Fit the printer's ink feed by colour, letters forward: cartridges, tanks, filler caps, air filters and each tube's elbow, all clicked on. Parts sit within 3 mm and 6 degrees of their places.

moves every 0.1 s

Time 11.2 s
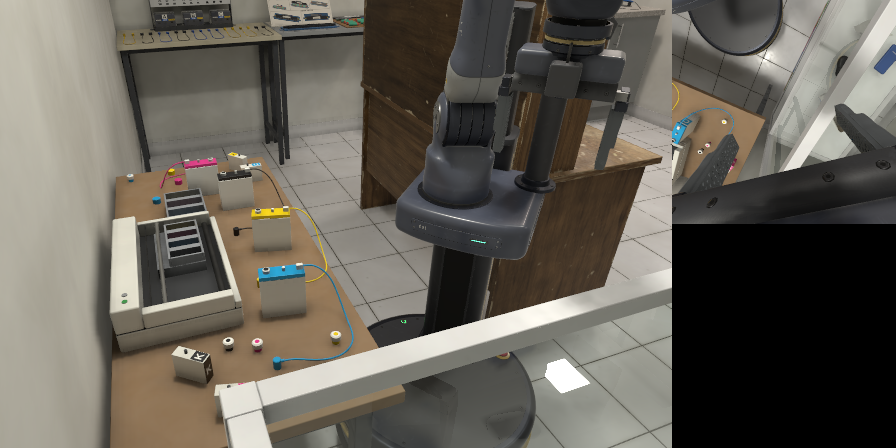C531 R565561398500600500589500455110e564493482

R499499501
B501499497
B502495488
B504490476
R498500501 B505485465
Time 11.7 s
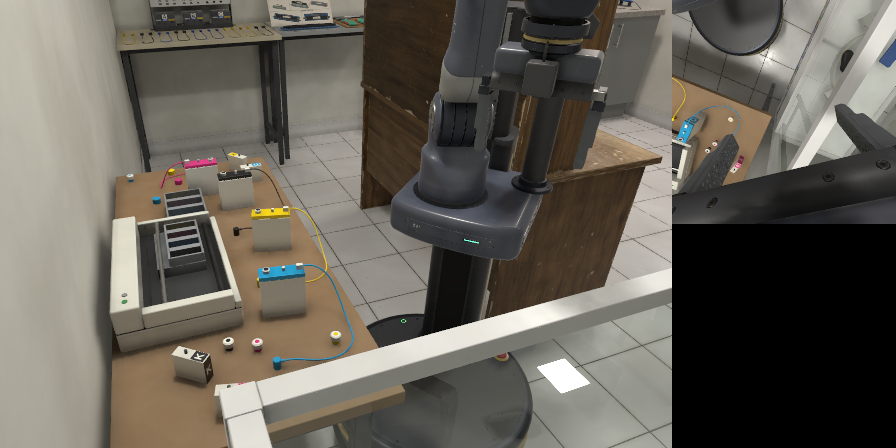C531 R557561398500600500587500451110e561493482

B507481454
B508478445
B509474436
B510471431
B510470427
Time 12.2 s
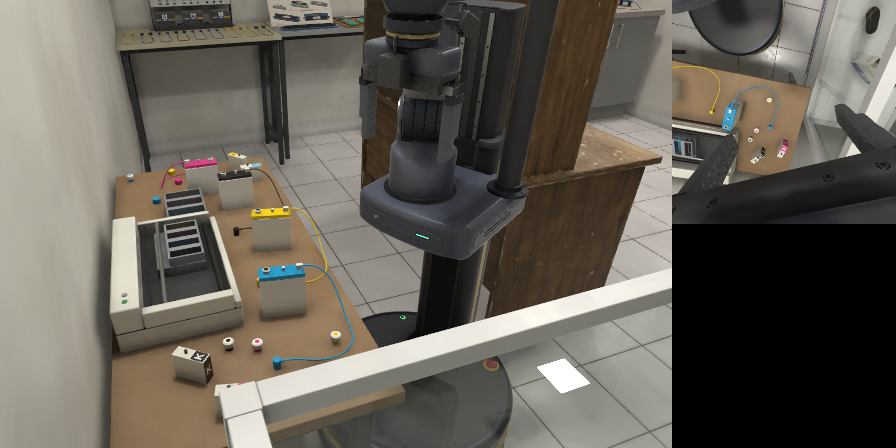C531 R517561407500600500574500432110e541493487

B510469424
B511467421
B511468422
B510470427
B510472431
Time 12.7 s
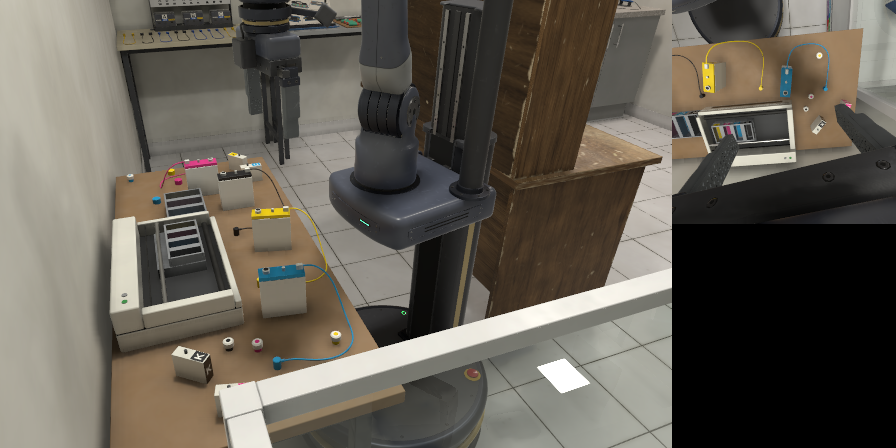C531 R471561431500600500551500414110e518493501

B509474438
B508477444
B507481454
B505486465
B503491477
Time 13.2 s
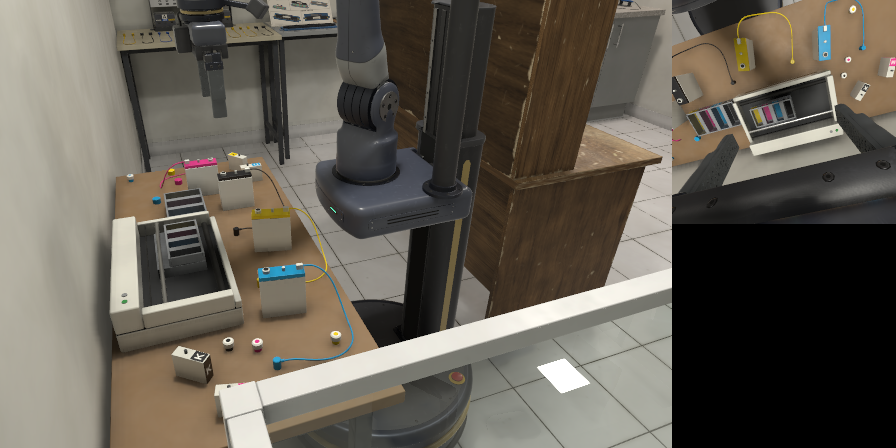C531 R448561452500600500535500406110e505493513

B502496489
hold
hold
hold
hold
R500504496
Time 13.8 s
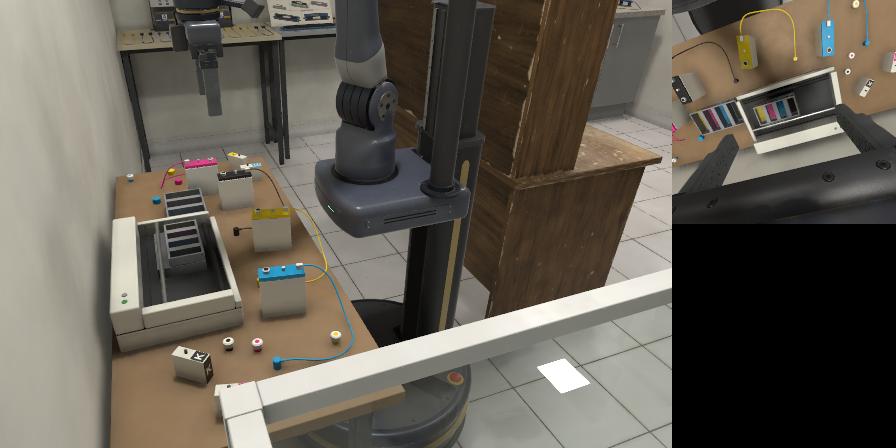C531 R447561453500600500534500406110e503493515

R500510490500501500500
R499520481500505500500
R498528473500510500500
R498534467500512500500
R499537464500512500500
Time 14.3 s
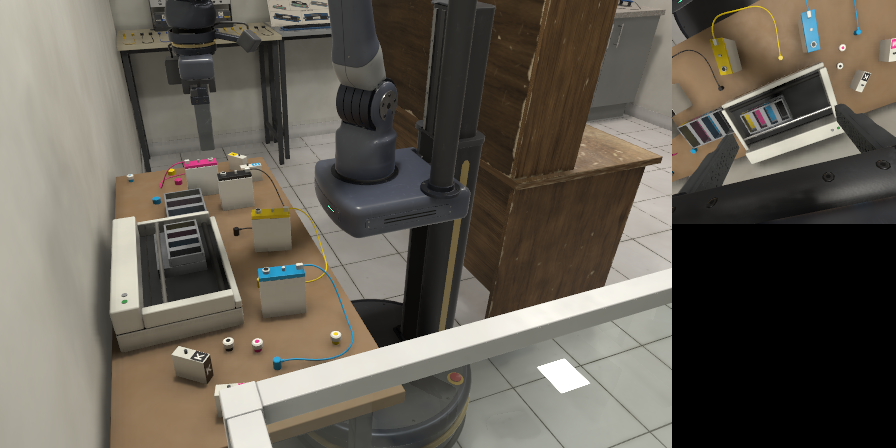C531 R446573441500600500523500403110e497496505

R499538464499511500500
R499539464499511501500
R498539464499511501500
R498537465499510500460
R498537465499510500460
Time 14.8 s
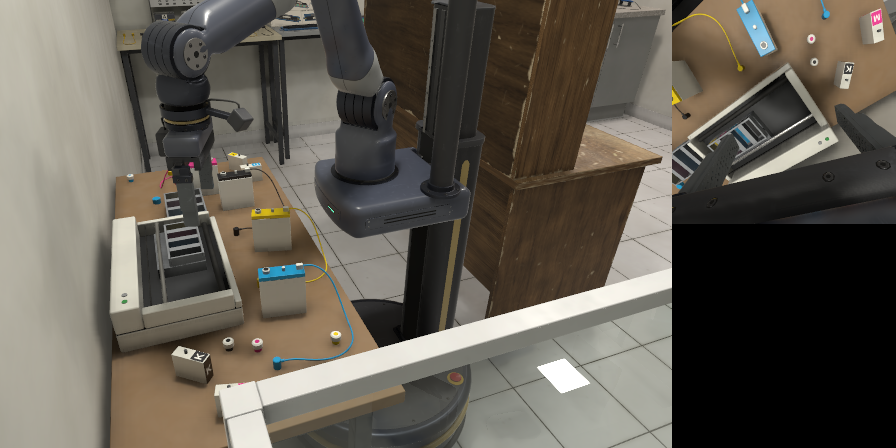C531 R445594421500600500502500400110e489506487

R499538464500511500460
R499538465500511500460
R498538465499511501460
R498538465499511501461
R499537465499511500500
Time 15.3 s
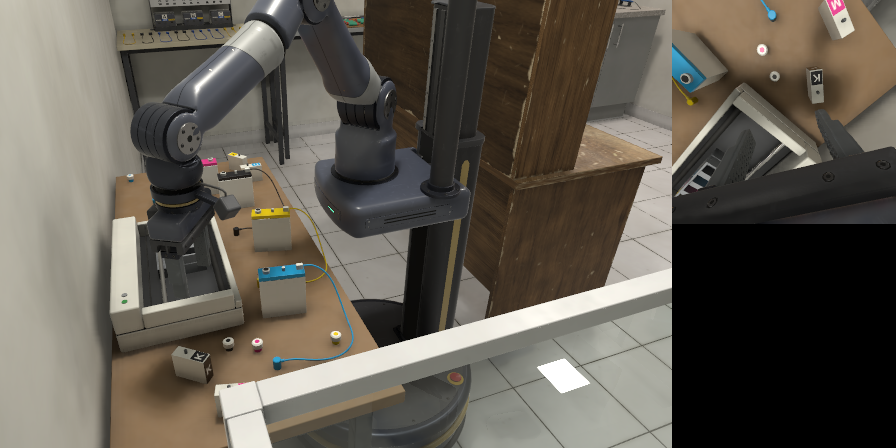C531 R444616401499600501481500402065e482523468

R499535468499511500500
R499533472499509500500
R499525483
R500516492
R500507498
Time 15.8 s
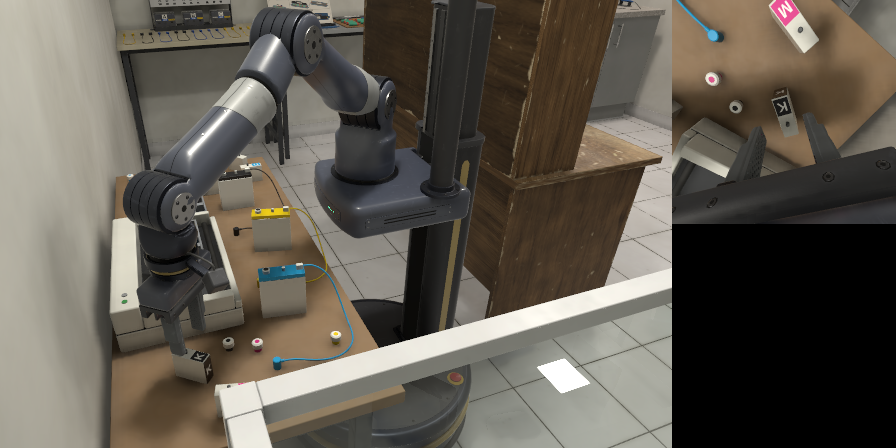C531 R444631388500600500469500405044e479538457

R500501500500501501500
hold
R501499501500500500500
R501500502500499500489
R500504502
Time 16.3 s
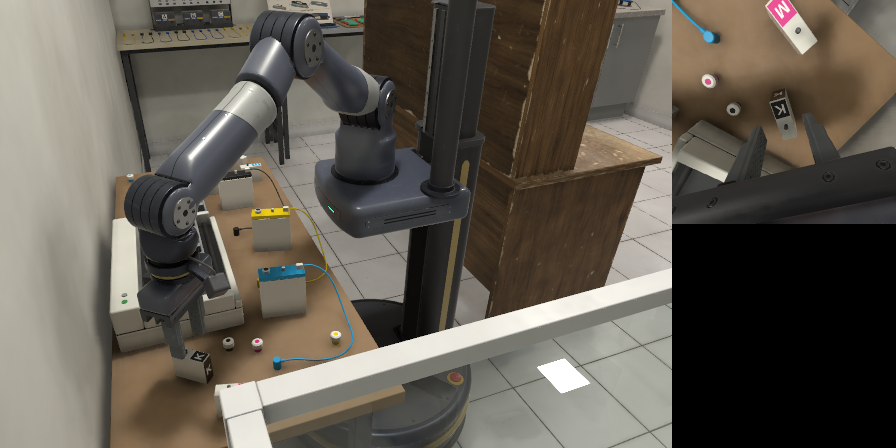C531 R444632388499600500469500405039e479539457

R500509502
R499515502
R499519502
R500517501
R501512501499500499475
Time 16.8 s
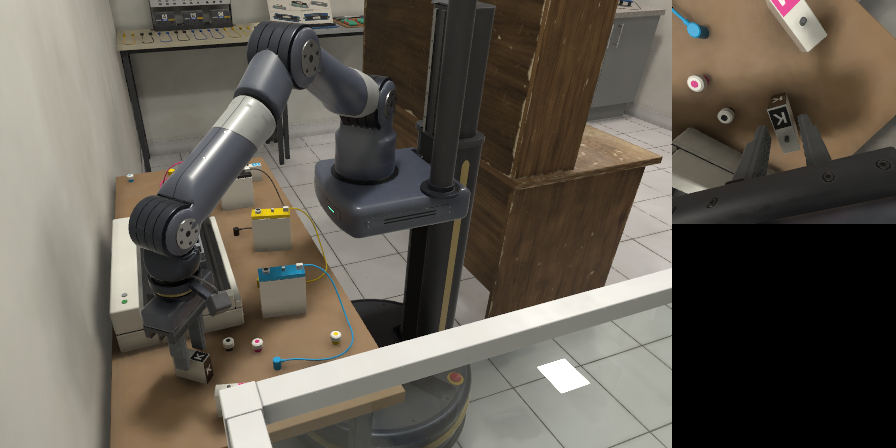C531 R443640388499600501469500405033e478543455

R501505501
R500502502500500500500
hold
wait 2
R500498501
R500493501
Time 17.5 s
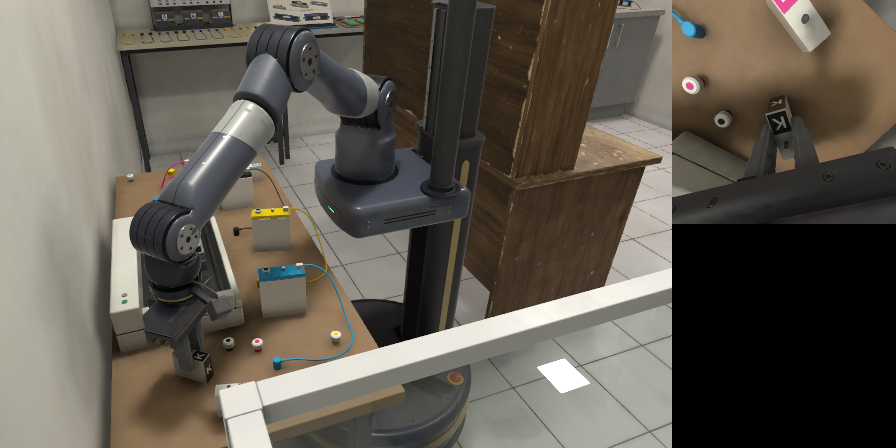C531 R443642388500600500469500405019e478544455

R501485501
R501472501
R500461502
R498455508
R496457518500498500500
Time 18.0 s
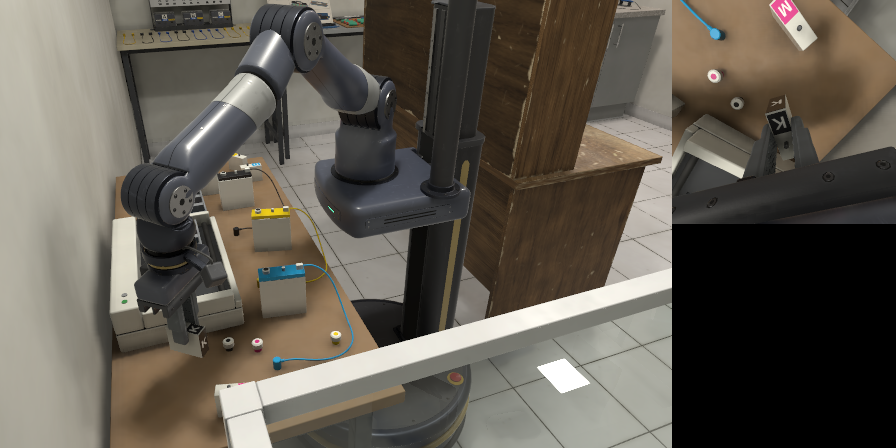C531 R443626390500600500469500405019e479535459

R492467532500491500500
R489480544500483500500
R488491549500481500500
R488496550501482500500
R487498551501483500500
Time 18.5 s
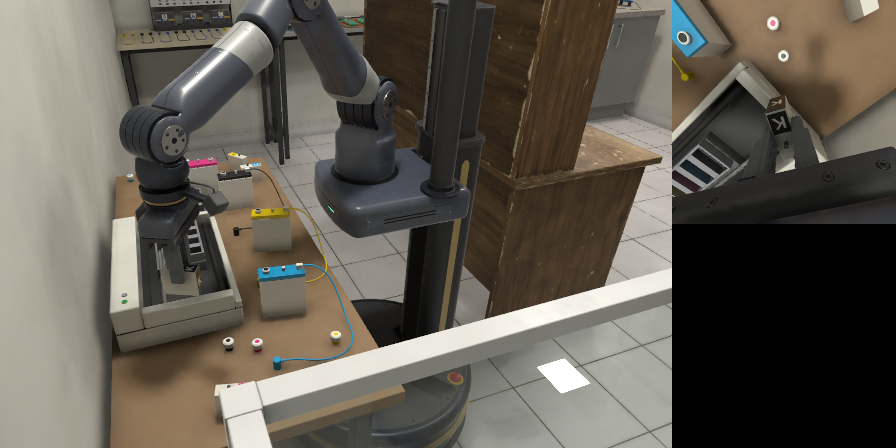C531 R437617412500600500496500400019e479519474

R487498551500483500500
R487498551500483500500
R488499549501482500500
R489500546501483500500
R490502541500486500500
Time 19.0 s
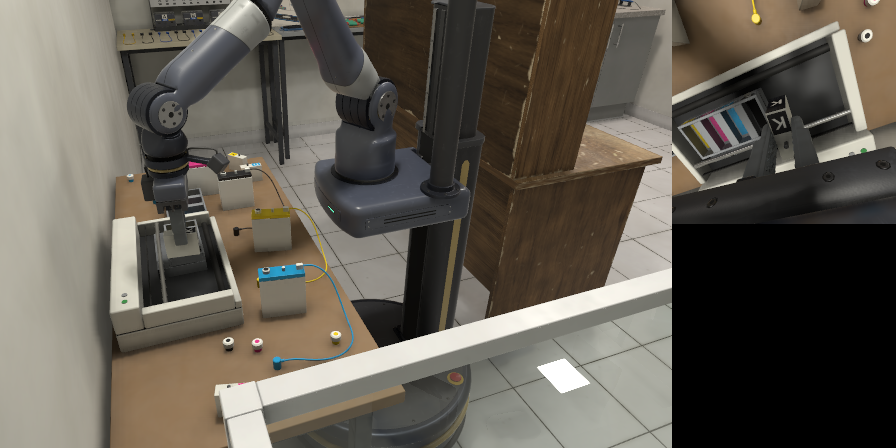C531 R430617438500600500528500404019e478510488

R493505528500492500500
R497507515
R499505505
hold
hold
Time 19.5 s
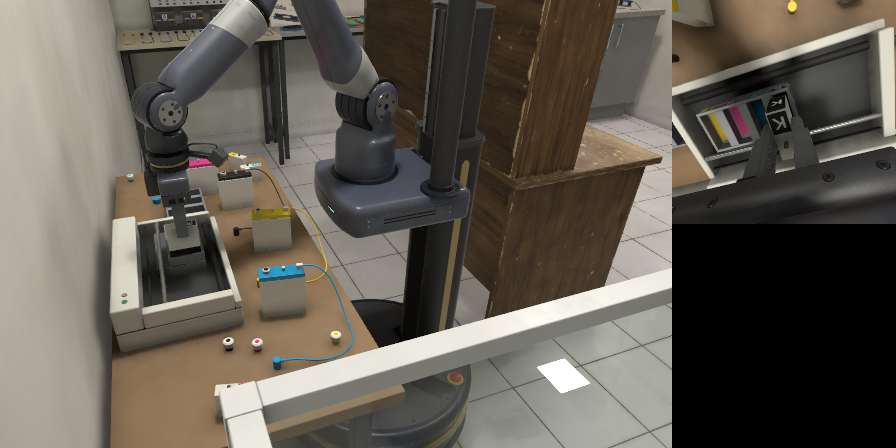C531 R428619446500600500535500406019e477509491

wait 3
R501499501
hold
hold
R500503501
R500506501
R501507502
R501506501
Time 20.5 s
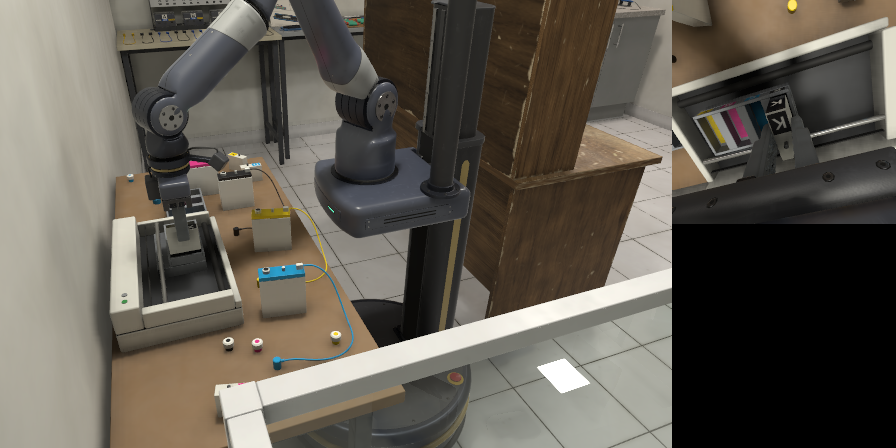C531 R428621446500600500535500406019e476510491

R500506501
R500506501
hold
R501501502
hold
hold
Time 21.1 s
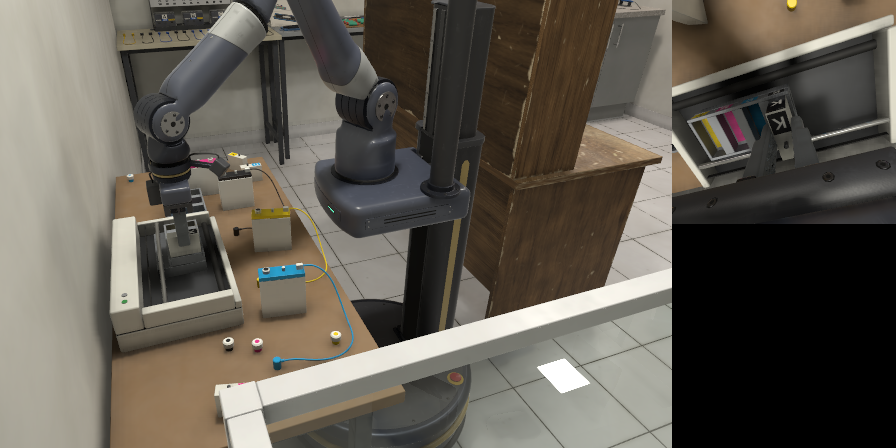C531 R428624445499600500535500406019e475510490

R501505502
R501511502
R501515502
R501515502
R501516502
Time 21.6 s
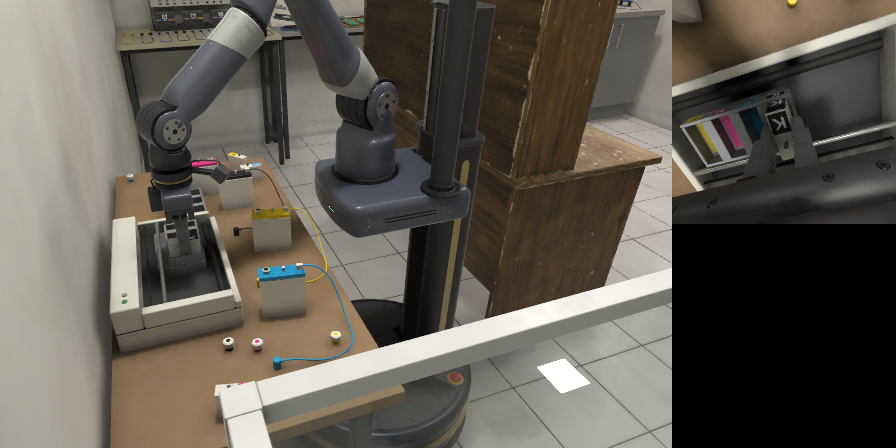C531 R428627445499600499535500406019e474512489

R501514502
R501513502
R501511502
R501504502
R501498502
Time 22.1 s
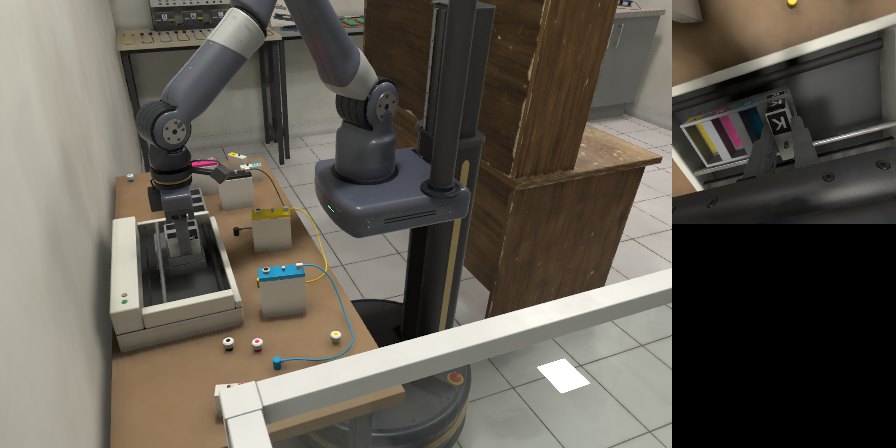C531 R428627445499600499535500406019e474512489

R501496502
hold
hold
R501498502
R501499502501499499510
R501499502501499499504
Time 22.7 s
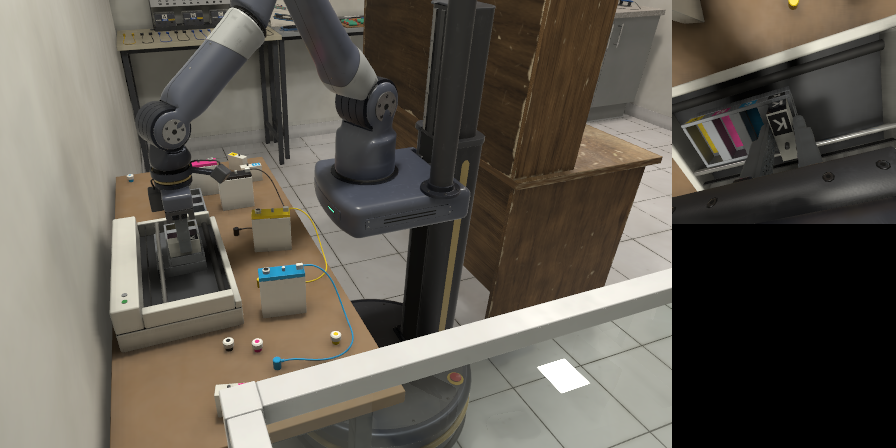C531 R428627446500600500535500407027e474512489

R500498501500500500500
R500493501
R501484501
R501470499
R503461494
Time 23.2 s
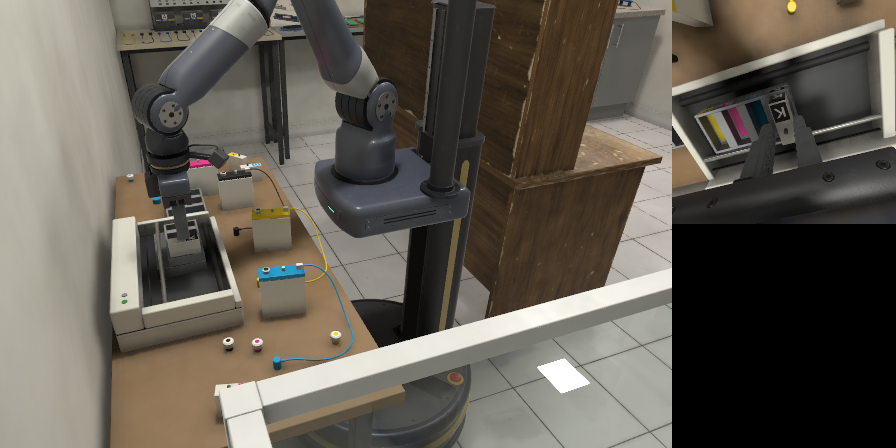C531 R428617445499600500535500406023e476509491

R511470478500502500500
R519486462500504500521
R523501453500505500500
R523509452500505500500
R522512454500505500500
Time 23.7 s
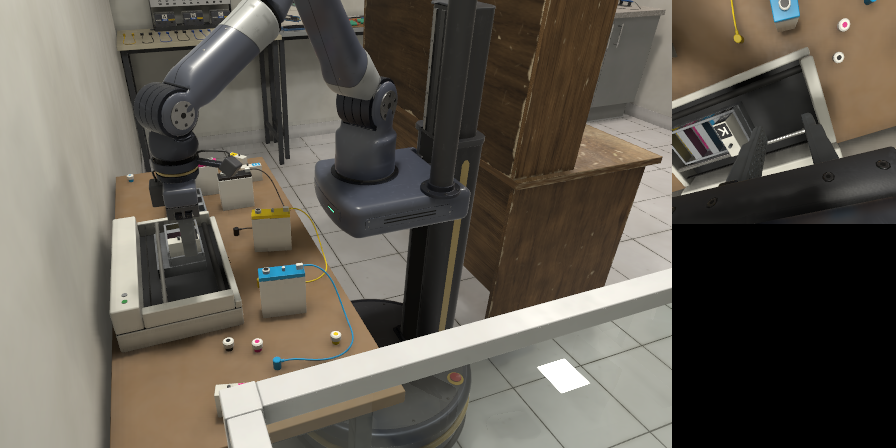C531 R437614426499600500529501404041e481511483

R522512454500505500500
R524513452499505500500
R523513454499505500500
R522512454499505500500
R522512453499505500500
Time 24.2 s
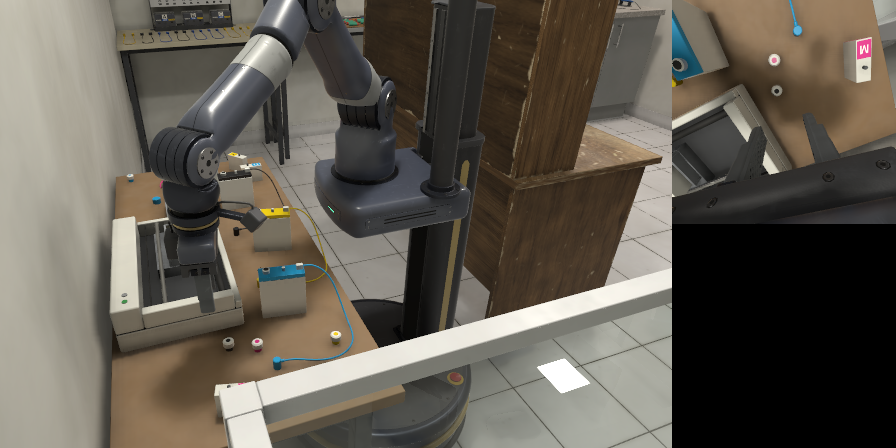C531 R451621397499600500519500402044e484523466

R523512453499505500500
R523513454500505500500
R522513456500505500500
R519514462499504500500
R512513475
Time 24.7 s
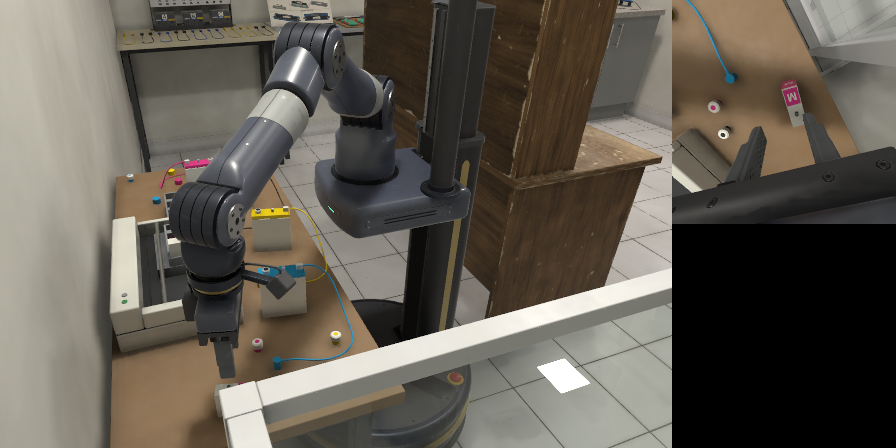C531 R462629374500600501510501401044e488542451

R506511488
R502505497
R501501500
hold
hold
R500504501500500500489
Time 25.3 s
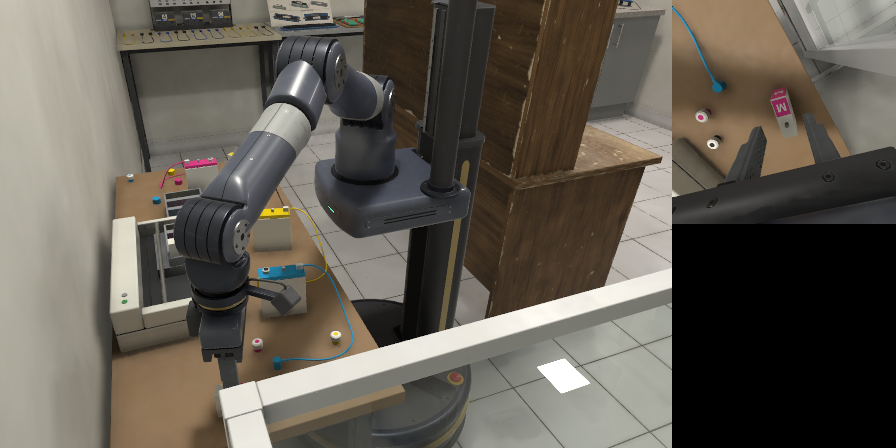C531 R463631372500600500510500401044e489547448

R500510501
R500517501
R500519501
R500518502
R500513501
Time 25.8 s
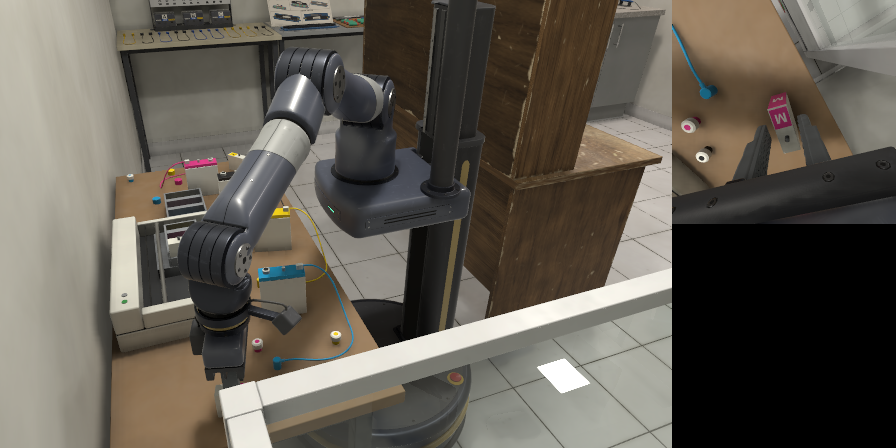C531 R463639372500600500510500401033e488551447

R500506501
hold
hold
R500498501500500500475
hold
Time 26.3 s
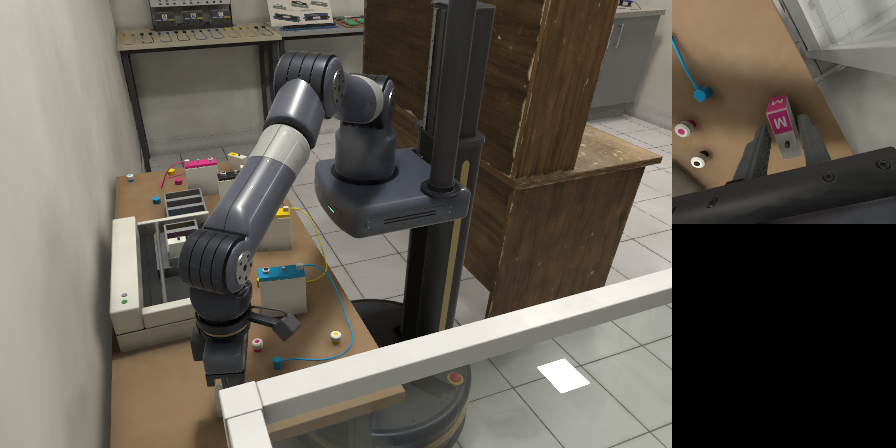C531 R463642372500600500510500401033e488552446

hold
hold
R501498501
R501493501
R500484502
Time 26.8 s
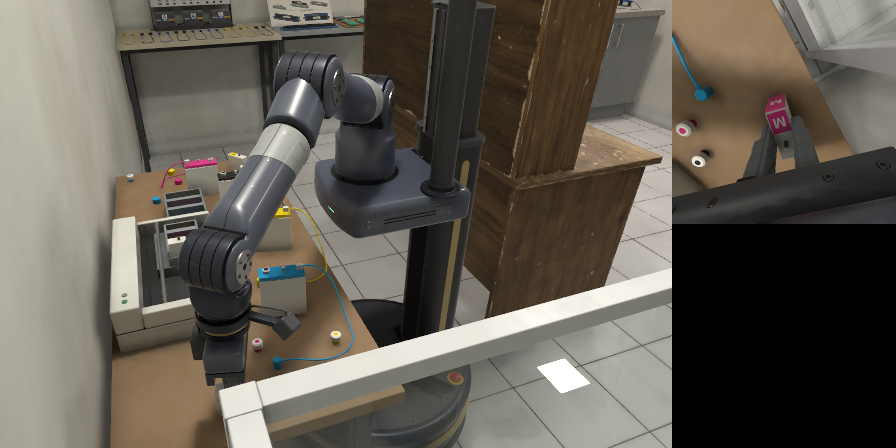C531 R463641372500600500510500401019e488551447

R498472506
R495463513
R488466528500498499500
R482474541500496499500
R479481548500496500500
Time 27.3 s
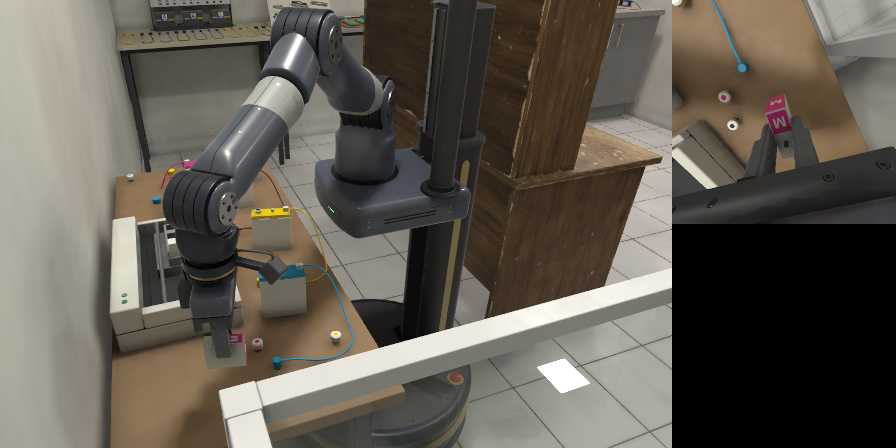C531 R459627380500600500512500401019e487535456

R480485548500496500500
R479486548500496500500
R478486549500496500500
R478487549501496500500
R479487550501496500500
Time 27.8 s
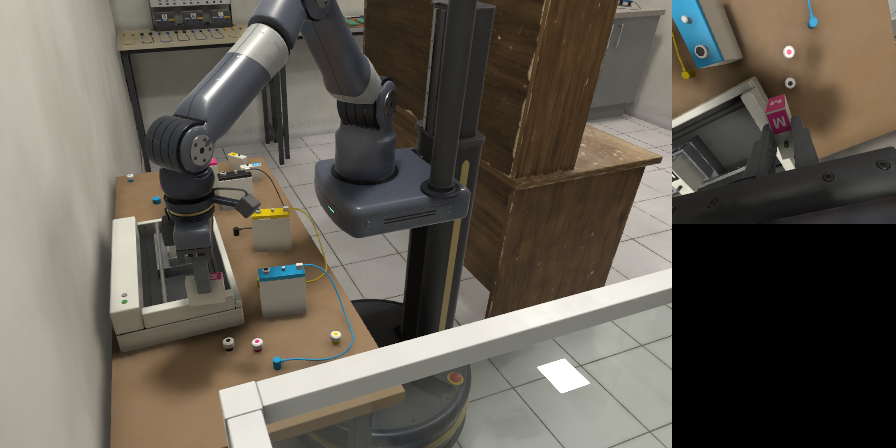C531 R446619409500600500521500402019e483518472

R479486549500496500500
R479486549500496500500
R479487548501496500500
R478487549501496500500
R479487549500496500500
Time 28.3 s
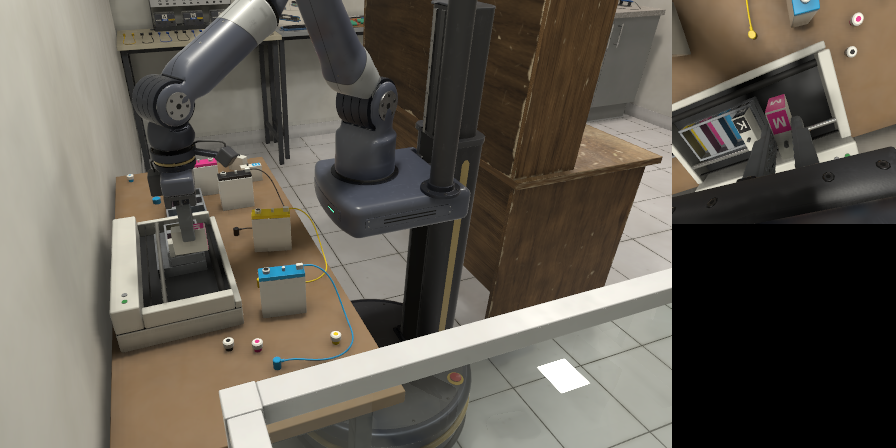C531 R434612435501600500528500404019e481508488

R479487549500496500500
R478489550501496500500
R479496547501496500500
R484512537500497501500
R490527524
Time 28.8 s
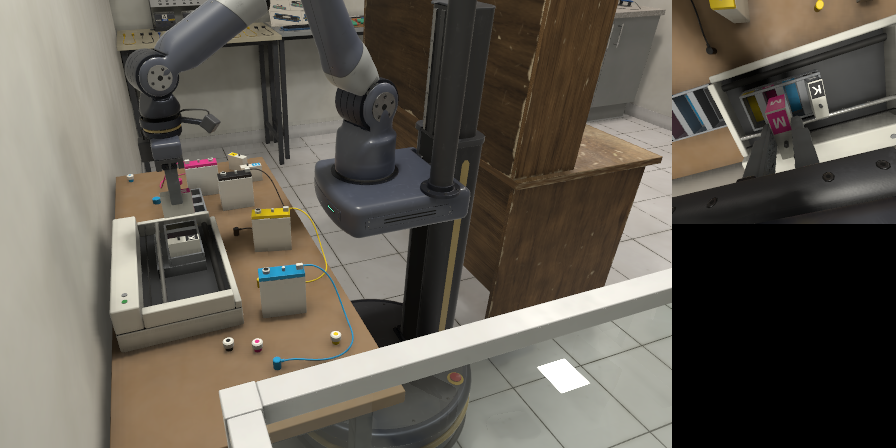C531 R424609458501600500535500406019e479504501

R496527511
R499519504
R501509501500500500500
hold
hold
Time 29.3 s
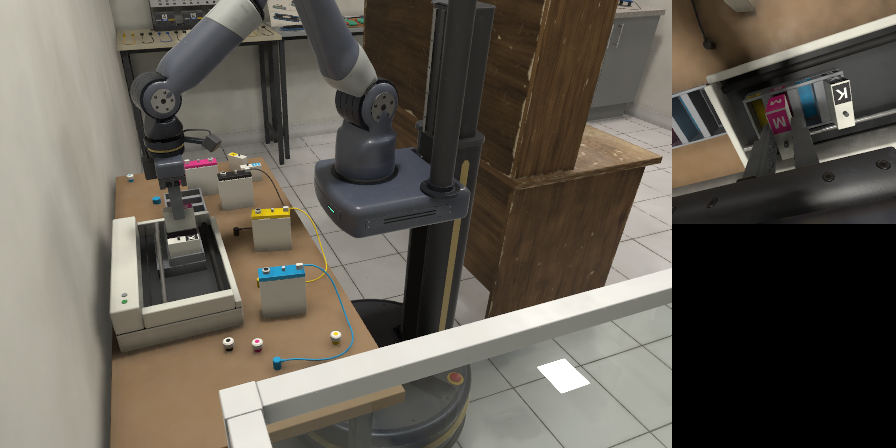C531 R422619462500600500535500406019e475507499

hold
R500503500
R500506500
R500507500
R500506501
R500506501
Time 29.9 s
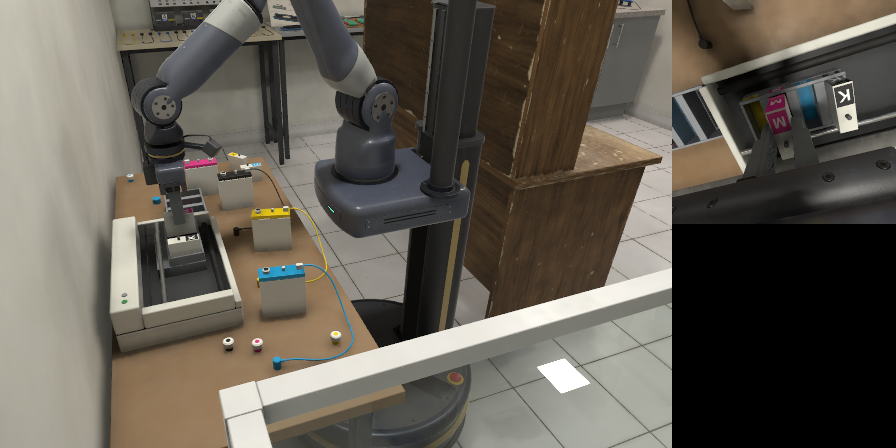C531 R422622461500600500535500406019e473508498

R501506501
R501504502
hold
hold
R500505502
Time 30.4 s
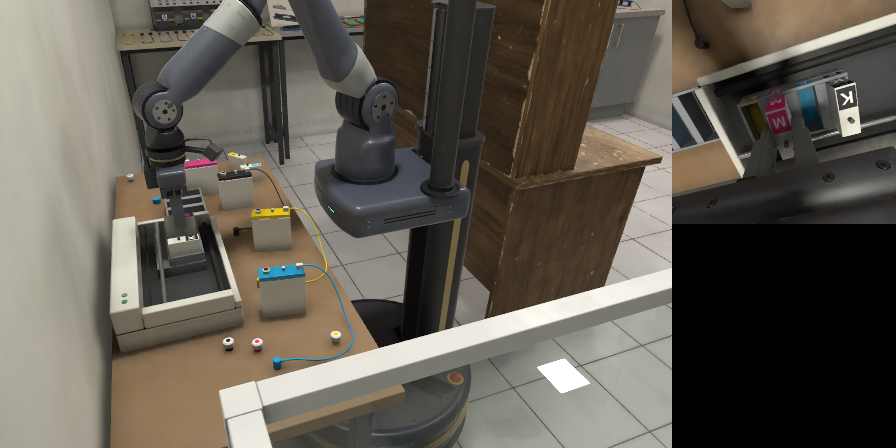C531 R422624461500600499535499406019e472508498

R500510502
R500514502
R501516502
R501516502
R500515502
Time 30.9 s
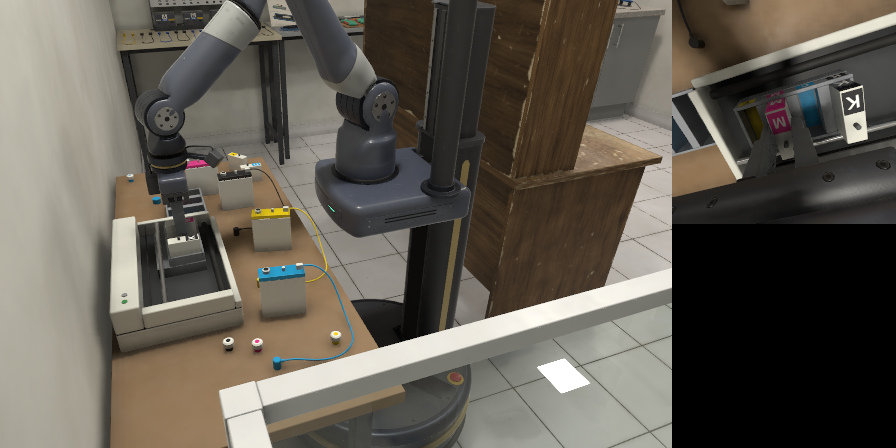C531 R422627461500600499535499406019e471510496

hold
R500511502
R500504502
R500497501
R501496501
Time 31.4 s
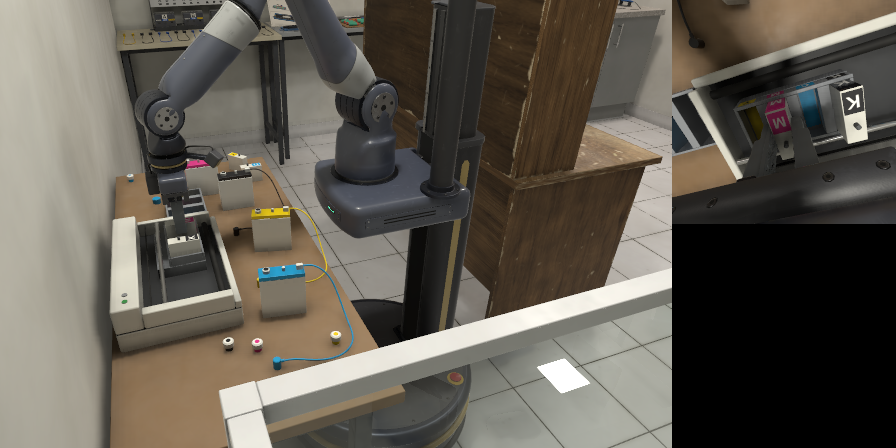C531 R422627461500600499535500406019e471510497

hold
hold
R500498502
R500499502501500499510
R500499502501500499504
hold
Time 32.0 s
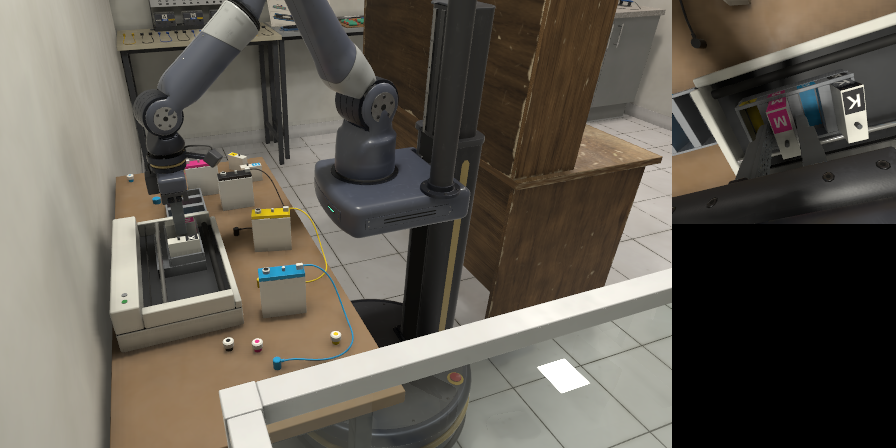C531 R421627462500600500535500406029e471510497

R501500501500500500500
hold
hold
R500498500
R500493500
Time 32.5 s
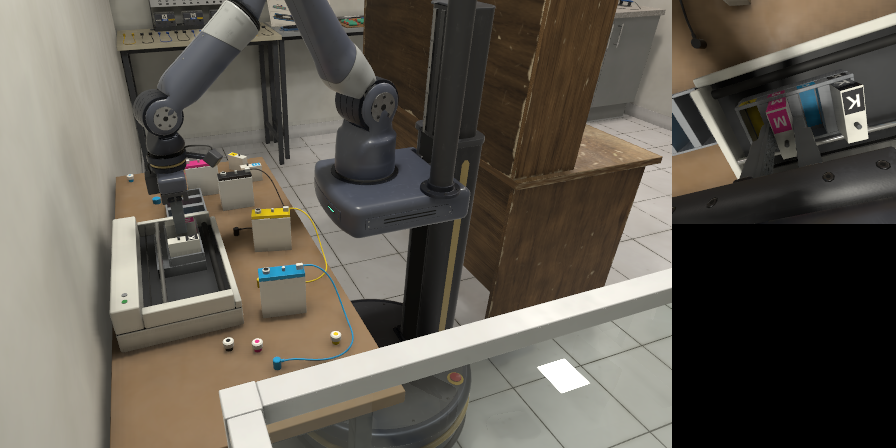C531 R422626461500600500535500406023e471510496

R501485501
R501471503
R501461508
R505468525
R509481542500500500521
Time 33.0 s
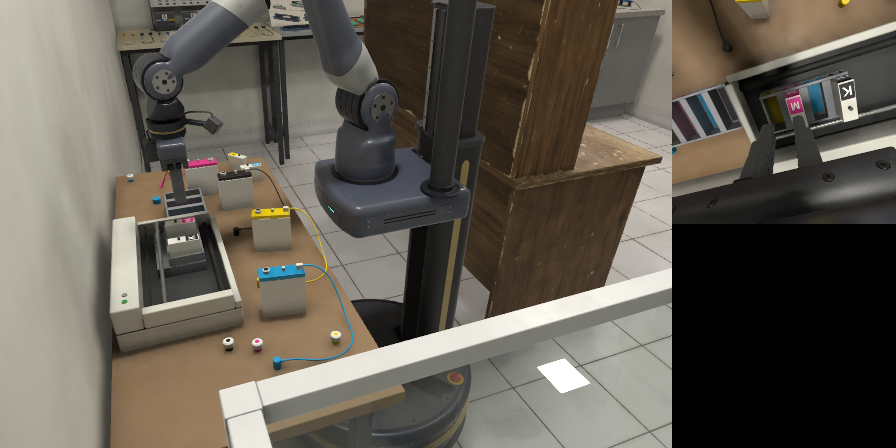C531 R423612469500600500535500406023e478503503

R510494552
R510504554
R510508553
R510508553
R510508553
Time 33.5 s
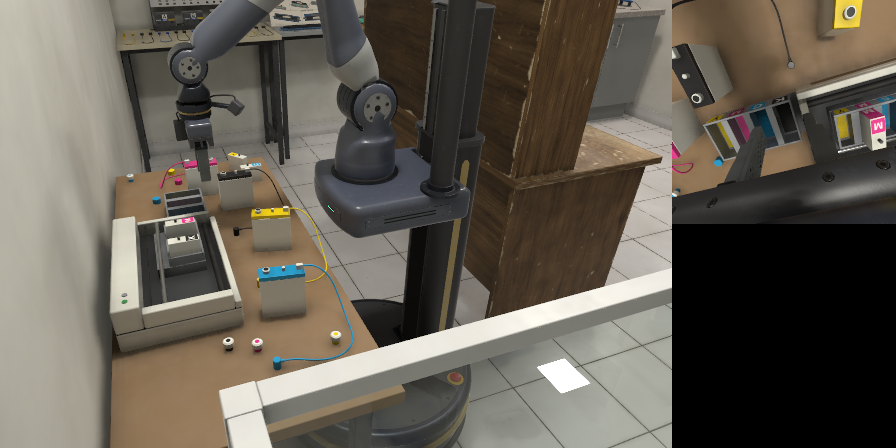C531 R428614498500600500535500406044e485498517

R510508553500499500500
R510508553
R510508553
R510508554
R510508554
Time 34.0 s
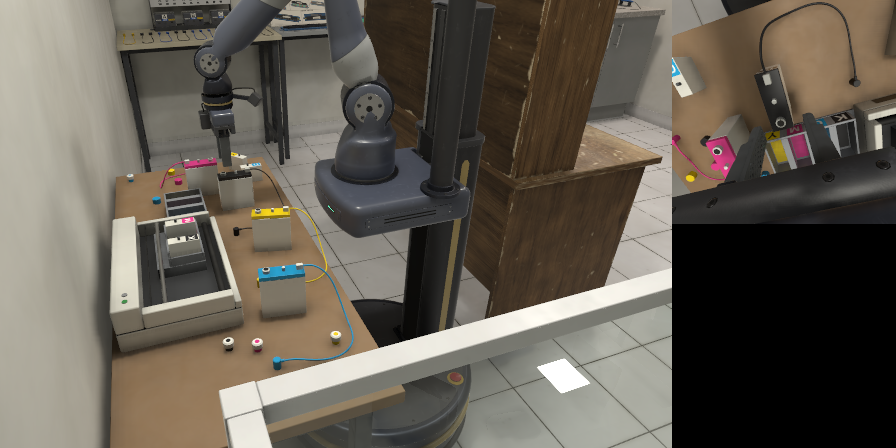C531 R433619526500600499536499407044e488496527

R510509554
R509509554
R509509553
R509510552
R509514548
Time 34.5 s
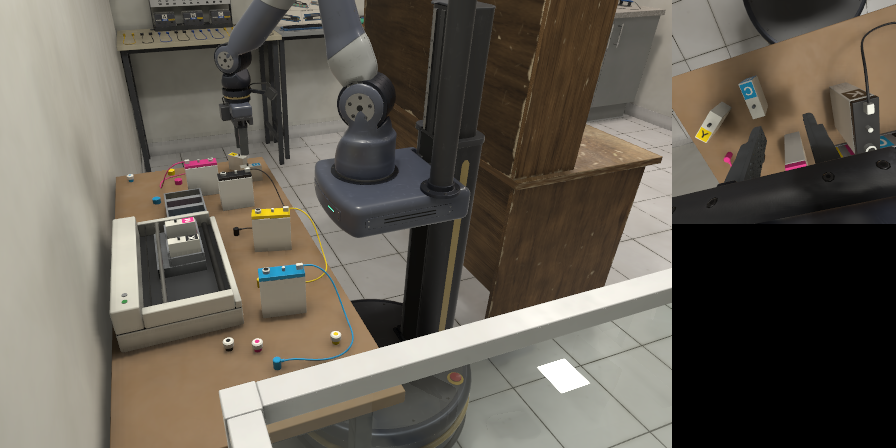C531 R438624555500600499536499407044e486497537

R507518541
R504518524
R501516509
R500509501
R499503500
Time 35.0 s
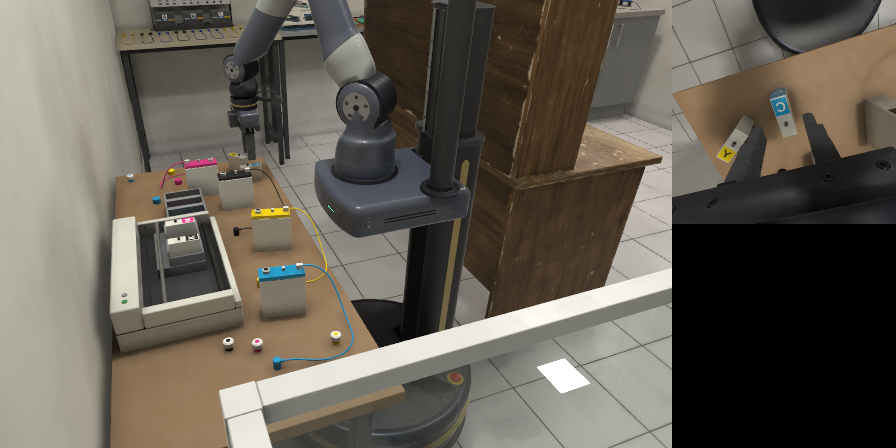C531 R440631564500600500536500407044e479501545

hold
R500500500
hold
hold
hold
R500500499
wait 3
R500505500500500500489
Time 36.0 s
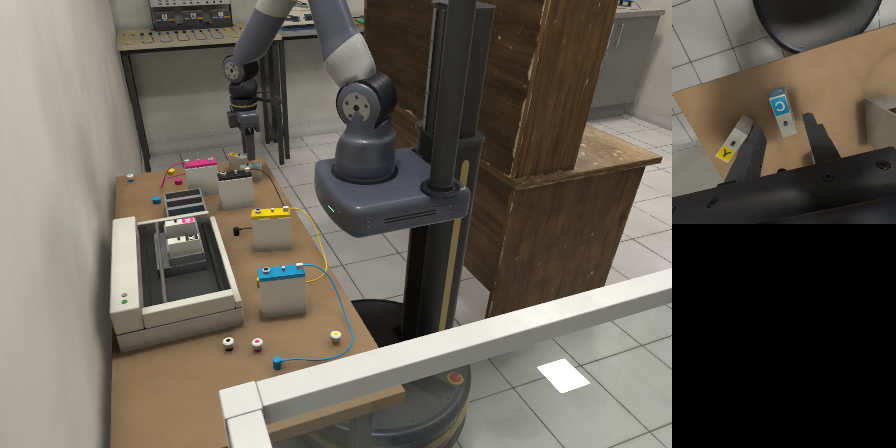C531 R439632564500600500536500407044e479501545

R501511501
R501518501
R501521500
R501519500
R501514500
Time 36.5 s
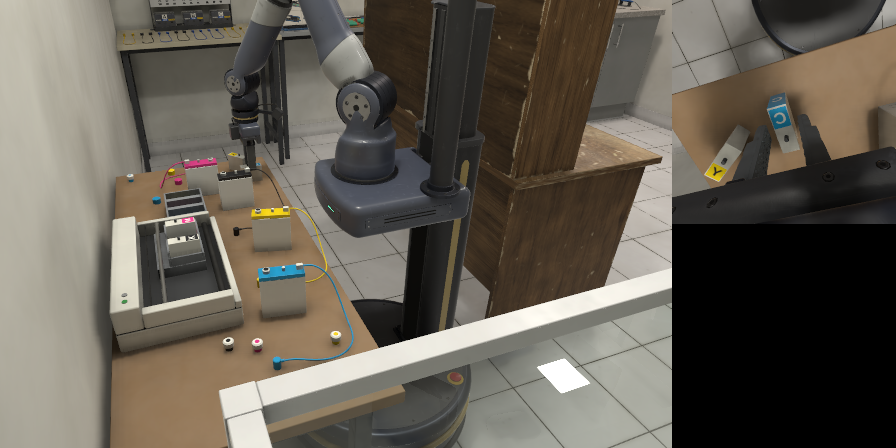C531 R440640564500600500536500407033e472506549

R500507500
hold
hold
R501500500500500500475
hold
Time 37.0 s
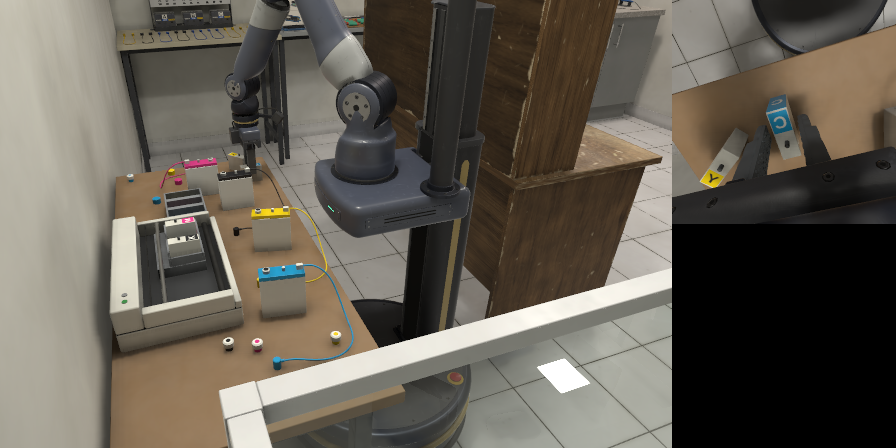C531 R440642564500600500536500407029e470507549

hold
hold
R500498500
R500493500
R500485500
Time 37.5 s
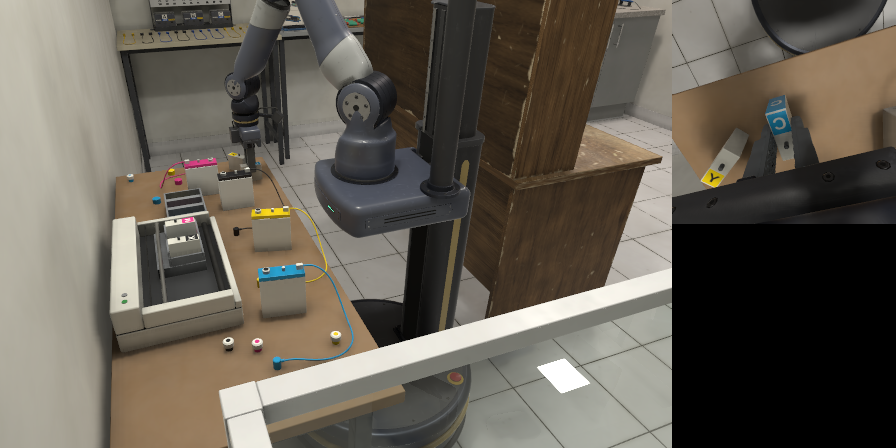C531 R440641564500600500536500407019e471506549

R500472499
R500460498
R499454491
R497456481
R495467467
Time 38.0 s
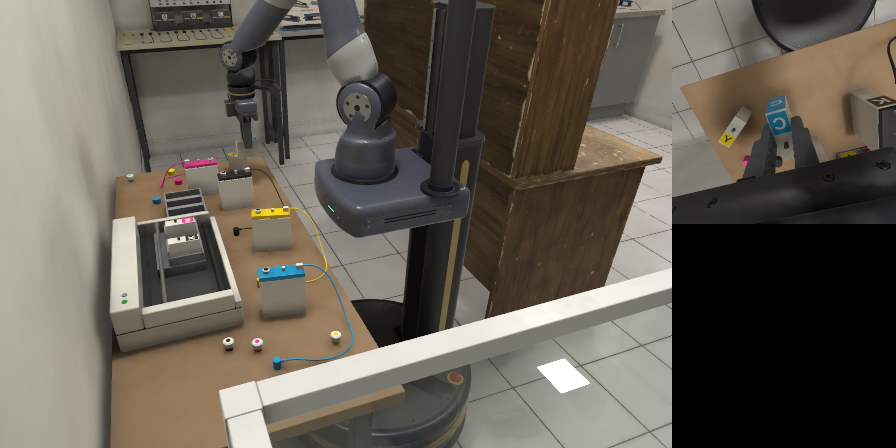C531 R439621560500600500536500407019e488497539

R494479456
R493488450
R493492447
R493494448
R493495448
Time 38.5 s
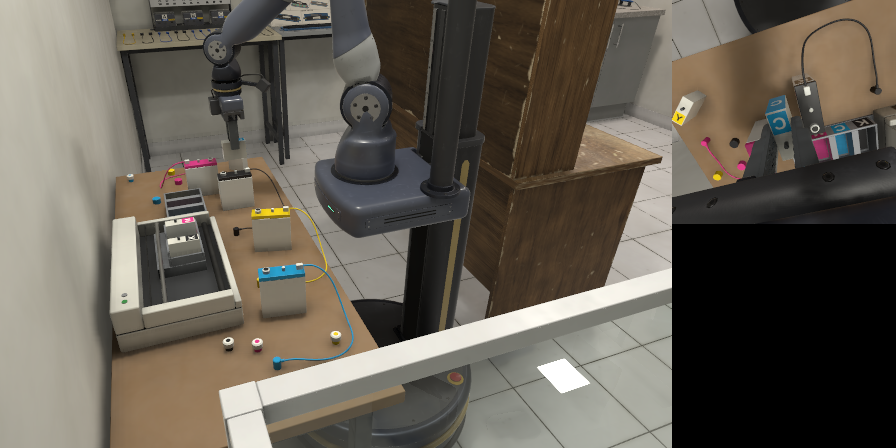C531 R436613533500600501536501407019e494494529

R492495448
R492495447
R492495447
R492495448
R492495447
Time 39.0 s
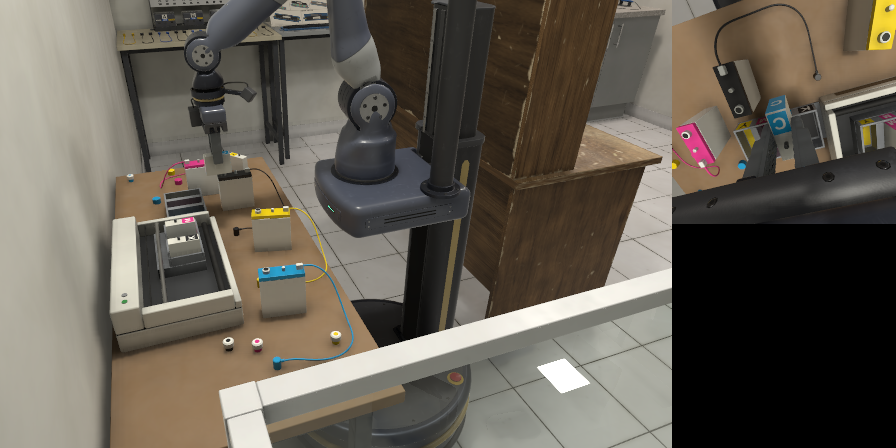C531 R432610505500600500536500407019e492495521

R492495447
R493495448
R492495448
R492495448500501500500
R493495449
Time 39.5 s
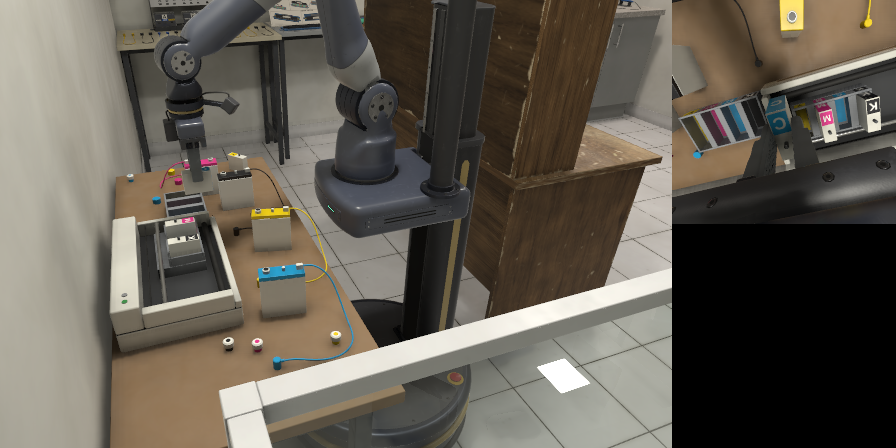C531 R428607476500600501535501406019e486498510

R493499449
R493505452
R495519464
R497530478
R498528491
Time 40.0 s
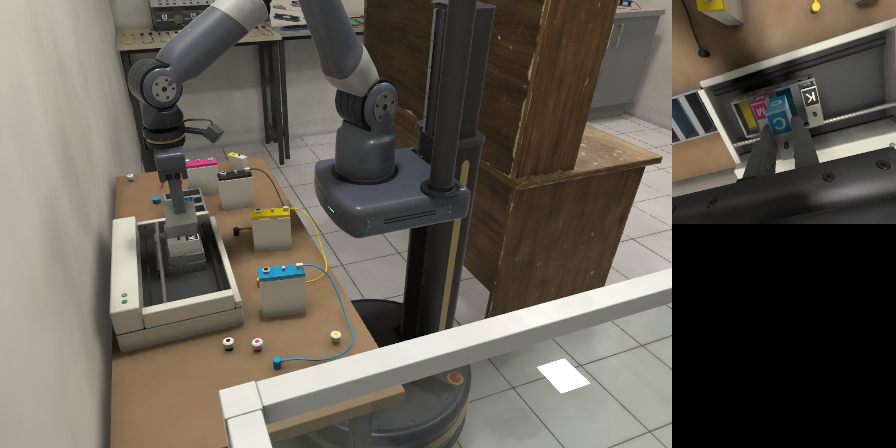C531 R425614454501600501535501406019e478506497

R499518498
R501508501
hold
hold
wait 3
R500499502
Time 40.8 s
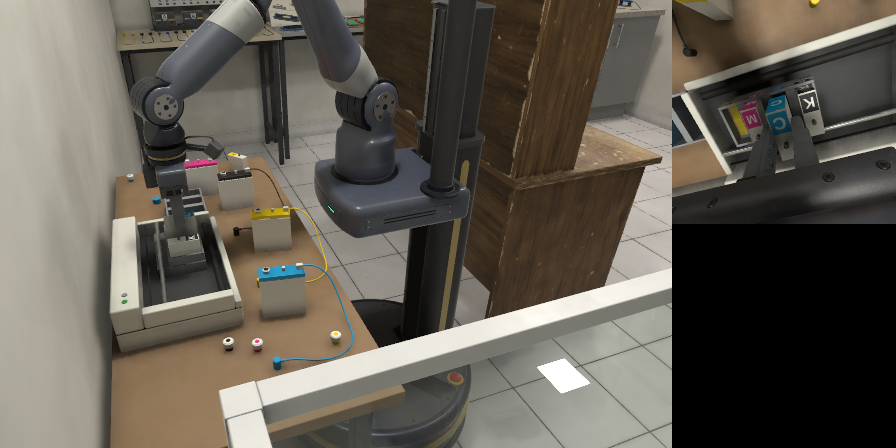C531 R425619453500600500535500406019e475508495

hold
R500499502
hold
hold
R501503501
R501507501
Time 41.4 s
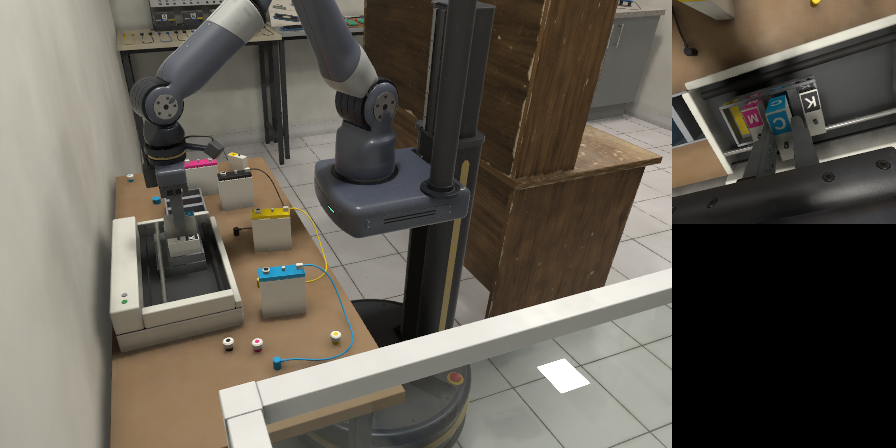C531 R425619454500600500535500406019e475508495

R501508501
R501506501
R501506501
R500506501
R500504501
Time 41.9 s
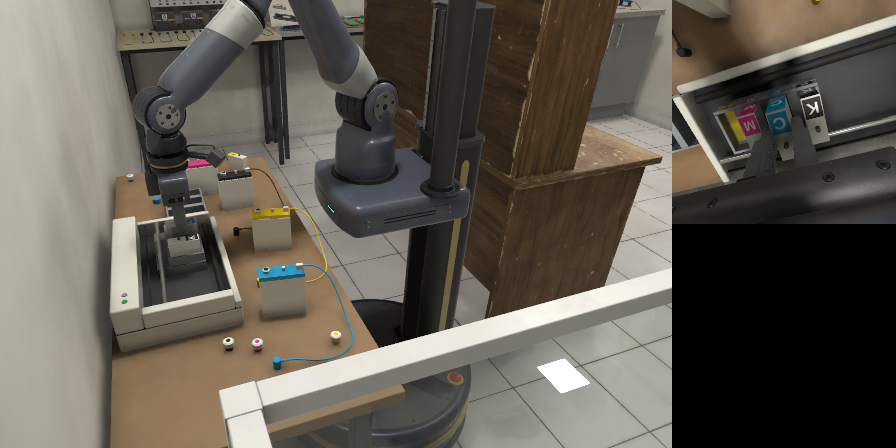C531 R425623454500600500535500406019e474509494

hold
hold
R501505502
R501510502
R501514502
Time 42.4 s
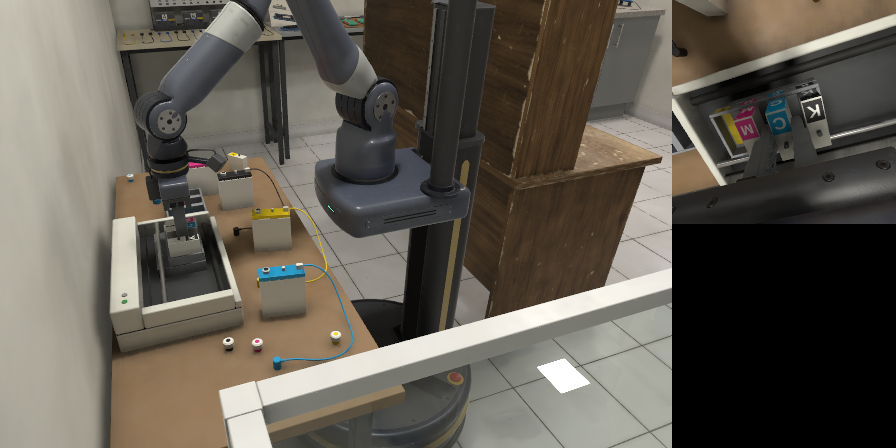C531 R425626453500600500535500406019e473510493

R501515502
R501516502
R500516502
R501513502
R501510502
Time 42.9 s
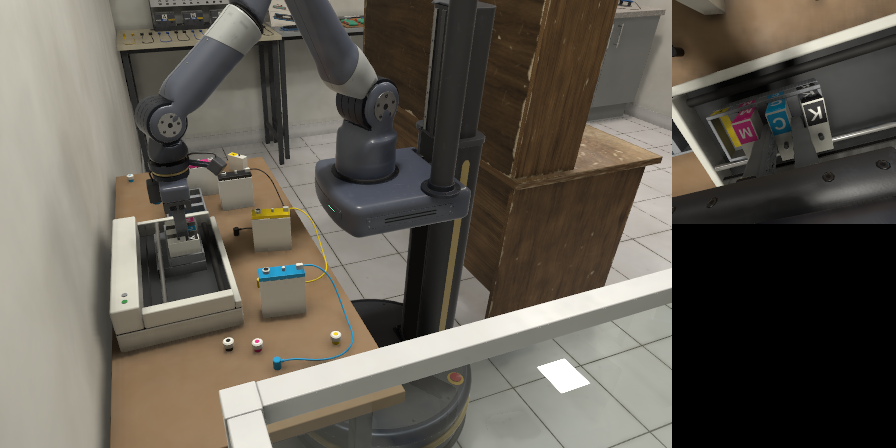C531 R425627453500600499535499406019e472511492

R501504502
R501497502
R501496502
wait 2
R501497502
R501499502501500500510
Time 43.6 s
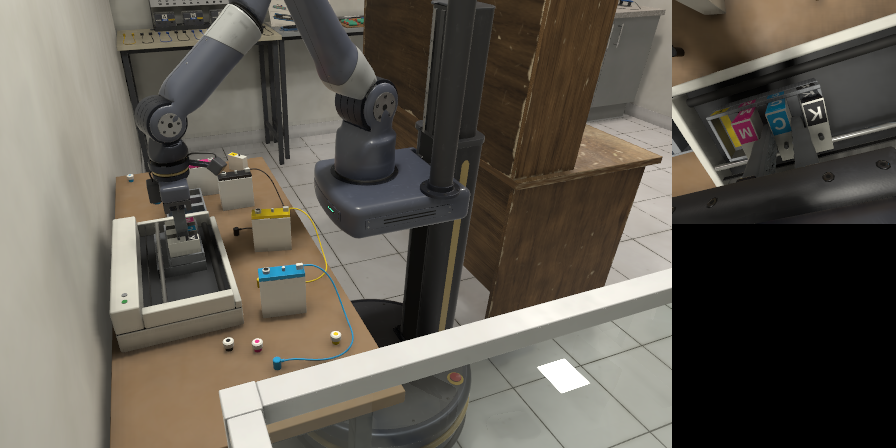C531 R425627453500600500535500406019e472510493

R501499502501500500504
hold
hold
R500499500
R500493500
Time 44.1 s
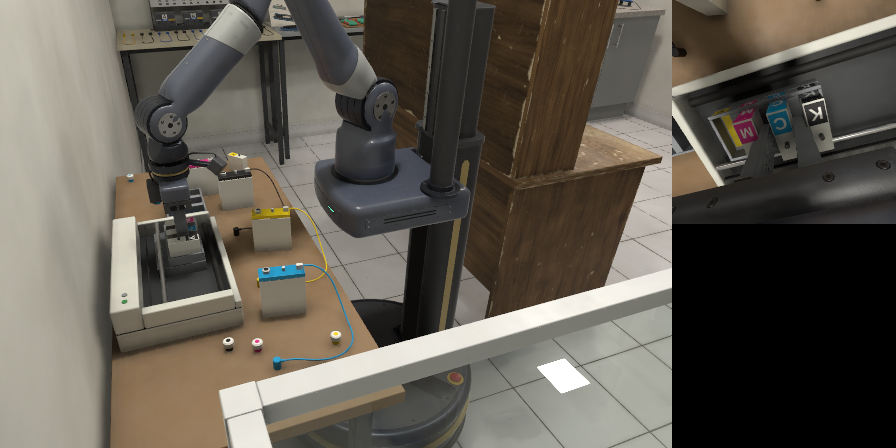C531 R425626454500600501535500406023e472511493

R500484501
R500469504
R501460509500499500500
R501467523500491500500
R501481539500483499521
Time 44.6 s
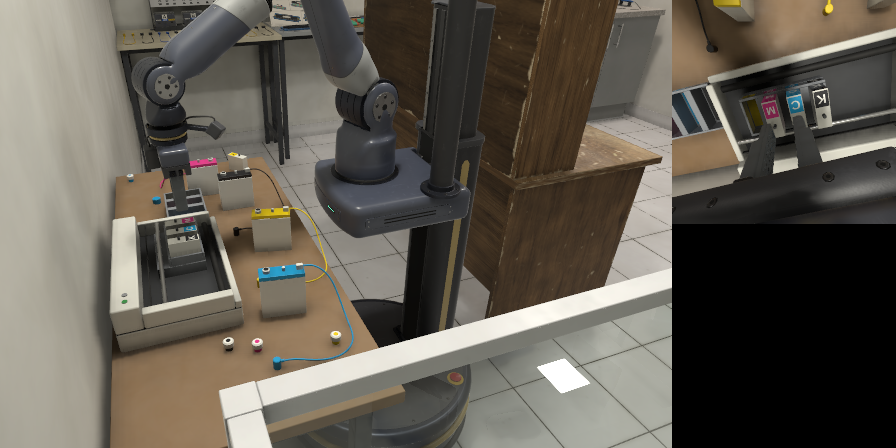C531 R425611460500600500543500410023e479504500

R502494550500477499500
R502502555499473500500
R502506555500473500500
R502507556500474500500
R502507557500474500500
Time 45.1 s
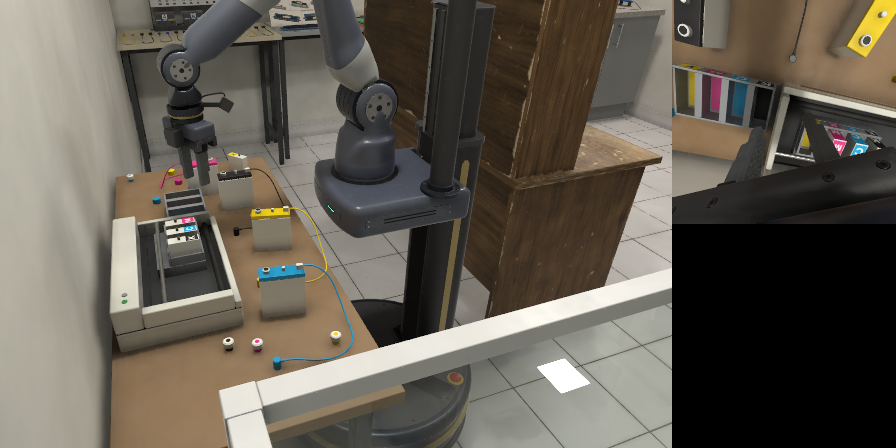C531 R426613490500600499580499440044e483499513

R502506556500474500500
R502506556501474500500
R502507557501474500500
R502508556500474500500
R502507556500474500500
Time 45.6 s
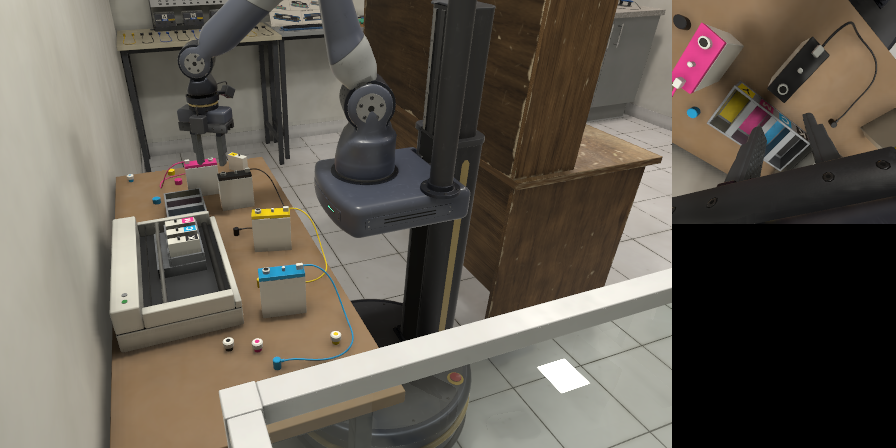C531 R426617520501600499599499484044e484497524

R501507555501474501500
R501507556501474501500
R501507556501475500500
R501507556500474500500
R501507557500474500500
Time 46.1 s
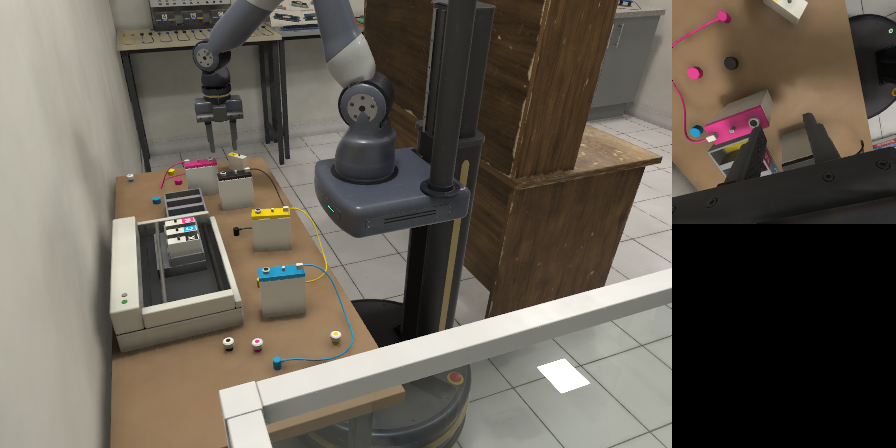C531 R427621550500600499595500532044e481499535

R501507556501474500500
R501508554501471500500
R501509551500470500500
R501512547500477500500
R501516540501486500500
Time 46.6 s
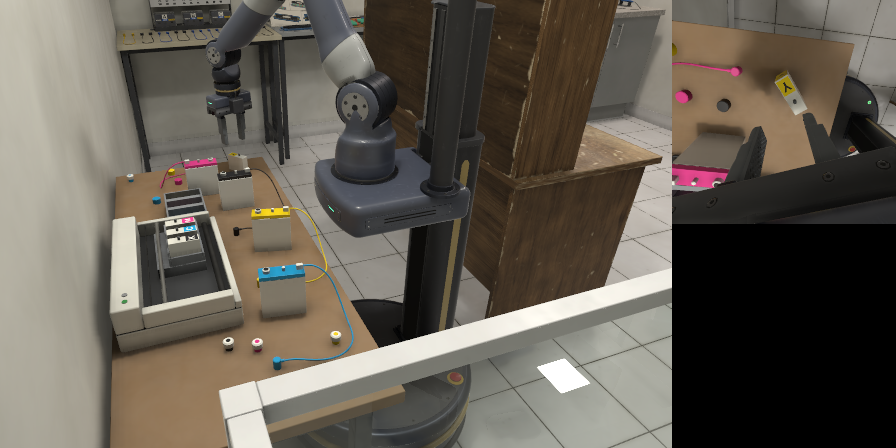C531 R428626577500600499570500571044e476503549

R500517523501493501500
R500516508
R500510501501500500500
hold
hold
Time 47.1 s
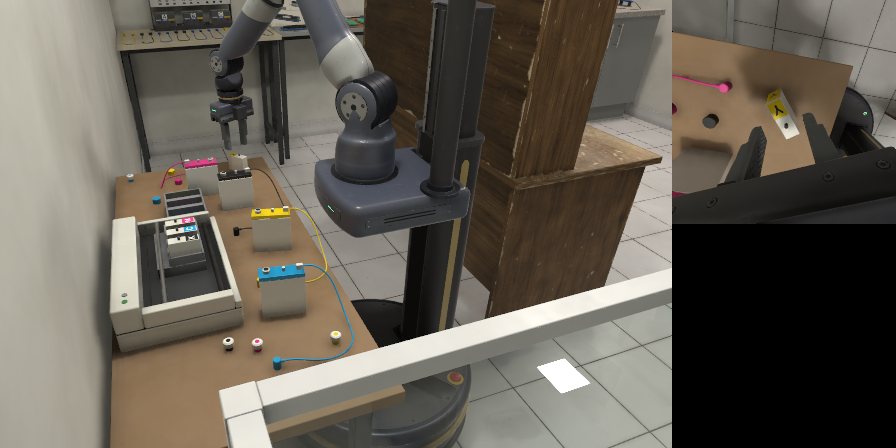C531 R427632581500600500568500574044e472507554

hold
hold
hold
R501500498
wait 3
R500504500500500500489
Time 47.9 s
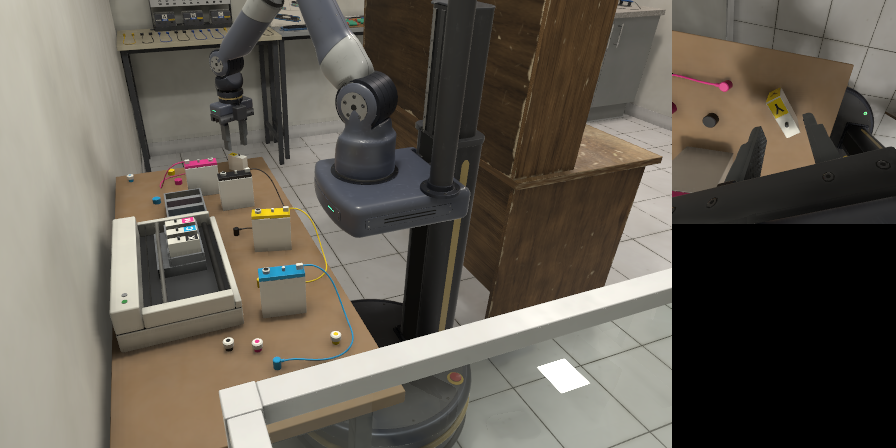C531 R428632581500600500568500573044e472507554

R500510499
R501517499
R501520499
R501519500
R501513500500499500475
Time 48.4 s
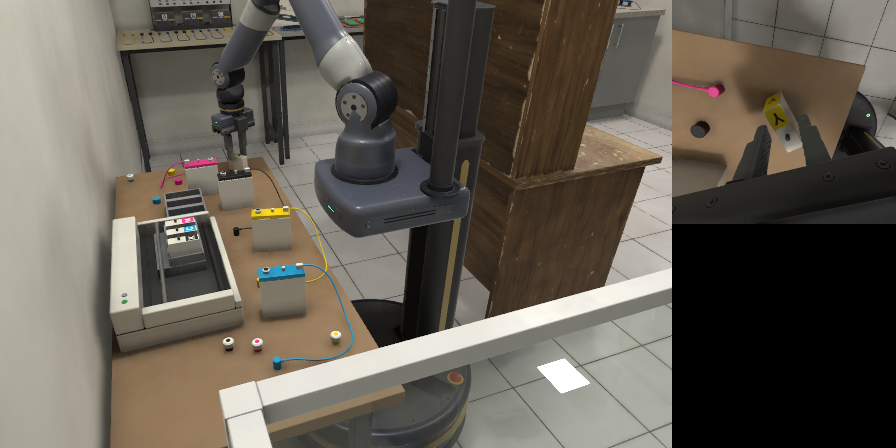C531 R428640581500600500568500573033e467511557

R501506500
hold
R500501500
R500500500
R500495500
R500486500
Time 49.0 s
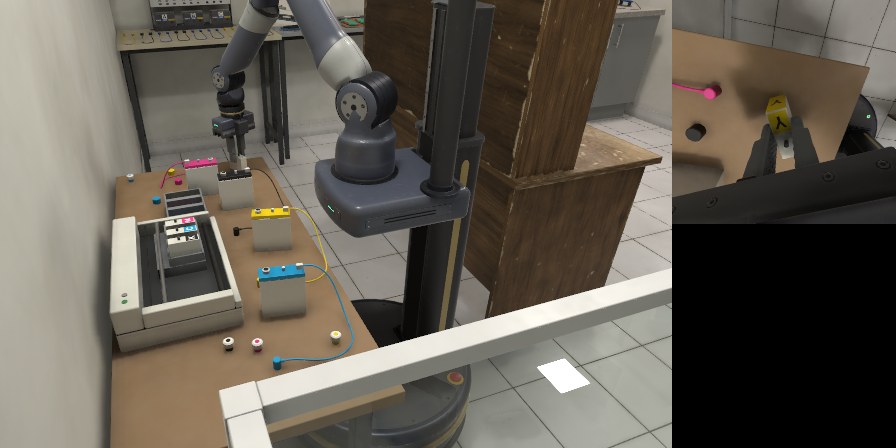C531 R428642581500600500567500574019e467512557

R500472499
R500460498
R500452494
R499453488500502500500
R498463477500510500500
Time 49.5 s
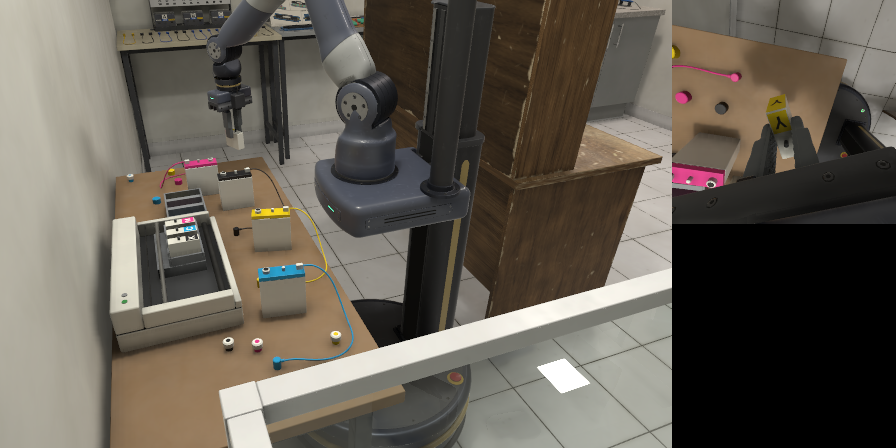C531 R427621578500600500568500573019e479502549

R497475467500519500500
R497489458500525500500
R496496451499529500500
R496500448499530500500
R496501448500529500500
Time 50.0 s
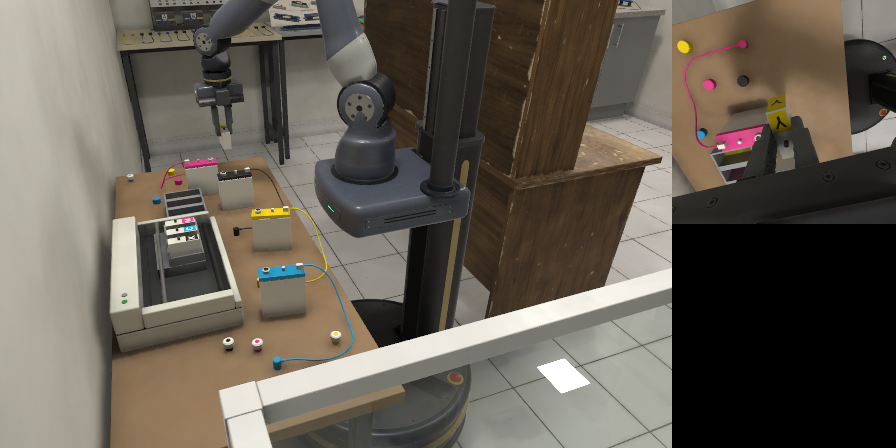C531 R426614558500600500592500540019e484498537

R496501448500528500500
R495501447499528500500
R495501448499528500500
R496501448500528500500
R496501448500528501500
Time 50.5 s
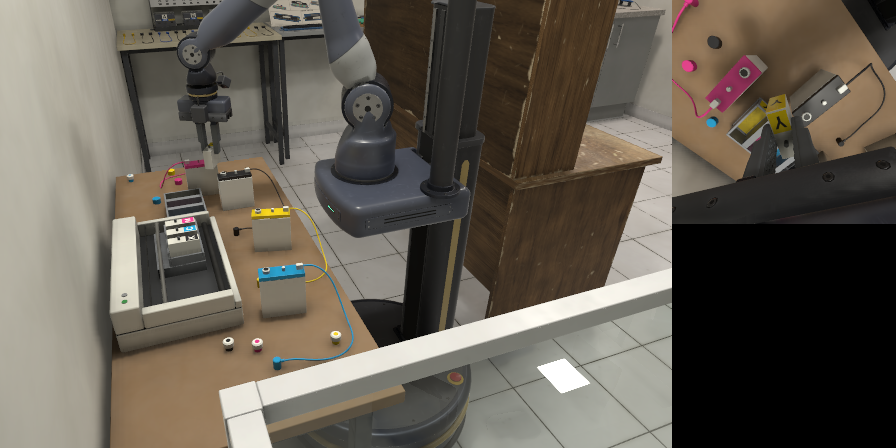C531 R423615526500600501599500483019e484497527

R495501447499528501500
R495501448499528500500
R495502448499528500500
R495502448499528500500
R495501447500529500500
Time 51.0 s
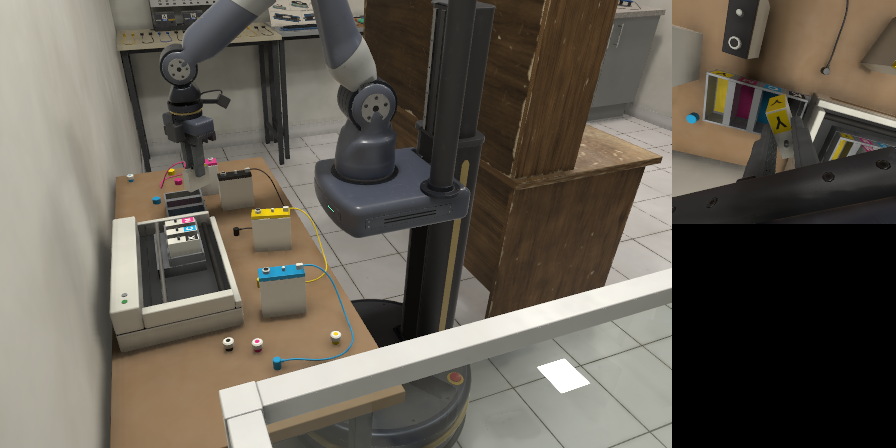C531 R421615497500600500577500436019e480500516

R495501448500531500500
R496502452499531500500
R497503458499526500500
R497504464499519501500
R498506476500510500500
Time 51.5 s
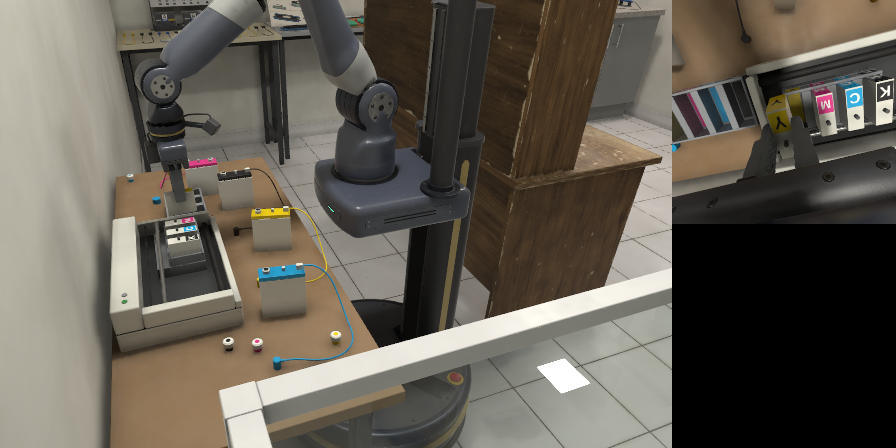C531 R419617472500600500538500407019e475504505

R499507489500503500500
R500505496
hold
hold
hold
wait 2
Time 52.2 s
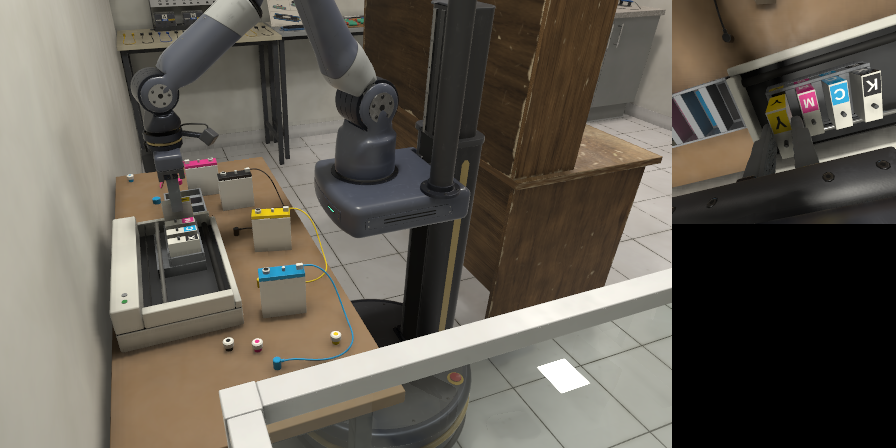C531 R419619469500600500535500406019e474506502

R500499503
hold
hold
hold
R500503500
R500506500
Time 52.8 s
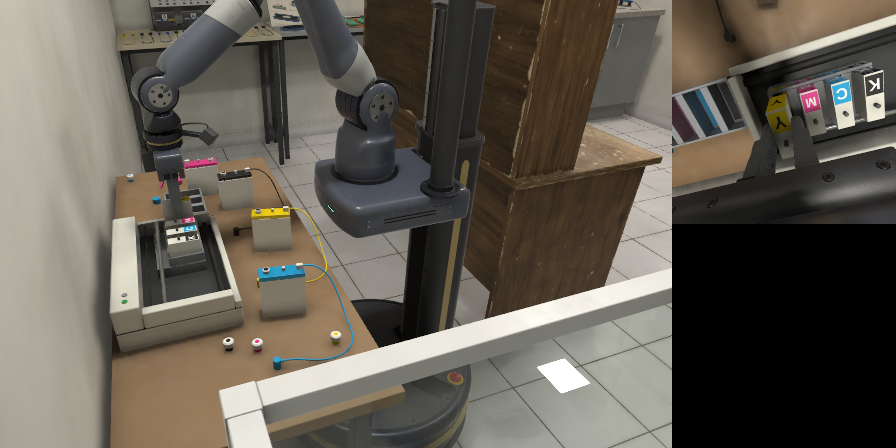C531 R419619470500600500535500406019e473506502

R501507501
R501506501
R501506501
R500505501
R500504501
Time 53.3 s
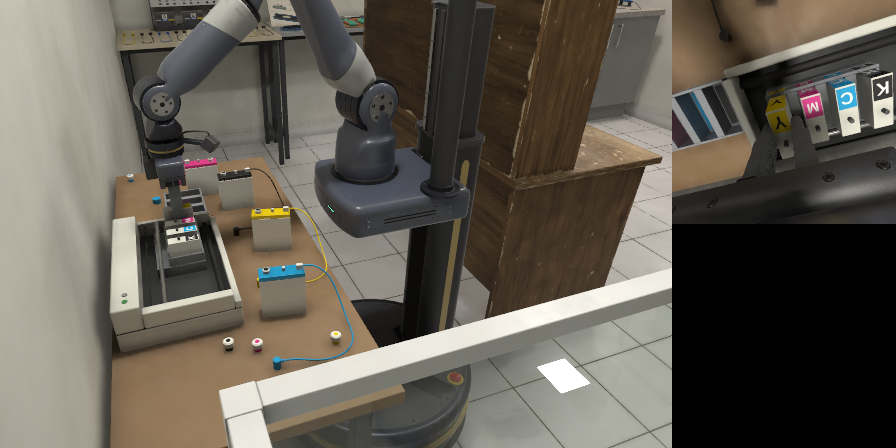C531 R419623469500600500536500407019e472507501

hold
hold
R500506502
R500511502
R500514502
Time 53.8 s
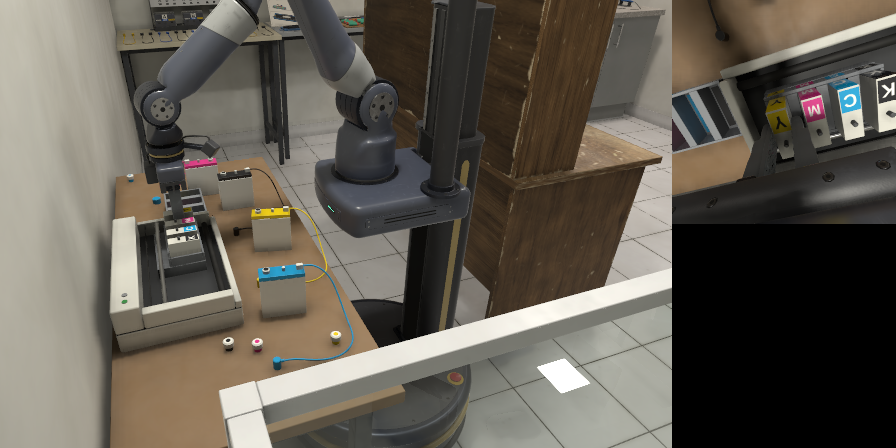C531 R419625469500600500535500406019e471508501

R500515502
R500516502
R500514502
hold
R500511502
R500505502
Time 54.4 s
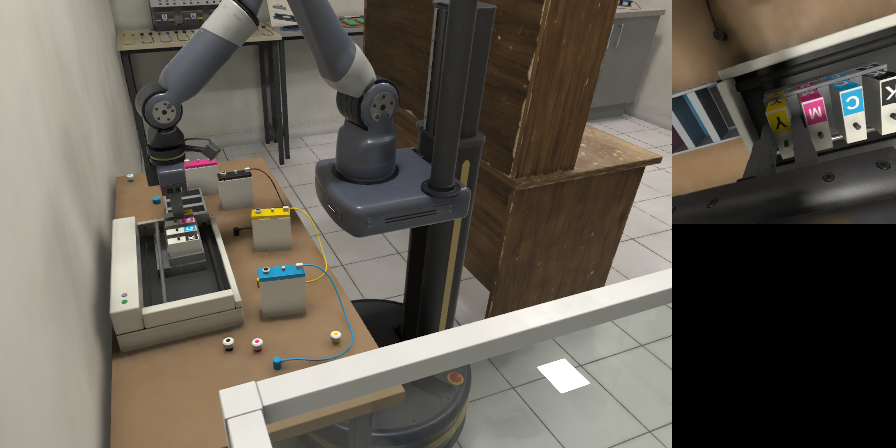C531 R419626469499600500535500406019e470509500

R500498502
R500497502
hold
hold
R500498502
R500499501501500500510
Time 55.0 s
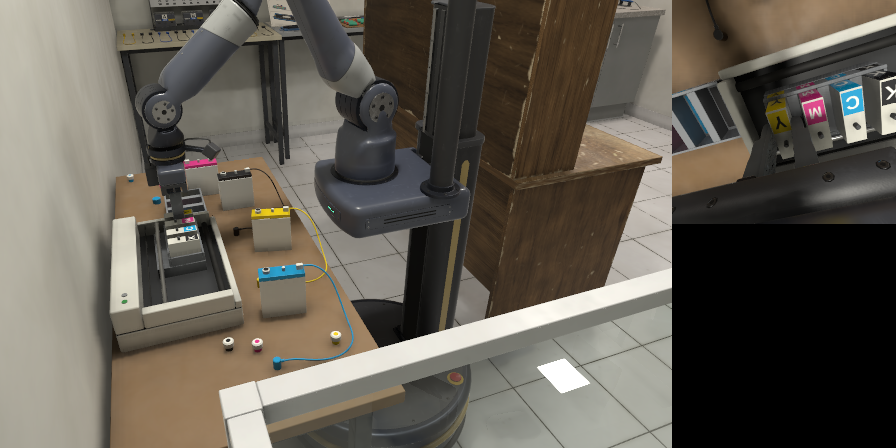C531 R419626469500600500535500406019e470508501

R500499501501500500504
hold
hold
R501499501
R500494501
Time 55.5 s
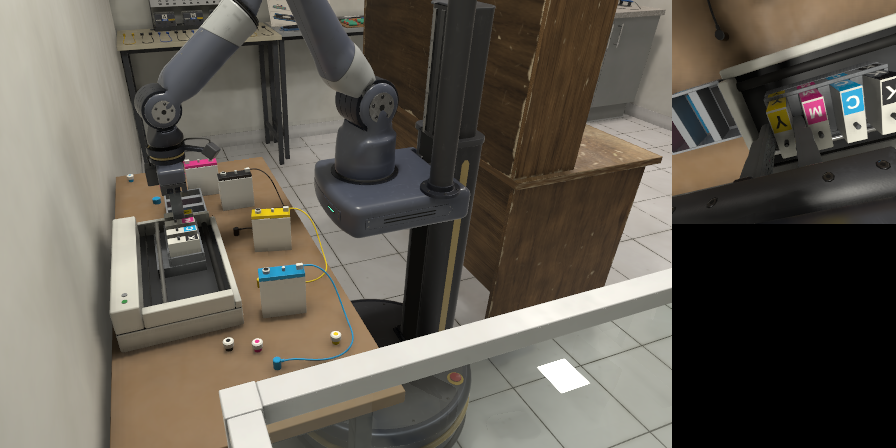C531 R419626470500600500535501406023e470508500

R501486501
R504474502
R511467503499501500500
R527474506499504500500
R542488510500507500531
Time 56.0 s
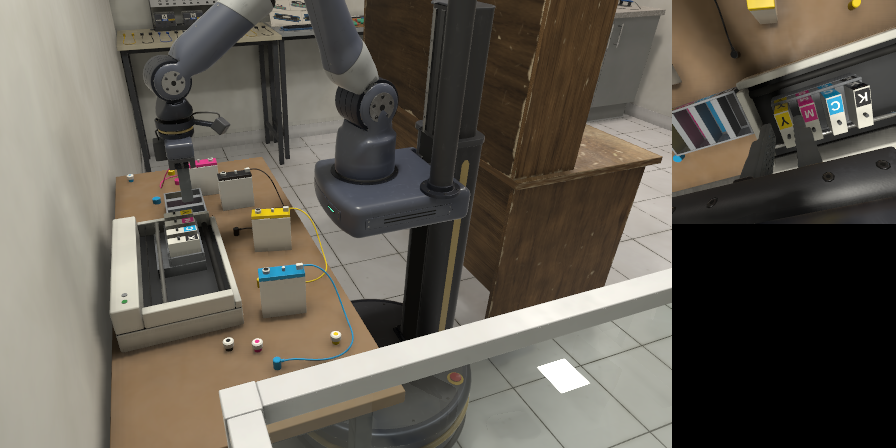C531 R424614471499600500533500406023e480502505

R550499511500508499500
R551504511500508499500
R550506512500508500500
R549506512500508500500
R546507510500508500500
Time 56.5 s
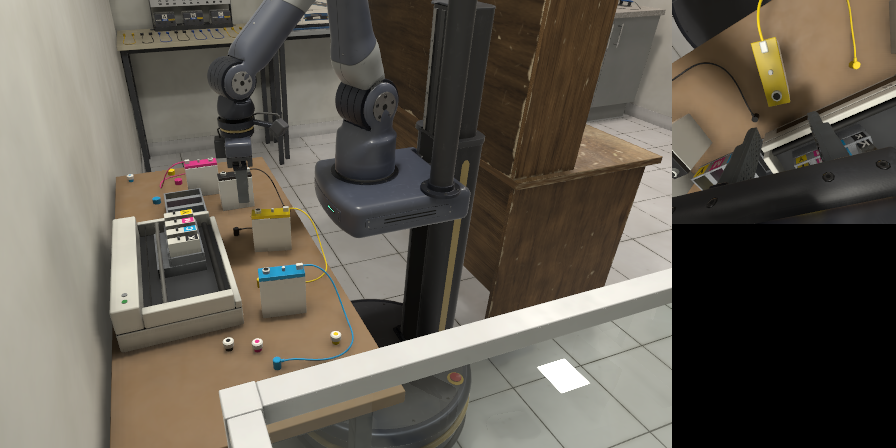C531 R454616477499600500517500401054e496495512

R541508509500507500500
R527510507500504499500
R513509504
R504506501
hold
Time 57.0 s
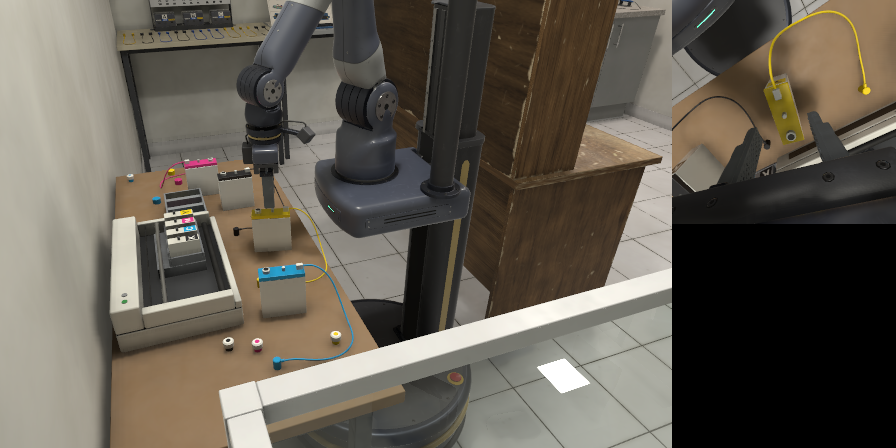C531 R464621480500600500512500401054e500494514

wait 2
R500500501
R500501501500500500489
R500505500
R501511500
R501517500
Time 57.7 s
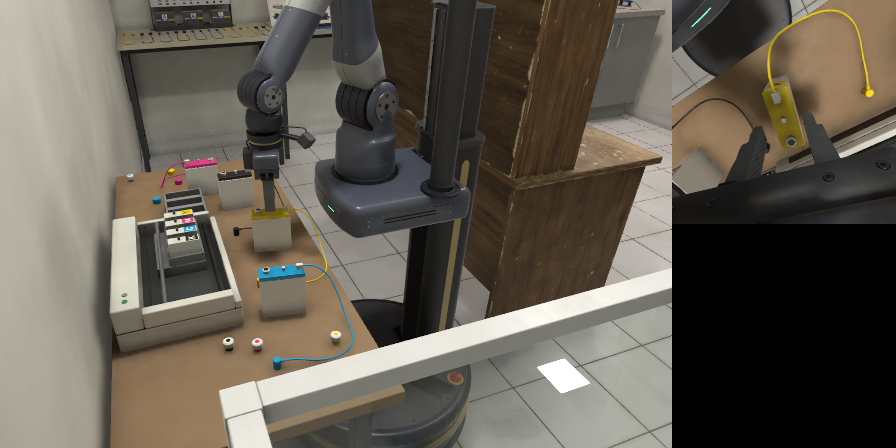C531 R464624479500600500512500401043e498495512

R500521500
R500519500
R500514501
R500507501
hold
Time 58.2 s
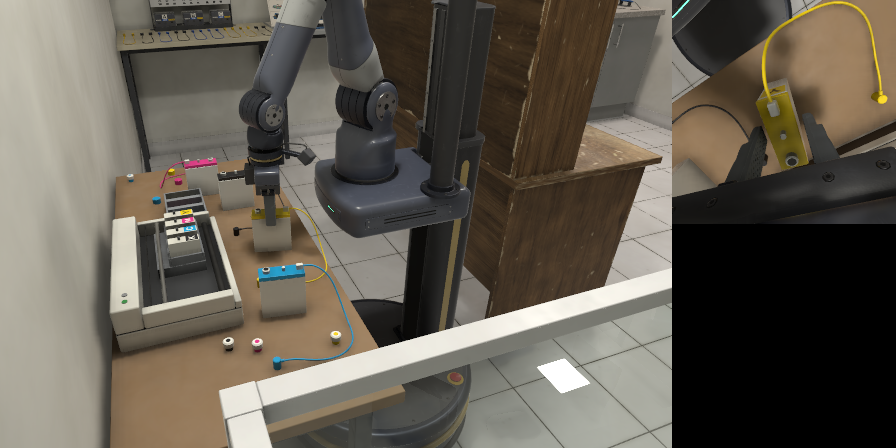C531 R464632479500600500512500401043e492498505

hold
R501499501500500500473
hold
R500500501
hold
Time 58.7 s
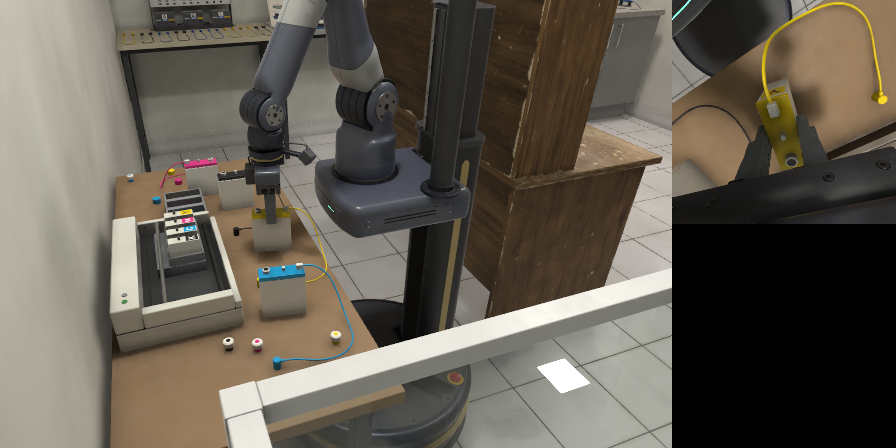C531 R464631479500600500512500401029e492498505

hold
hold
R500494498
R501486493
R501475481
R499465467
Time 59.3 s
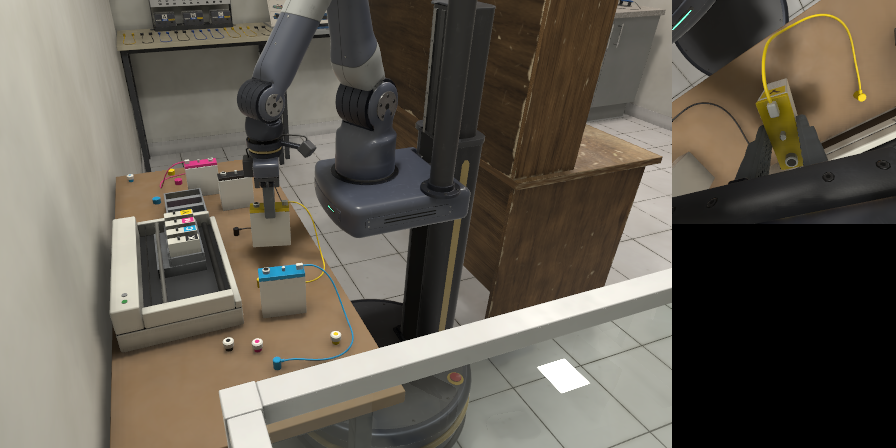C531 R464624473500600500512500401029e496496508

R492455453
R483449445
R471447447
R462446453
R457445464
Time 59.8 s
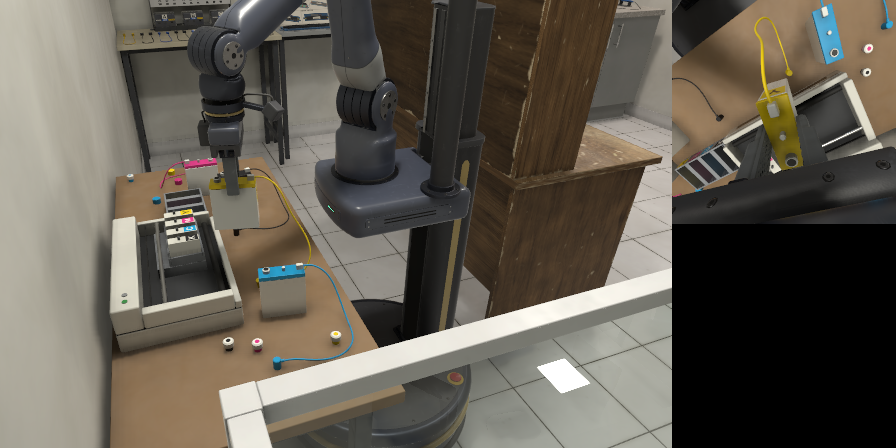C531 R453598448500600500512500401029e498496505

R459445474
R469446484
R482446492
R494445499
R504446503500499500500
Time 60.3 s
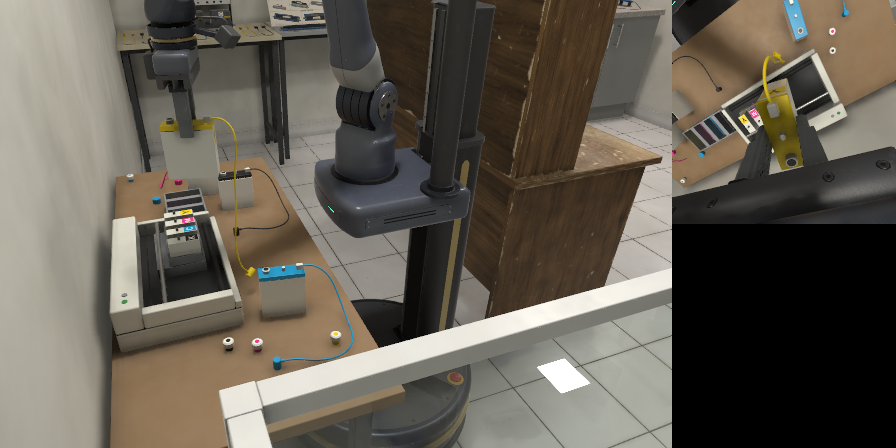C531 R440566440500600500512500401029e494498503

R508448501500495500500
R510453498500489500500
R515464495500479500500
R524474492500471500500
R537486490500463500500
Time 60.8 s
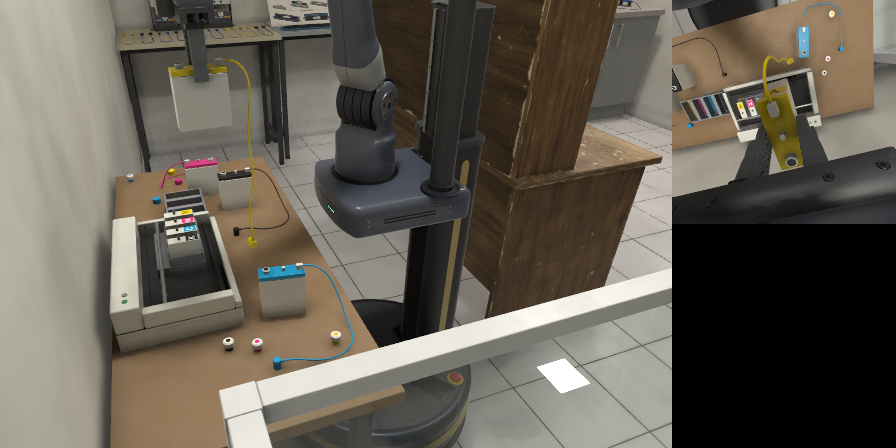C531 R450546437500600500546500411029e498496505

R544493486500456500500
R534498473500453499500
R522500462500452499500
R529501467500451499500
R541500479499451499500
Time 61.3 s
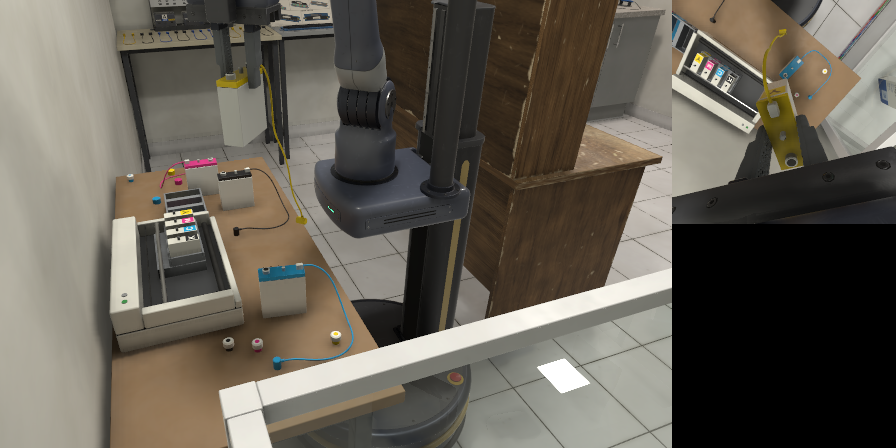C531 R469545422500600501598500481029e502497499

R530498475499451500500
R507499462500451500500
R491501457500451499500
R486501462500452499500
R484499469499451500500
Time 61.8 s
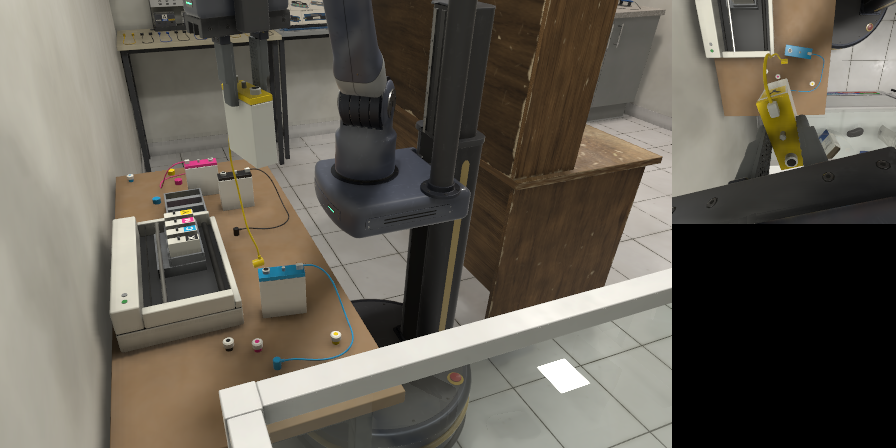C531 R470545403500600501574499567029e499506481

R484500477499452500500
R483502485499452500500
R482506492500451500500
R482517501500451500500
R484529507500451500500
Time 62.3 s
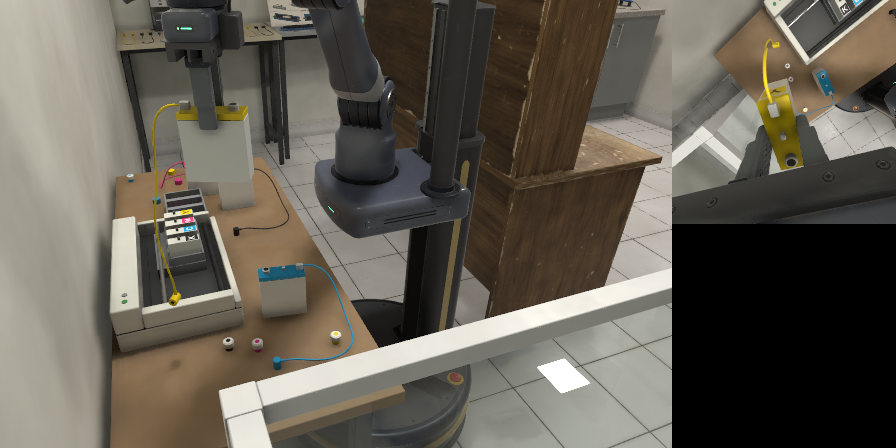C531 R460551397500600501493499600029e492515471

R490541509499454500500
R498550507499458500500
R515552503500465500500
R533548499500474500500
R549545493500483500500
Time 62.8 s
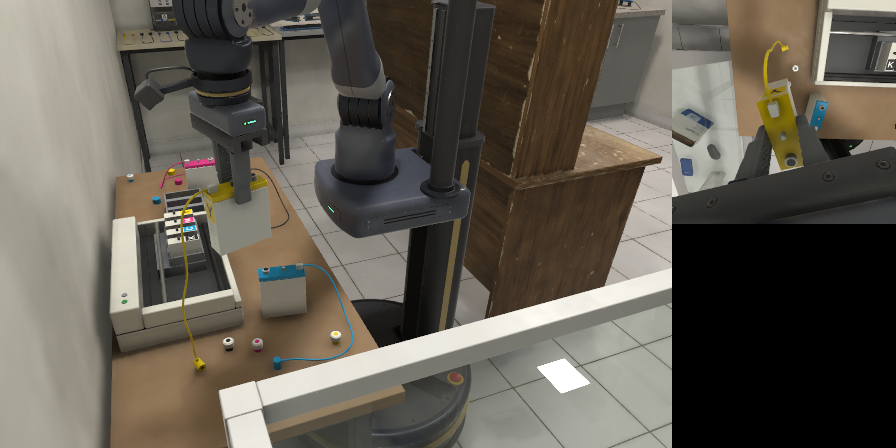C531 R468578398500600500434500575029e496510477

R558542489500491500500
R562541486
R562540485
R553535487
R542531490
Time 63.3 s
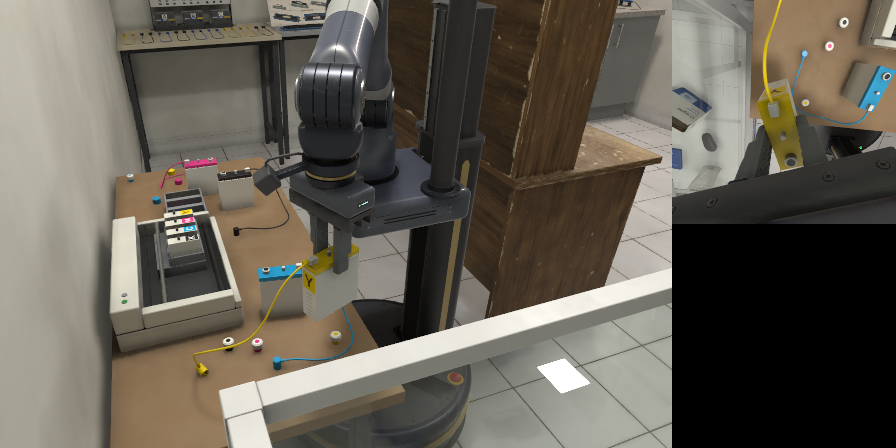C531 R497598391500600501430499572029e508513470

R526529494
R515531497
R506536499
R501538501
R499525502
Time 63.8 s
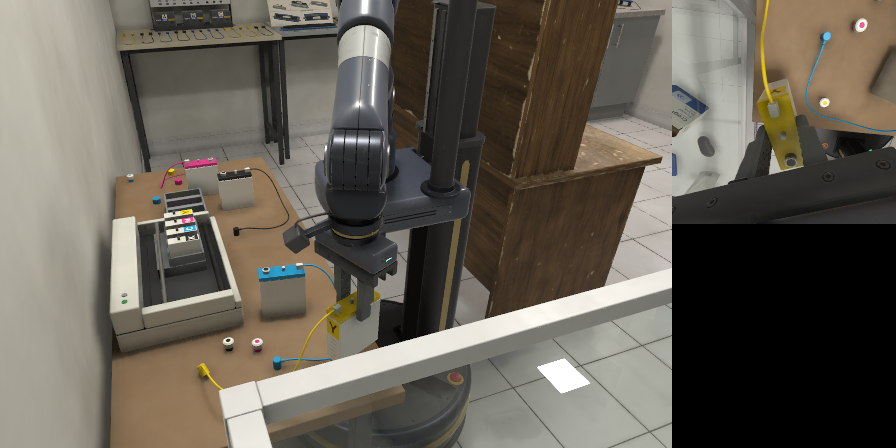C531 R505618389500600501430499572029e510519463

hold
R500499501
hold
hold
hold
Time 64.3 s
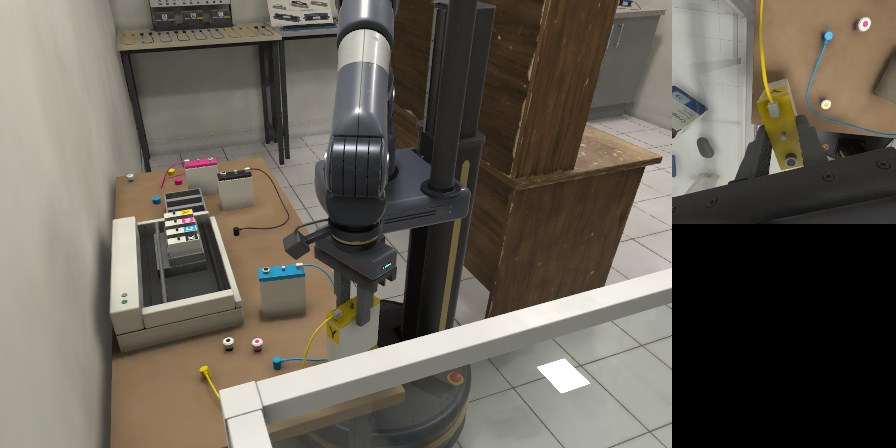C531 R505619389500600500430500572029e510520462

R500514501
R500528501
R500526501
R500515501499499500500
R500509501
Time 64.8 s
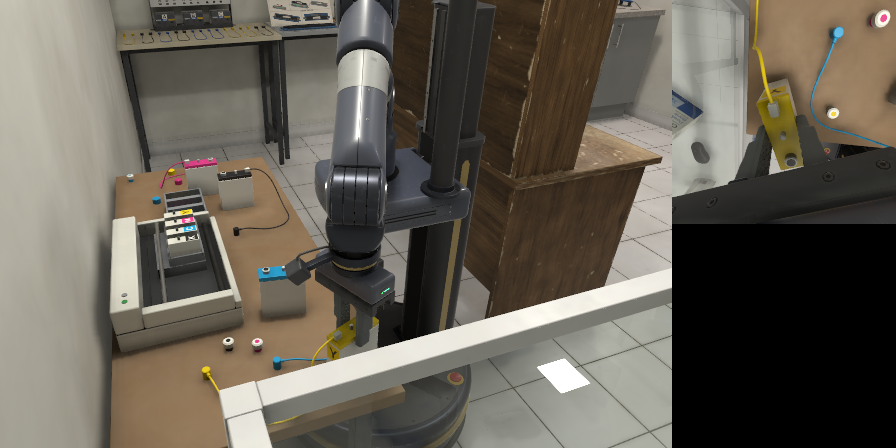C531 R505630389500600500430500571029e510523459

R500507501
R500505501
R500503501
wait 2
R499501501
R499499501500500500510
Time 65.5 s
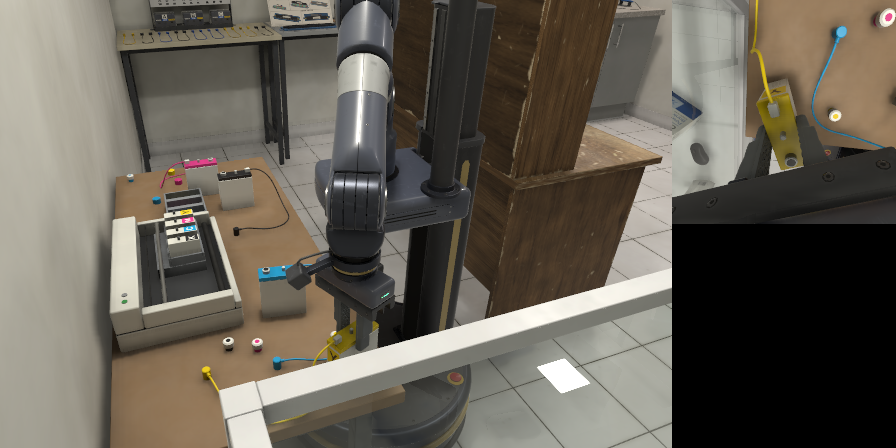C531 R505631389500600500430500571029e510524458

R500499501500500500504
R500498501
R500492501
R499484502
R496474510
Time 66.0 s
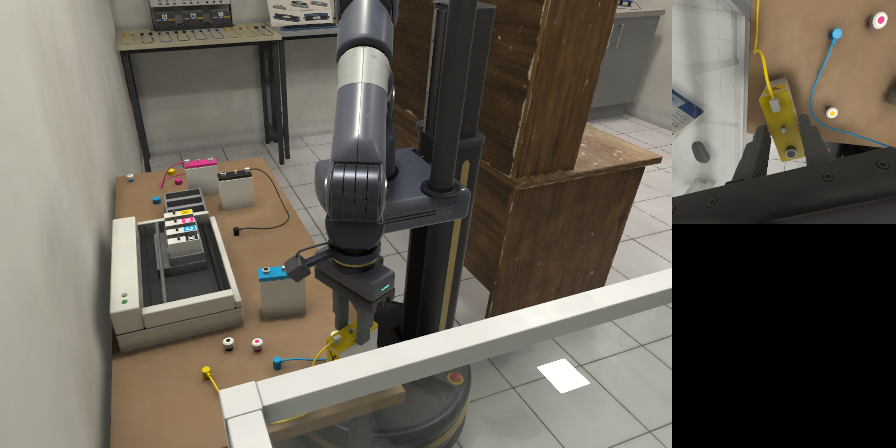C531 R504627389500600500430500571033e510523459

R491469519500503500500
R487476526500516500500
R485489531500529500521
R482497539500536500500
R478498547501538500500
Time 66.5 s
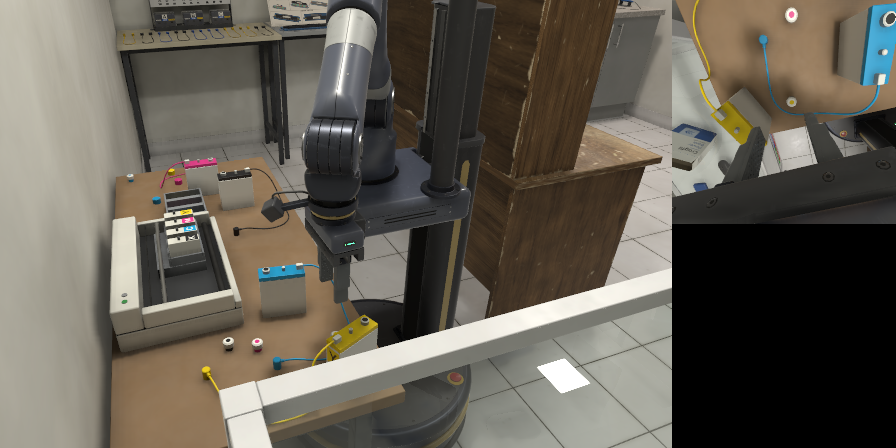C531 R496619406500600500466500594051e507511472

R475498552501539500500
R475499552500538500500
R476499551500537500500
R476499551501537501500
R476499550501537501500
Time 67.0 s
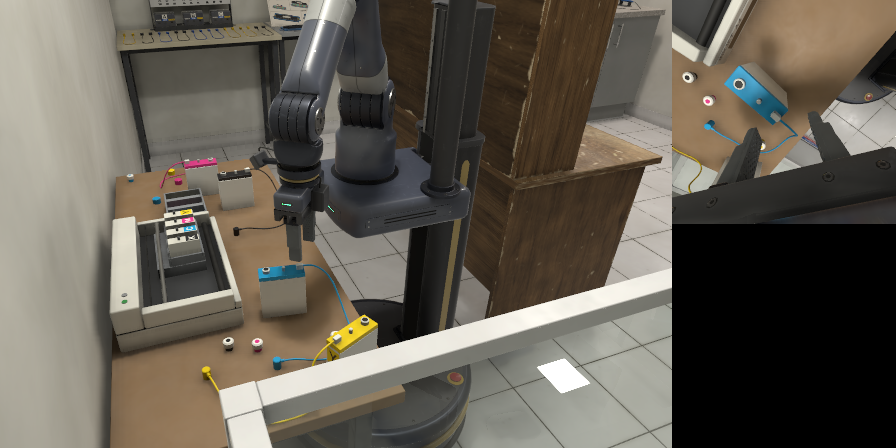C531 R483618433500600500536500593054e503501488

R475499552500538500500
R475498552500538500500
R475499552501538500500
R475499552501537500500
R475499551501537501500
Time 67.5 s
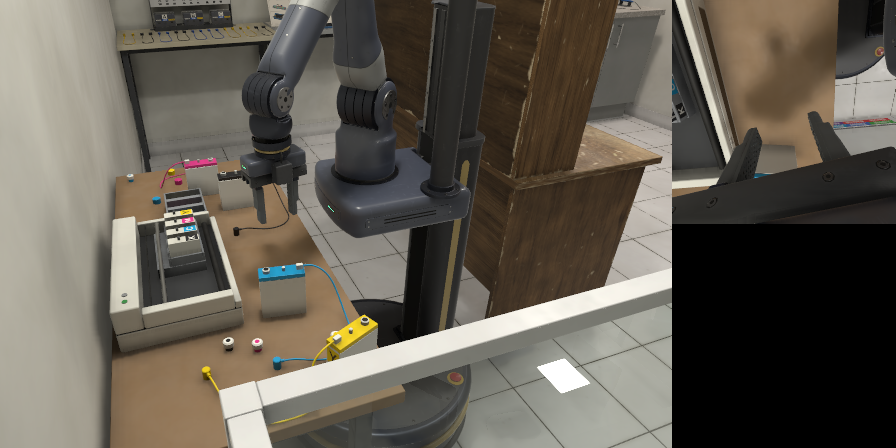C531 R470618458501600500585500553054e500496504

R475499551501537501500
R475499552501538501500
R475499552500538500500
R475499551500537500500
R474499551501537500500
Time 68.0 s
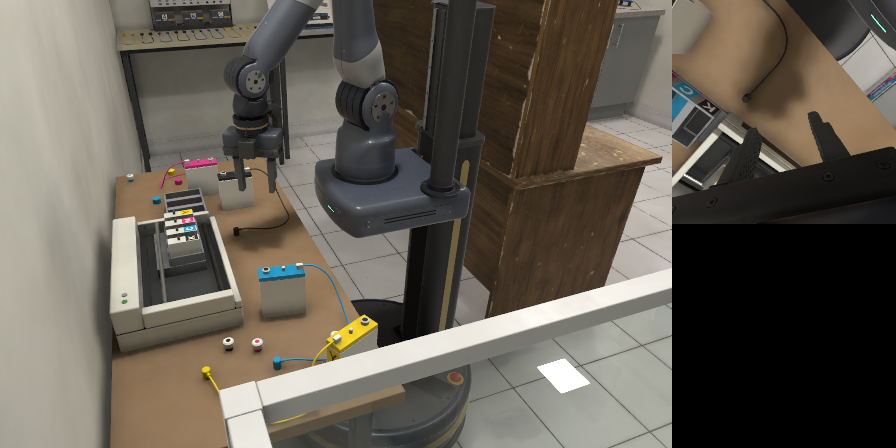C531 R456618488501600499598499478054e500494517

R475499551501537500500
R474499551501537501500
R474499551501537501500
R476500546501538500500
R479500541501538500500
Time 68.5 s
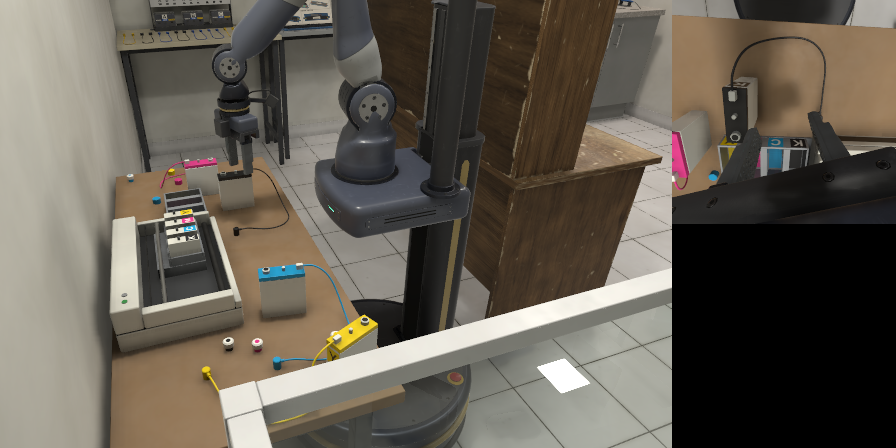C531 R443618514500600499559499419054e496494524

R481501536501530500500
R484502532501521500500
R489506522501511500500
R493508513
R497506505
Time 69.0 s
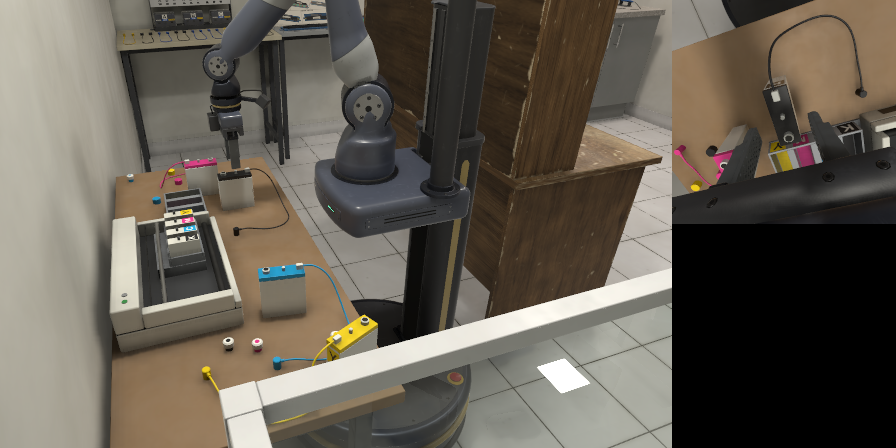C531 R437621527500600500535499406054e489496527

hold
hold
R500499500
R500500501500500500489
R500505500500501500500
R500511500500502500500
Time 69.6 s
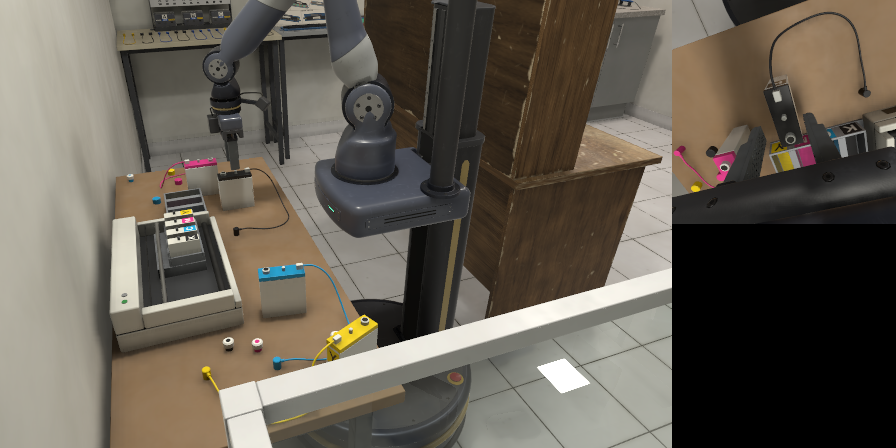C531 R436622527500600500534500406043e487496527

R500518500500502500500
R500521500500502501500
R500519500
R501514500500500500473
R501507500
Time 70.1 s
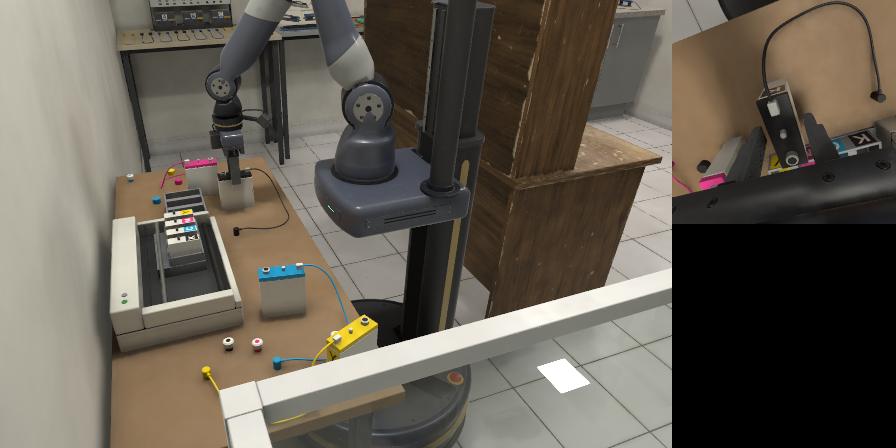C531 R436631527500600500533500405043e478500527

R500502500
hold
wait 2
R500499500
R501493498
R504485494
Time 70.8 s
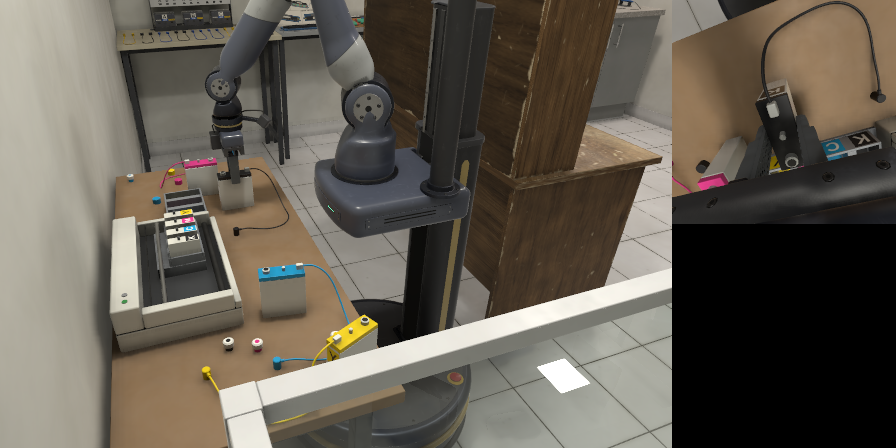C531 R436631526500600500533500405029e479499527

R507473482
R508461468
R504450455
R496443447
R483440446
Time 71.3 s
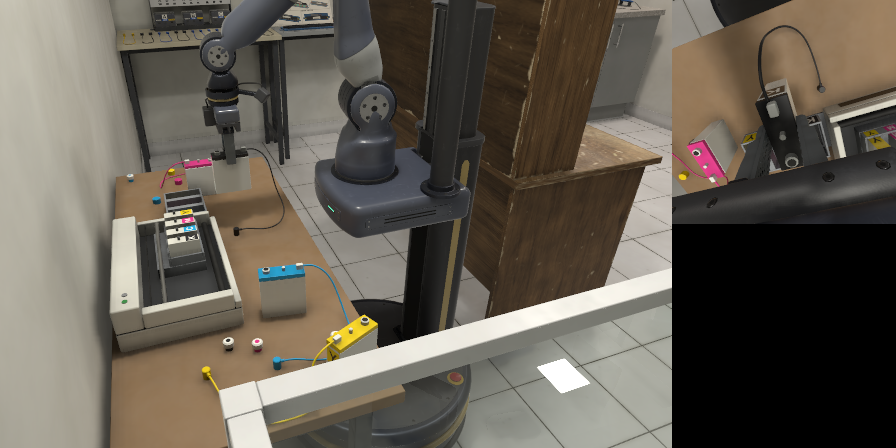C531 R438608507499600500533501406029e499493523

R474441451
R473440459
R477440468
R487446478
R496456484
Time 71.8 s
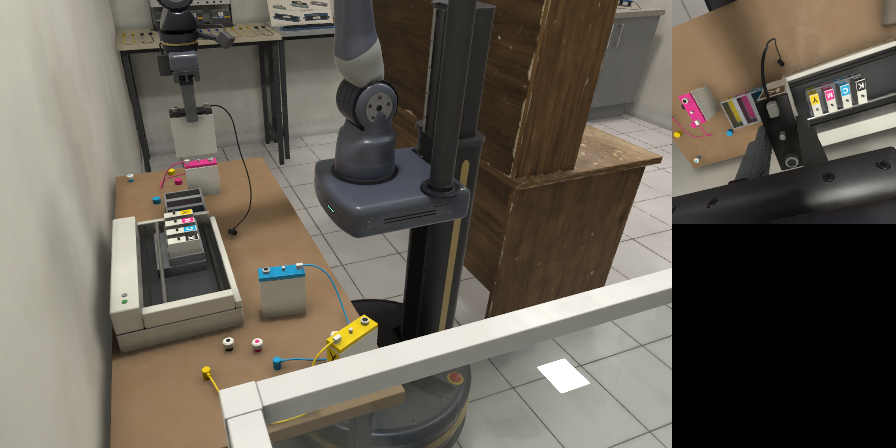C531 R427577487500600500533500406029e500493521

R505467482500500500500
R512479477
R518490472
R521497467500499500500
R523500463
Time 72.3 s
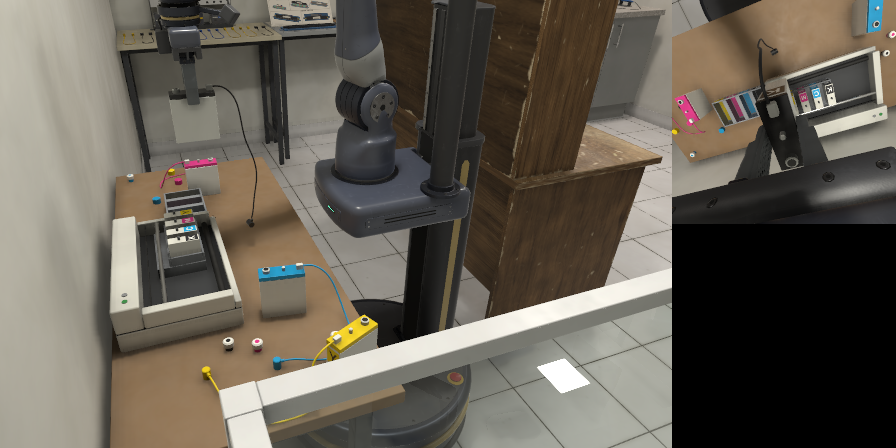C531 R434567473500600500533501406029e503493519

R523500462
R522500464
R520501469499499500500
R512506480
R502512494
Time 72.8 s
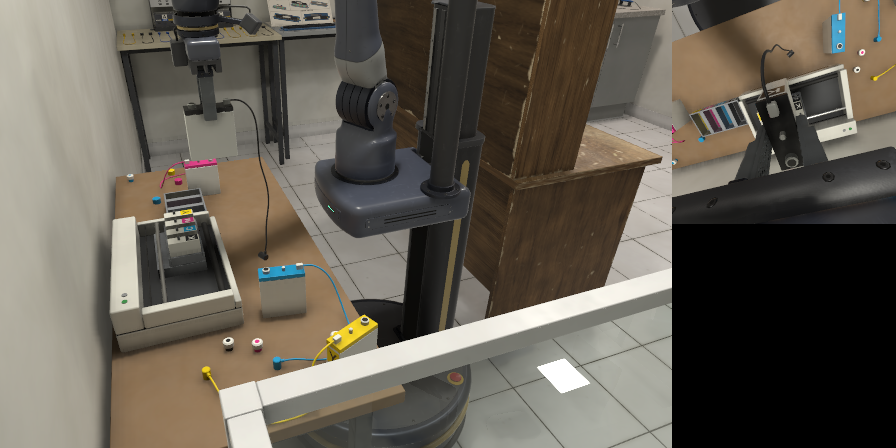C531 R445568456499600500534500406029e503493515

R490521510
R479529525
R470536539
R463540549
R460542554
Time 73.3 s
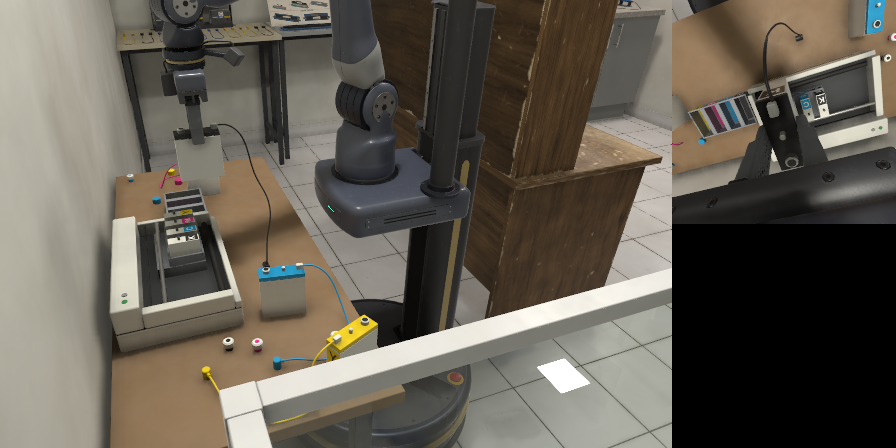C531 R433585470500600500534500406029e497495515

R461541553
R467536546
R474531536
R483530524
R491530513
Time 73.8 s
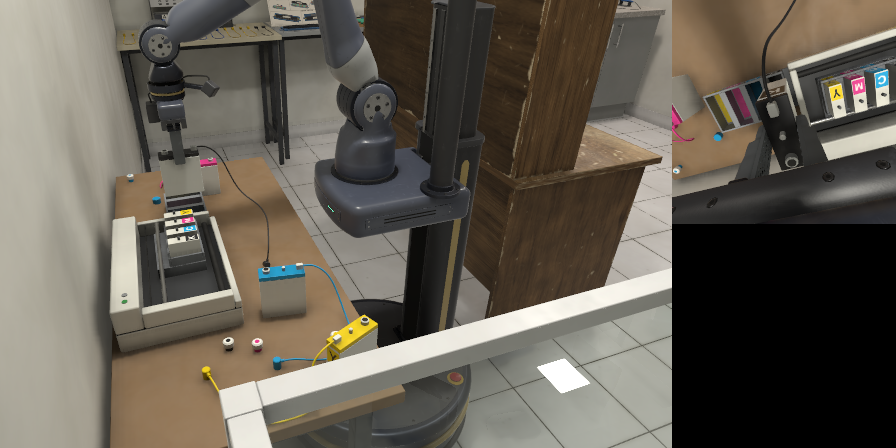C531 R416604491500600500534500406029e482499516

R496530506
R499528502
R501522500
R501515500
R501506501
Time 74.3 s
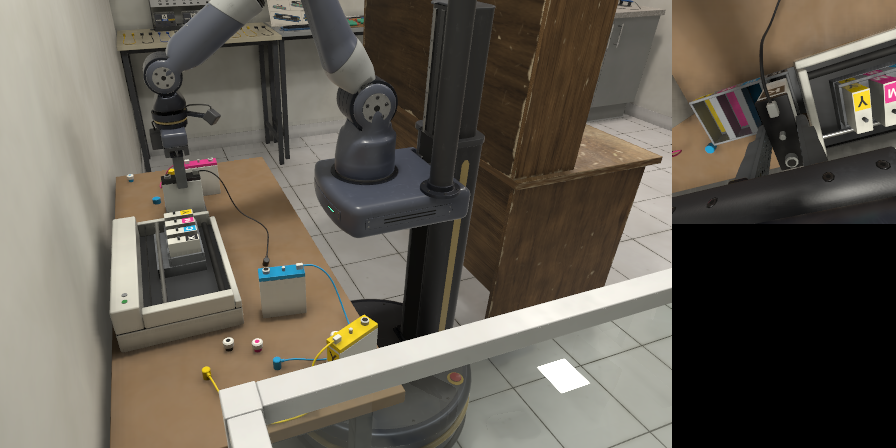C531 R415618493500600500534500406029e474503513

R501502501
hold
hold
hold
hold
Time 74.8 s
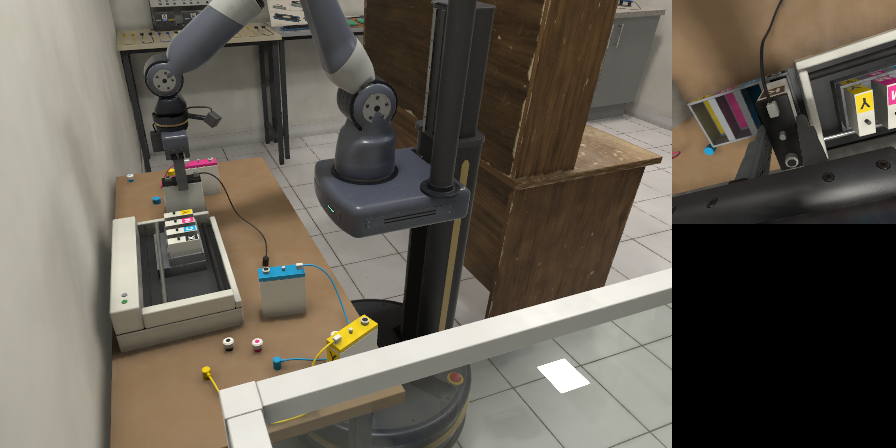C531 R415619493499600500534500406029e474503513

hold
hold
hold
hold
R501503501
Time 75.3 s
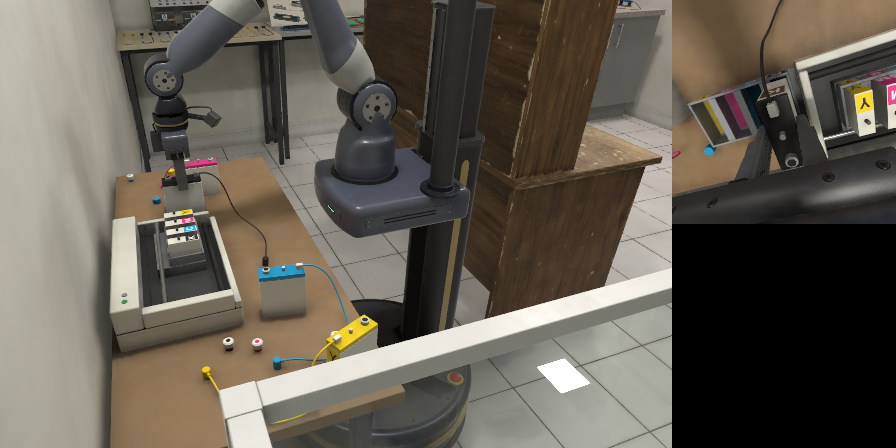C531 R415619493499600500534500406029e474503513

R501506501500499500500
R501507500
R500506500
R500506501
R501506501
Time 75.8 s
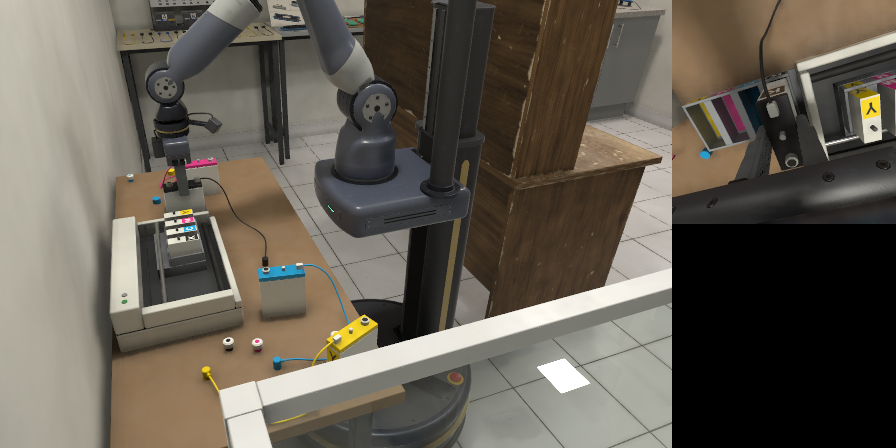C531 R415622493500600500535500406029e472504513

hold
hold
hold
hold
R500509501
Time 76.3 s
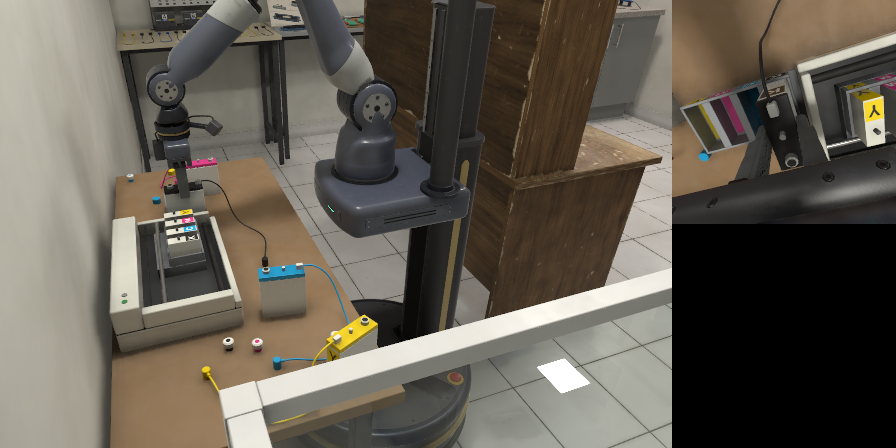C531 R416623493500600500535500406029e471505512

R500519501
R501523500
R501520500
R500514501
R500515501
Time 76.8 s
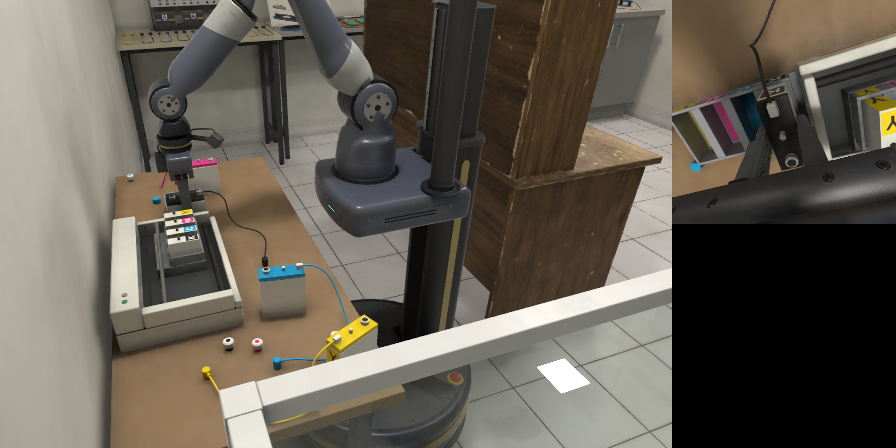C531 R415630493500600500535500406029e467508511

hold
R500512501
R501505501
R500499501
R500497501
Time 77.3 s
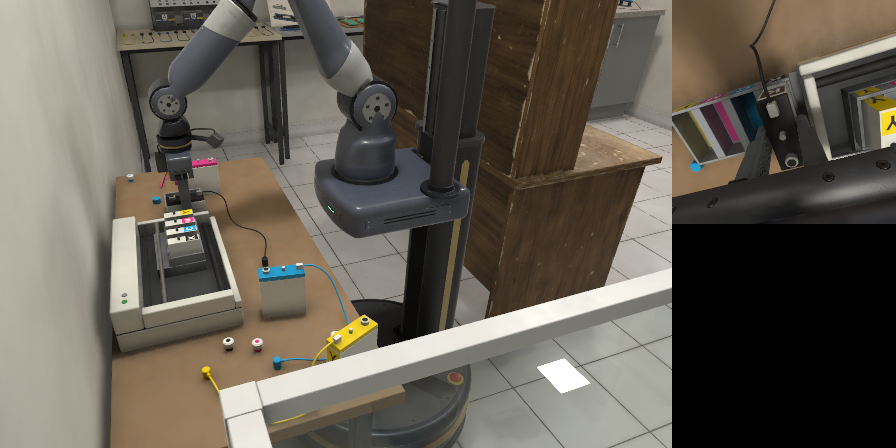C531 R415630493500600500535500406029e467507511

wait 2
R500498501
R500499501500500500510
R500500501500500500504
R500499501
R501493500
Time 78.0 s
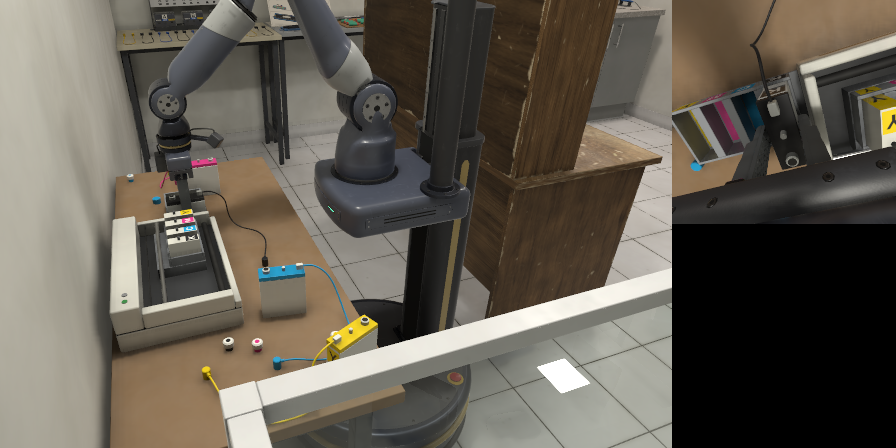C531 R415630493500600500535500406033e467507511

R501484500
R501470502
R500460505500502500500
R500465513500510500500
R499479520500520500521
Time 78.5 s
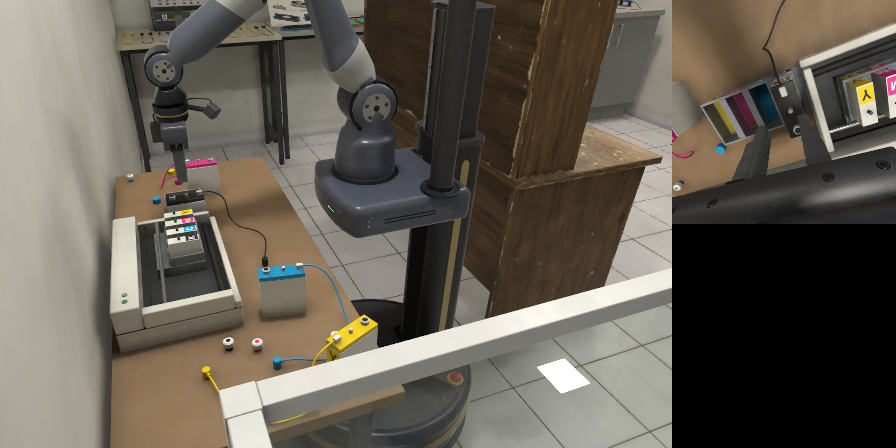C531 R415614496499600500525500403035e476501515

R499490520500530500500
R499496517500538500500
R500499516500541500500
R500500518500541500500
R499501521500541500500
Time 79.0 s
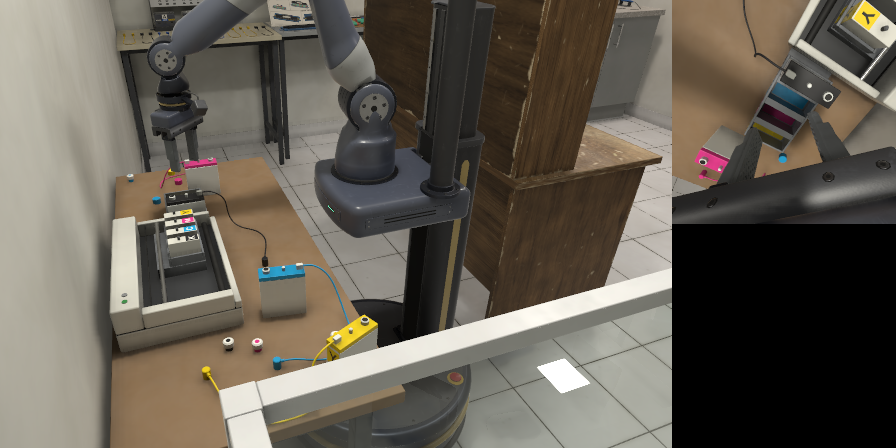C531 R414612506500600500455500411054e478500519

R498502523500541500500
R499503523500541500500
R499503522501540500500
R499503523501541500500
R499503523500541500500
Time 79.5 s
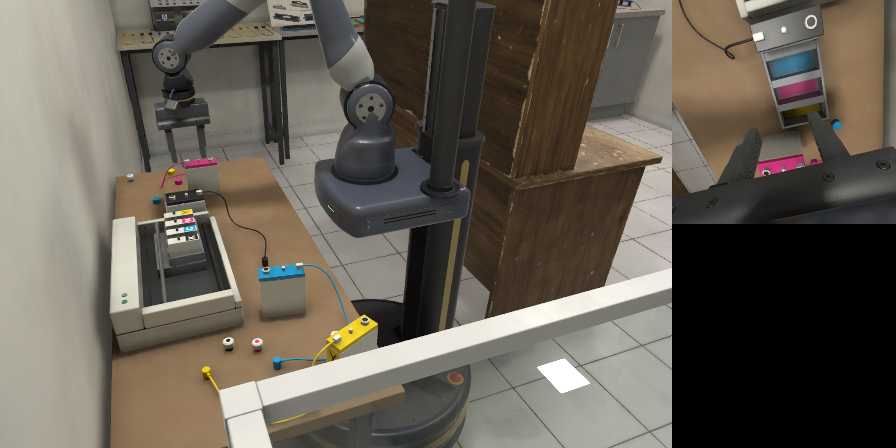C531 R413614517500600500408500460054e477500524

R499503523500541500500
R499503523500541500500
R499503523500541501500
R499503523501540500500
R499502521501541500500
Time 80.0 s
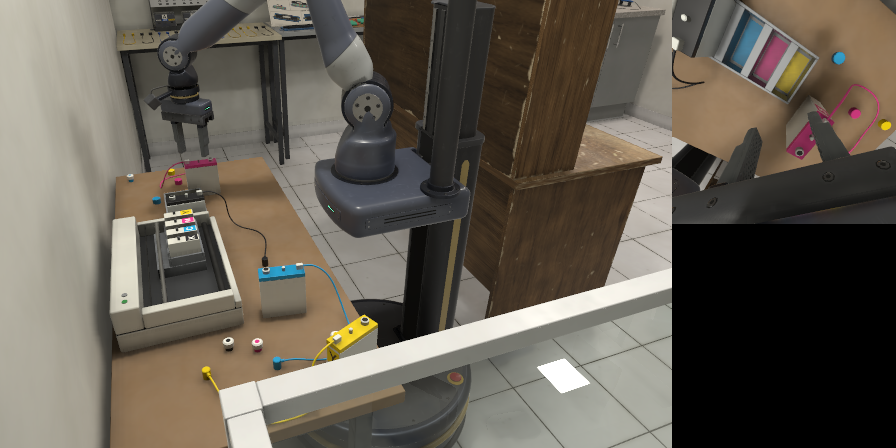C531 R412616531500600500409500542054e475501529

R499502519500542500500
R500503516500542500500
R499503514500540500500
R499503516501534500500
R499504519501527500500
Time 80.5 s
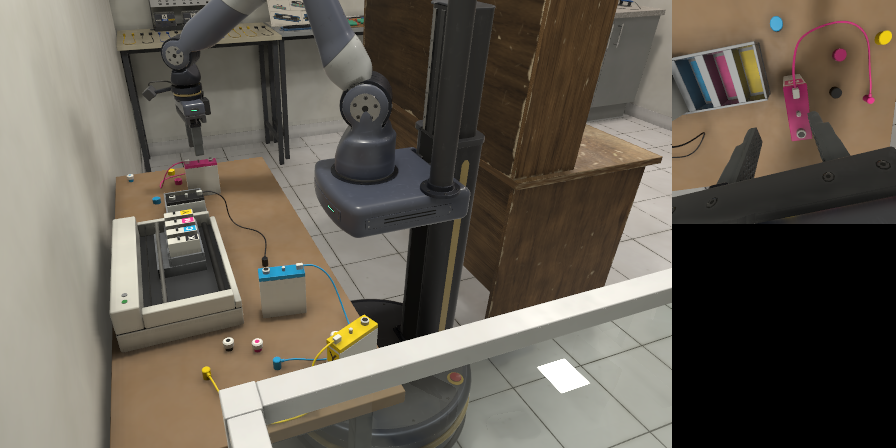C531 R412618540500600500459500591054e474502532

R499508516500515500500
R500509511
R501506506
R501502502
hold
hold
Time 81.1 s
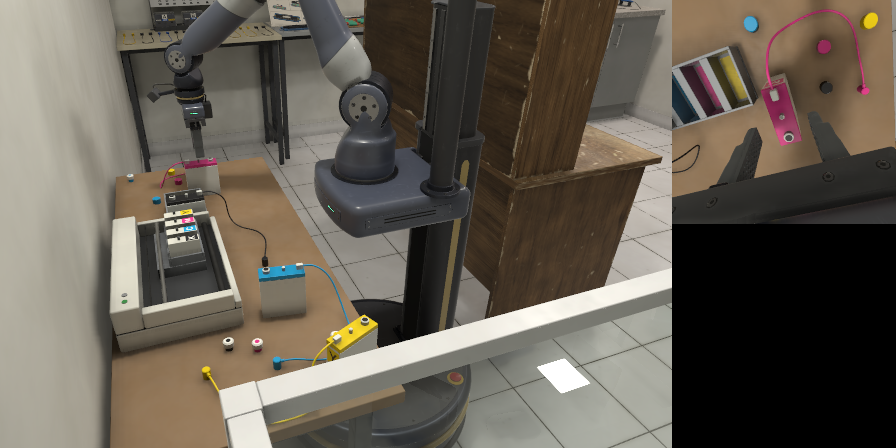C531 R412621544500600500466500594054e471503535

hold
hold
R500499499
hold
R501500499
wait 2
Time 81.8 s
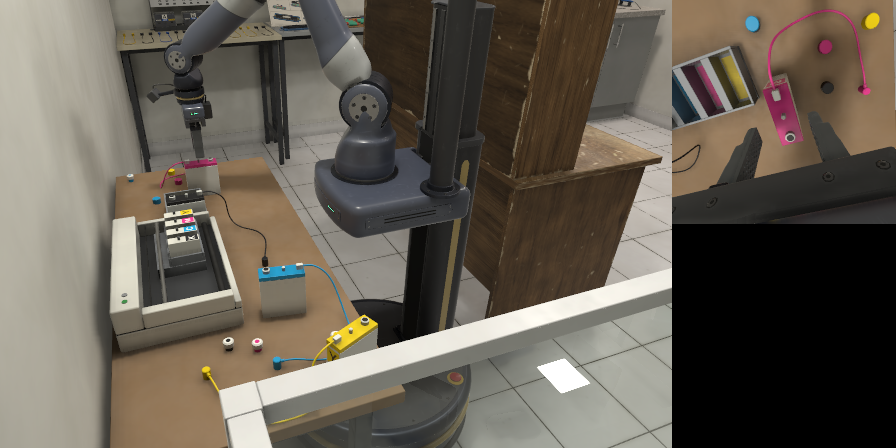C531 R412621544500600500466500594054e471503535

hold
R500504500500501501489
R500511500
R501518501
R501521501
R501519500
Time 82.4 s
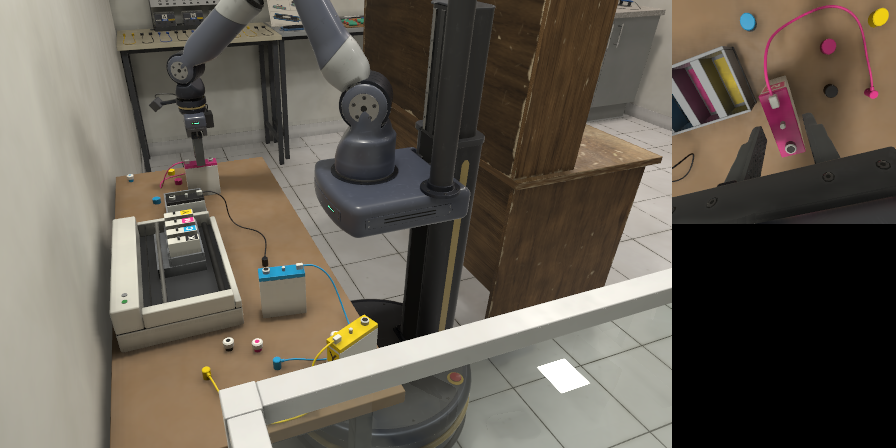C531 R412628544500600500467500594043e467506535

R501513500
R501507500
hold
hold
R500499500500500500473
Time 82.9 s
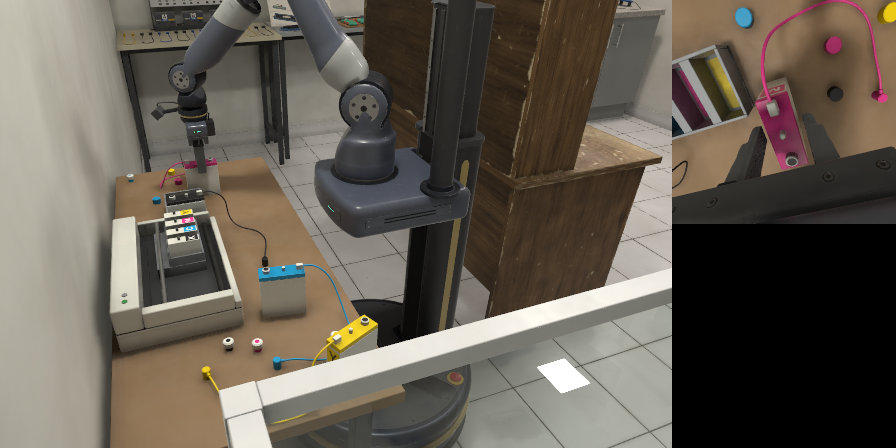C531 R412632544500600500467500594043e465508536

hold
hold
hold
hold
hold
R499493503
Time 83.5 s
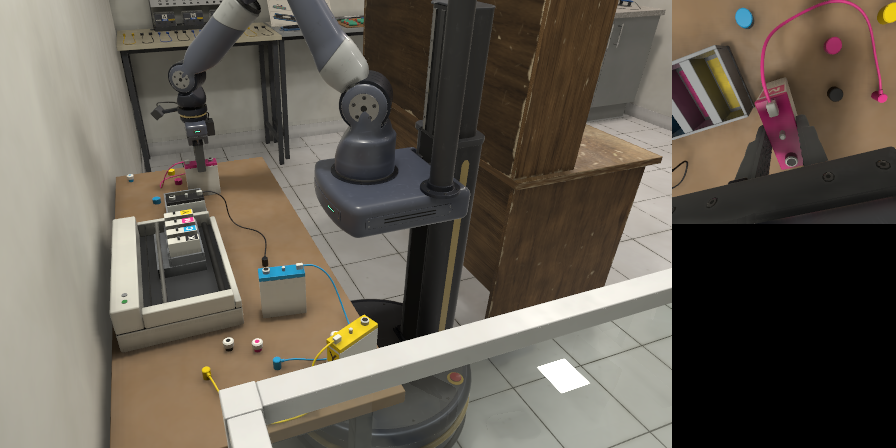C531 R412632544500600500467500594029e464508536

R497484507
R494472519
R493461533
R498449547
R506442555
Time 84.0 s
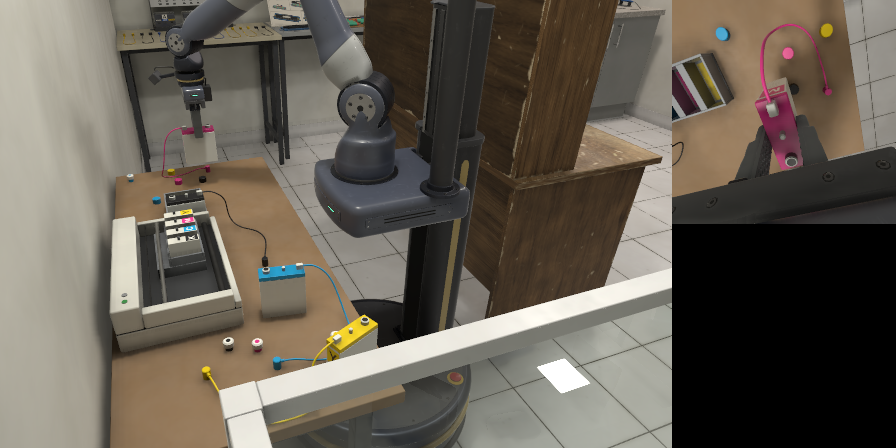C531 R410611560499600500467500594029e473503540

R520441551
R532440544
R536439530
R532441517501498499500
R523447509501492499500
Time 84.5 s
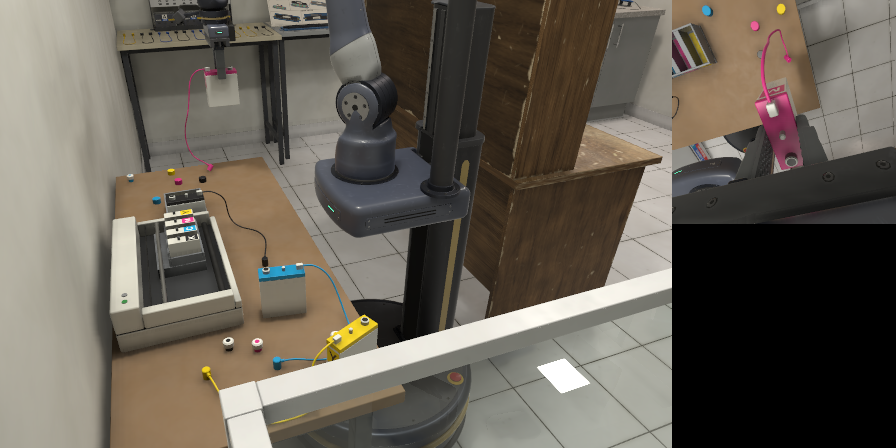C531 R425579578499600500464499593029e493495540

R515455506500486499500
R509469501500478499500
R508481496500471500500
R509491490500464500500
R510497484499459500500
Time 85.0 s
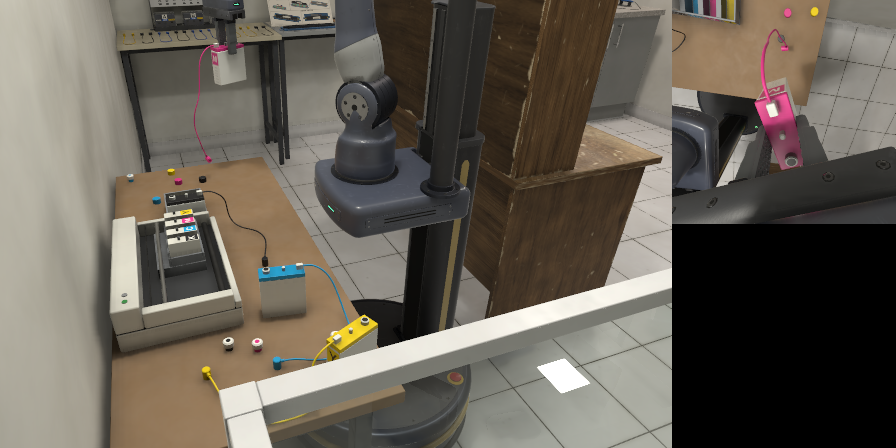C531 R430567576500600500423500564029e502493536

R510499476499457500500
R511499468500456500500
R511500460500456500500
R511500454499456500500
R511500448499456500500
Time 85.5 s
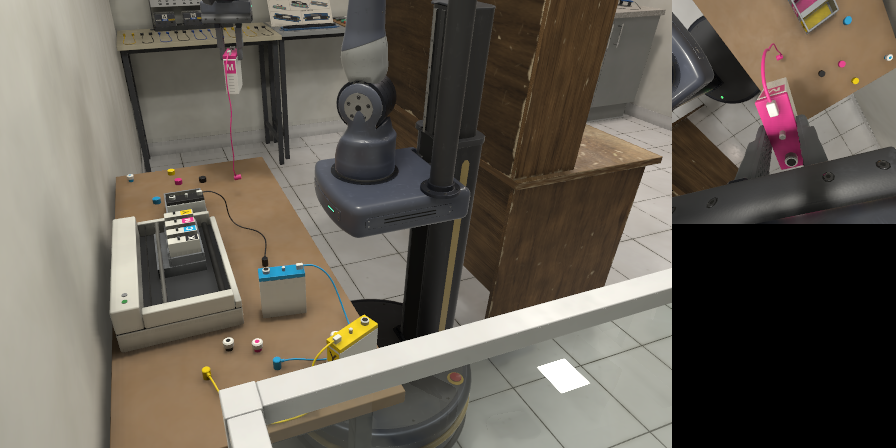C531 R436567556500600500401500486029e513492529

R512499444500456500500
R513499438500456500500
R513499436499457500500
R513500434499456499500
R513500433499456499500
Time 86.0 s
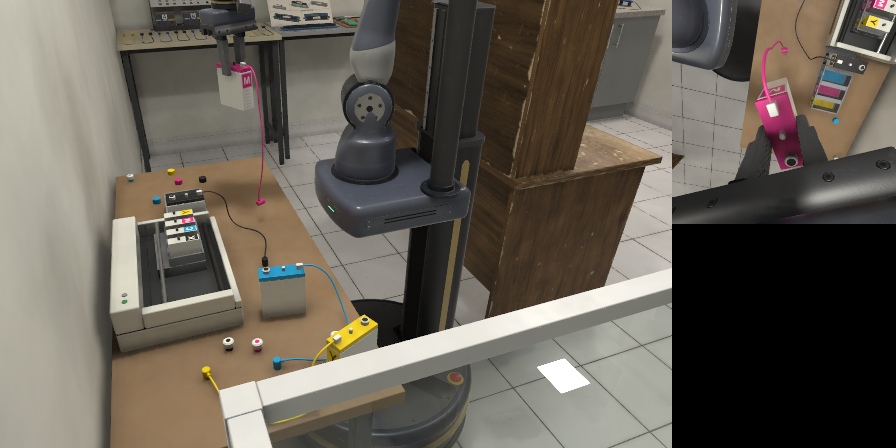C531 R443567525500600501437501422029e525492528

R513500435499457499500
R513500438499456500500
R506505449499459500500
R497511461499463499500
R484521476499469499500
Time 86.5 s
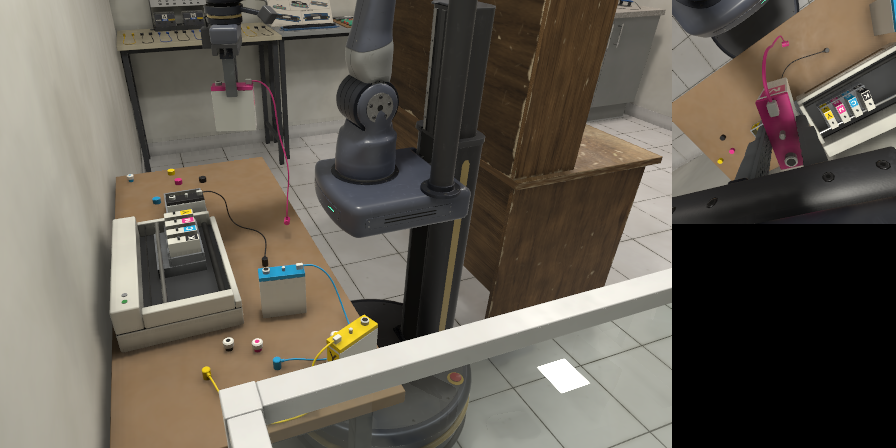C531 R447570494500600501516501401029e521492530

R473529493499477500500
R460537512499486500500
R451541525500492500500
R446542533
R446542535500499501500
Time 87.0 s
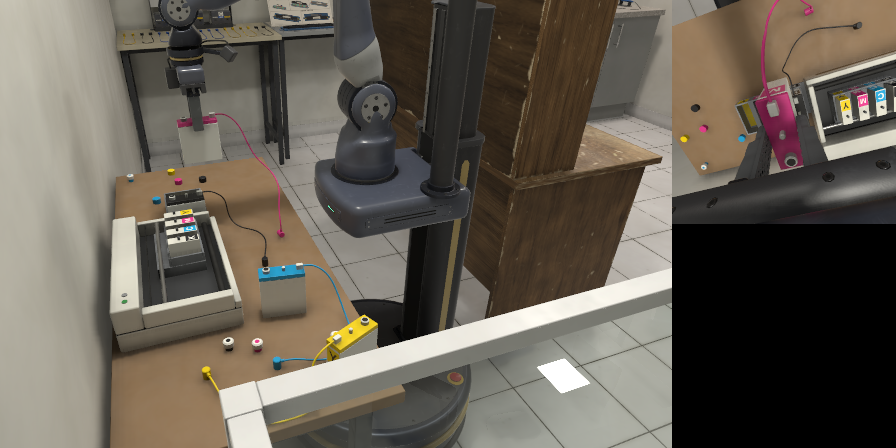C531 R423591504501600500535500406029e498493523

R453537531
R462533525
R476530517
R487530510
R495530504
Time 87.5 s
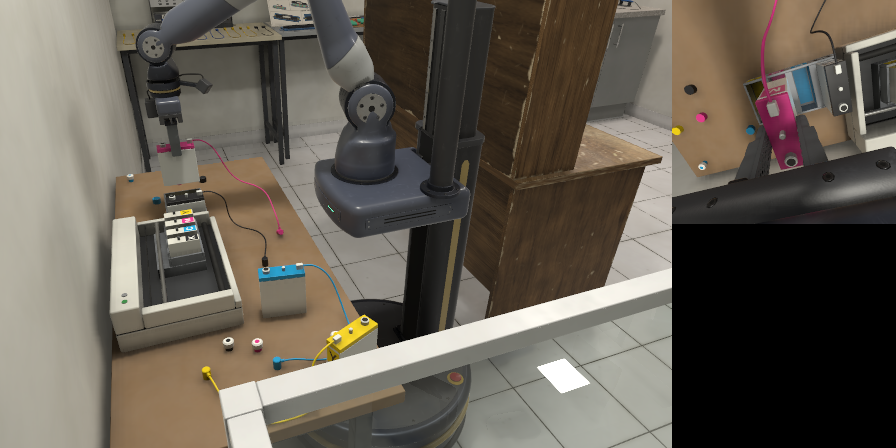C531 R408609513500600500535500406029e476501522

R499529502
R501523501
R500515500
R500506500
hold
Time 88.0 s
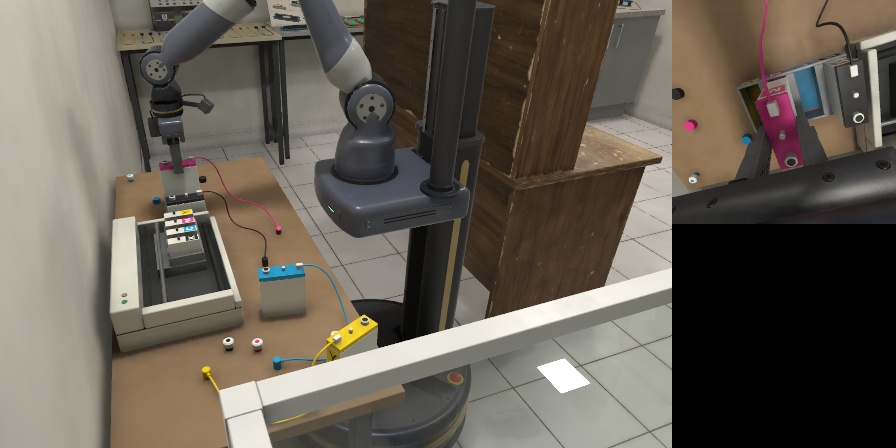C531 R408619513500600500535500406029e470504522

hold
hold
hold
hold
hold
hold
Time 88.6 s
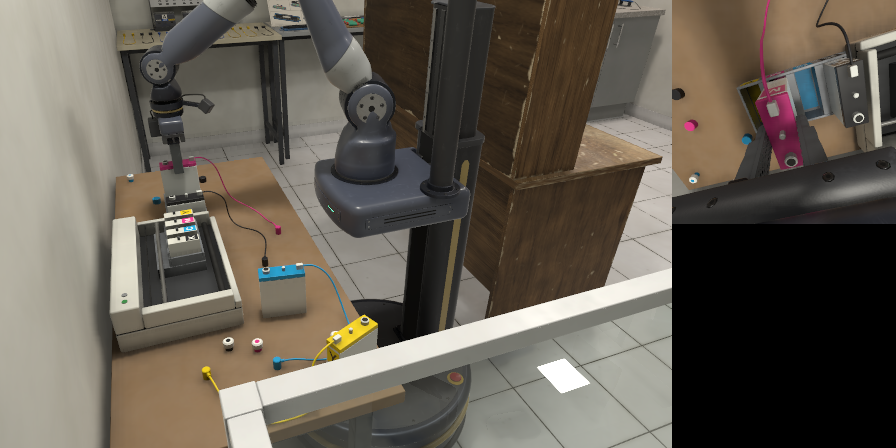C531 R408618513500600500535500406029e470504522

R501503501
R500507502
R500508501
R500506500
R501505500
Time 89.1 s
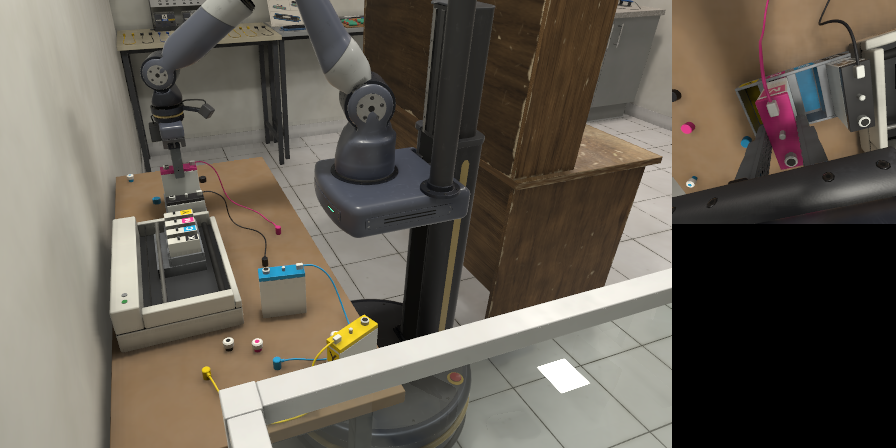C531 R407622513500600500535500406029e468505522

R501505501
R501504501
hold
hold
R500499500
R500501500
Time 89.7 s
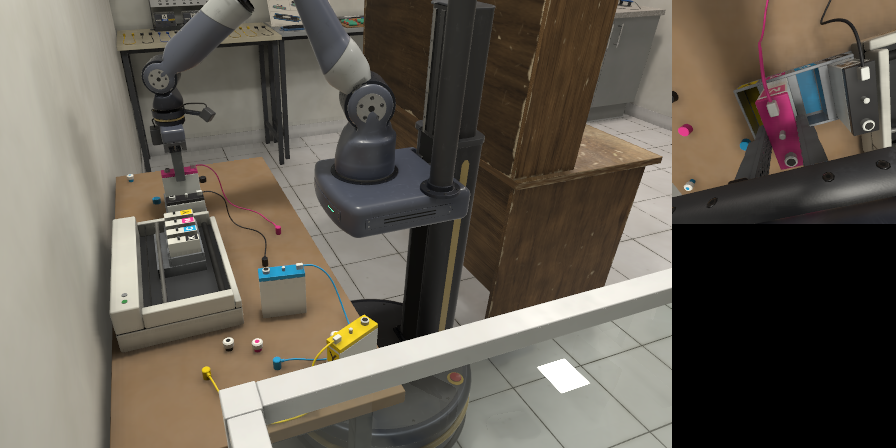C531 R408623513500600500535500406029e467506521

R501509500
R501518500
R501521500
R501520501
R501514501
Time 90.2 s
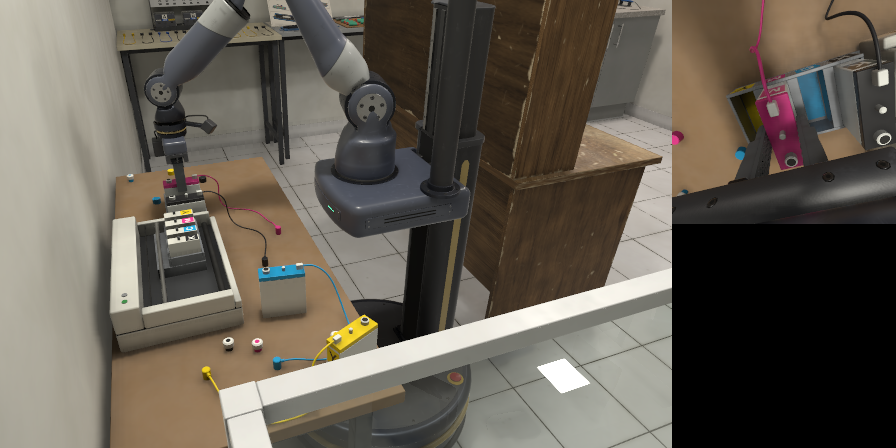C531 R408630513500600500535500406029e463509521

R500515501
hold
R500512501
R500505501
R500498501
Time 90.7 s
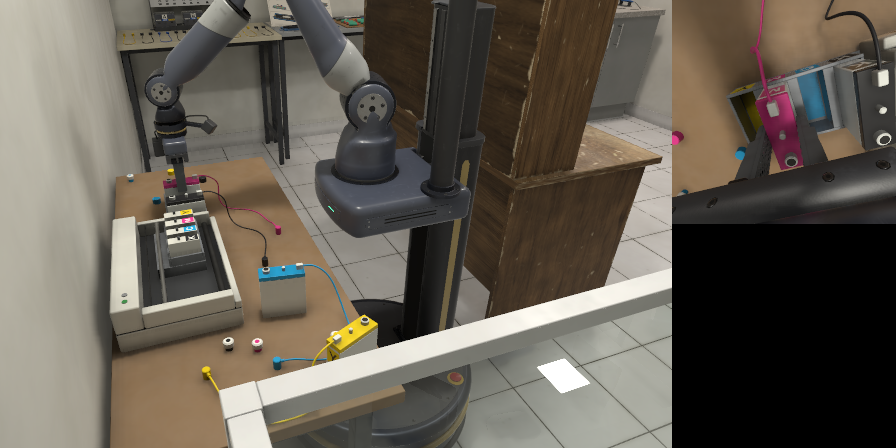C531 R408630513500600500535500406029e463509521

R500497501
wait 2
R500498501
R500499501500500500510
R500499501500500500504
R501498501
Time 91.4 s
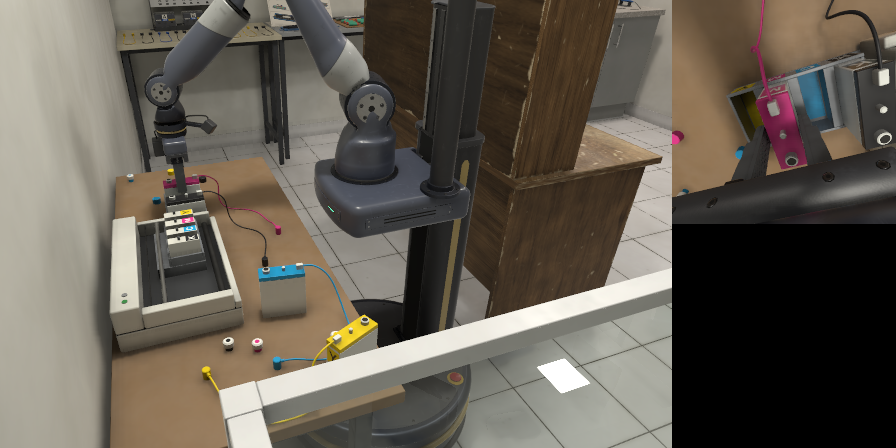C531 R407630513500600500535500406033e463508521

R501492500
R501484499
R502472497
R506463493500498500500
R513469484500490500500
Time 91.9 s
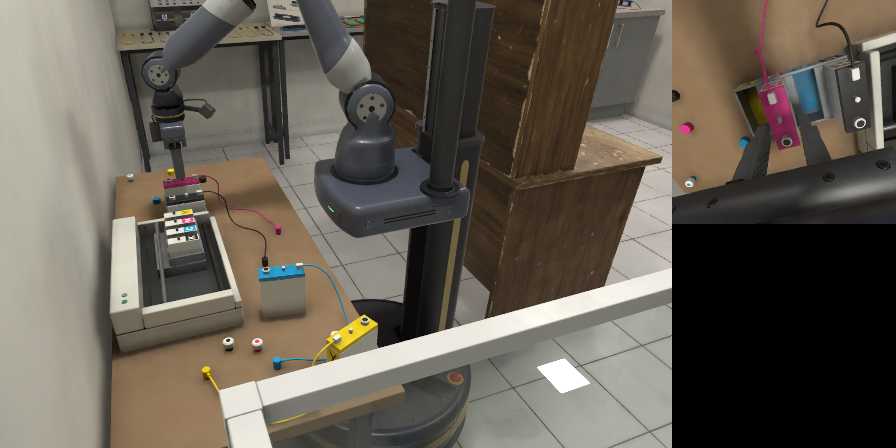C531 R409619512500600500536500407033e471504521

R521484475500481499521
R526493467500471499500
R529497463500465500500
R531500461500464500500
R533501458499464499500
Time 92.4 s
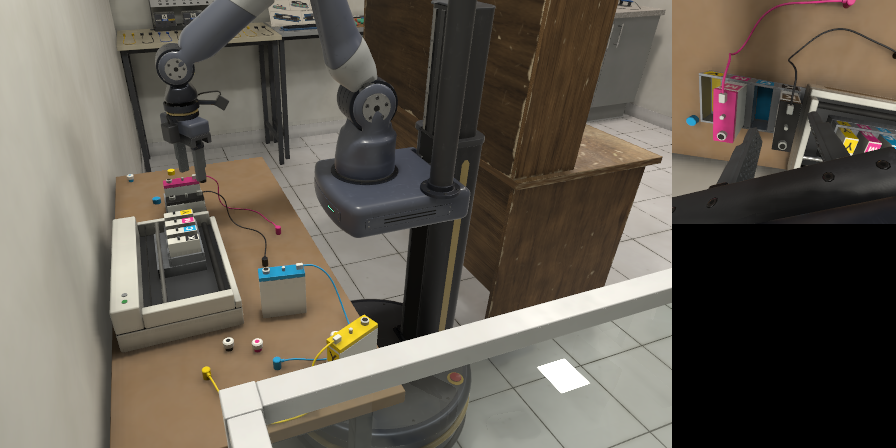C531 R423614494500600501578501438054e481499515

R533501457499464499500
R534501457499464500500
R534501457500464500500
R534501457500465500500
R534501457499465499500
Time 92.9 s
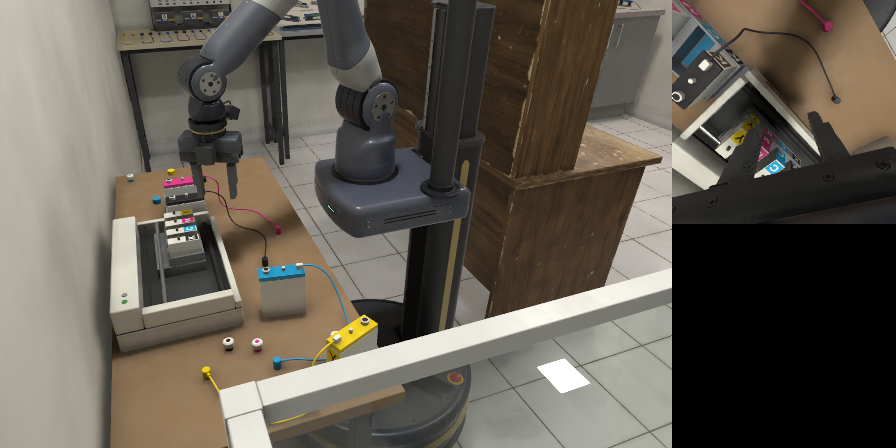C531 R441615471499600501600501501054e489498507

R534501457499465499500
R533502457499465499500
R533501457499465500500
R533501457499465500500
R533501457500464499500
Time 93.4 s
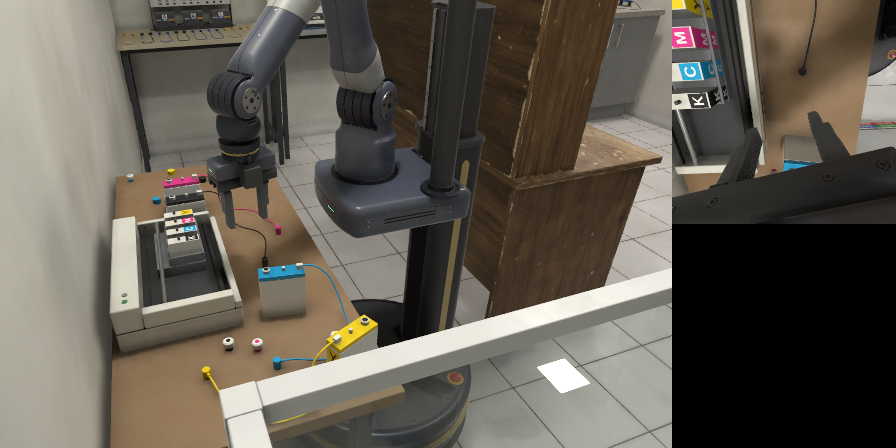C531 R459616447499600500578500562054e495499497

R533501457500464499500
R533501457499465499500
R533501457499465499500
R533501457500465500500
R533501458499465500500
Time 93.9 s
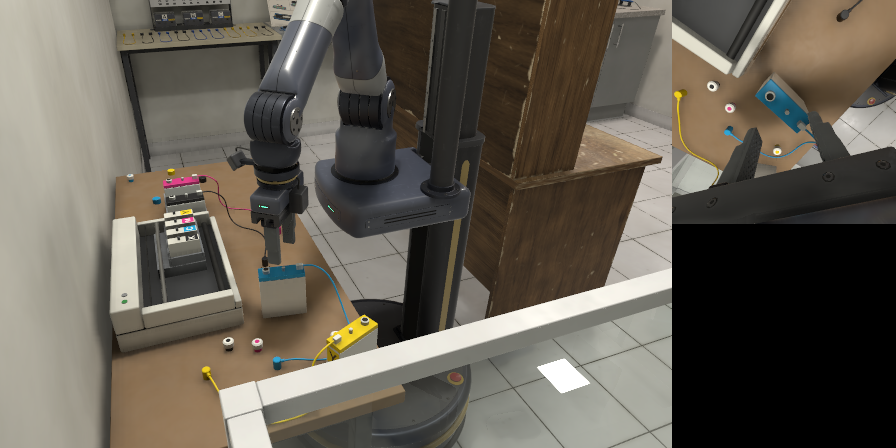C531 R478617423499600501522499598054e500504484

R533501458499465499500
R533501457499465499500
R532501458500465500500
R529501462500463500500
R526501467499464499500
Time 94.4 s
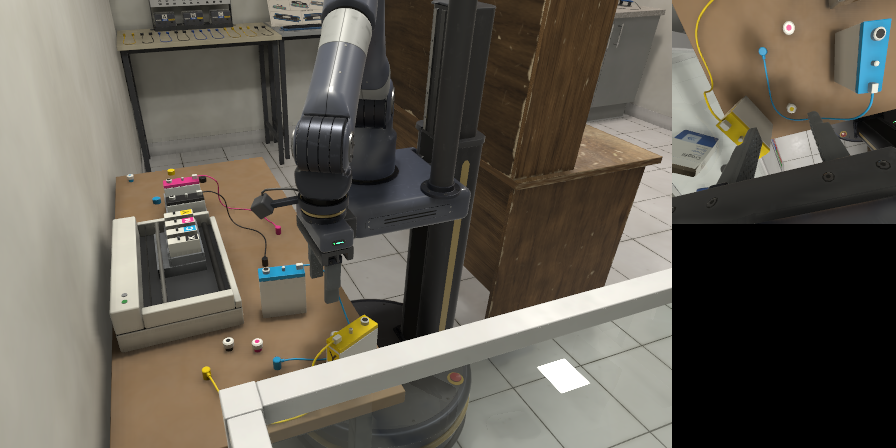C531 R495617400499600501456499590054e507513470

R523502471499472499500
R521503474499480500500
R514506483500490500500
R508508490
hold
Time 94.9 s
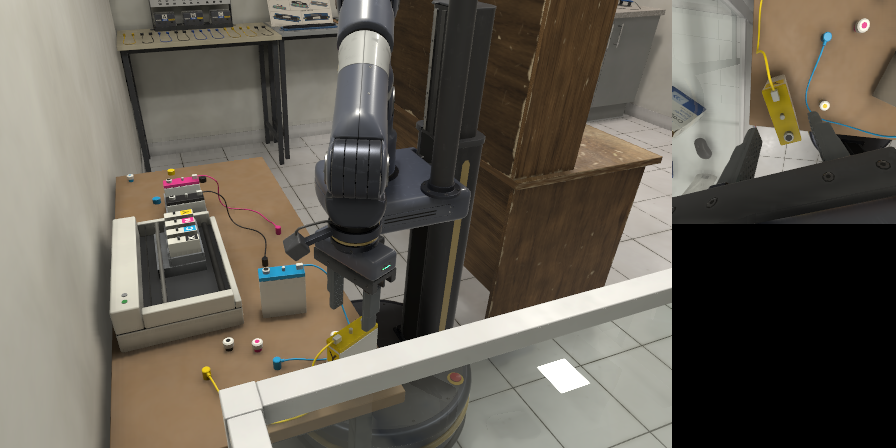C531 R505620389499600501430499571054e510520462

R501501500
hold
R500500501
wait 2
R499499502
hold
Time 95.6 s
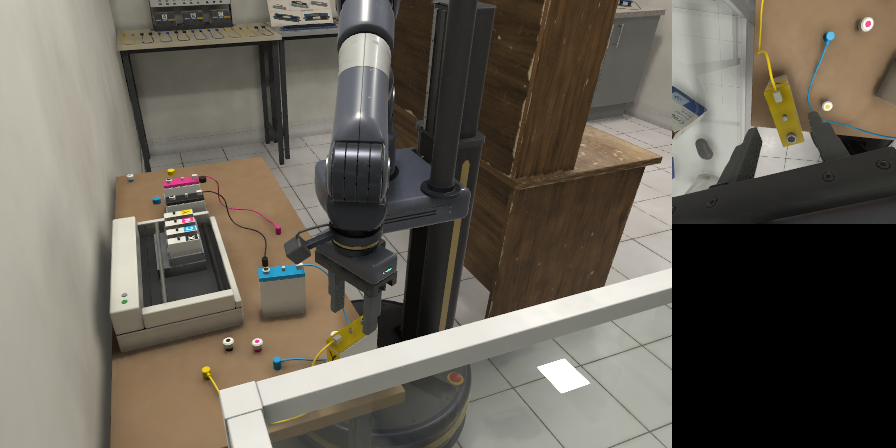C531 R505621388500600501430499572054e510520461

hold
hold
R500505502500500500489
R500511503
R500517502
R500520502499501500500
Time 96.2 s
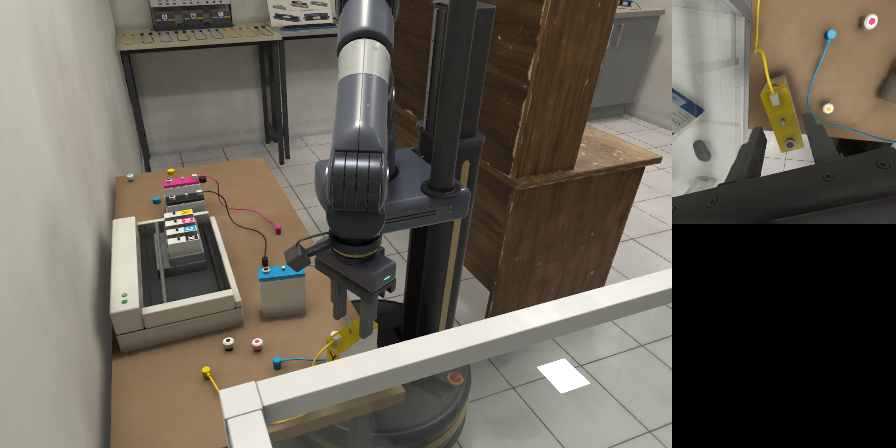C531 R505624389500600501430499572043e510522460

R500518501
R500513501
R500506501
hold
hold
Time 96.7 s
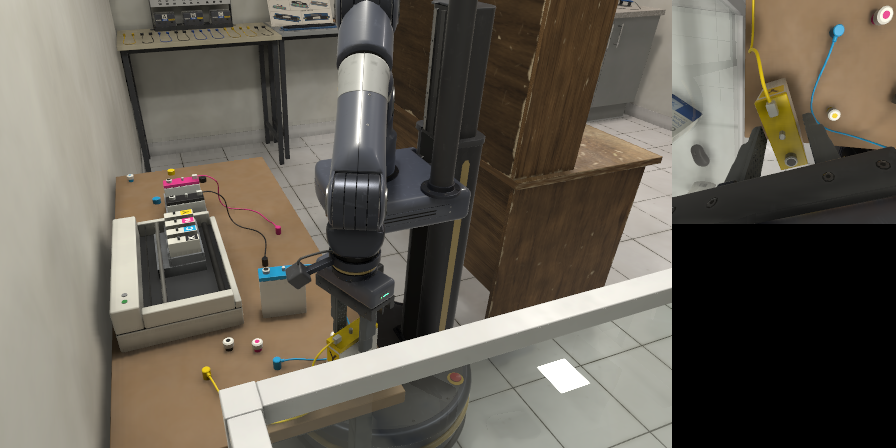C531 R505631389500600500431500572043e510524458

R500499501500500500473
hold
hold
hold
hold
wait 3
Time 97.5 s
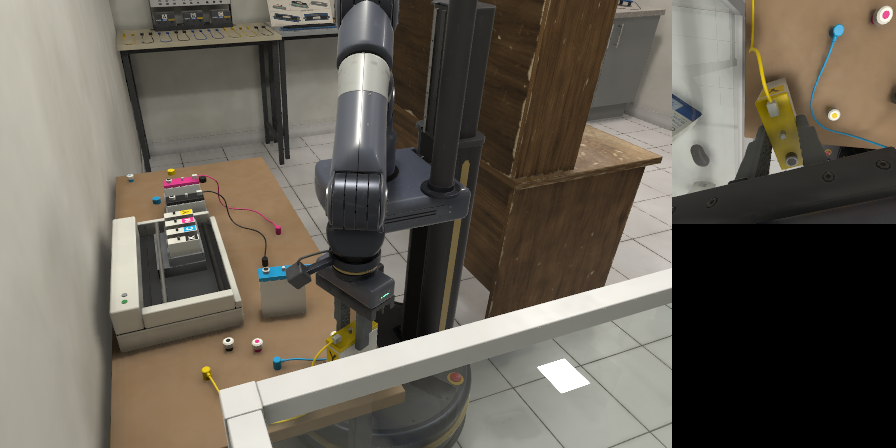C531 R505631389500600500431500572029e510524458

R497493500
R493485499
R481472498
R468460498
R453448500
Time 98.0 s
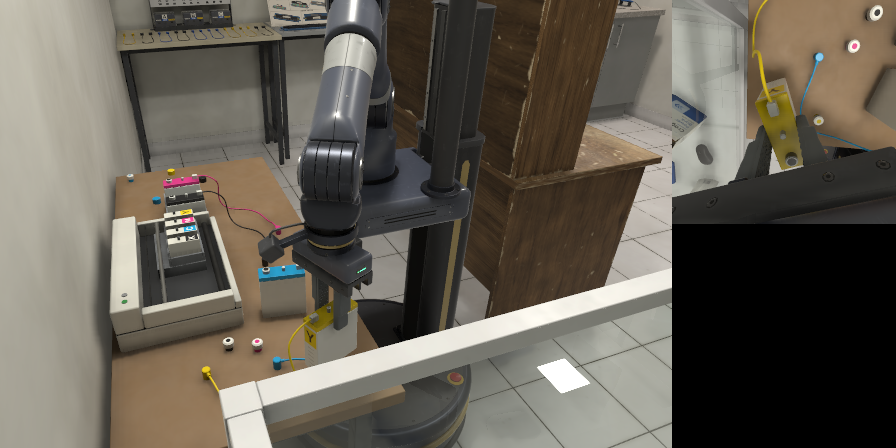C531 R494617388500600500431500572029e507521461

R444442505
R443440515
R446439522
R456438524500500500500
R468439523
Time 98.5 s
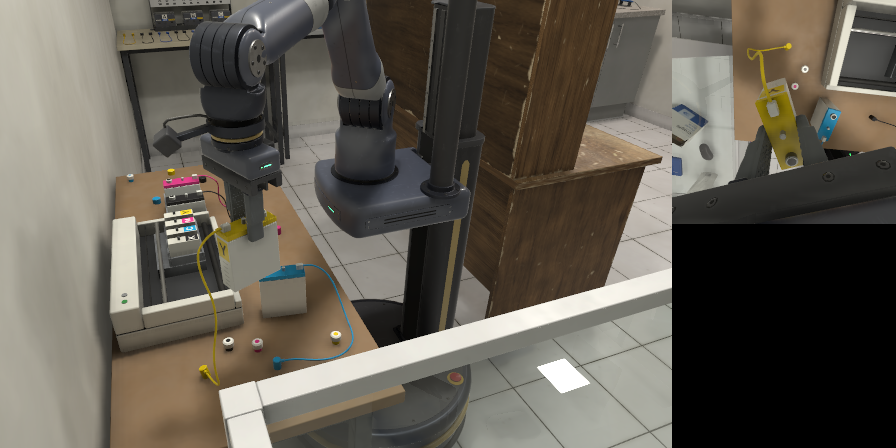C531 R467585397500600500431500572029e496512474

R481439520
R492442515501502500500
R500446508500507500500
R504453504500513500500
R508467506500521500500
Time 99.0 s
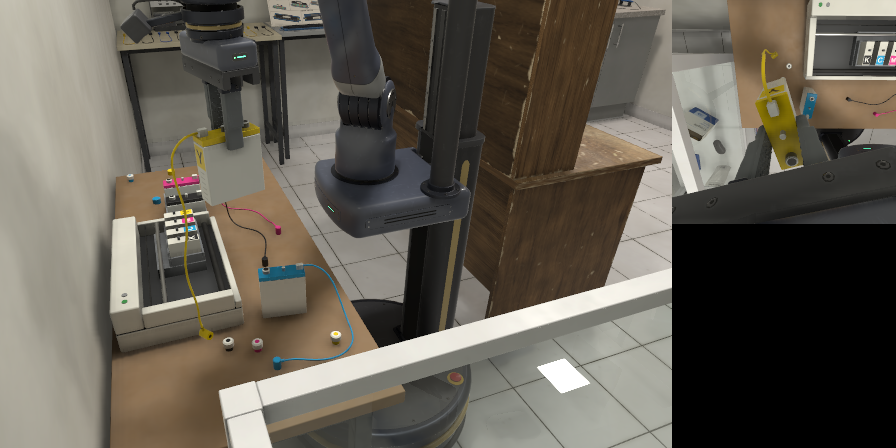C531 R464558402500600500439500579029e496508480

R510479509500529500500
R509489513500536500500
R507495517500542500500
R503499523500545500500
R499499529500545500500
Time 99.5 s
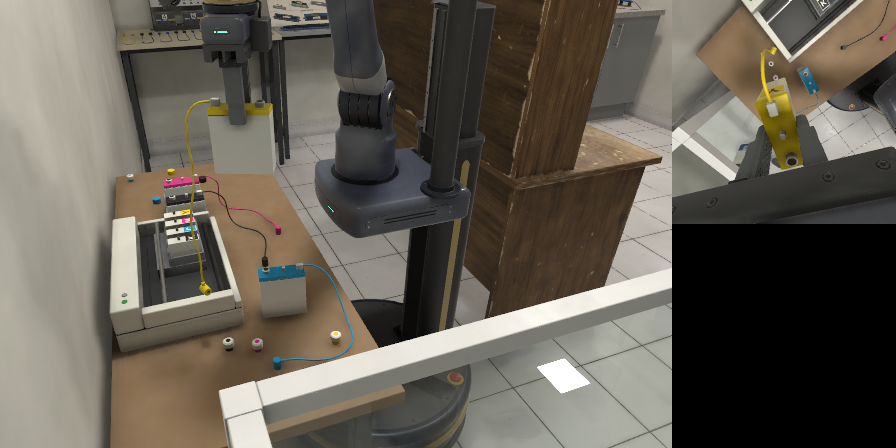C531 R467553411500600500512500599029e499502488

R494499536501545500500
R490499541501545500500
R487499546500545500500
R484499550500545501500
R483499555501545501500
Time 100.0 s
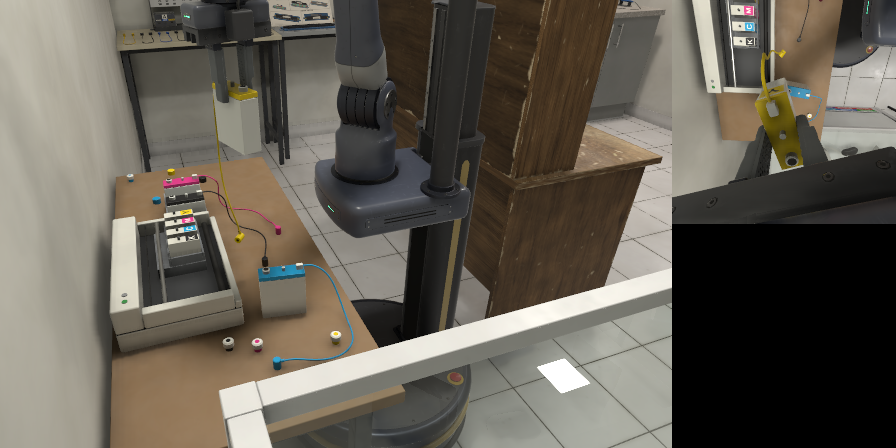C531 R461553435500600500582500557029e503495506

R484499557501545500500
R486499561500546500500
R488499562500546500500
R490499563501546500500
R491500562501544500500
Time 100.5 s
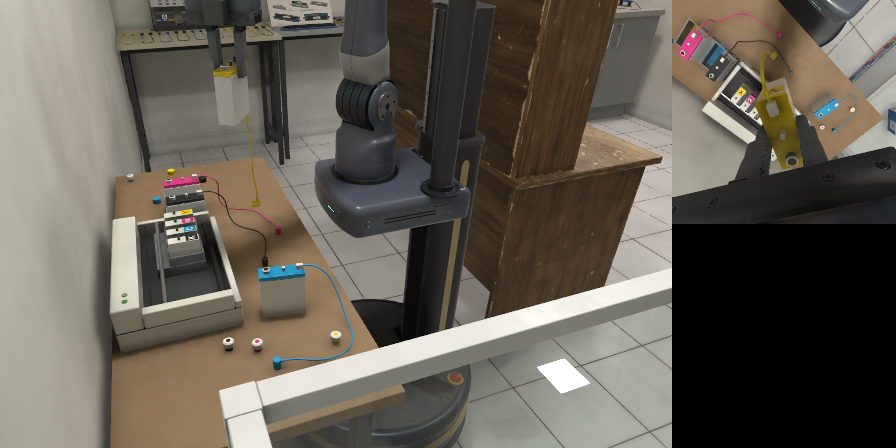C531 R454553467500600500597500476029e513492525

R492507560501544500500
R493517558501545500500
R490529554501542501500
R483539552501538501500
R472545550501531500500
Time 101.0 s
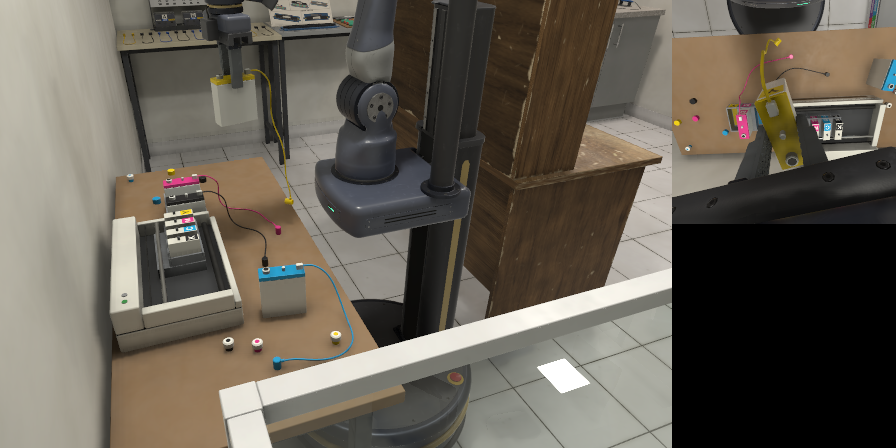C531 R447567497500600500552500415029e522492531

R461547547501523500500
R451546542500514500500
R444544535500507500500
R441543530
R442542528501500501500
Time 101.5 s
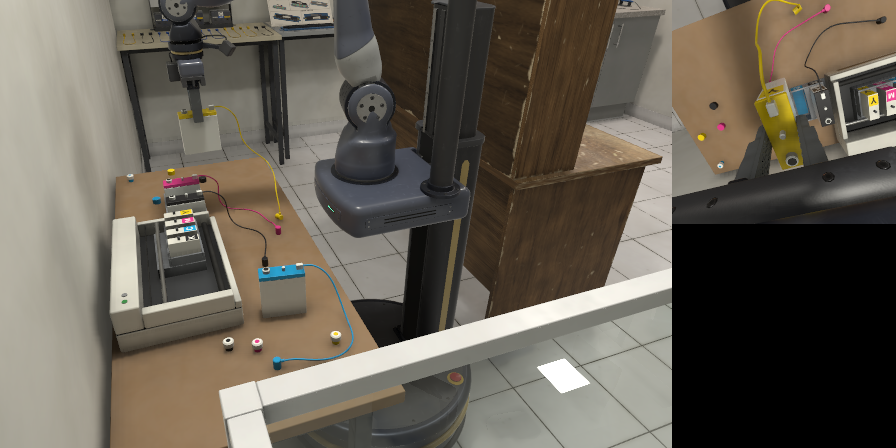C531 R419591517501600500534499406029e497494525

R450538524
R461533519
R474531512
R485531507
R494530502
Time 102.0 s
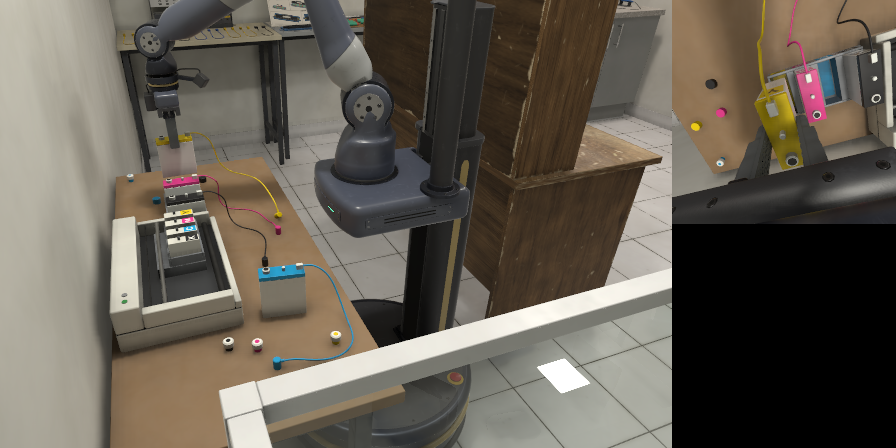C531 R404608524500600500534500406029e474502526

R498530500
R500523500
R501515500
R501507500
hold
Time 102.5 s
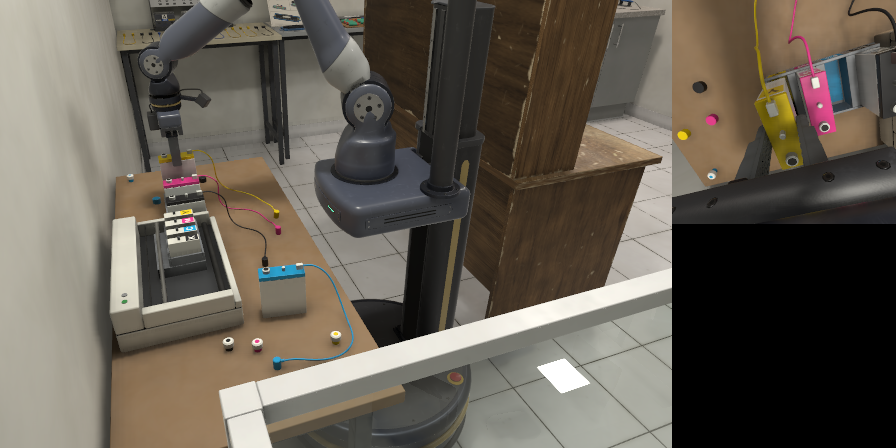C531 R404619524500600500535500406029e468505526

hold
hold
hold
R501499500
hold
hold
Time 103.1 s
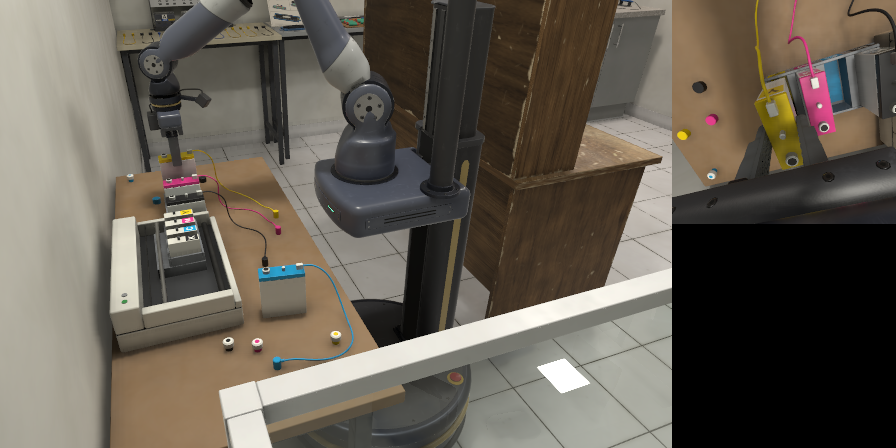C531 R404619524500600500535500406029e468505526

hold
R501503500
R500506499
R500507499
R501506500
R501506501
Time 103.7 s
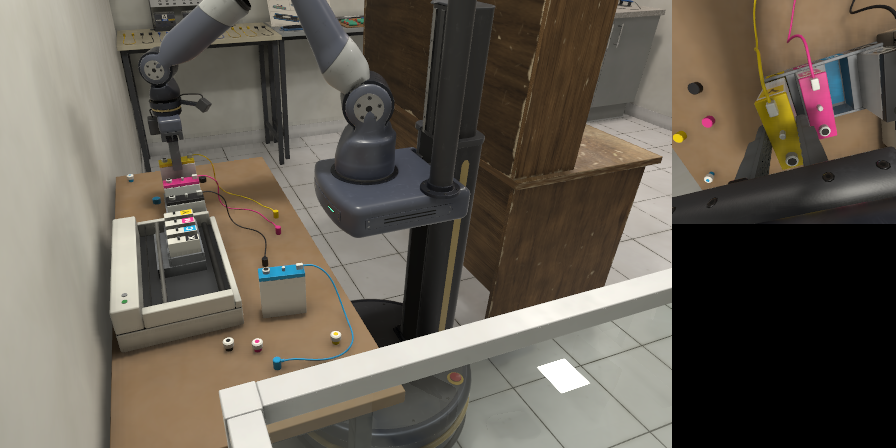C531 R404622523500600500535500406029e466506526

R501506501
hold
hold
hold
R500509500
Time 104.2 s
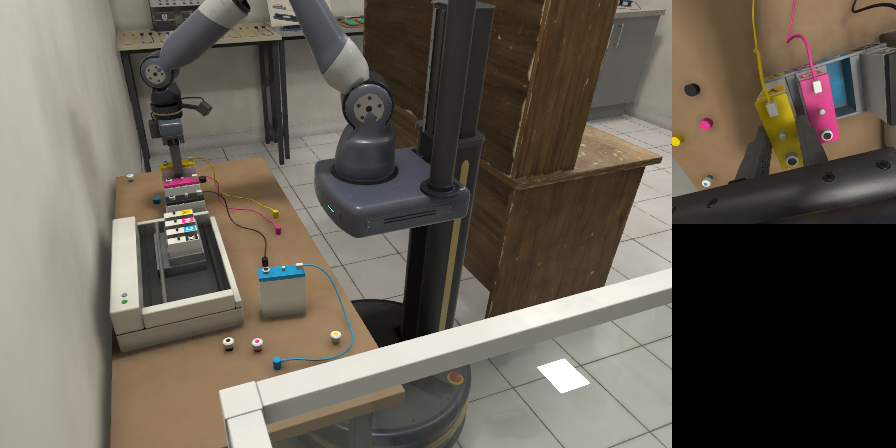C531 R404623523500600500535500406029e465507526

R500519500
R501523500
R501520501
R501514501
R500515500
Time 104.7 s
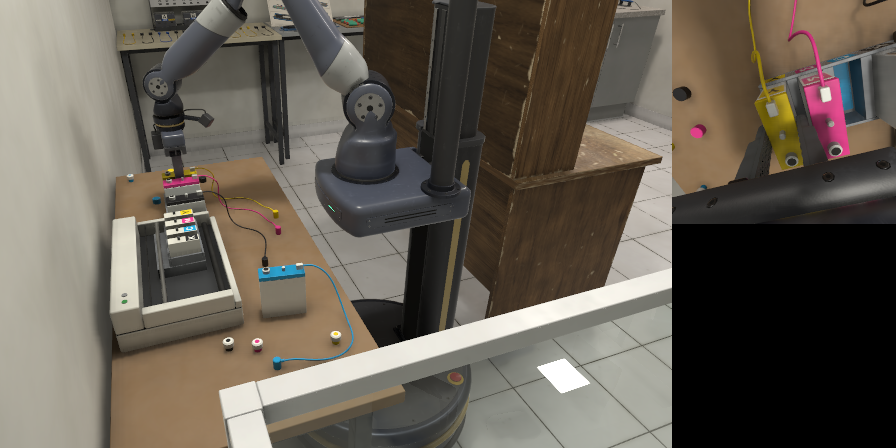C531 R404630524500600500535500406029e461510526

hold
R500512500
R500505500
R500499500
R500497500
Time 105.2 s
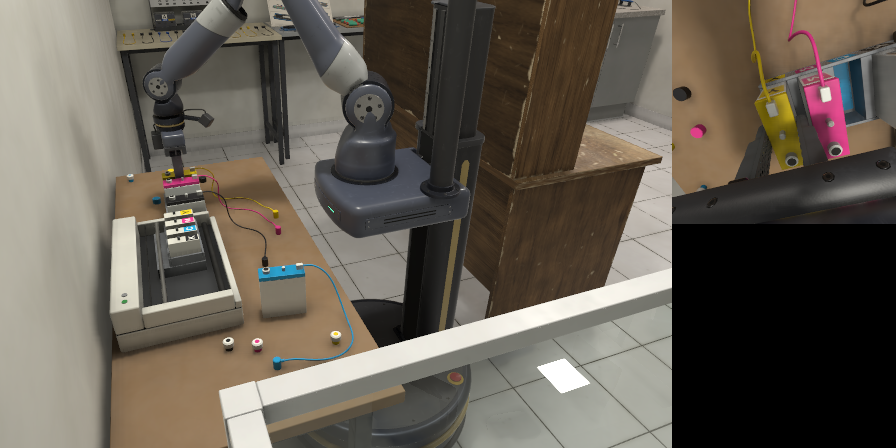C531 R404630524500600500535500406029e461510526

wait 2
R500498500
R500499500500501500510
R500499500500501500504
R500498500
R501493500
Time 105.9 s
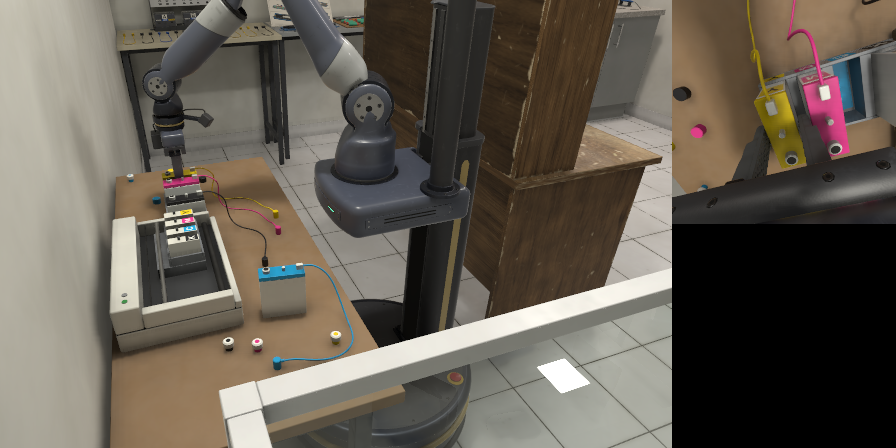C531 R403630524500600500534500406033e461510526

R502485499
R503472497
R506463492
R517469479
R527483465500502499521
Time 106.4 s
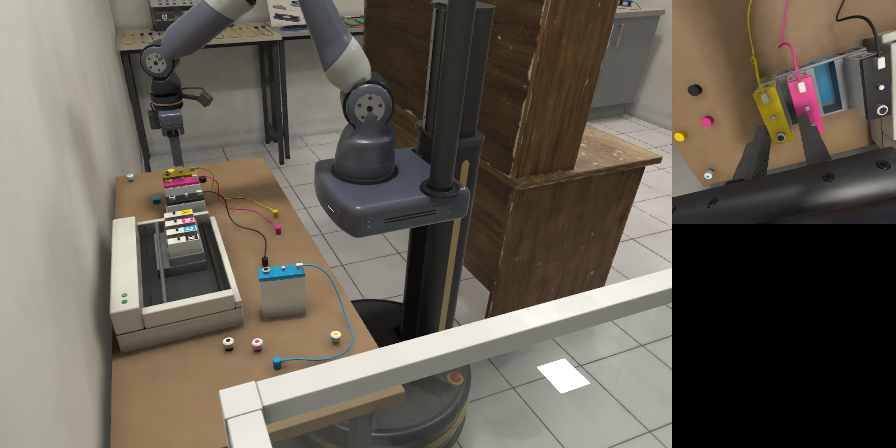C531 R405617521499600500534500406033e471503524

R531493458
R532499457500502500500
R533501456500502500500
R533502456500502500500
R531501456500502500500
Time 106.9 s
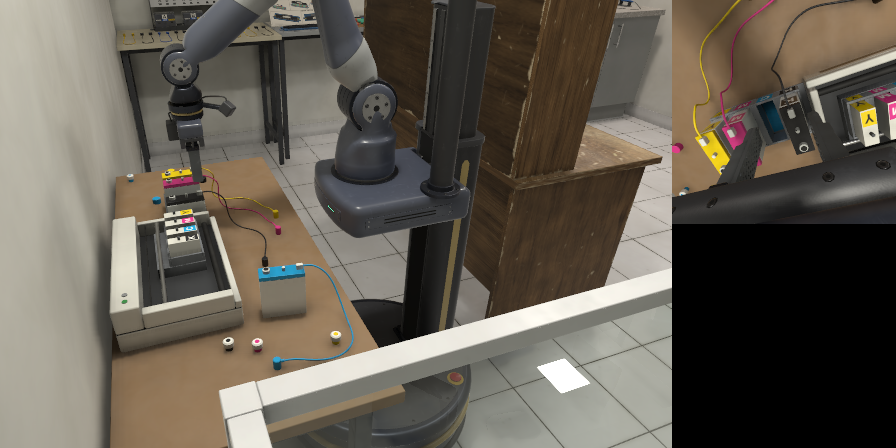C531 R424615496500600501530501405054e482499516

R532501456499502500500
R532501456499502500500
R532502457499502500500
R532502456499502500500
R533501456499502499500
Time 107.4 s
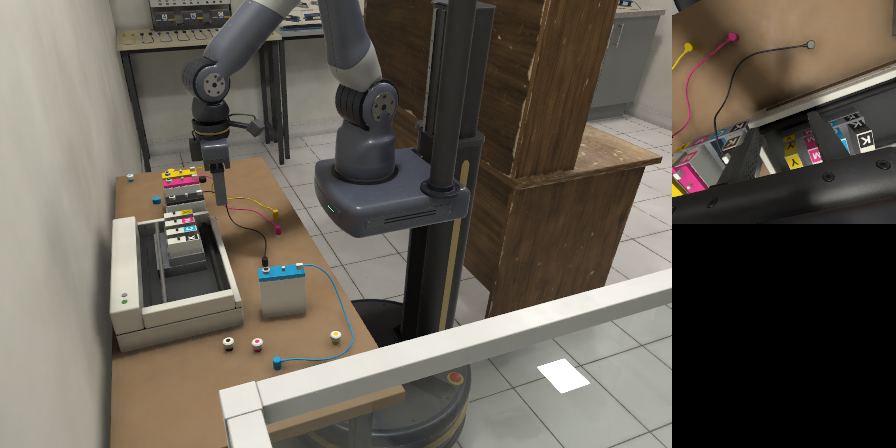C531 R442616471499600500527501404054e490498508

R532501457500502499500
R532502456500502500500
R531502457499502500500
R531501456499502500500
R531501456499502500500
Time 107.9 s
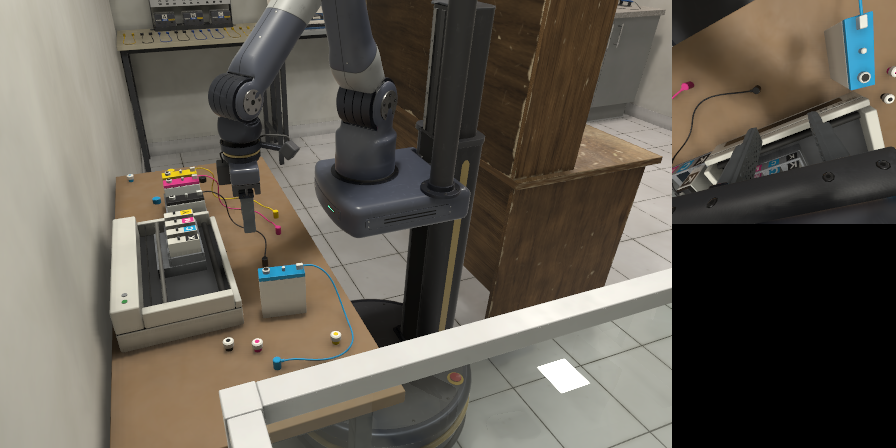C531 R460617448499600501523501403054e494499497

R531502457499502499500
R529503460499502499500
R526504464
R518507476500501500500
R509509489
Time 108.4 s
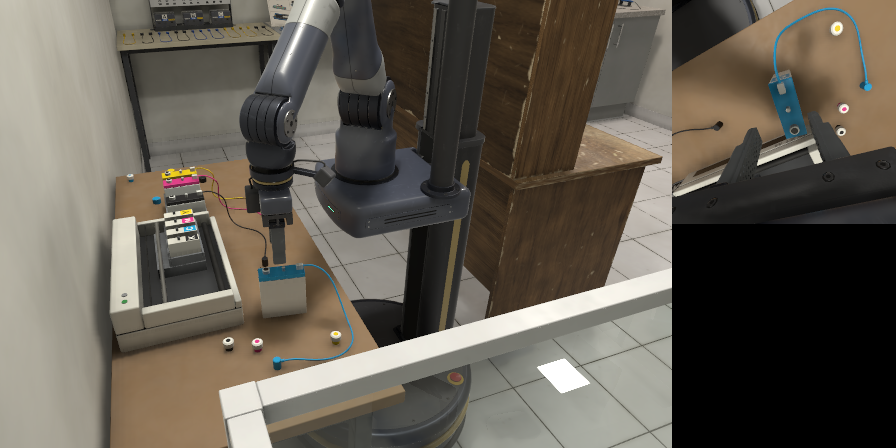C531 R474619428500600501520501402054e498504485

R503506496
hold
R500499501
hold
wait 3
R499499502
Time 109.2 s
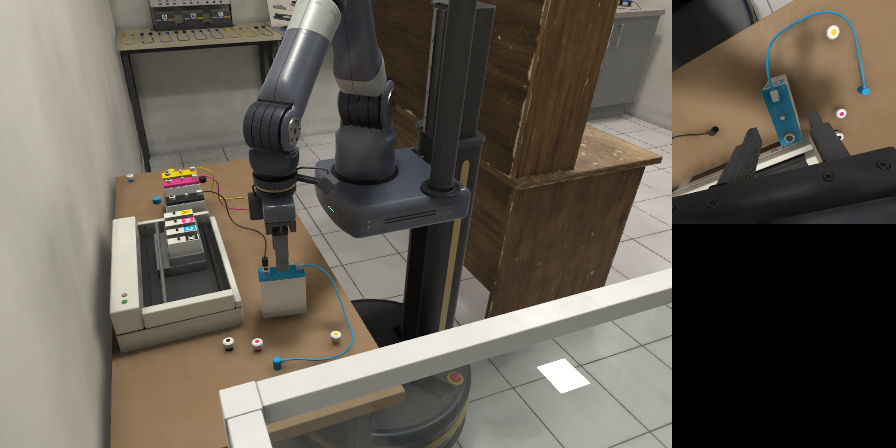C531 R475620427500600500520500402054e498505484

hold
hold
hold
R500505501499500500489
R501511501
R501518501
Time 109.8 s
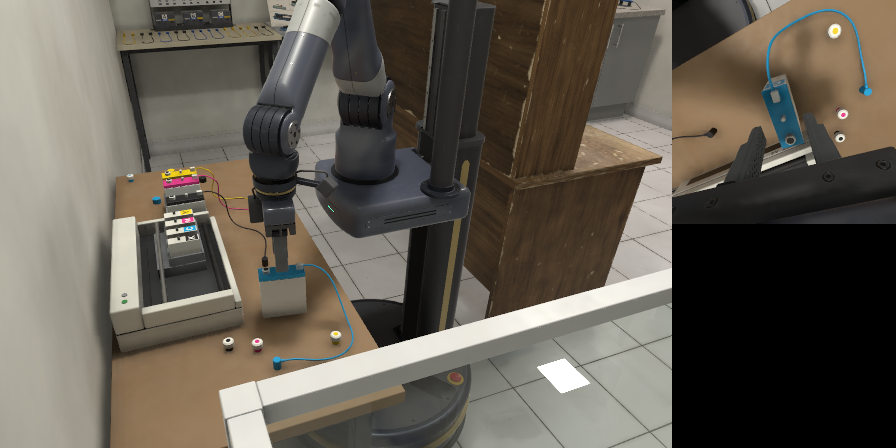C531 R475623427500600500520500402043e497505483

R500521501
R500519502
R500514502500500500473
R500507501
hold
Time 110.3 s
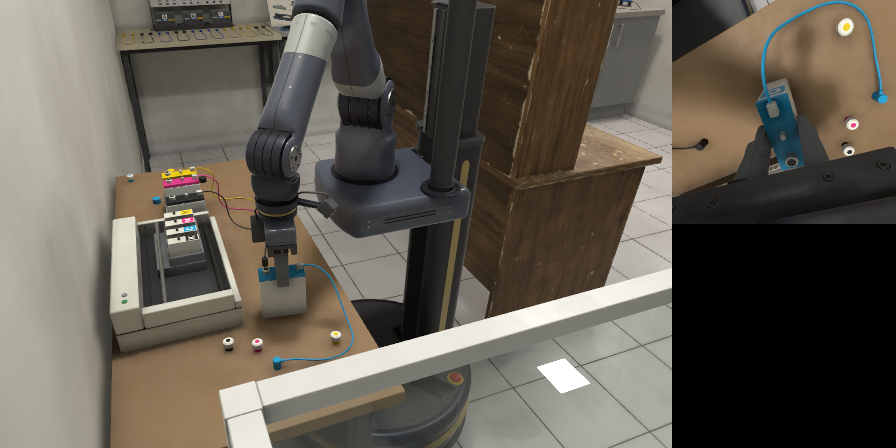C531 R475631427500600500520500402030e495509478

hold
R500499501
R502494499
R504486495
R509474483
R512463469
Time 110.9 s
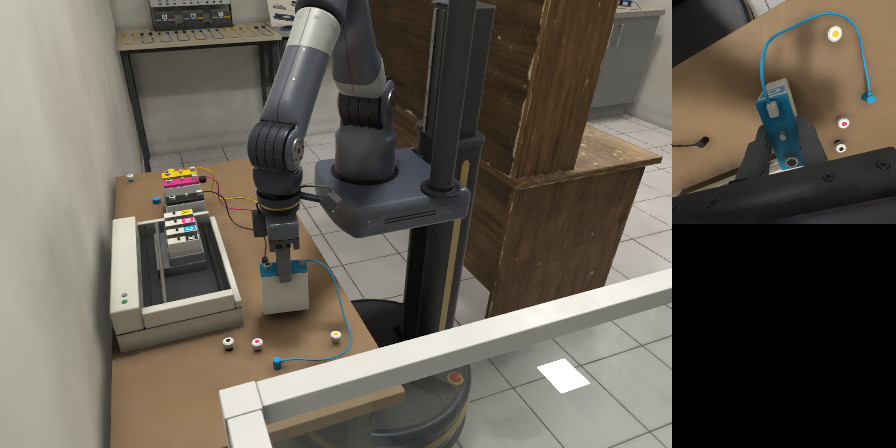C531 R477626423500600500520500402029e498507480

R508453456
R498448448
R481446450
R466446460
R458446477
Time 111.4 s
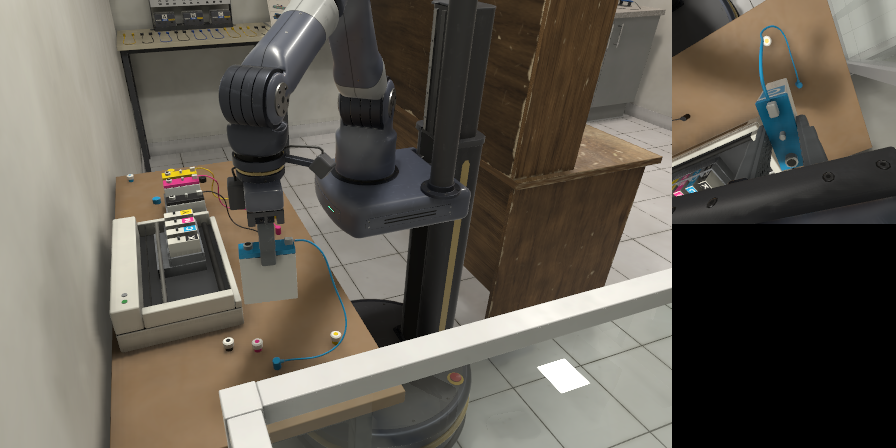C531 R472598399500600500520500402029e497511474

R458446490
R467446498
R479451503
R489459511500499500500
R496471520500498500500
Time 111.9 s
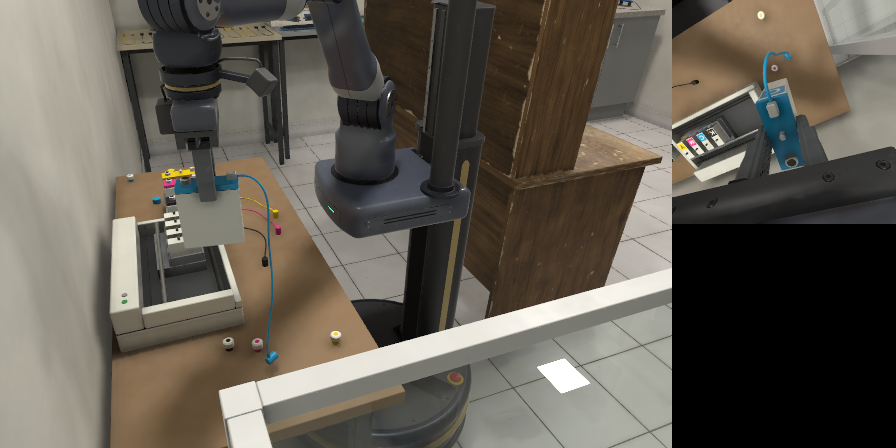C531 R457572397500600500520500402029e491513475

R499482531500498500500
R500492540500498500500
R499497547500497500500
R499498554500497500500
R499499560501497500500
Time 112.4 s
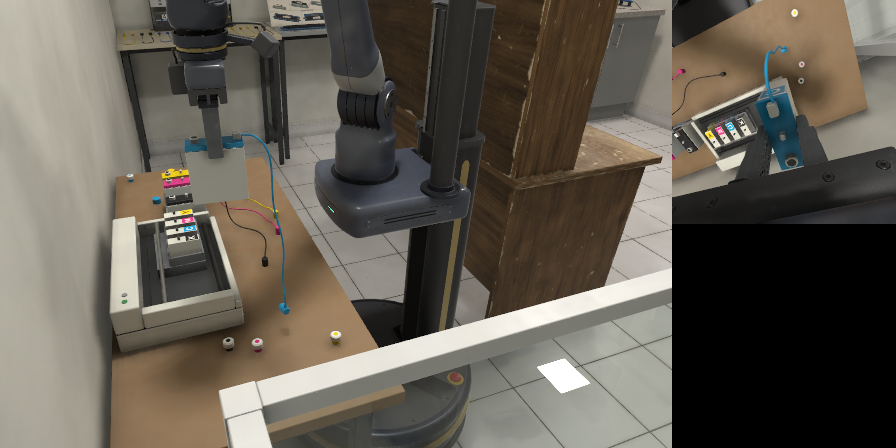C531 R456567419500600499525499403029e496501493

R499499563501497500500
R499499562500497500500
R499498559500497500500
R499498554501497500500
R498500548501497500500
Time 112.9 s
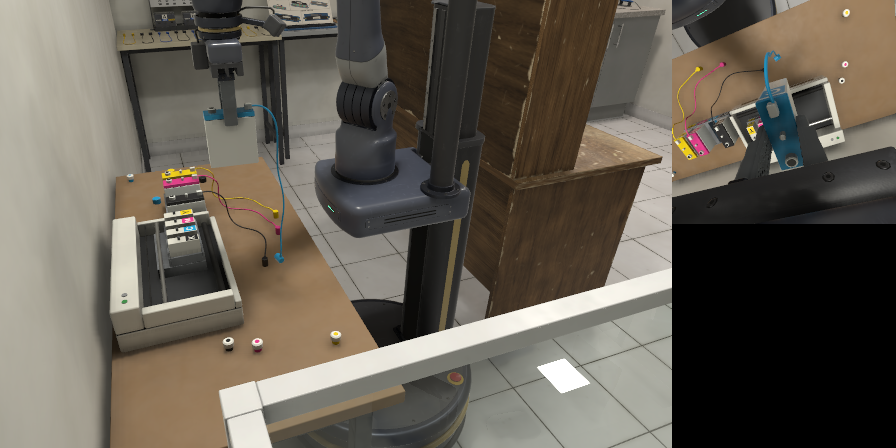C531 R455567451500600499531499405029e506493516

R493504543
R487509541500498500500
R476519544500498500500
R466528548501498500500
R456536549
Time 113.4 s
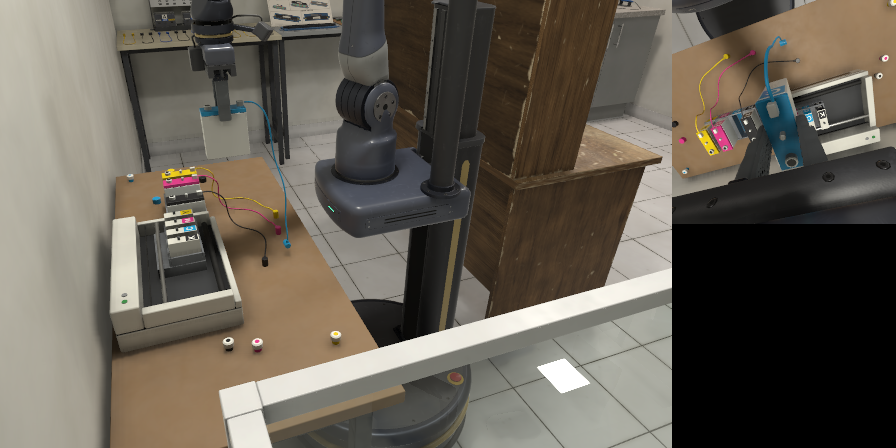C531 R447573472500600499534499406029e509492523

R450541547
R447543545
R449542543
R456538536
R463534530500500501500
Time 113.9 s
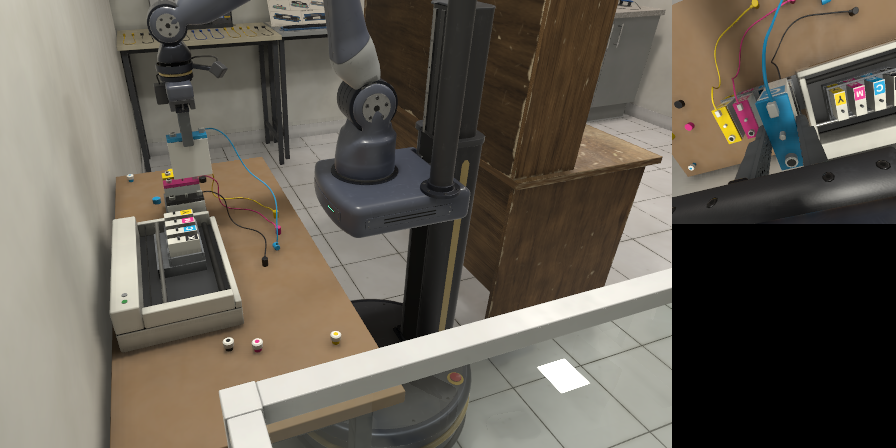C531 R419597497501600500535500406029e488496519

R475532520
R486531511
R494531504
R498530501
R501523500
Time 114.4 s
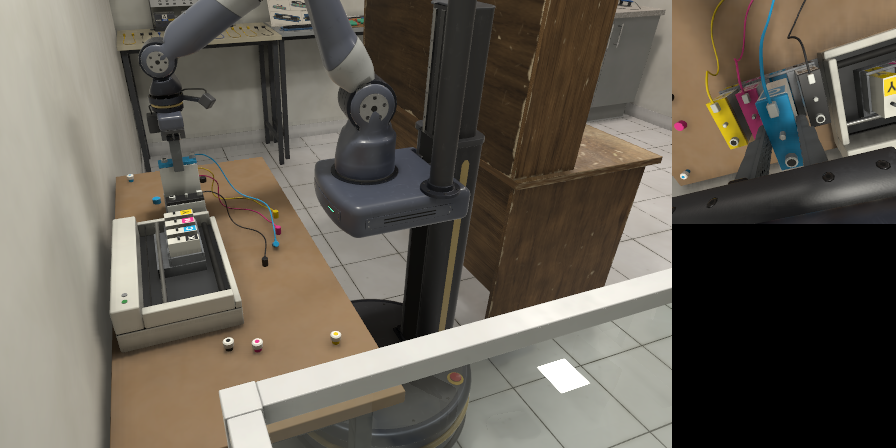C531 R411614503500600500535500406029e474502518

R501516500
R501507500
hold
hold
hold
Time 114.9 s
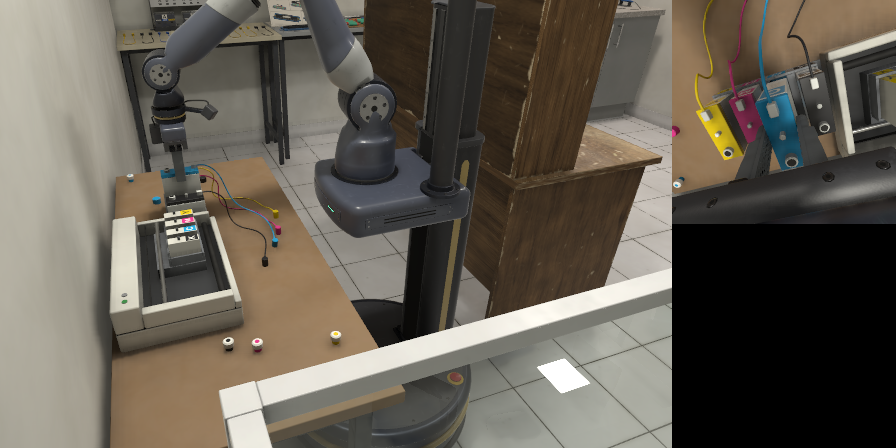C531 R412619503500600500535500406029e472503518

hold
hold
hold
hold
hold
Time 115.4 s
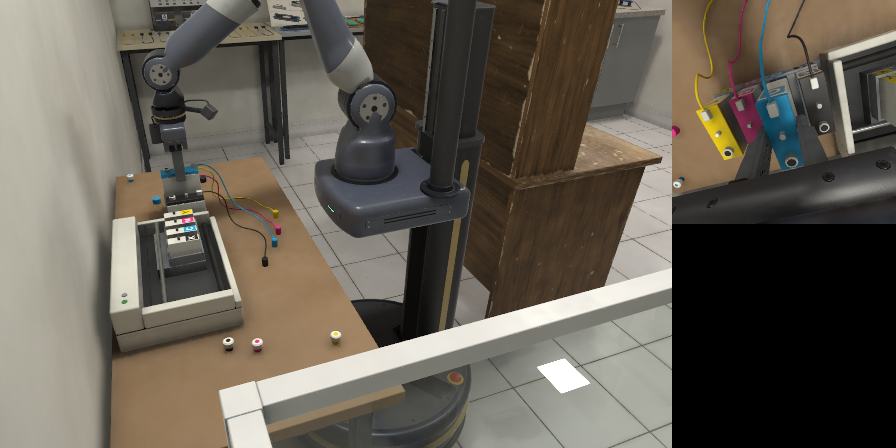C531 R412618503500600500535500406029e472503518

R501503500
R501507500
R501507501
R501506501
R501506501
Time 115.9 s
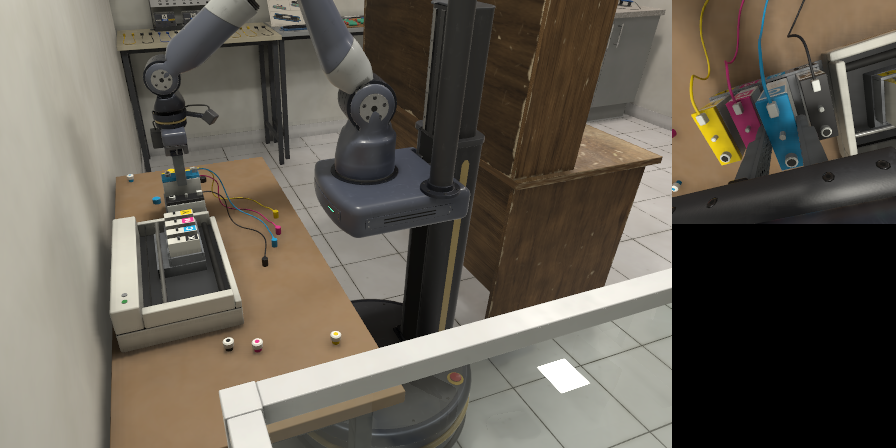C531 R412621503500600500535500406029e471504517

R501506500
R500503500
R500501501
hold
hold
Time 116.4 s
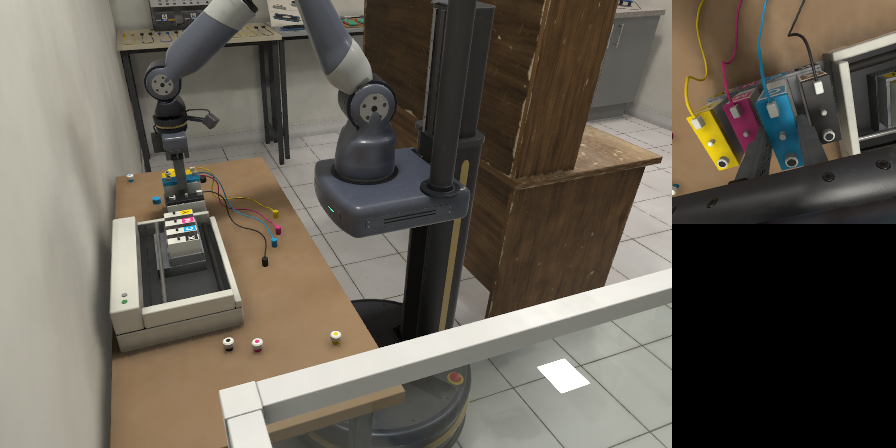C531 R412623503500600500535500406029e469505517

R501509500
R501518500
R500522500
R500520500
R501514501
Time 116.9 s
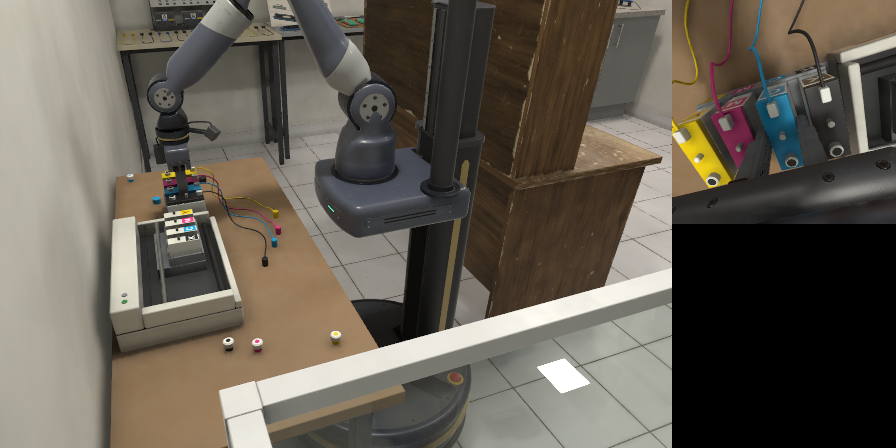C531 R412630503500600500535500406029e465508516

R501515501
hold
R501512501
R501505501
R501499501
R501497501
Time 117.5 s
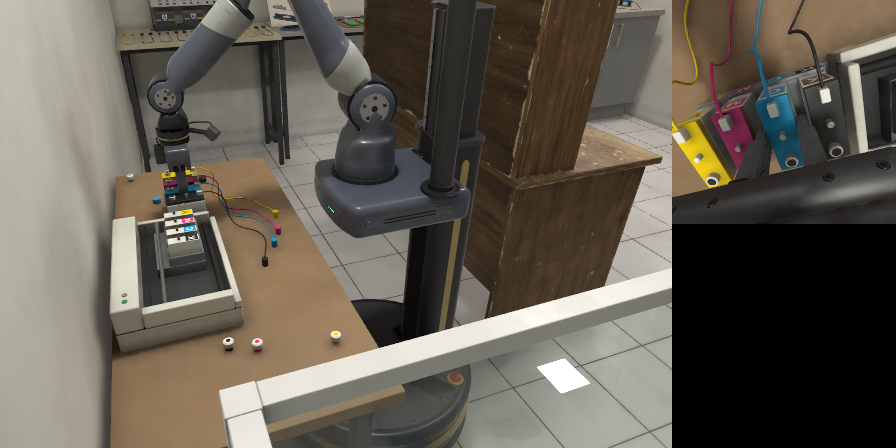C531 R412630503500600500535500406029e465508516

hold
hold
R500498501
R500499501499499500510
R500500501499499500504
R501499501
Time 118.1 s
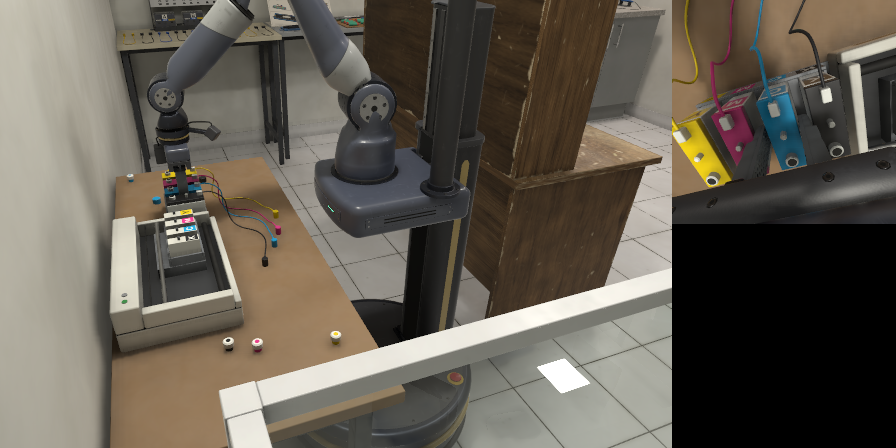C531 R412630503500600500535500406033e465508516

R501493500
R501484500
R500471501
R500462506
R499467522
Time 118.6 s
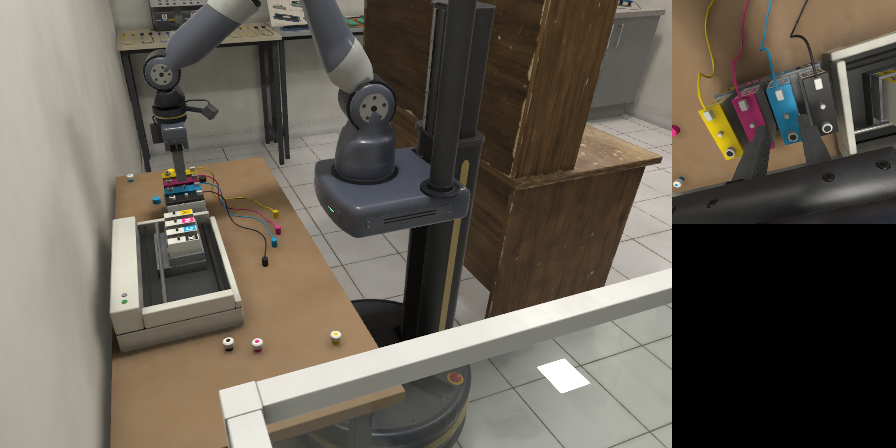C531 R411617505499600499535500406033e472503518

R497480539500500500511
R496496550
R496508552
R496514554
R496514553
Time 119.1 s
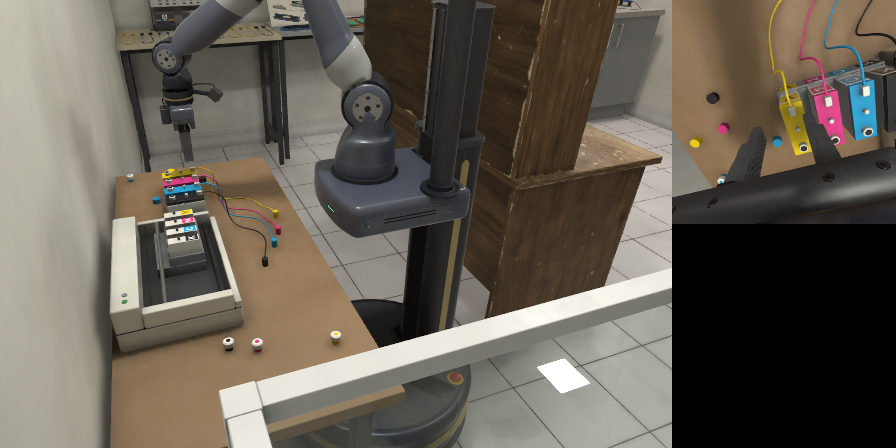C531 R409618532500600499535499406044e472502529

R496513553
R496514552
R496518551
R496523546
R497531535
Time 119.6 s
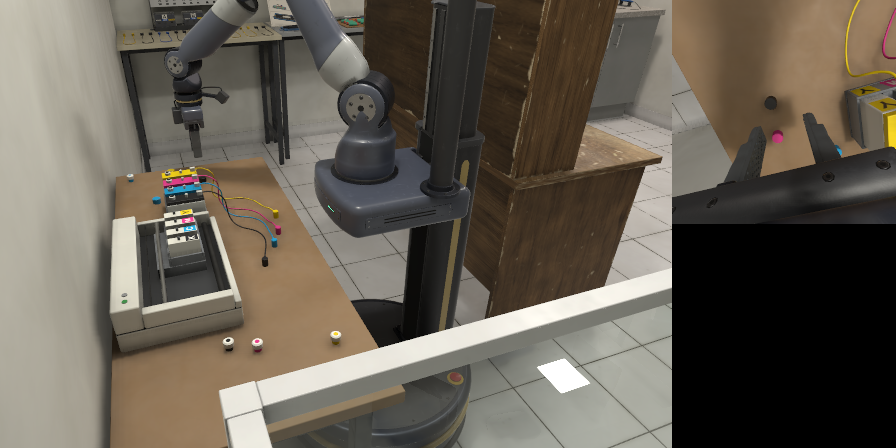C531 R406628559500600499535499406044e464509542

R499536519
R500530508501500500500
R500520502
R500508500
R501502499
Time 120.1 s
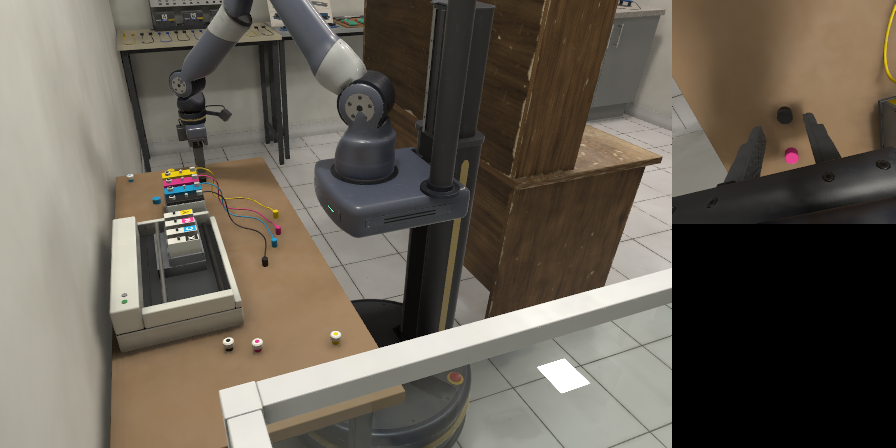C531 R406640562500600500535500406044e457516546

hold
hold
R500503500500500500489
R501508500
R501515500
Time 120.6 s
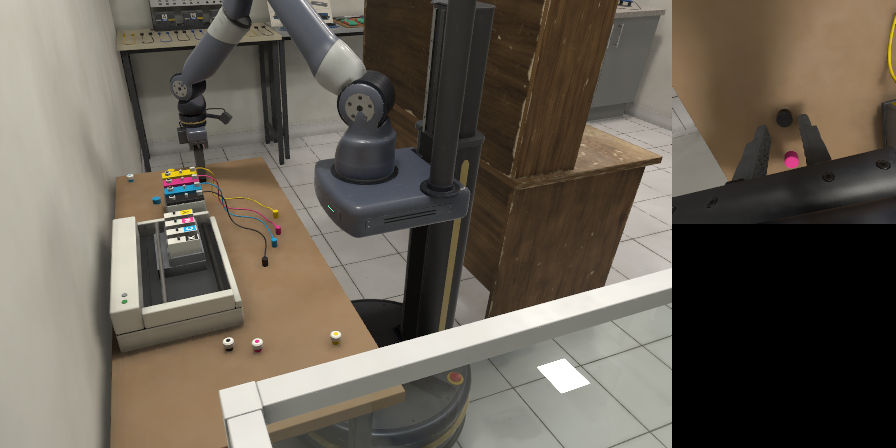C531 R406643562500600500535500406033e456517547

R501518500
R500516500
R501510500
R501505500
hold
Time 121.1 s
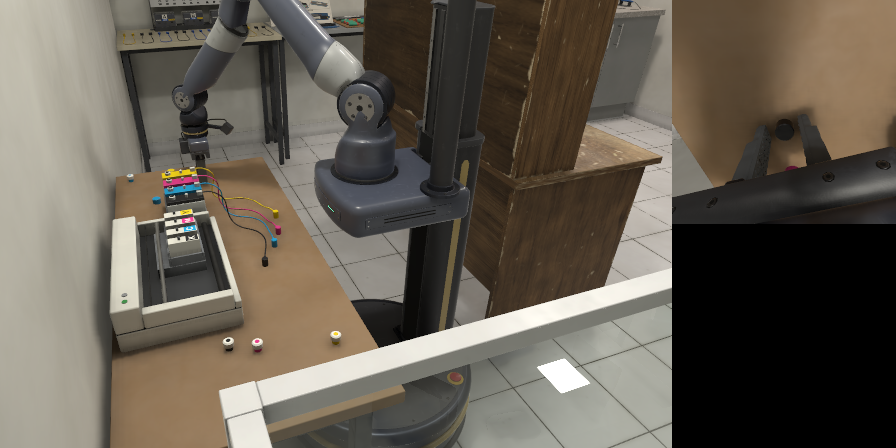C531 R406649562500600500535500406033e452521548

hold
R501499500500500500475
hold
hold
hold
hold
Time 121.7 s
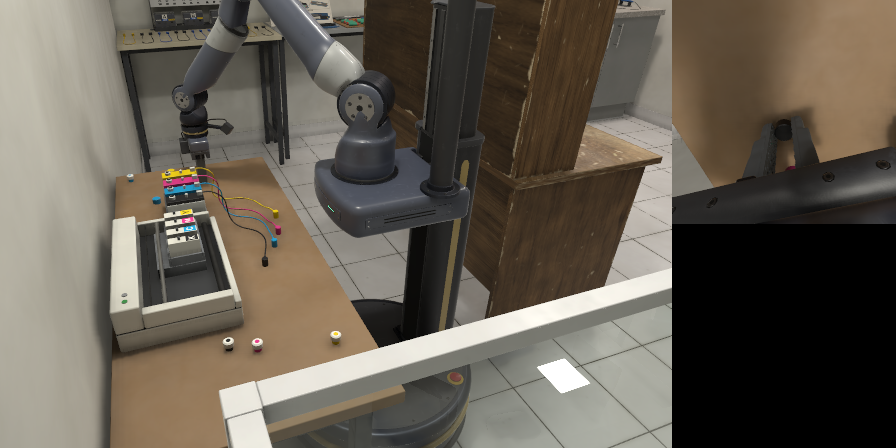C531 R406649562500600500535500406019e452521548

hold
R500499500
R500493500
R500485499
R501472499
R501460499
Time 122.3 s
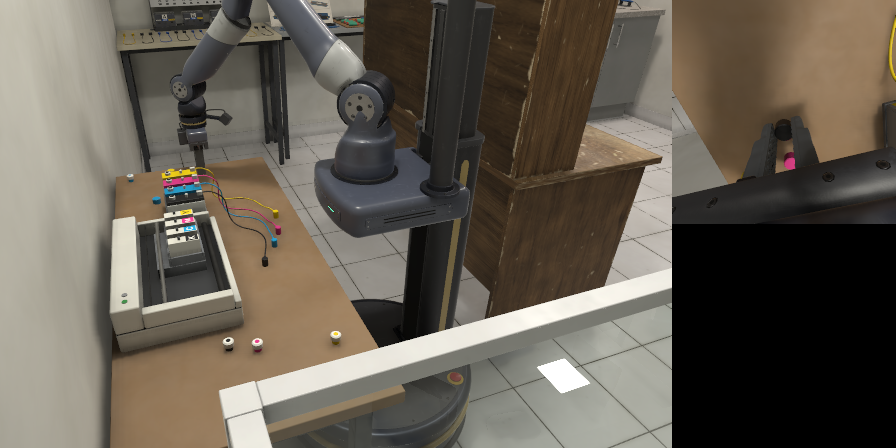C531 R406640562500600500535500406019e455517547

R501452494
R501451486
R501461473
R501472459
R502485450
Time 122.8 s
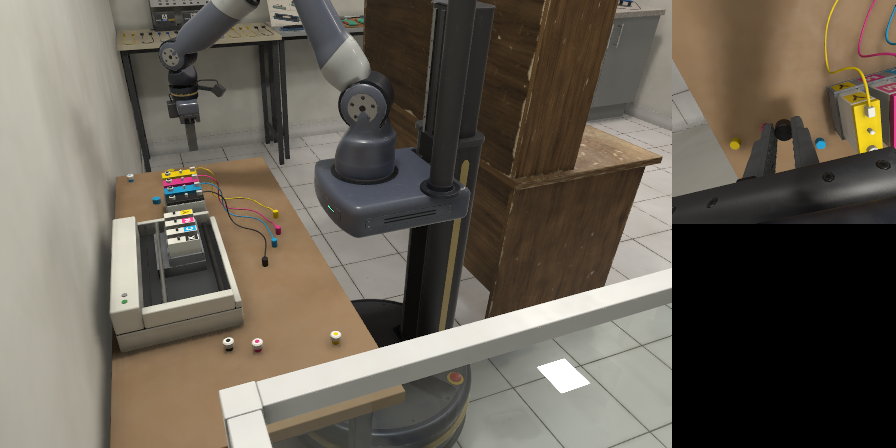C531 R406620548500600500535500406019e468506538

R503493447
R503497447
R502498446
R503498446
R503497448
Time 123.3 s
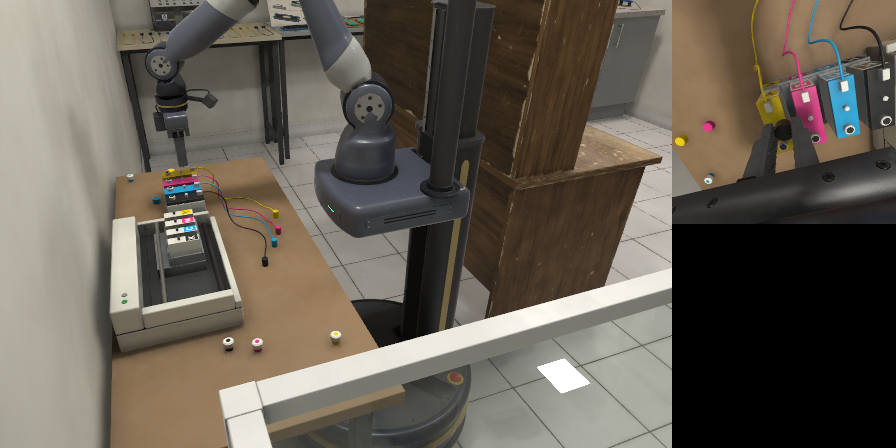C531 R408618519500600500535500406019e470504525

R502497447
R502498447
R502500450
R502501457
R502505472
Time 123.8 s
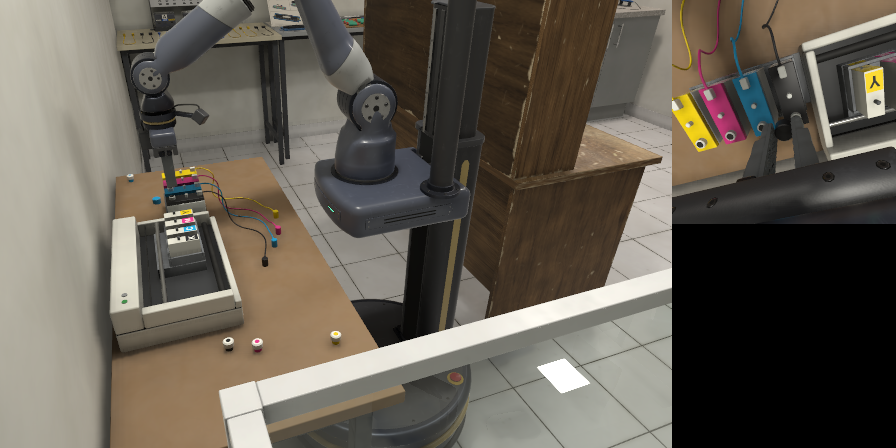C531 R409618493500600500535500407019e470505514

R501507486
hold
R500501500
hold
hold
R501503501
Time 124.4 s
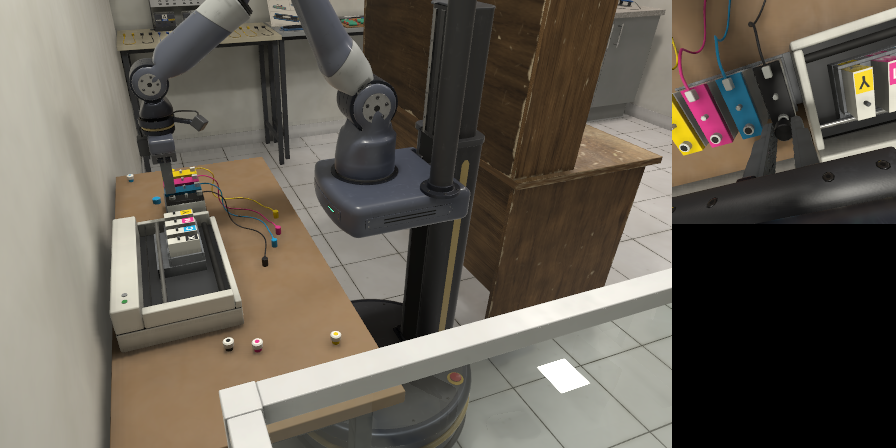C531 R409620490500600500535500406019e469506512

R502507501
R501508501
R500507501
R500508501
R501508501
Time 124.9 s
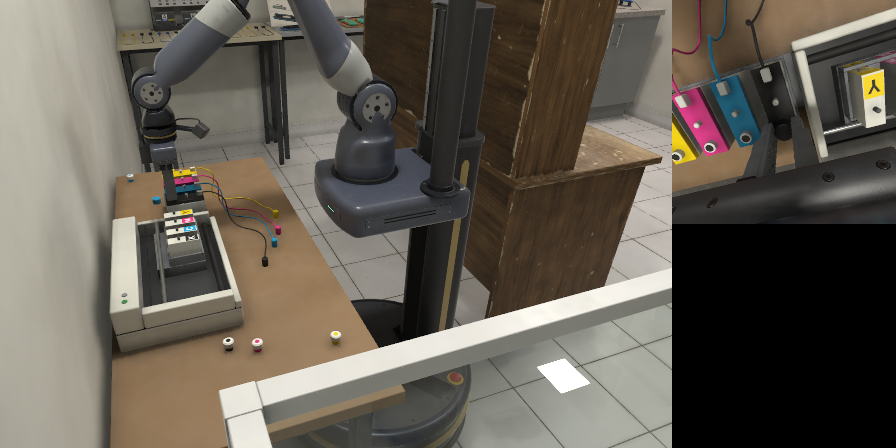C531 R409625490500600500535500406019e467507511

R501509500
R501510500
R501512500
R501514501
R501513501
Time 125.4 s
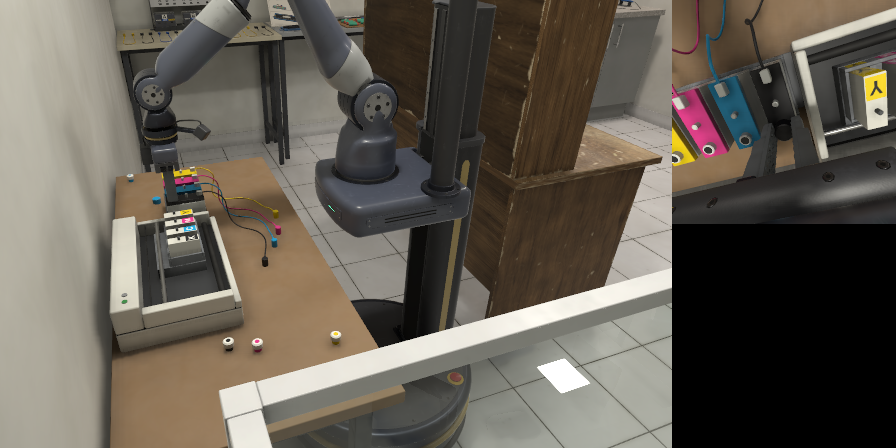C531 R409625490499600499536500407019e466508511

R501511501
R501505500
R501499500
R501497500
hold
hold
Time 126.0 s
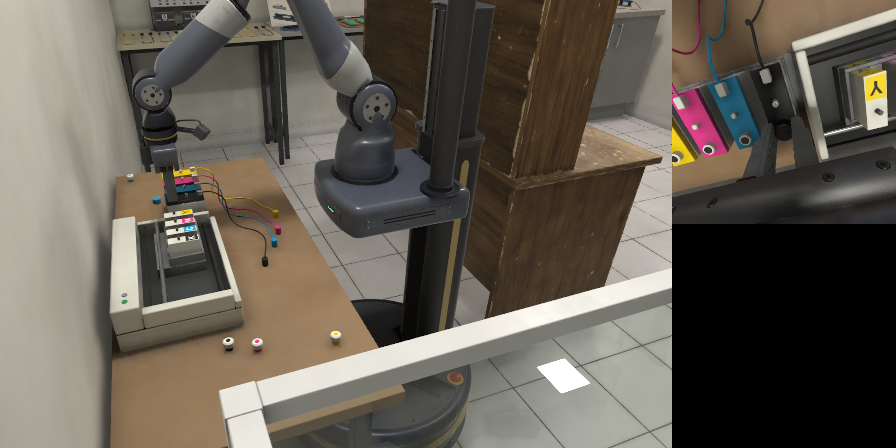C531 R409625490500600500536500407019e467508511

R500498501
R500500500500500500510
R500500500500501500504
R501500501
hold
R501498501
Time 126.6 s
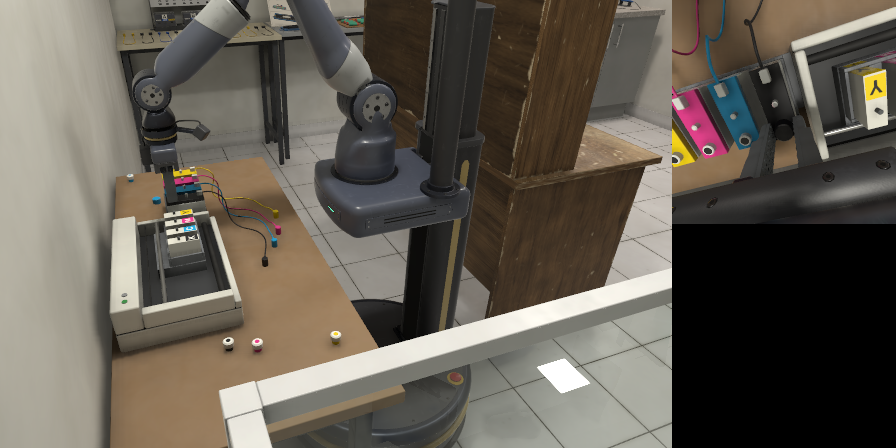C531 R409625490500600500535500406023e467508511

R501492501
R500486503
R496484517
R491485534
R488492546
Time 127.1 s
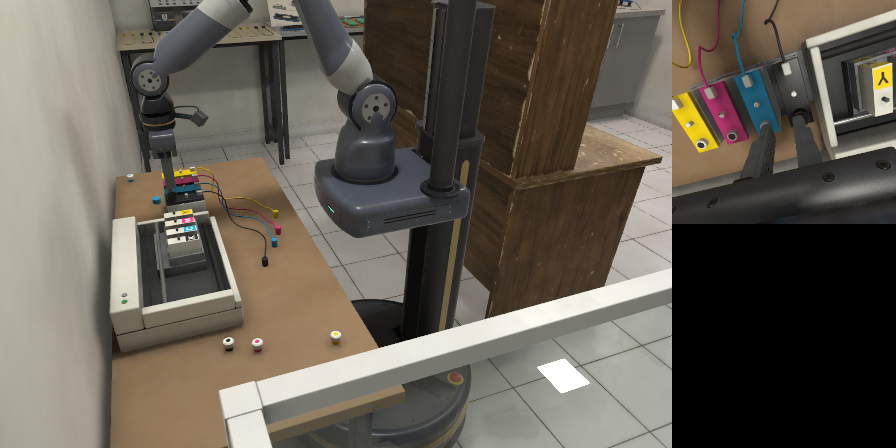C531 R408619495500600500535500406023e469505515

R486499552500500500521
R486503553
R486504554
R486504554
R486503555
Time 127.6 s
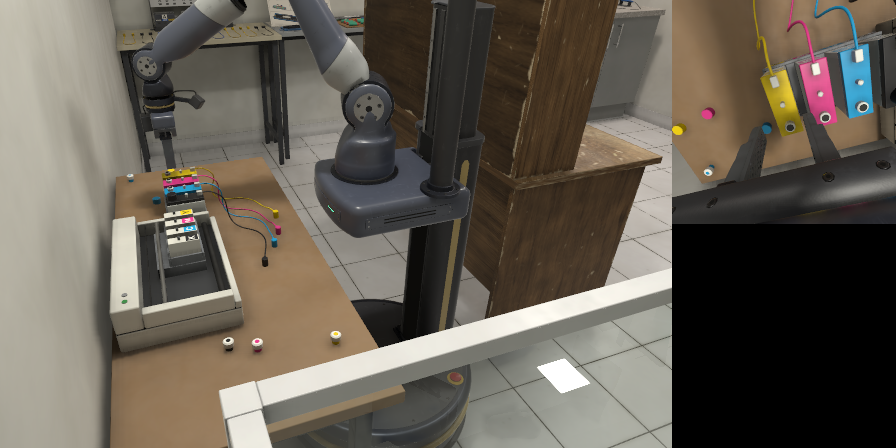C531 R399620526500600499535499406044e464507527

R486503554
R486505554
R487512552
R488520546
R492532531
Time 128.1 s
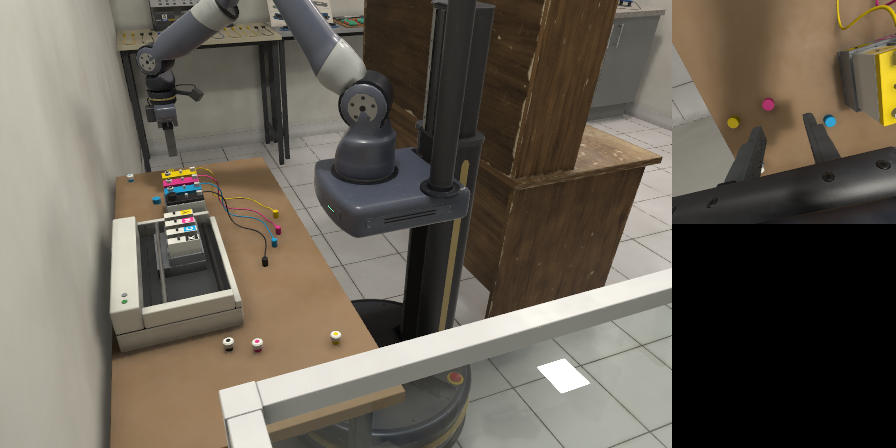C531 R391625554500600499535499406044e456515541

R497540516
R500533505
R500521502
R501509500
R501503499
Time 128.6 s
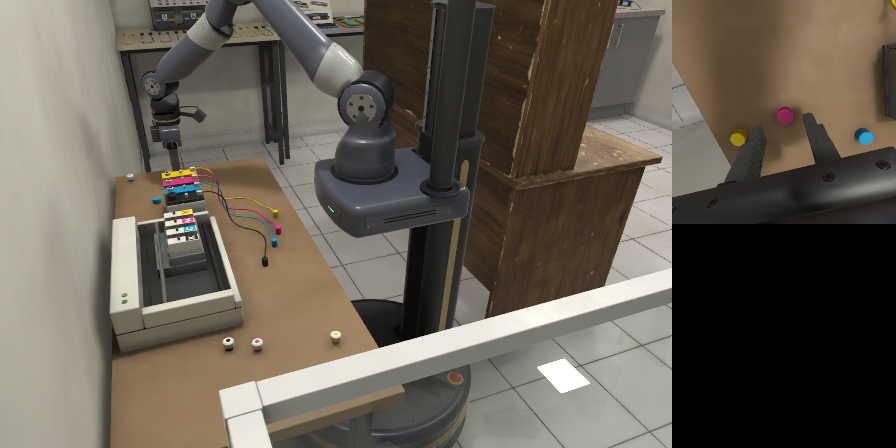C531 R390640559500600500535500406044e449522544

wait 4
R501499500
hold
hold
R501503500500500500489
R501508499
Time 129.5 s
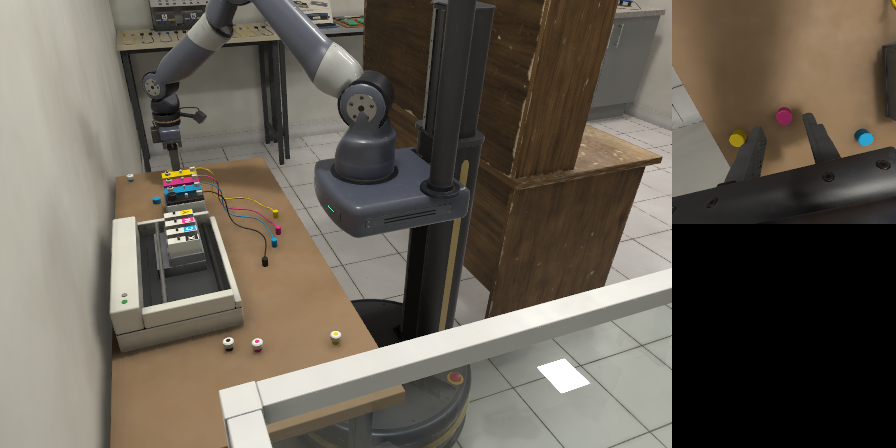C531 R390640558500600500535500406041e449523544

R501515499
R501518500
R501516501
R500510500
R501505500
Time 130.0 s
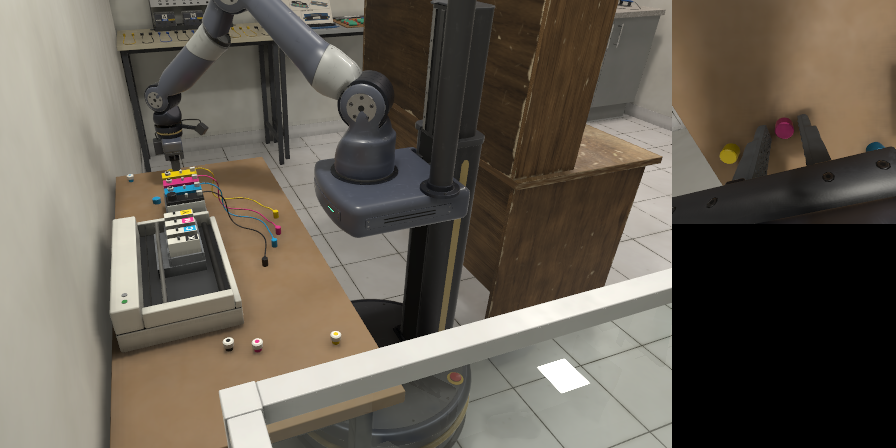C531 R390648558500600500535500406033e445527545

R501501500
hold
R500499500500500501475
hold
R501499500500500500500
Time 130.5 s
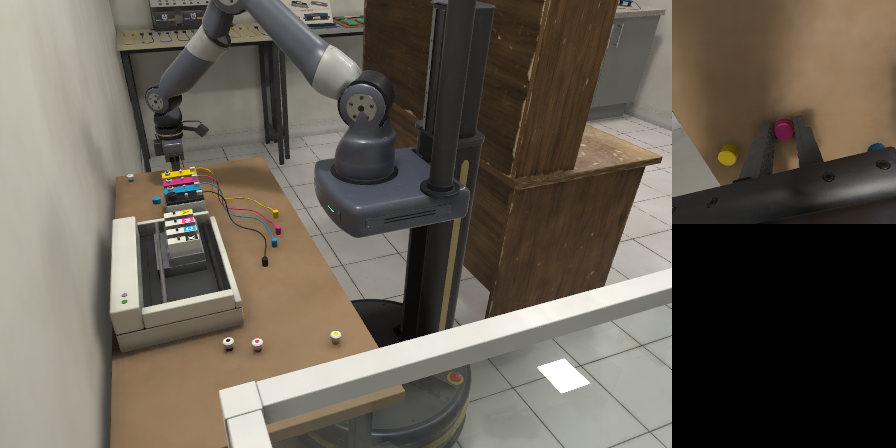C531 R390649558499600500535500406020e445527545

hold
R501498500
R501493500
R501486499
R501474498
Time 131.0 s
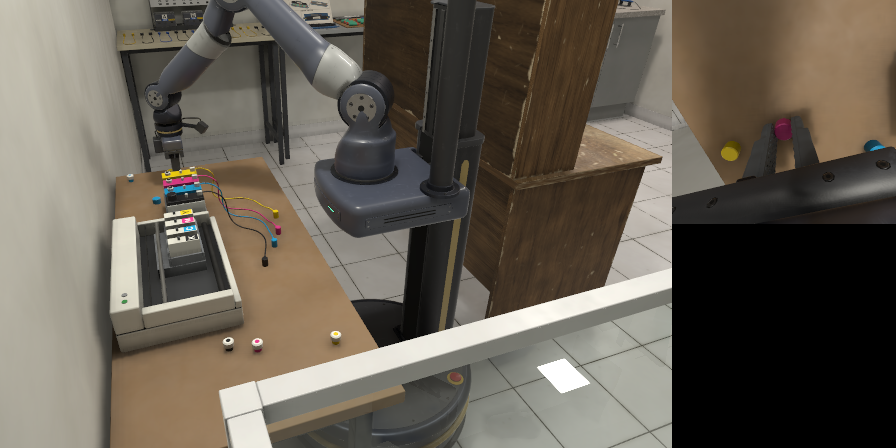C531 R390646558500600500535500406019e447525545

R501463496
R504460484
R507463471
R510471461
R511477456
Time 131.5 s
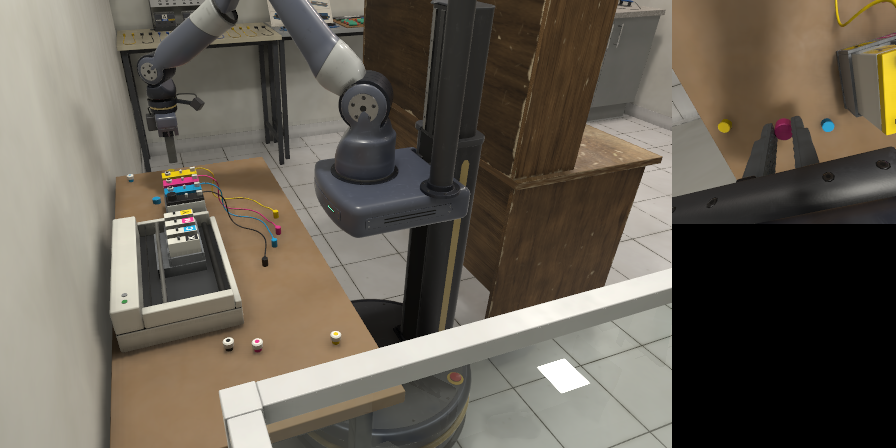C531 R393627547499600500535500406019e457514537

R512480453
R512482453
R511482453
R511484454
R511491457
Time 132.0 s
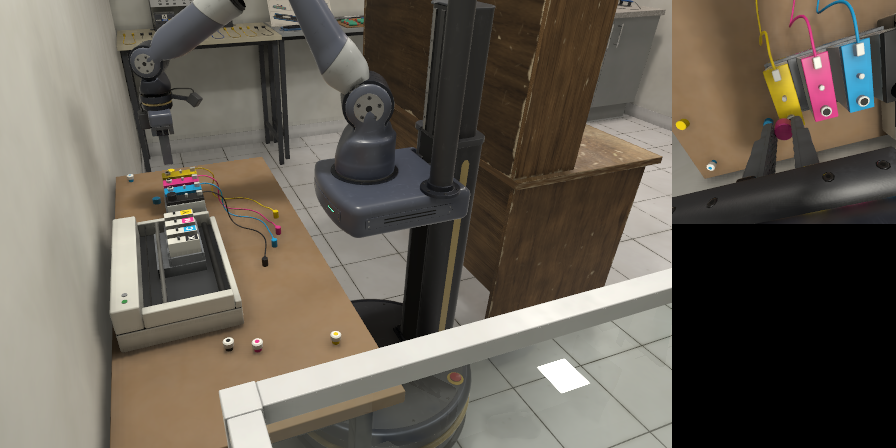C531 R399617521499600500535500406019e466507525

R509498463
R505505478
R502511493
R501508500
R501502501500500500500
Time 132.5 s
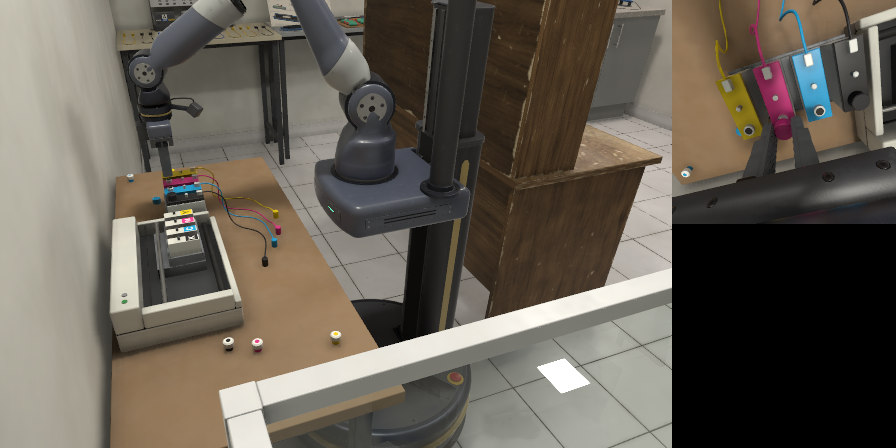C531 R402620511500600500535500406019e466507520

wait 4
R500500501
hold
hold
hold
R500503501
R500507501
R501508500
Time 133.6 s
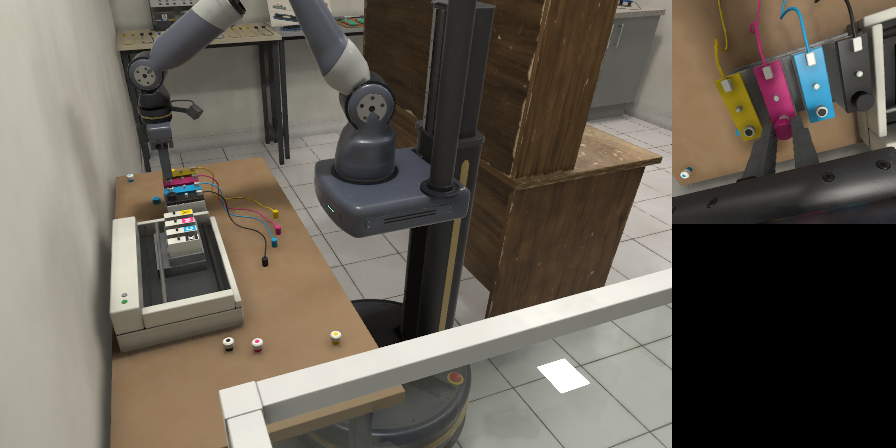C531 R401621511500600500535500406019e464508520

R501508500
R501508500
R500508501
R501508501
R501511501
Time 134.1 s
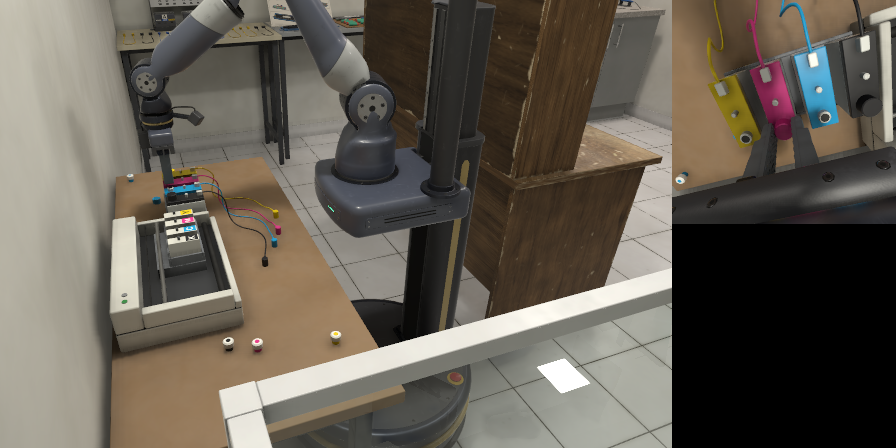C531 R402624511499600500535500406019e463509520

R501514501
R501514500
hold
R501512500
R501505500
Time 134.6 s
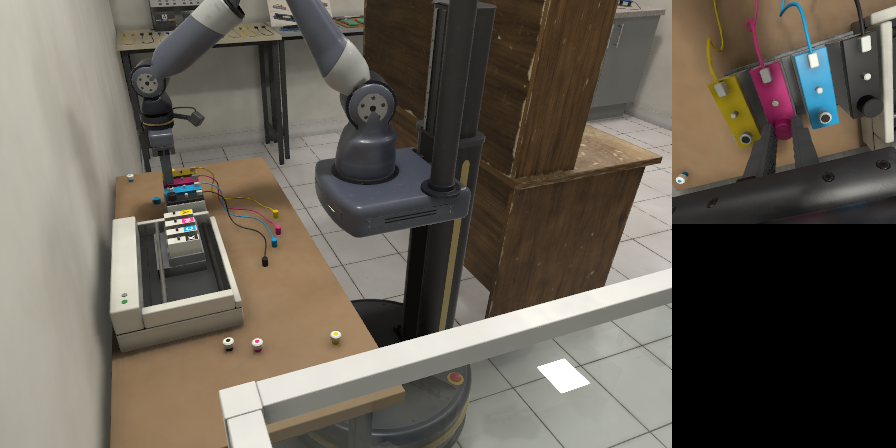C531 R402625511499600500535500406019e463509520

R501499500
R500498501
hold
hold
hold
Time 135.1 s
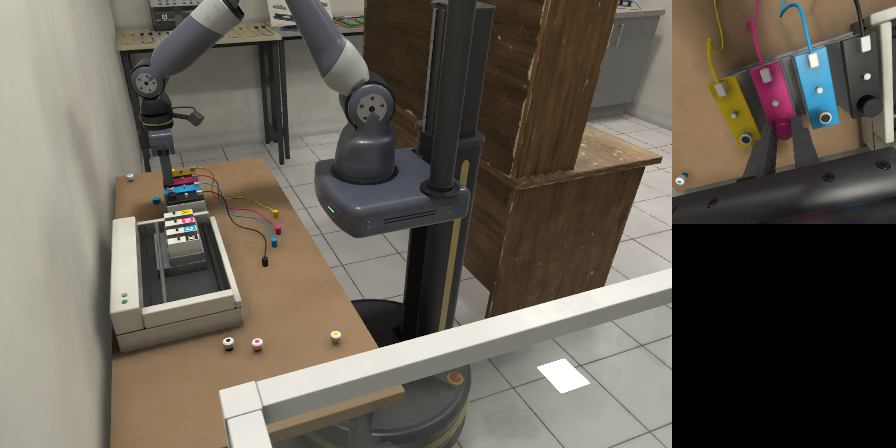C531 R402625511500600500535500406019e463509520

R500499500500500500510
R500499500500500500504
hold
hold
R501498501
R501492501
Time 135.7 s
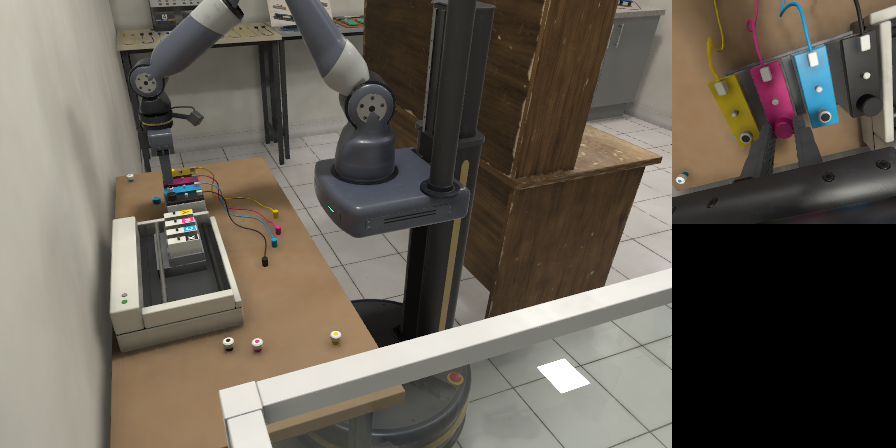C531 R401624511500600500535500406023e463509520

R500487503
R495487517
R490491533
R487501545
R485509550500500500521
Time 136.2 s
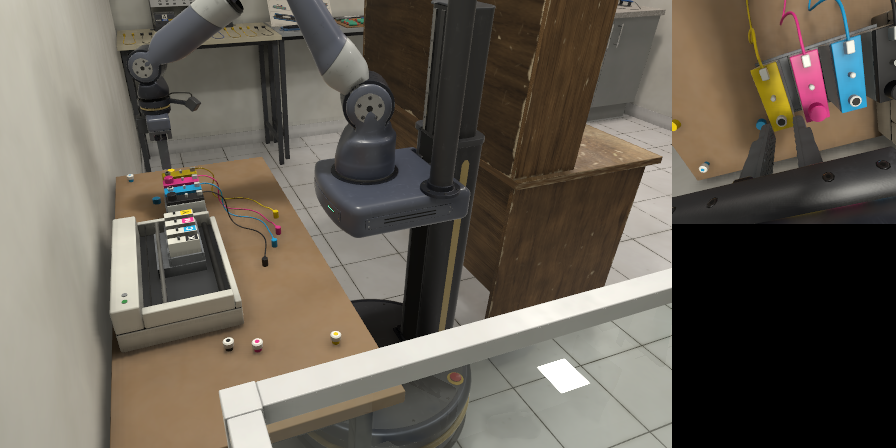C531 R397620523500600500535500406023e463508526

R484512553
R484513553
R484513552
R484513552
R484514552
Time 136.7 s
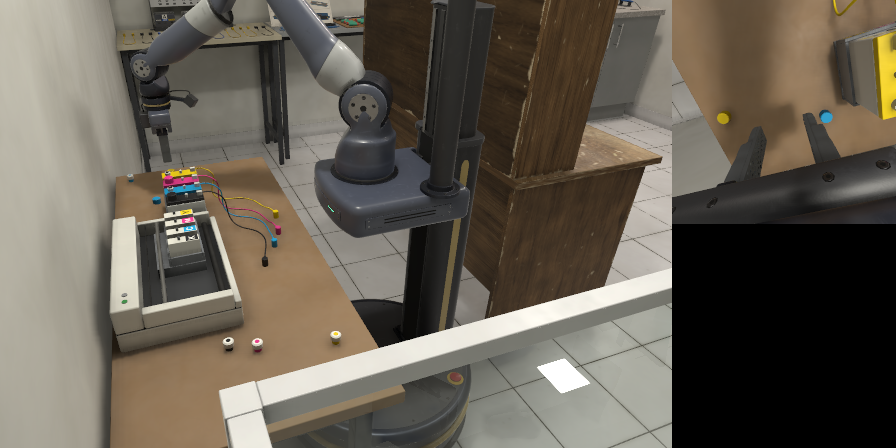C531 R388627552500600500535500406044e454517540

R485515551
R486518547
R488520539
R494520523
R499516508
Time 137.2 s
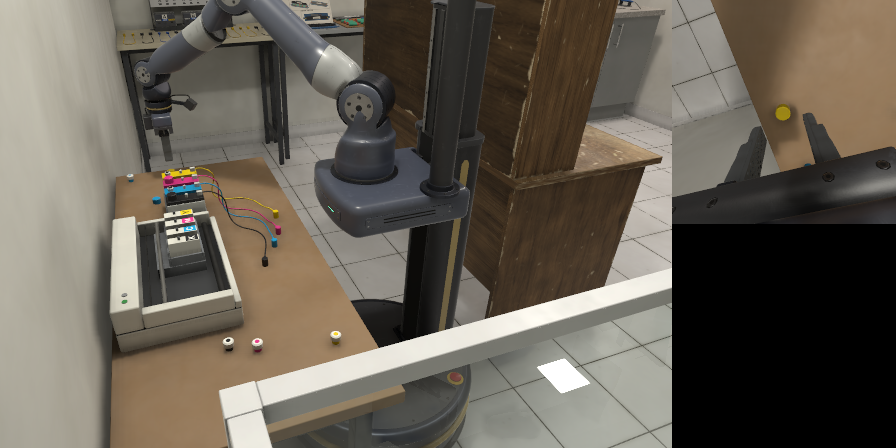C531 R381636573500600500535500406044e446529552

R500508500
hold
hold
hold
R501500500
hold
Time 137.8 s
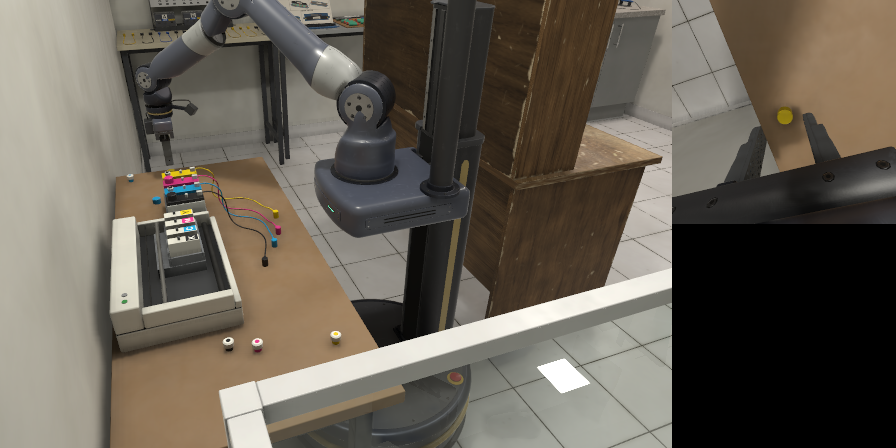C531 R381640574500600500535500406044e445530552

R502500499
hold
hold
hold
R501503500500500500489
R501508500
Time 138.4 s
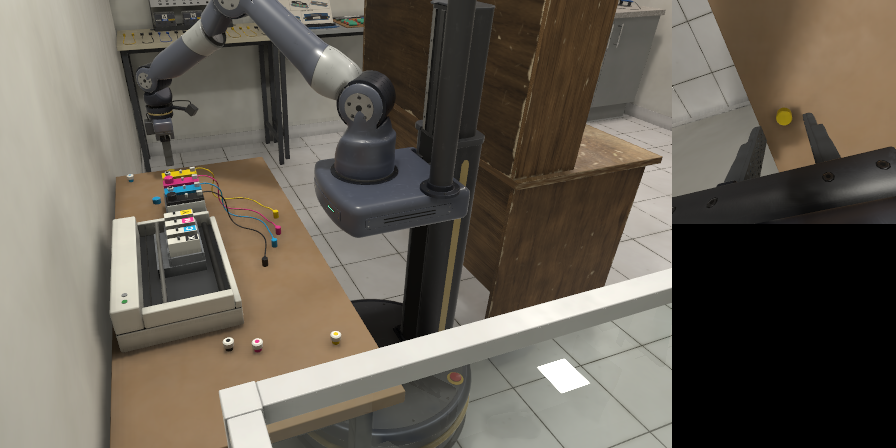C531 R381640574500600500535500406042e445531552

R501514500
R501518500
R500516500
R501511500
R501505500
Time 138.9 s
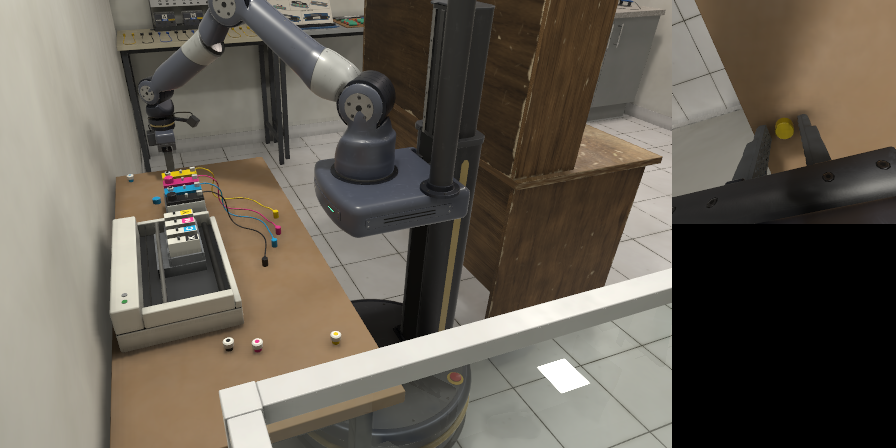C531 R381648574500600500535500406033e442535553

hold
hold
R501499499500500500475
hold
hold
hold
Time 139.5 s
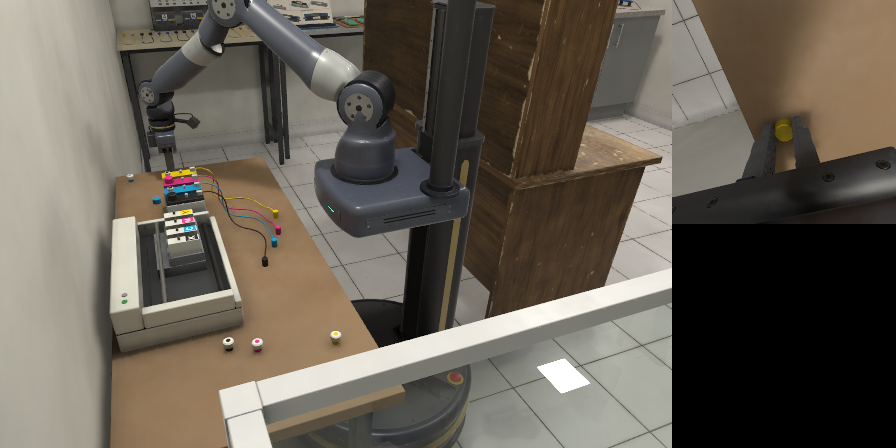C531 R381649574500600500535500406019e442535553

hold
hold
R500496500
R500491500
R502484495
R506477484
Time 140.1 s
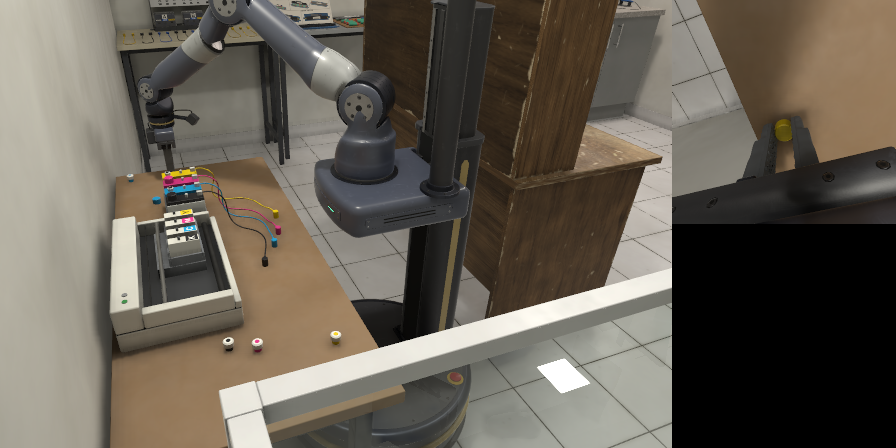C531 R381645573500600500535500406019e443533552

R510475472
R512476463
R514477458
R514478457
R514479458
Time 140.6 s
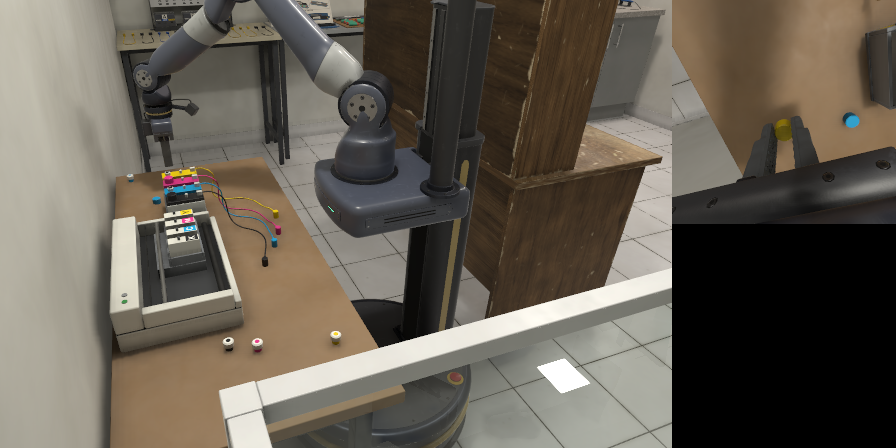C531 R388633553499600501535501406019e451520541

R514479458
R514478457
R514479457
R514480458
R513483462
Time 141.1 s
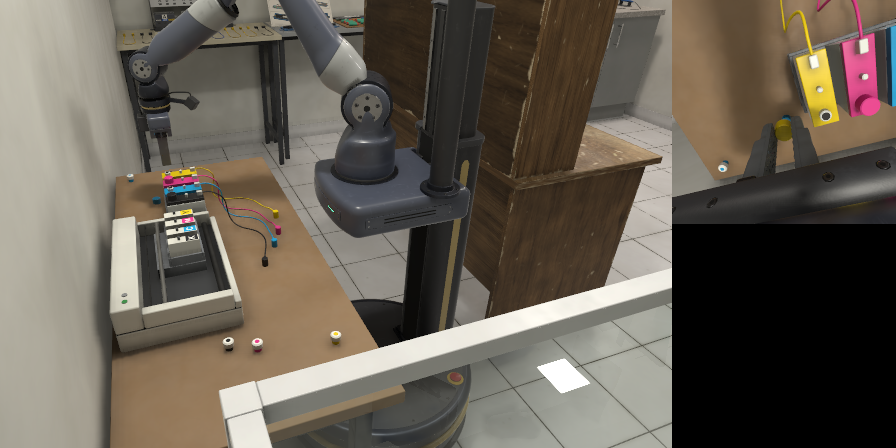C531 R394623532499600501535501406019e461510529

R510490470
R506499483
R502503493
hold
R501500500
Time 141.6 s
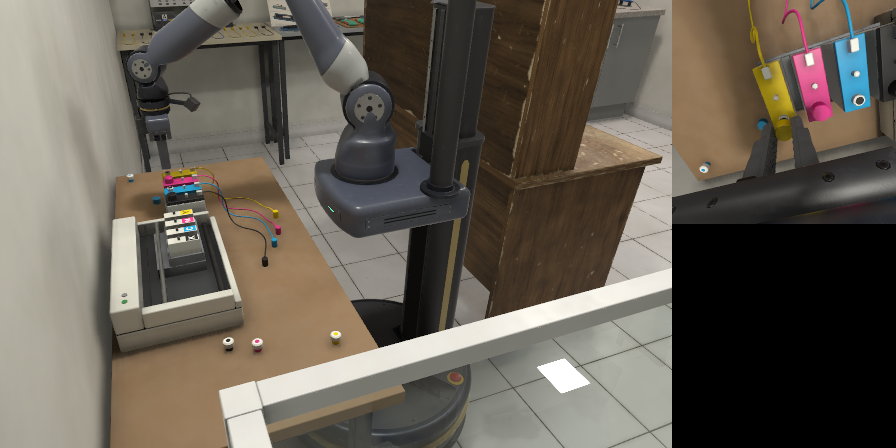C531 R398620521500600500535500406019e463508525

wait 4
R500499501
hold
hold
hold
R501503500
R502507500
R502509500
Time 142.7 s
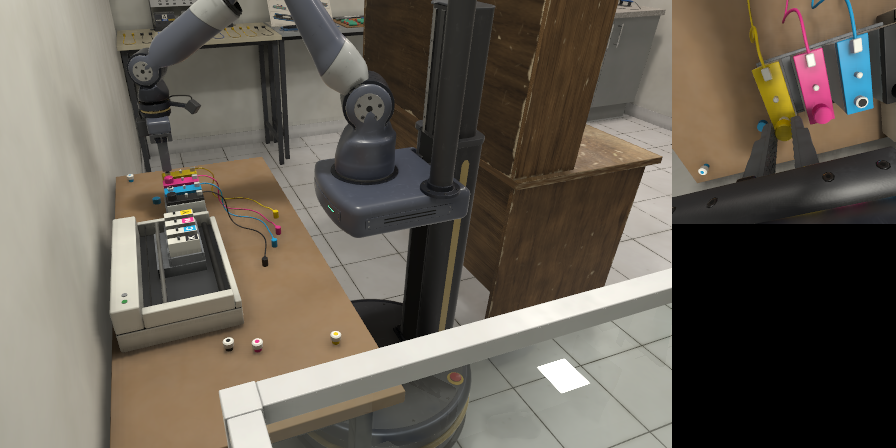C531 R398622521500600500535500406019e462509525

R501508501
R500507501
R501508500
R501509500
R501511500
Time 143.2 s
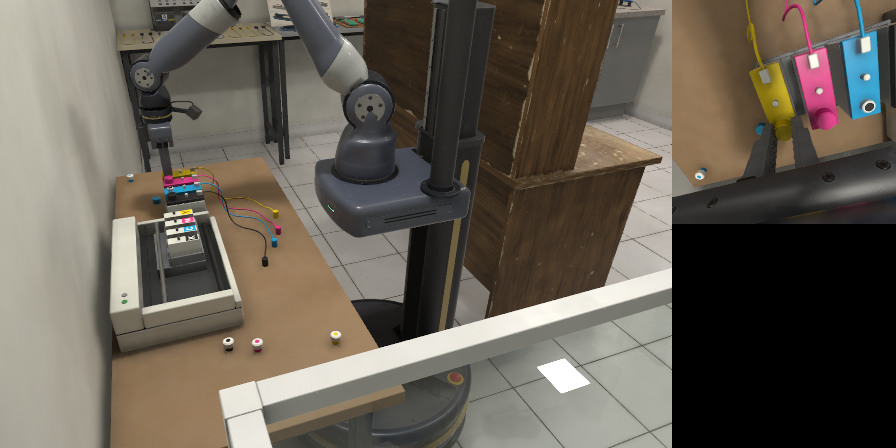C531 R398625522499600500535500406019e461510525

R501513500
R501514501
R501513501
R501511501
R501505501
R501499501
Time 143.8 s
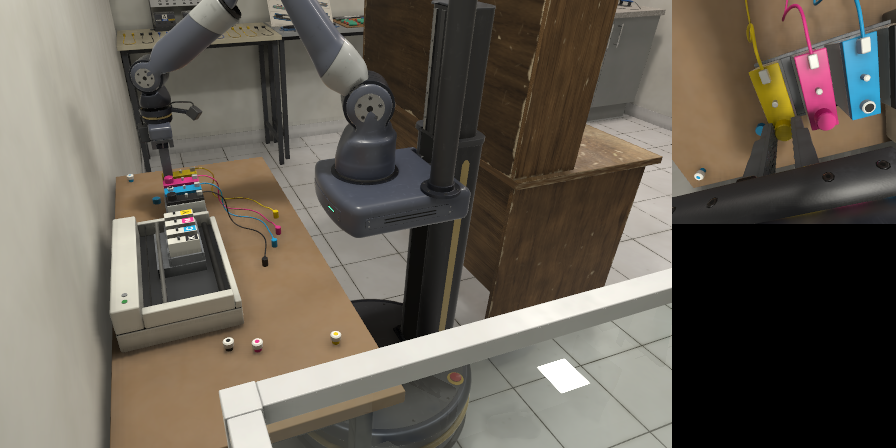C531 R398625521500600500535500406019e461510525

R501497501
hold
hold
R501498501
R501499501501500500510
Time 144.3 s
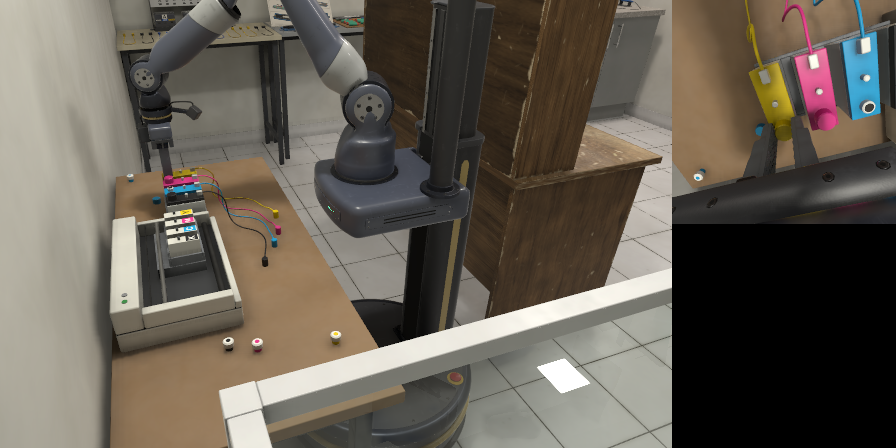C531 R398625521500600500535500406019e461510525

R501499501501500500504
R500498500
R500493500
R499487502500502500500
R488483510500508500500
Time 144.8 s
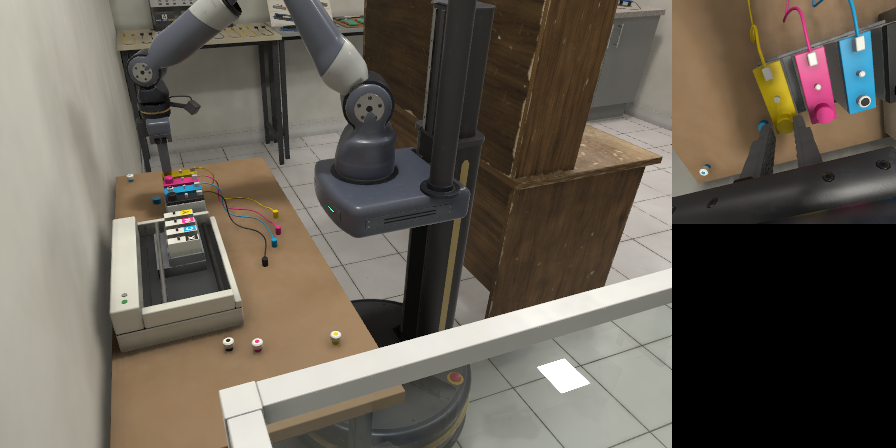C531 R397621522500600500533500406023e462509525

R475486518500514500500
R469506521500517500500
R472527519500516500521
R483541512500509500500
R494544505
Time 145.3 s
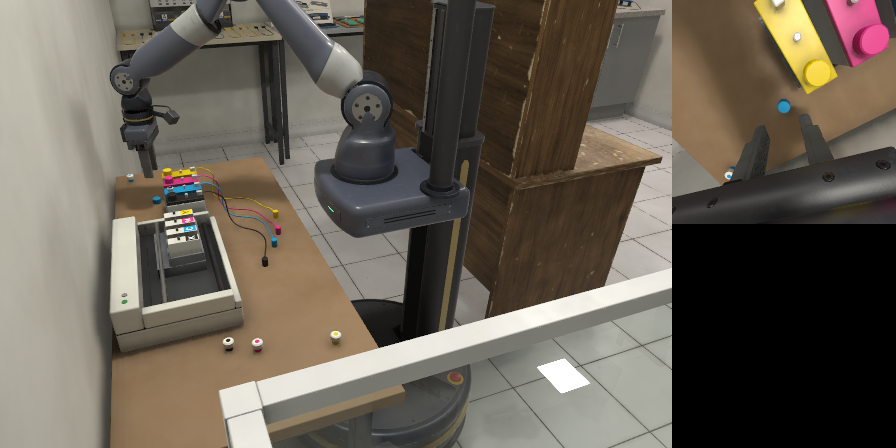C531 R384631531501600500510500400040e451519529

R500534501
R501521501500500501500
R501510500
R501502500
hold
hold
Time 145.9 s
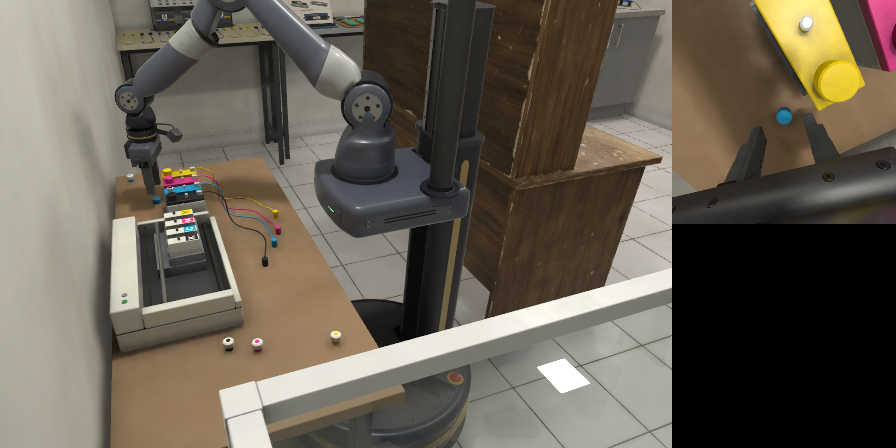C531 R384640531500600500510500400044e446524529

R501503500500500500489
R501509500
R501515500
R501518500
R500515500
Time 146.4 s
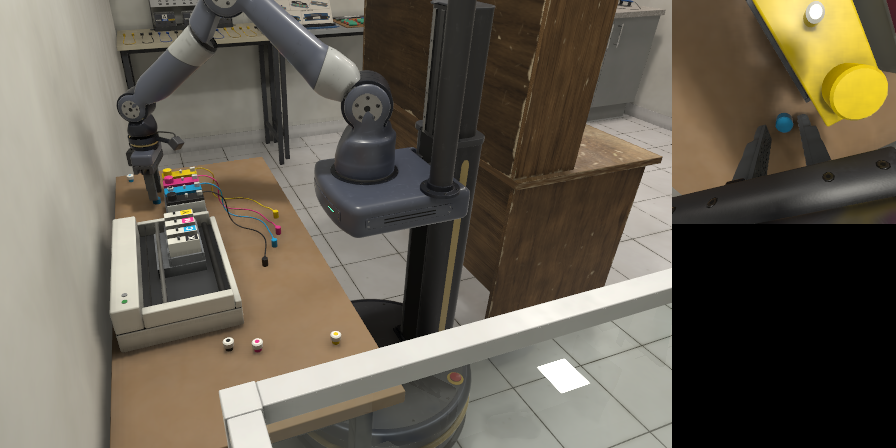C531 R384646531500600500510500400033e443527529

R501511500
R501505501
hold
hold
R501499500500500500475
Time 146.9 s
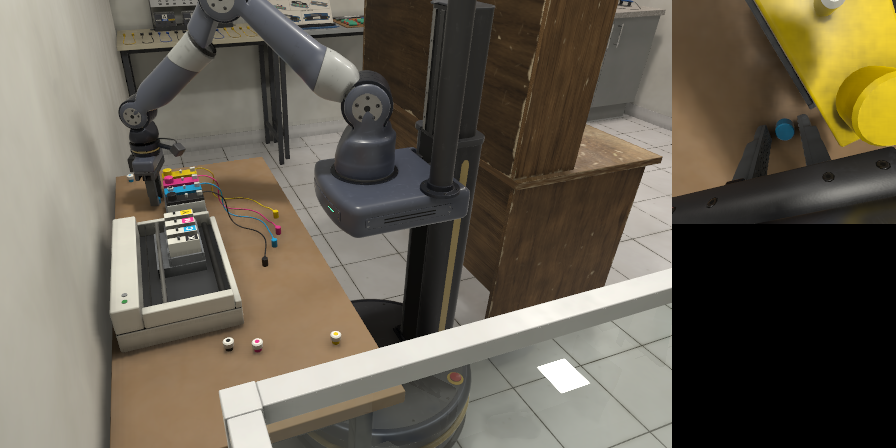C531 R384649531500600500510500400033e442529530

hold
hold
hold
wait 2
R500498500
R500493500
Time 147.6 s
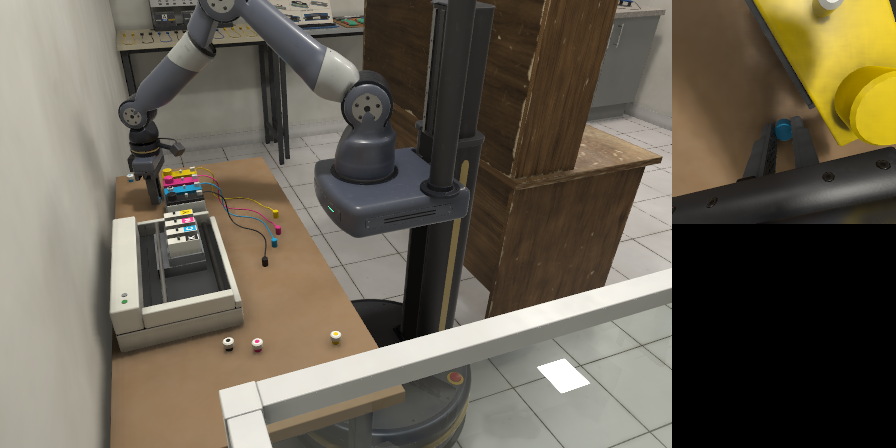C531 R384648531500600500510500400019e442529530

R501484500
R501469500
R501456499
R503450496
R507448491
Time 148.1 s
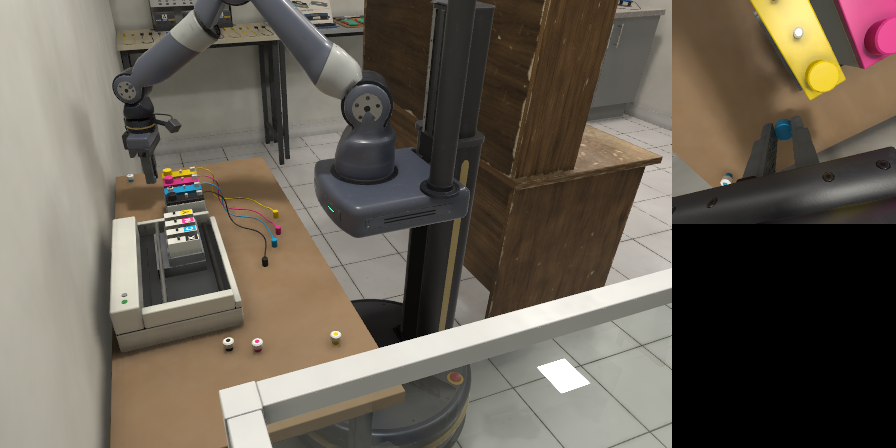C531 R384631530500600500510500400019e450519529

R515456480500495500500
R523468468500491500500
R529483460500489499500
R532494457500488499500
R531501457499488500500
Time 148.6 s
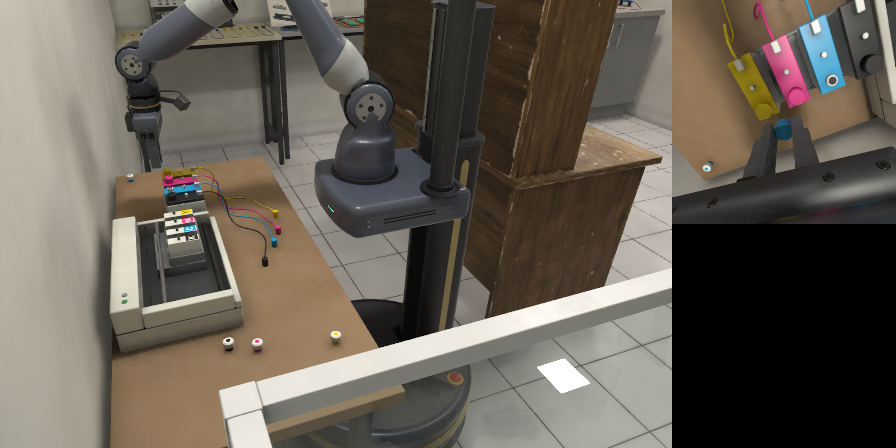C531 R395617515500600501523501403019e464508521

R528504462499489500500
R519507475
R510508487500498500500
R504506495
hold
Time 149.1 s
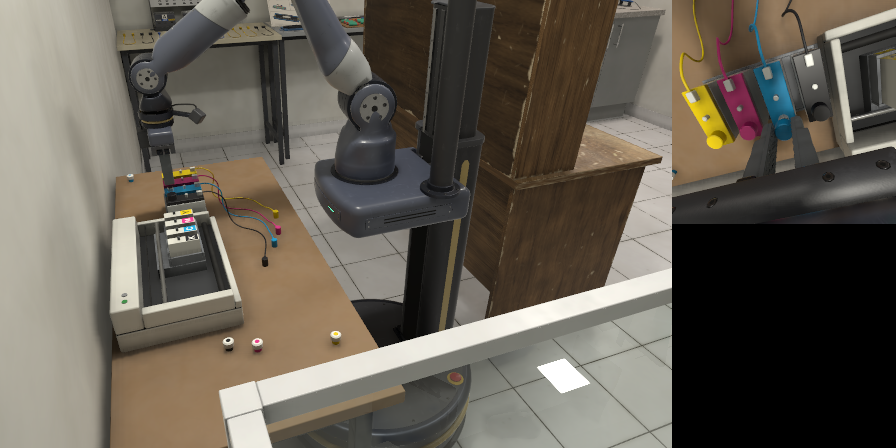C531 R406620501500600500535501406019e468506516

hold
hold
R500503501
R501507501
R501508501
R500507501
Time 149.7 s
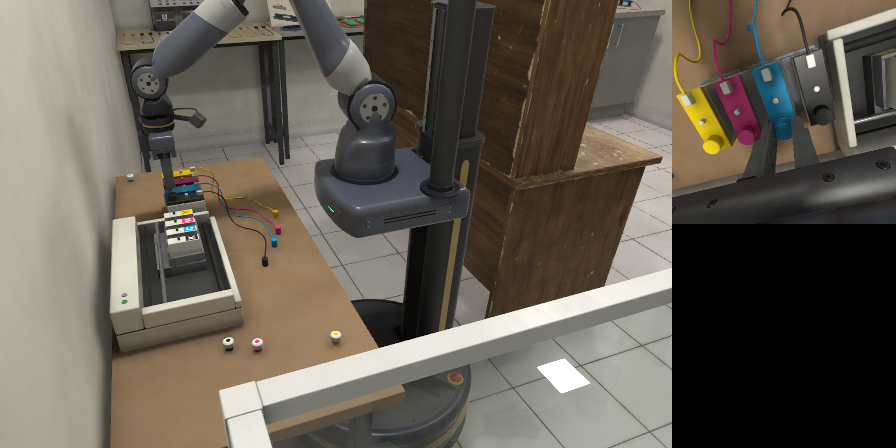C531 R406622501500600500535500406019e466507516

R500507501
R501508501
R501508500
R501510500
R501512500
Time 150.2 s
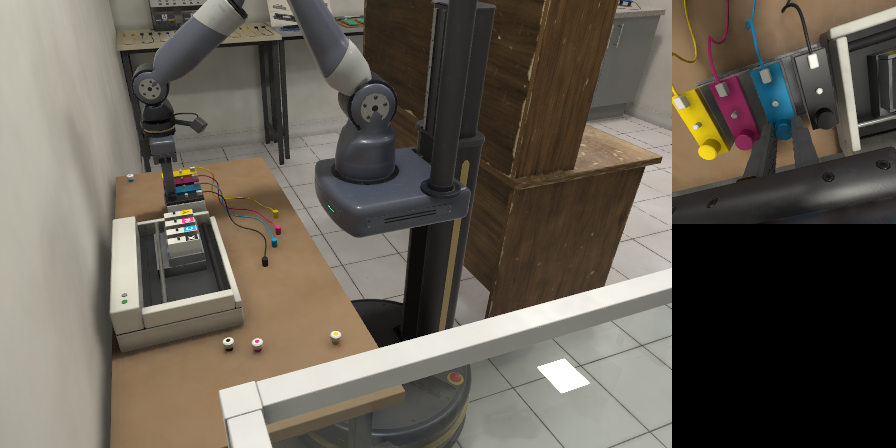C531 R406625501499600500535500406019e465508515

R501514501
R501513501
R501511501
R501505500
R501499500
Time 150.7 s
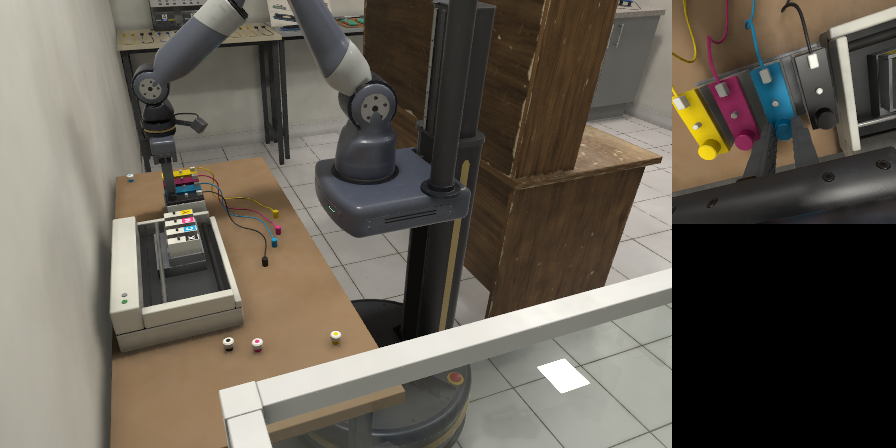C531 R406625501499600500535500406019e465508515

R501498500
hold
hold
hold
R500498500500499500510
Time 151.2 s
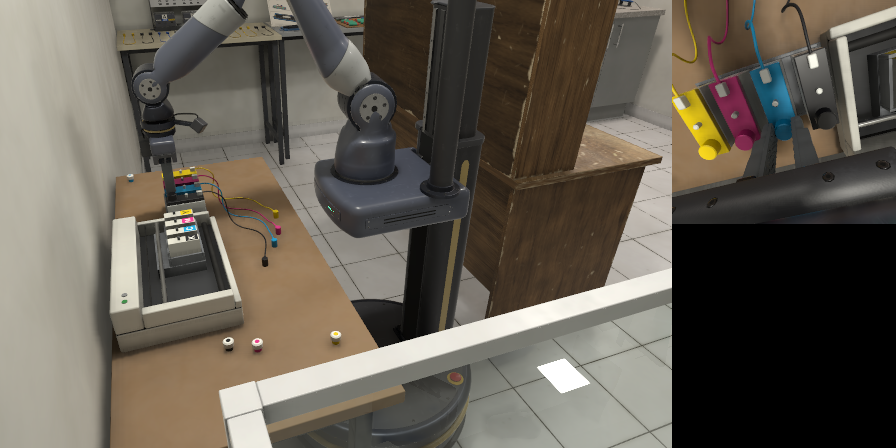C531 R406625501499600501535501406019e465508515

R500499500500499500504
hold
R501500501499500499500
R501498501
R501492501
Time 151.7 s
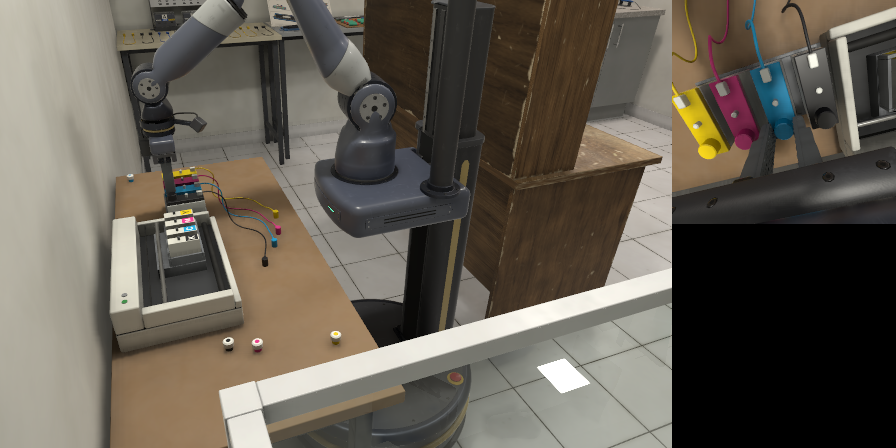C531 R405624501500600500535500406023e465508515

R499485502
R492480511
R484480522
R475491533
R470505540500500500519
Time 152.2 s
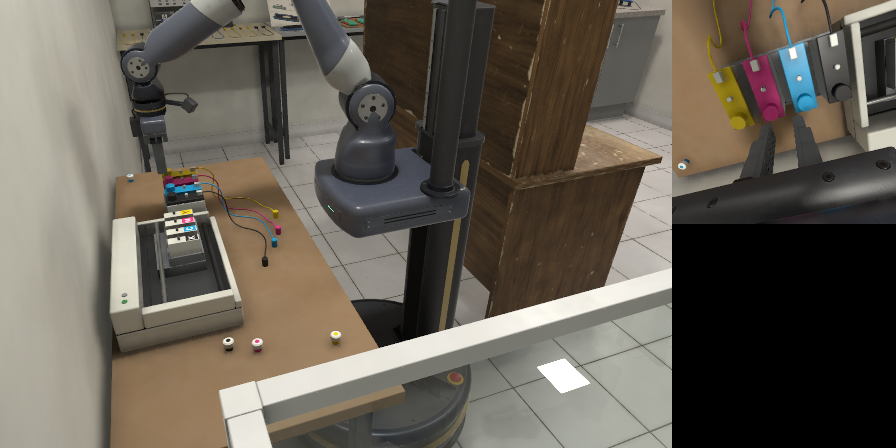C531 R399616509500600500535500406023e465507520

R467514544
R466515544
R466516543
R467515543
R467515543
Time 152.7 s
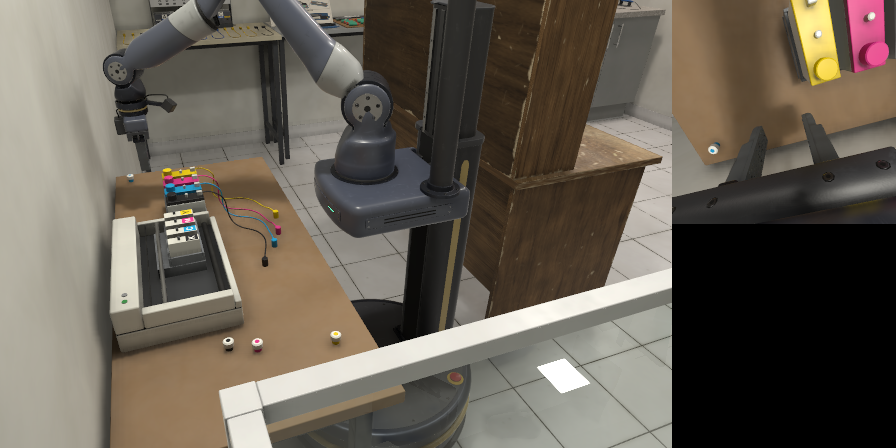C531 R380624532500600500535500406042e450519530

R467515543
R468515543
R468515542
R469516540
R473516535
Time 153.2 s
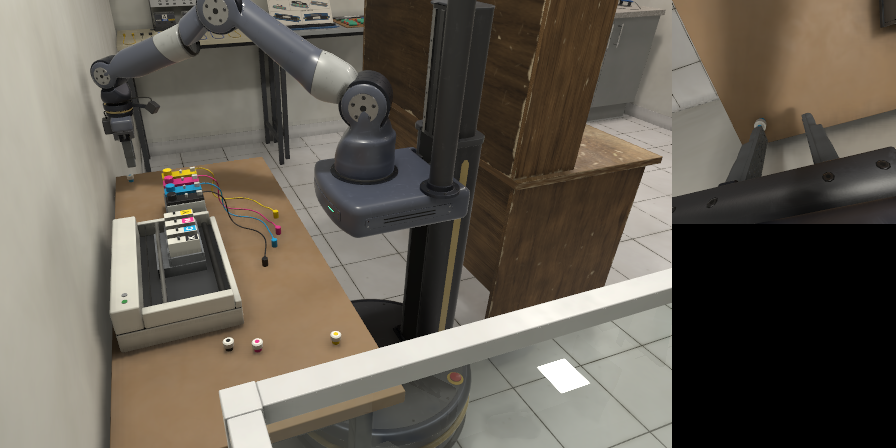C531 R364632553500600500535500406042e437539542

R482514524500500501500
R491512512
R497506504
hold
hold
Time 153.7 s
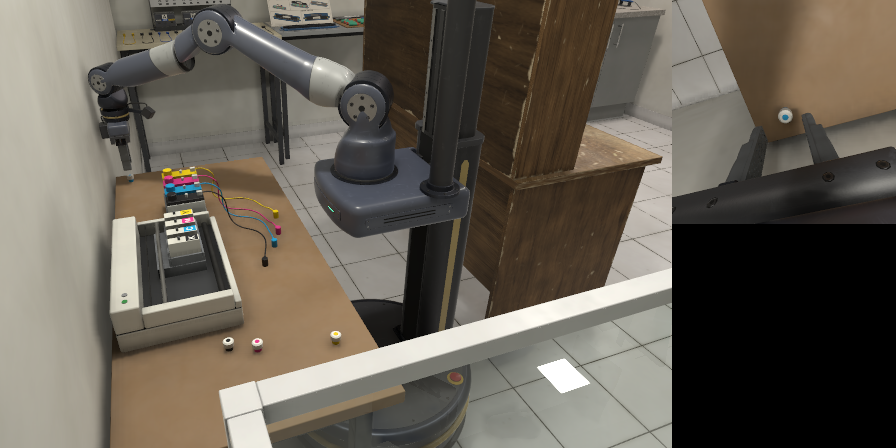C531 R356638562500600500535500406042e433548546

hold
hold
hold
R502498499
hold
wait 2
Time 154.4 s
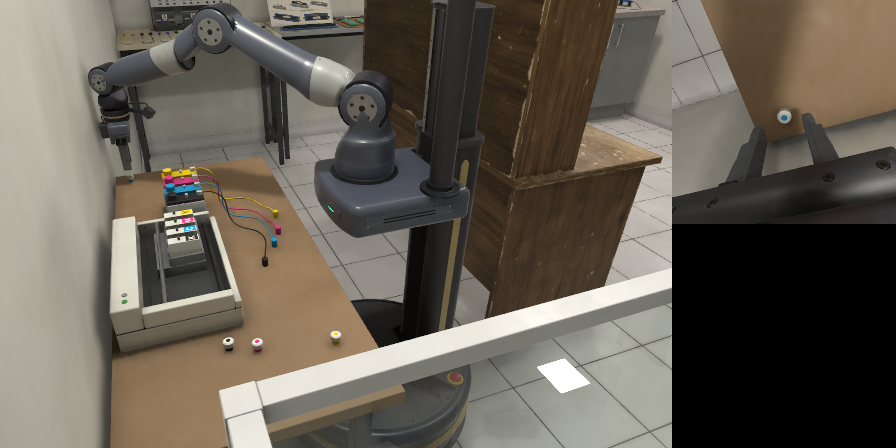C531 R357638562500600500535500406042e433547546

R501504500500500500489
R501509499
R501515499
R501519500
R501518500
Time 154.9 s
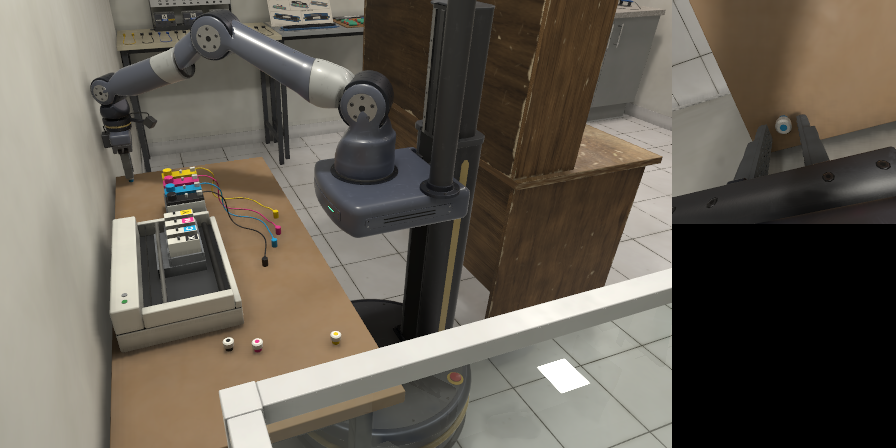C531 R357645562500600500535500406031e432551546

R501512500
R501505500
hold
hold
R501499500500500500476
hold
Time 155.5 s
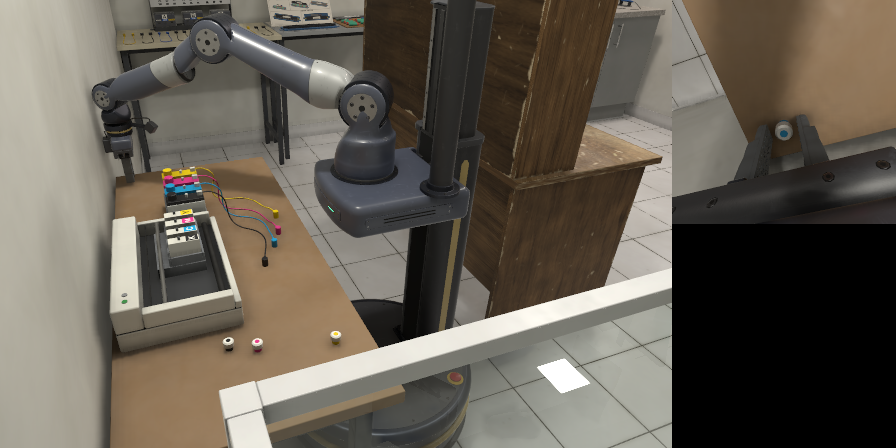C531 R357648562500600500535500406026e431553546

hold
hold
R501498500
R501492500
R502483499
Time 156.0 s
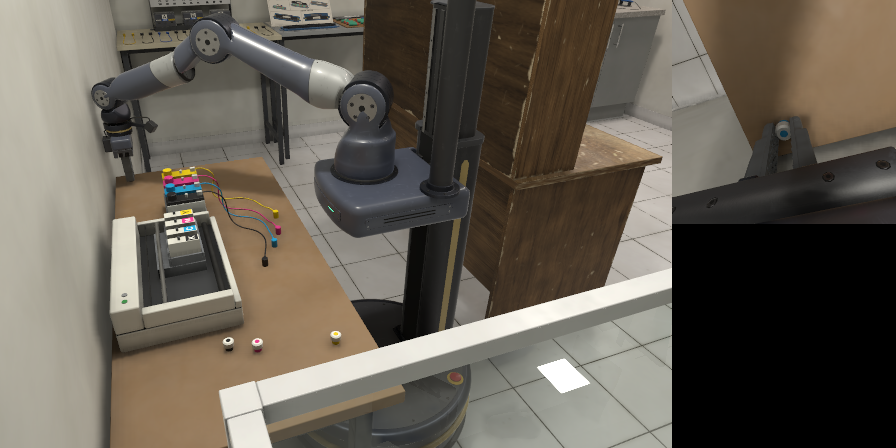C531 R357647562500600500535500406016e432552546

R506470495
R511462489
R521464477
R531472468
R537478462
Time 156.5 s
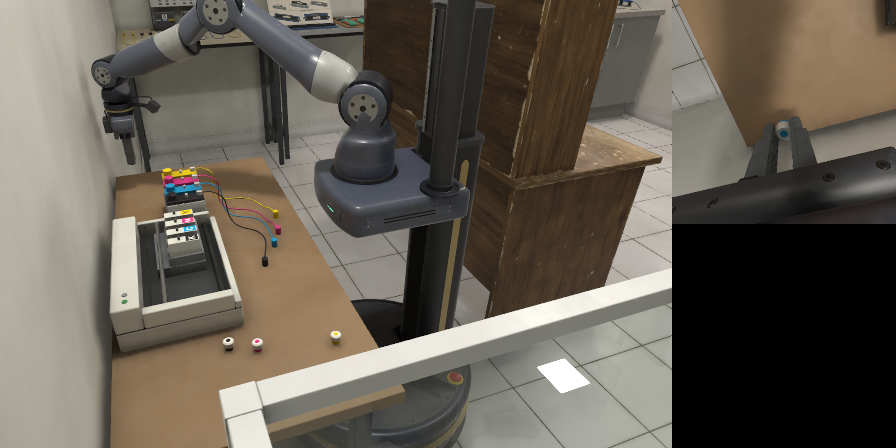C531 R365630553499600500535500406016e440534540

R538480461
R538482460
R537483462
R538482461
R538482461
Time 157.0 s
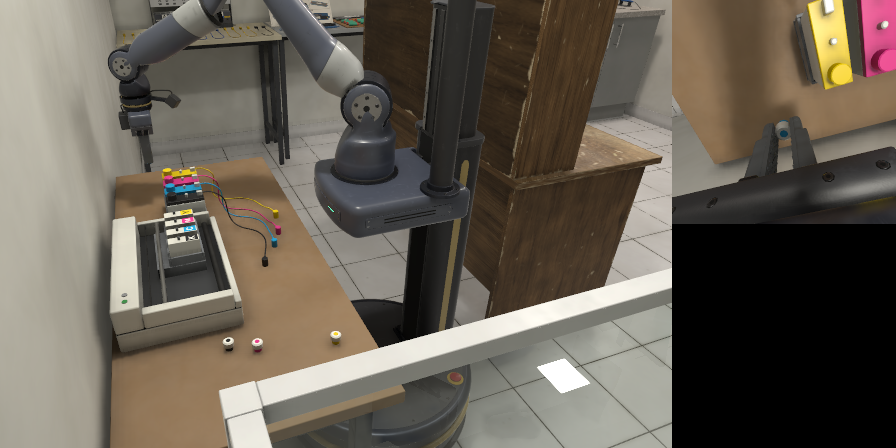C531 R385621532499600500535500406016e455515530

R538482461
R537483462
R537483462
R536486463
R533498466
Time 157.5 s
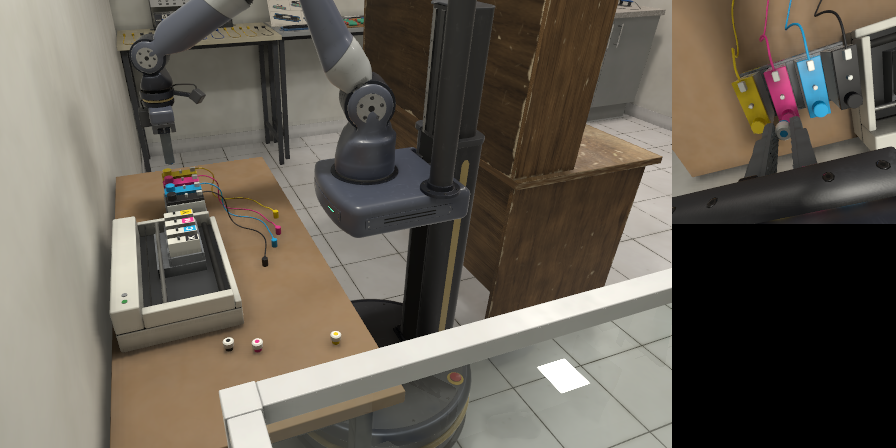C531 R406612511499600500535500406016e472503521

R526511473
R515517484
R505516495
R501510500
R500503501
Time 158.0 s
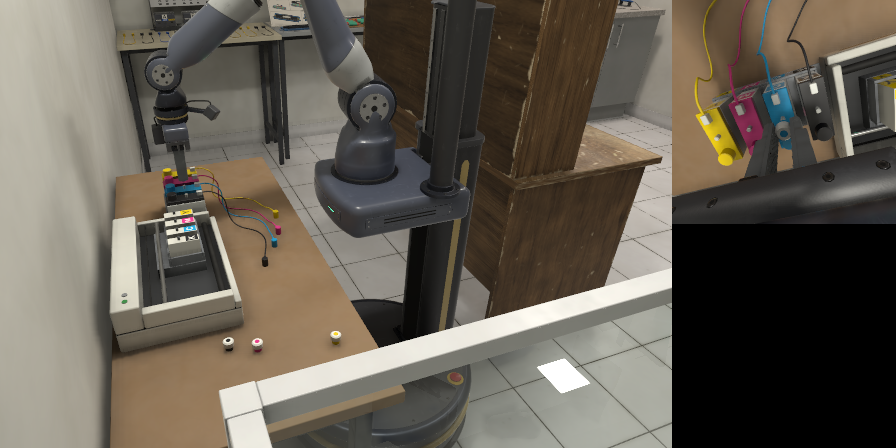C531 R413619503500600500535500406016e473503518

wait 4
R500500501
hold
R500500501
hold
hold
R500503501
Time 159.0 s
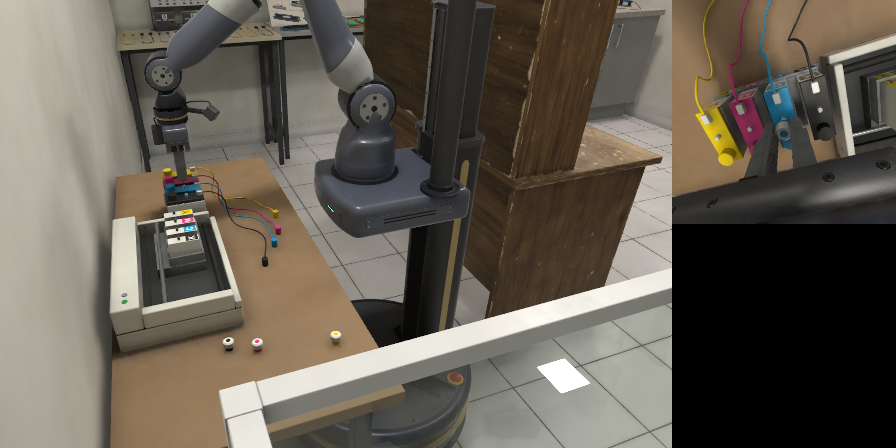C531 R412619503500600500535500406016e472503518

R500507501
R501508501
R501507500
R501508500
R501509500
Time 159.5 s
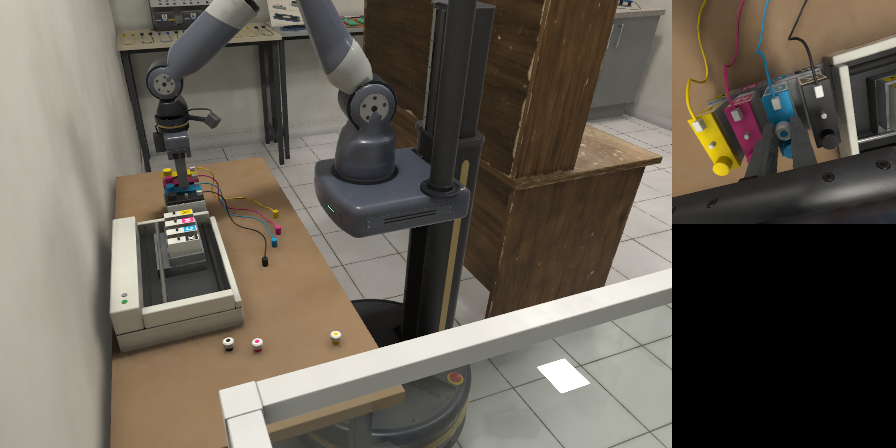C531 R412623503500600500535500406016e470505517

R500509501
R500512501
R500514501
R500515501
hold
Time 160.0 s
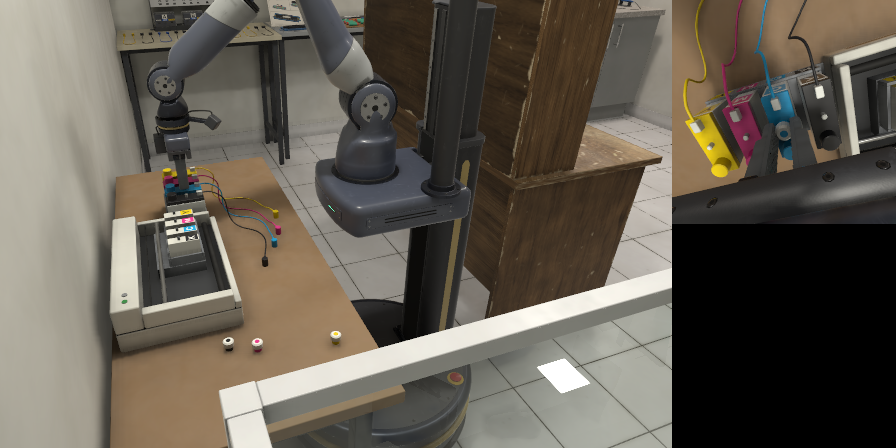C531 R412624503499600499535500406016e469505517

R501512501
R501505501
R501499501
R501497501
hold
hold
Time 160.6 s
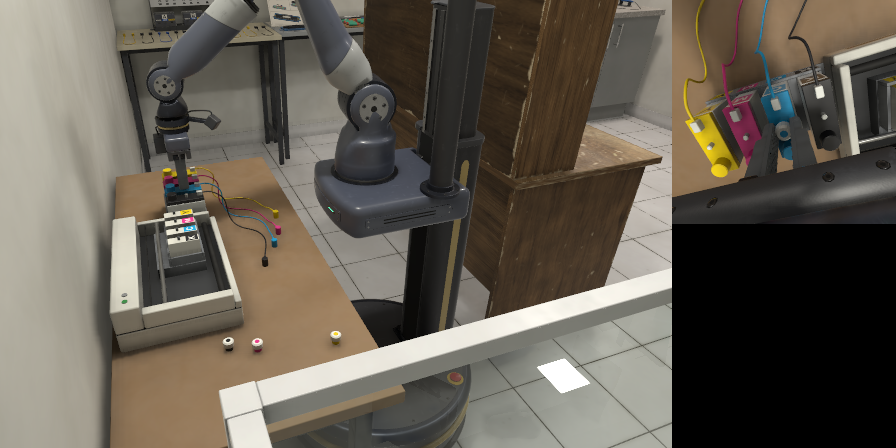C531 R412624503500600500535500406016e470505517

R500498501
R500500501500500500510
R500500501500500500505
hold
hold
R501499500
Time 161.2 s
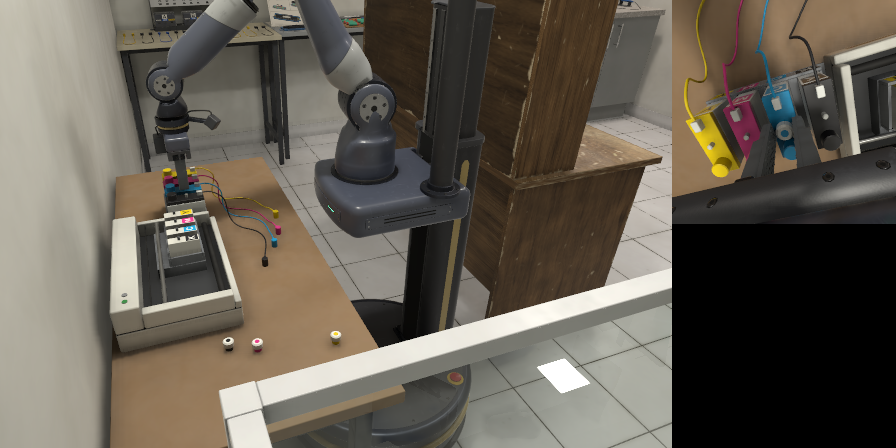C531 R412624504500600500535500406021e469505517

R501493500
R502486498
R506482488
R511481475
R516486462
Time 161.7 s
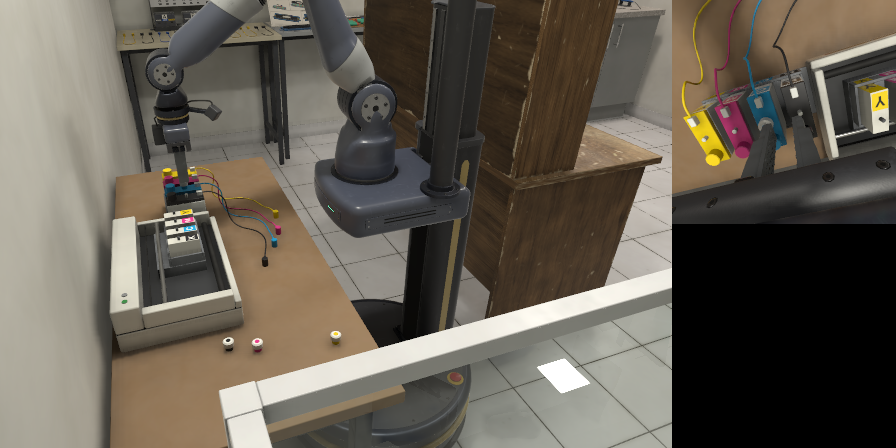C531 R416616496500600500535500406021e475502516

R519494454500500500521
R520499451
R520501451
R521501451
R521500451
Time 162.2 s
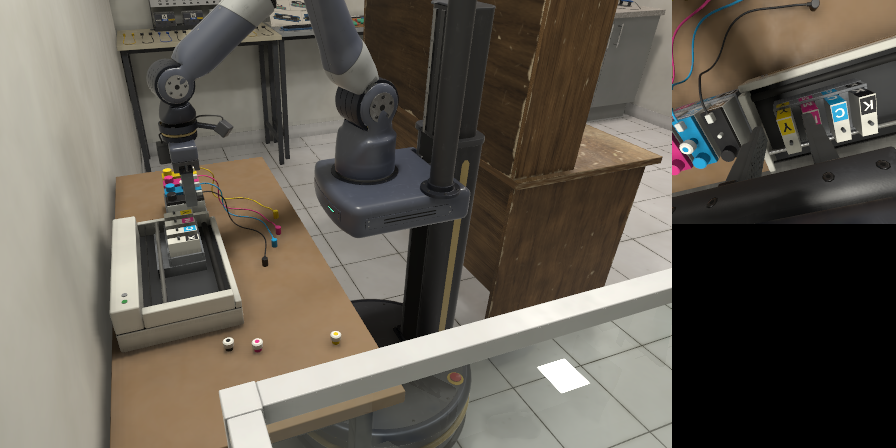C531 R427616469500600500535500406042e480502505

R521500451
R520500451
R520500452
R520500451
R520500452500501500500
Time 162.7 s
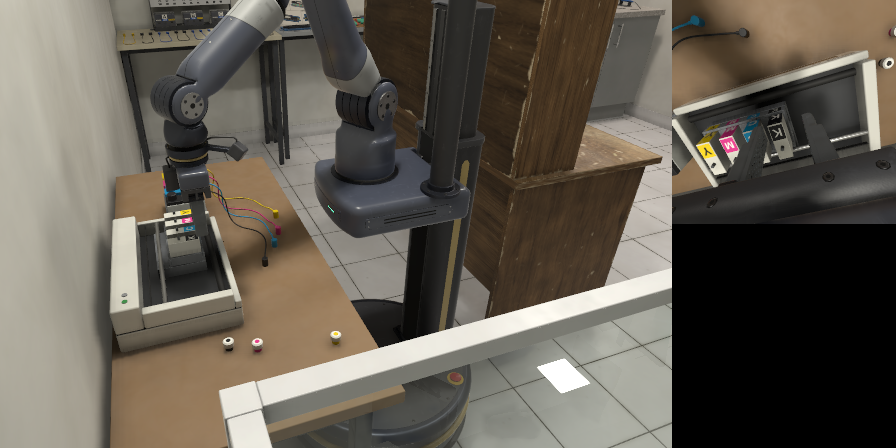C531 R438616442500600500535500406042e482505493

R521500451
R520500452
R520500452
R520501452
R520505454
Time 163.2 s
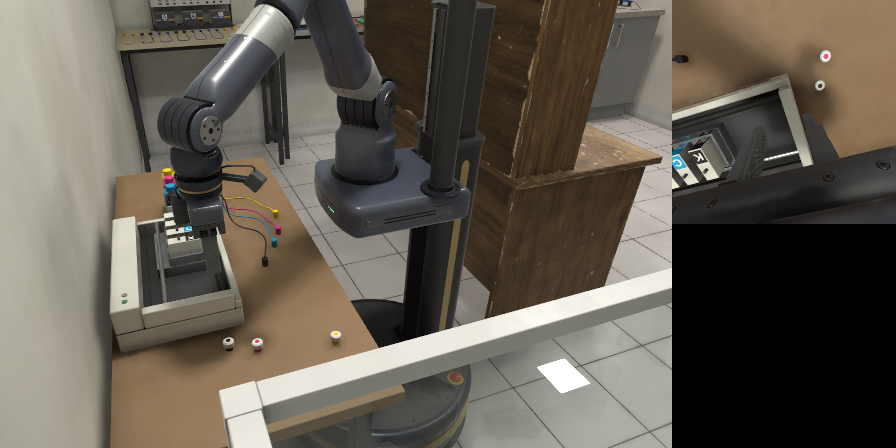C531 R449617415500600501535501406042e485513478

R518517458
R514530466
R508539481
R503541493
R501533500
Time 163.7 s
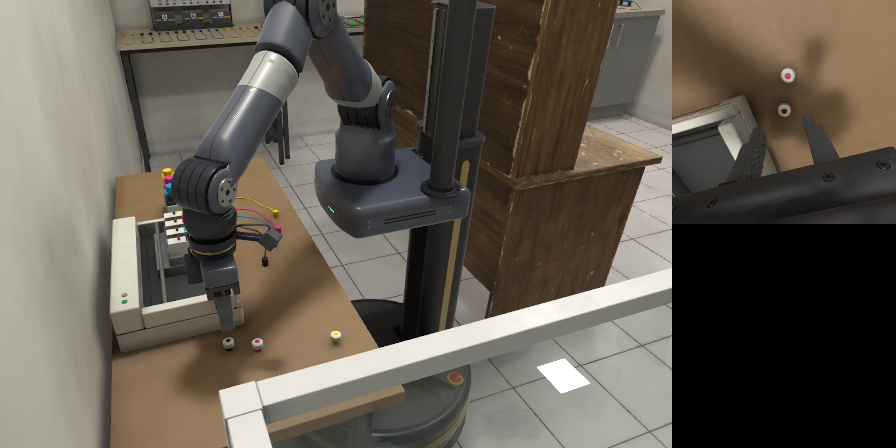C531 R454633403500600501535501406042e484525464

R500520501
R500508501
hold
hold
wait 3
R500499502
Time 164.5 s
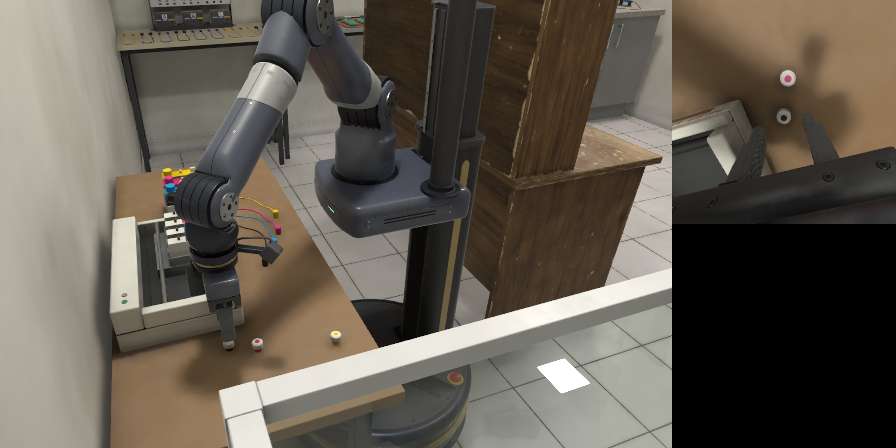C531 R454638403500600500535500406042e483528462

hold
hold
hold
R501503501500500500489
R501509501
R500516501
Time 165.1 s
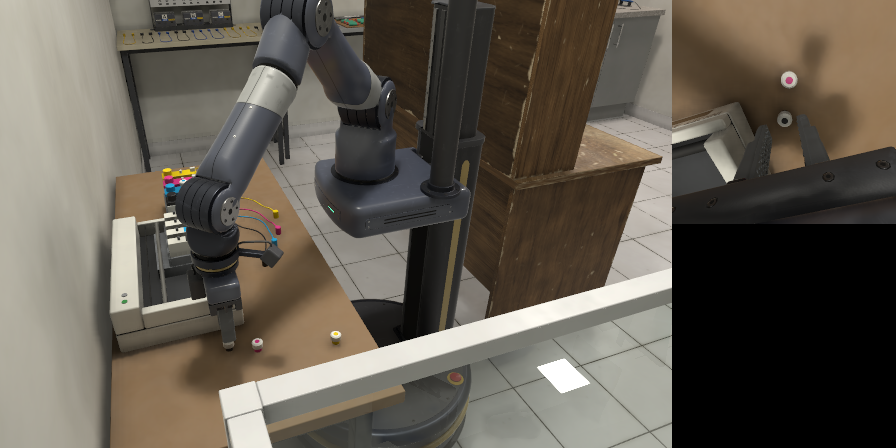C531 R454640403500600500535500406031e483529462

R500519501
R500516501
R500511501
R500506501
hold
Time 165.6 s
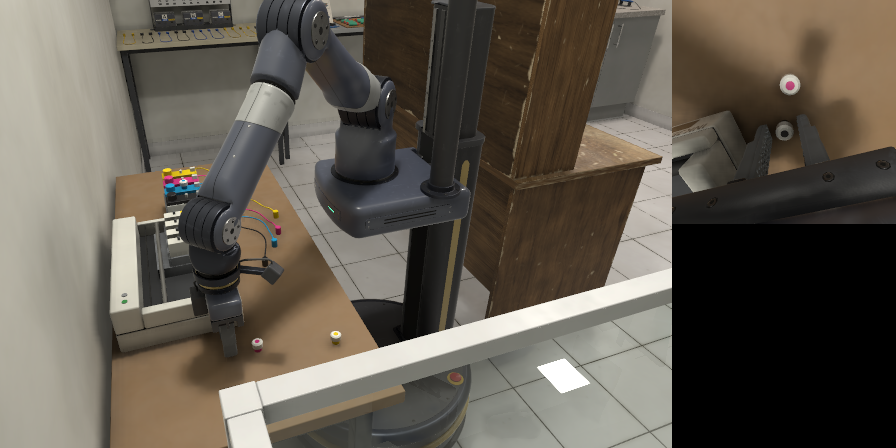C531 R454648403500600500535500406031e482533459

hold
R501499501500500500476
hold
hold
hold
hold
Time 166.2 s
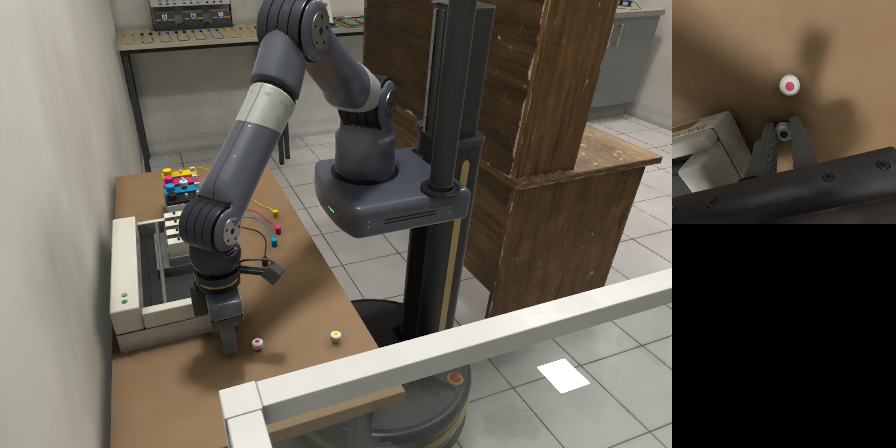C531 R454648403500600500535500406016e482533459

hold
R500498501
R500492501
R500484501
R500470501
R500457502
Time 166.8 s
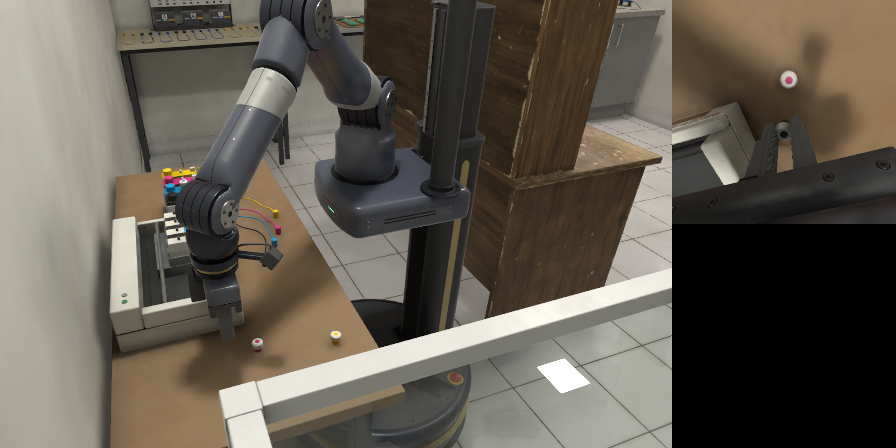C531 R454638403500600500535500406016e483529462

R498450507
R495451515
R489462529
R484475541500500500500
R480486549
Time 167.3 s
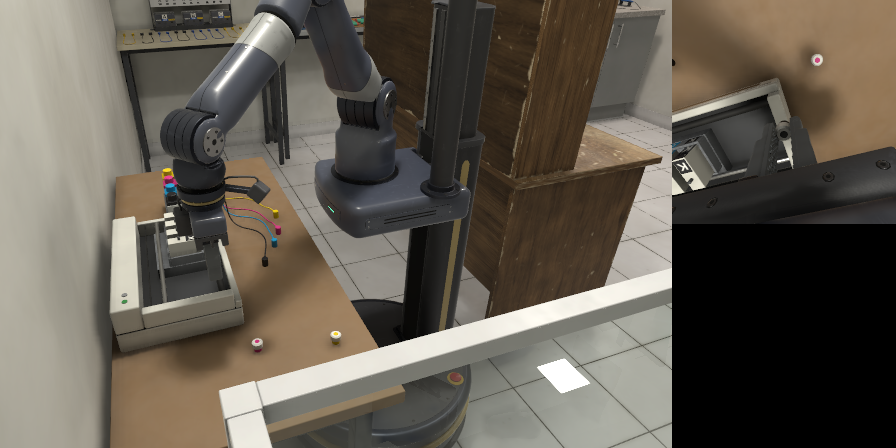C531 R448619417500600500535500406016e485515475

R480494551
R480498551
R480498551
R480498551
R479497552
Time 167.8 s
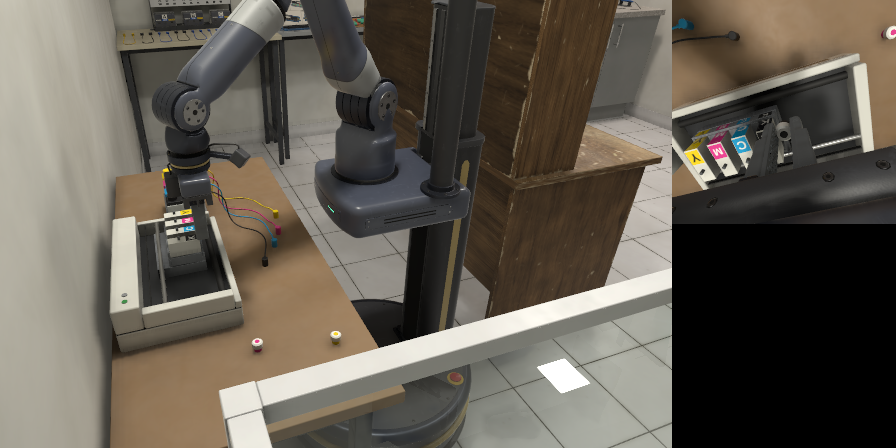C531 R437618444500600500535500406016e482506491

R480497551
R480498551
R480498551
R480498551
R480497550
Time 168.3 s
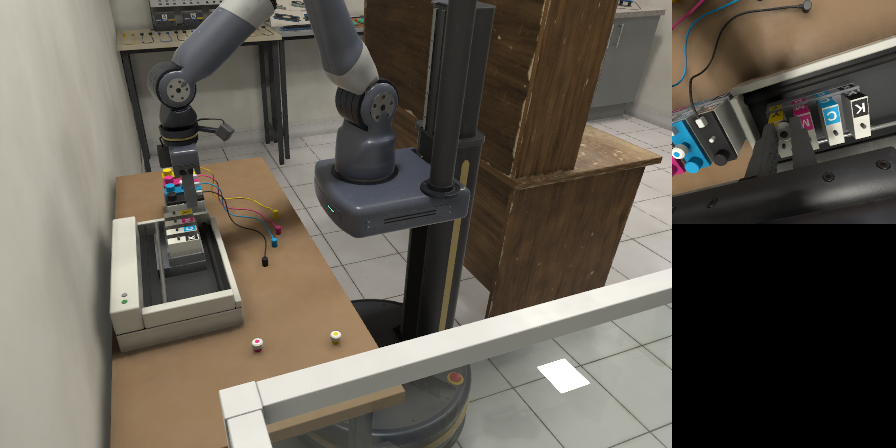C531 R425617472500600500535500406016e479502504

R480498550
R481499548
R483501543500499500500
R488505529
R494508515
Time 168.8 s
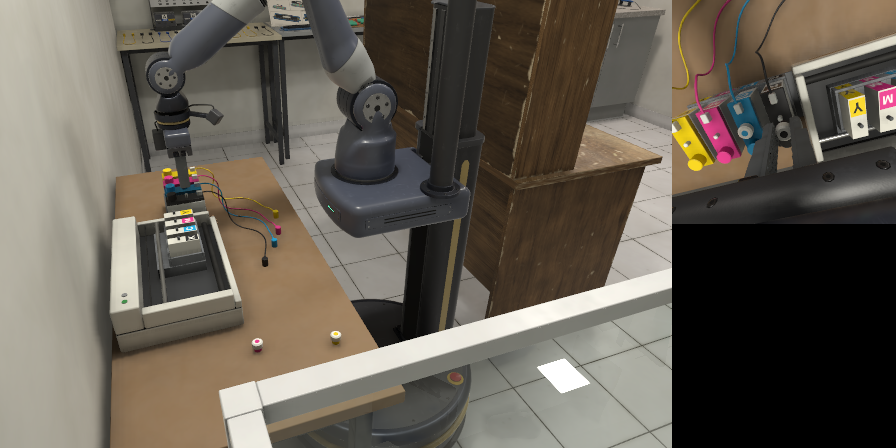C531 R417618493500600499535499406016e475502513

R498505506
hold
hold
R501500500
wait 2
R501500500
hold
R501500500
hold
R500500500
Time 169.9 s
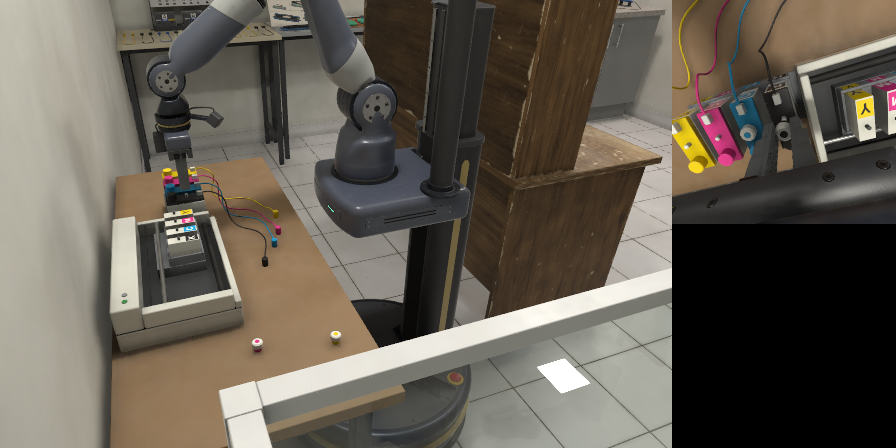C531 R416619493500600500535500406016e474503513

hold
R500502500
R501505501
R501507501
R500507501
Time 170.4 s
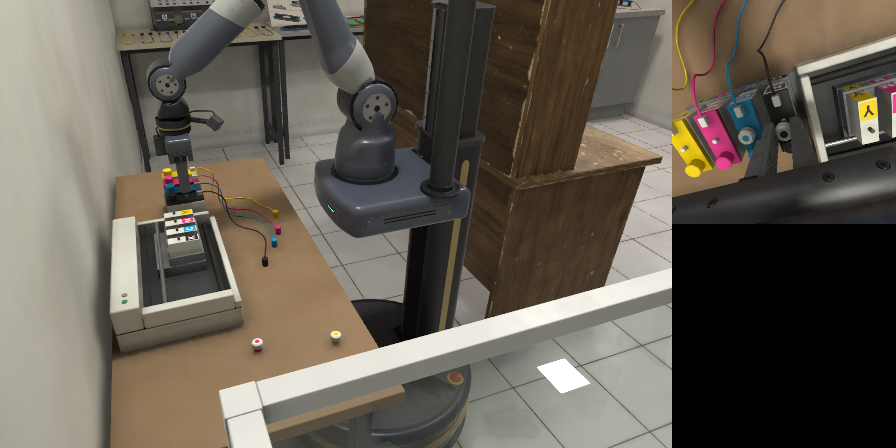C531 R416621493500600500535500406016e473503513

R501508500
R501508500
R501510500
R501510500
R501513501
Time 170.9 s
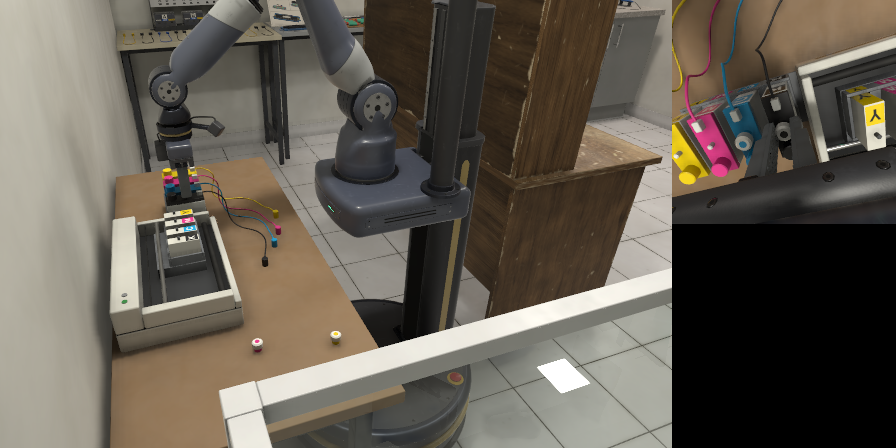C531 R416624493499600500535500406016e471504512

R501515501
R501515500
R501513500
R501509500
R501501500
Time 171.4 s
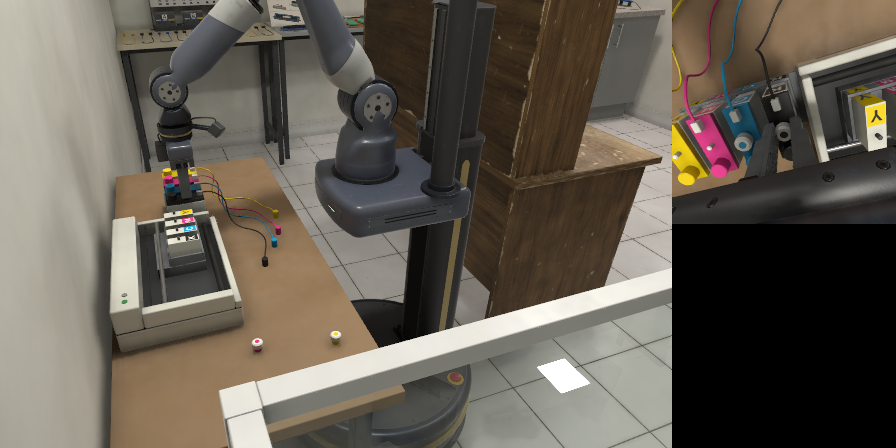C531 R416624493499600500536500407016e471505512

R501498500
R501497500
hold
hold
R501498500
R501499500500500500510
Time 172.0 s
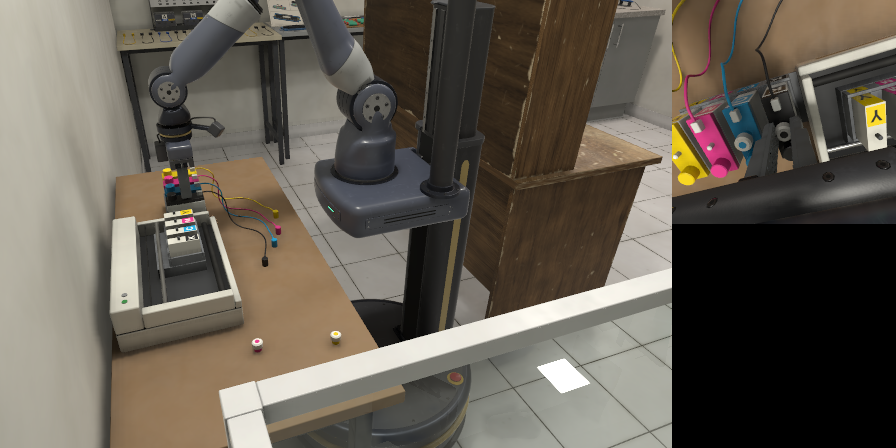C531 R416624493500600500536500407016e471505512

R501500500500500500505
R501499501
R500493501
R501487499
R507484489
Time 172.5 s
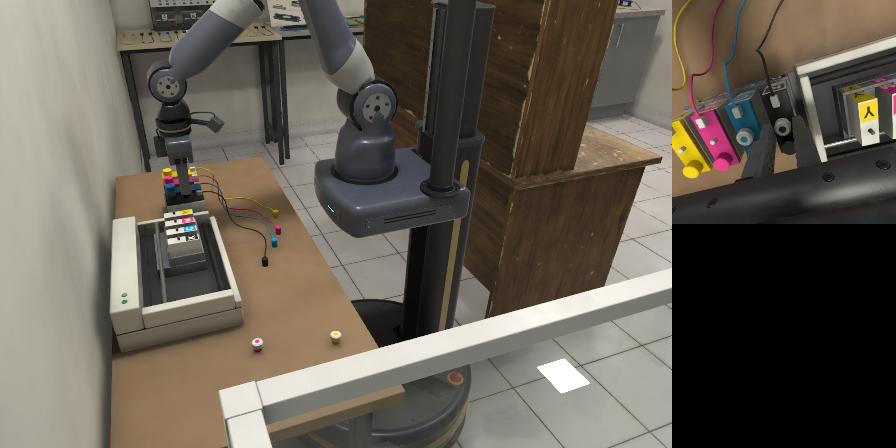C531 R417621492500600500536500407021e473504513

R514483476
R520490464
R523500458500501500521
R525505456
R525506455
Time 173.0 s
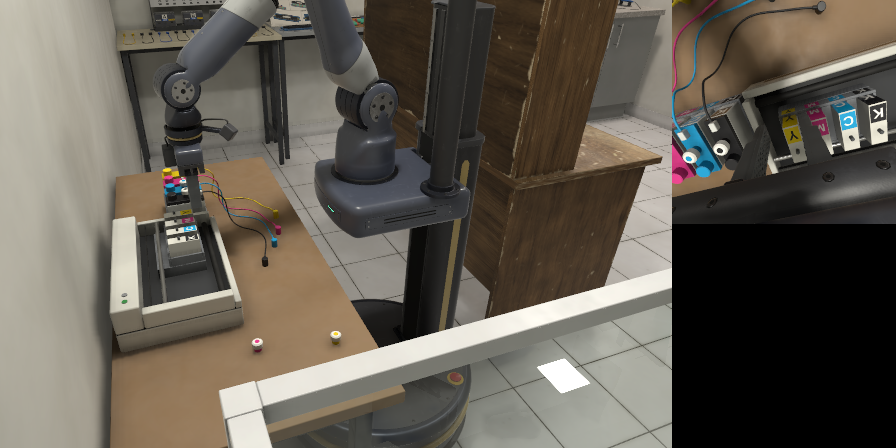C531 R429619471499600500535501406039e480502506

R525506454
R524505455
R525505456
R525506455
R525506455
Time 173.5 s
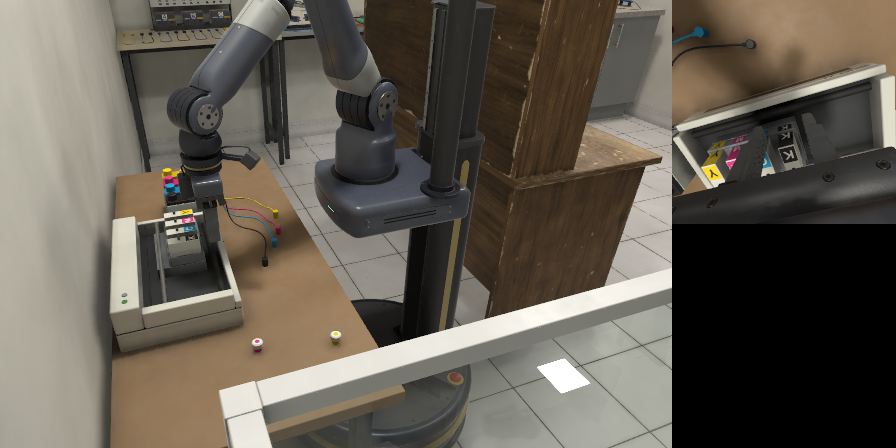C531 R442622446499600500535501406042e483505493

R525506454
R525506455
R525505455
R525505455
R525506455
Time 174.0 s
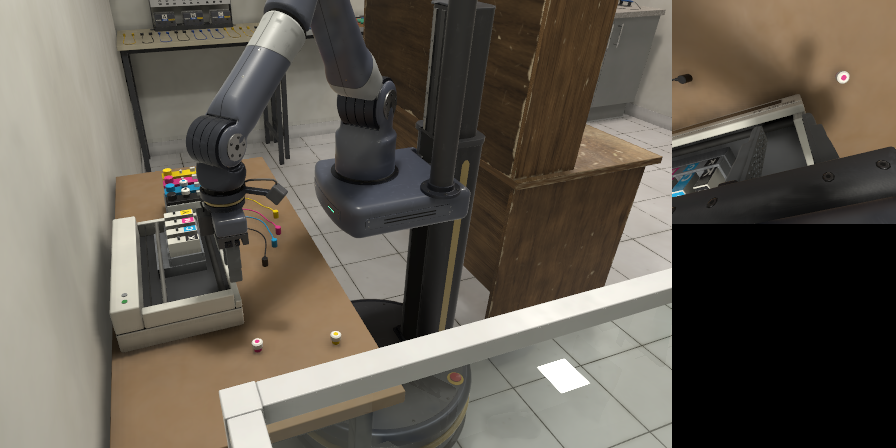C531 R456625421500600501535501406042e487511479

R524507456
R524510457
R519519466
R513526477
R507524488
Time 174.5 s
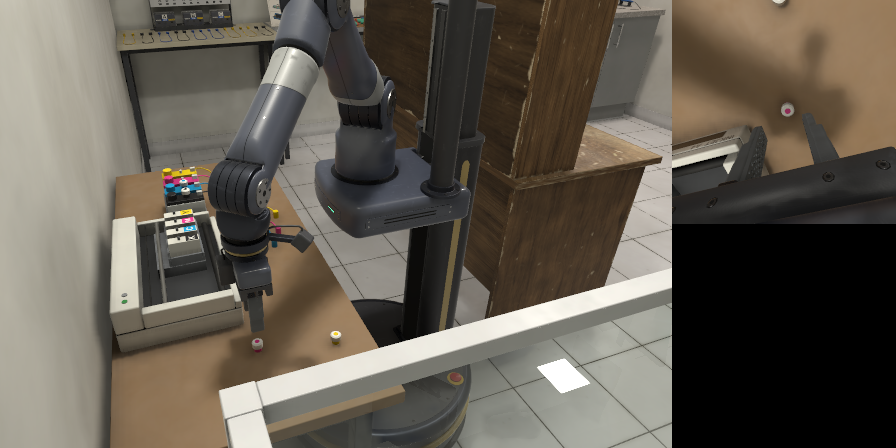C531 R466635402500600500535501406042e490522464

R503516496
R500508501
hold
hold
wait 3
R500498501
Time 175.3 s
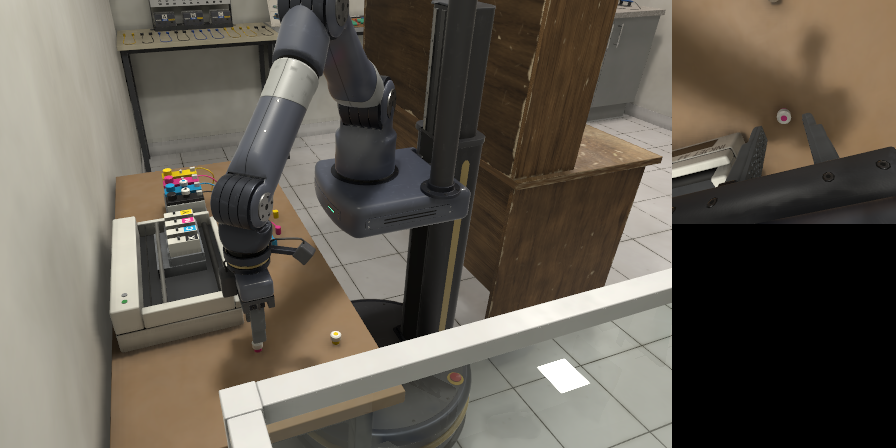C531 R466638402500600500535500406042e490525462

hold
hold
hold
R500504502500500500489
R500509502
R500516501
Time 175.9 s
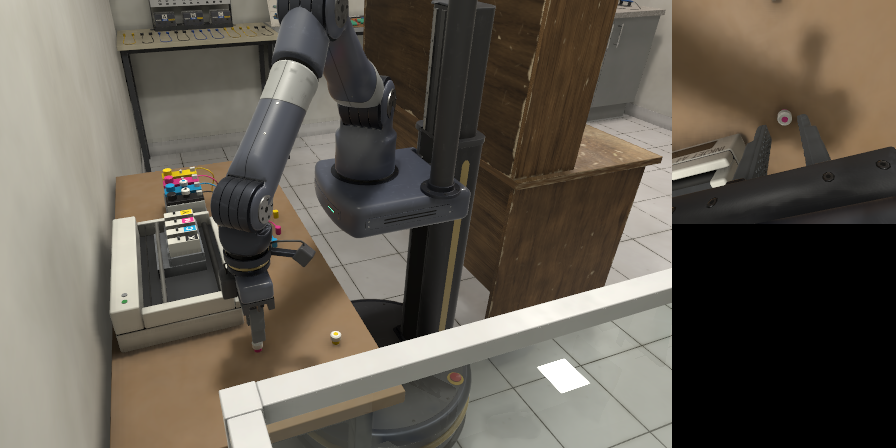C531 R466640402500600500535500406031e489526461

R500519501
R501517501
R501511501
R500506501
hold
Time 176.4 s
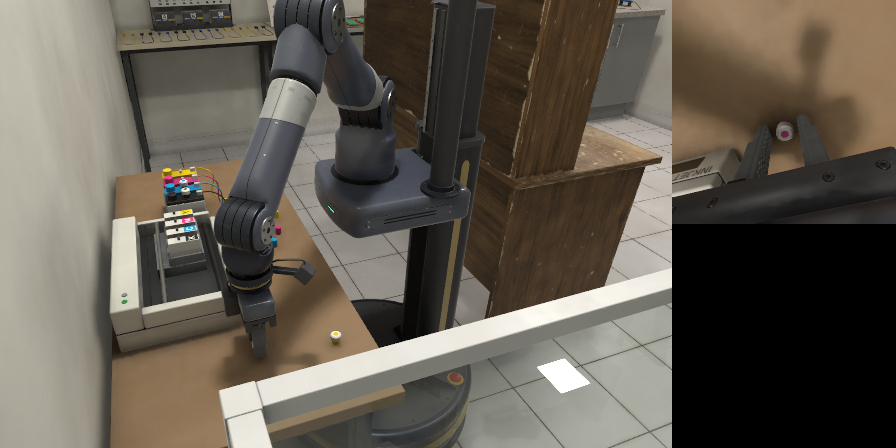C531 R466648402500600500535500406031e488530458

hold
R501499501500500500476
hold
hold
R500499501
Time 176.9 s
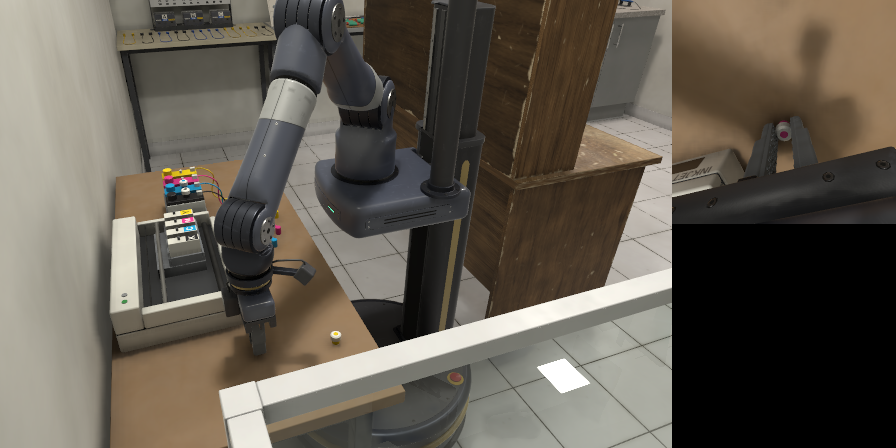C531 R466648402500600500535500406017e488530458

hold
hold
R500498501
R500492501
R500484501
R500470501
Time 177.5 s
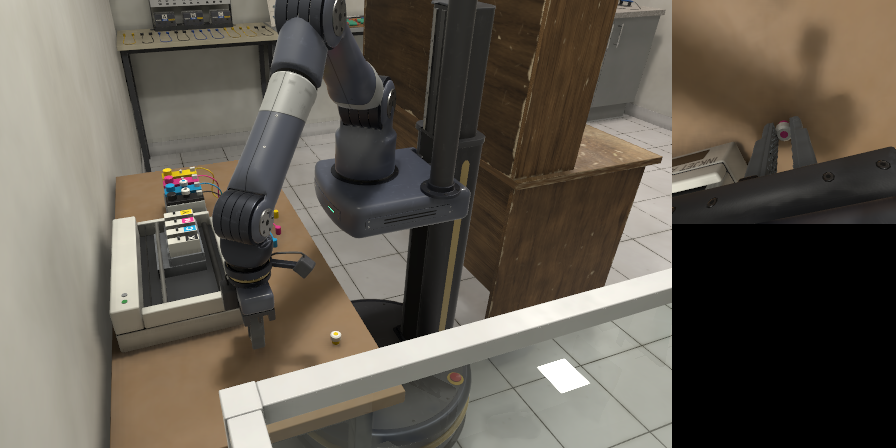C531 R466645402500600500535500406016e489528460

R499459505
R492457517
R485463530
R480474540
R478485546
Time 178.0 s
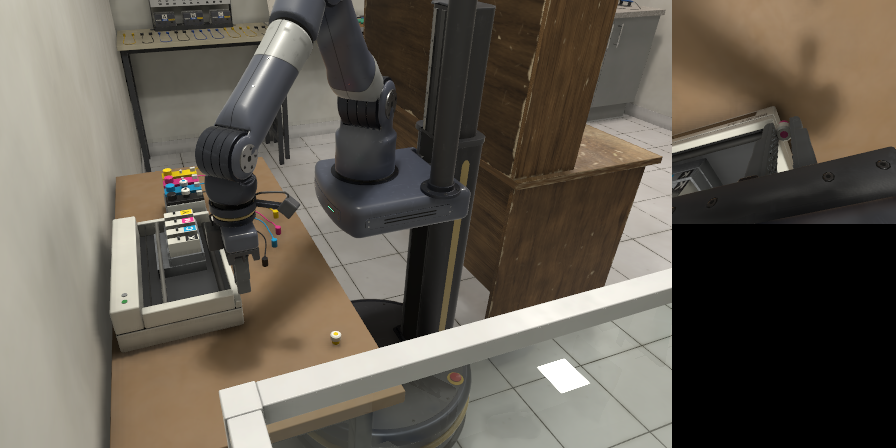C531 R460626414500600500535500406016e489515473

R476491549
R476493549
R476493549
R476493550
R475493550
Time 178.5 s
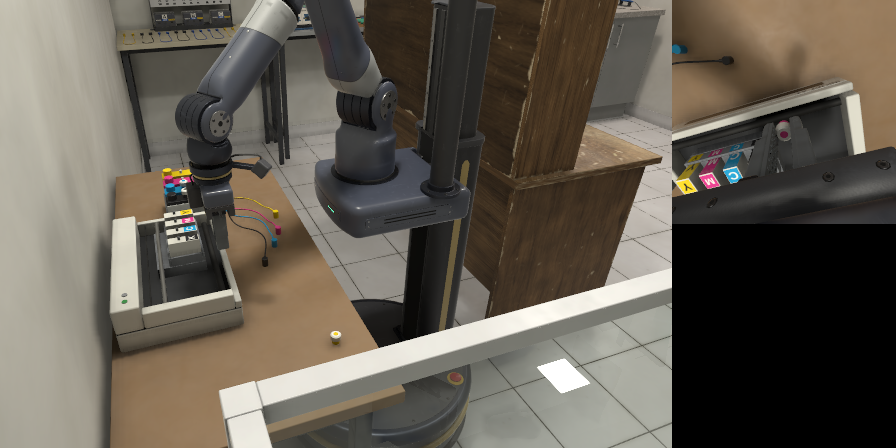C531 R445621442500600500535500406016e485506489

R475493550
R476493549
R476493549
R475493549
R475494550
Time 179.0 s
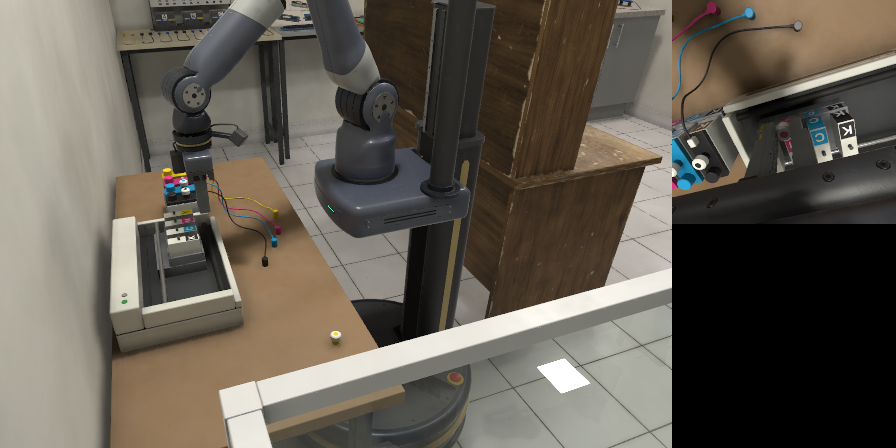C531 R432618469500600500535500406016e482502503

R476494549
R476494549
R475493550
R476493549
R476493549500501500500
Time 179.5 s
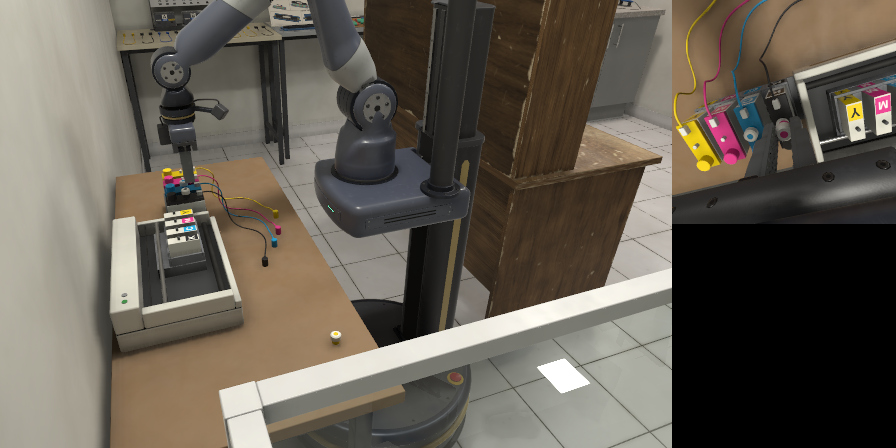C531 R418615495500600500535500406016e479500514

R476495547
R477501546
R480506540
R489511523
R496513508
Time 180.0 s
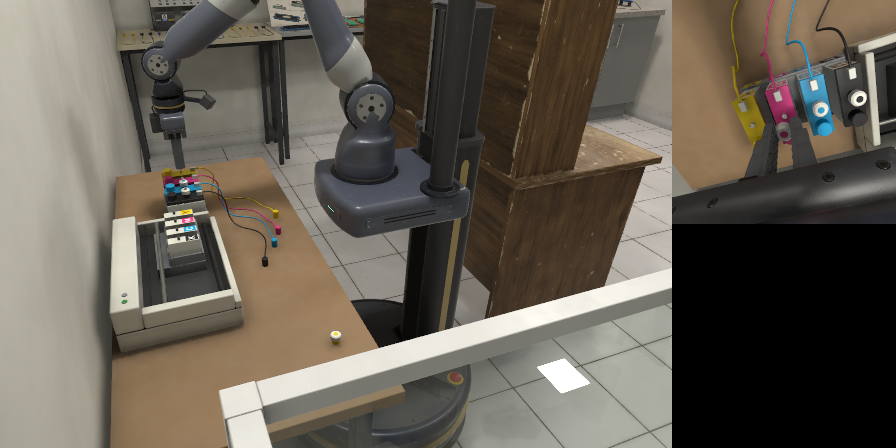C531 R408617514500600500534500406016e472503522

R500509500
hold
R501500500
hold
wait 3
R501500499
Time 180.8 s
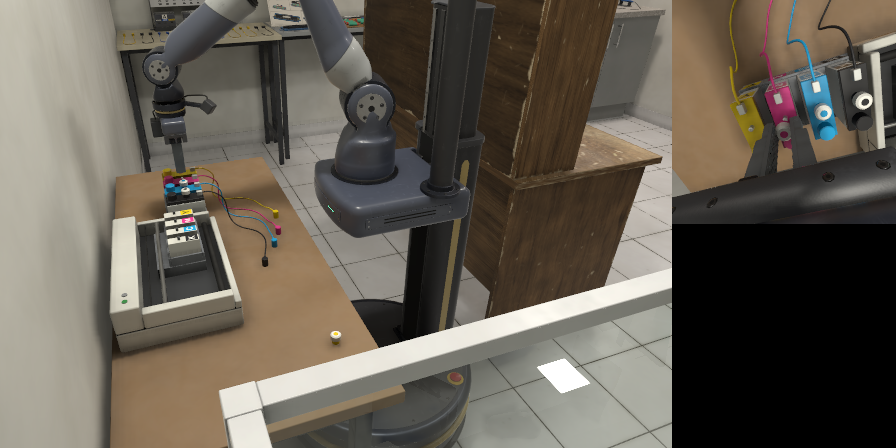C531 R409619514500600500534500406016e470504522

hold
hold
hold
R501503501
R501507501
R501509500
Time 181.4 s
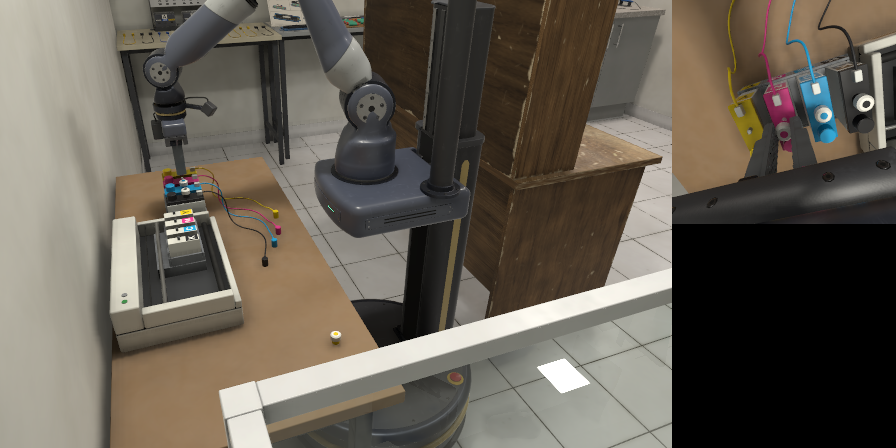C531 R409621514500600500534500406016e470504522

R500508500
R500507500
R501508501
R501509500
R501512500
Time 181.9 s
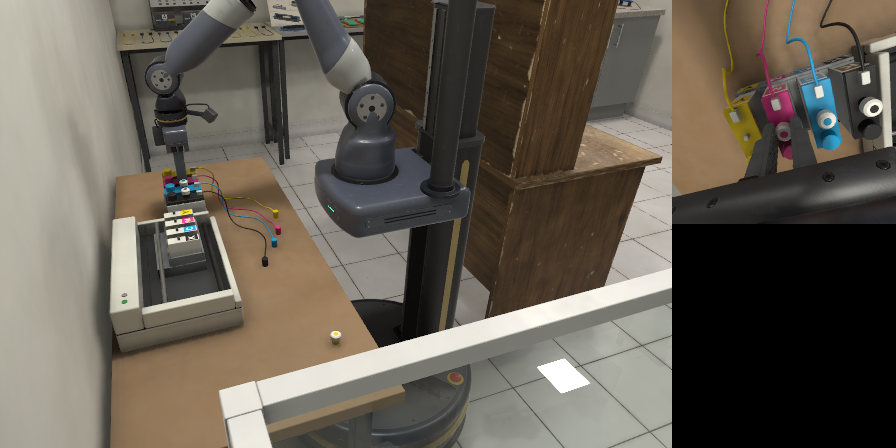C531 R409624514500600500534500406016e467505522

R501514500
R501516500
R501514500
R501512500
R501505500
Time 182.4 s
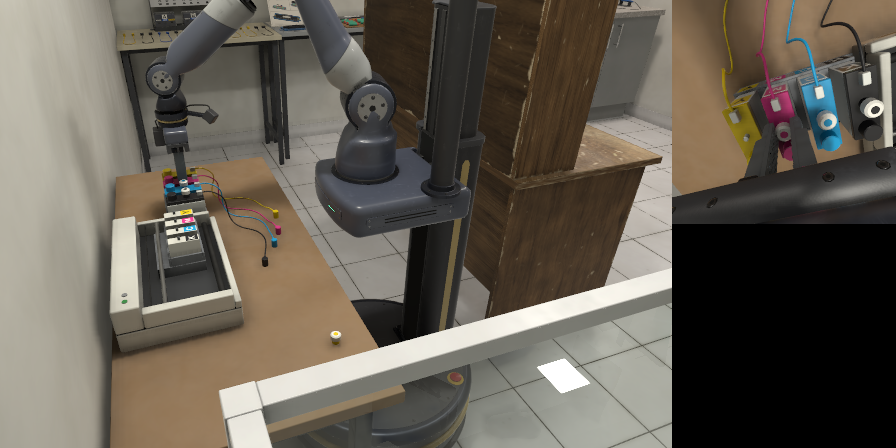C531 R409624514499600500534500406016e467506521

R501499500
R501498500
hold
hold
hold
R500499500500500500510
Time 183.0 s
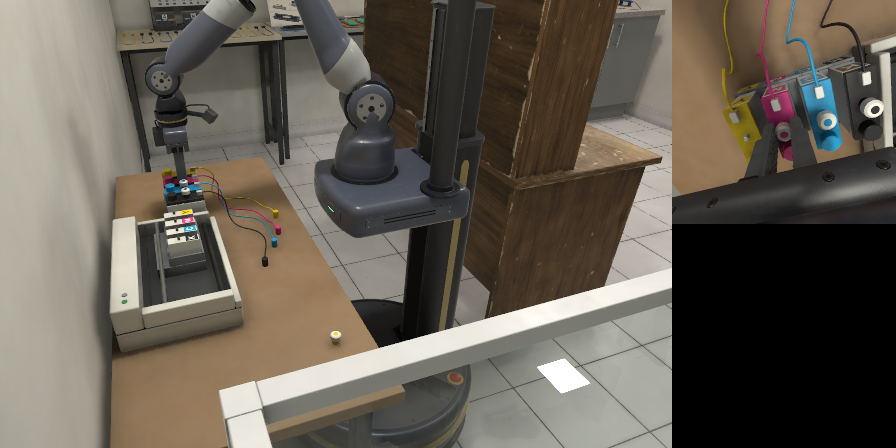C531 R409624514500600500534500406016e468506522

R500499500500500500505
hold
hold
R501499501
R501493501
R503486499
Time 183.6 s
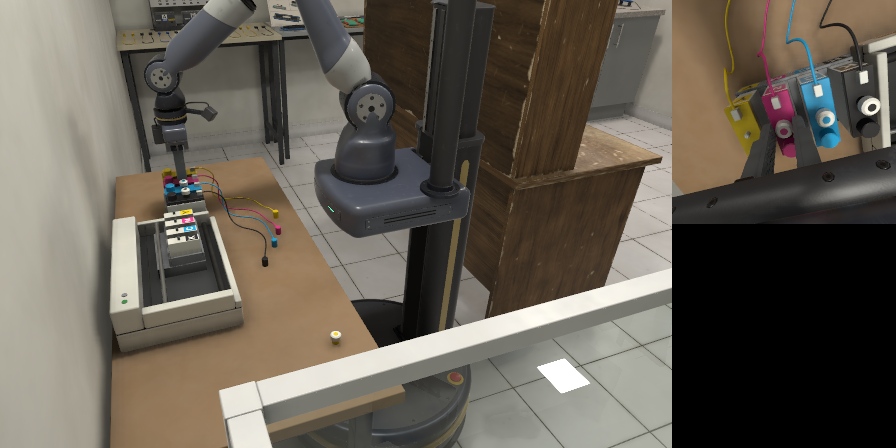C531 R409622514500600500534500406021e468505522

R511482488
R521484475
R530492465
R534501460500500500521
R536505457
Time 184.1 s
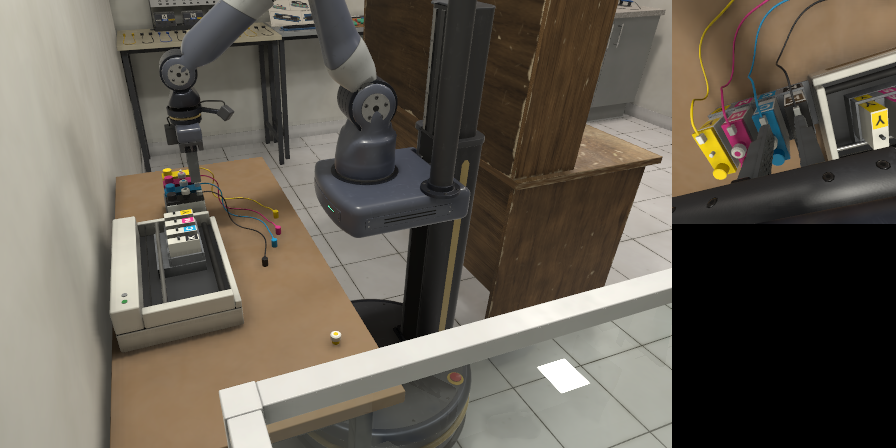C531 R423618497499600500534501406030e479500517

R535506458
R536506458
R536506457499500500479
R536506458
R536506458499500499503
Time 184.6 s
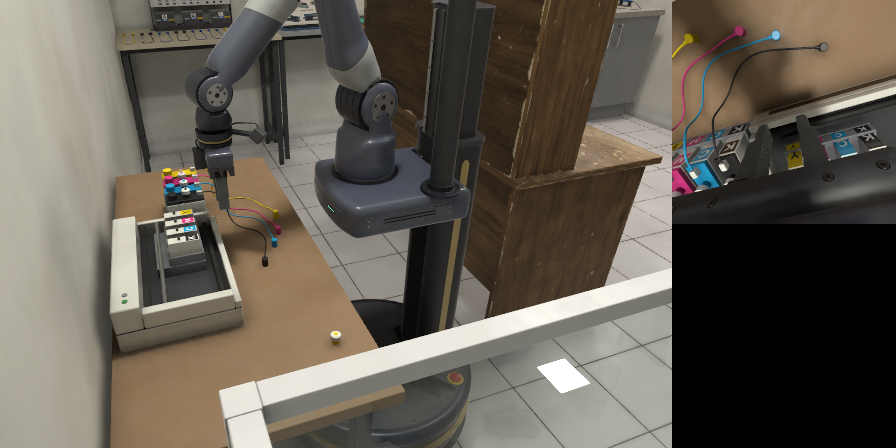C531 R442621474499600500534500406025e486499508

R535506458
R535507458500500500500
R536507456
R535506458
R536506458
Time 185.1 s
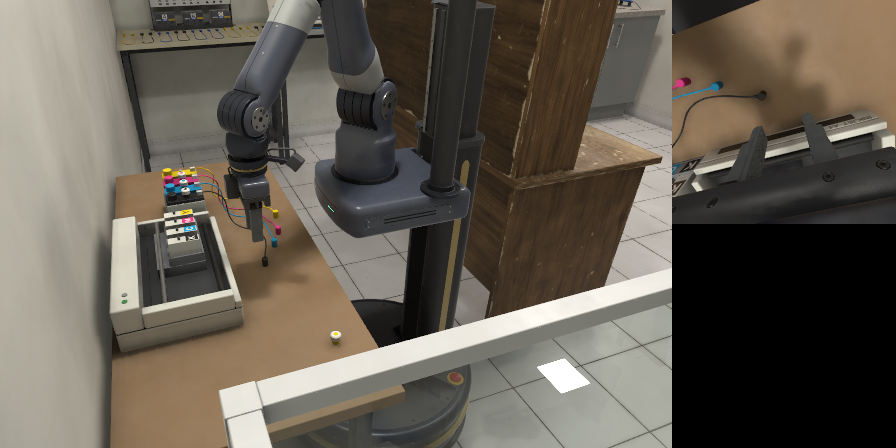C531 R462625451499600501534501406042e492501496

R536506457
R535506457
R534506457
R535506457
R536506457
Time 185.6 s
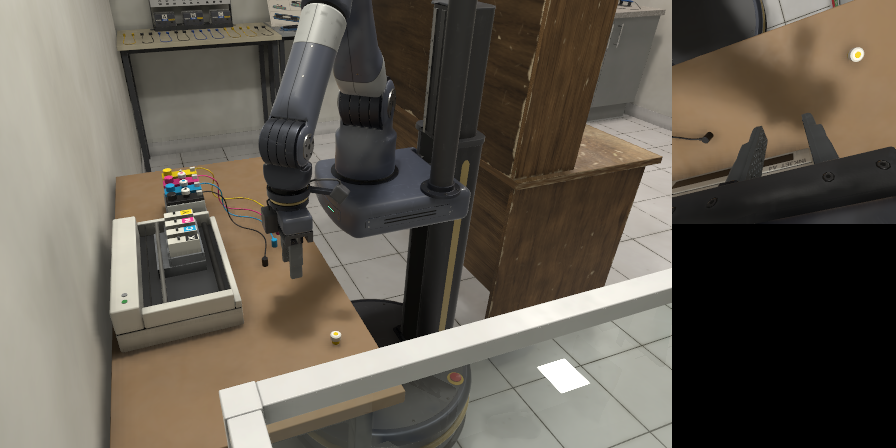C531 R481628427499600501534501406042e499506482

R536506458
R534507458
R532512461
R527516467
R517518481
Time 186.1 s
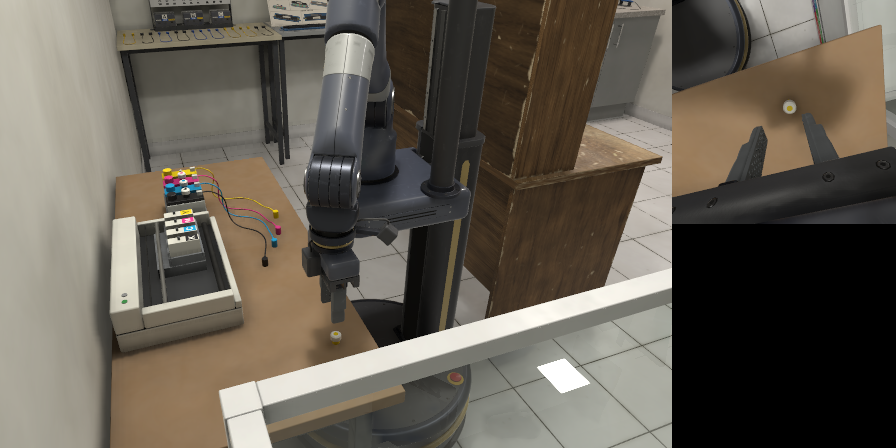C531 R497634408499600501534501406042e506515467

R506516494
R500509500
hold
hold
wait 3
R499499502
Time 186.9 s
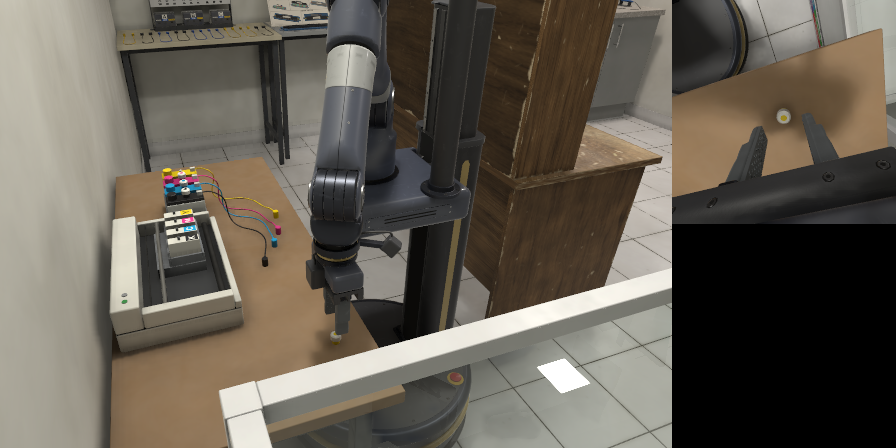C531 R499638407500600500534500406042e507518464

hold
hold
hold
R500504501500499500489
R500510501
R500516501
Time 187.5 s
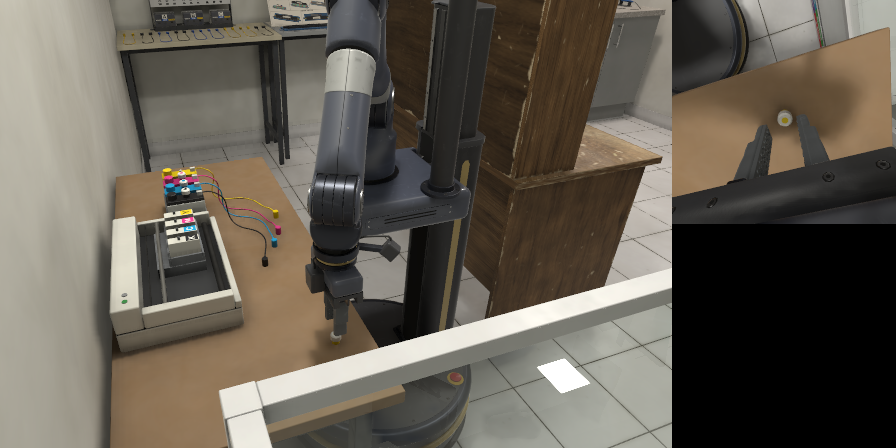C531 R498641407500600500535500406031e506519463

R500519500
R500517501
R500512501
R500506501
hold
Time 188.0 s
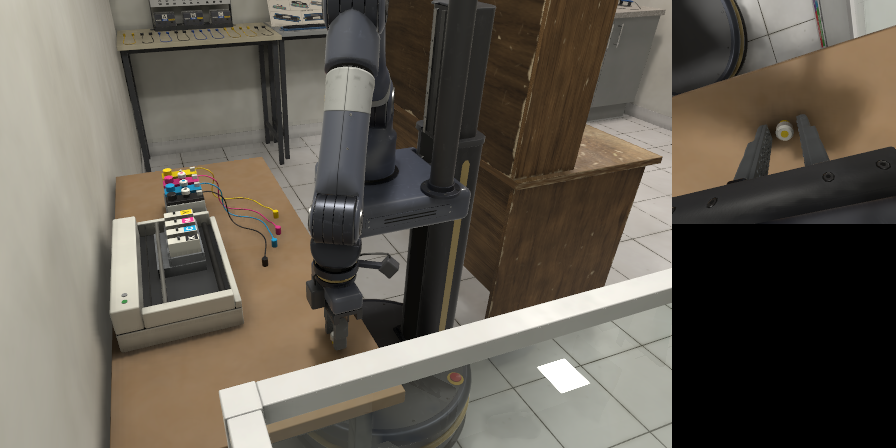C531 R498648407500600500535500406031e506524459

hold
R500499501500500500476
hold
hold
hold
hold
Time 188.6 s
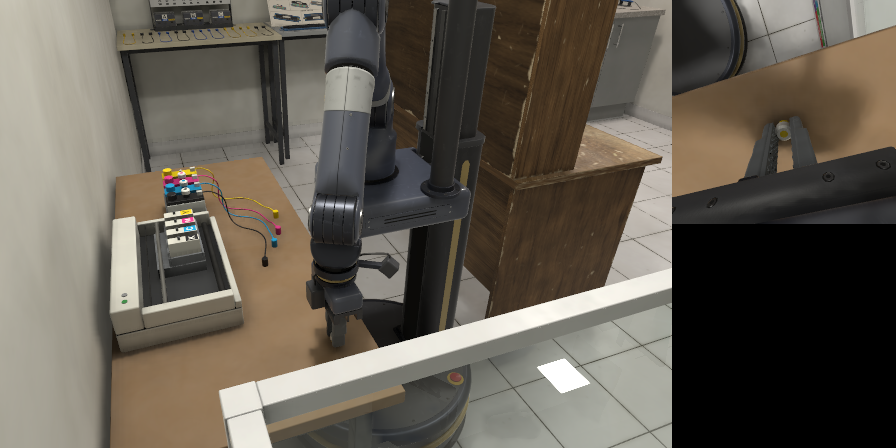C531 R498648407500600500535500406016e506524459

hold
R500498501
R500492501
R499484503
R492476511
R484472521
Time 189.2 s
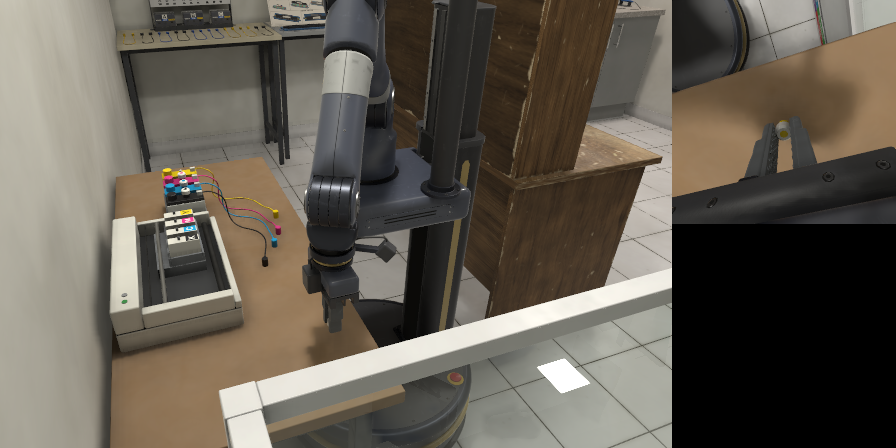C531 R497642408500600500535500406016e505519463

R475477532
R469483541500500500500
R466488545
R466490544
R466490544
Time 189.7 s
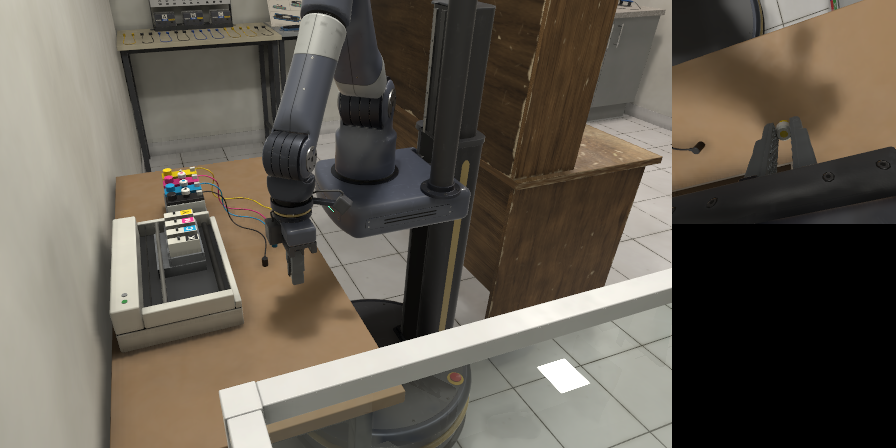C531 R479632431500600500535500406016e498508478

R466490545
R465490546
R466490544
R466490544
R466491544
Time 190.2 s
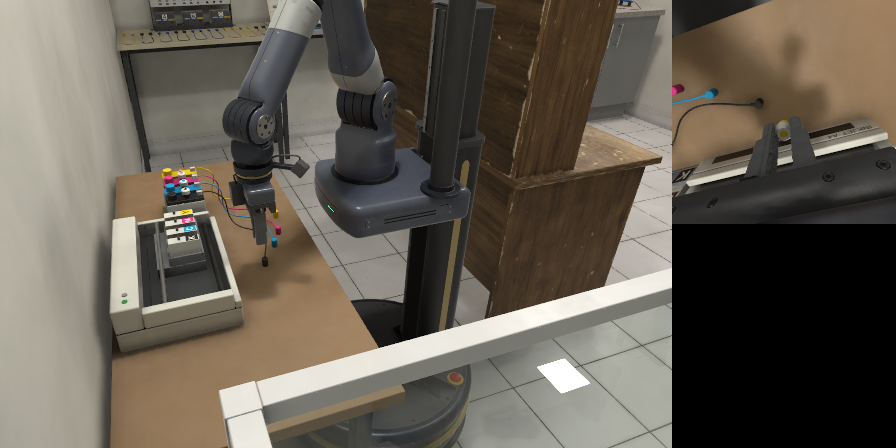C531 R462628453500600500535500406016e491502494

R465490544
R465490544
R465490545
R466491544
R465490544
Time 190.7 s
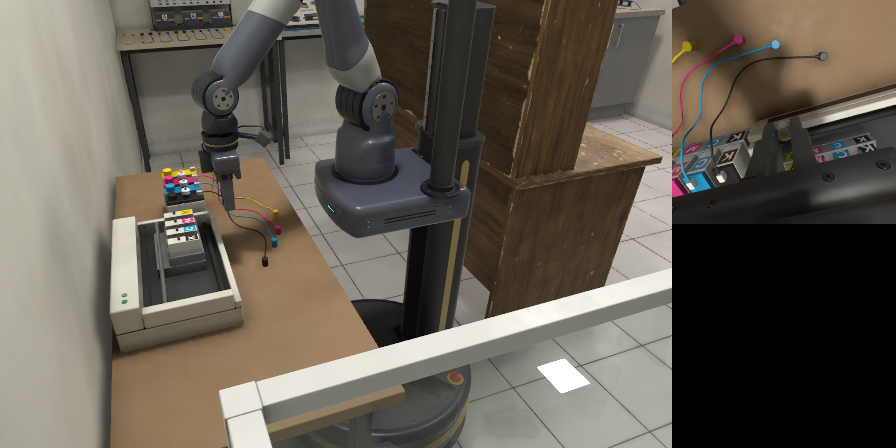C531 R441622479500600500535500406016e487499507

R465490544
R465490544
R465490544
R466491544500499500500
R465491544
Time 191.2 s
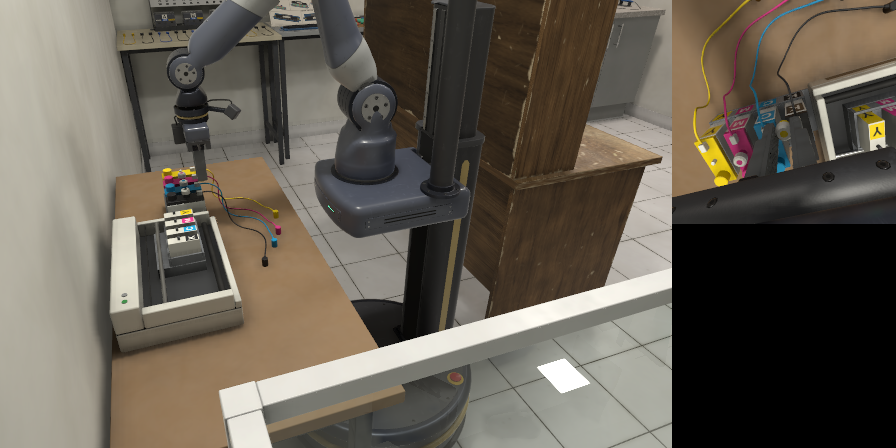C531 R422617503500600499536499407016e481499518

R465491544
R465492543
R467497541
R471503537
R483510522
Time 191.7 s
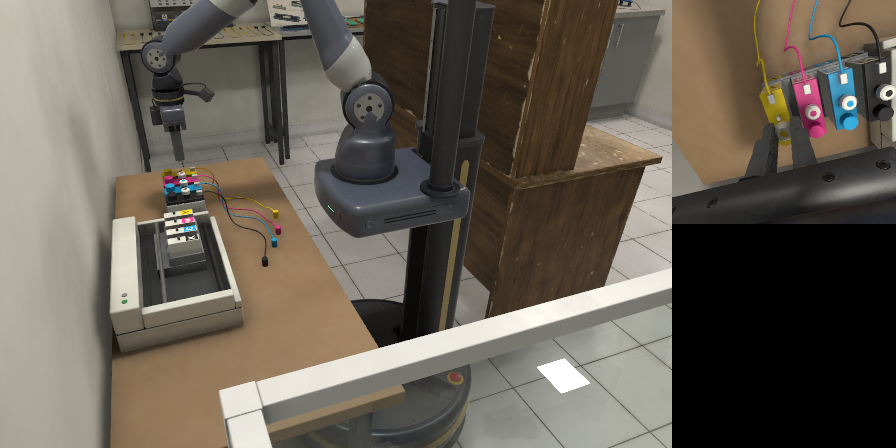C531 R405616524500600499536499407016e471503526

R494513508
R500509500
R501503499
hold
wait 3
R502500499
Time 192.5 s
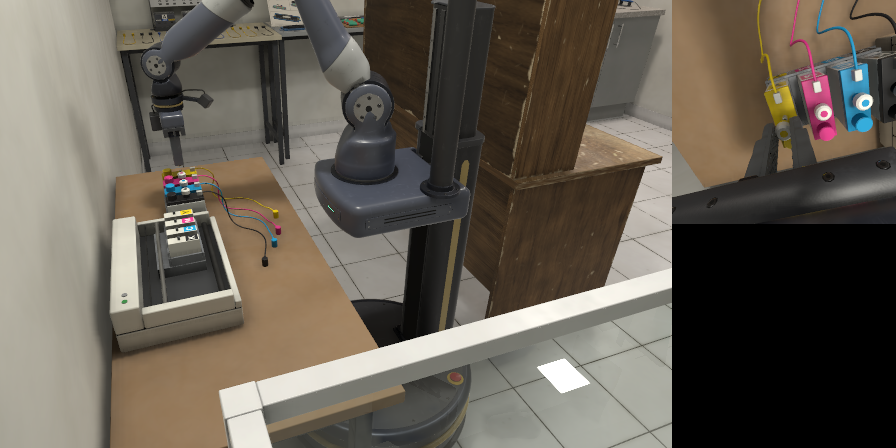C531 R405619524500600500536500407016e468505526

hold
hold
hold
R500503501
R500507501
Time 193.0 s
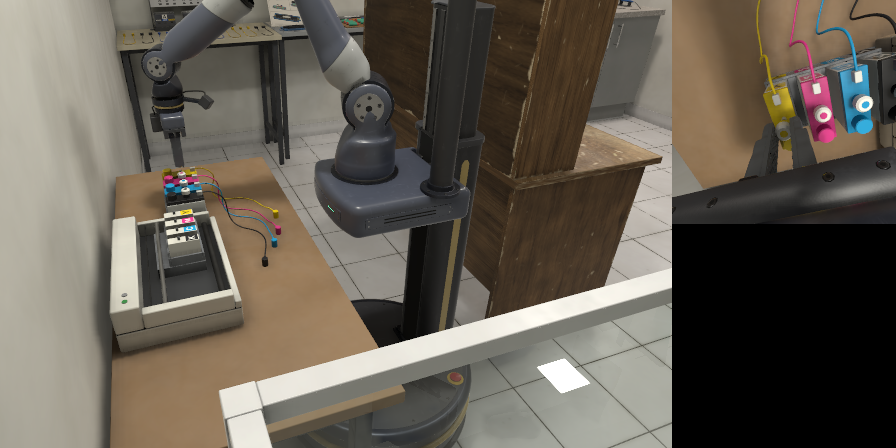C531 R405620524500600500536500407016e468505526

R500508500
R501508500
R501508500
R500508500
R500509500
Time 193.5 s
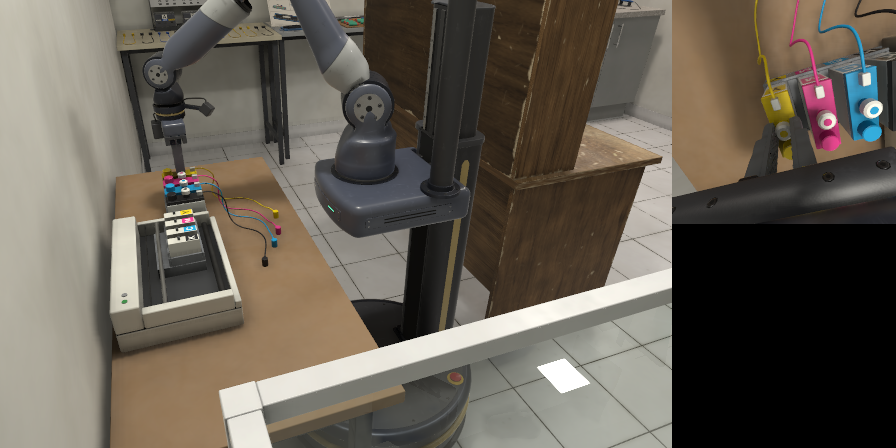C531 R405624524500600500536500407016e465507526

R500512500
R501514500
R501515500
R501514500
R501512500
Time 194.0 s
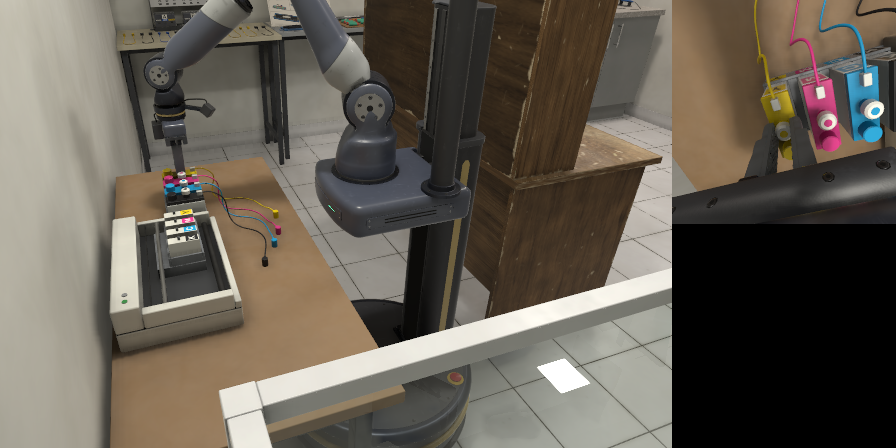C531 R405624524499600500536500407016e465507526

R501505500
R501499500
R501498500
hold
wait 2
R501499500500500500510
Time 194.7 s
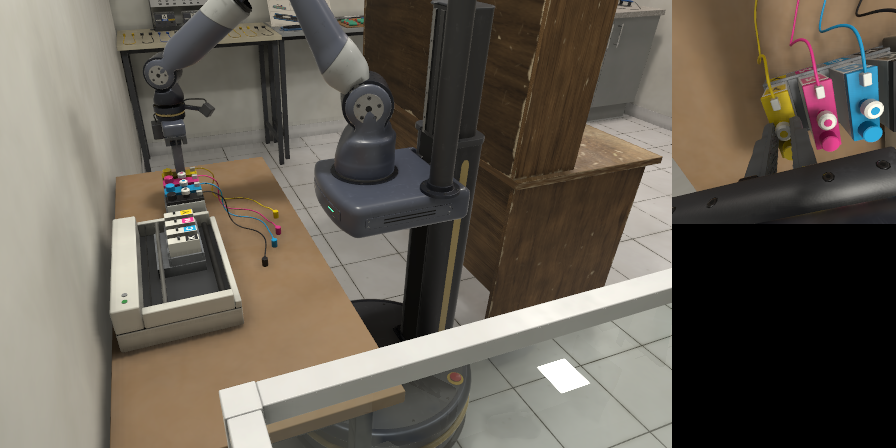C531 R405624524500600500536500407016e465507526

R501499500500500500505
hold
R500499501
R500498501
R500493500
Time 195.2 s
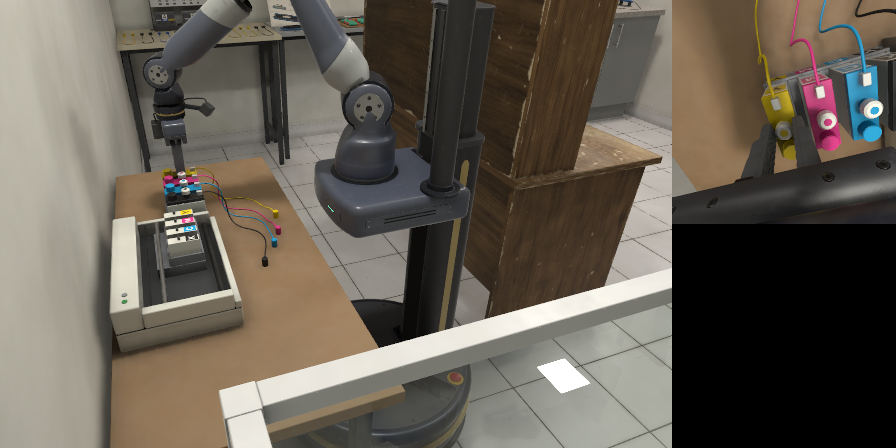C531 R405624524500600500536500407021e466507526

R502486498
R511483489500496500500
R522484478500490500500
R530491468500482500500
R536500462499475500516
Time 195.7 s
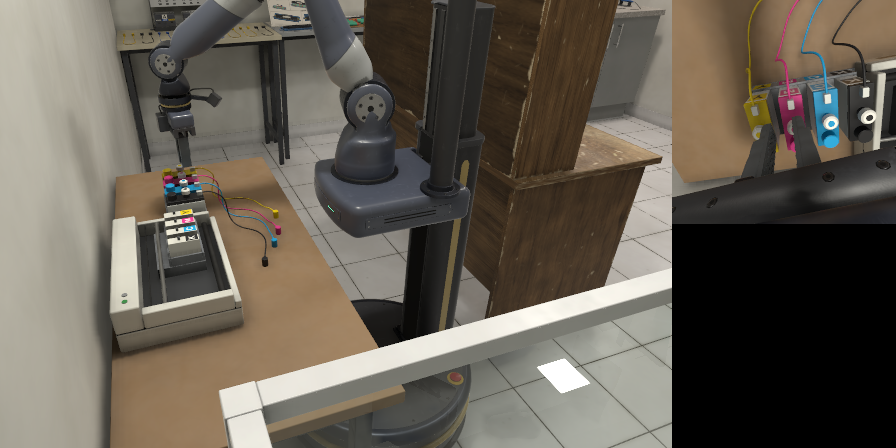C531 R413617515499600500550500413021e475501523

R538505460499473500500
R538505459500474500500
R539505458500475499500
R538506459499476499500
R538506459499476500500
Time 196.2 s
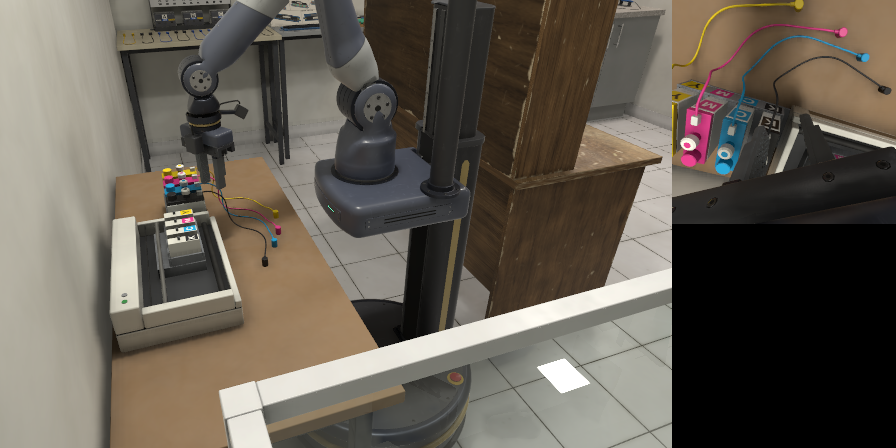C531 R433620493500600500585500447037e485498515

R538505460499476500500
R538505459499476499500
R537506460499476499500
R536509460499473500500
R534514464499473500500
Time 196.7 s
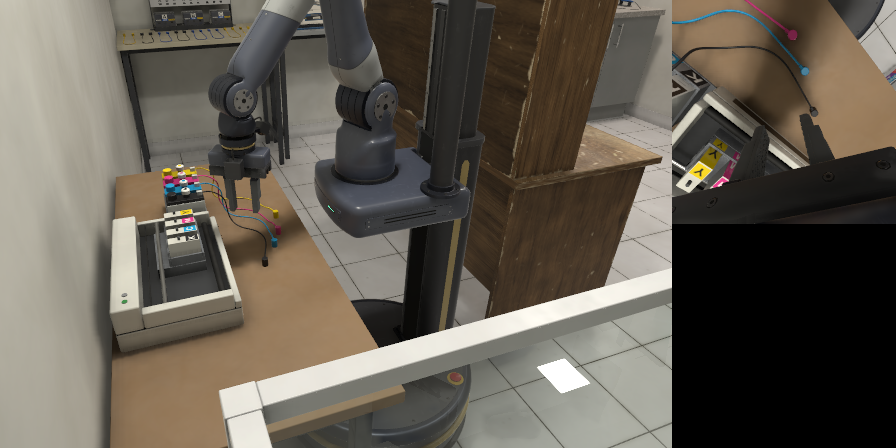C531 R454624471500600499600500491037e491498506

R525525473499483499500
R517535482
R507531492
R502521498500500500500
R500510501
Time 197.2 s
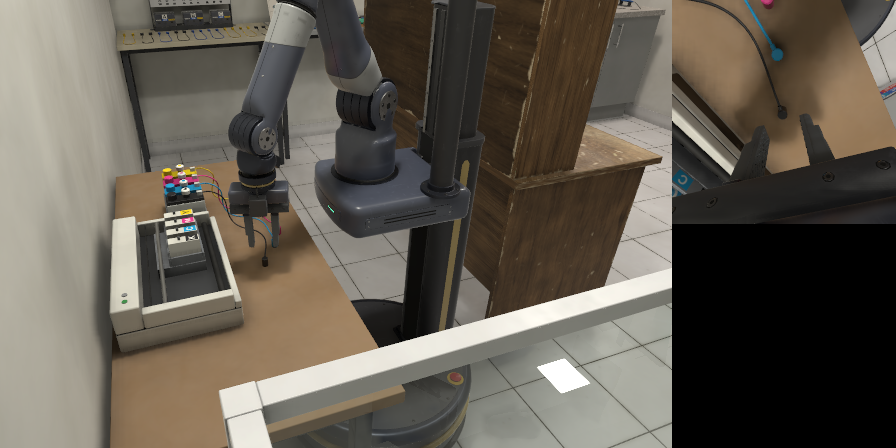C531 R462638462501600499600499506037e486504492

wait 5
R499500501
hold
hold
R500499501
hold
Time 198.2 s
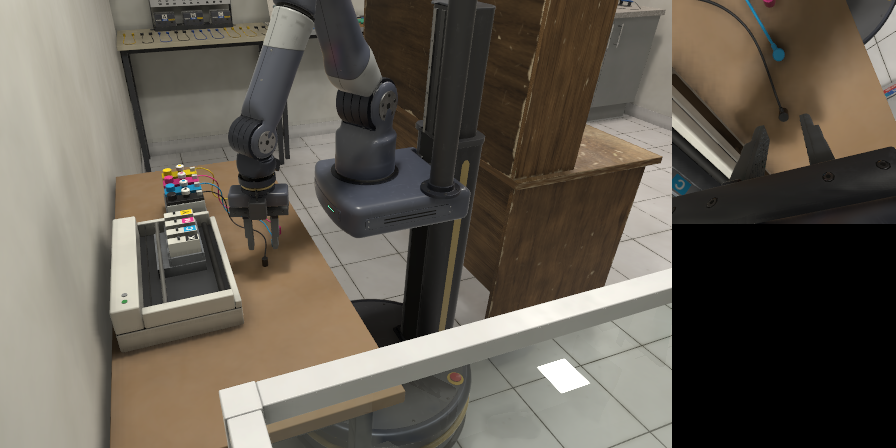C531 R462638463501600499600500506037e485505492

R500500501500500500489
R500504501500499500500
R500509501500498501500
R500516501500498501500
R501520501500498500500
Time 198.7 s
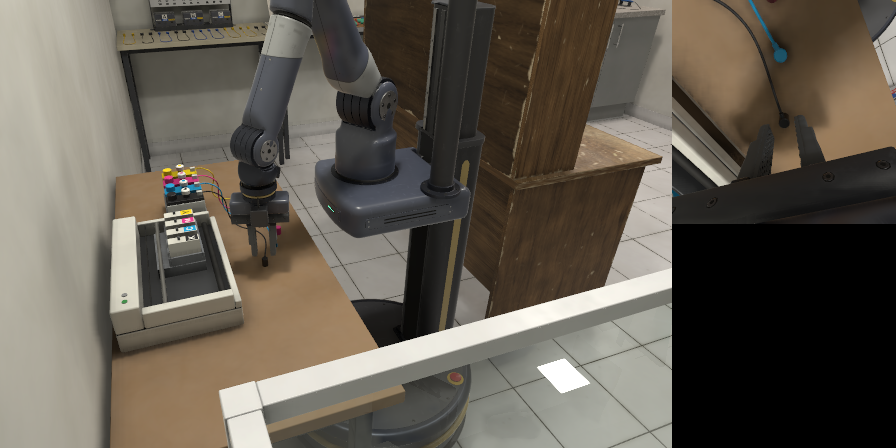C531 R461644463500600500600500509026e483507489

R501517501
R500512501500500500474
hold
R500501501
hold
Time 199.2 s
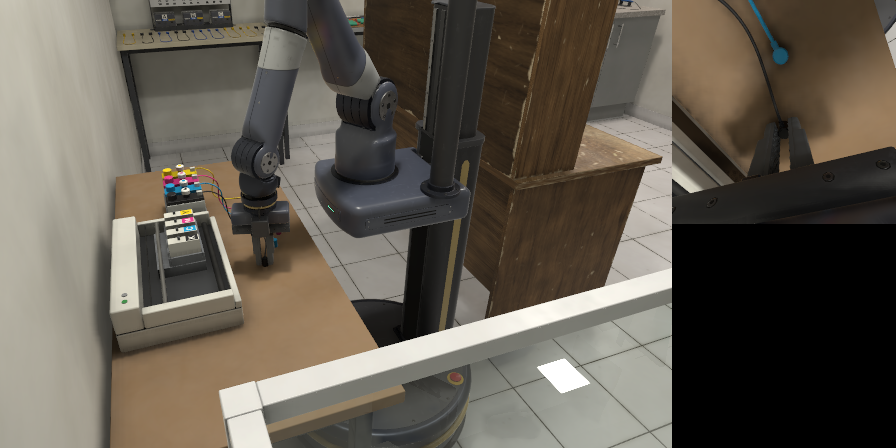C531 R461648463500600500600500509012e480510485

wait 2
R500499501
R500493500
R500485500
R500472501
R500460501
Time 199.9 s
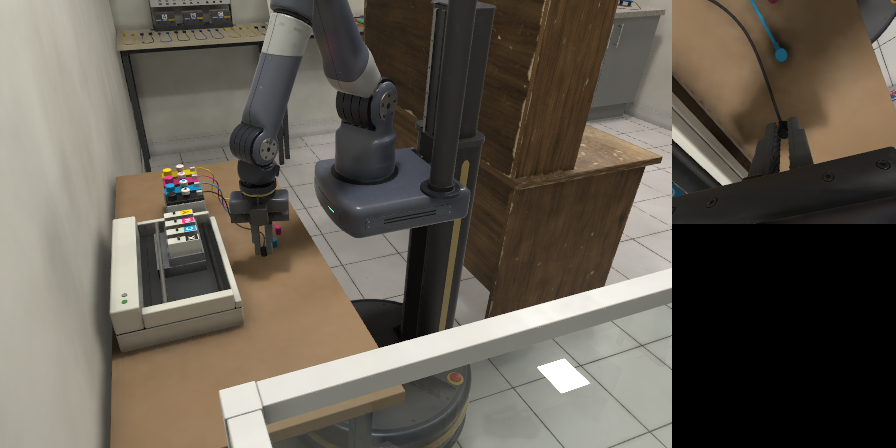C531 R461642463500600500600500509012e484506490

R500452501
R498451500500502500500
R487463494500513500500
R475477488500526500500
R467487484501534500500
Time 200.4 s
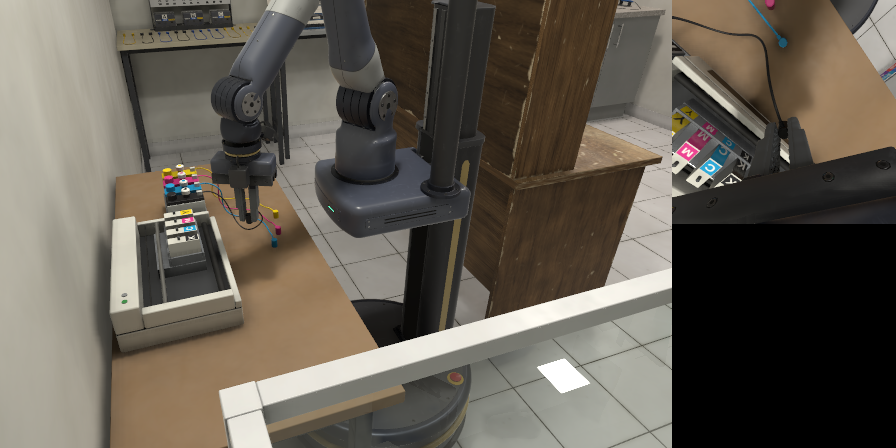C531 R454620459500600500599500483012e493498502

R463490483500538500500
R462492483500539500500
R464492484500539500500
R467493484500539501500
R470494486500538501500
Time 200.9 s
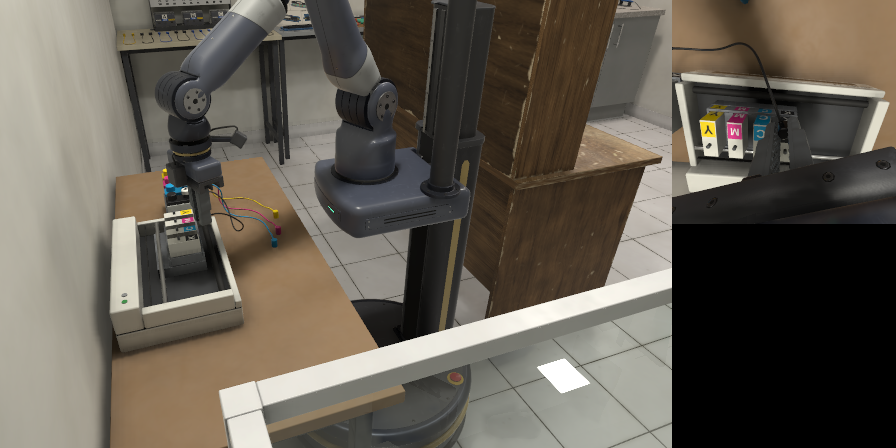C531 R435616449500600500562500422012e483504496

R474495488500533500500
R477498490499525500500
R484502493499514501500
R491505496500505501500
R496504499
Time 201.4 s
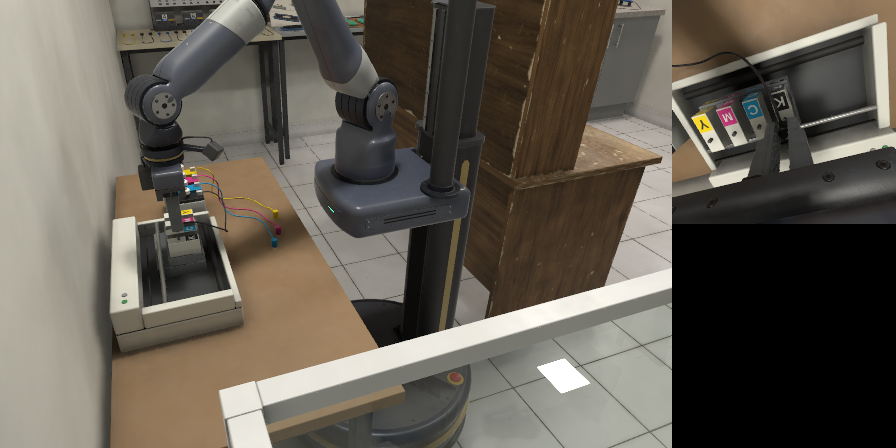C531 R426616445500600500535500406012e477508492

R499501500
hold
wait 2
R501503501
R501507501
R500508501
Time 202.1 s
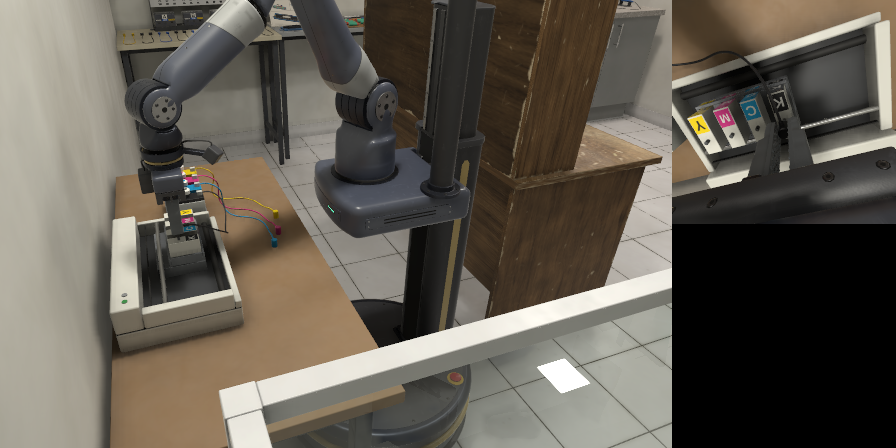C531 R426618445499600500535500406012e476509491

R500507501
R500507501
R501510501
R500514501
R500512501
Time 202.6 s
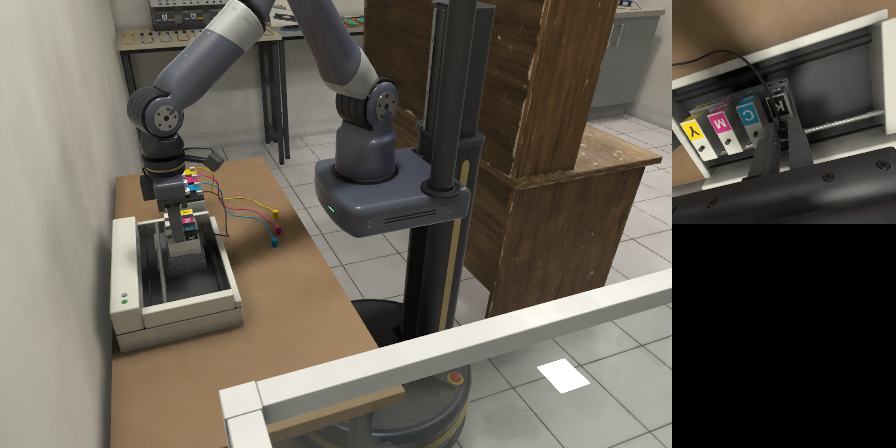C531 R426621445499600500535500406012e475510490

R500515501
R500516501
hold
R500513501
R500506501
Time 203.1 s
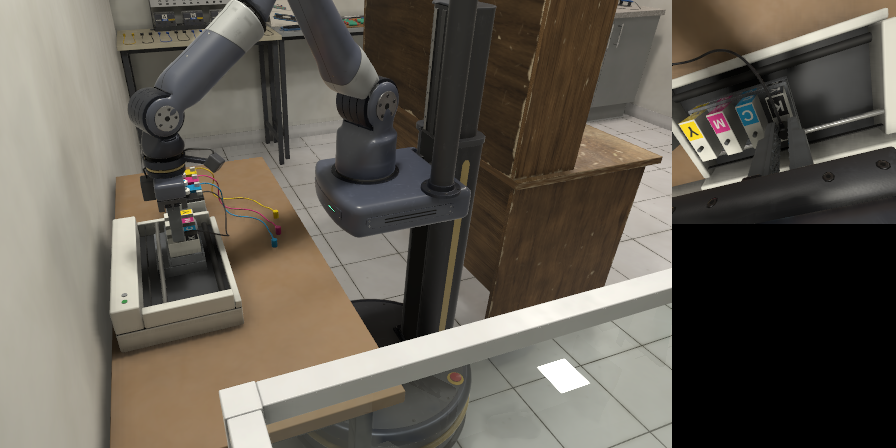C531 R426621445499600500535500406012e475511490

R500500501
R500498501
hold
hold
R500499501500500500510
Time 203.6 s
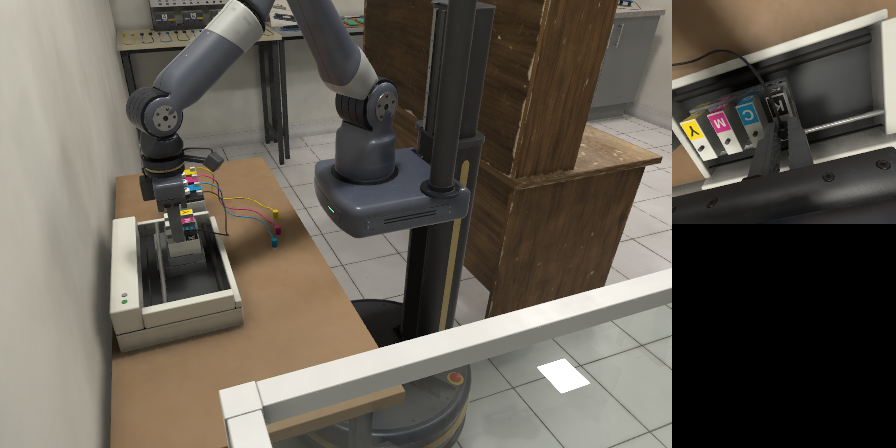C531 R426621445500600500535500406012e475511490

R500499501500500500504
hold
hold
R501496501
R501490501
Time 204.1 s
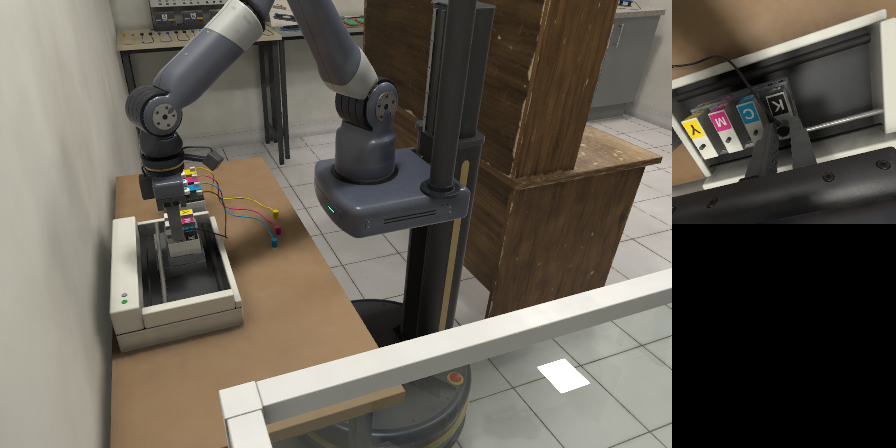C531 R426620445500600500535500406016e475510490

R501487501
R500487501
R500491501501499498500
R500497501503498494500
R500500500503498494500
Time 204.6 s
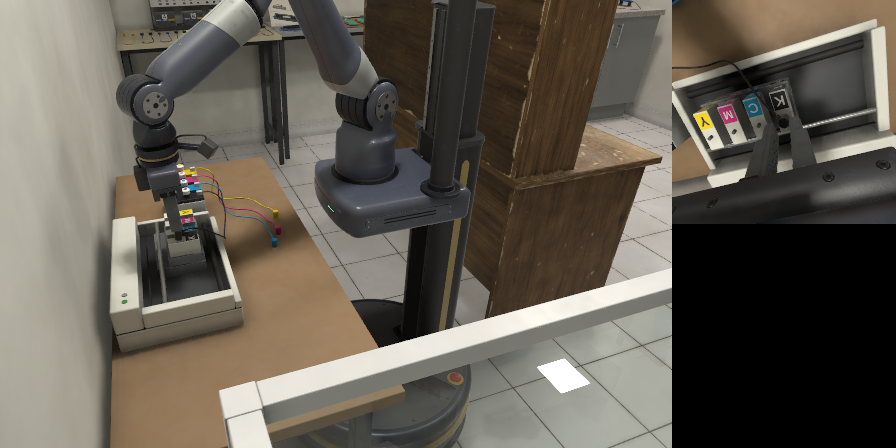C531 R426616445505600503537501407016e475510491

R500500500502499497500
hold
hold
R500499502500500500484
hold
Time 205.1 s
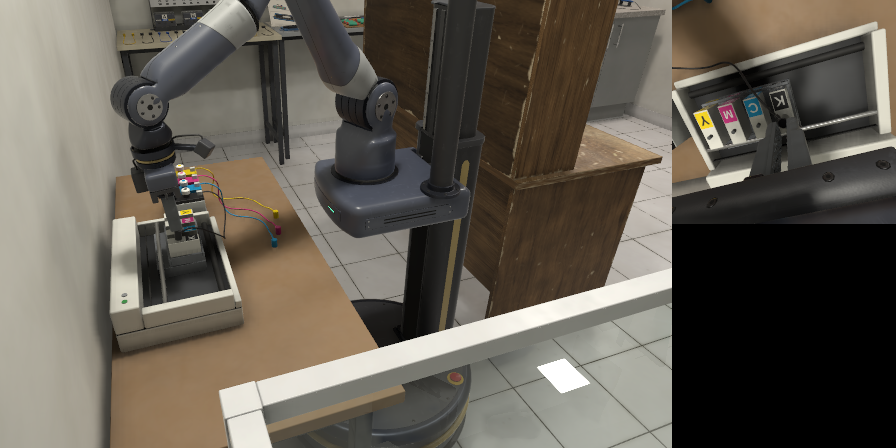C531 R426616445506600504537502407005e474511490

hold
hold
R501502501
R501505501
R500506501
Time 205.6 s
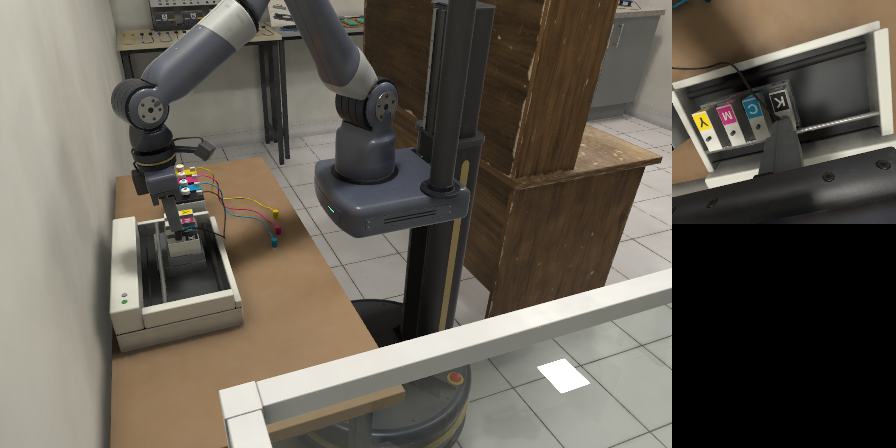C531 R426617445506600504537502407000e474511490

hold
hold
hold
hold
hold
R501500501500511500500
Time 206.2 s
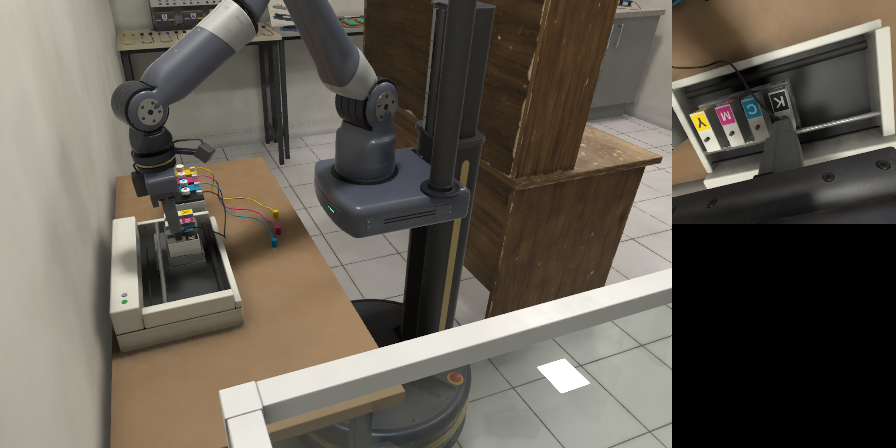C531 R426617445506600504536502407000e473512489

R501501501500522500500
R501501502500526500500
R501501502500527500500
R501501502500527500500
R501501501500525500500
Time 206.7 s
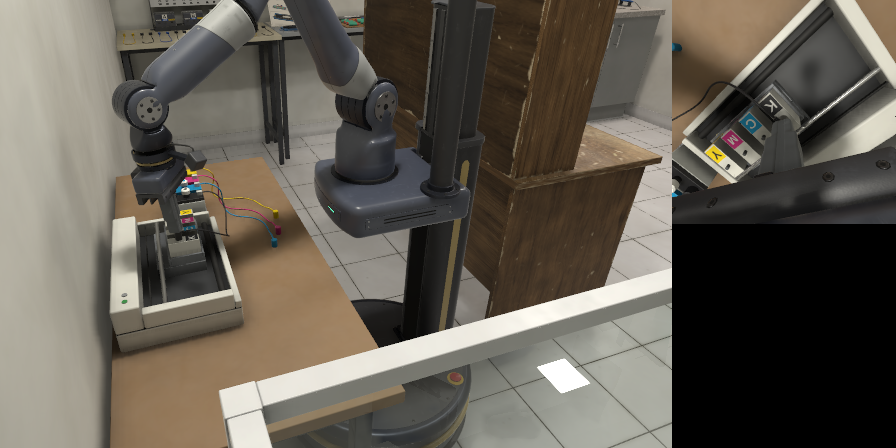C531 R425618445507600500487501401000e473511490

R501501501500516500500
hold
hold
R501505501
R501510501
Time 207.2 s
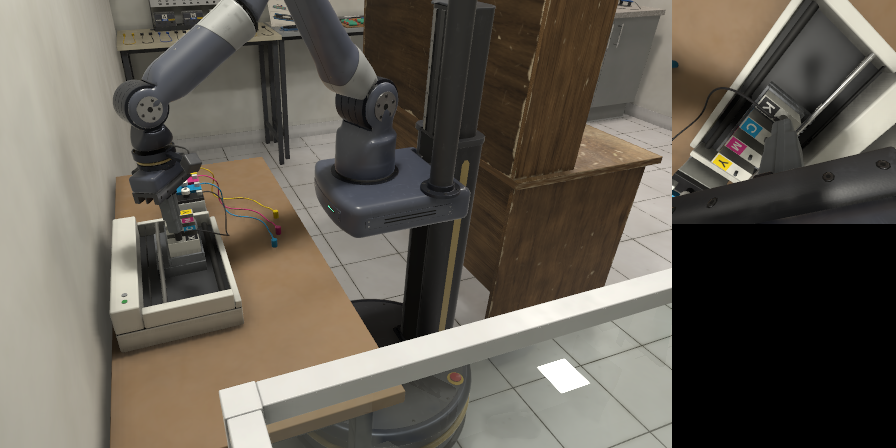C531 R425618445507600499478501403000e473511491

R502515501
R502518502
R502518502
R502514502
R502503502
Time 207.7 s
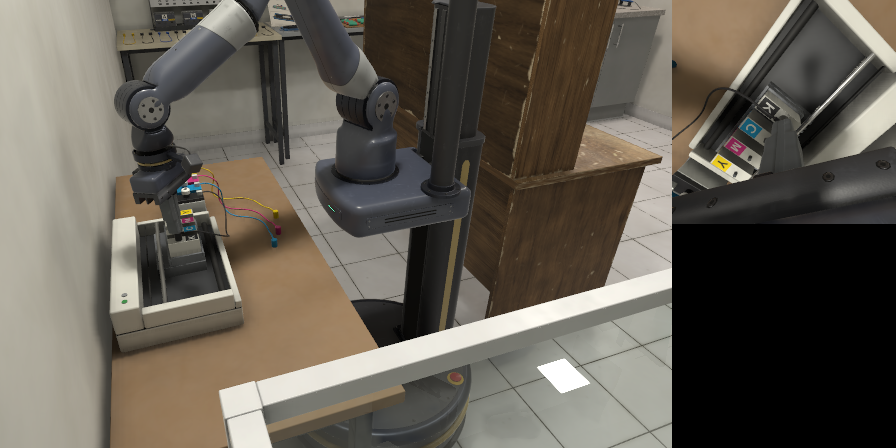C531 R425618445507600499478501403000e473511490

R502491501
R502488501
hold
hold
hold
R502494503
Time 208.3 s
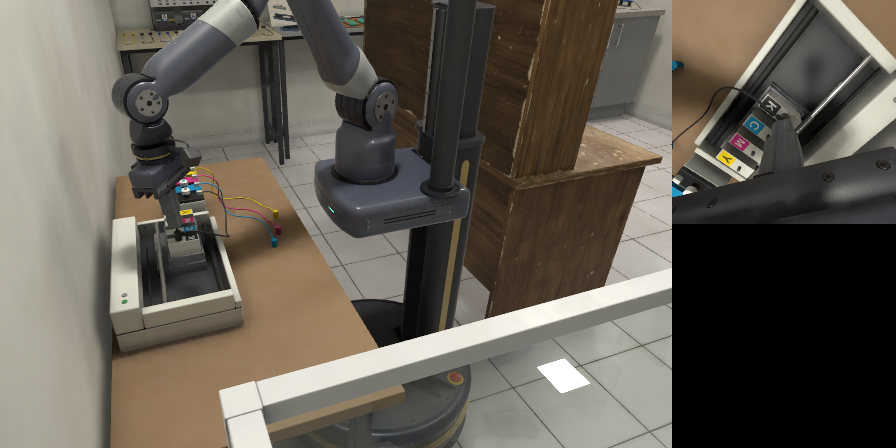C531 R426615445507600500478502402000e474510491

R506490506500498500500
R512493512499489500500
R517501516499479500537
R519505518498468501500
R520506519498462501500
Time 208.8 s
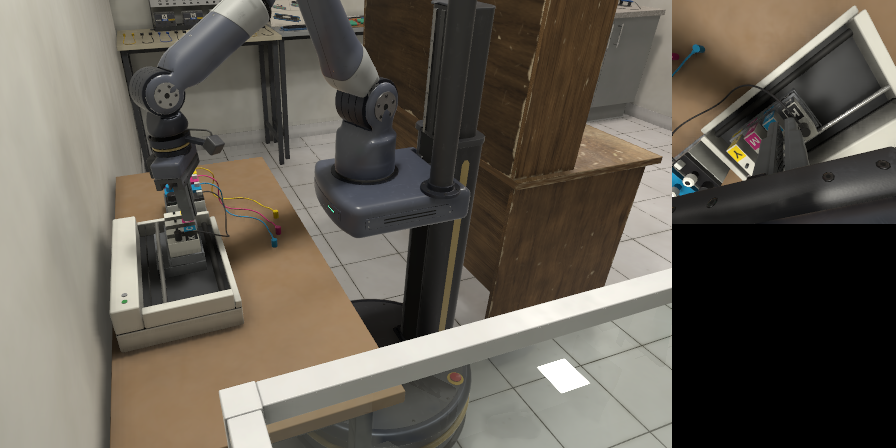C531 R432614451507600500507500400010e479506496

R523508522499459501500
R526510524499458500481
R526511524498458500500
R527511525498457500500
R527511525498458501500
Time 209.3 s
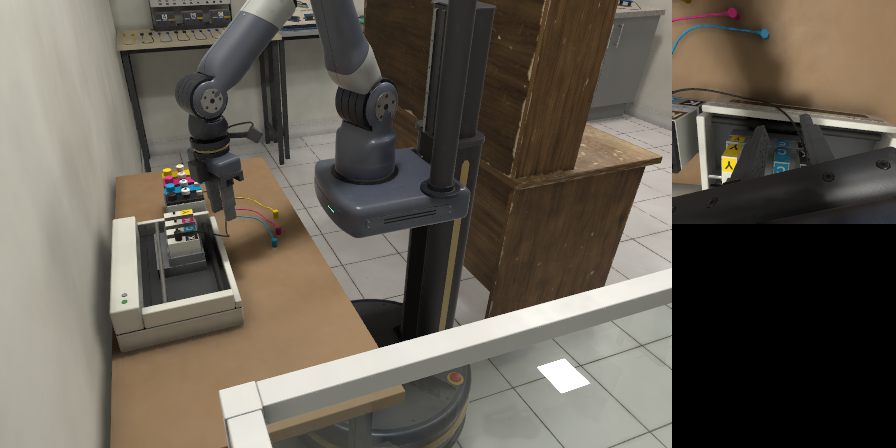C531 R445620463504600502576498434037e486501501

R527511525499458501500
R526511524499458501510
R523510522498458500505
R519509518498458500500
R516511515499461501500
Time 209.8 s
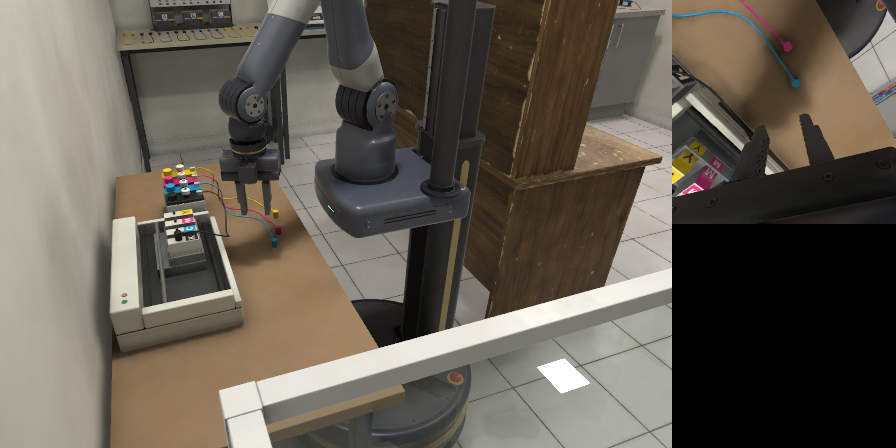C531 R458626475501600501600499507037e492497506

R517520515499473501500
R517528516500487500500
R511527511
R504519504
R501510501
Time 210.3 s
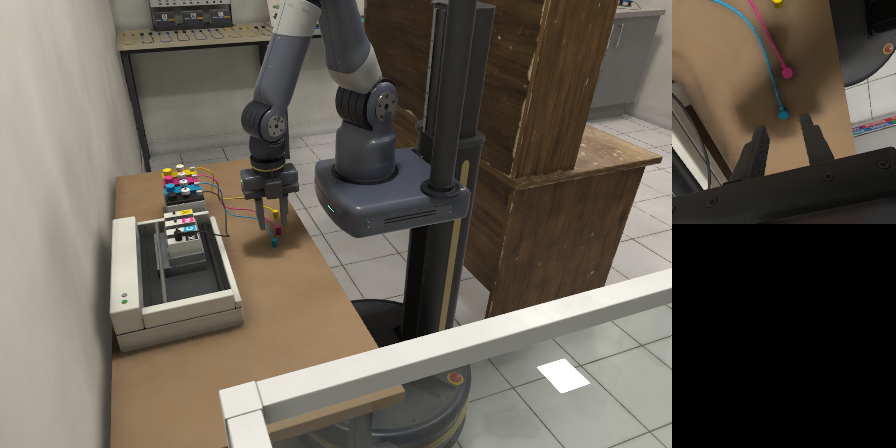C531 R465638481500600501595499532037e487501501

hold
hold
R500504501499500500489
R500510501
R499516501
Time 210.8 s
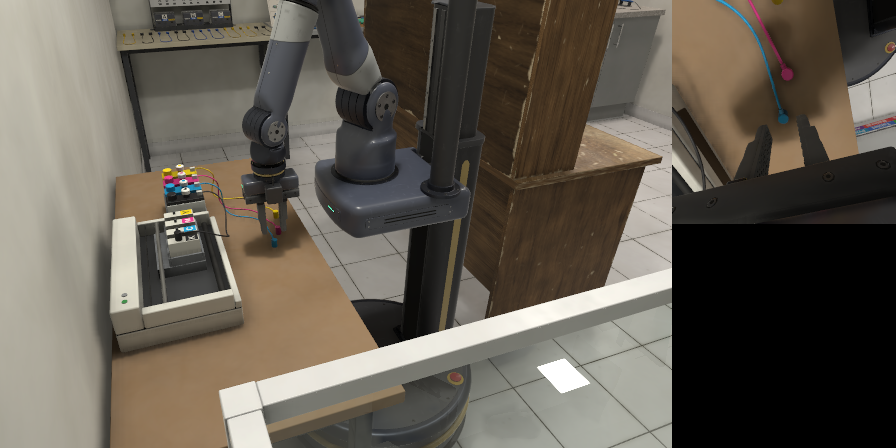C531 R465641481500600500595500532026e484502499

R499519501499501500500
R500517501
R501512501500500501474
R500506501
R500502501
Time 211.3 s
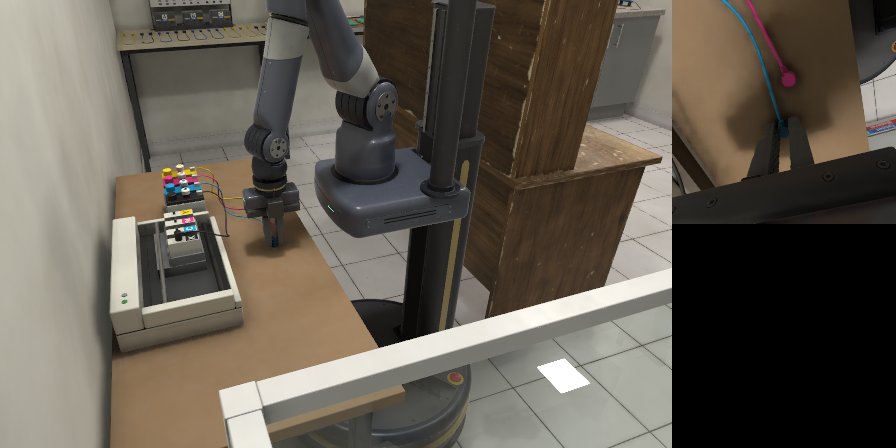C531 R464648481500600500595500532012e478507493

hold
R500500501
R500494501
R500486501
R500473501
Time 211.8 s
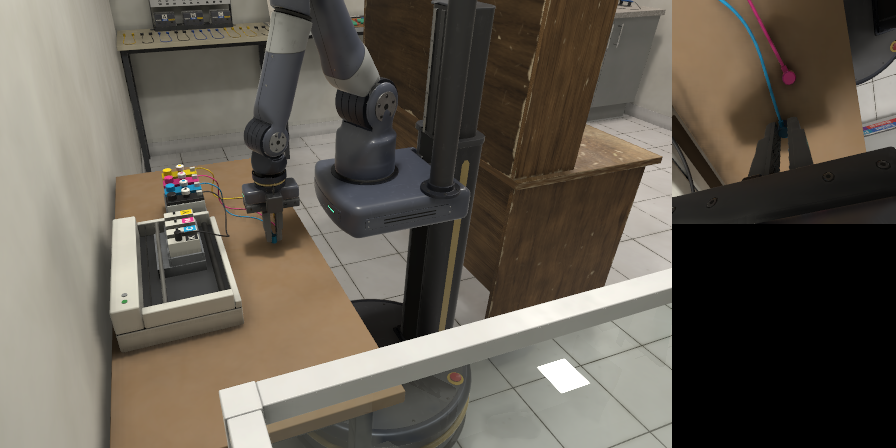C531 R464644481500600500595500532011e480505495

R500462501
R500453501
R498452499500502499500
R488462492500512499500
R477476485500523500500
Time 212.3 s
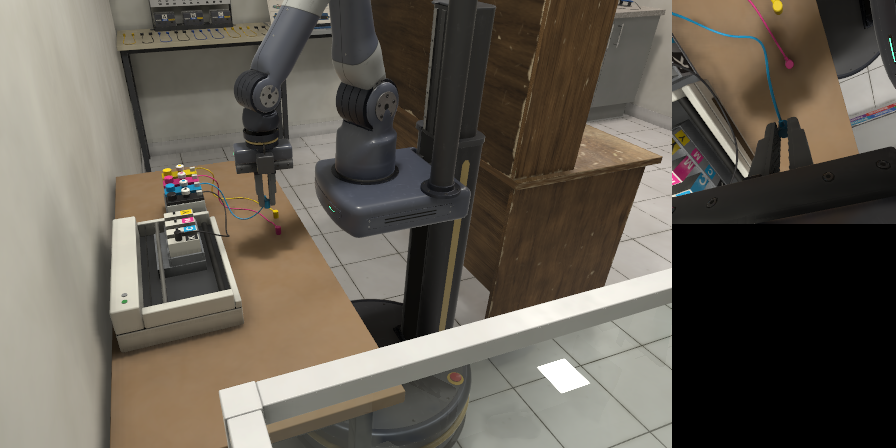C531 R462623479500600499597500525011e498495512

R469487480500532500500
R465491478500537500500
R464494477500538500500
R464494477500539500500
R464493477500539501500
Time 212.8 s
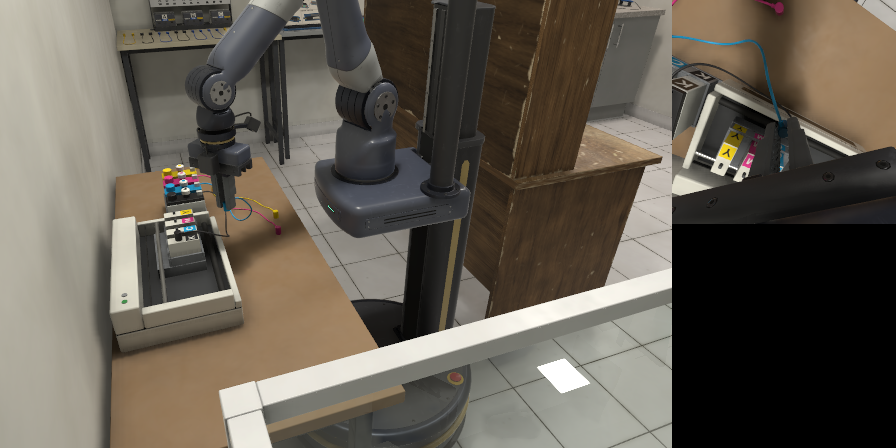C531 R442617466500600500588500453011e489499505

R465493477500538501500
R468494479500538500500
R472495482500537500500
R475497484500532501500
R478499486500524501500
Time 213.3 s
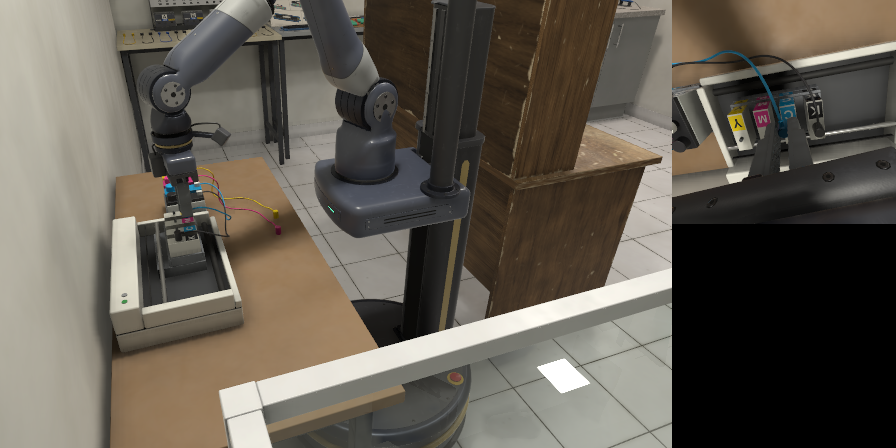C531 R426615455500600500542500409011e479505498

R485503490499513500500
R491506495
hold
R500501500
R501499501500500501500
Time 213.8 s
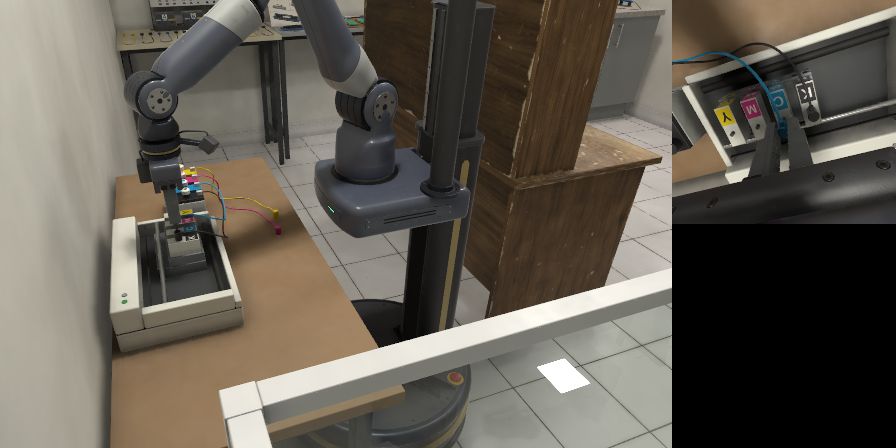C531 R423617453500600500535500406011e475508495

hold
hold
R500503500500499500500
R500507500500498500500
R500508501
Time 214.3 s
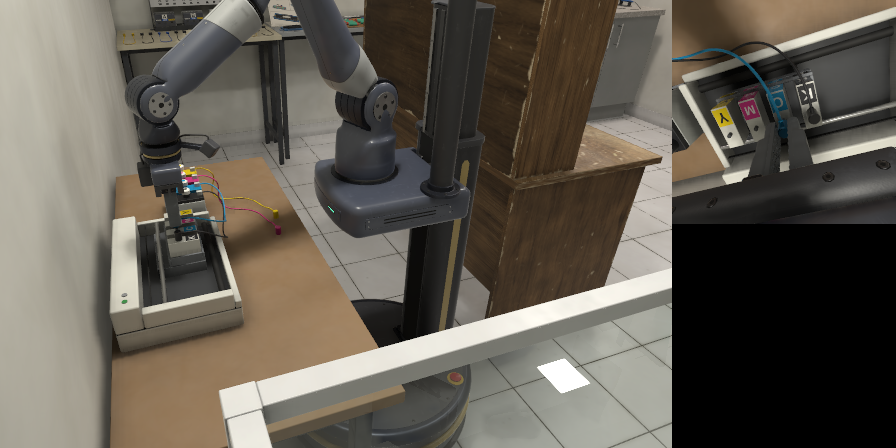C531 R423619453499600500537500407011e475508495

R500507501
R500507501
R500511501
R500515501
R500519501
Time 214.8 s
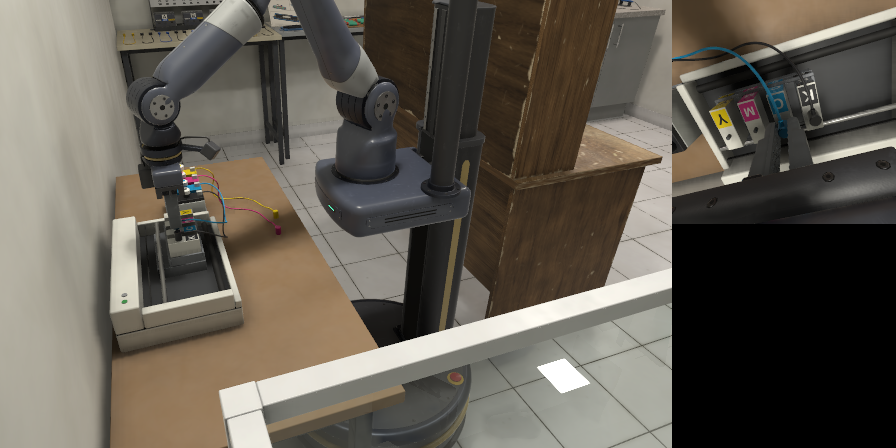C531 R423619453499600499537500407011e474509494

R500522501
R500523501
hold
R499501500
hold
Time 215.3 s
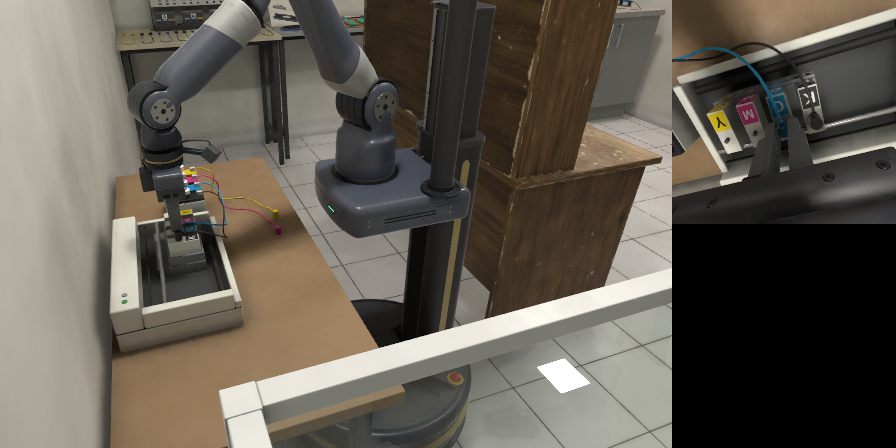C531 R423621453499600500537500407011e474509494

hold
hold
hold
R499500500
hold
R499499500
R499498500
R499497500
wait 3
R499498500500500500510
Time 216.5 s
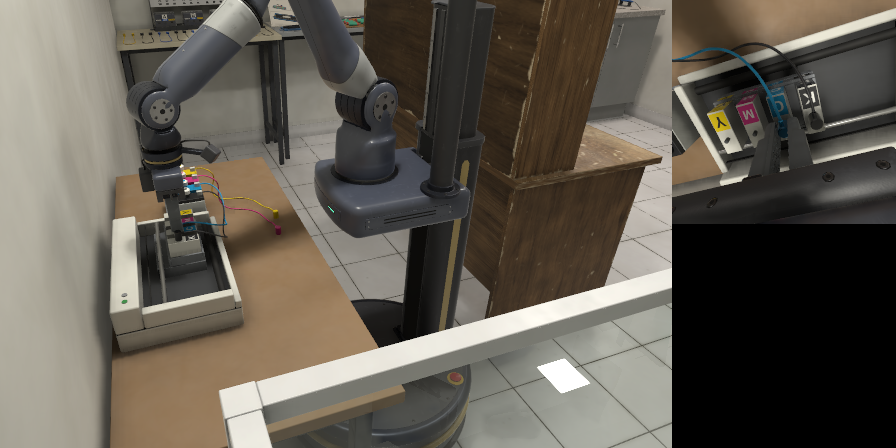C531 R423621453500600500537500407011e474509494

R500499500500500500505
R500499501
hold
R500498501
R501493501
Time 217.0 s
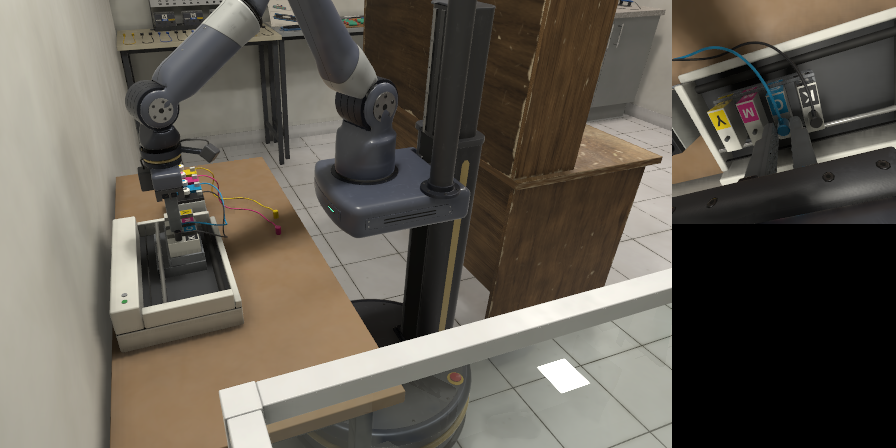C531 R423620453500600500537500407016e474509494

R502486502
R508480508500498500500
R514478514500494500500
R519489519499481500500
R522503522499468500521
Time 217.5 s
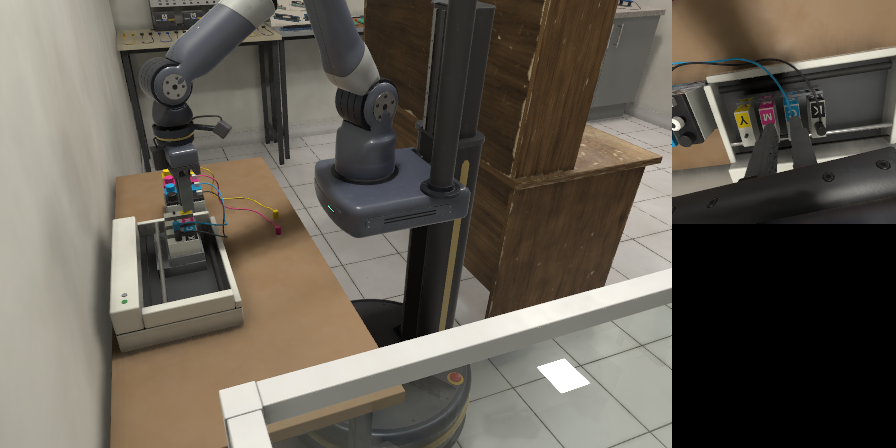C531 R429613459500600499555500416016e481503500

R527514527500461500500
R532519531500460500500
R536522534500459500500
R535521534500460500500
R536522535500459499500
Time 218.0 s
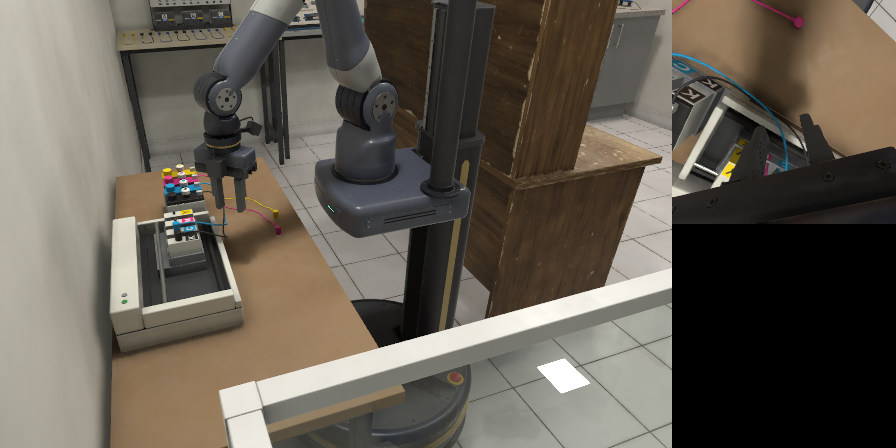C531 R447624476500600499597500476037e487499507

R535521534500459499500
R532520531500459500500
R528518528500461500500
R525517525500467500500
R521515520500476500500
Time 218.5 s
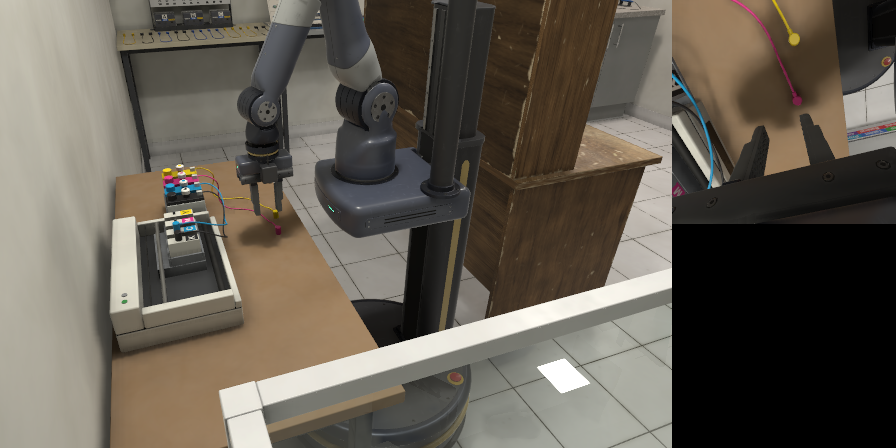C531 R462634491500600499591500542037e489498510

R515514514501487500500
R508513508
R503508503
hold
hold
hold
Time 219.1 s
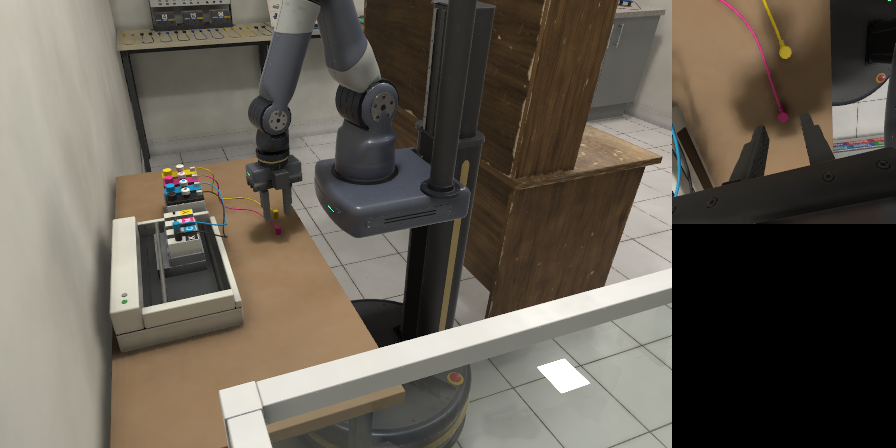C531 R465639494500600500587500549037e485499507

R499504501499499500489
R499509501
R500516501500499500500
R500520501
R500517501500499501500
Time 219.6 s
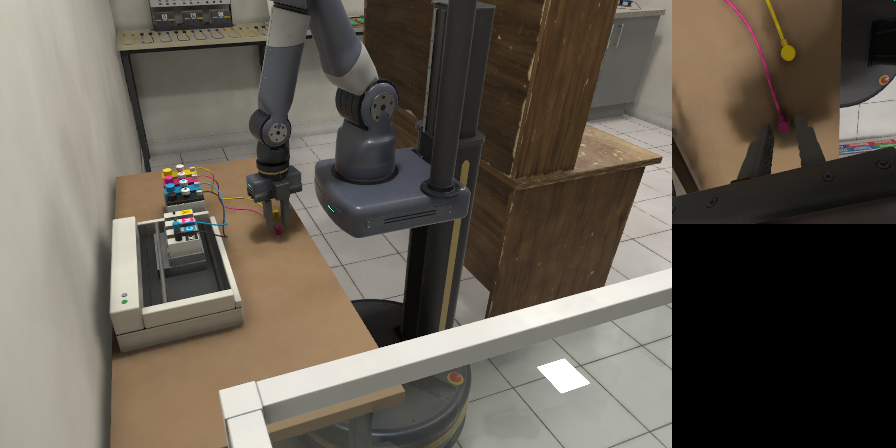C531 R465646494500600500587500550026e478504503

R500511501500499501474
R501506501
hold
hold
R500499500
R500493500
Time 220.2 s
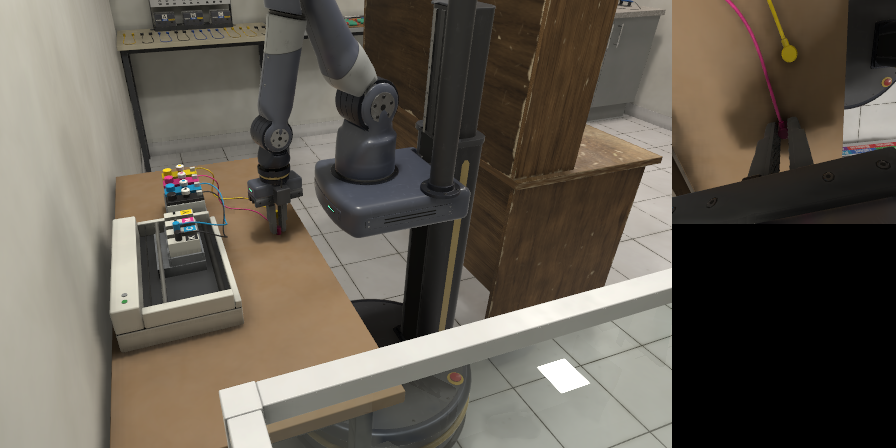C531 R465648494500600500586501551012e474506501

R500484500
R501469501
R500457501
R498449499
R494451496500503499500
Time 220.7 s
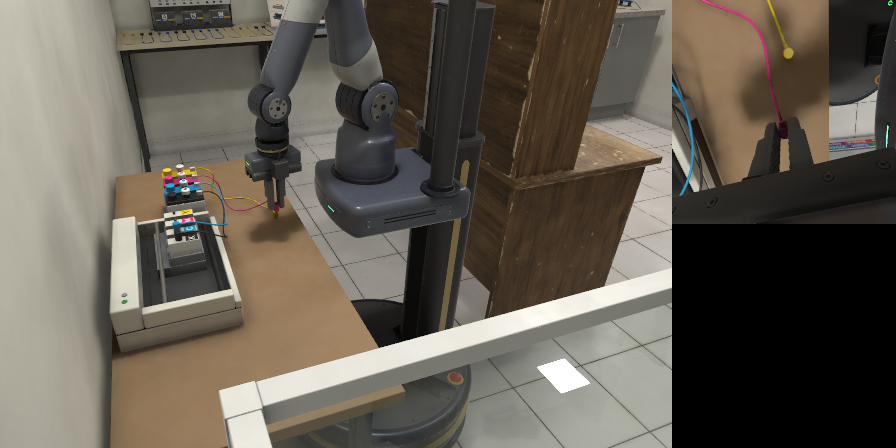C531 R465630494499600499586501551012e495495514

R484466489500517499500
R473481481500532500500
R465491476500540500500
R463493474500541500500
R463494473500541500500
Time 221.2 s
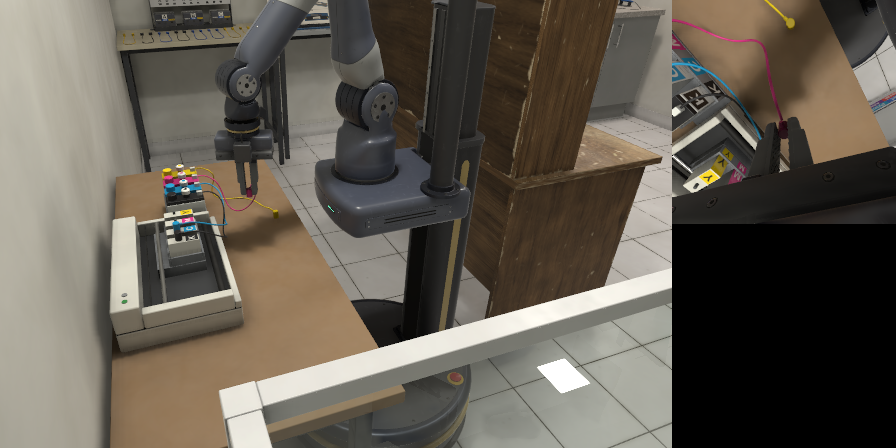C531 R453619485500600500600500506012e495495514

R462494473500541500500
R462493473500542500500
R463493474500542501500
R467494476500541501500
R469495478500541501500
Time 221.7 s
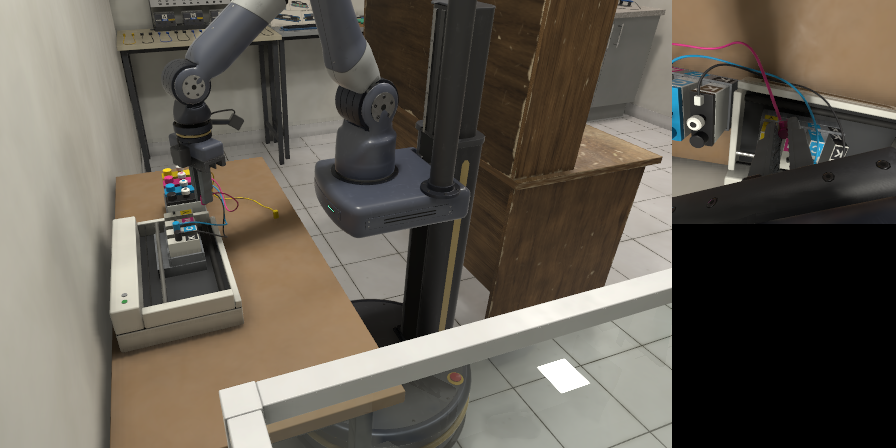C531 R431615469500600500570500429012e483501505

R473497481499536500500
R477499484499528500500
R484503489500515500500
R490506494500505501500
R495504498
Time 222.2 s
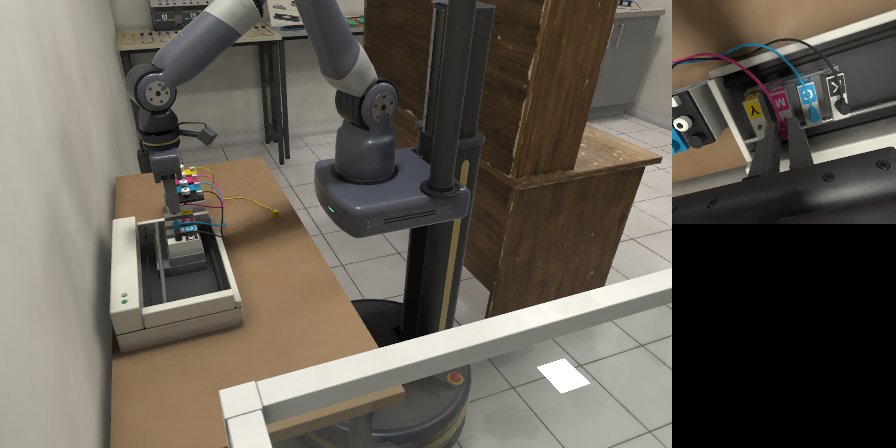C531 R420616461500600500535500406012e475506499

R499501500
hold
hold
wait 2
R501503501
R501506501500499500500
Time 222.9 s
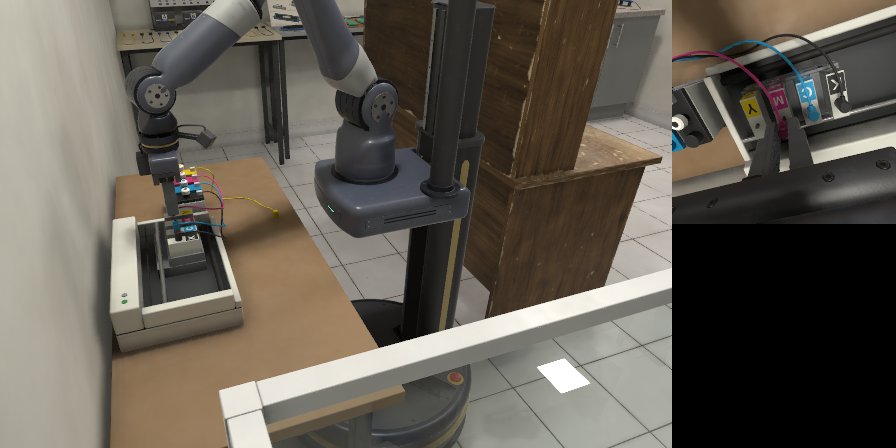C531 R420617461499600500535500406012e474507499

R501508501
R501507501
R501506501
R501507501
hold
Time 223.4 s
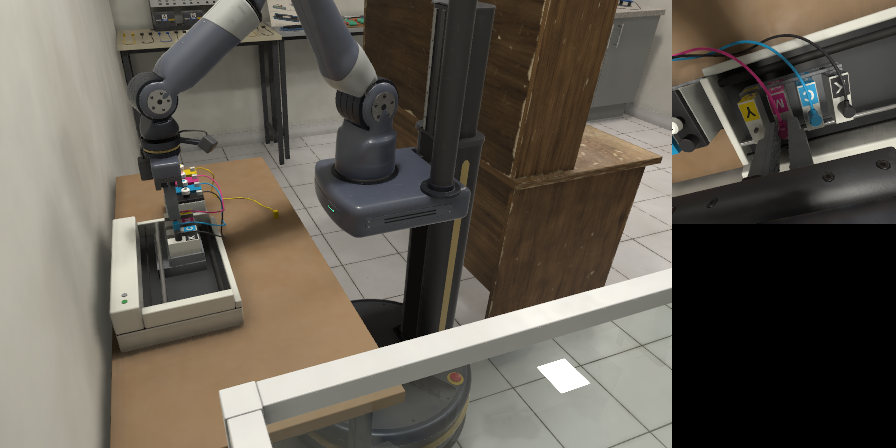C531 R420619461499600500536500407012e473507498

hold
R501503501500501500500
R501499501500502500500
R501500501
R500502501
R500504501
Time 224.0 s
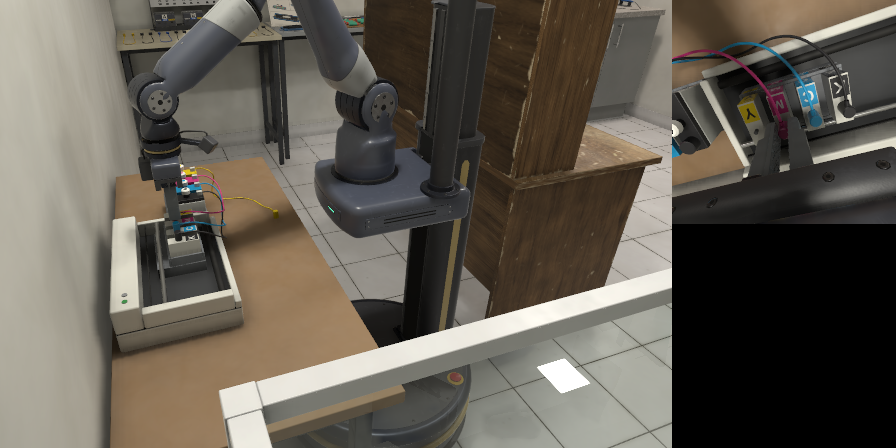C531 R420619461499600500534500406012e474507498

R500505501
hold
hold
hold
R500501501500500500510
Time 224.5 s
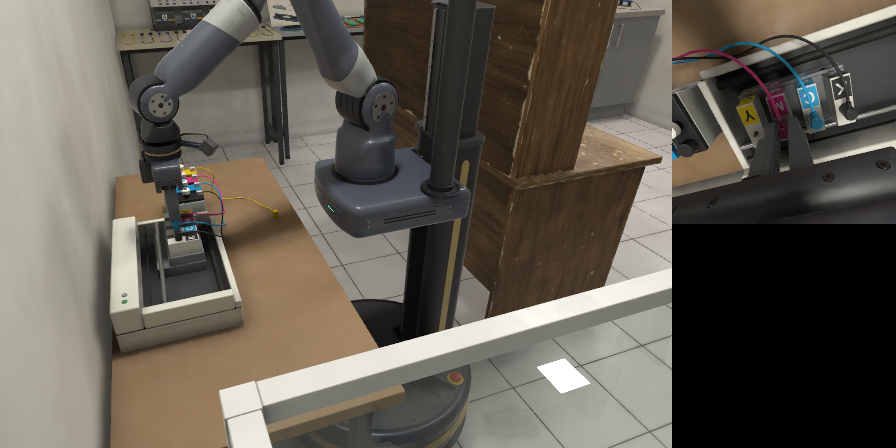C531 R420621461499600500534500406012e473508498

R500501501500500500504
hold
hold
R501497500
R501493500
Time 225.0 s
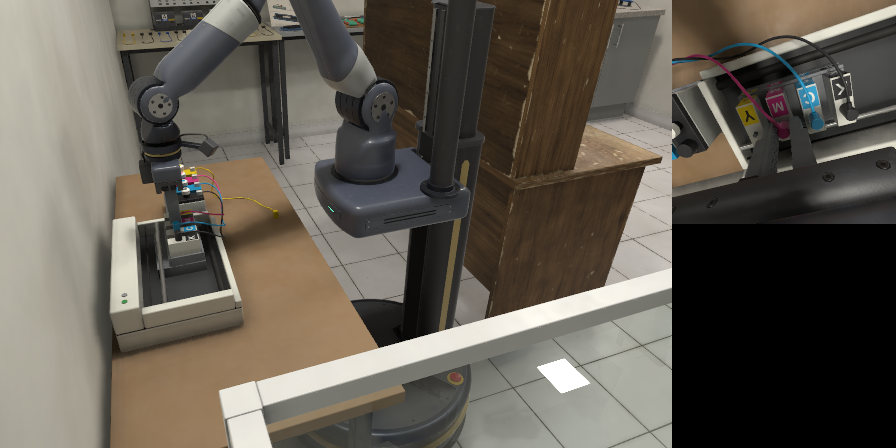C531 R420620461499600500534500406016e473508498

R500489501
R500488501
R500491501
R499495500
R498498500500500499500
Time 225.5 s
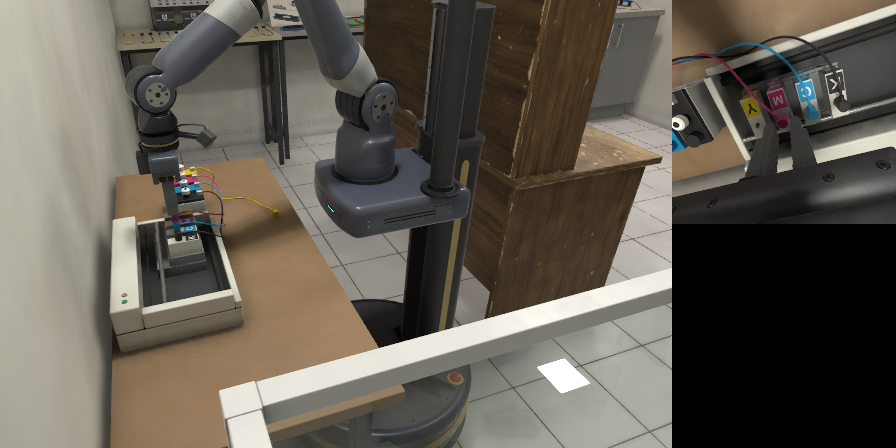C531 R420616461499600500534500406016e475506499

R498500500
hold
hold
R501500501500499500484
hold
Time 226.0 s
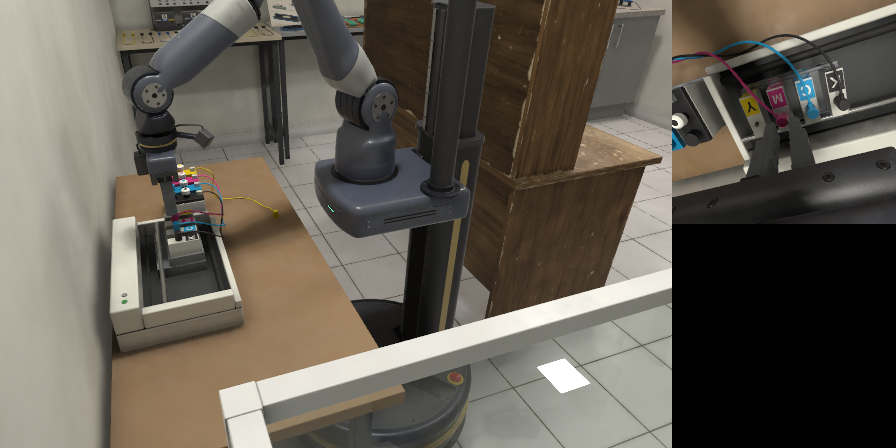C531 R419616460500600500535500406014e474507499

R501499501500500500500
R500499501
R500500501
R500503501
R501506501
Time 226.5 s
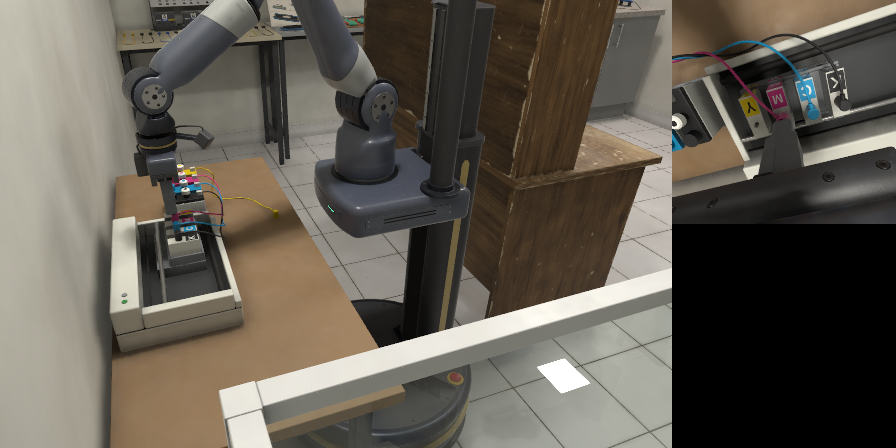C531 R419617460500600500535500406000e474507499

hold
R501502501
hold
hold
R501502502500511500500
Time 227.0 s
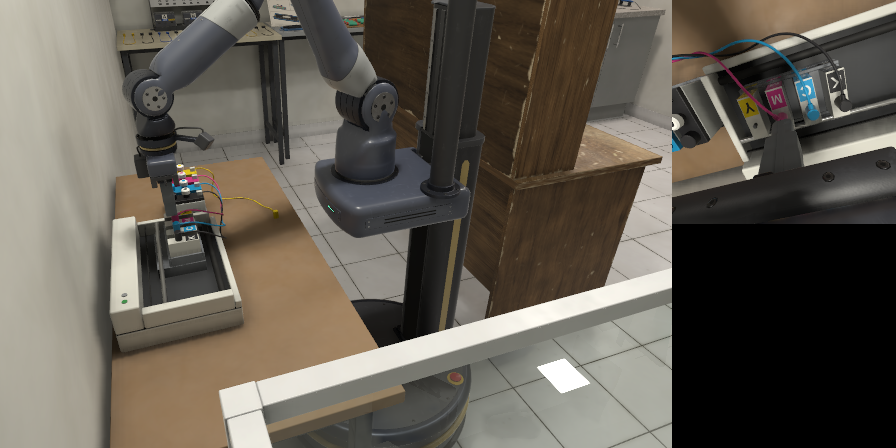C531 R419618460500600500535500406000e473507498

R501502502500522500500
R501502502500526500500
R501502502500527500500
R501502502500527500500
R501502502500525500500
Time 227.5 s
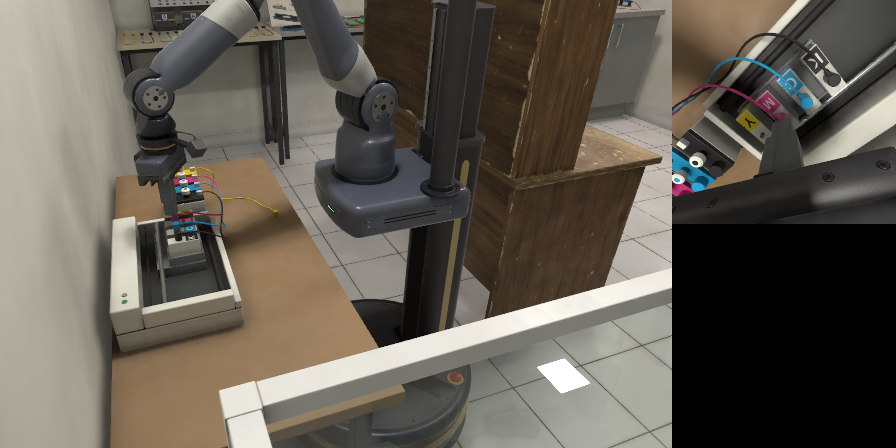C531 R419618461499600500486500401000e474507499

R501502501500516499500
hold
hold
R502507501
R502512501
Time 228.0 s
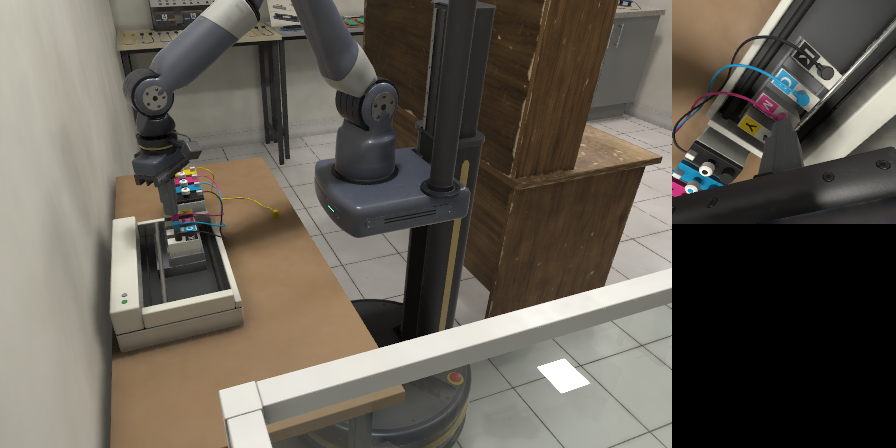C531 R419618461500600499477499403000e473507499

R502517501
R502521501501501500500
R502521501
R502517501501500499500
R502506501
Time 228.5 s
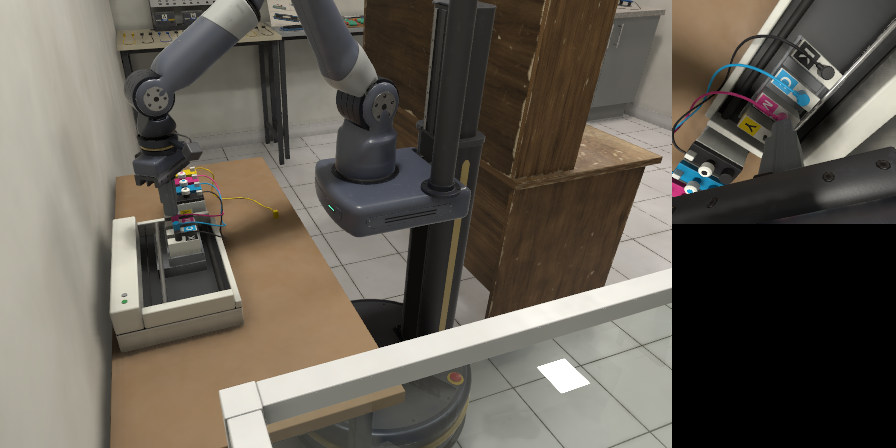C531 R419618461499600499477499403000e473507498

R502494501
R502491501
hold
hold
hold
R502494503
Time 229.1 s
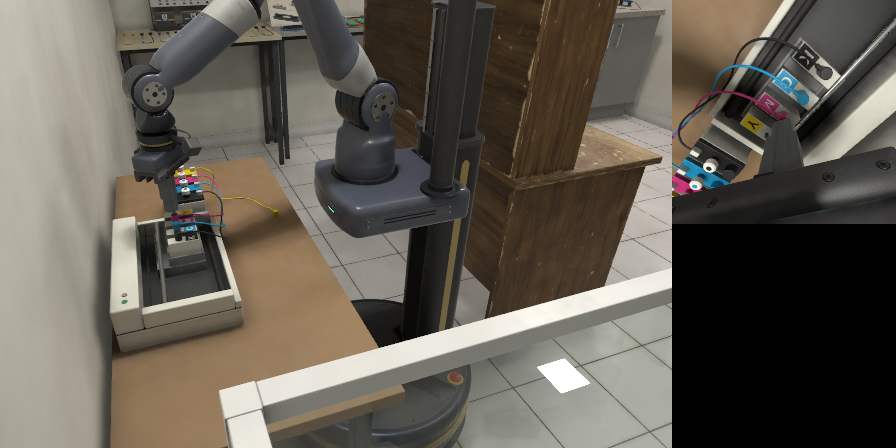C531 R419616461500600500476500403000e474507499

R504489506500499500500
R510491513500492500500
R516498519500482500537
R518501521499472500500
R518503521499464500500
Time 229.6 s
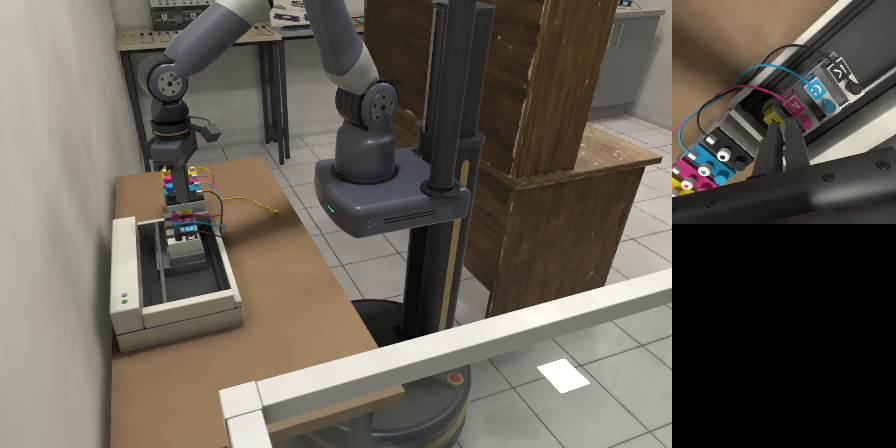C531 R425613468500600500501500400011e480502504

R519504524500460500500
R523506527500459499500
R525506529500459499500
R524506530500459500500
R525506531500458500500
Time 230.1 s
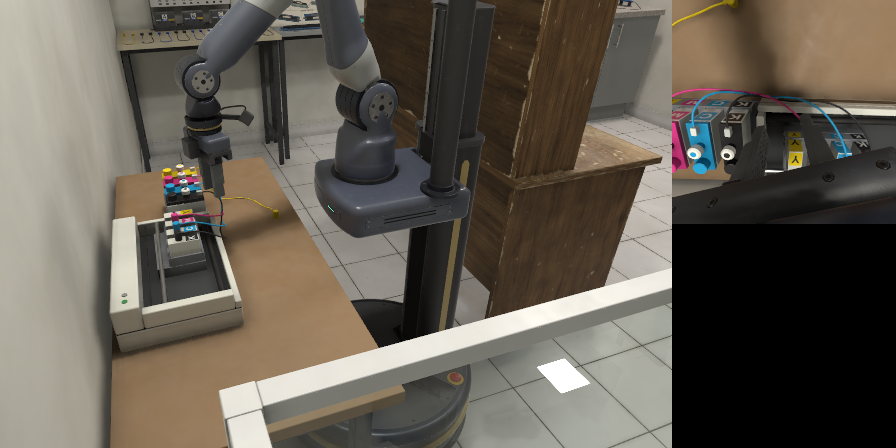C531 R437617482500600499570499428037e487498512

R525507530500459500500
R525507530500459500500
R525506530500459500500
R525506529500460499500
R524506529500460499500
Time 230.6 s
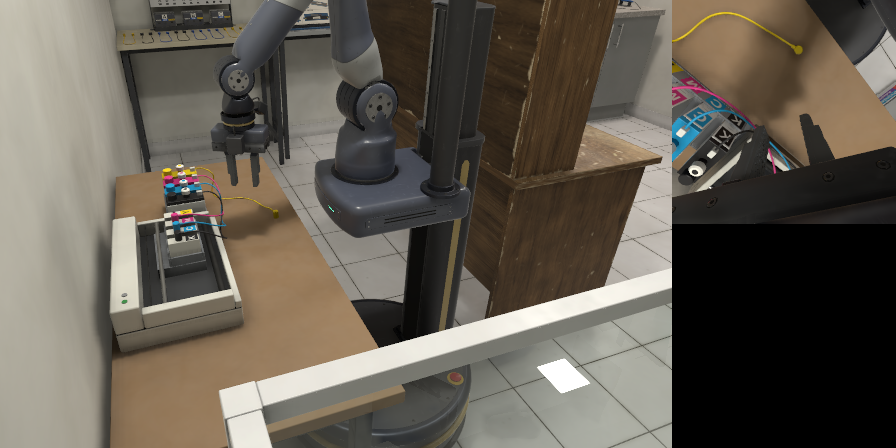C531 R450620498501600499600499496037e496494519

R521506525500459500500
R517505521500460500500
R516506520500466500500
R515507519500476500500
R512510515500487500500
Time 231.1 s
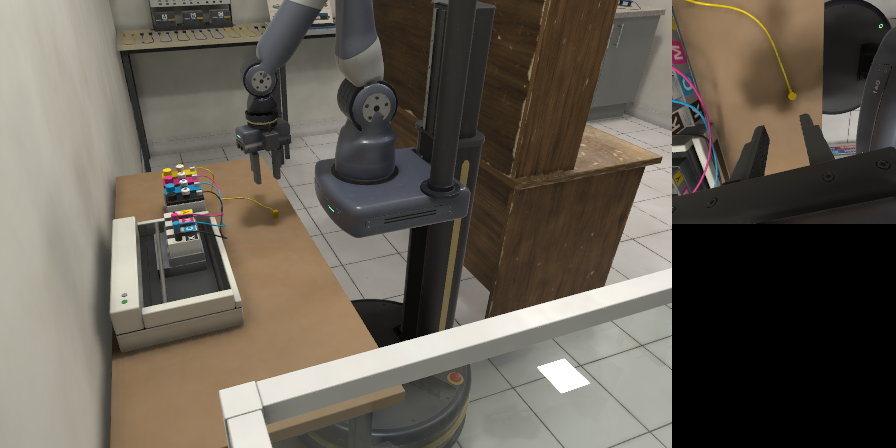C531 R460624510501600500582499557037e500493523

R507510509501496500500
R504506504
R501502501500500500500
hold
hold
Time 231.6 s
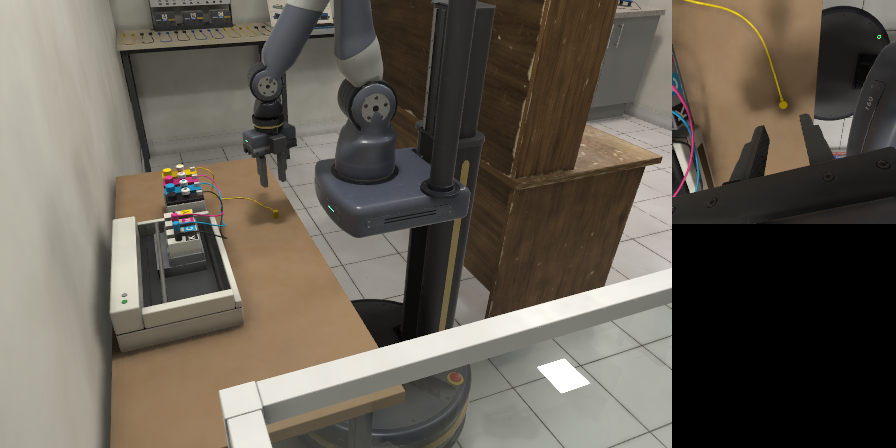C531 R462627512501600500580499560037e498493523

hold
R500505501e500505500
R500513501e500513500
R501520500e499520500
R500523500e498522499
R500521500e500521500
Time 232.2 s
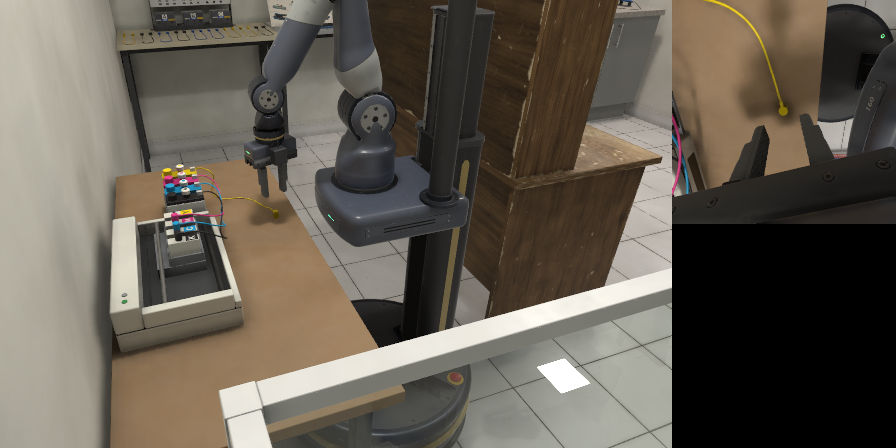C531 R462635512501600500580499560037e497501523

R500515501e504517501
hold
R500500500
hold
hold
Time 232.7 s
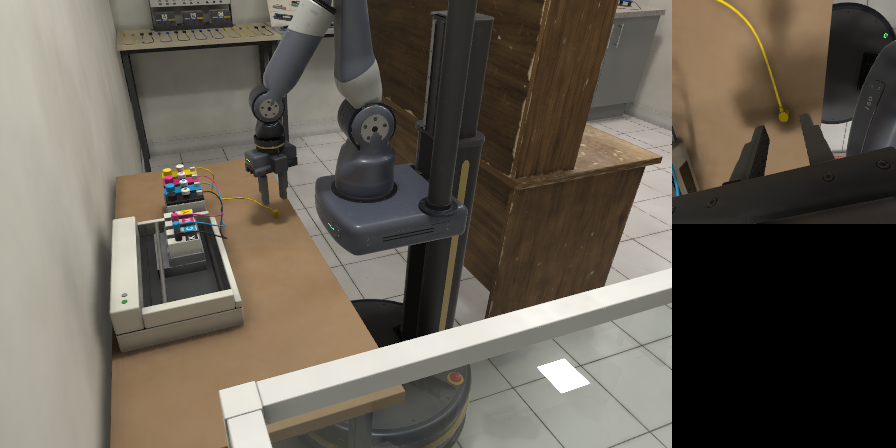C531 R462638512501600500580499560037e498505523

hold
R500505501500500500489
R500510501
R500516501
R500520500500501501500
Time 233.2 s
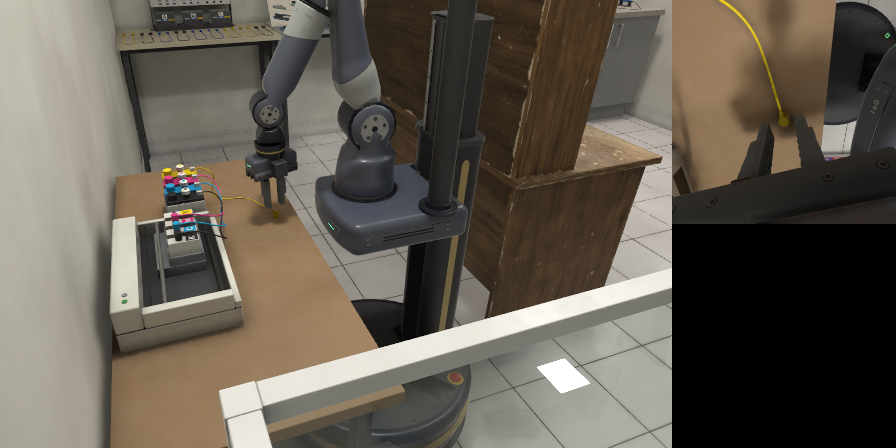C531 R462643513501600500580499560026e492506521

R500518500
R501513500500500501474
R501506501
hold
hold
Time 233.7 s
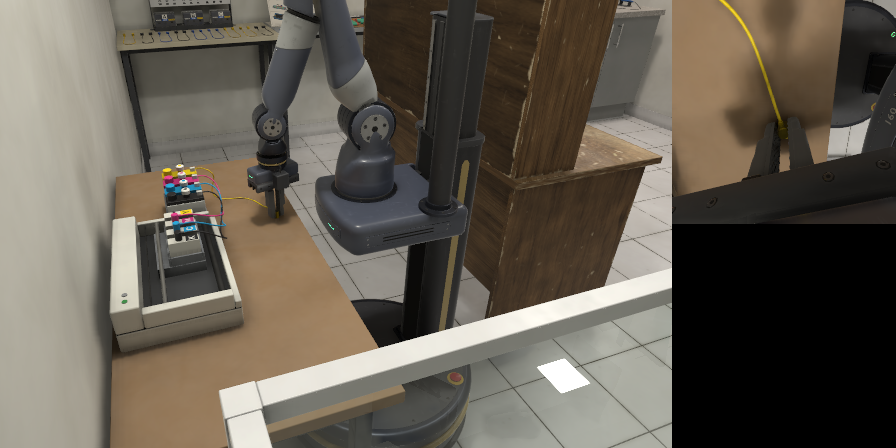C531 R462648513500600500580500559012e485509519

R500499500
R500493500
R499485500
R497473498
R494465495500502500500
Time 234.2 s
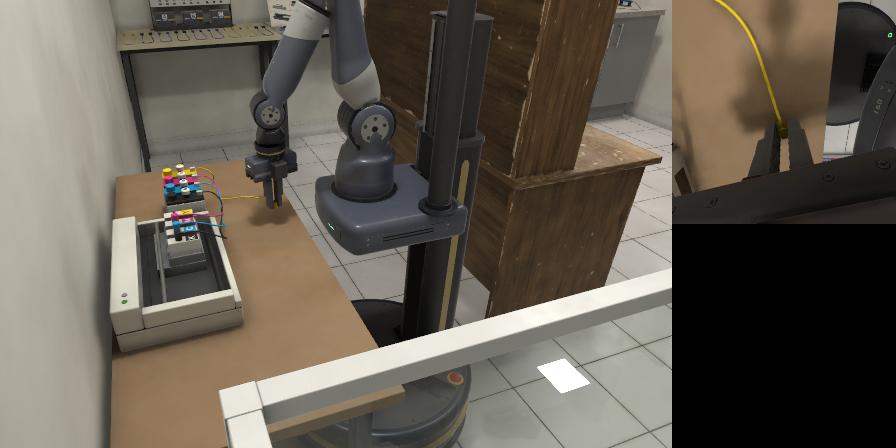C531 R461640512499600500581500559012e494506521

R488467488500511500500
R481475482499522499500
R475482477499531499500
R472485474500537500500
R469486471500539500500
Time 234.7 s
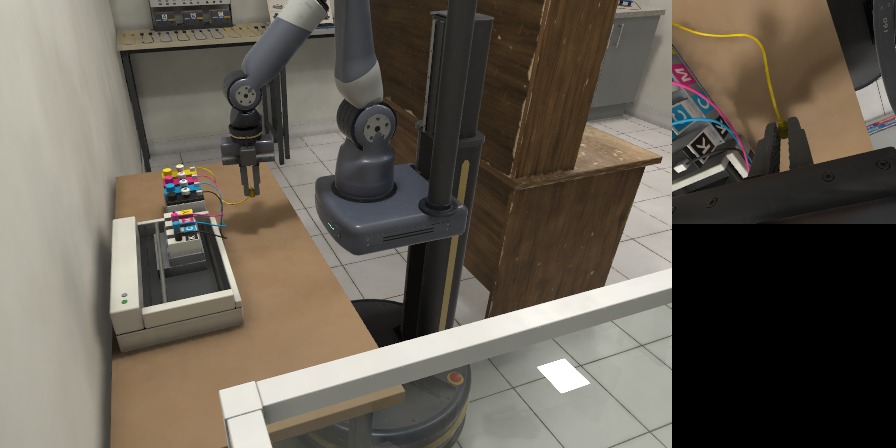C531 R449628500500600500599500512012e500505522

R468486469500539500500
R467486469500539500500
R467486469500539501500
R467486468499540501500
R468486469499540500500
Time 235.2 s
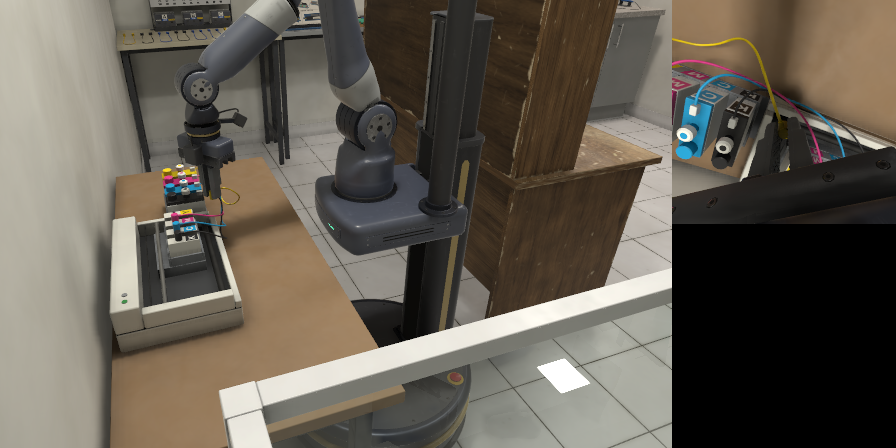C531 R431620483500600500582500442012e490508514

R470487471500540500500
R473489475500539500500
R477491479500532501500
R480494482500524501500
R486500487499513500500
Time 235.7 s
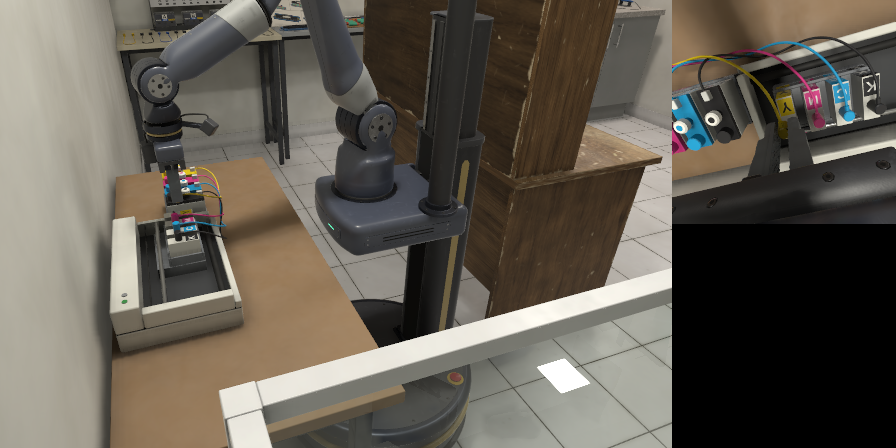C531 R418615470500600500536500407012e481513507

R492505493499504500500
R497504497
hold
hold
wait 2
R501503502500501500500
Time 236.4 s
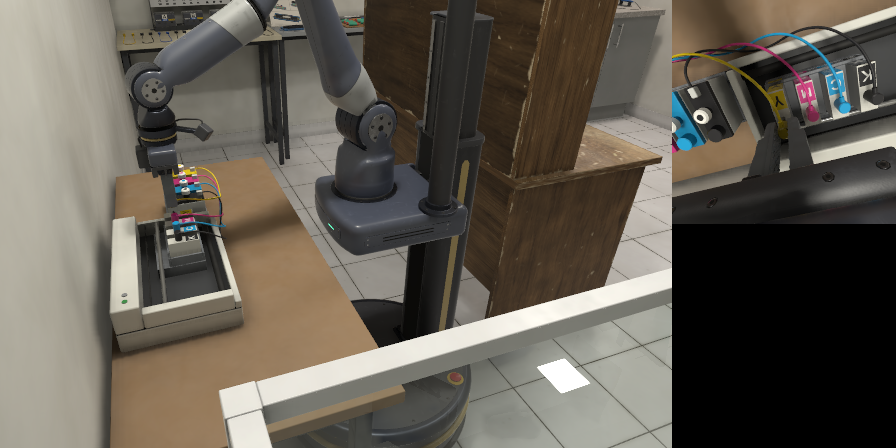C531 R417617469500600500535500406012e478514506

R502507502
R501508501500501500500
R501507501
R501506501
R501504501
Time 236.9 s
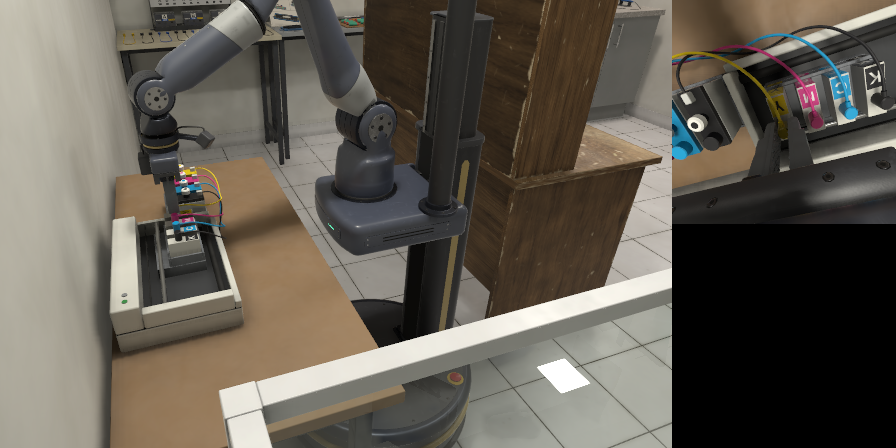C531 R417621469500600500534500406012e477515505

R501502501
hold
hold
R500499501
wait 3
R501500501500500500510
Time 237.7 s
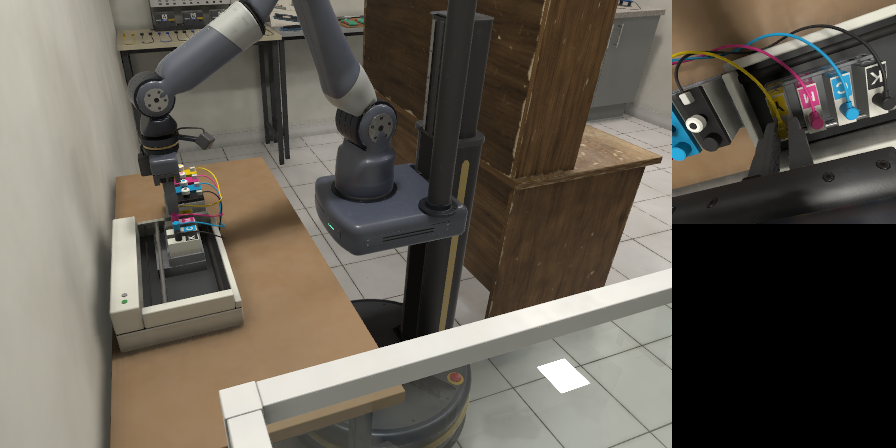C531 R417621469500600500534500406012e477515505

R501500501500500500504
hold
hold
R500497500
R500492500
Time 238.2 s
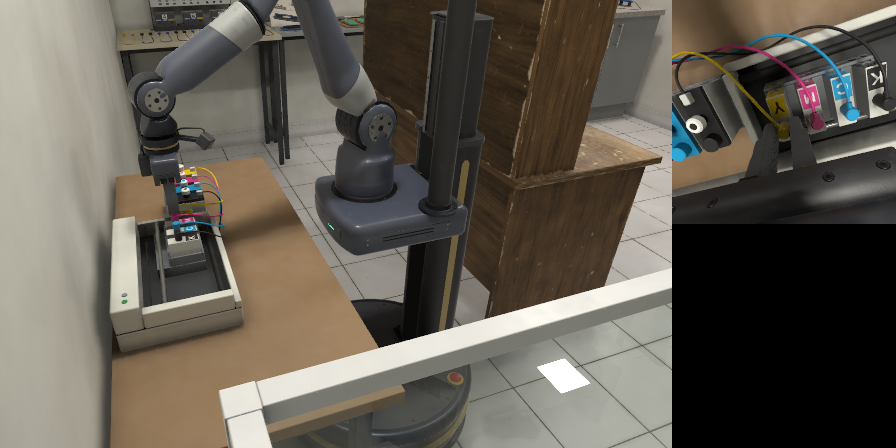C531 R417621469500600500534500406016e477515505

R501489501
R501489501
R500492501
R498496500499499501500
R498499500499499502500
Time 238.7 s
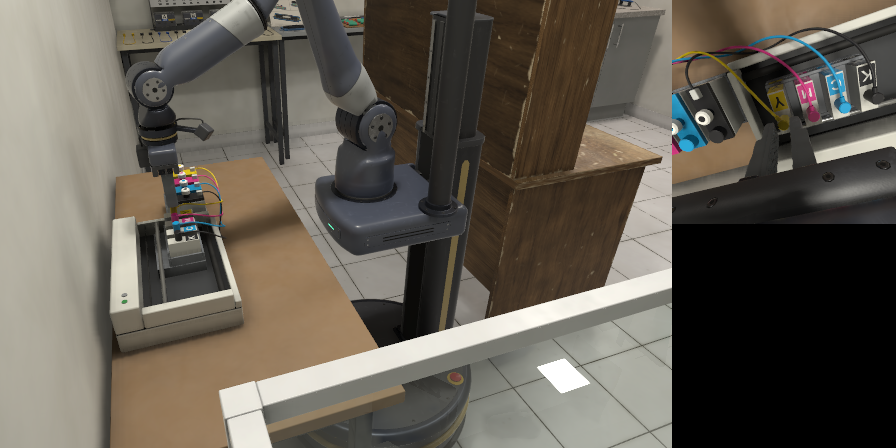C531 R417616469499600499534499406016e479514506

R499500500
hold
hold
R501499501500500500484
hold
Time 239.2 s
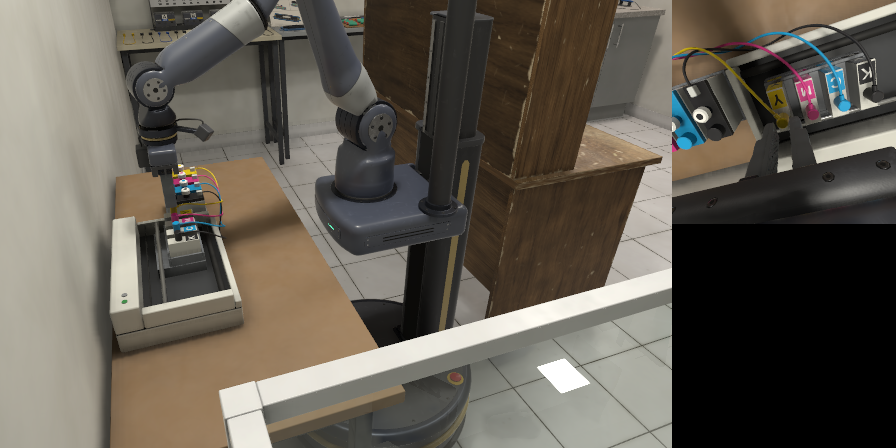C531 R416617469498600499535500406011e479514506

hold
hold
R500501501
R500504501
R500506501
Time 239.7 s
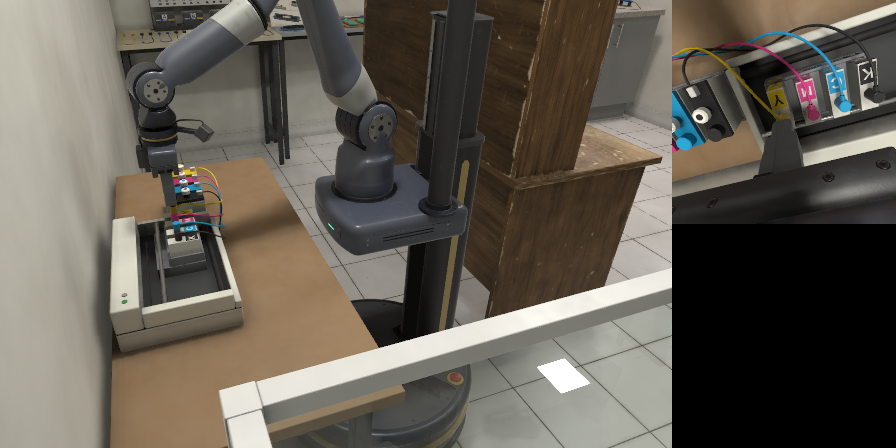C531 R416617469498600499535500406000e479514506

hold
R501502501
hold
hold
R501502502500514500500
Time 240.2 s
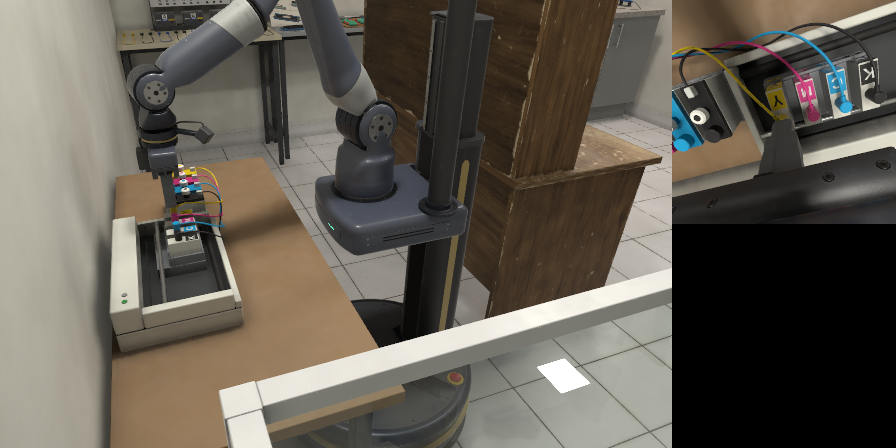C531 R416618468498600499533500405000e478514506

R501502502500528500500
R501502502500534500500
R501502502500533500500
R501502502500521500500
hold
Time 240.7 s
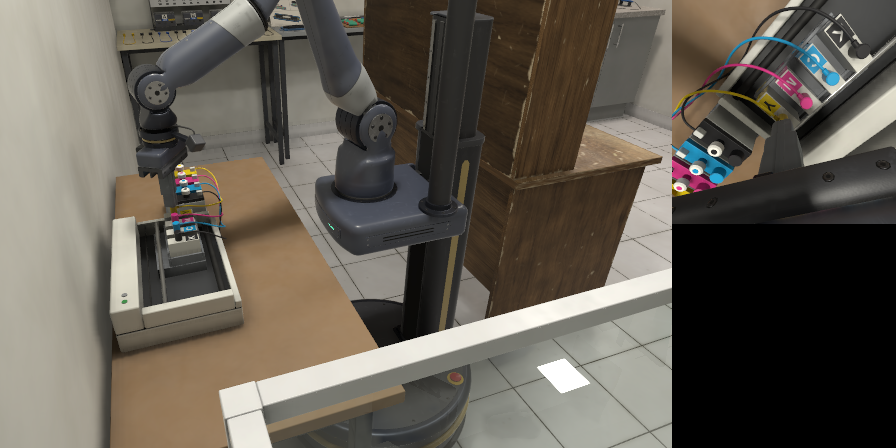C531 R416618469497600499485499401000e479514506

hold
R501508502
R501513502
R501518502501500499500
R501522502
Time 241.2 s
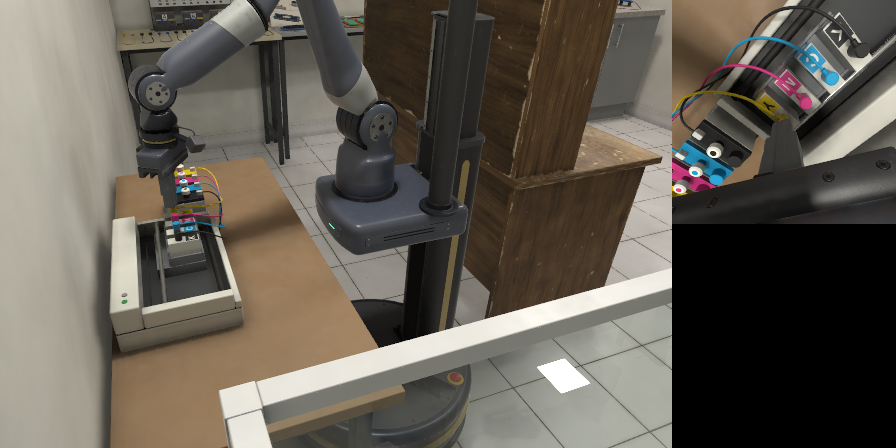C531 R416618469497600499485499401000e478514505

hold
R502518502
R502506502
R502494502
R501492502
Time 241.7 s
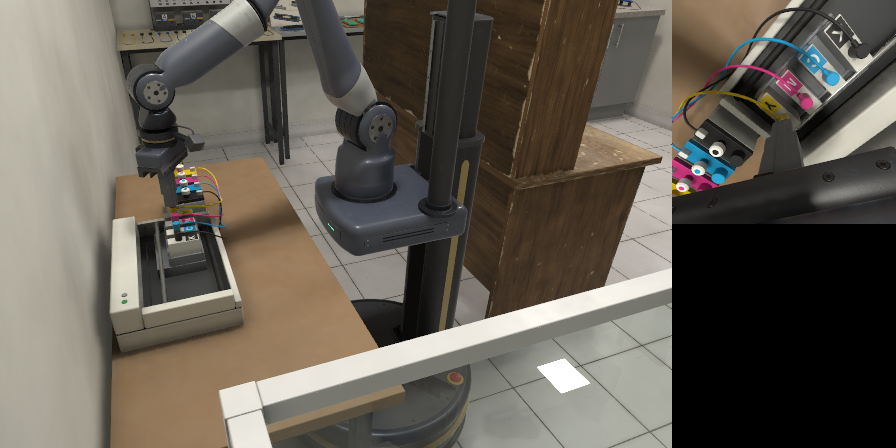C531 R416618469498600500484500401000e479514506

hold
R500498501
hold
R501498501
R504493500
R508487499
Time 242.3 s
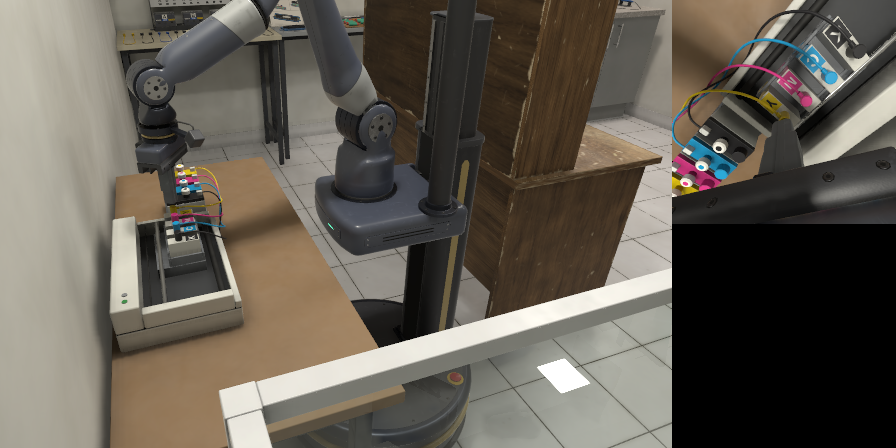C531 R417615469498600500485500401000e480513506

R515476498
R522466497500500500540
R525461496500500500540
R524464496500500500540
R518473497500500500540
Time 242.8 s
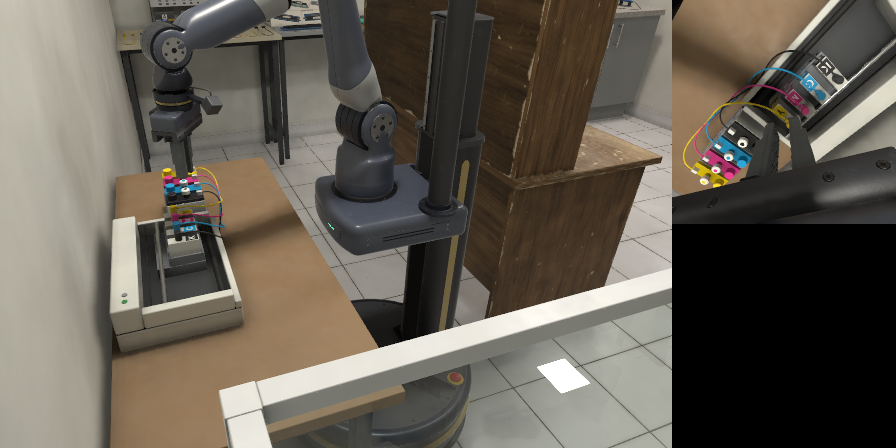C531 R427600467498600500484500401015e493507512

R511483499
R505493500
R502498500
hold
hold
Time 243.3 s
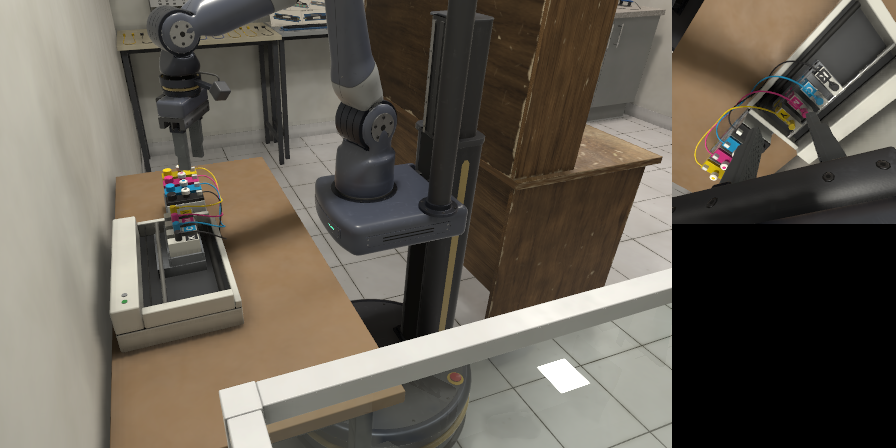C531 R431593466498600500485500401050e496506513

hold
hold
hold
hold
hold
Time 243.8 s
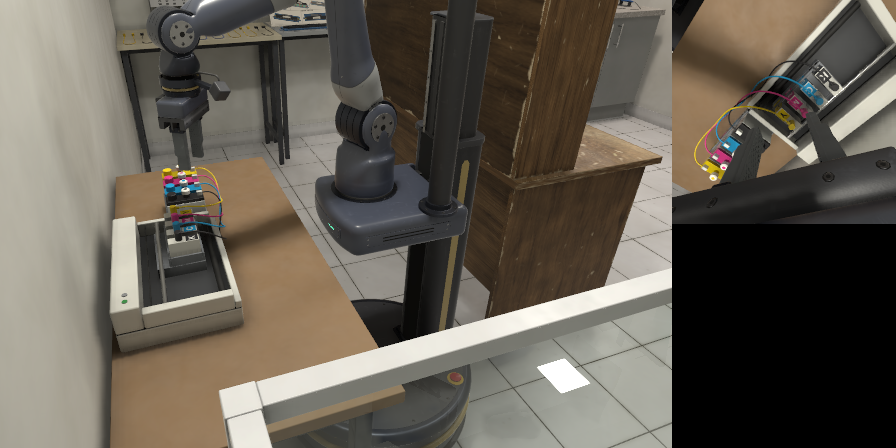C531 R431594466498600500485500401050e496506513

hold
hold
hold
hold
hold
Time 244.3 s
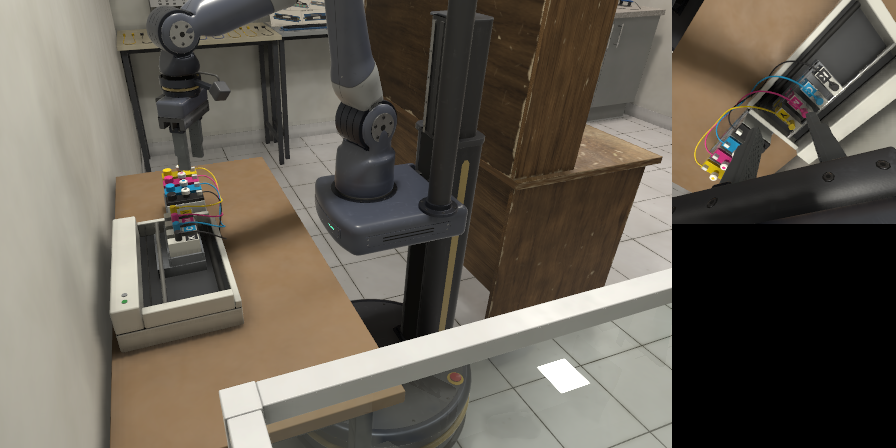C531 R431594466498600500485500401050e496506513

done
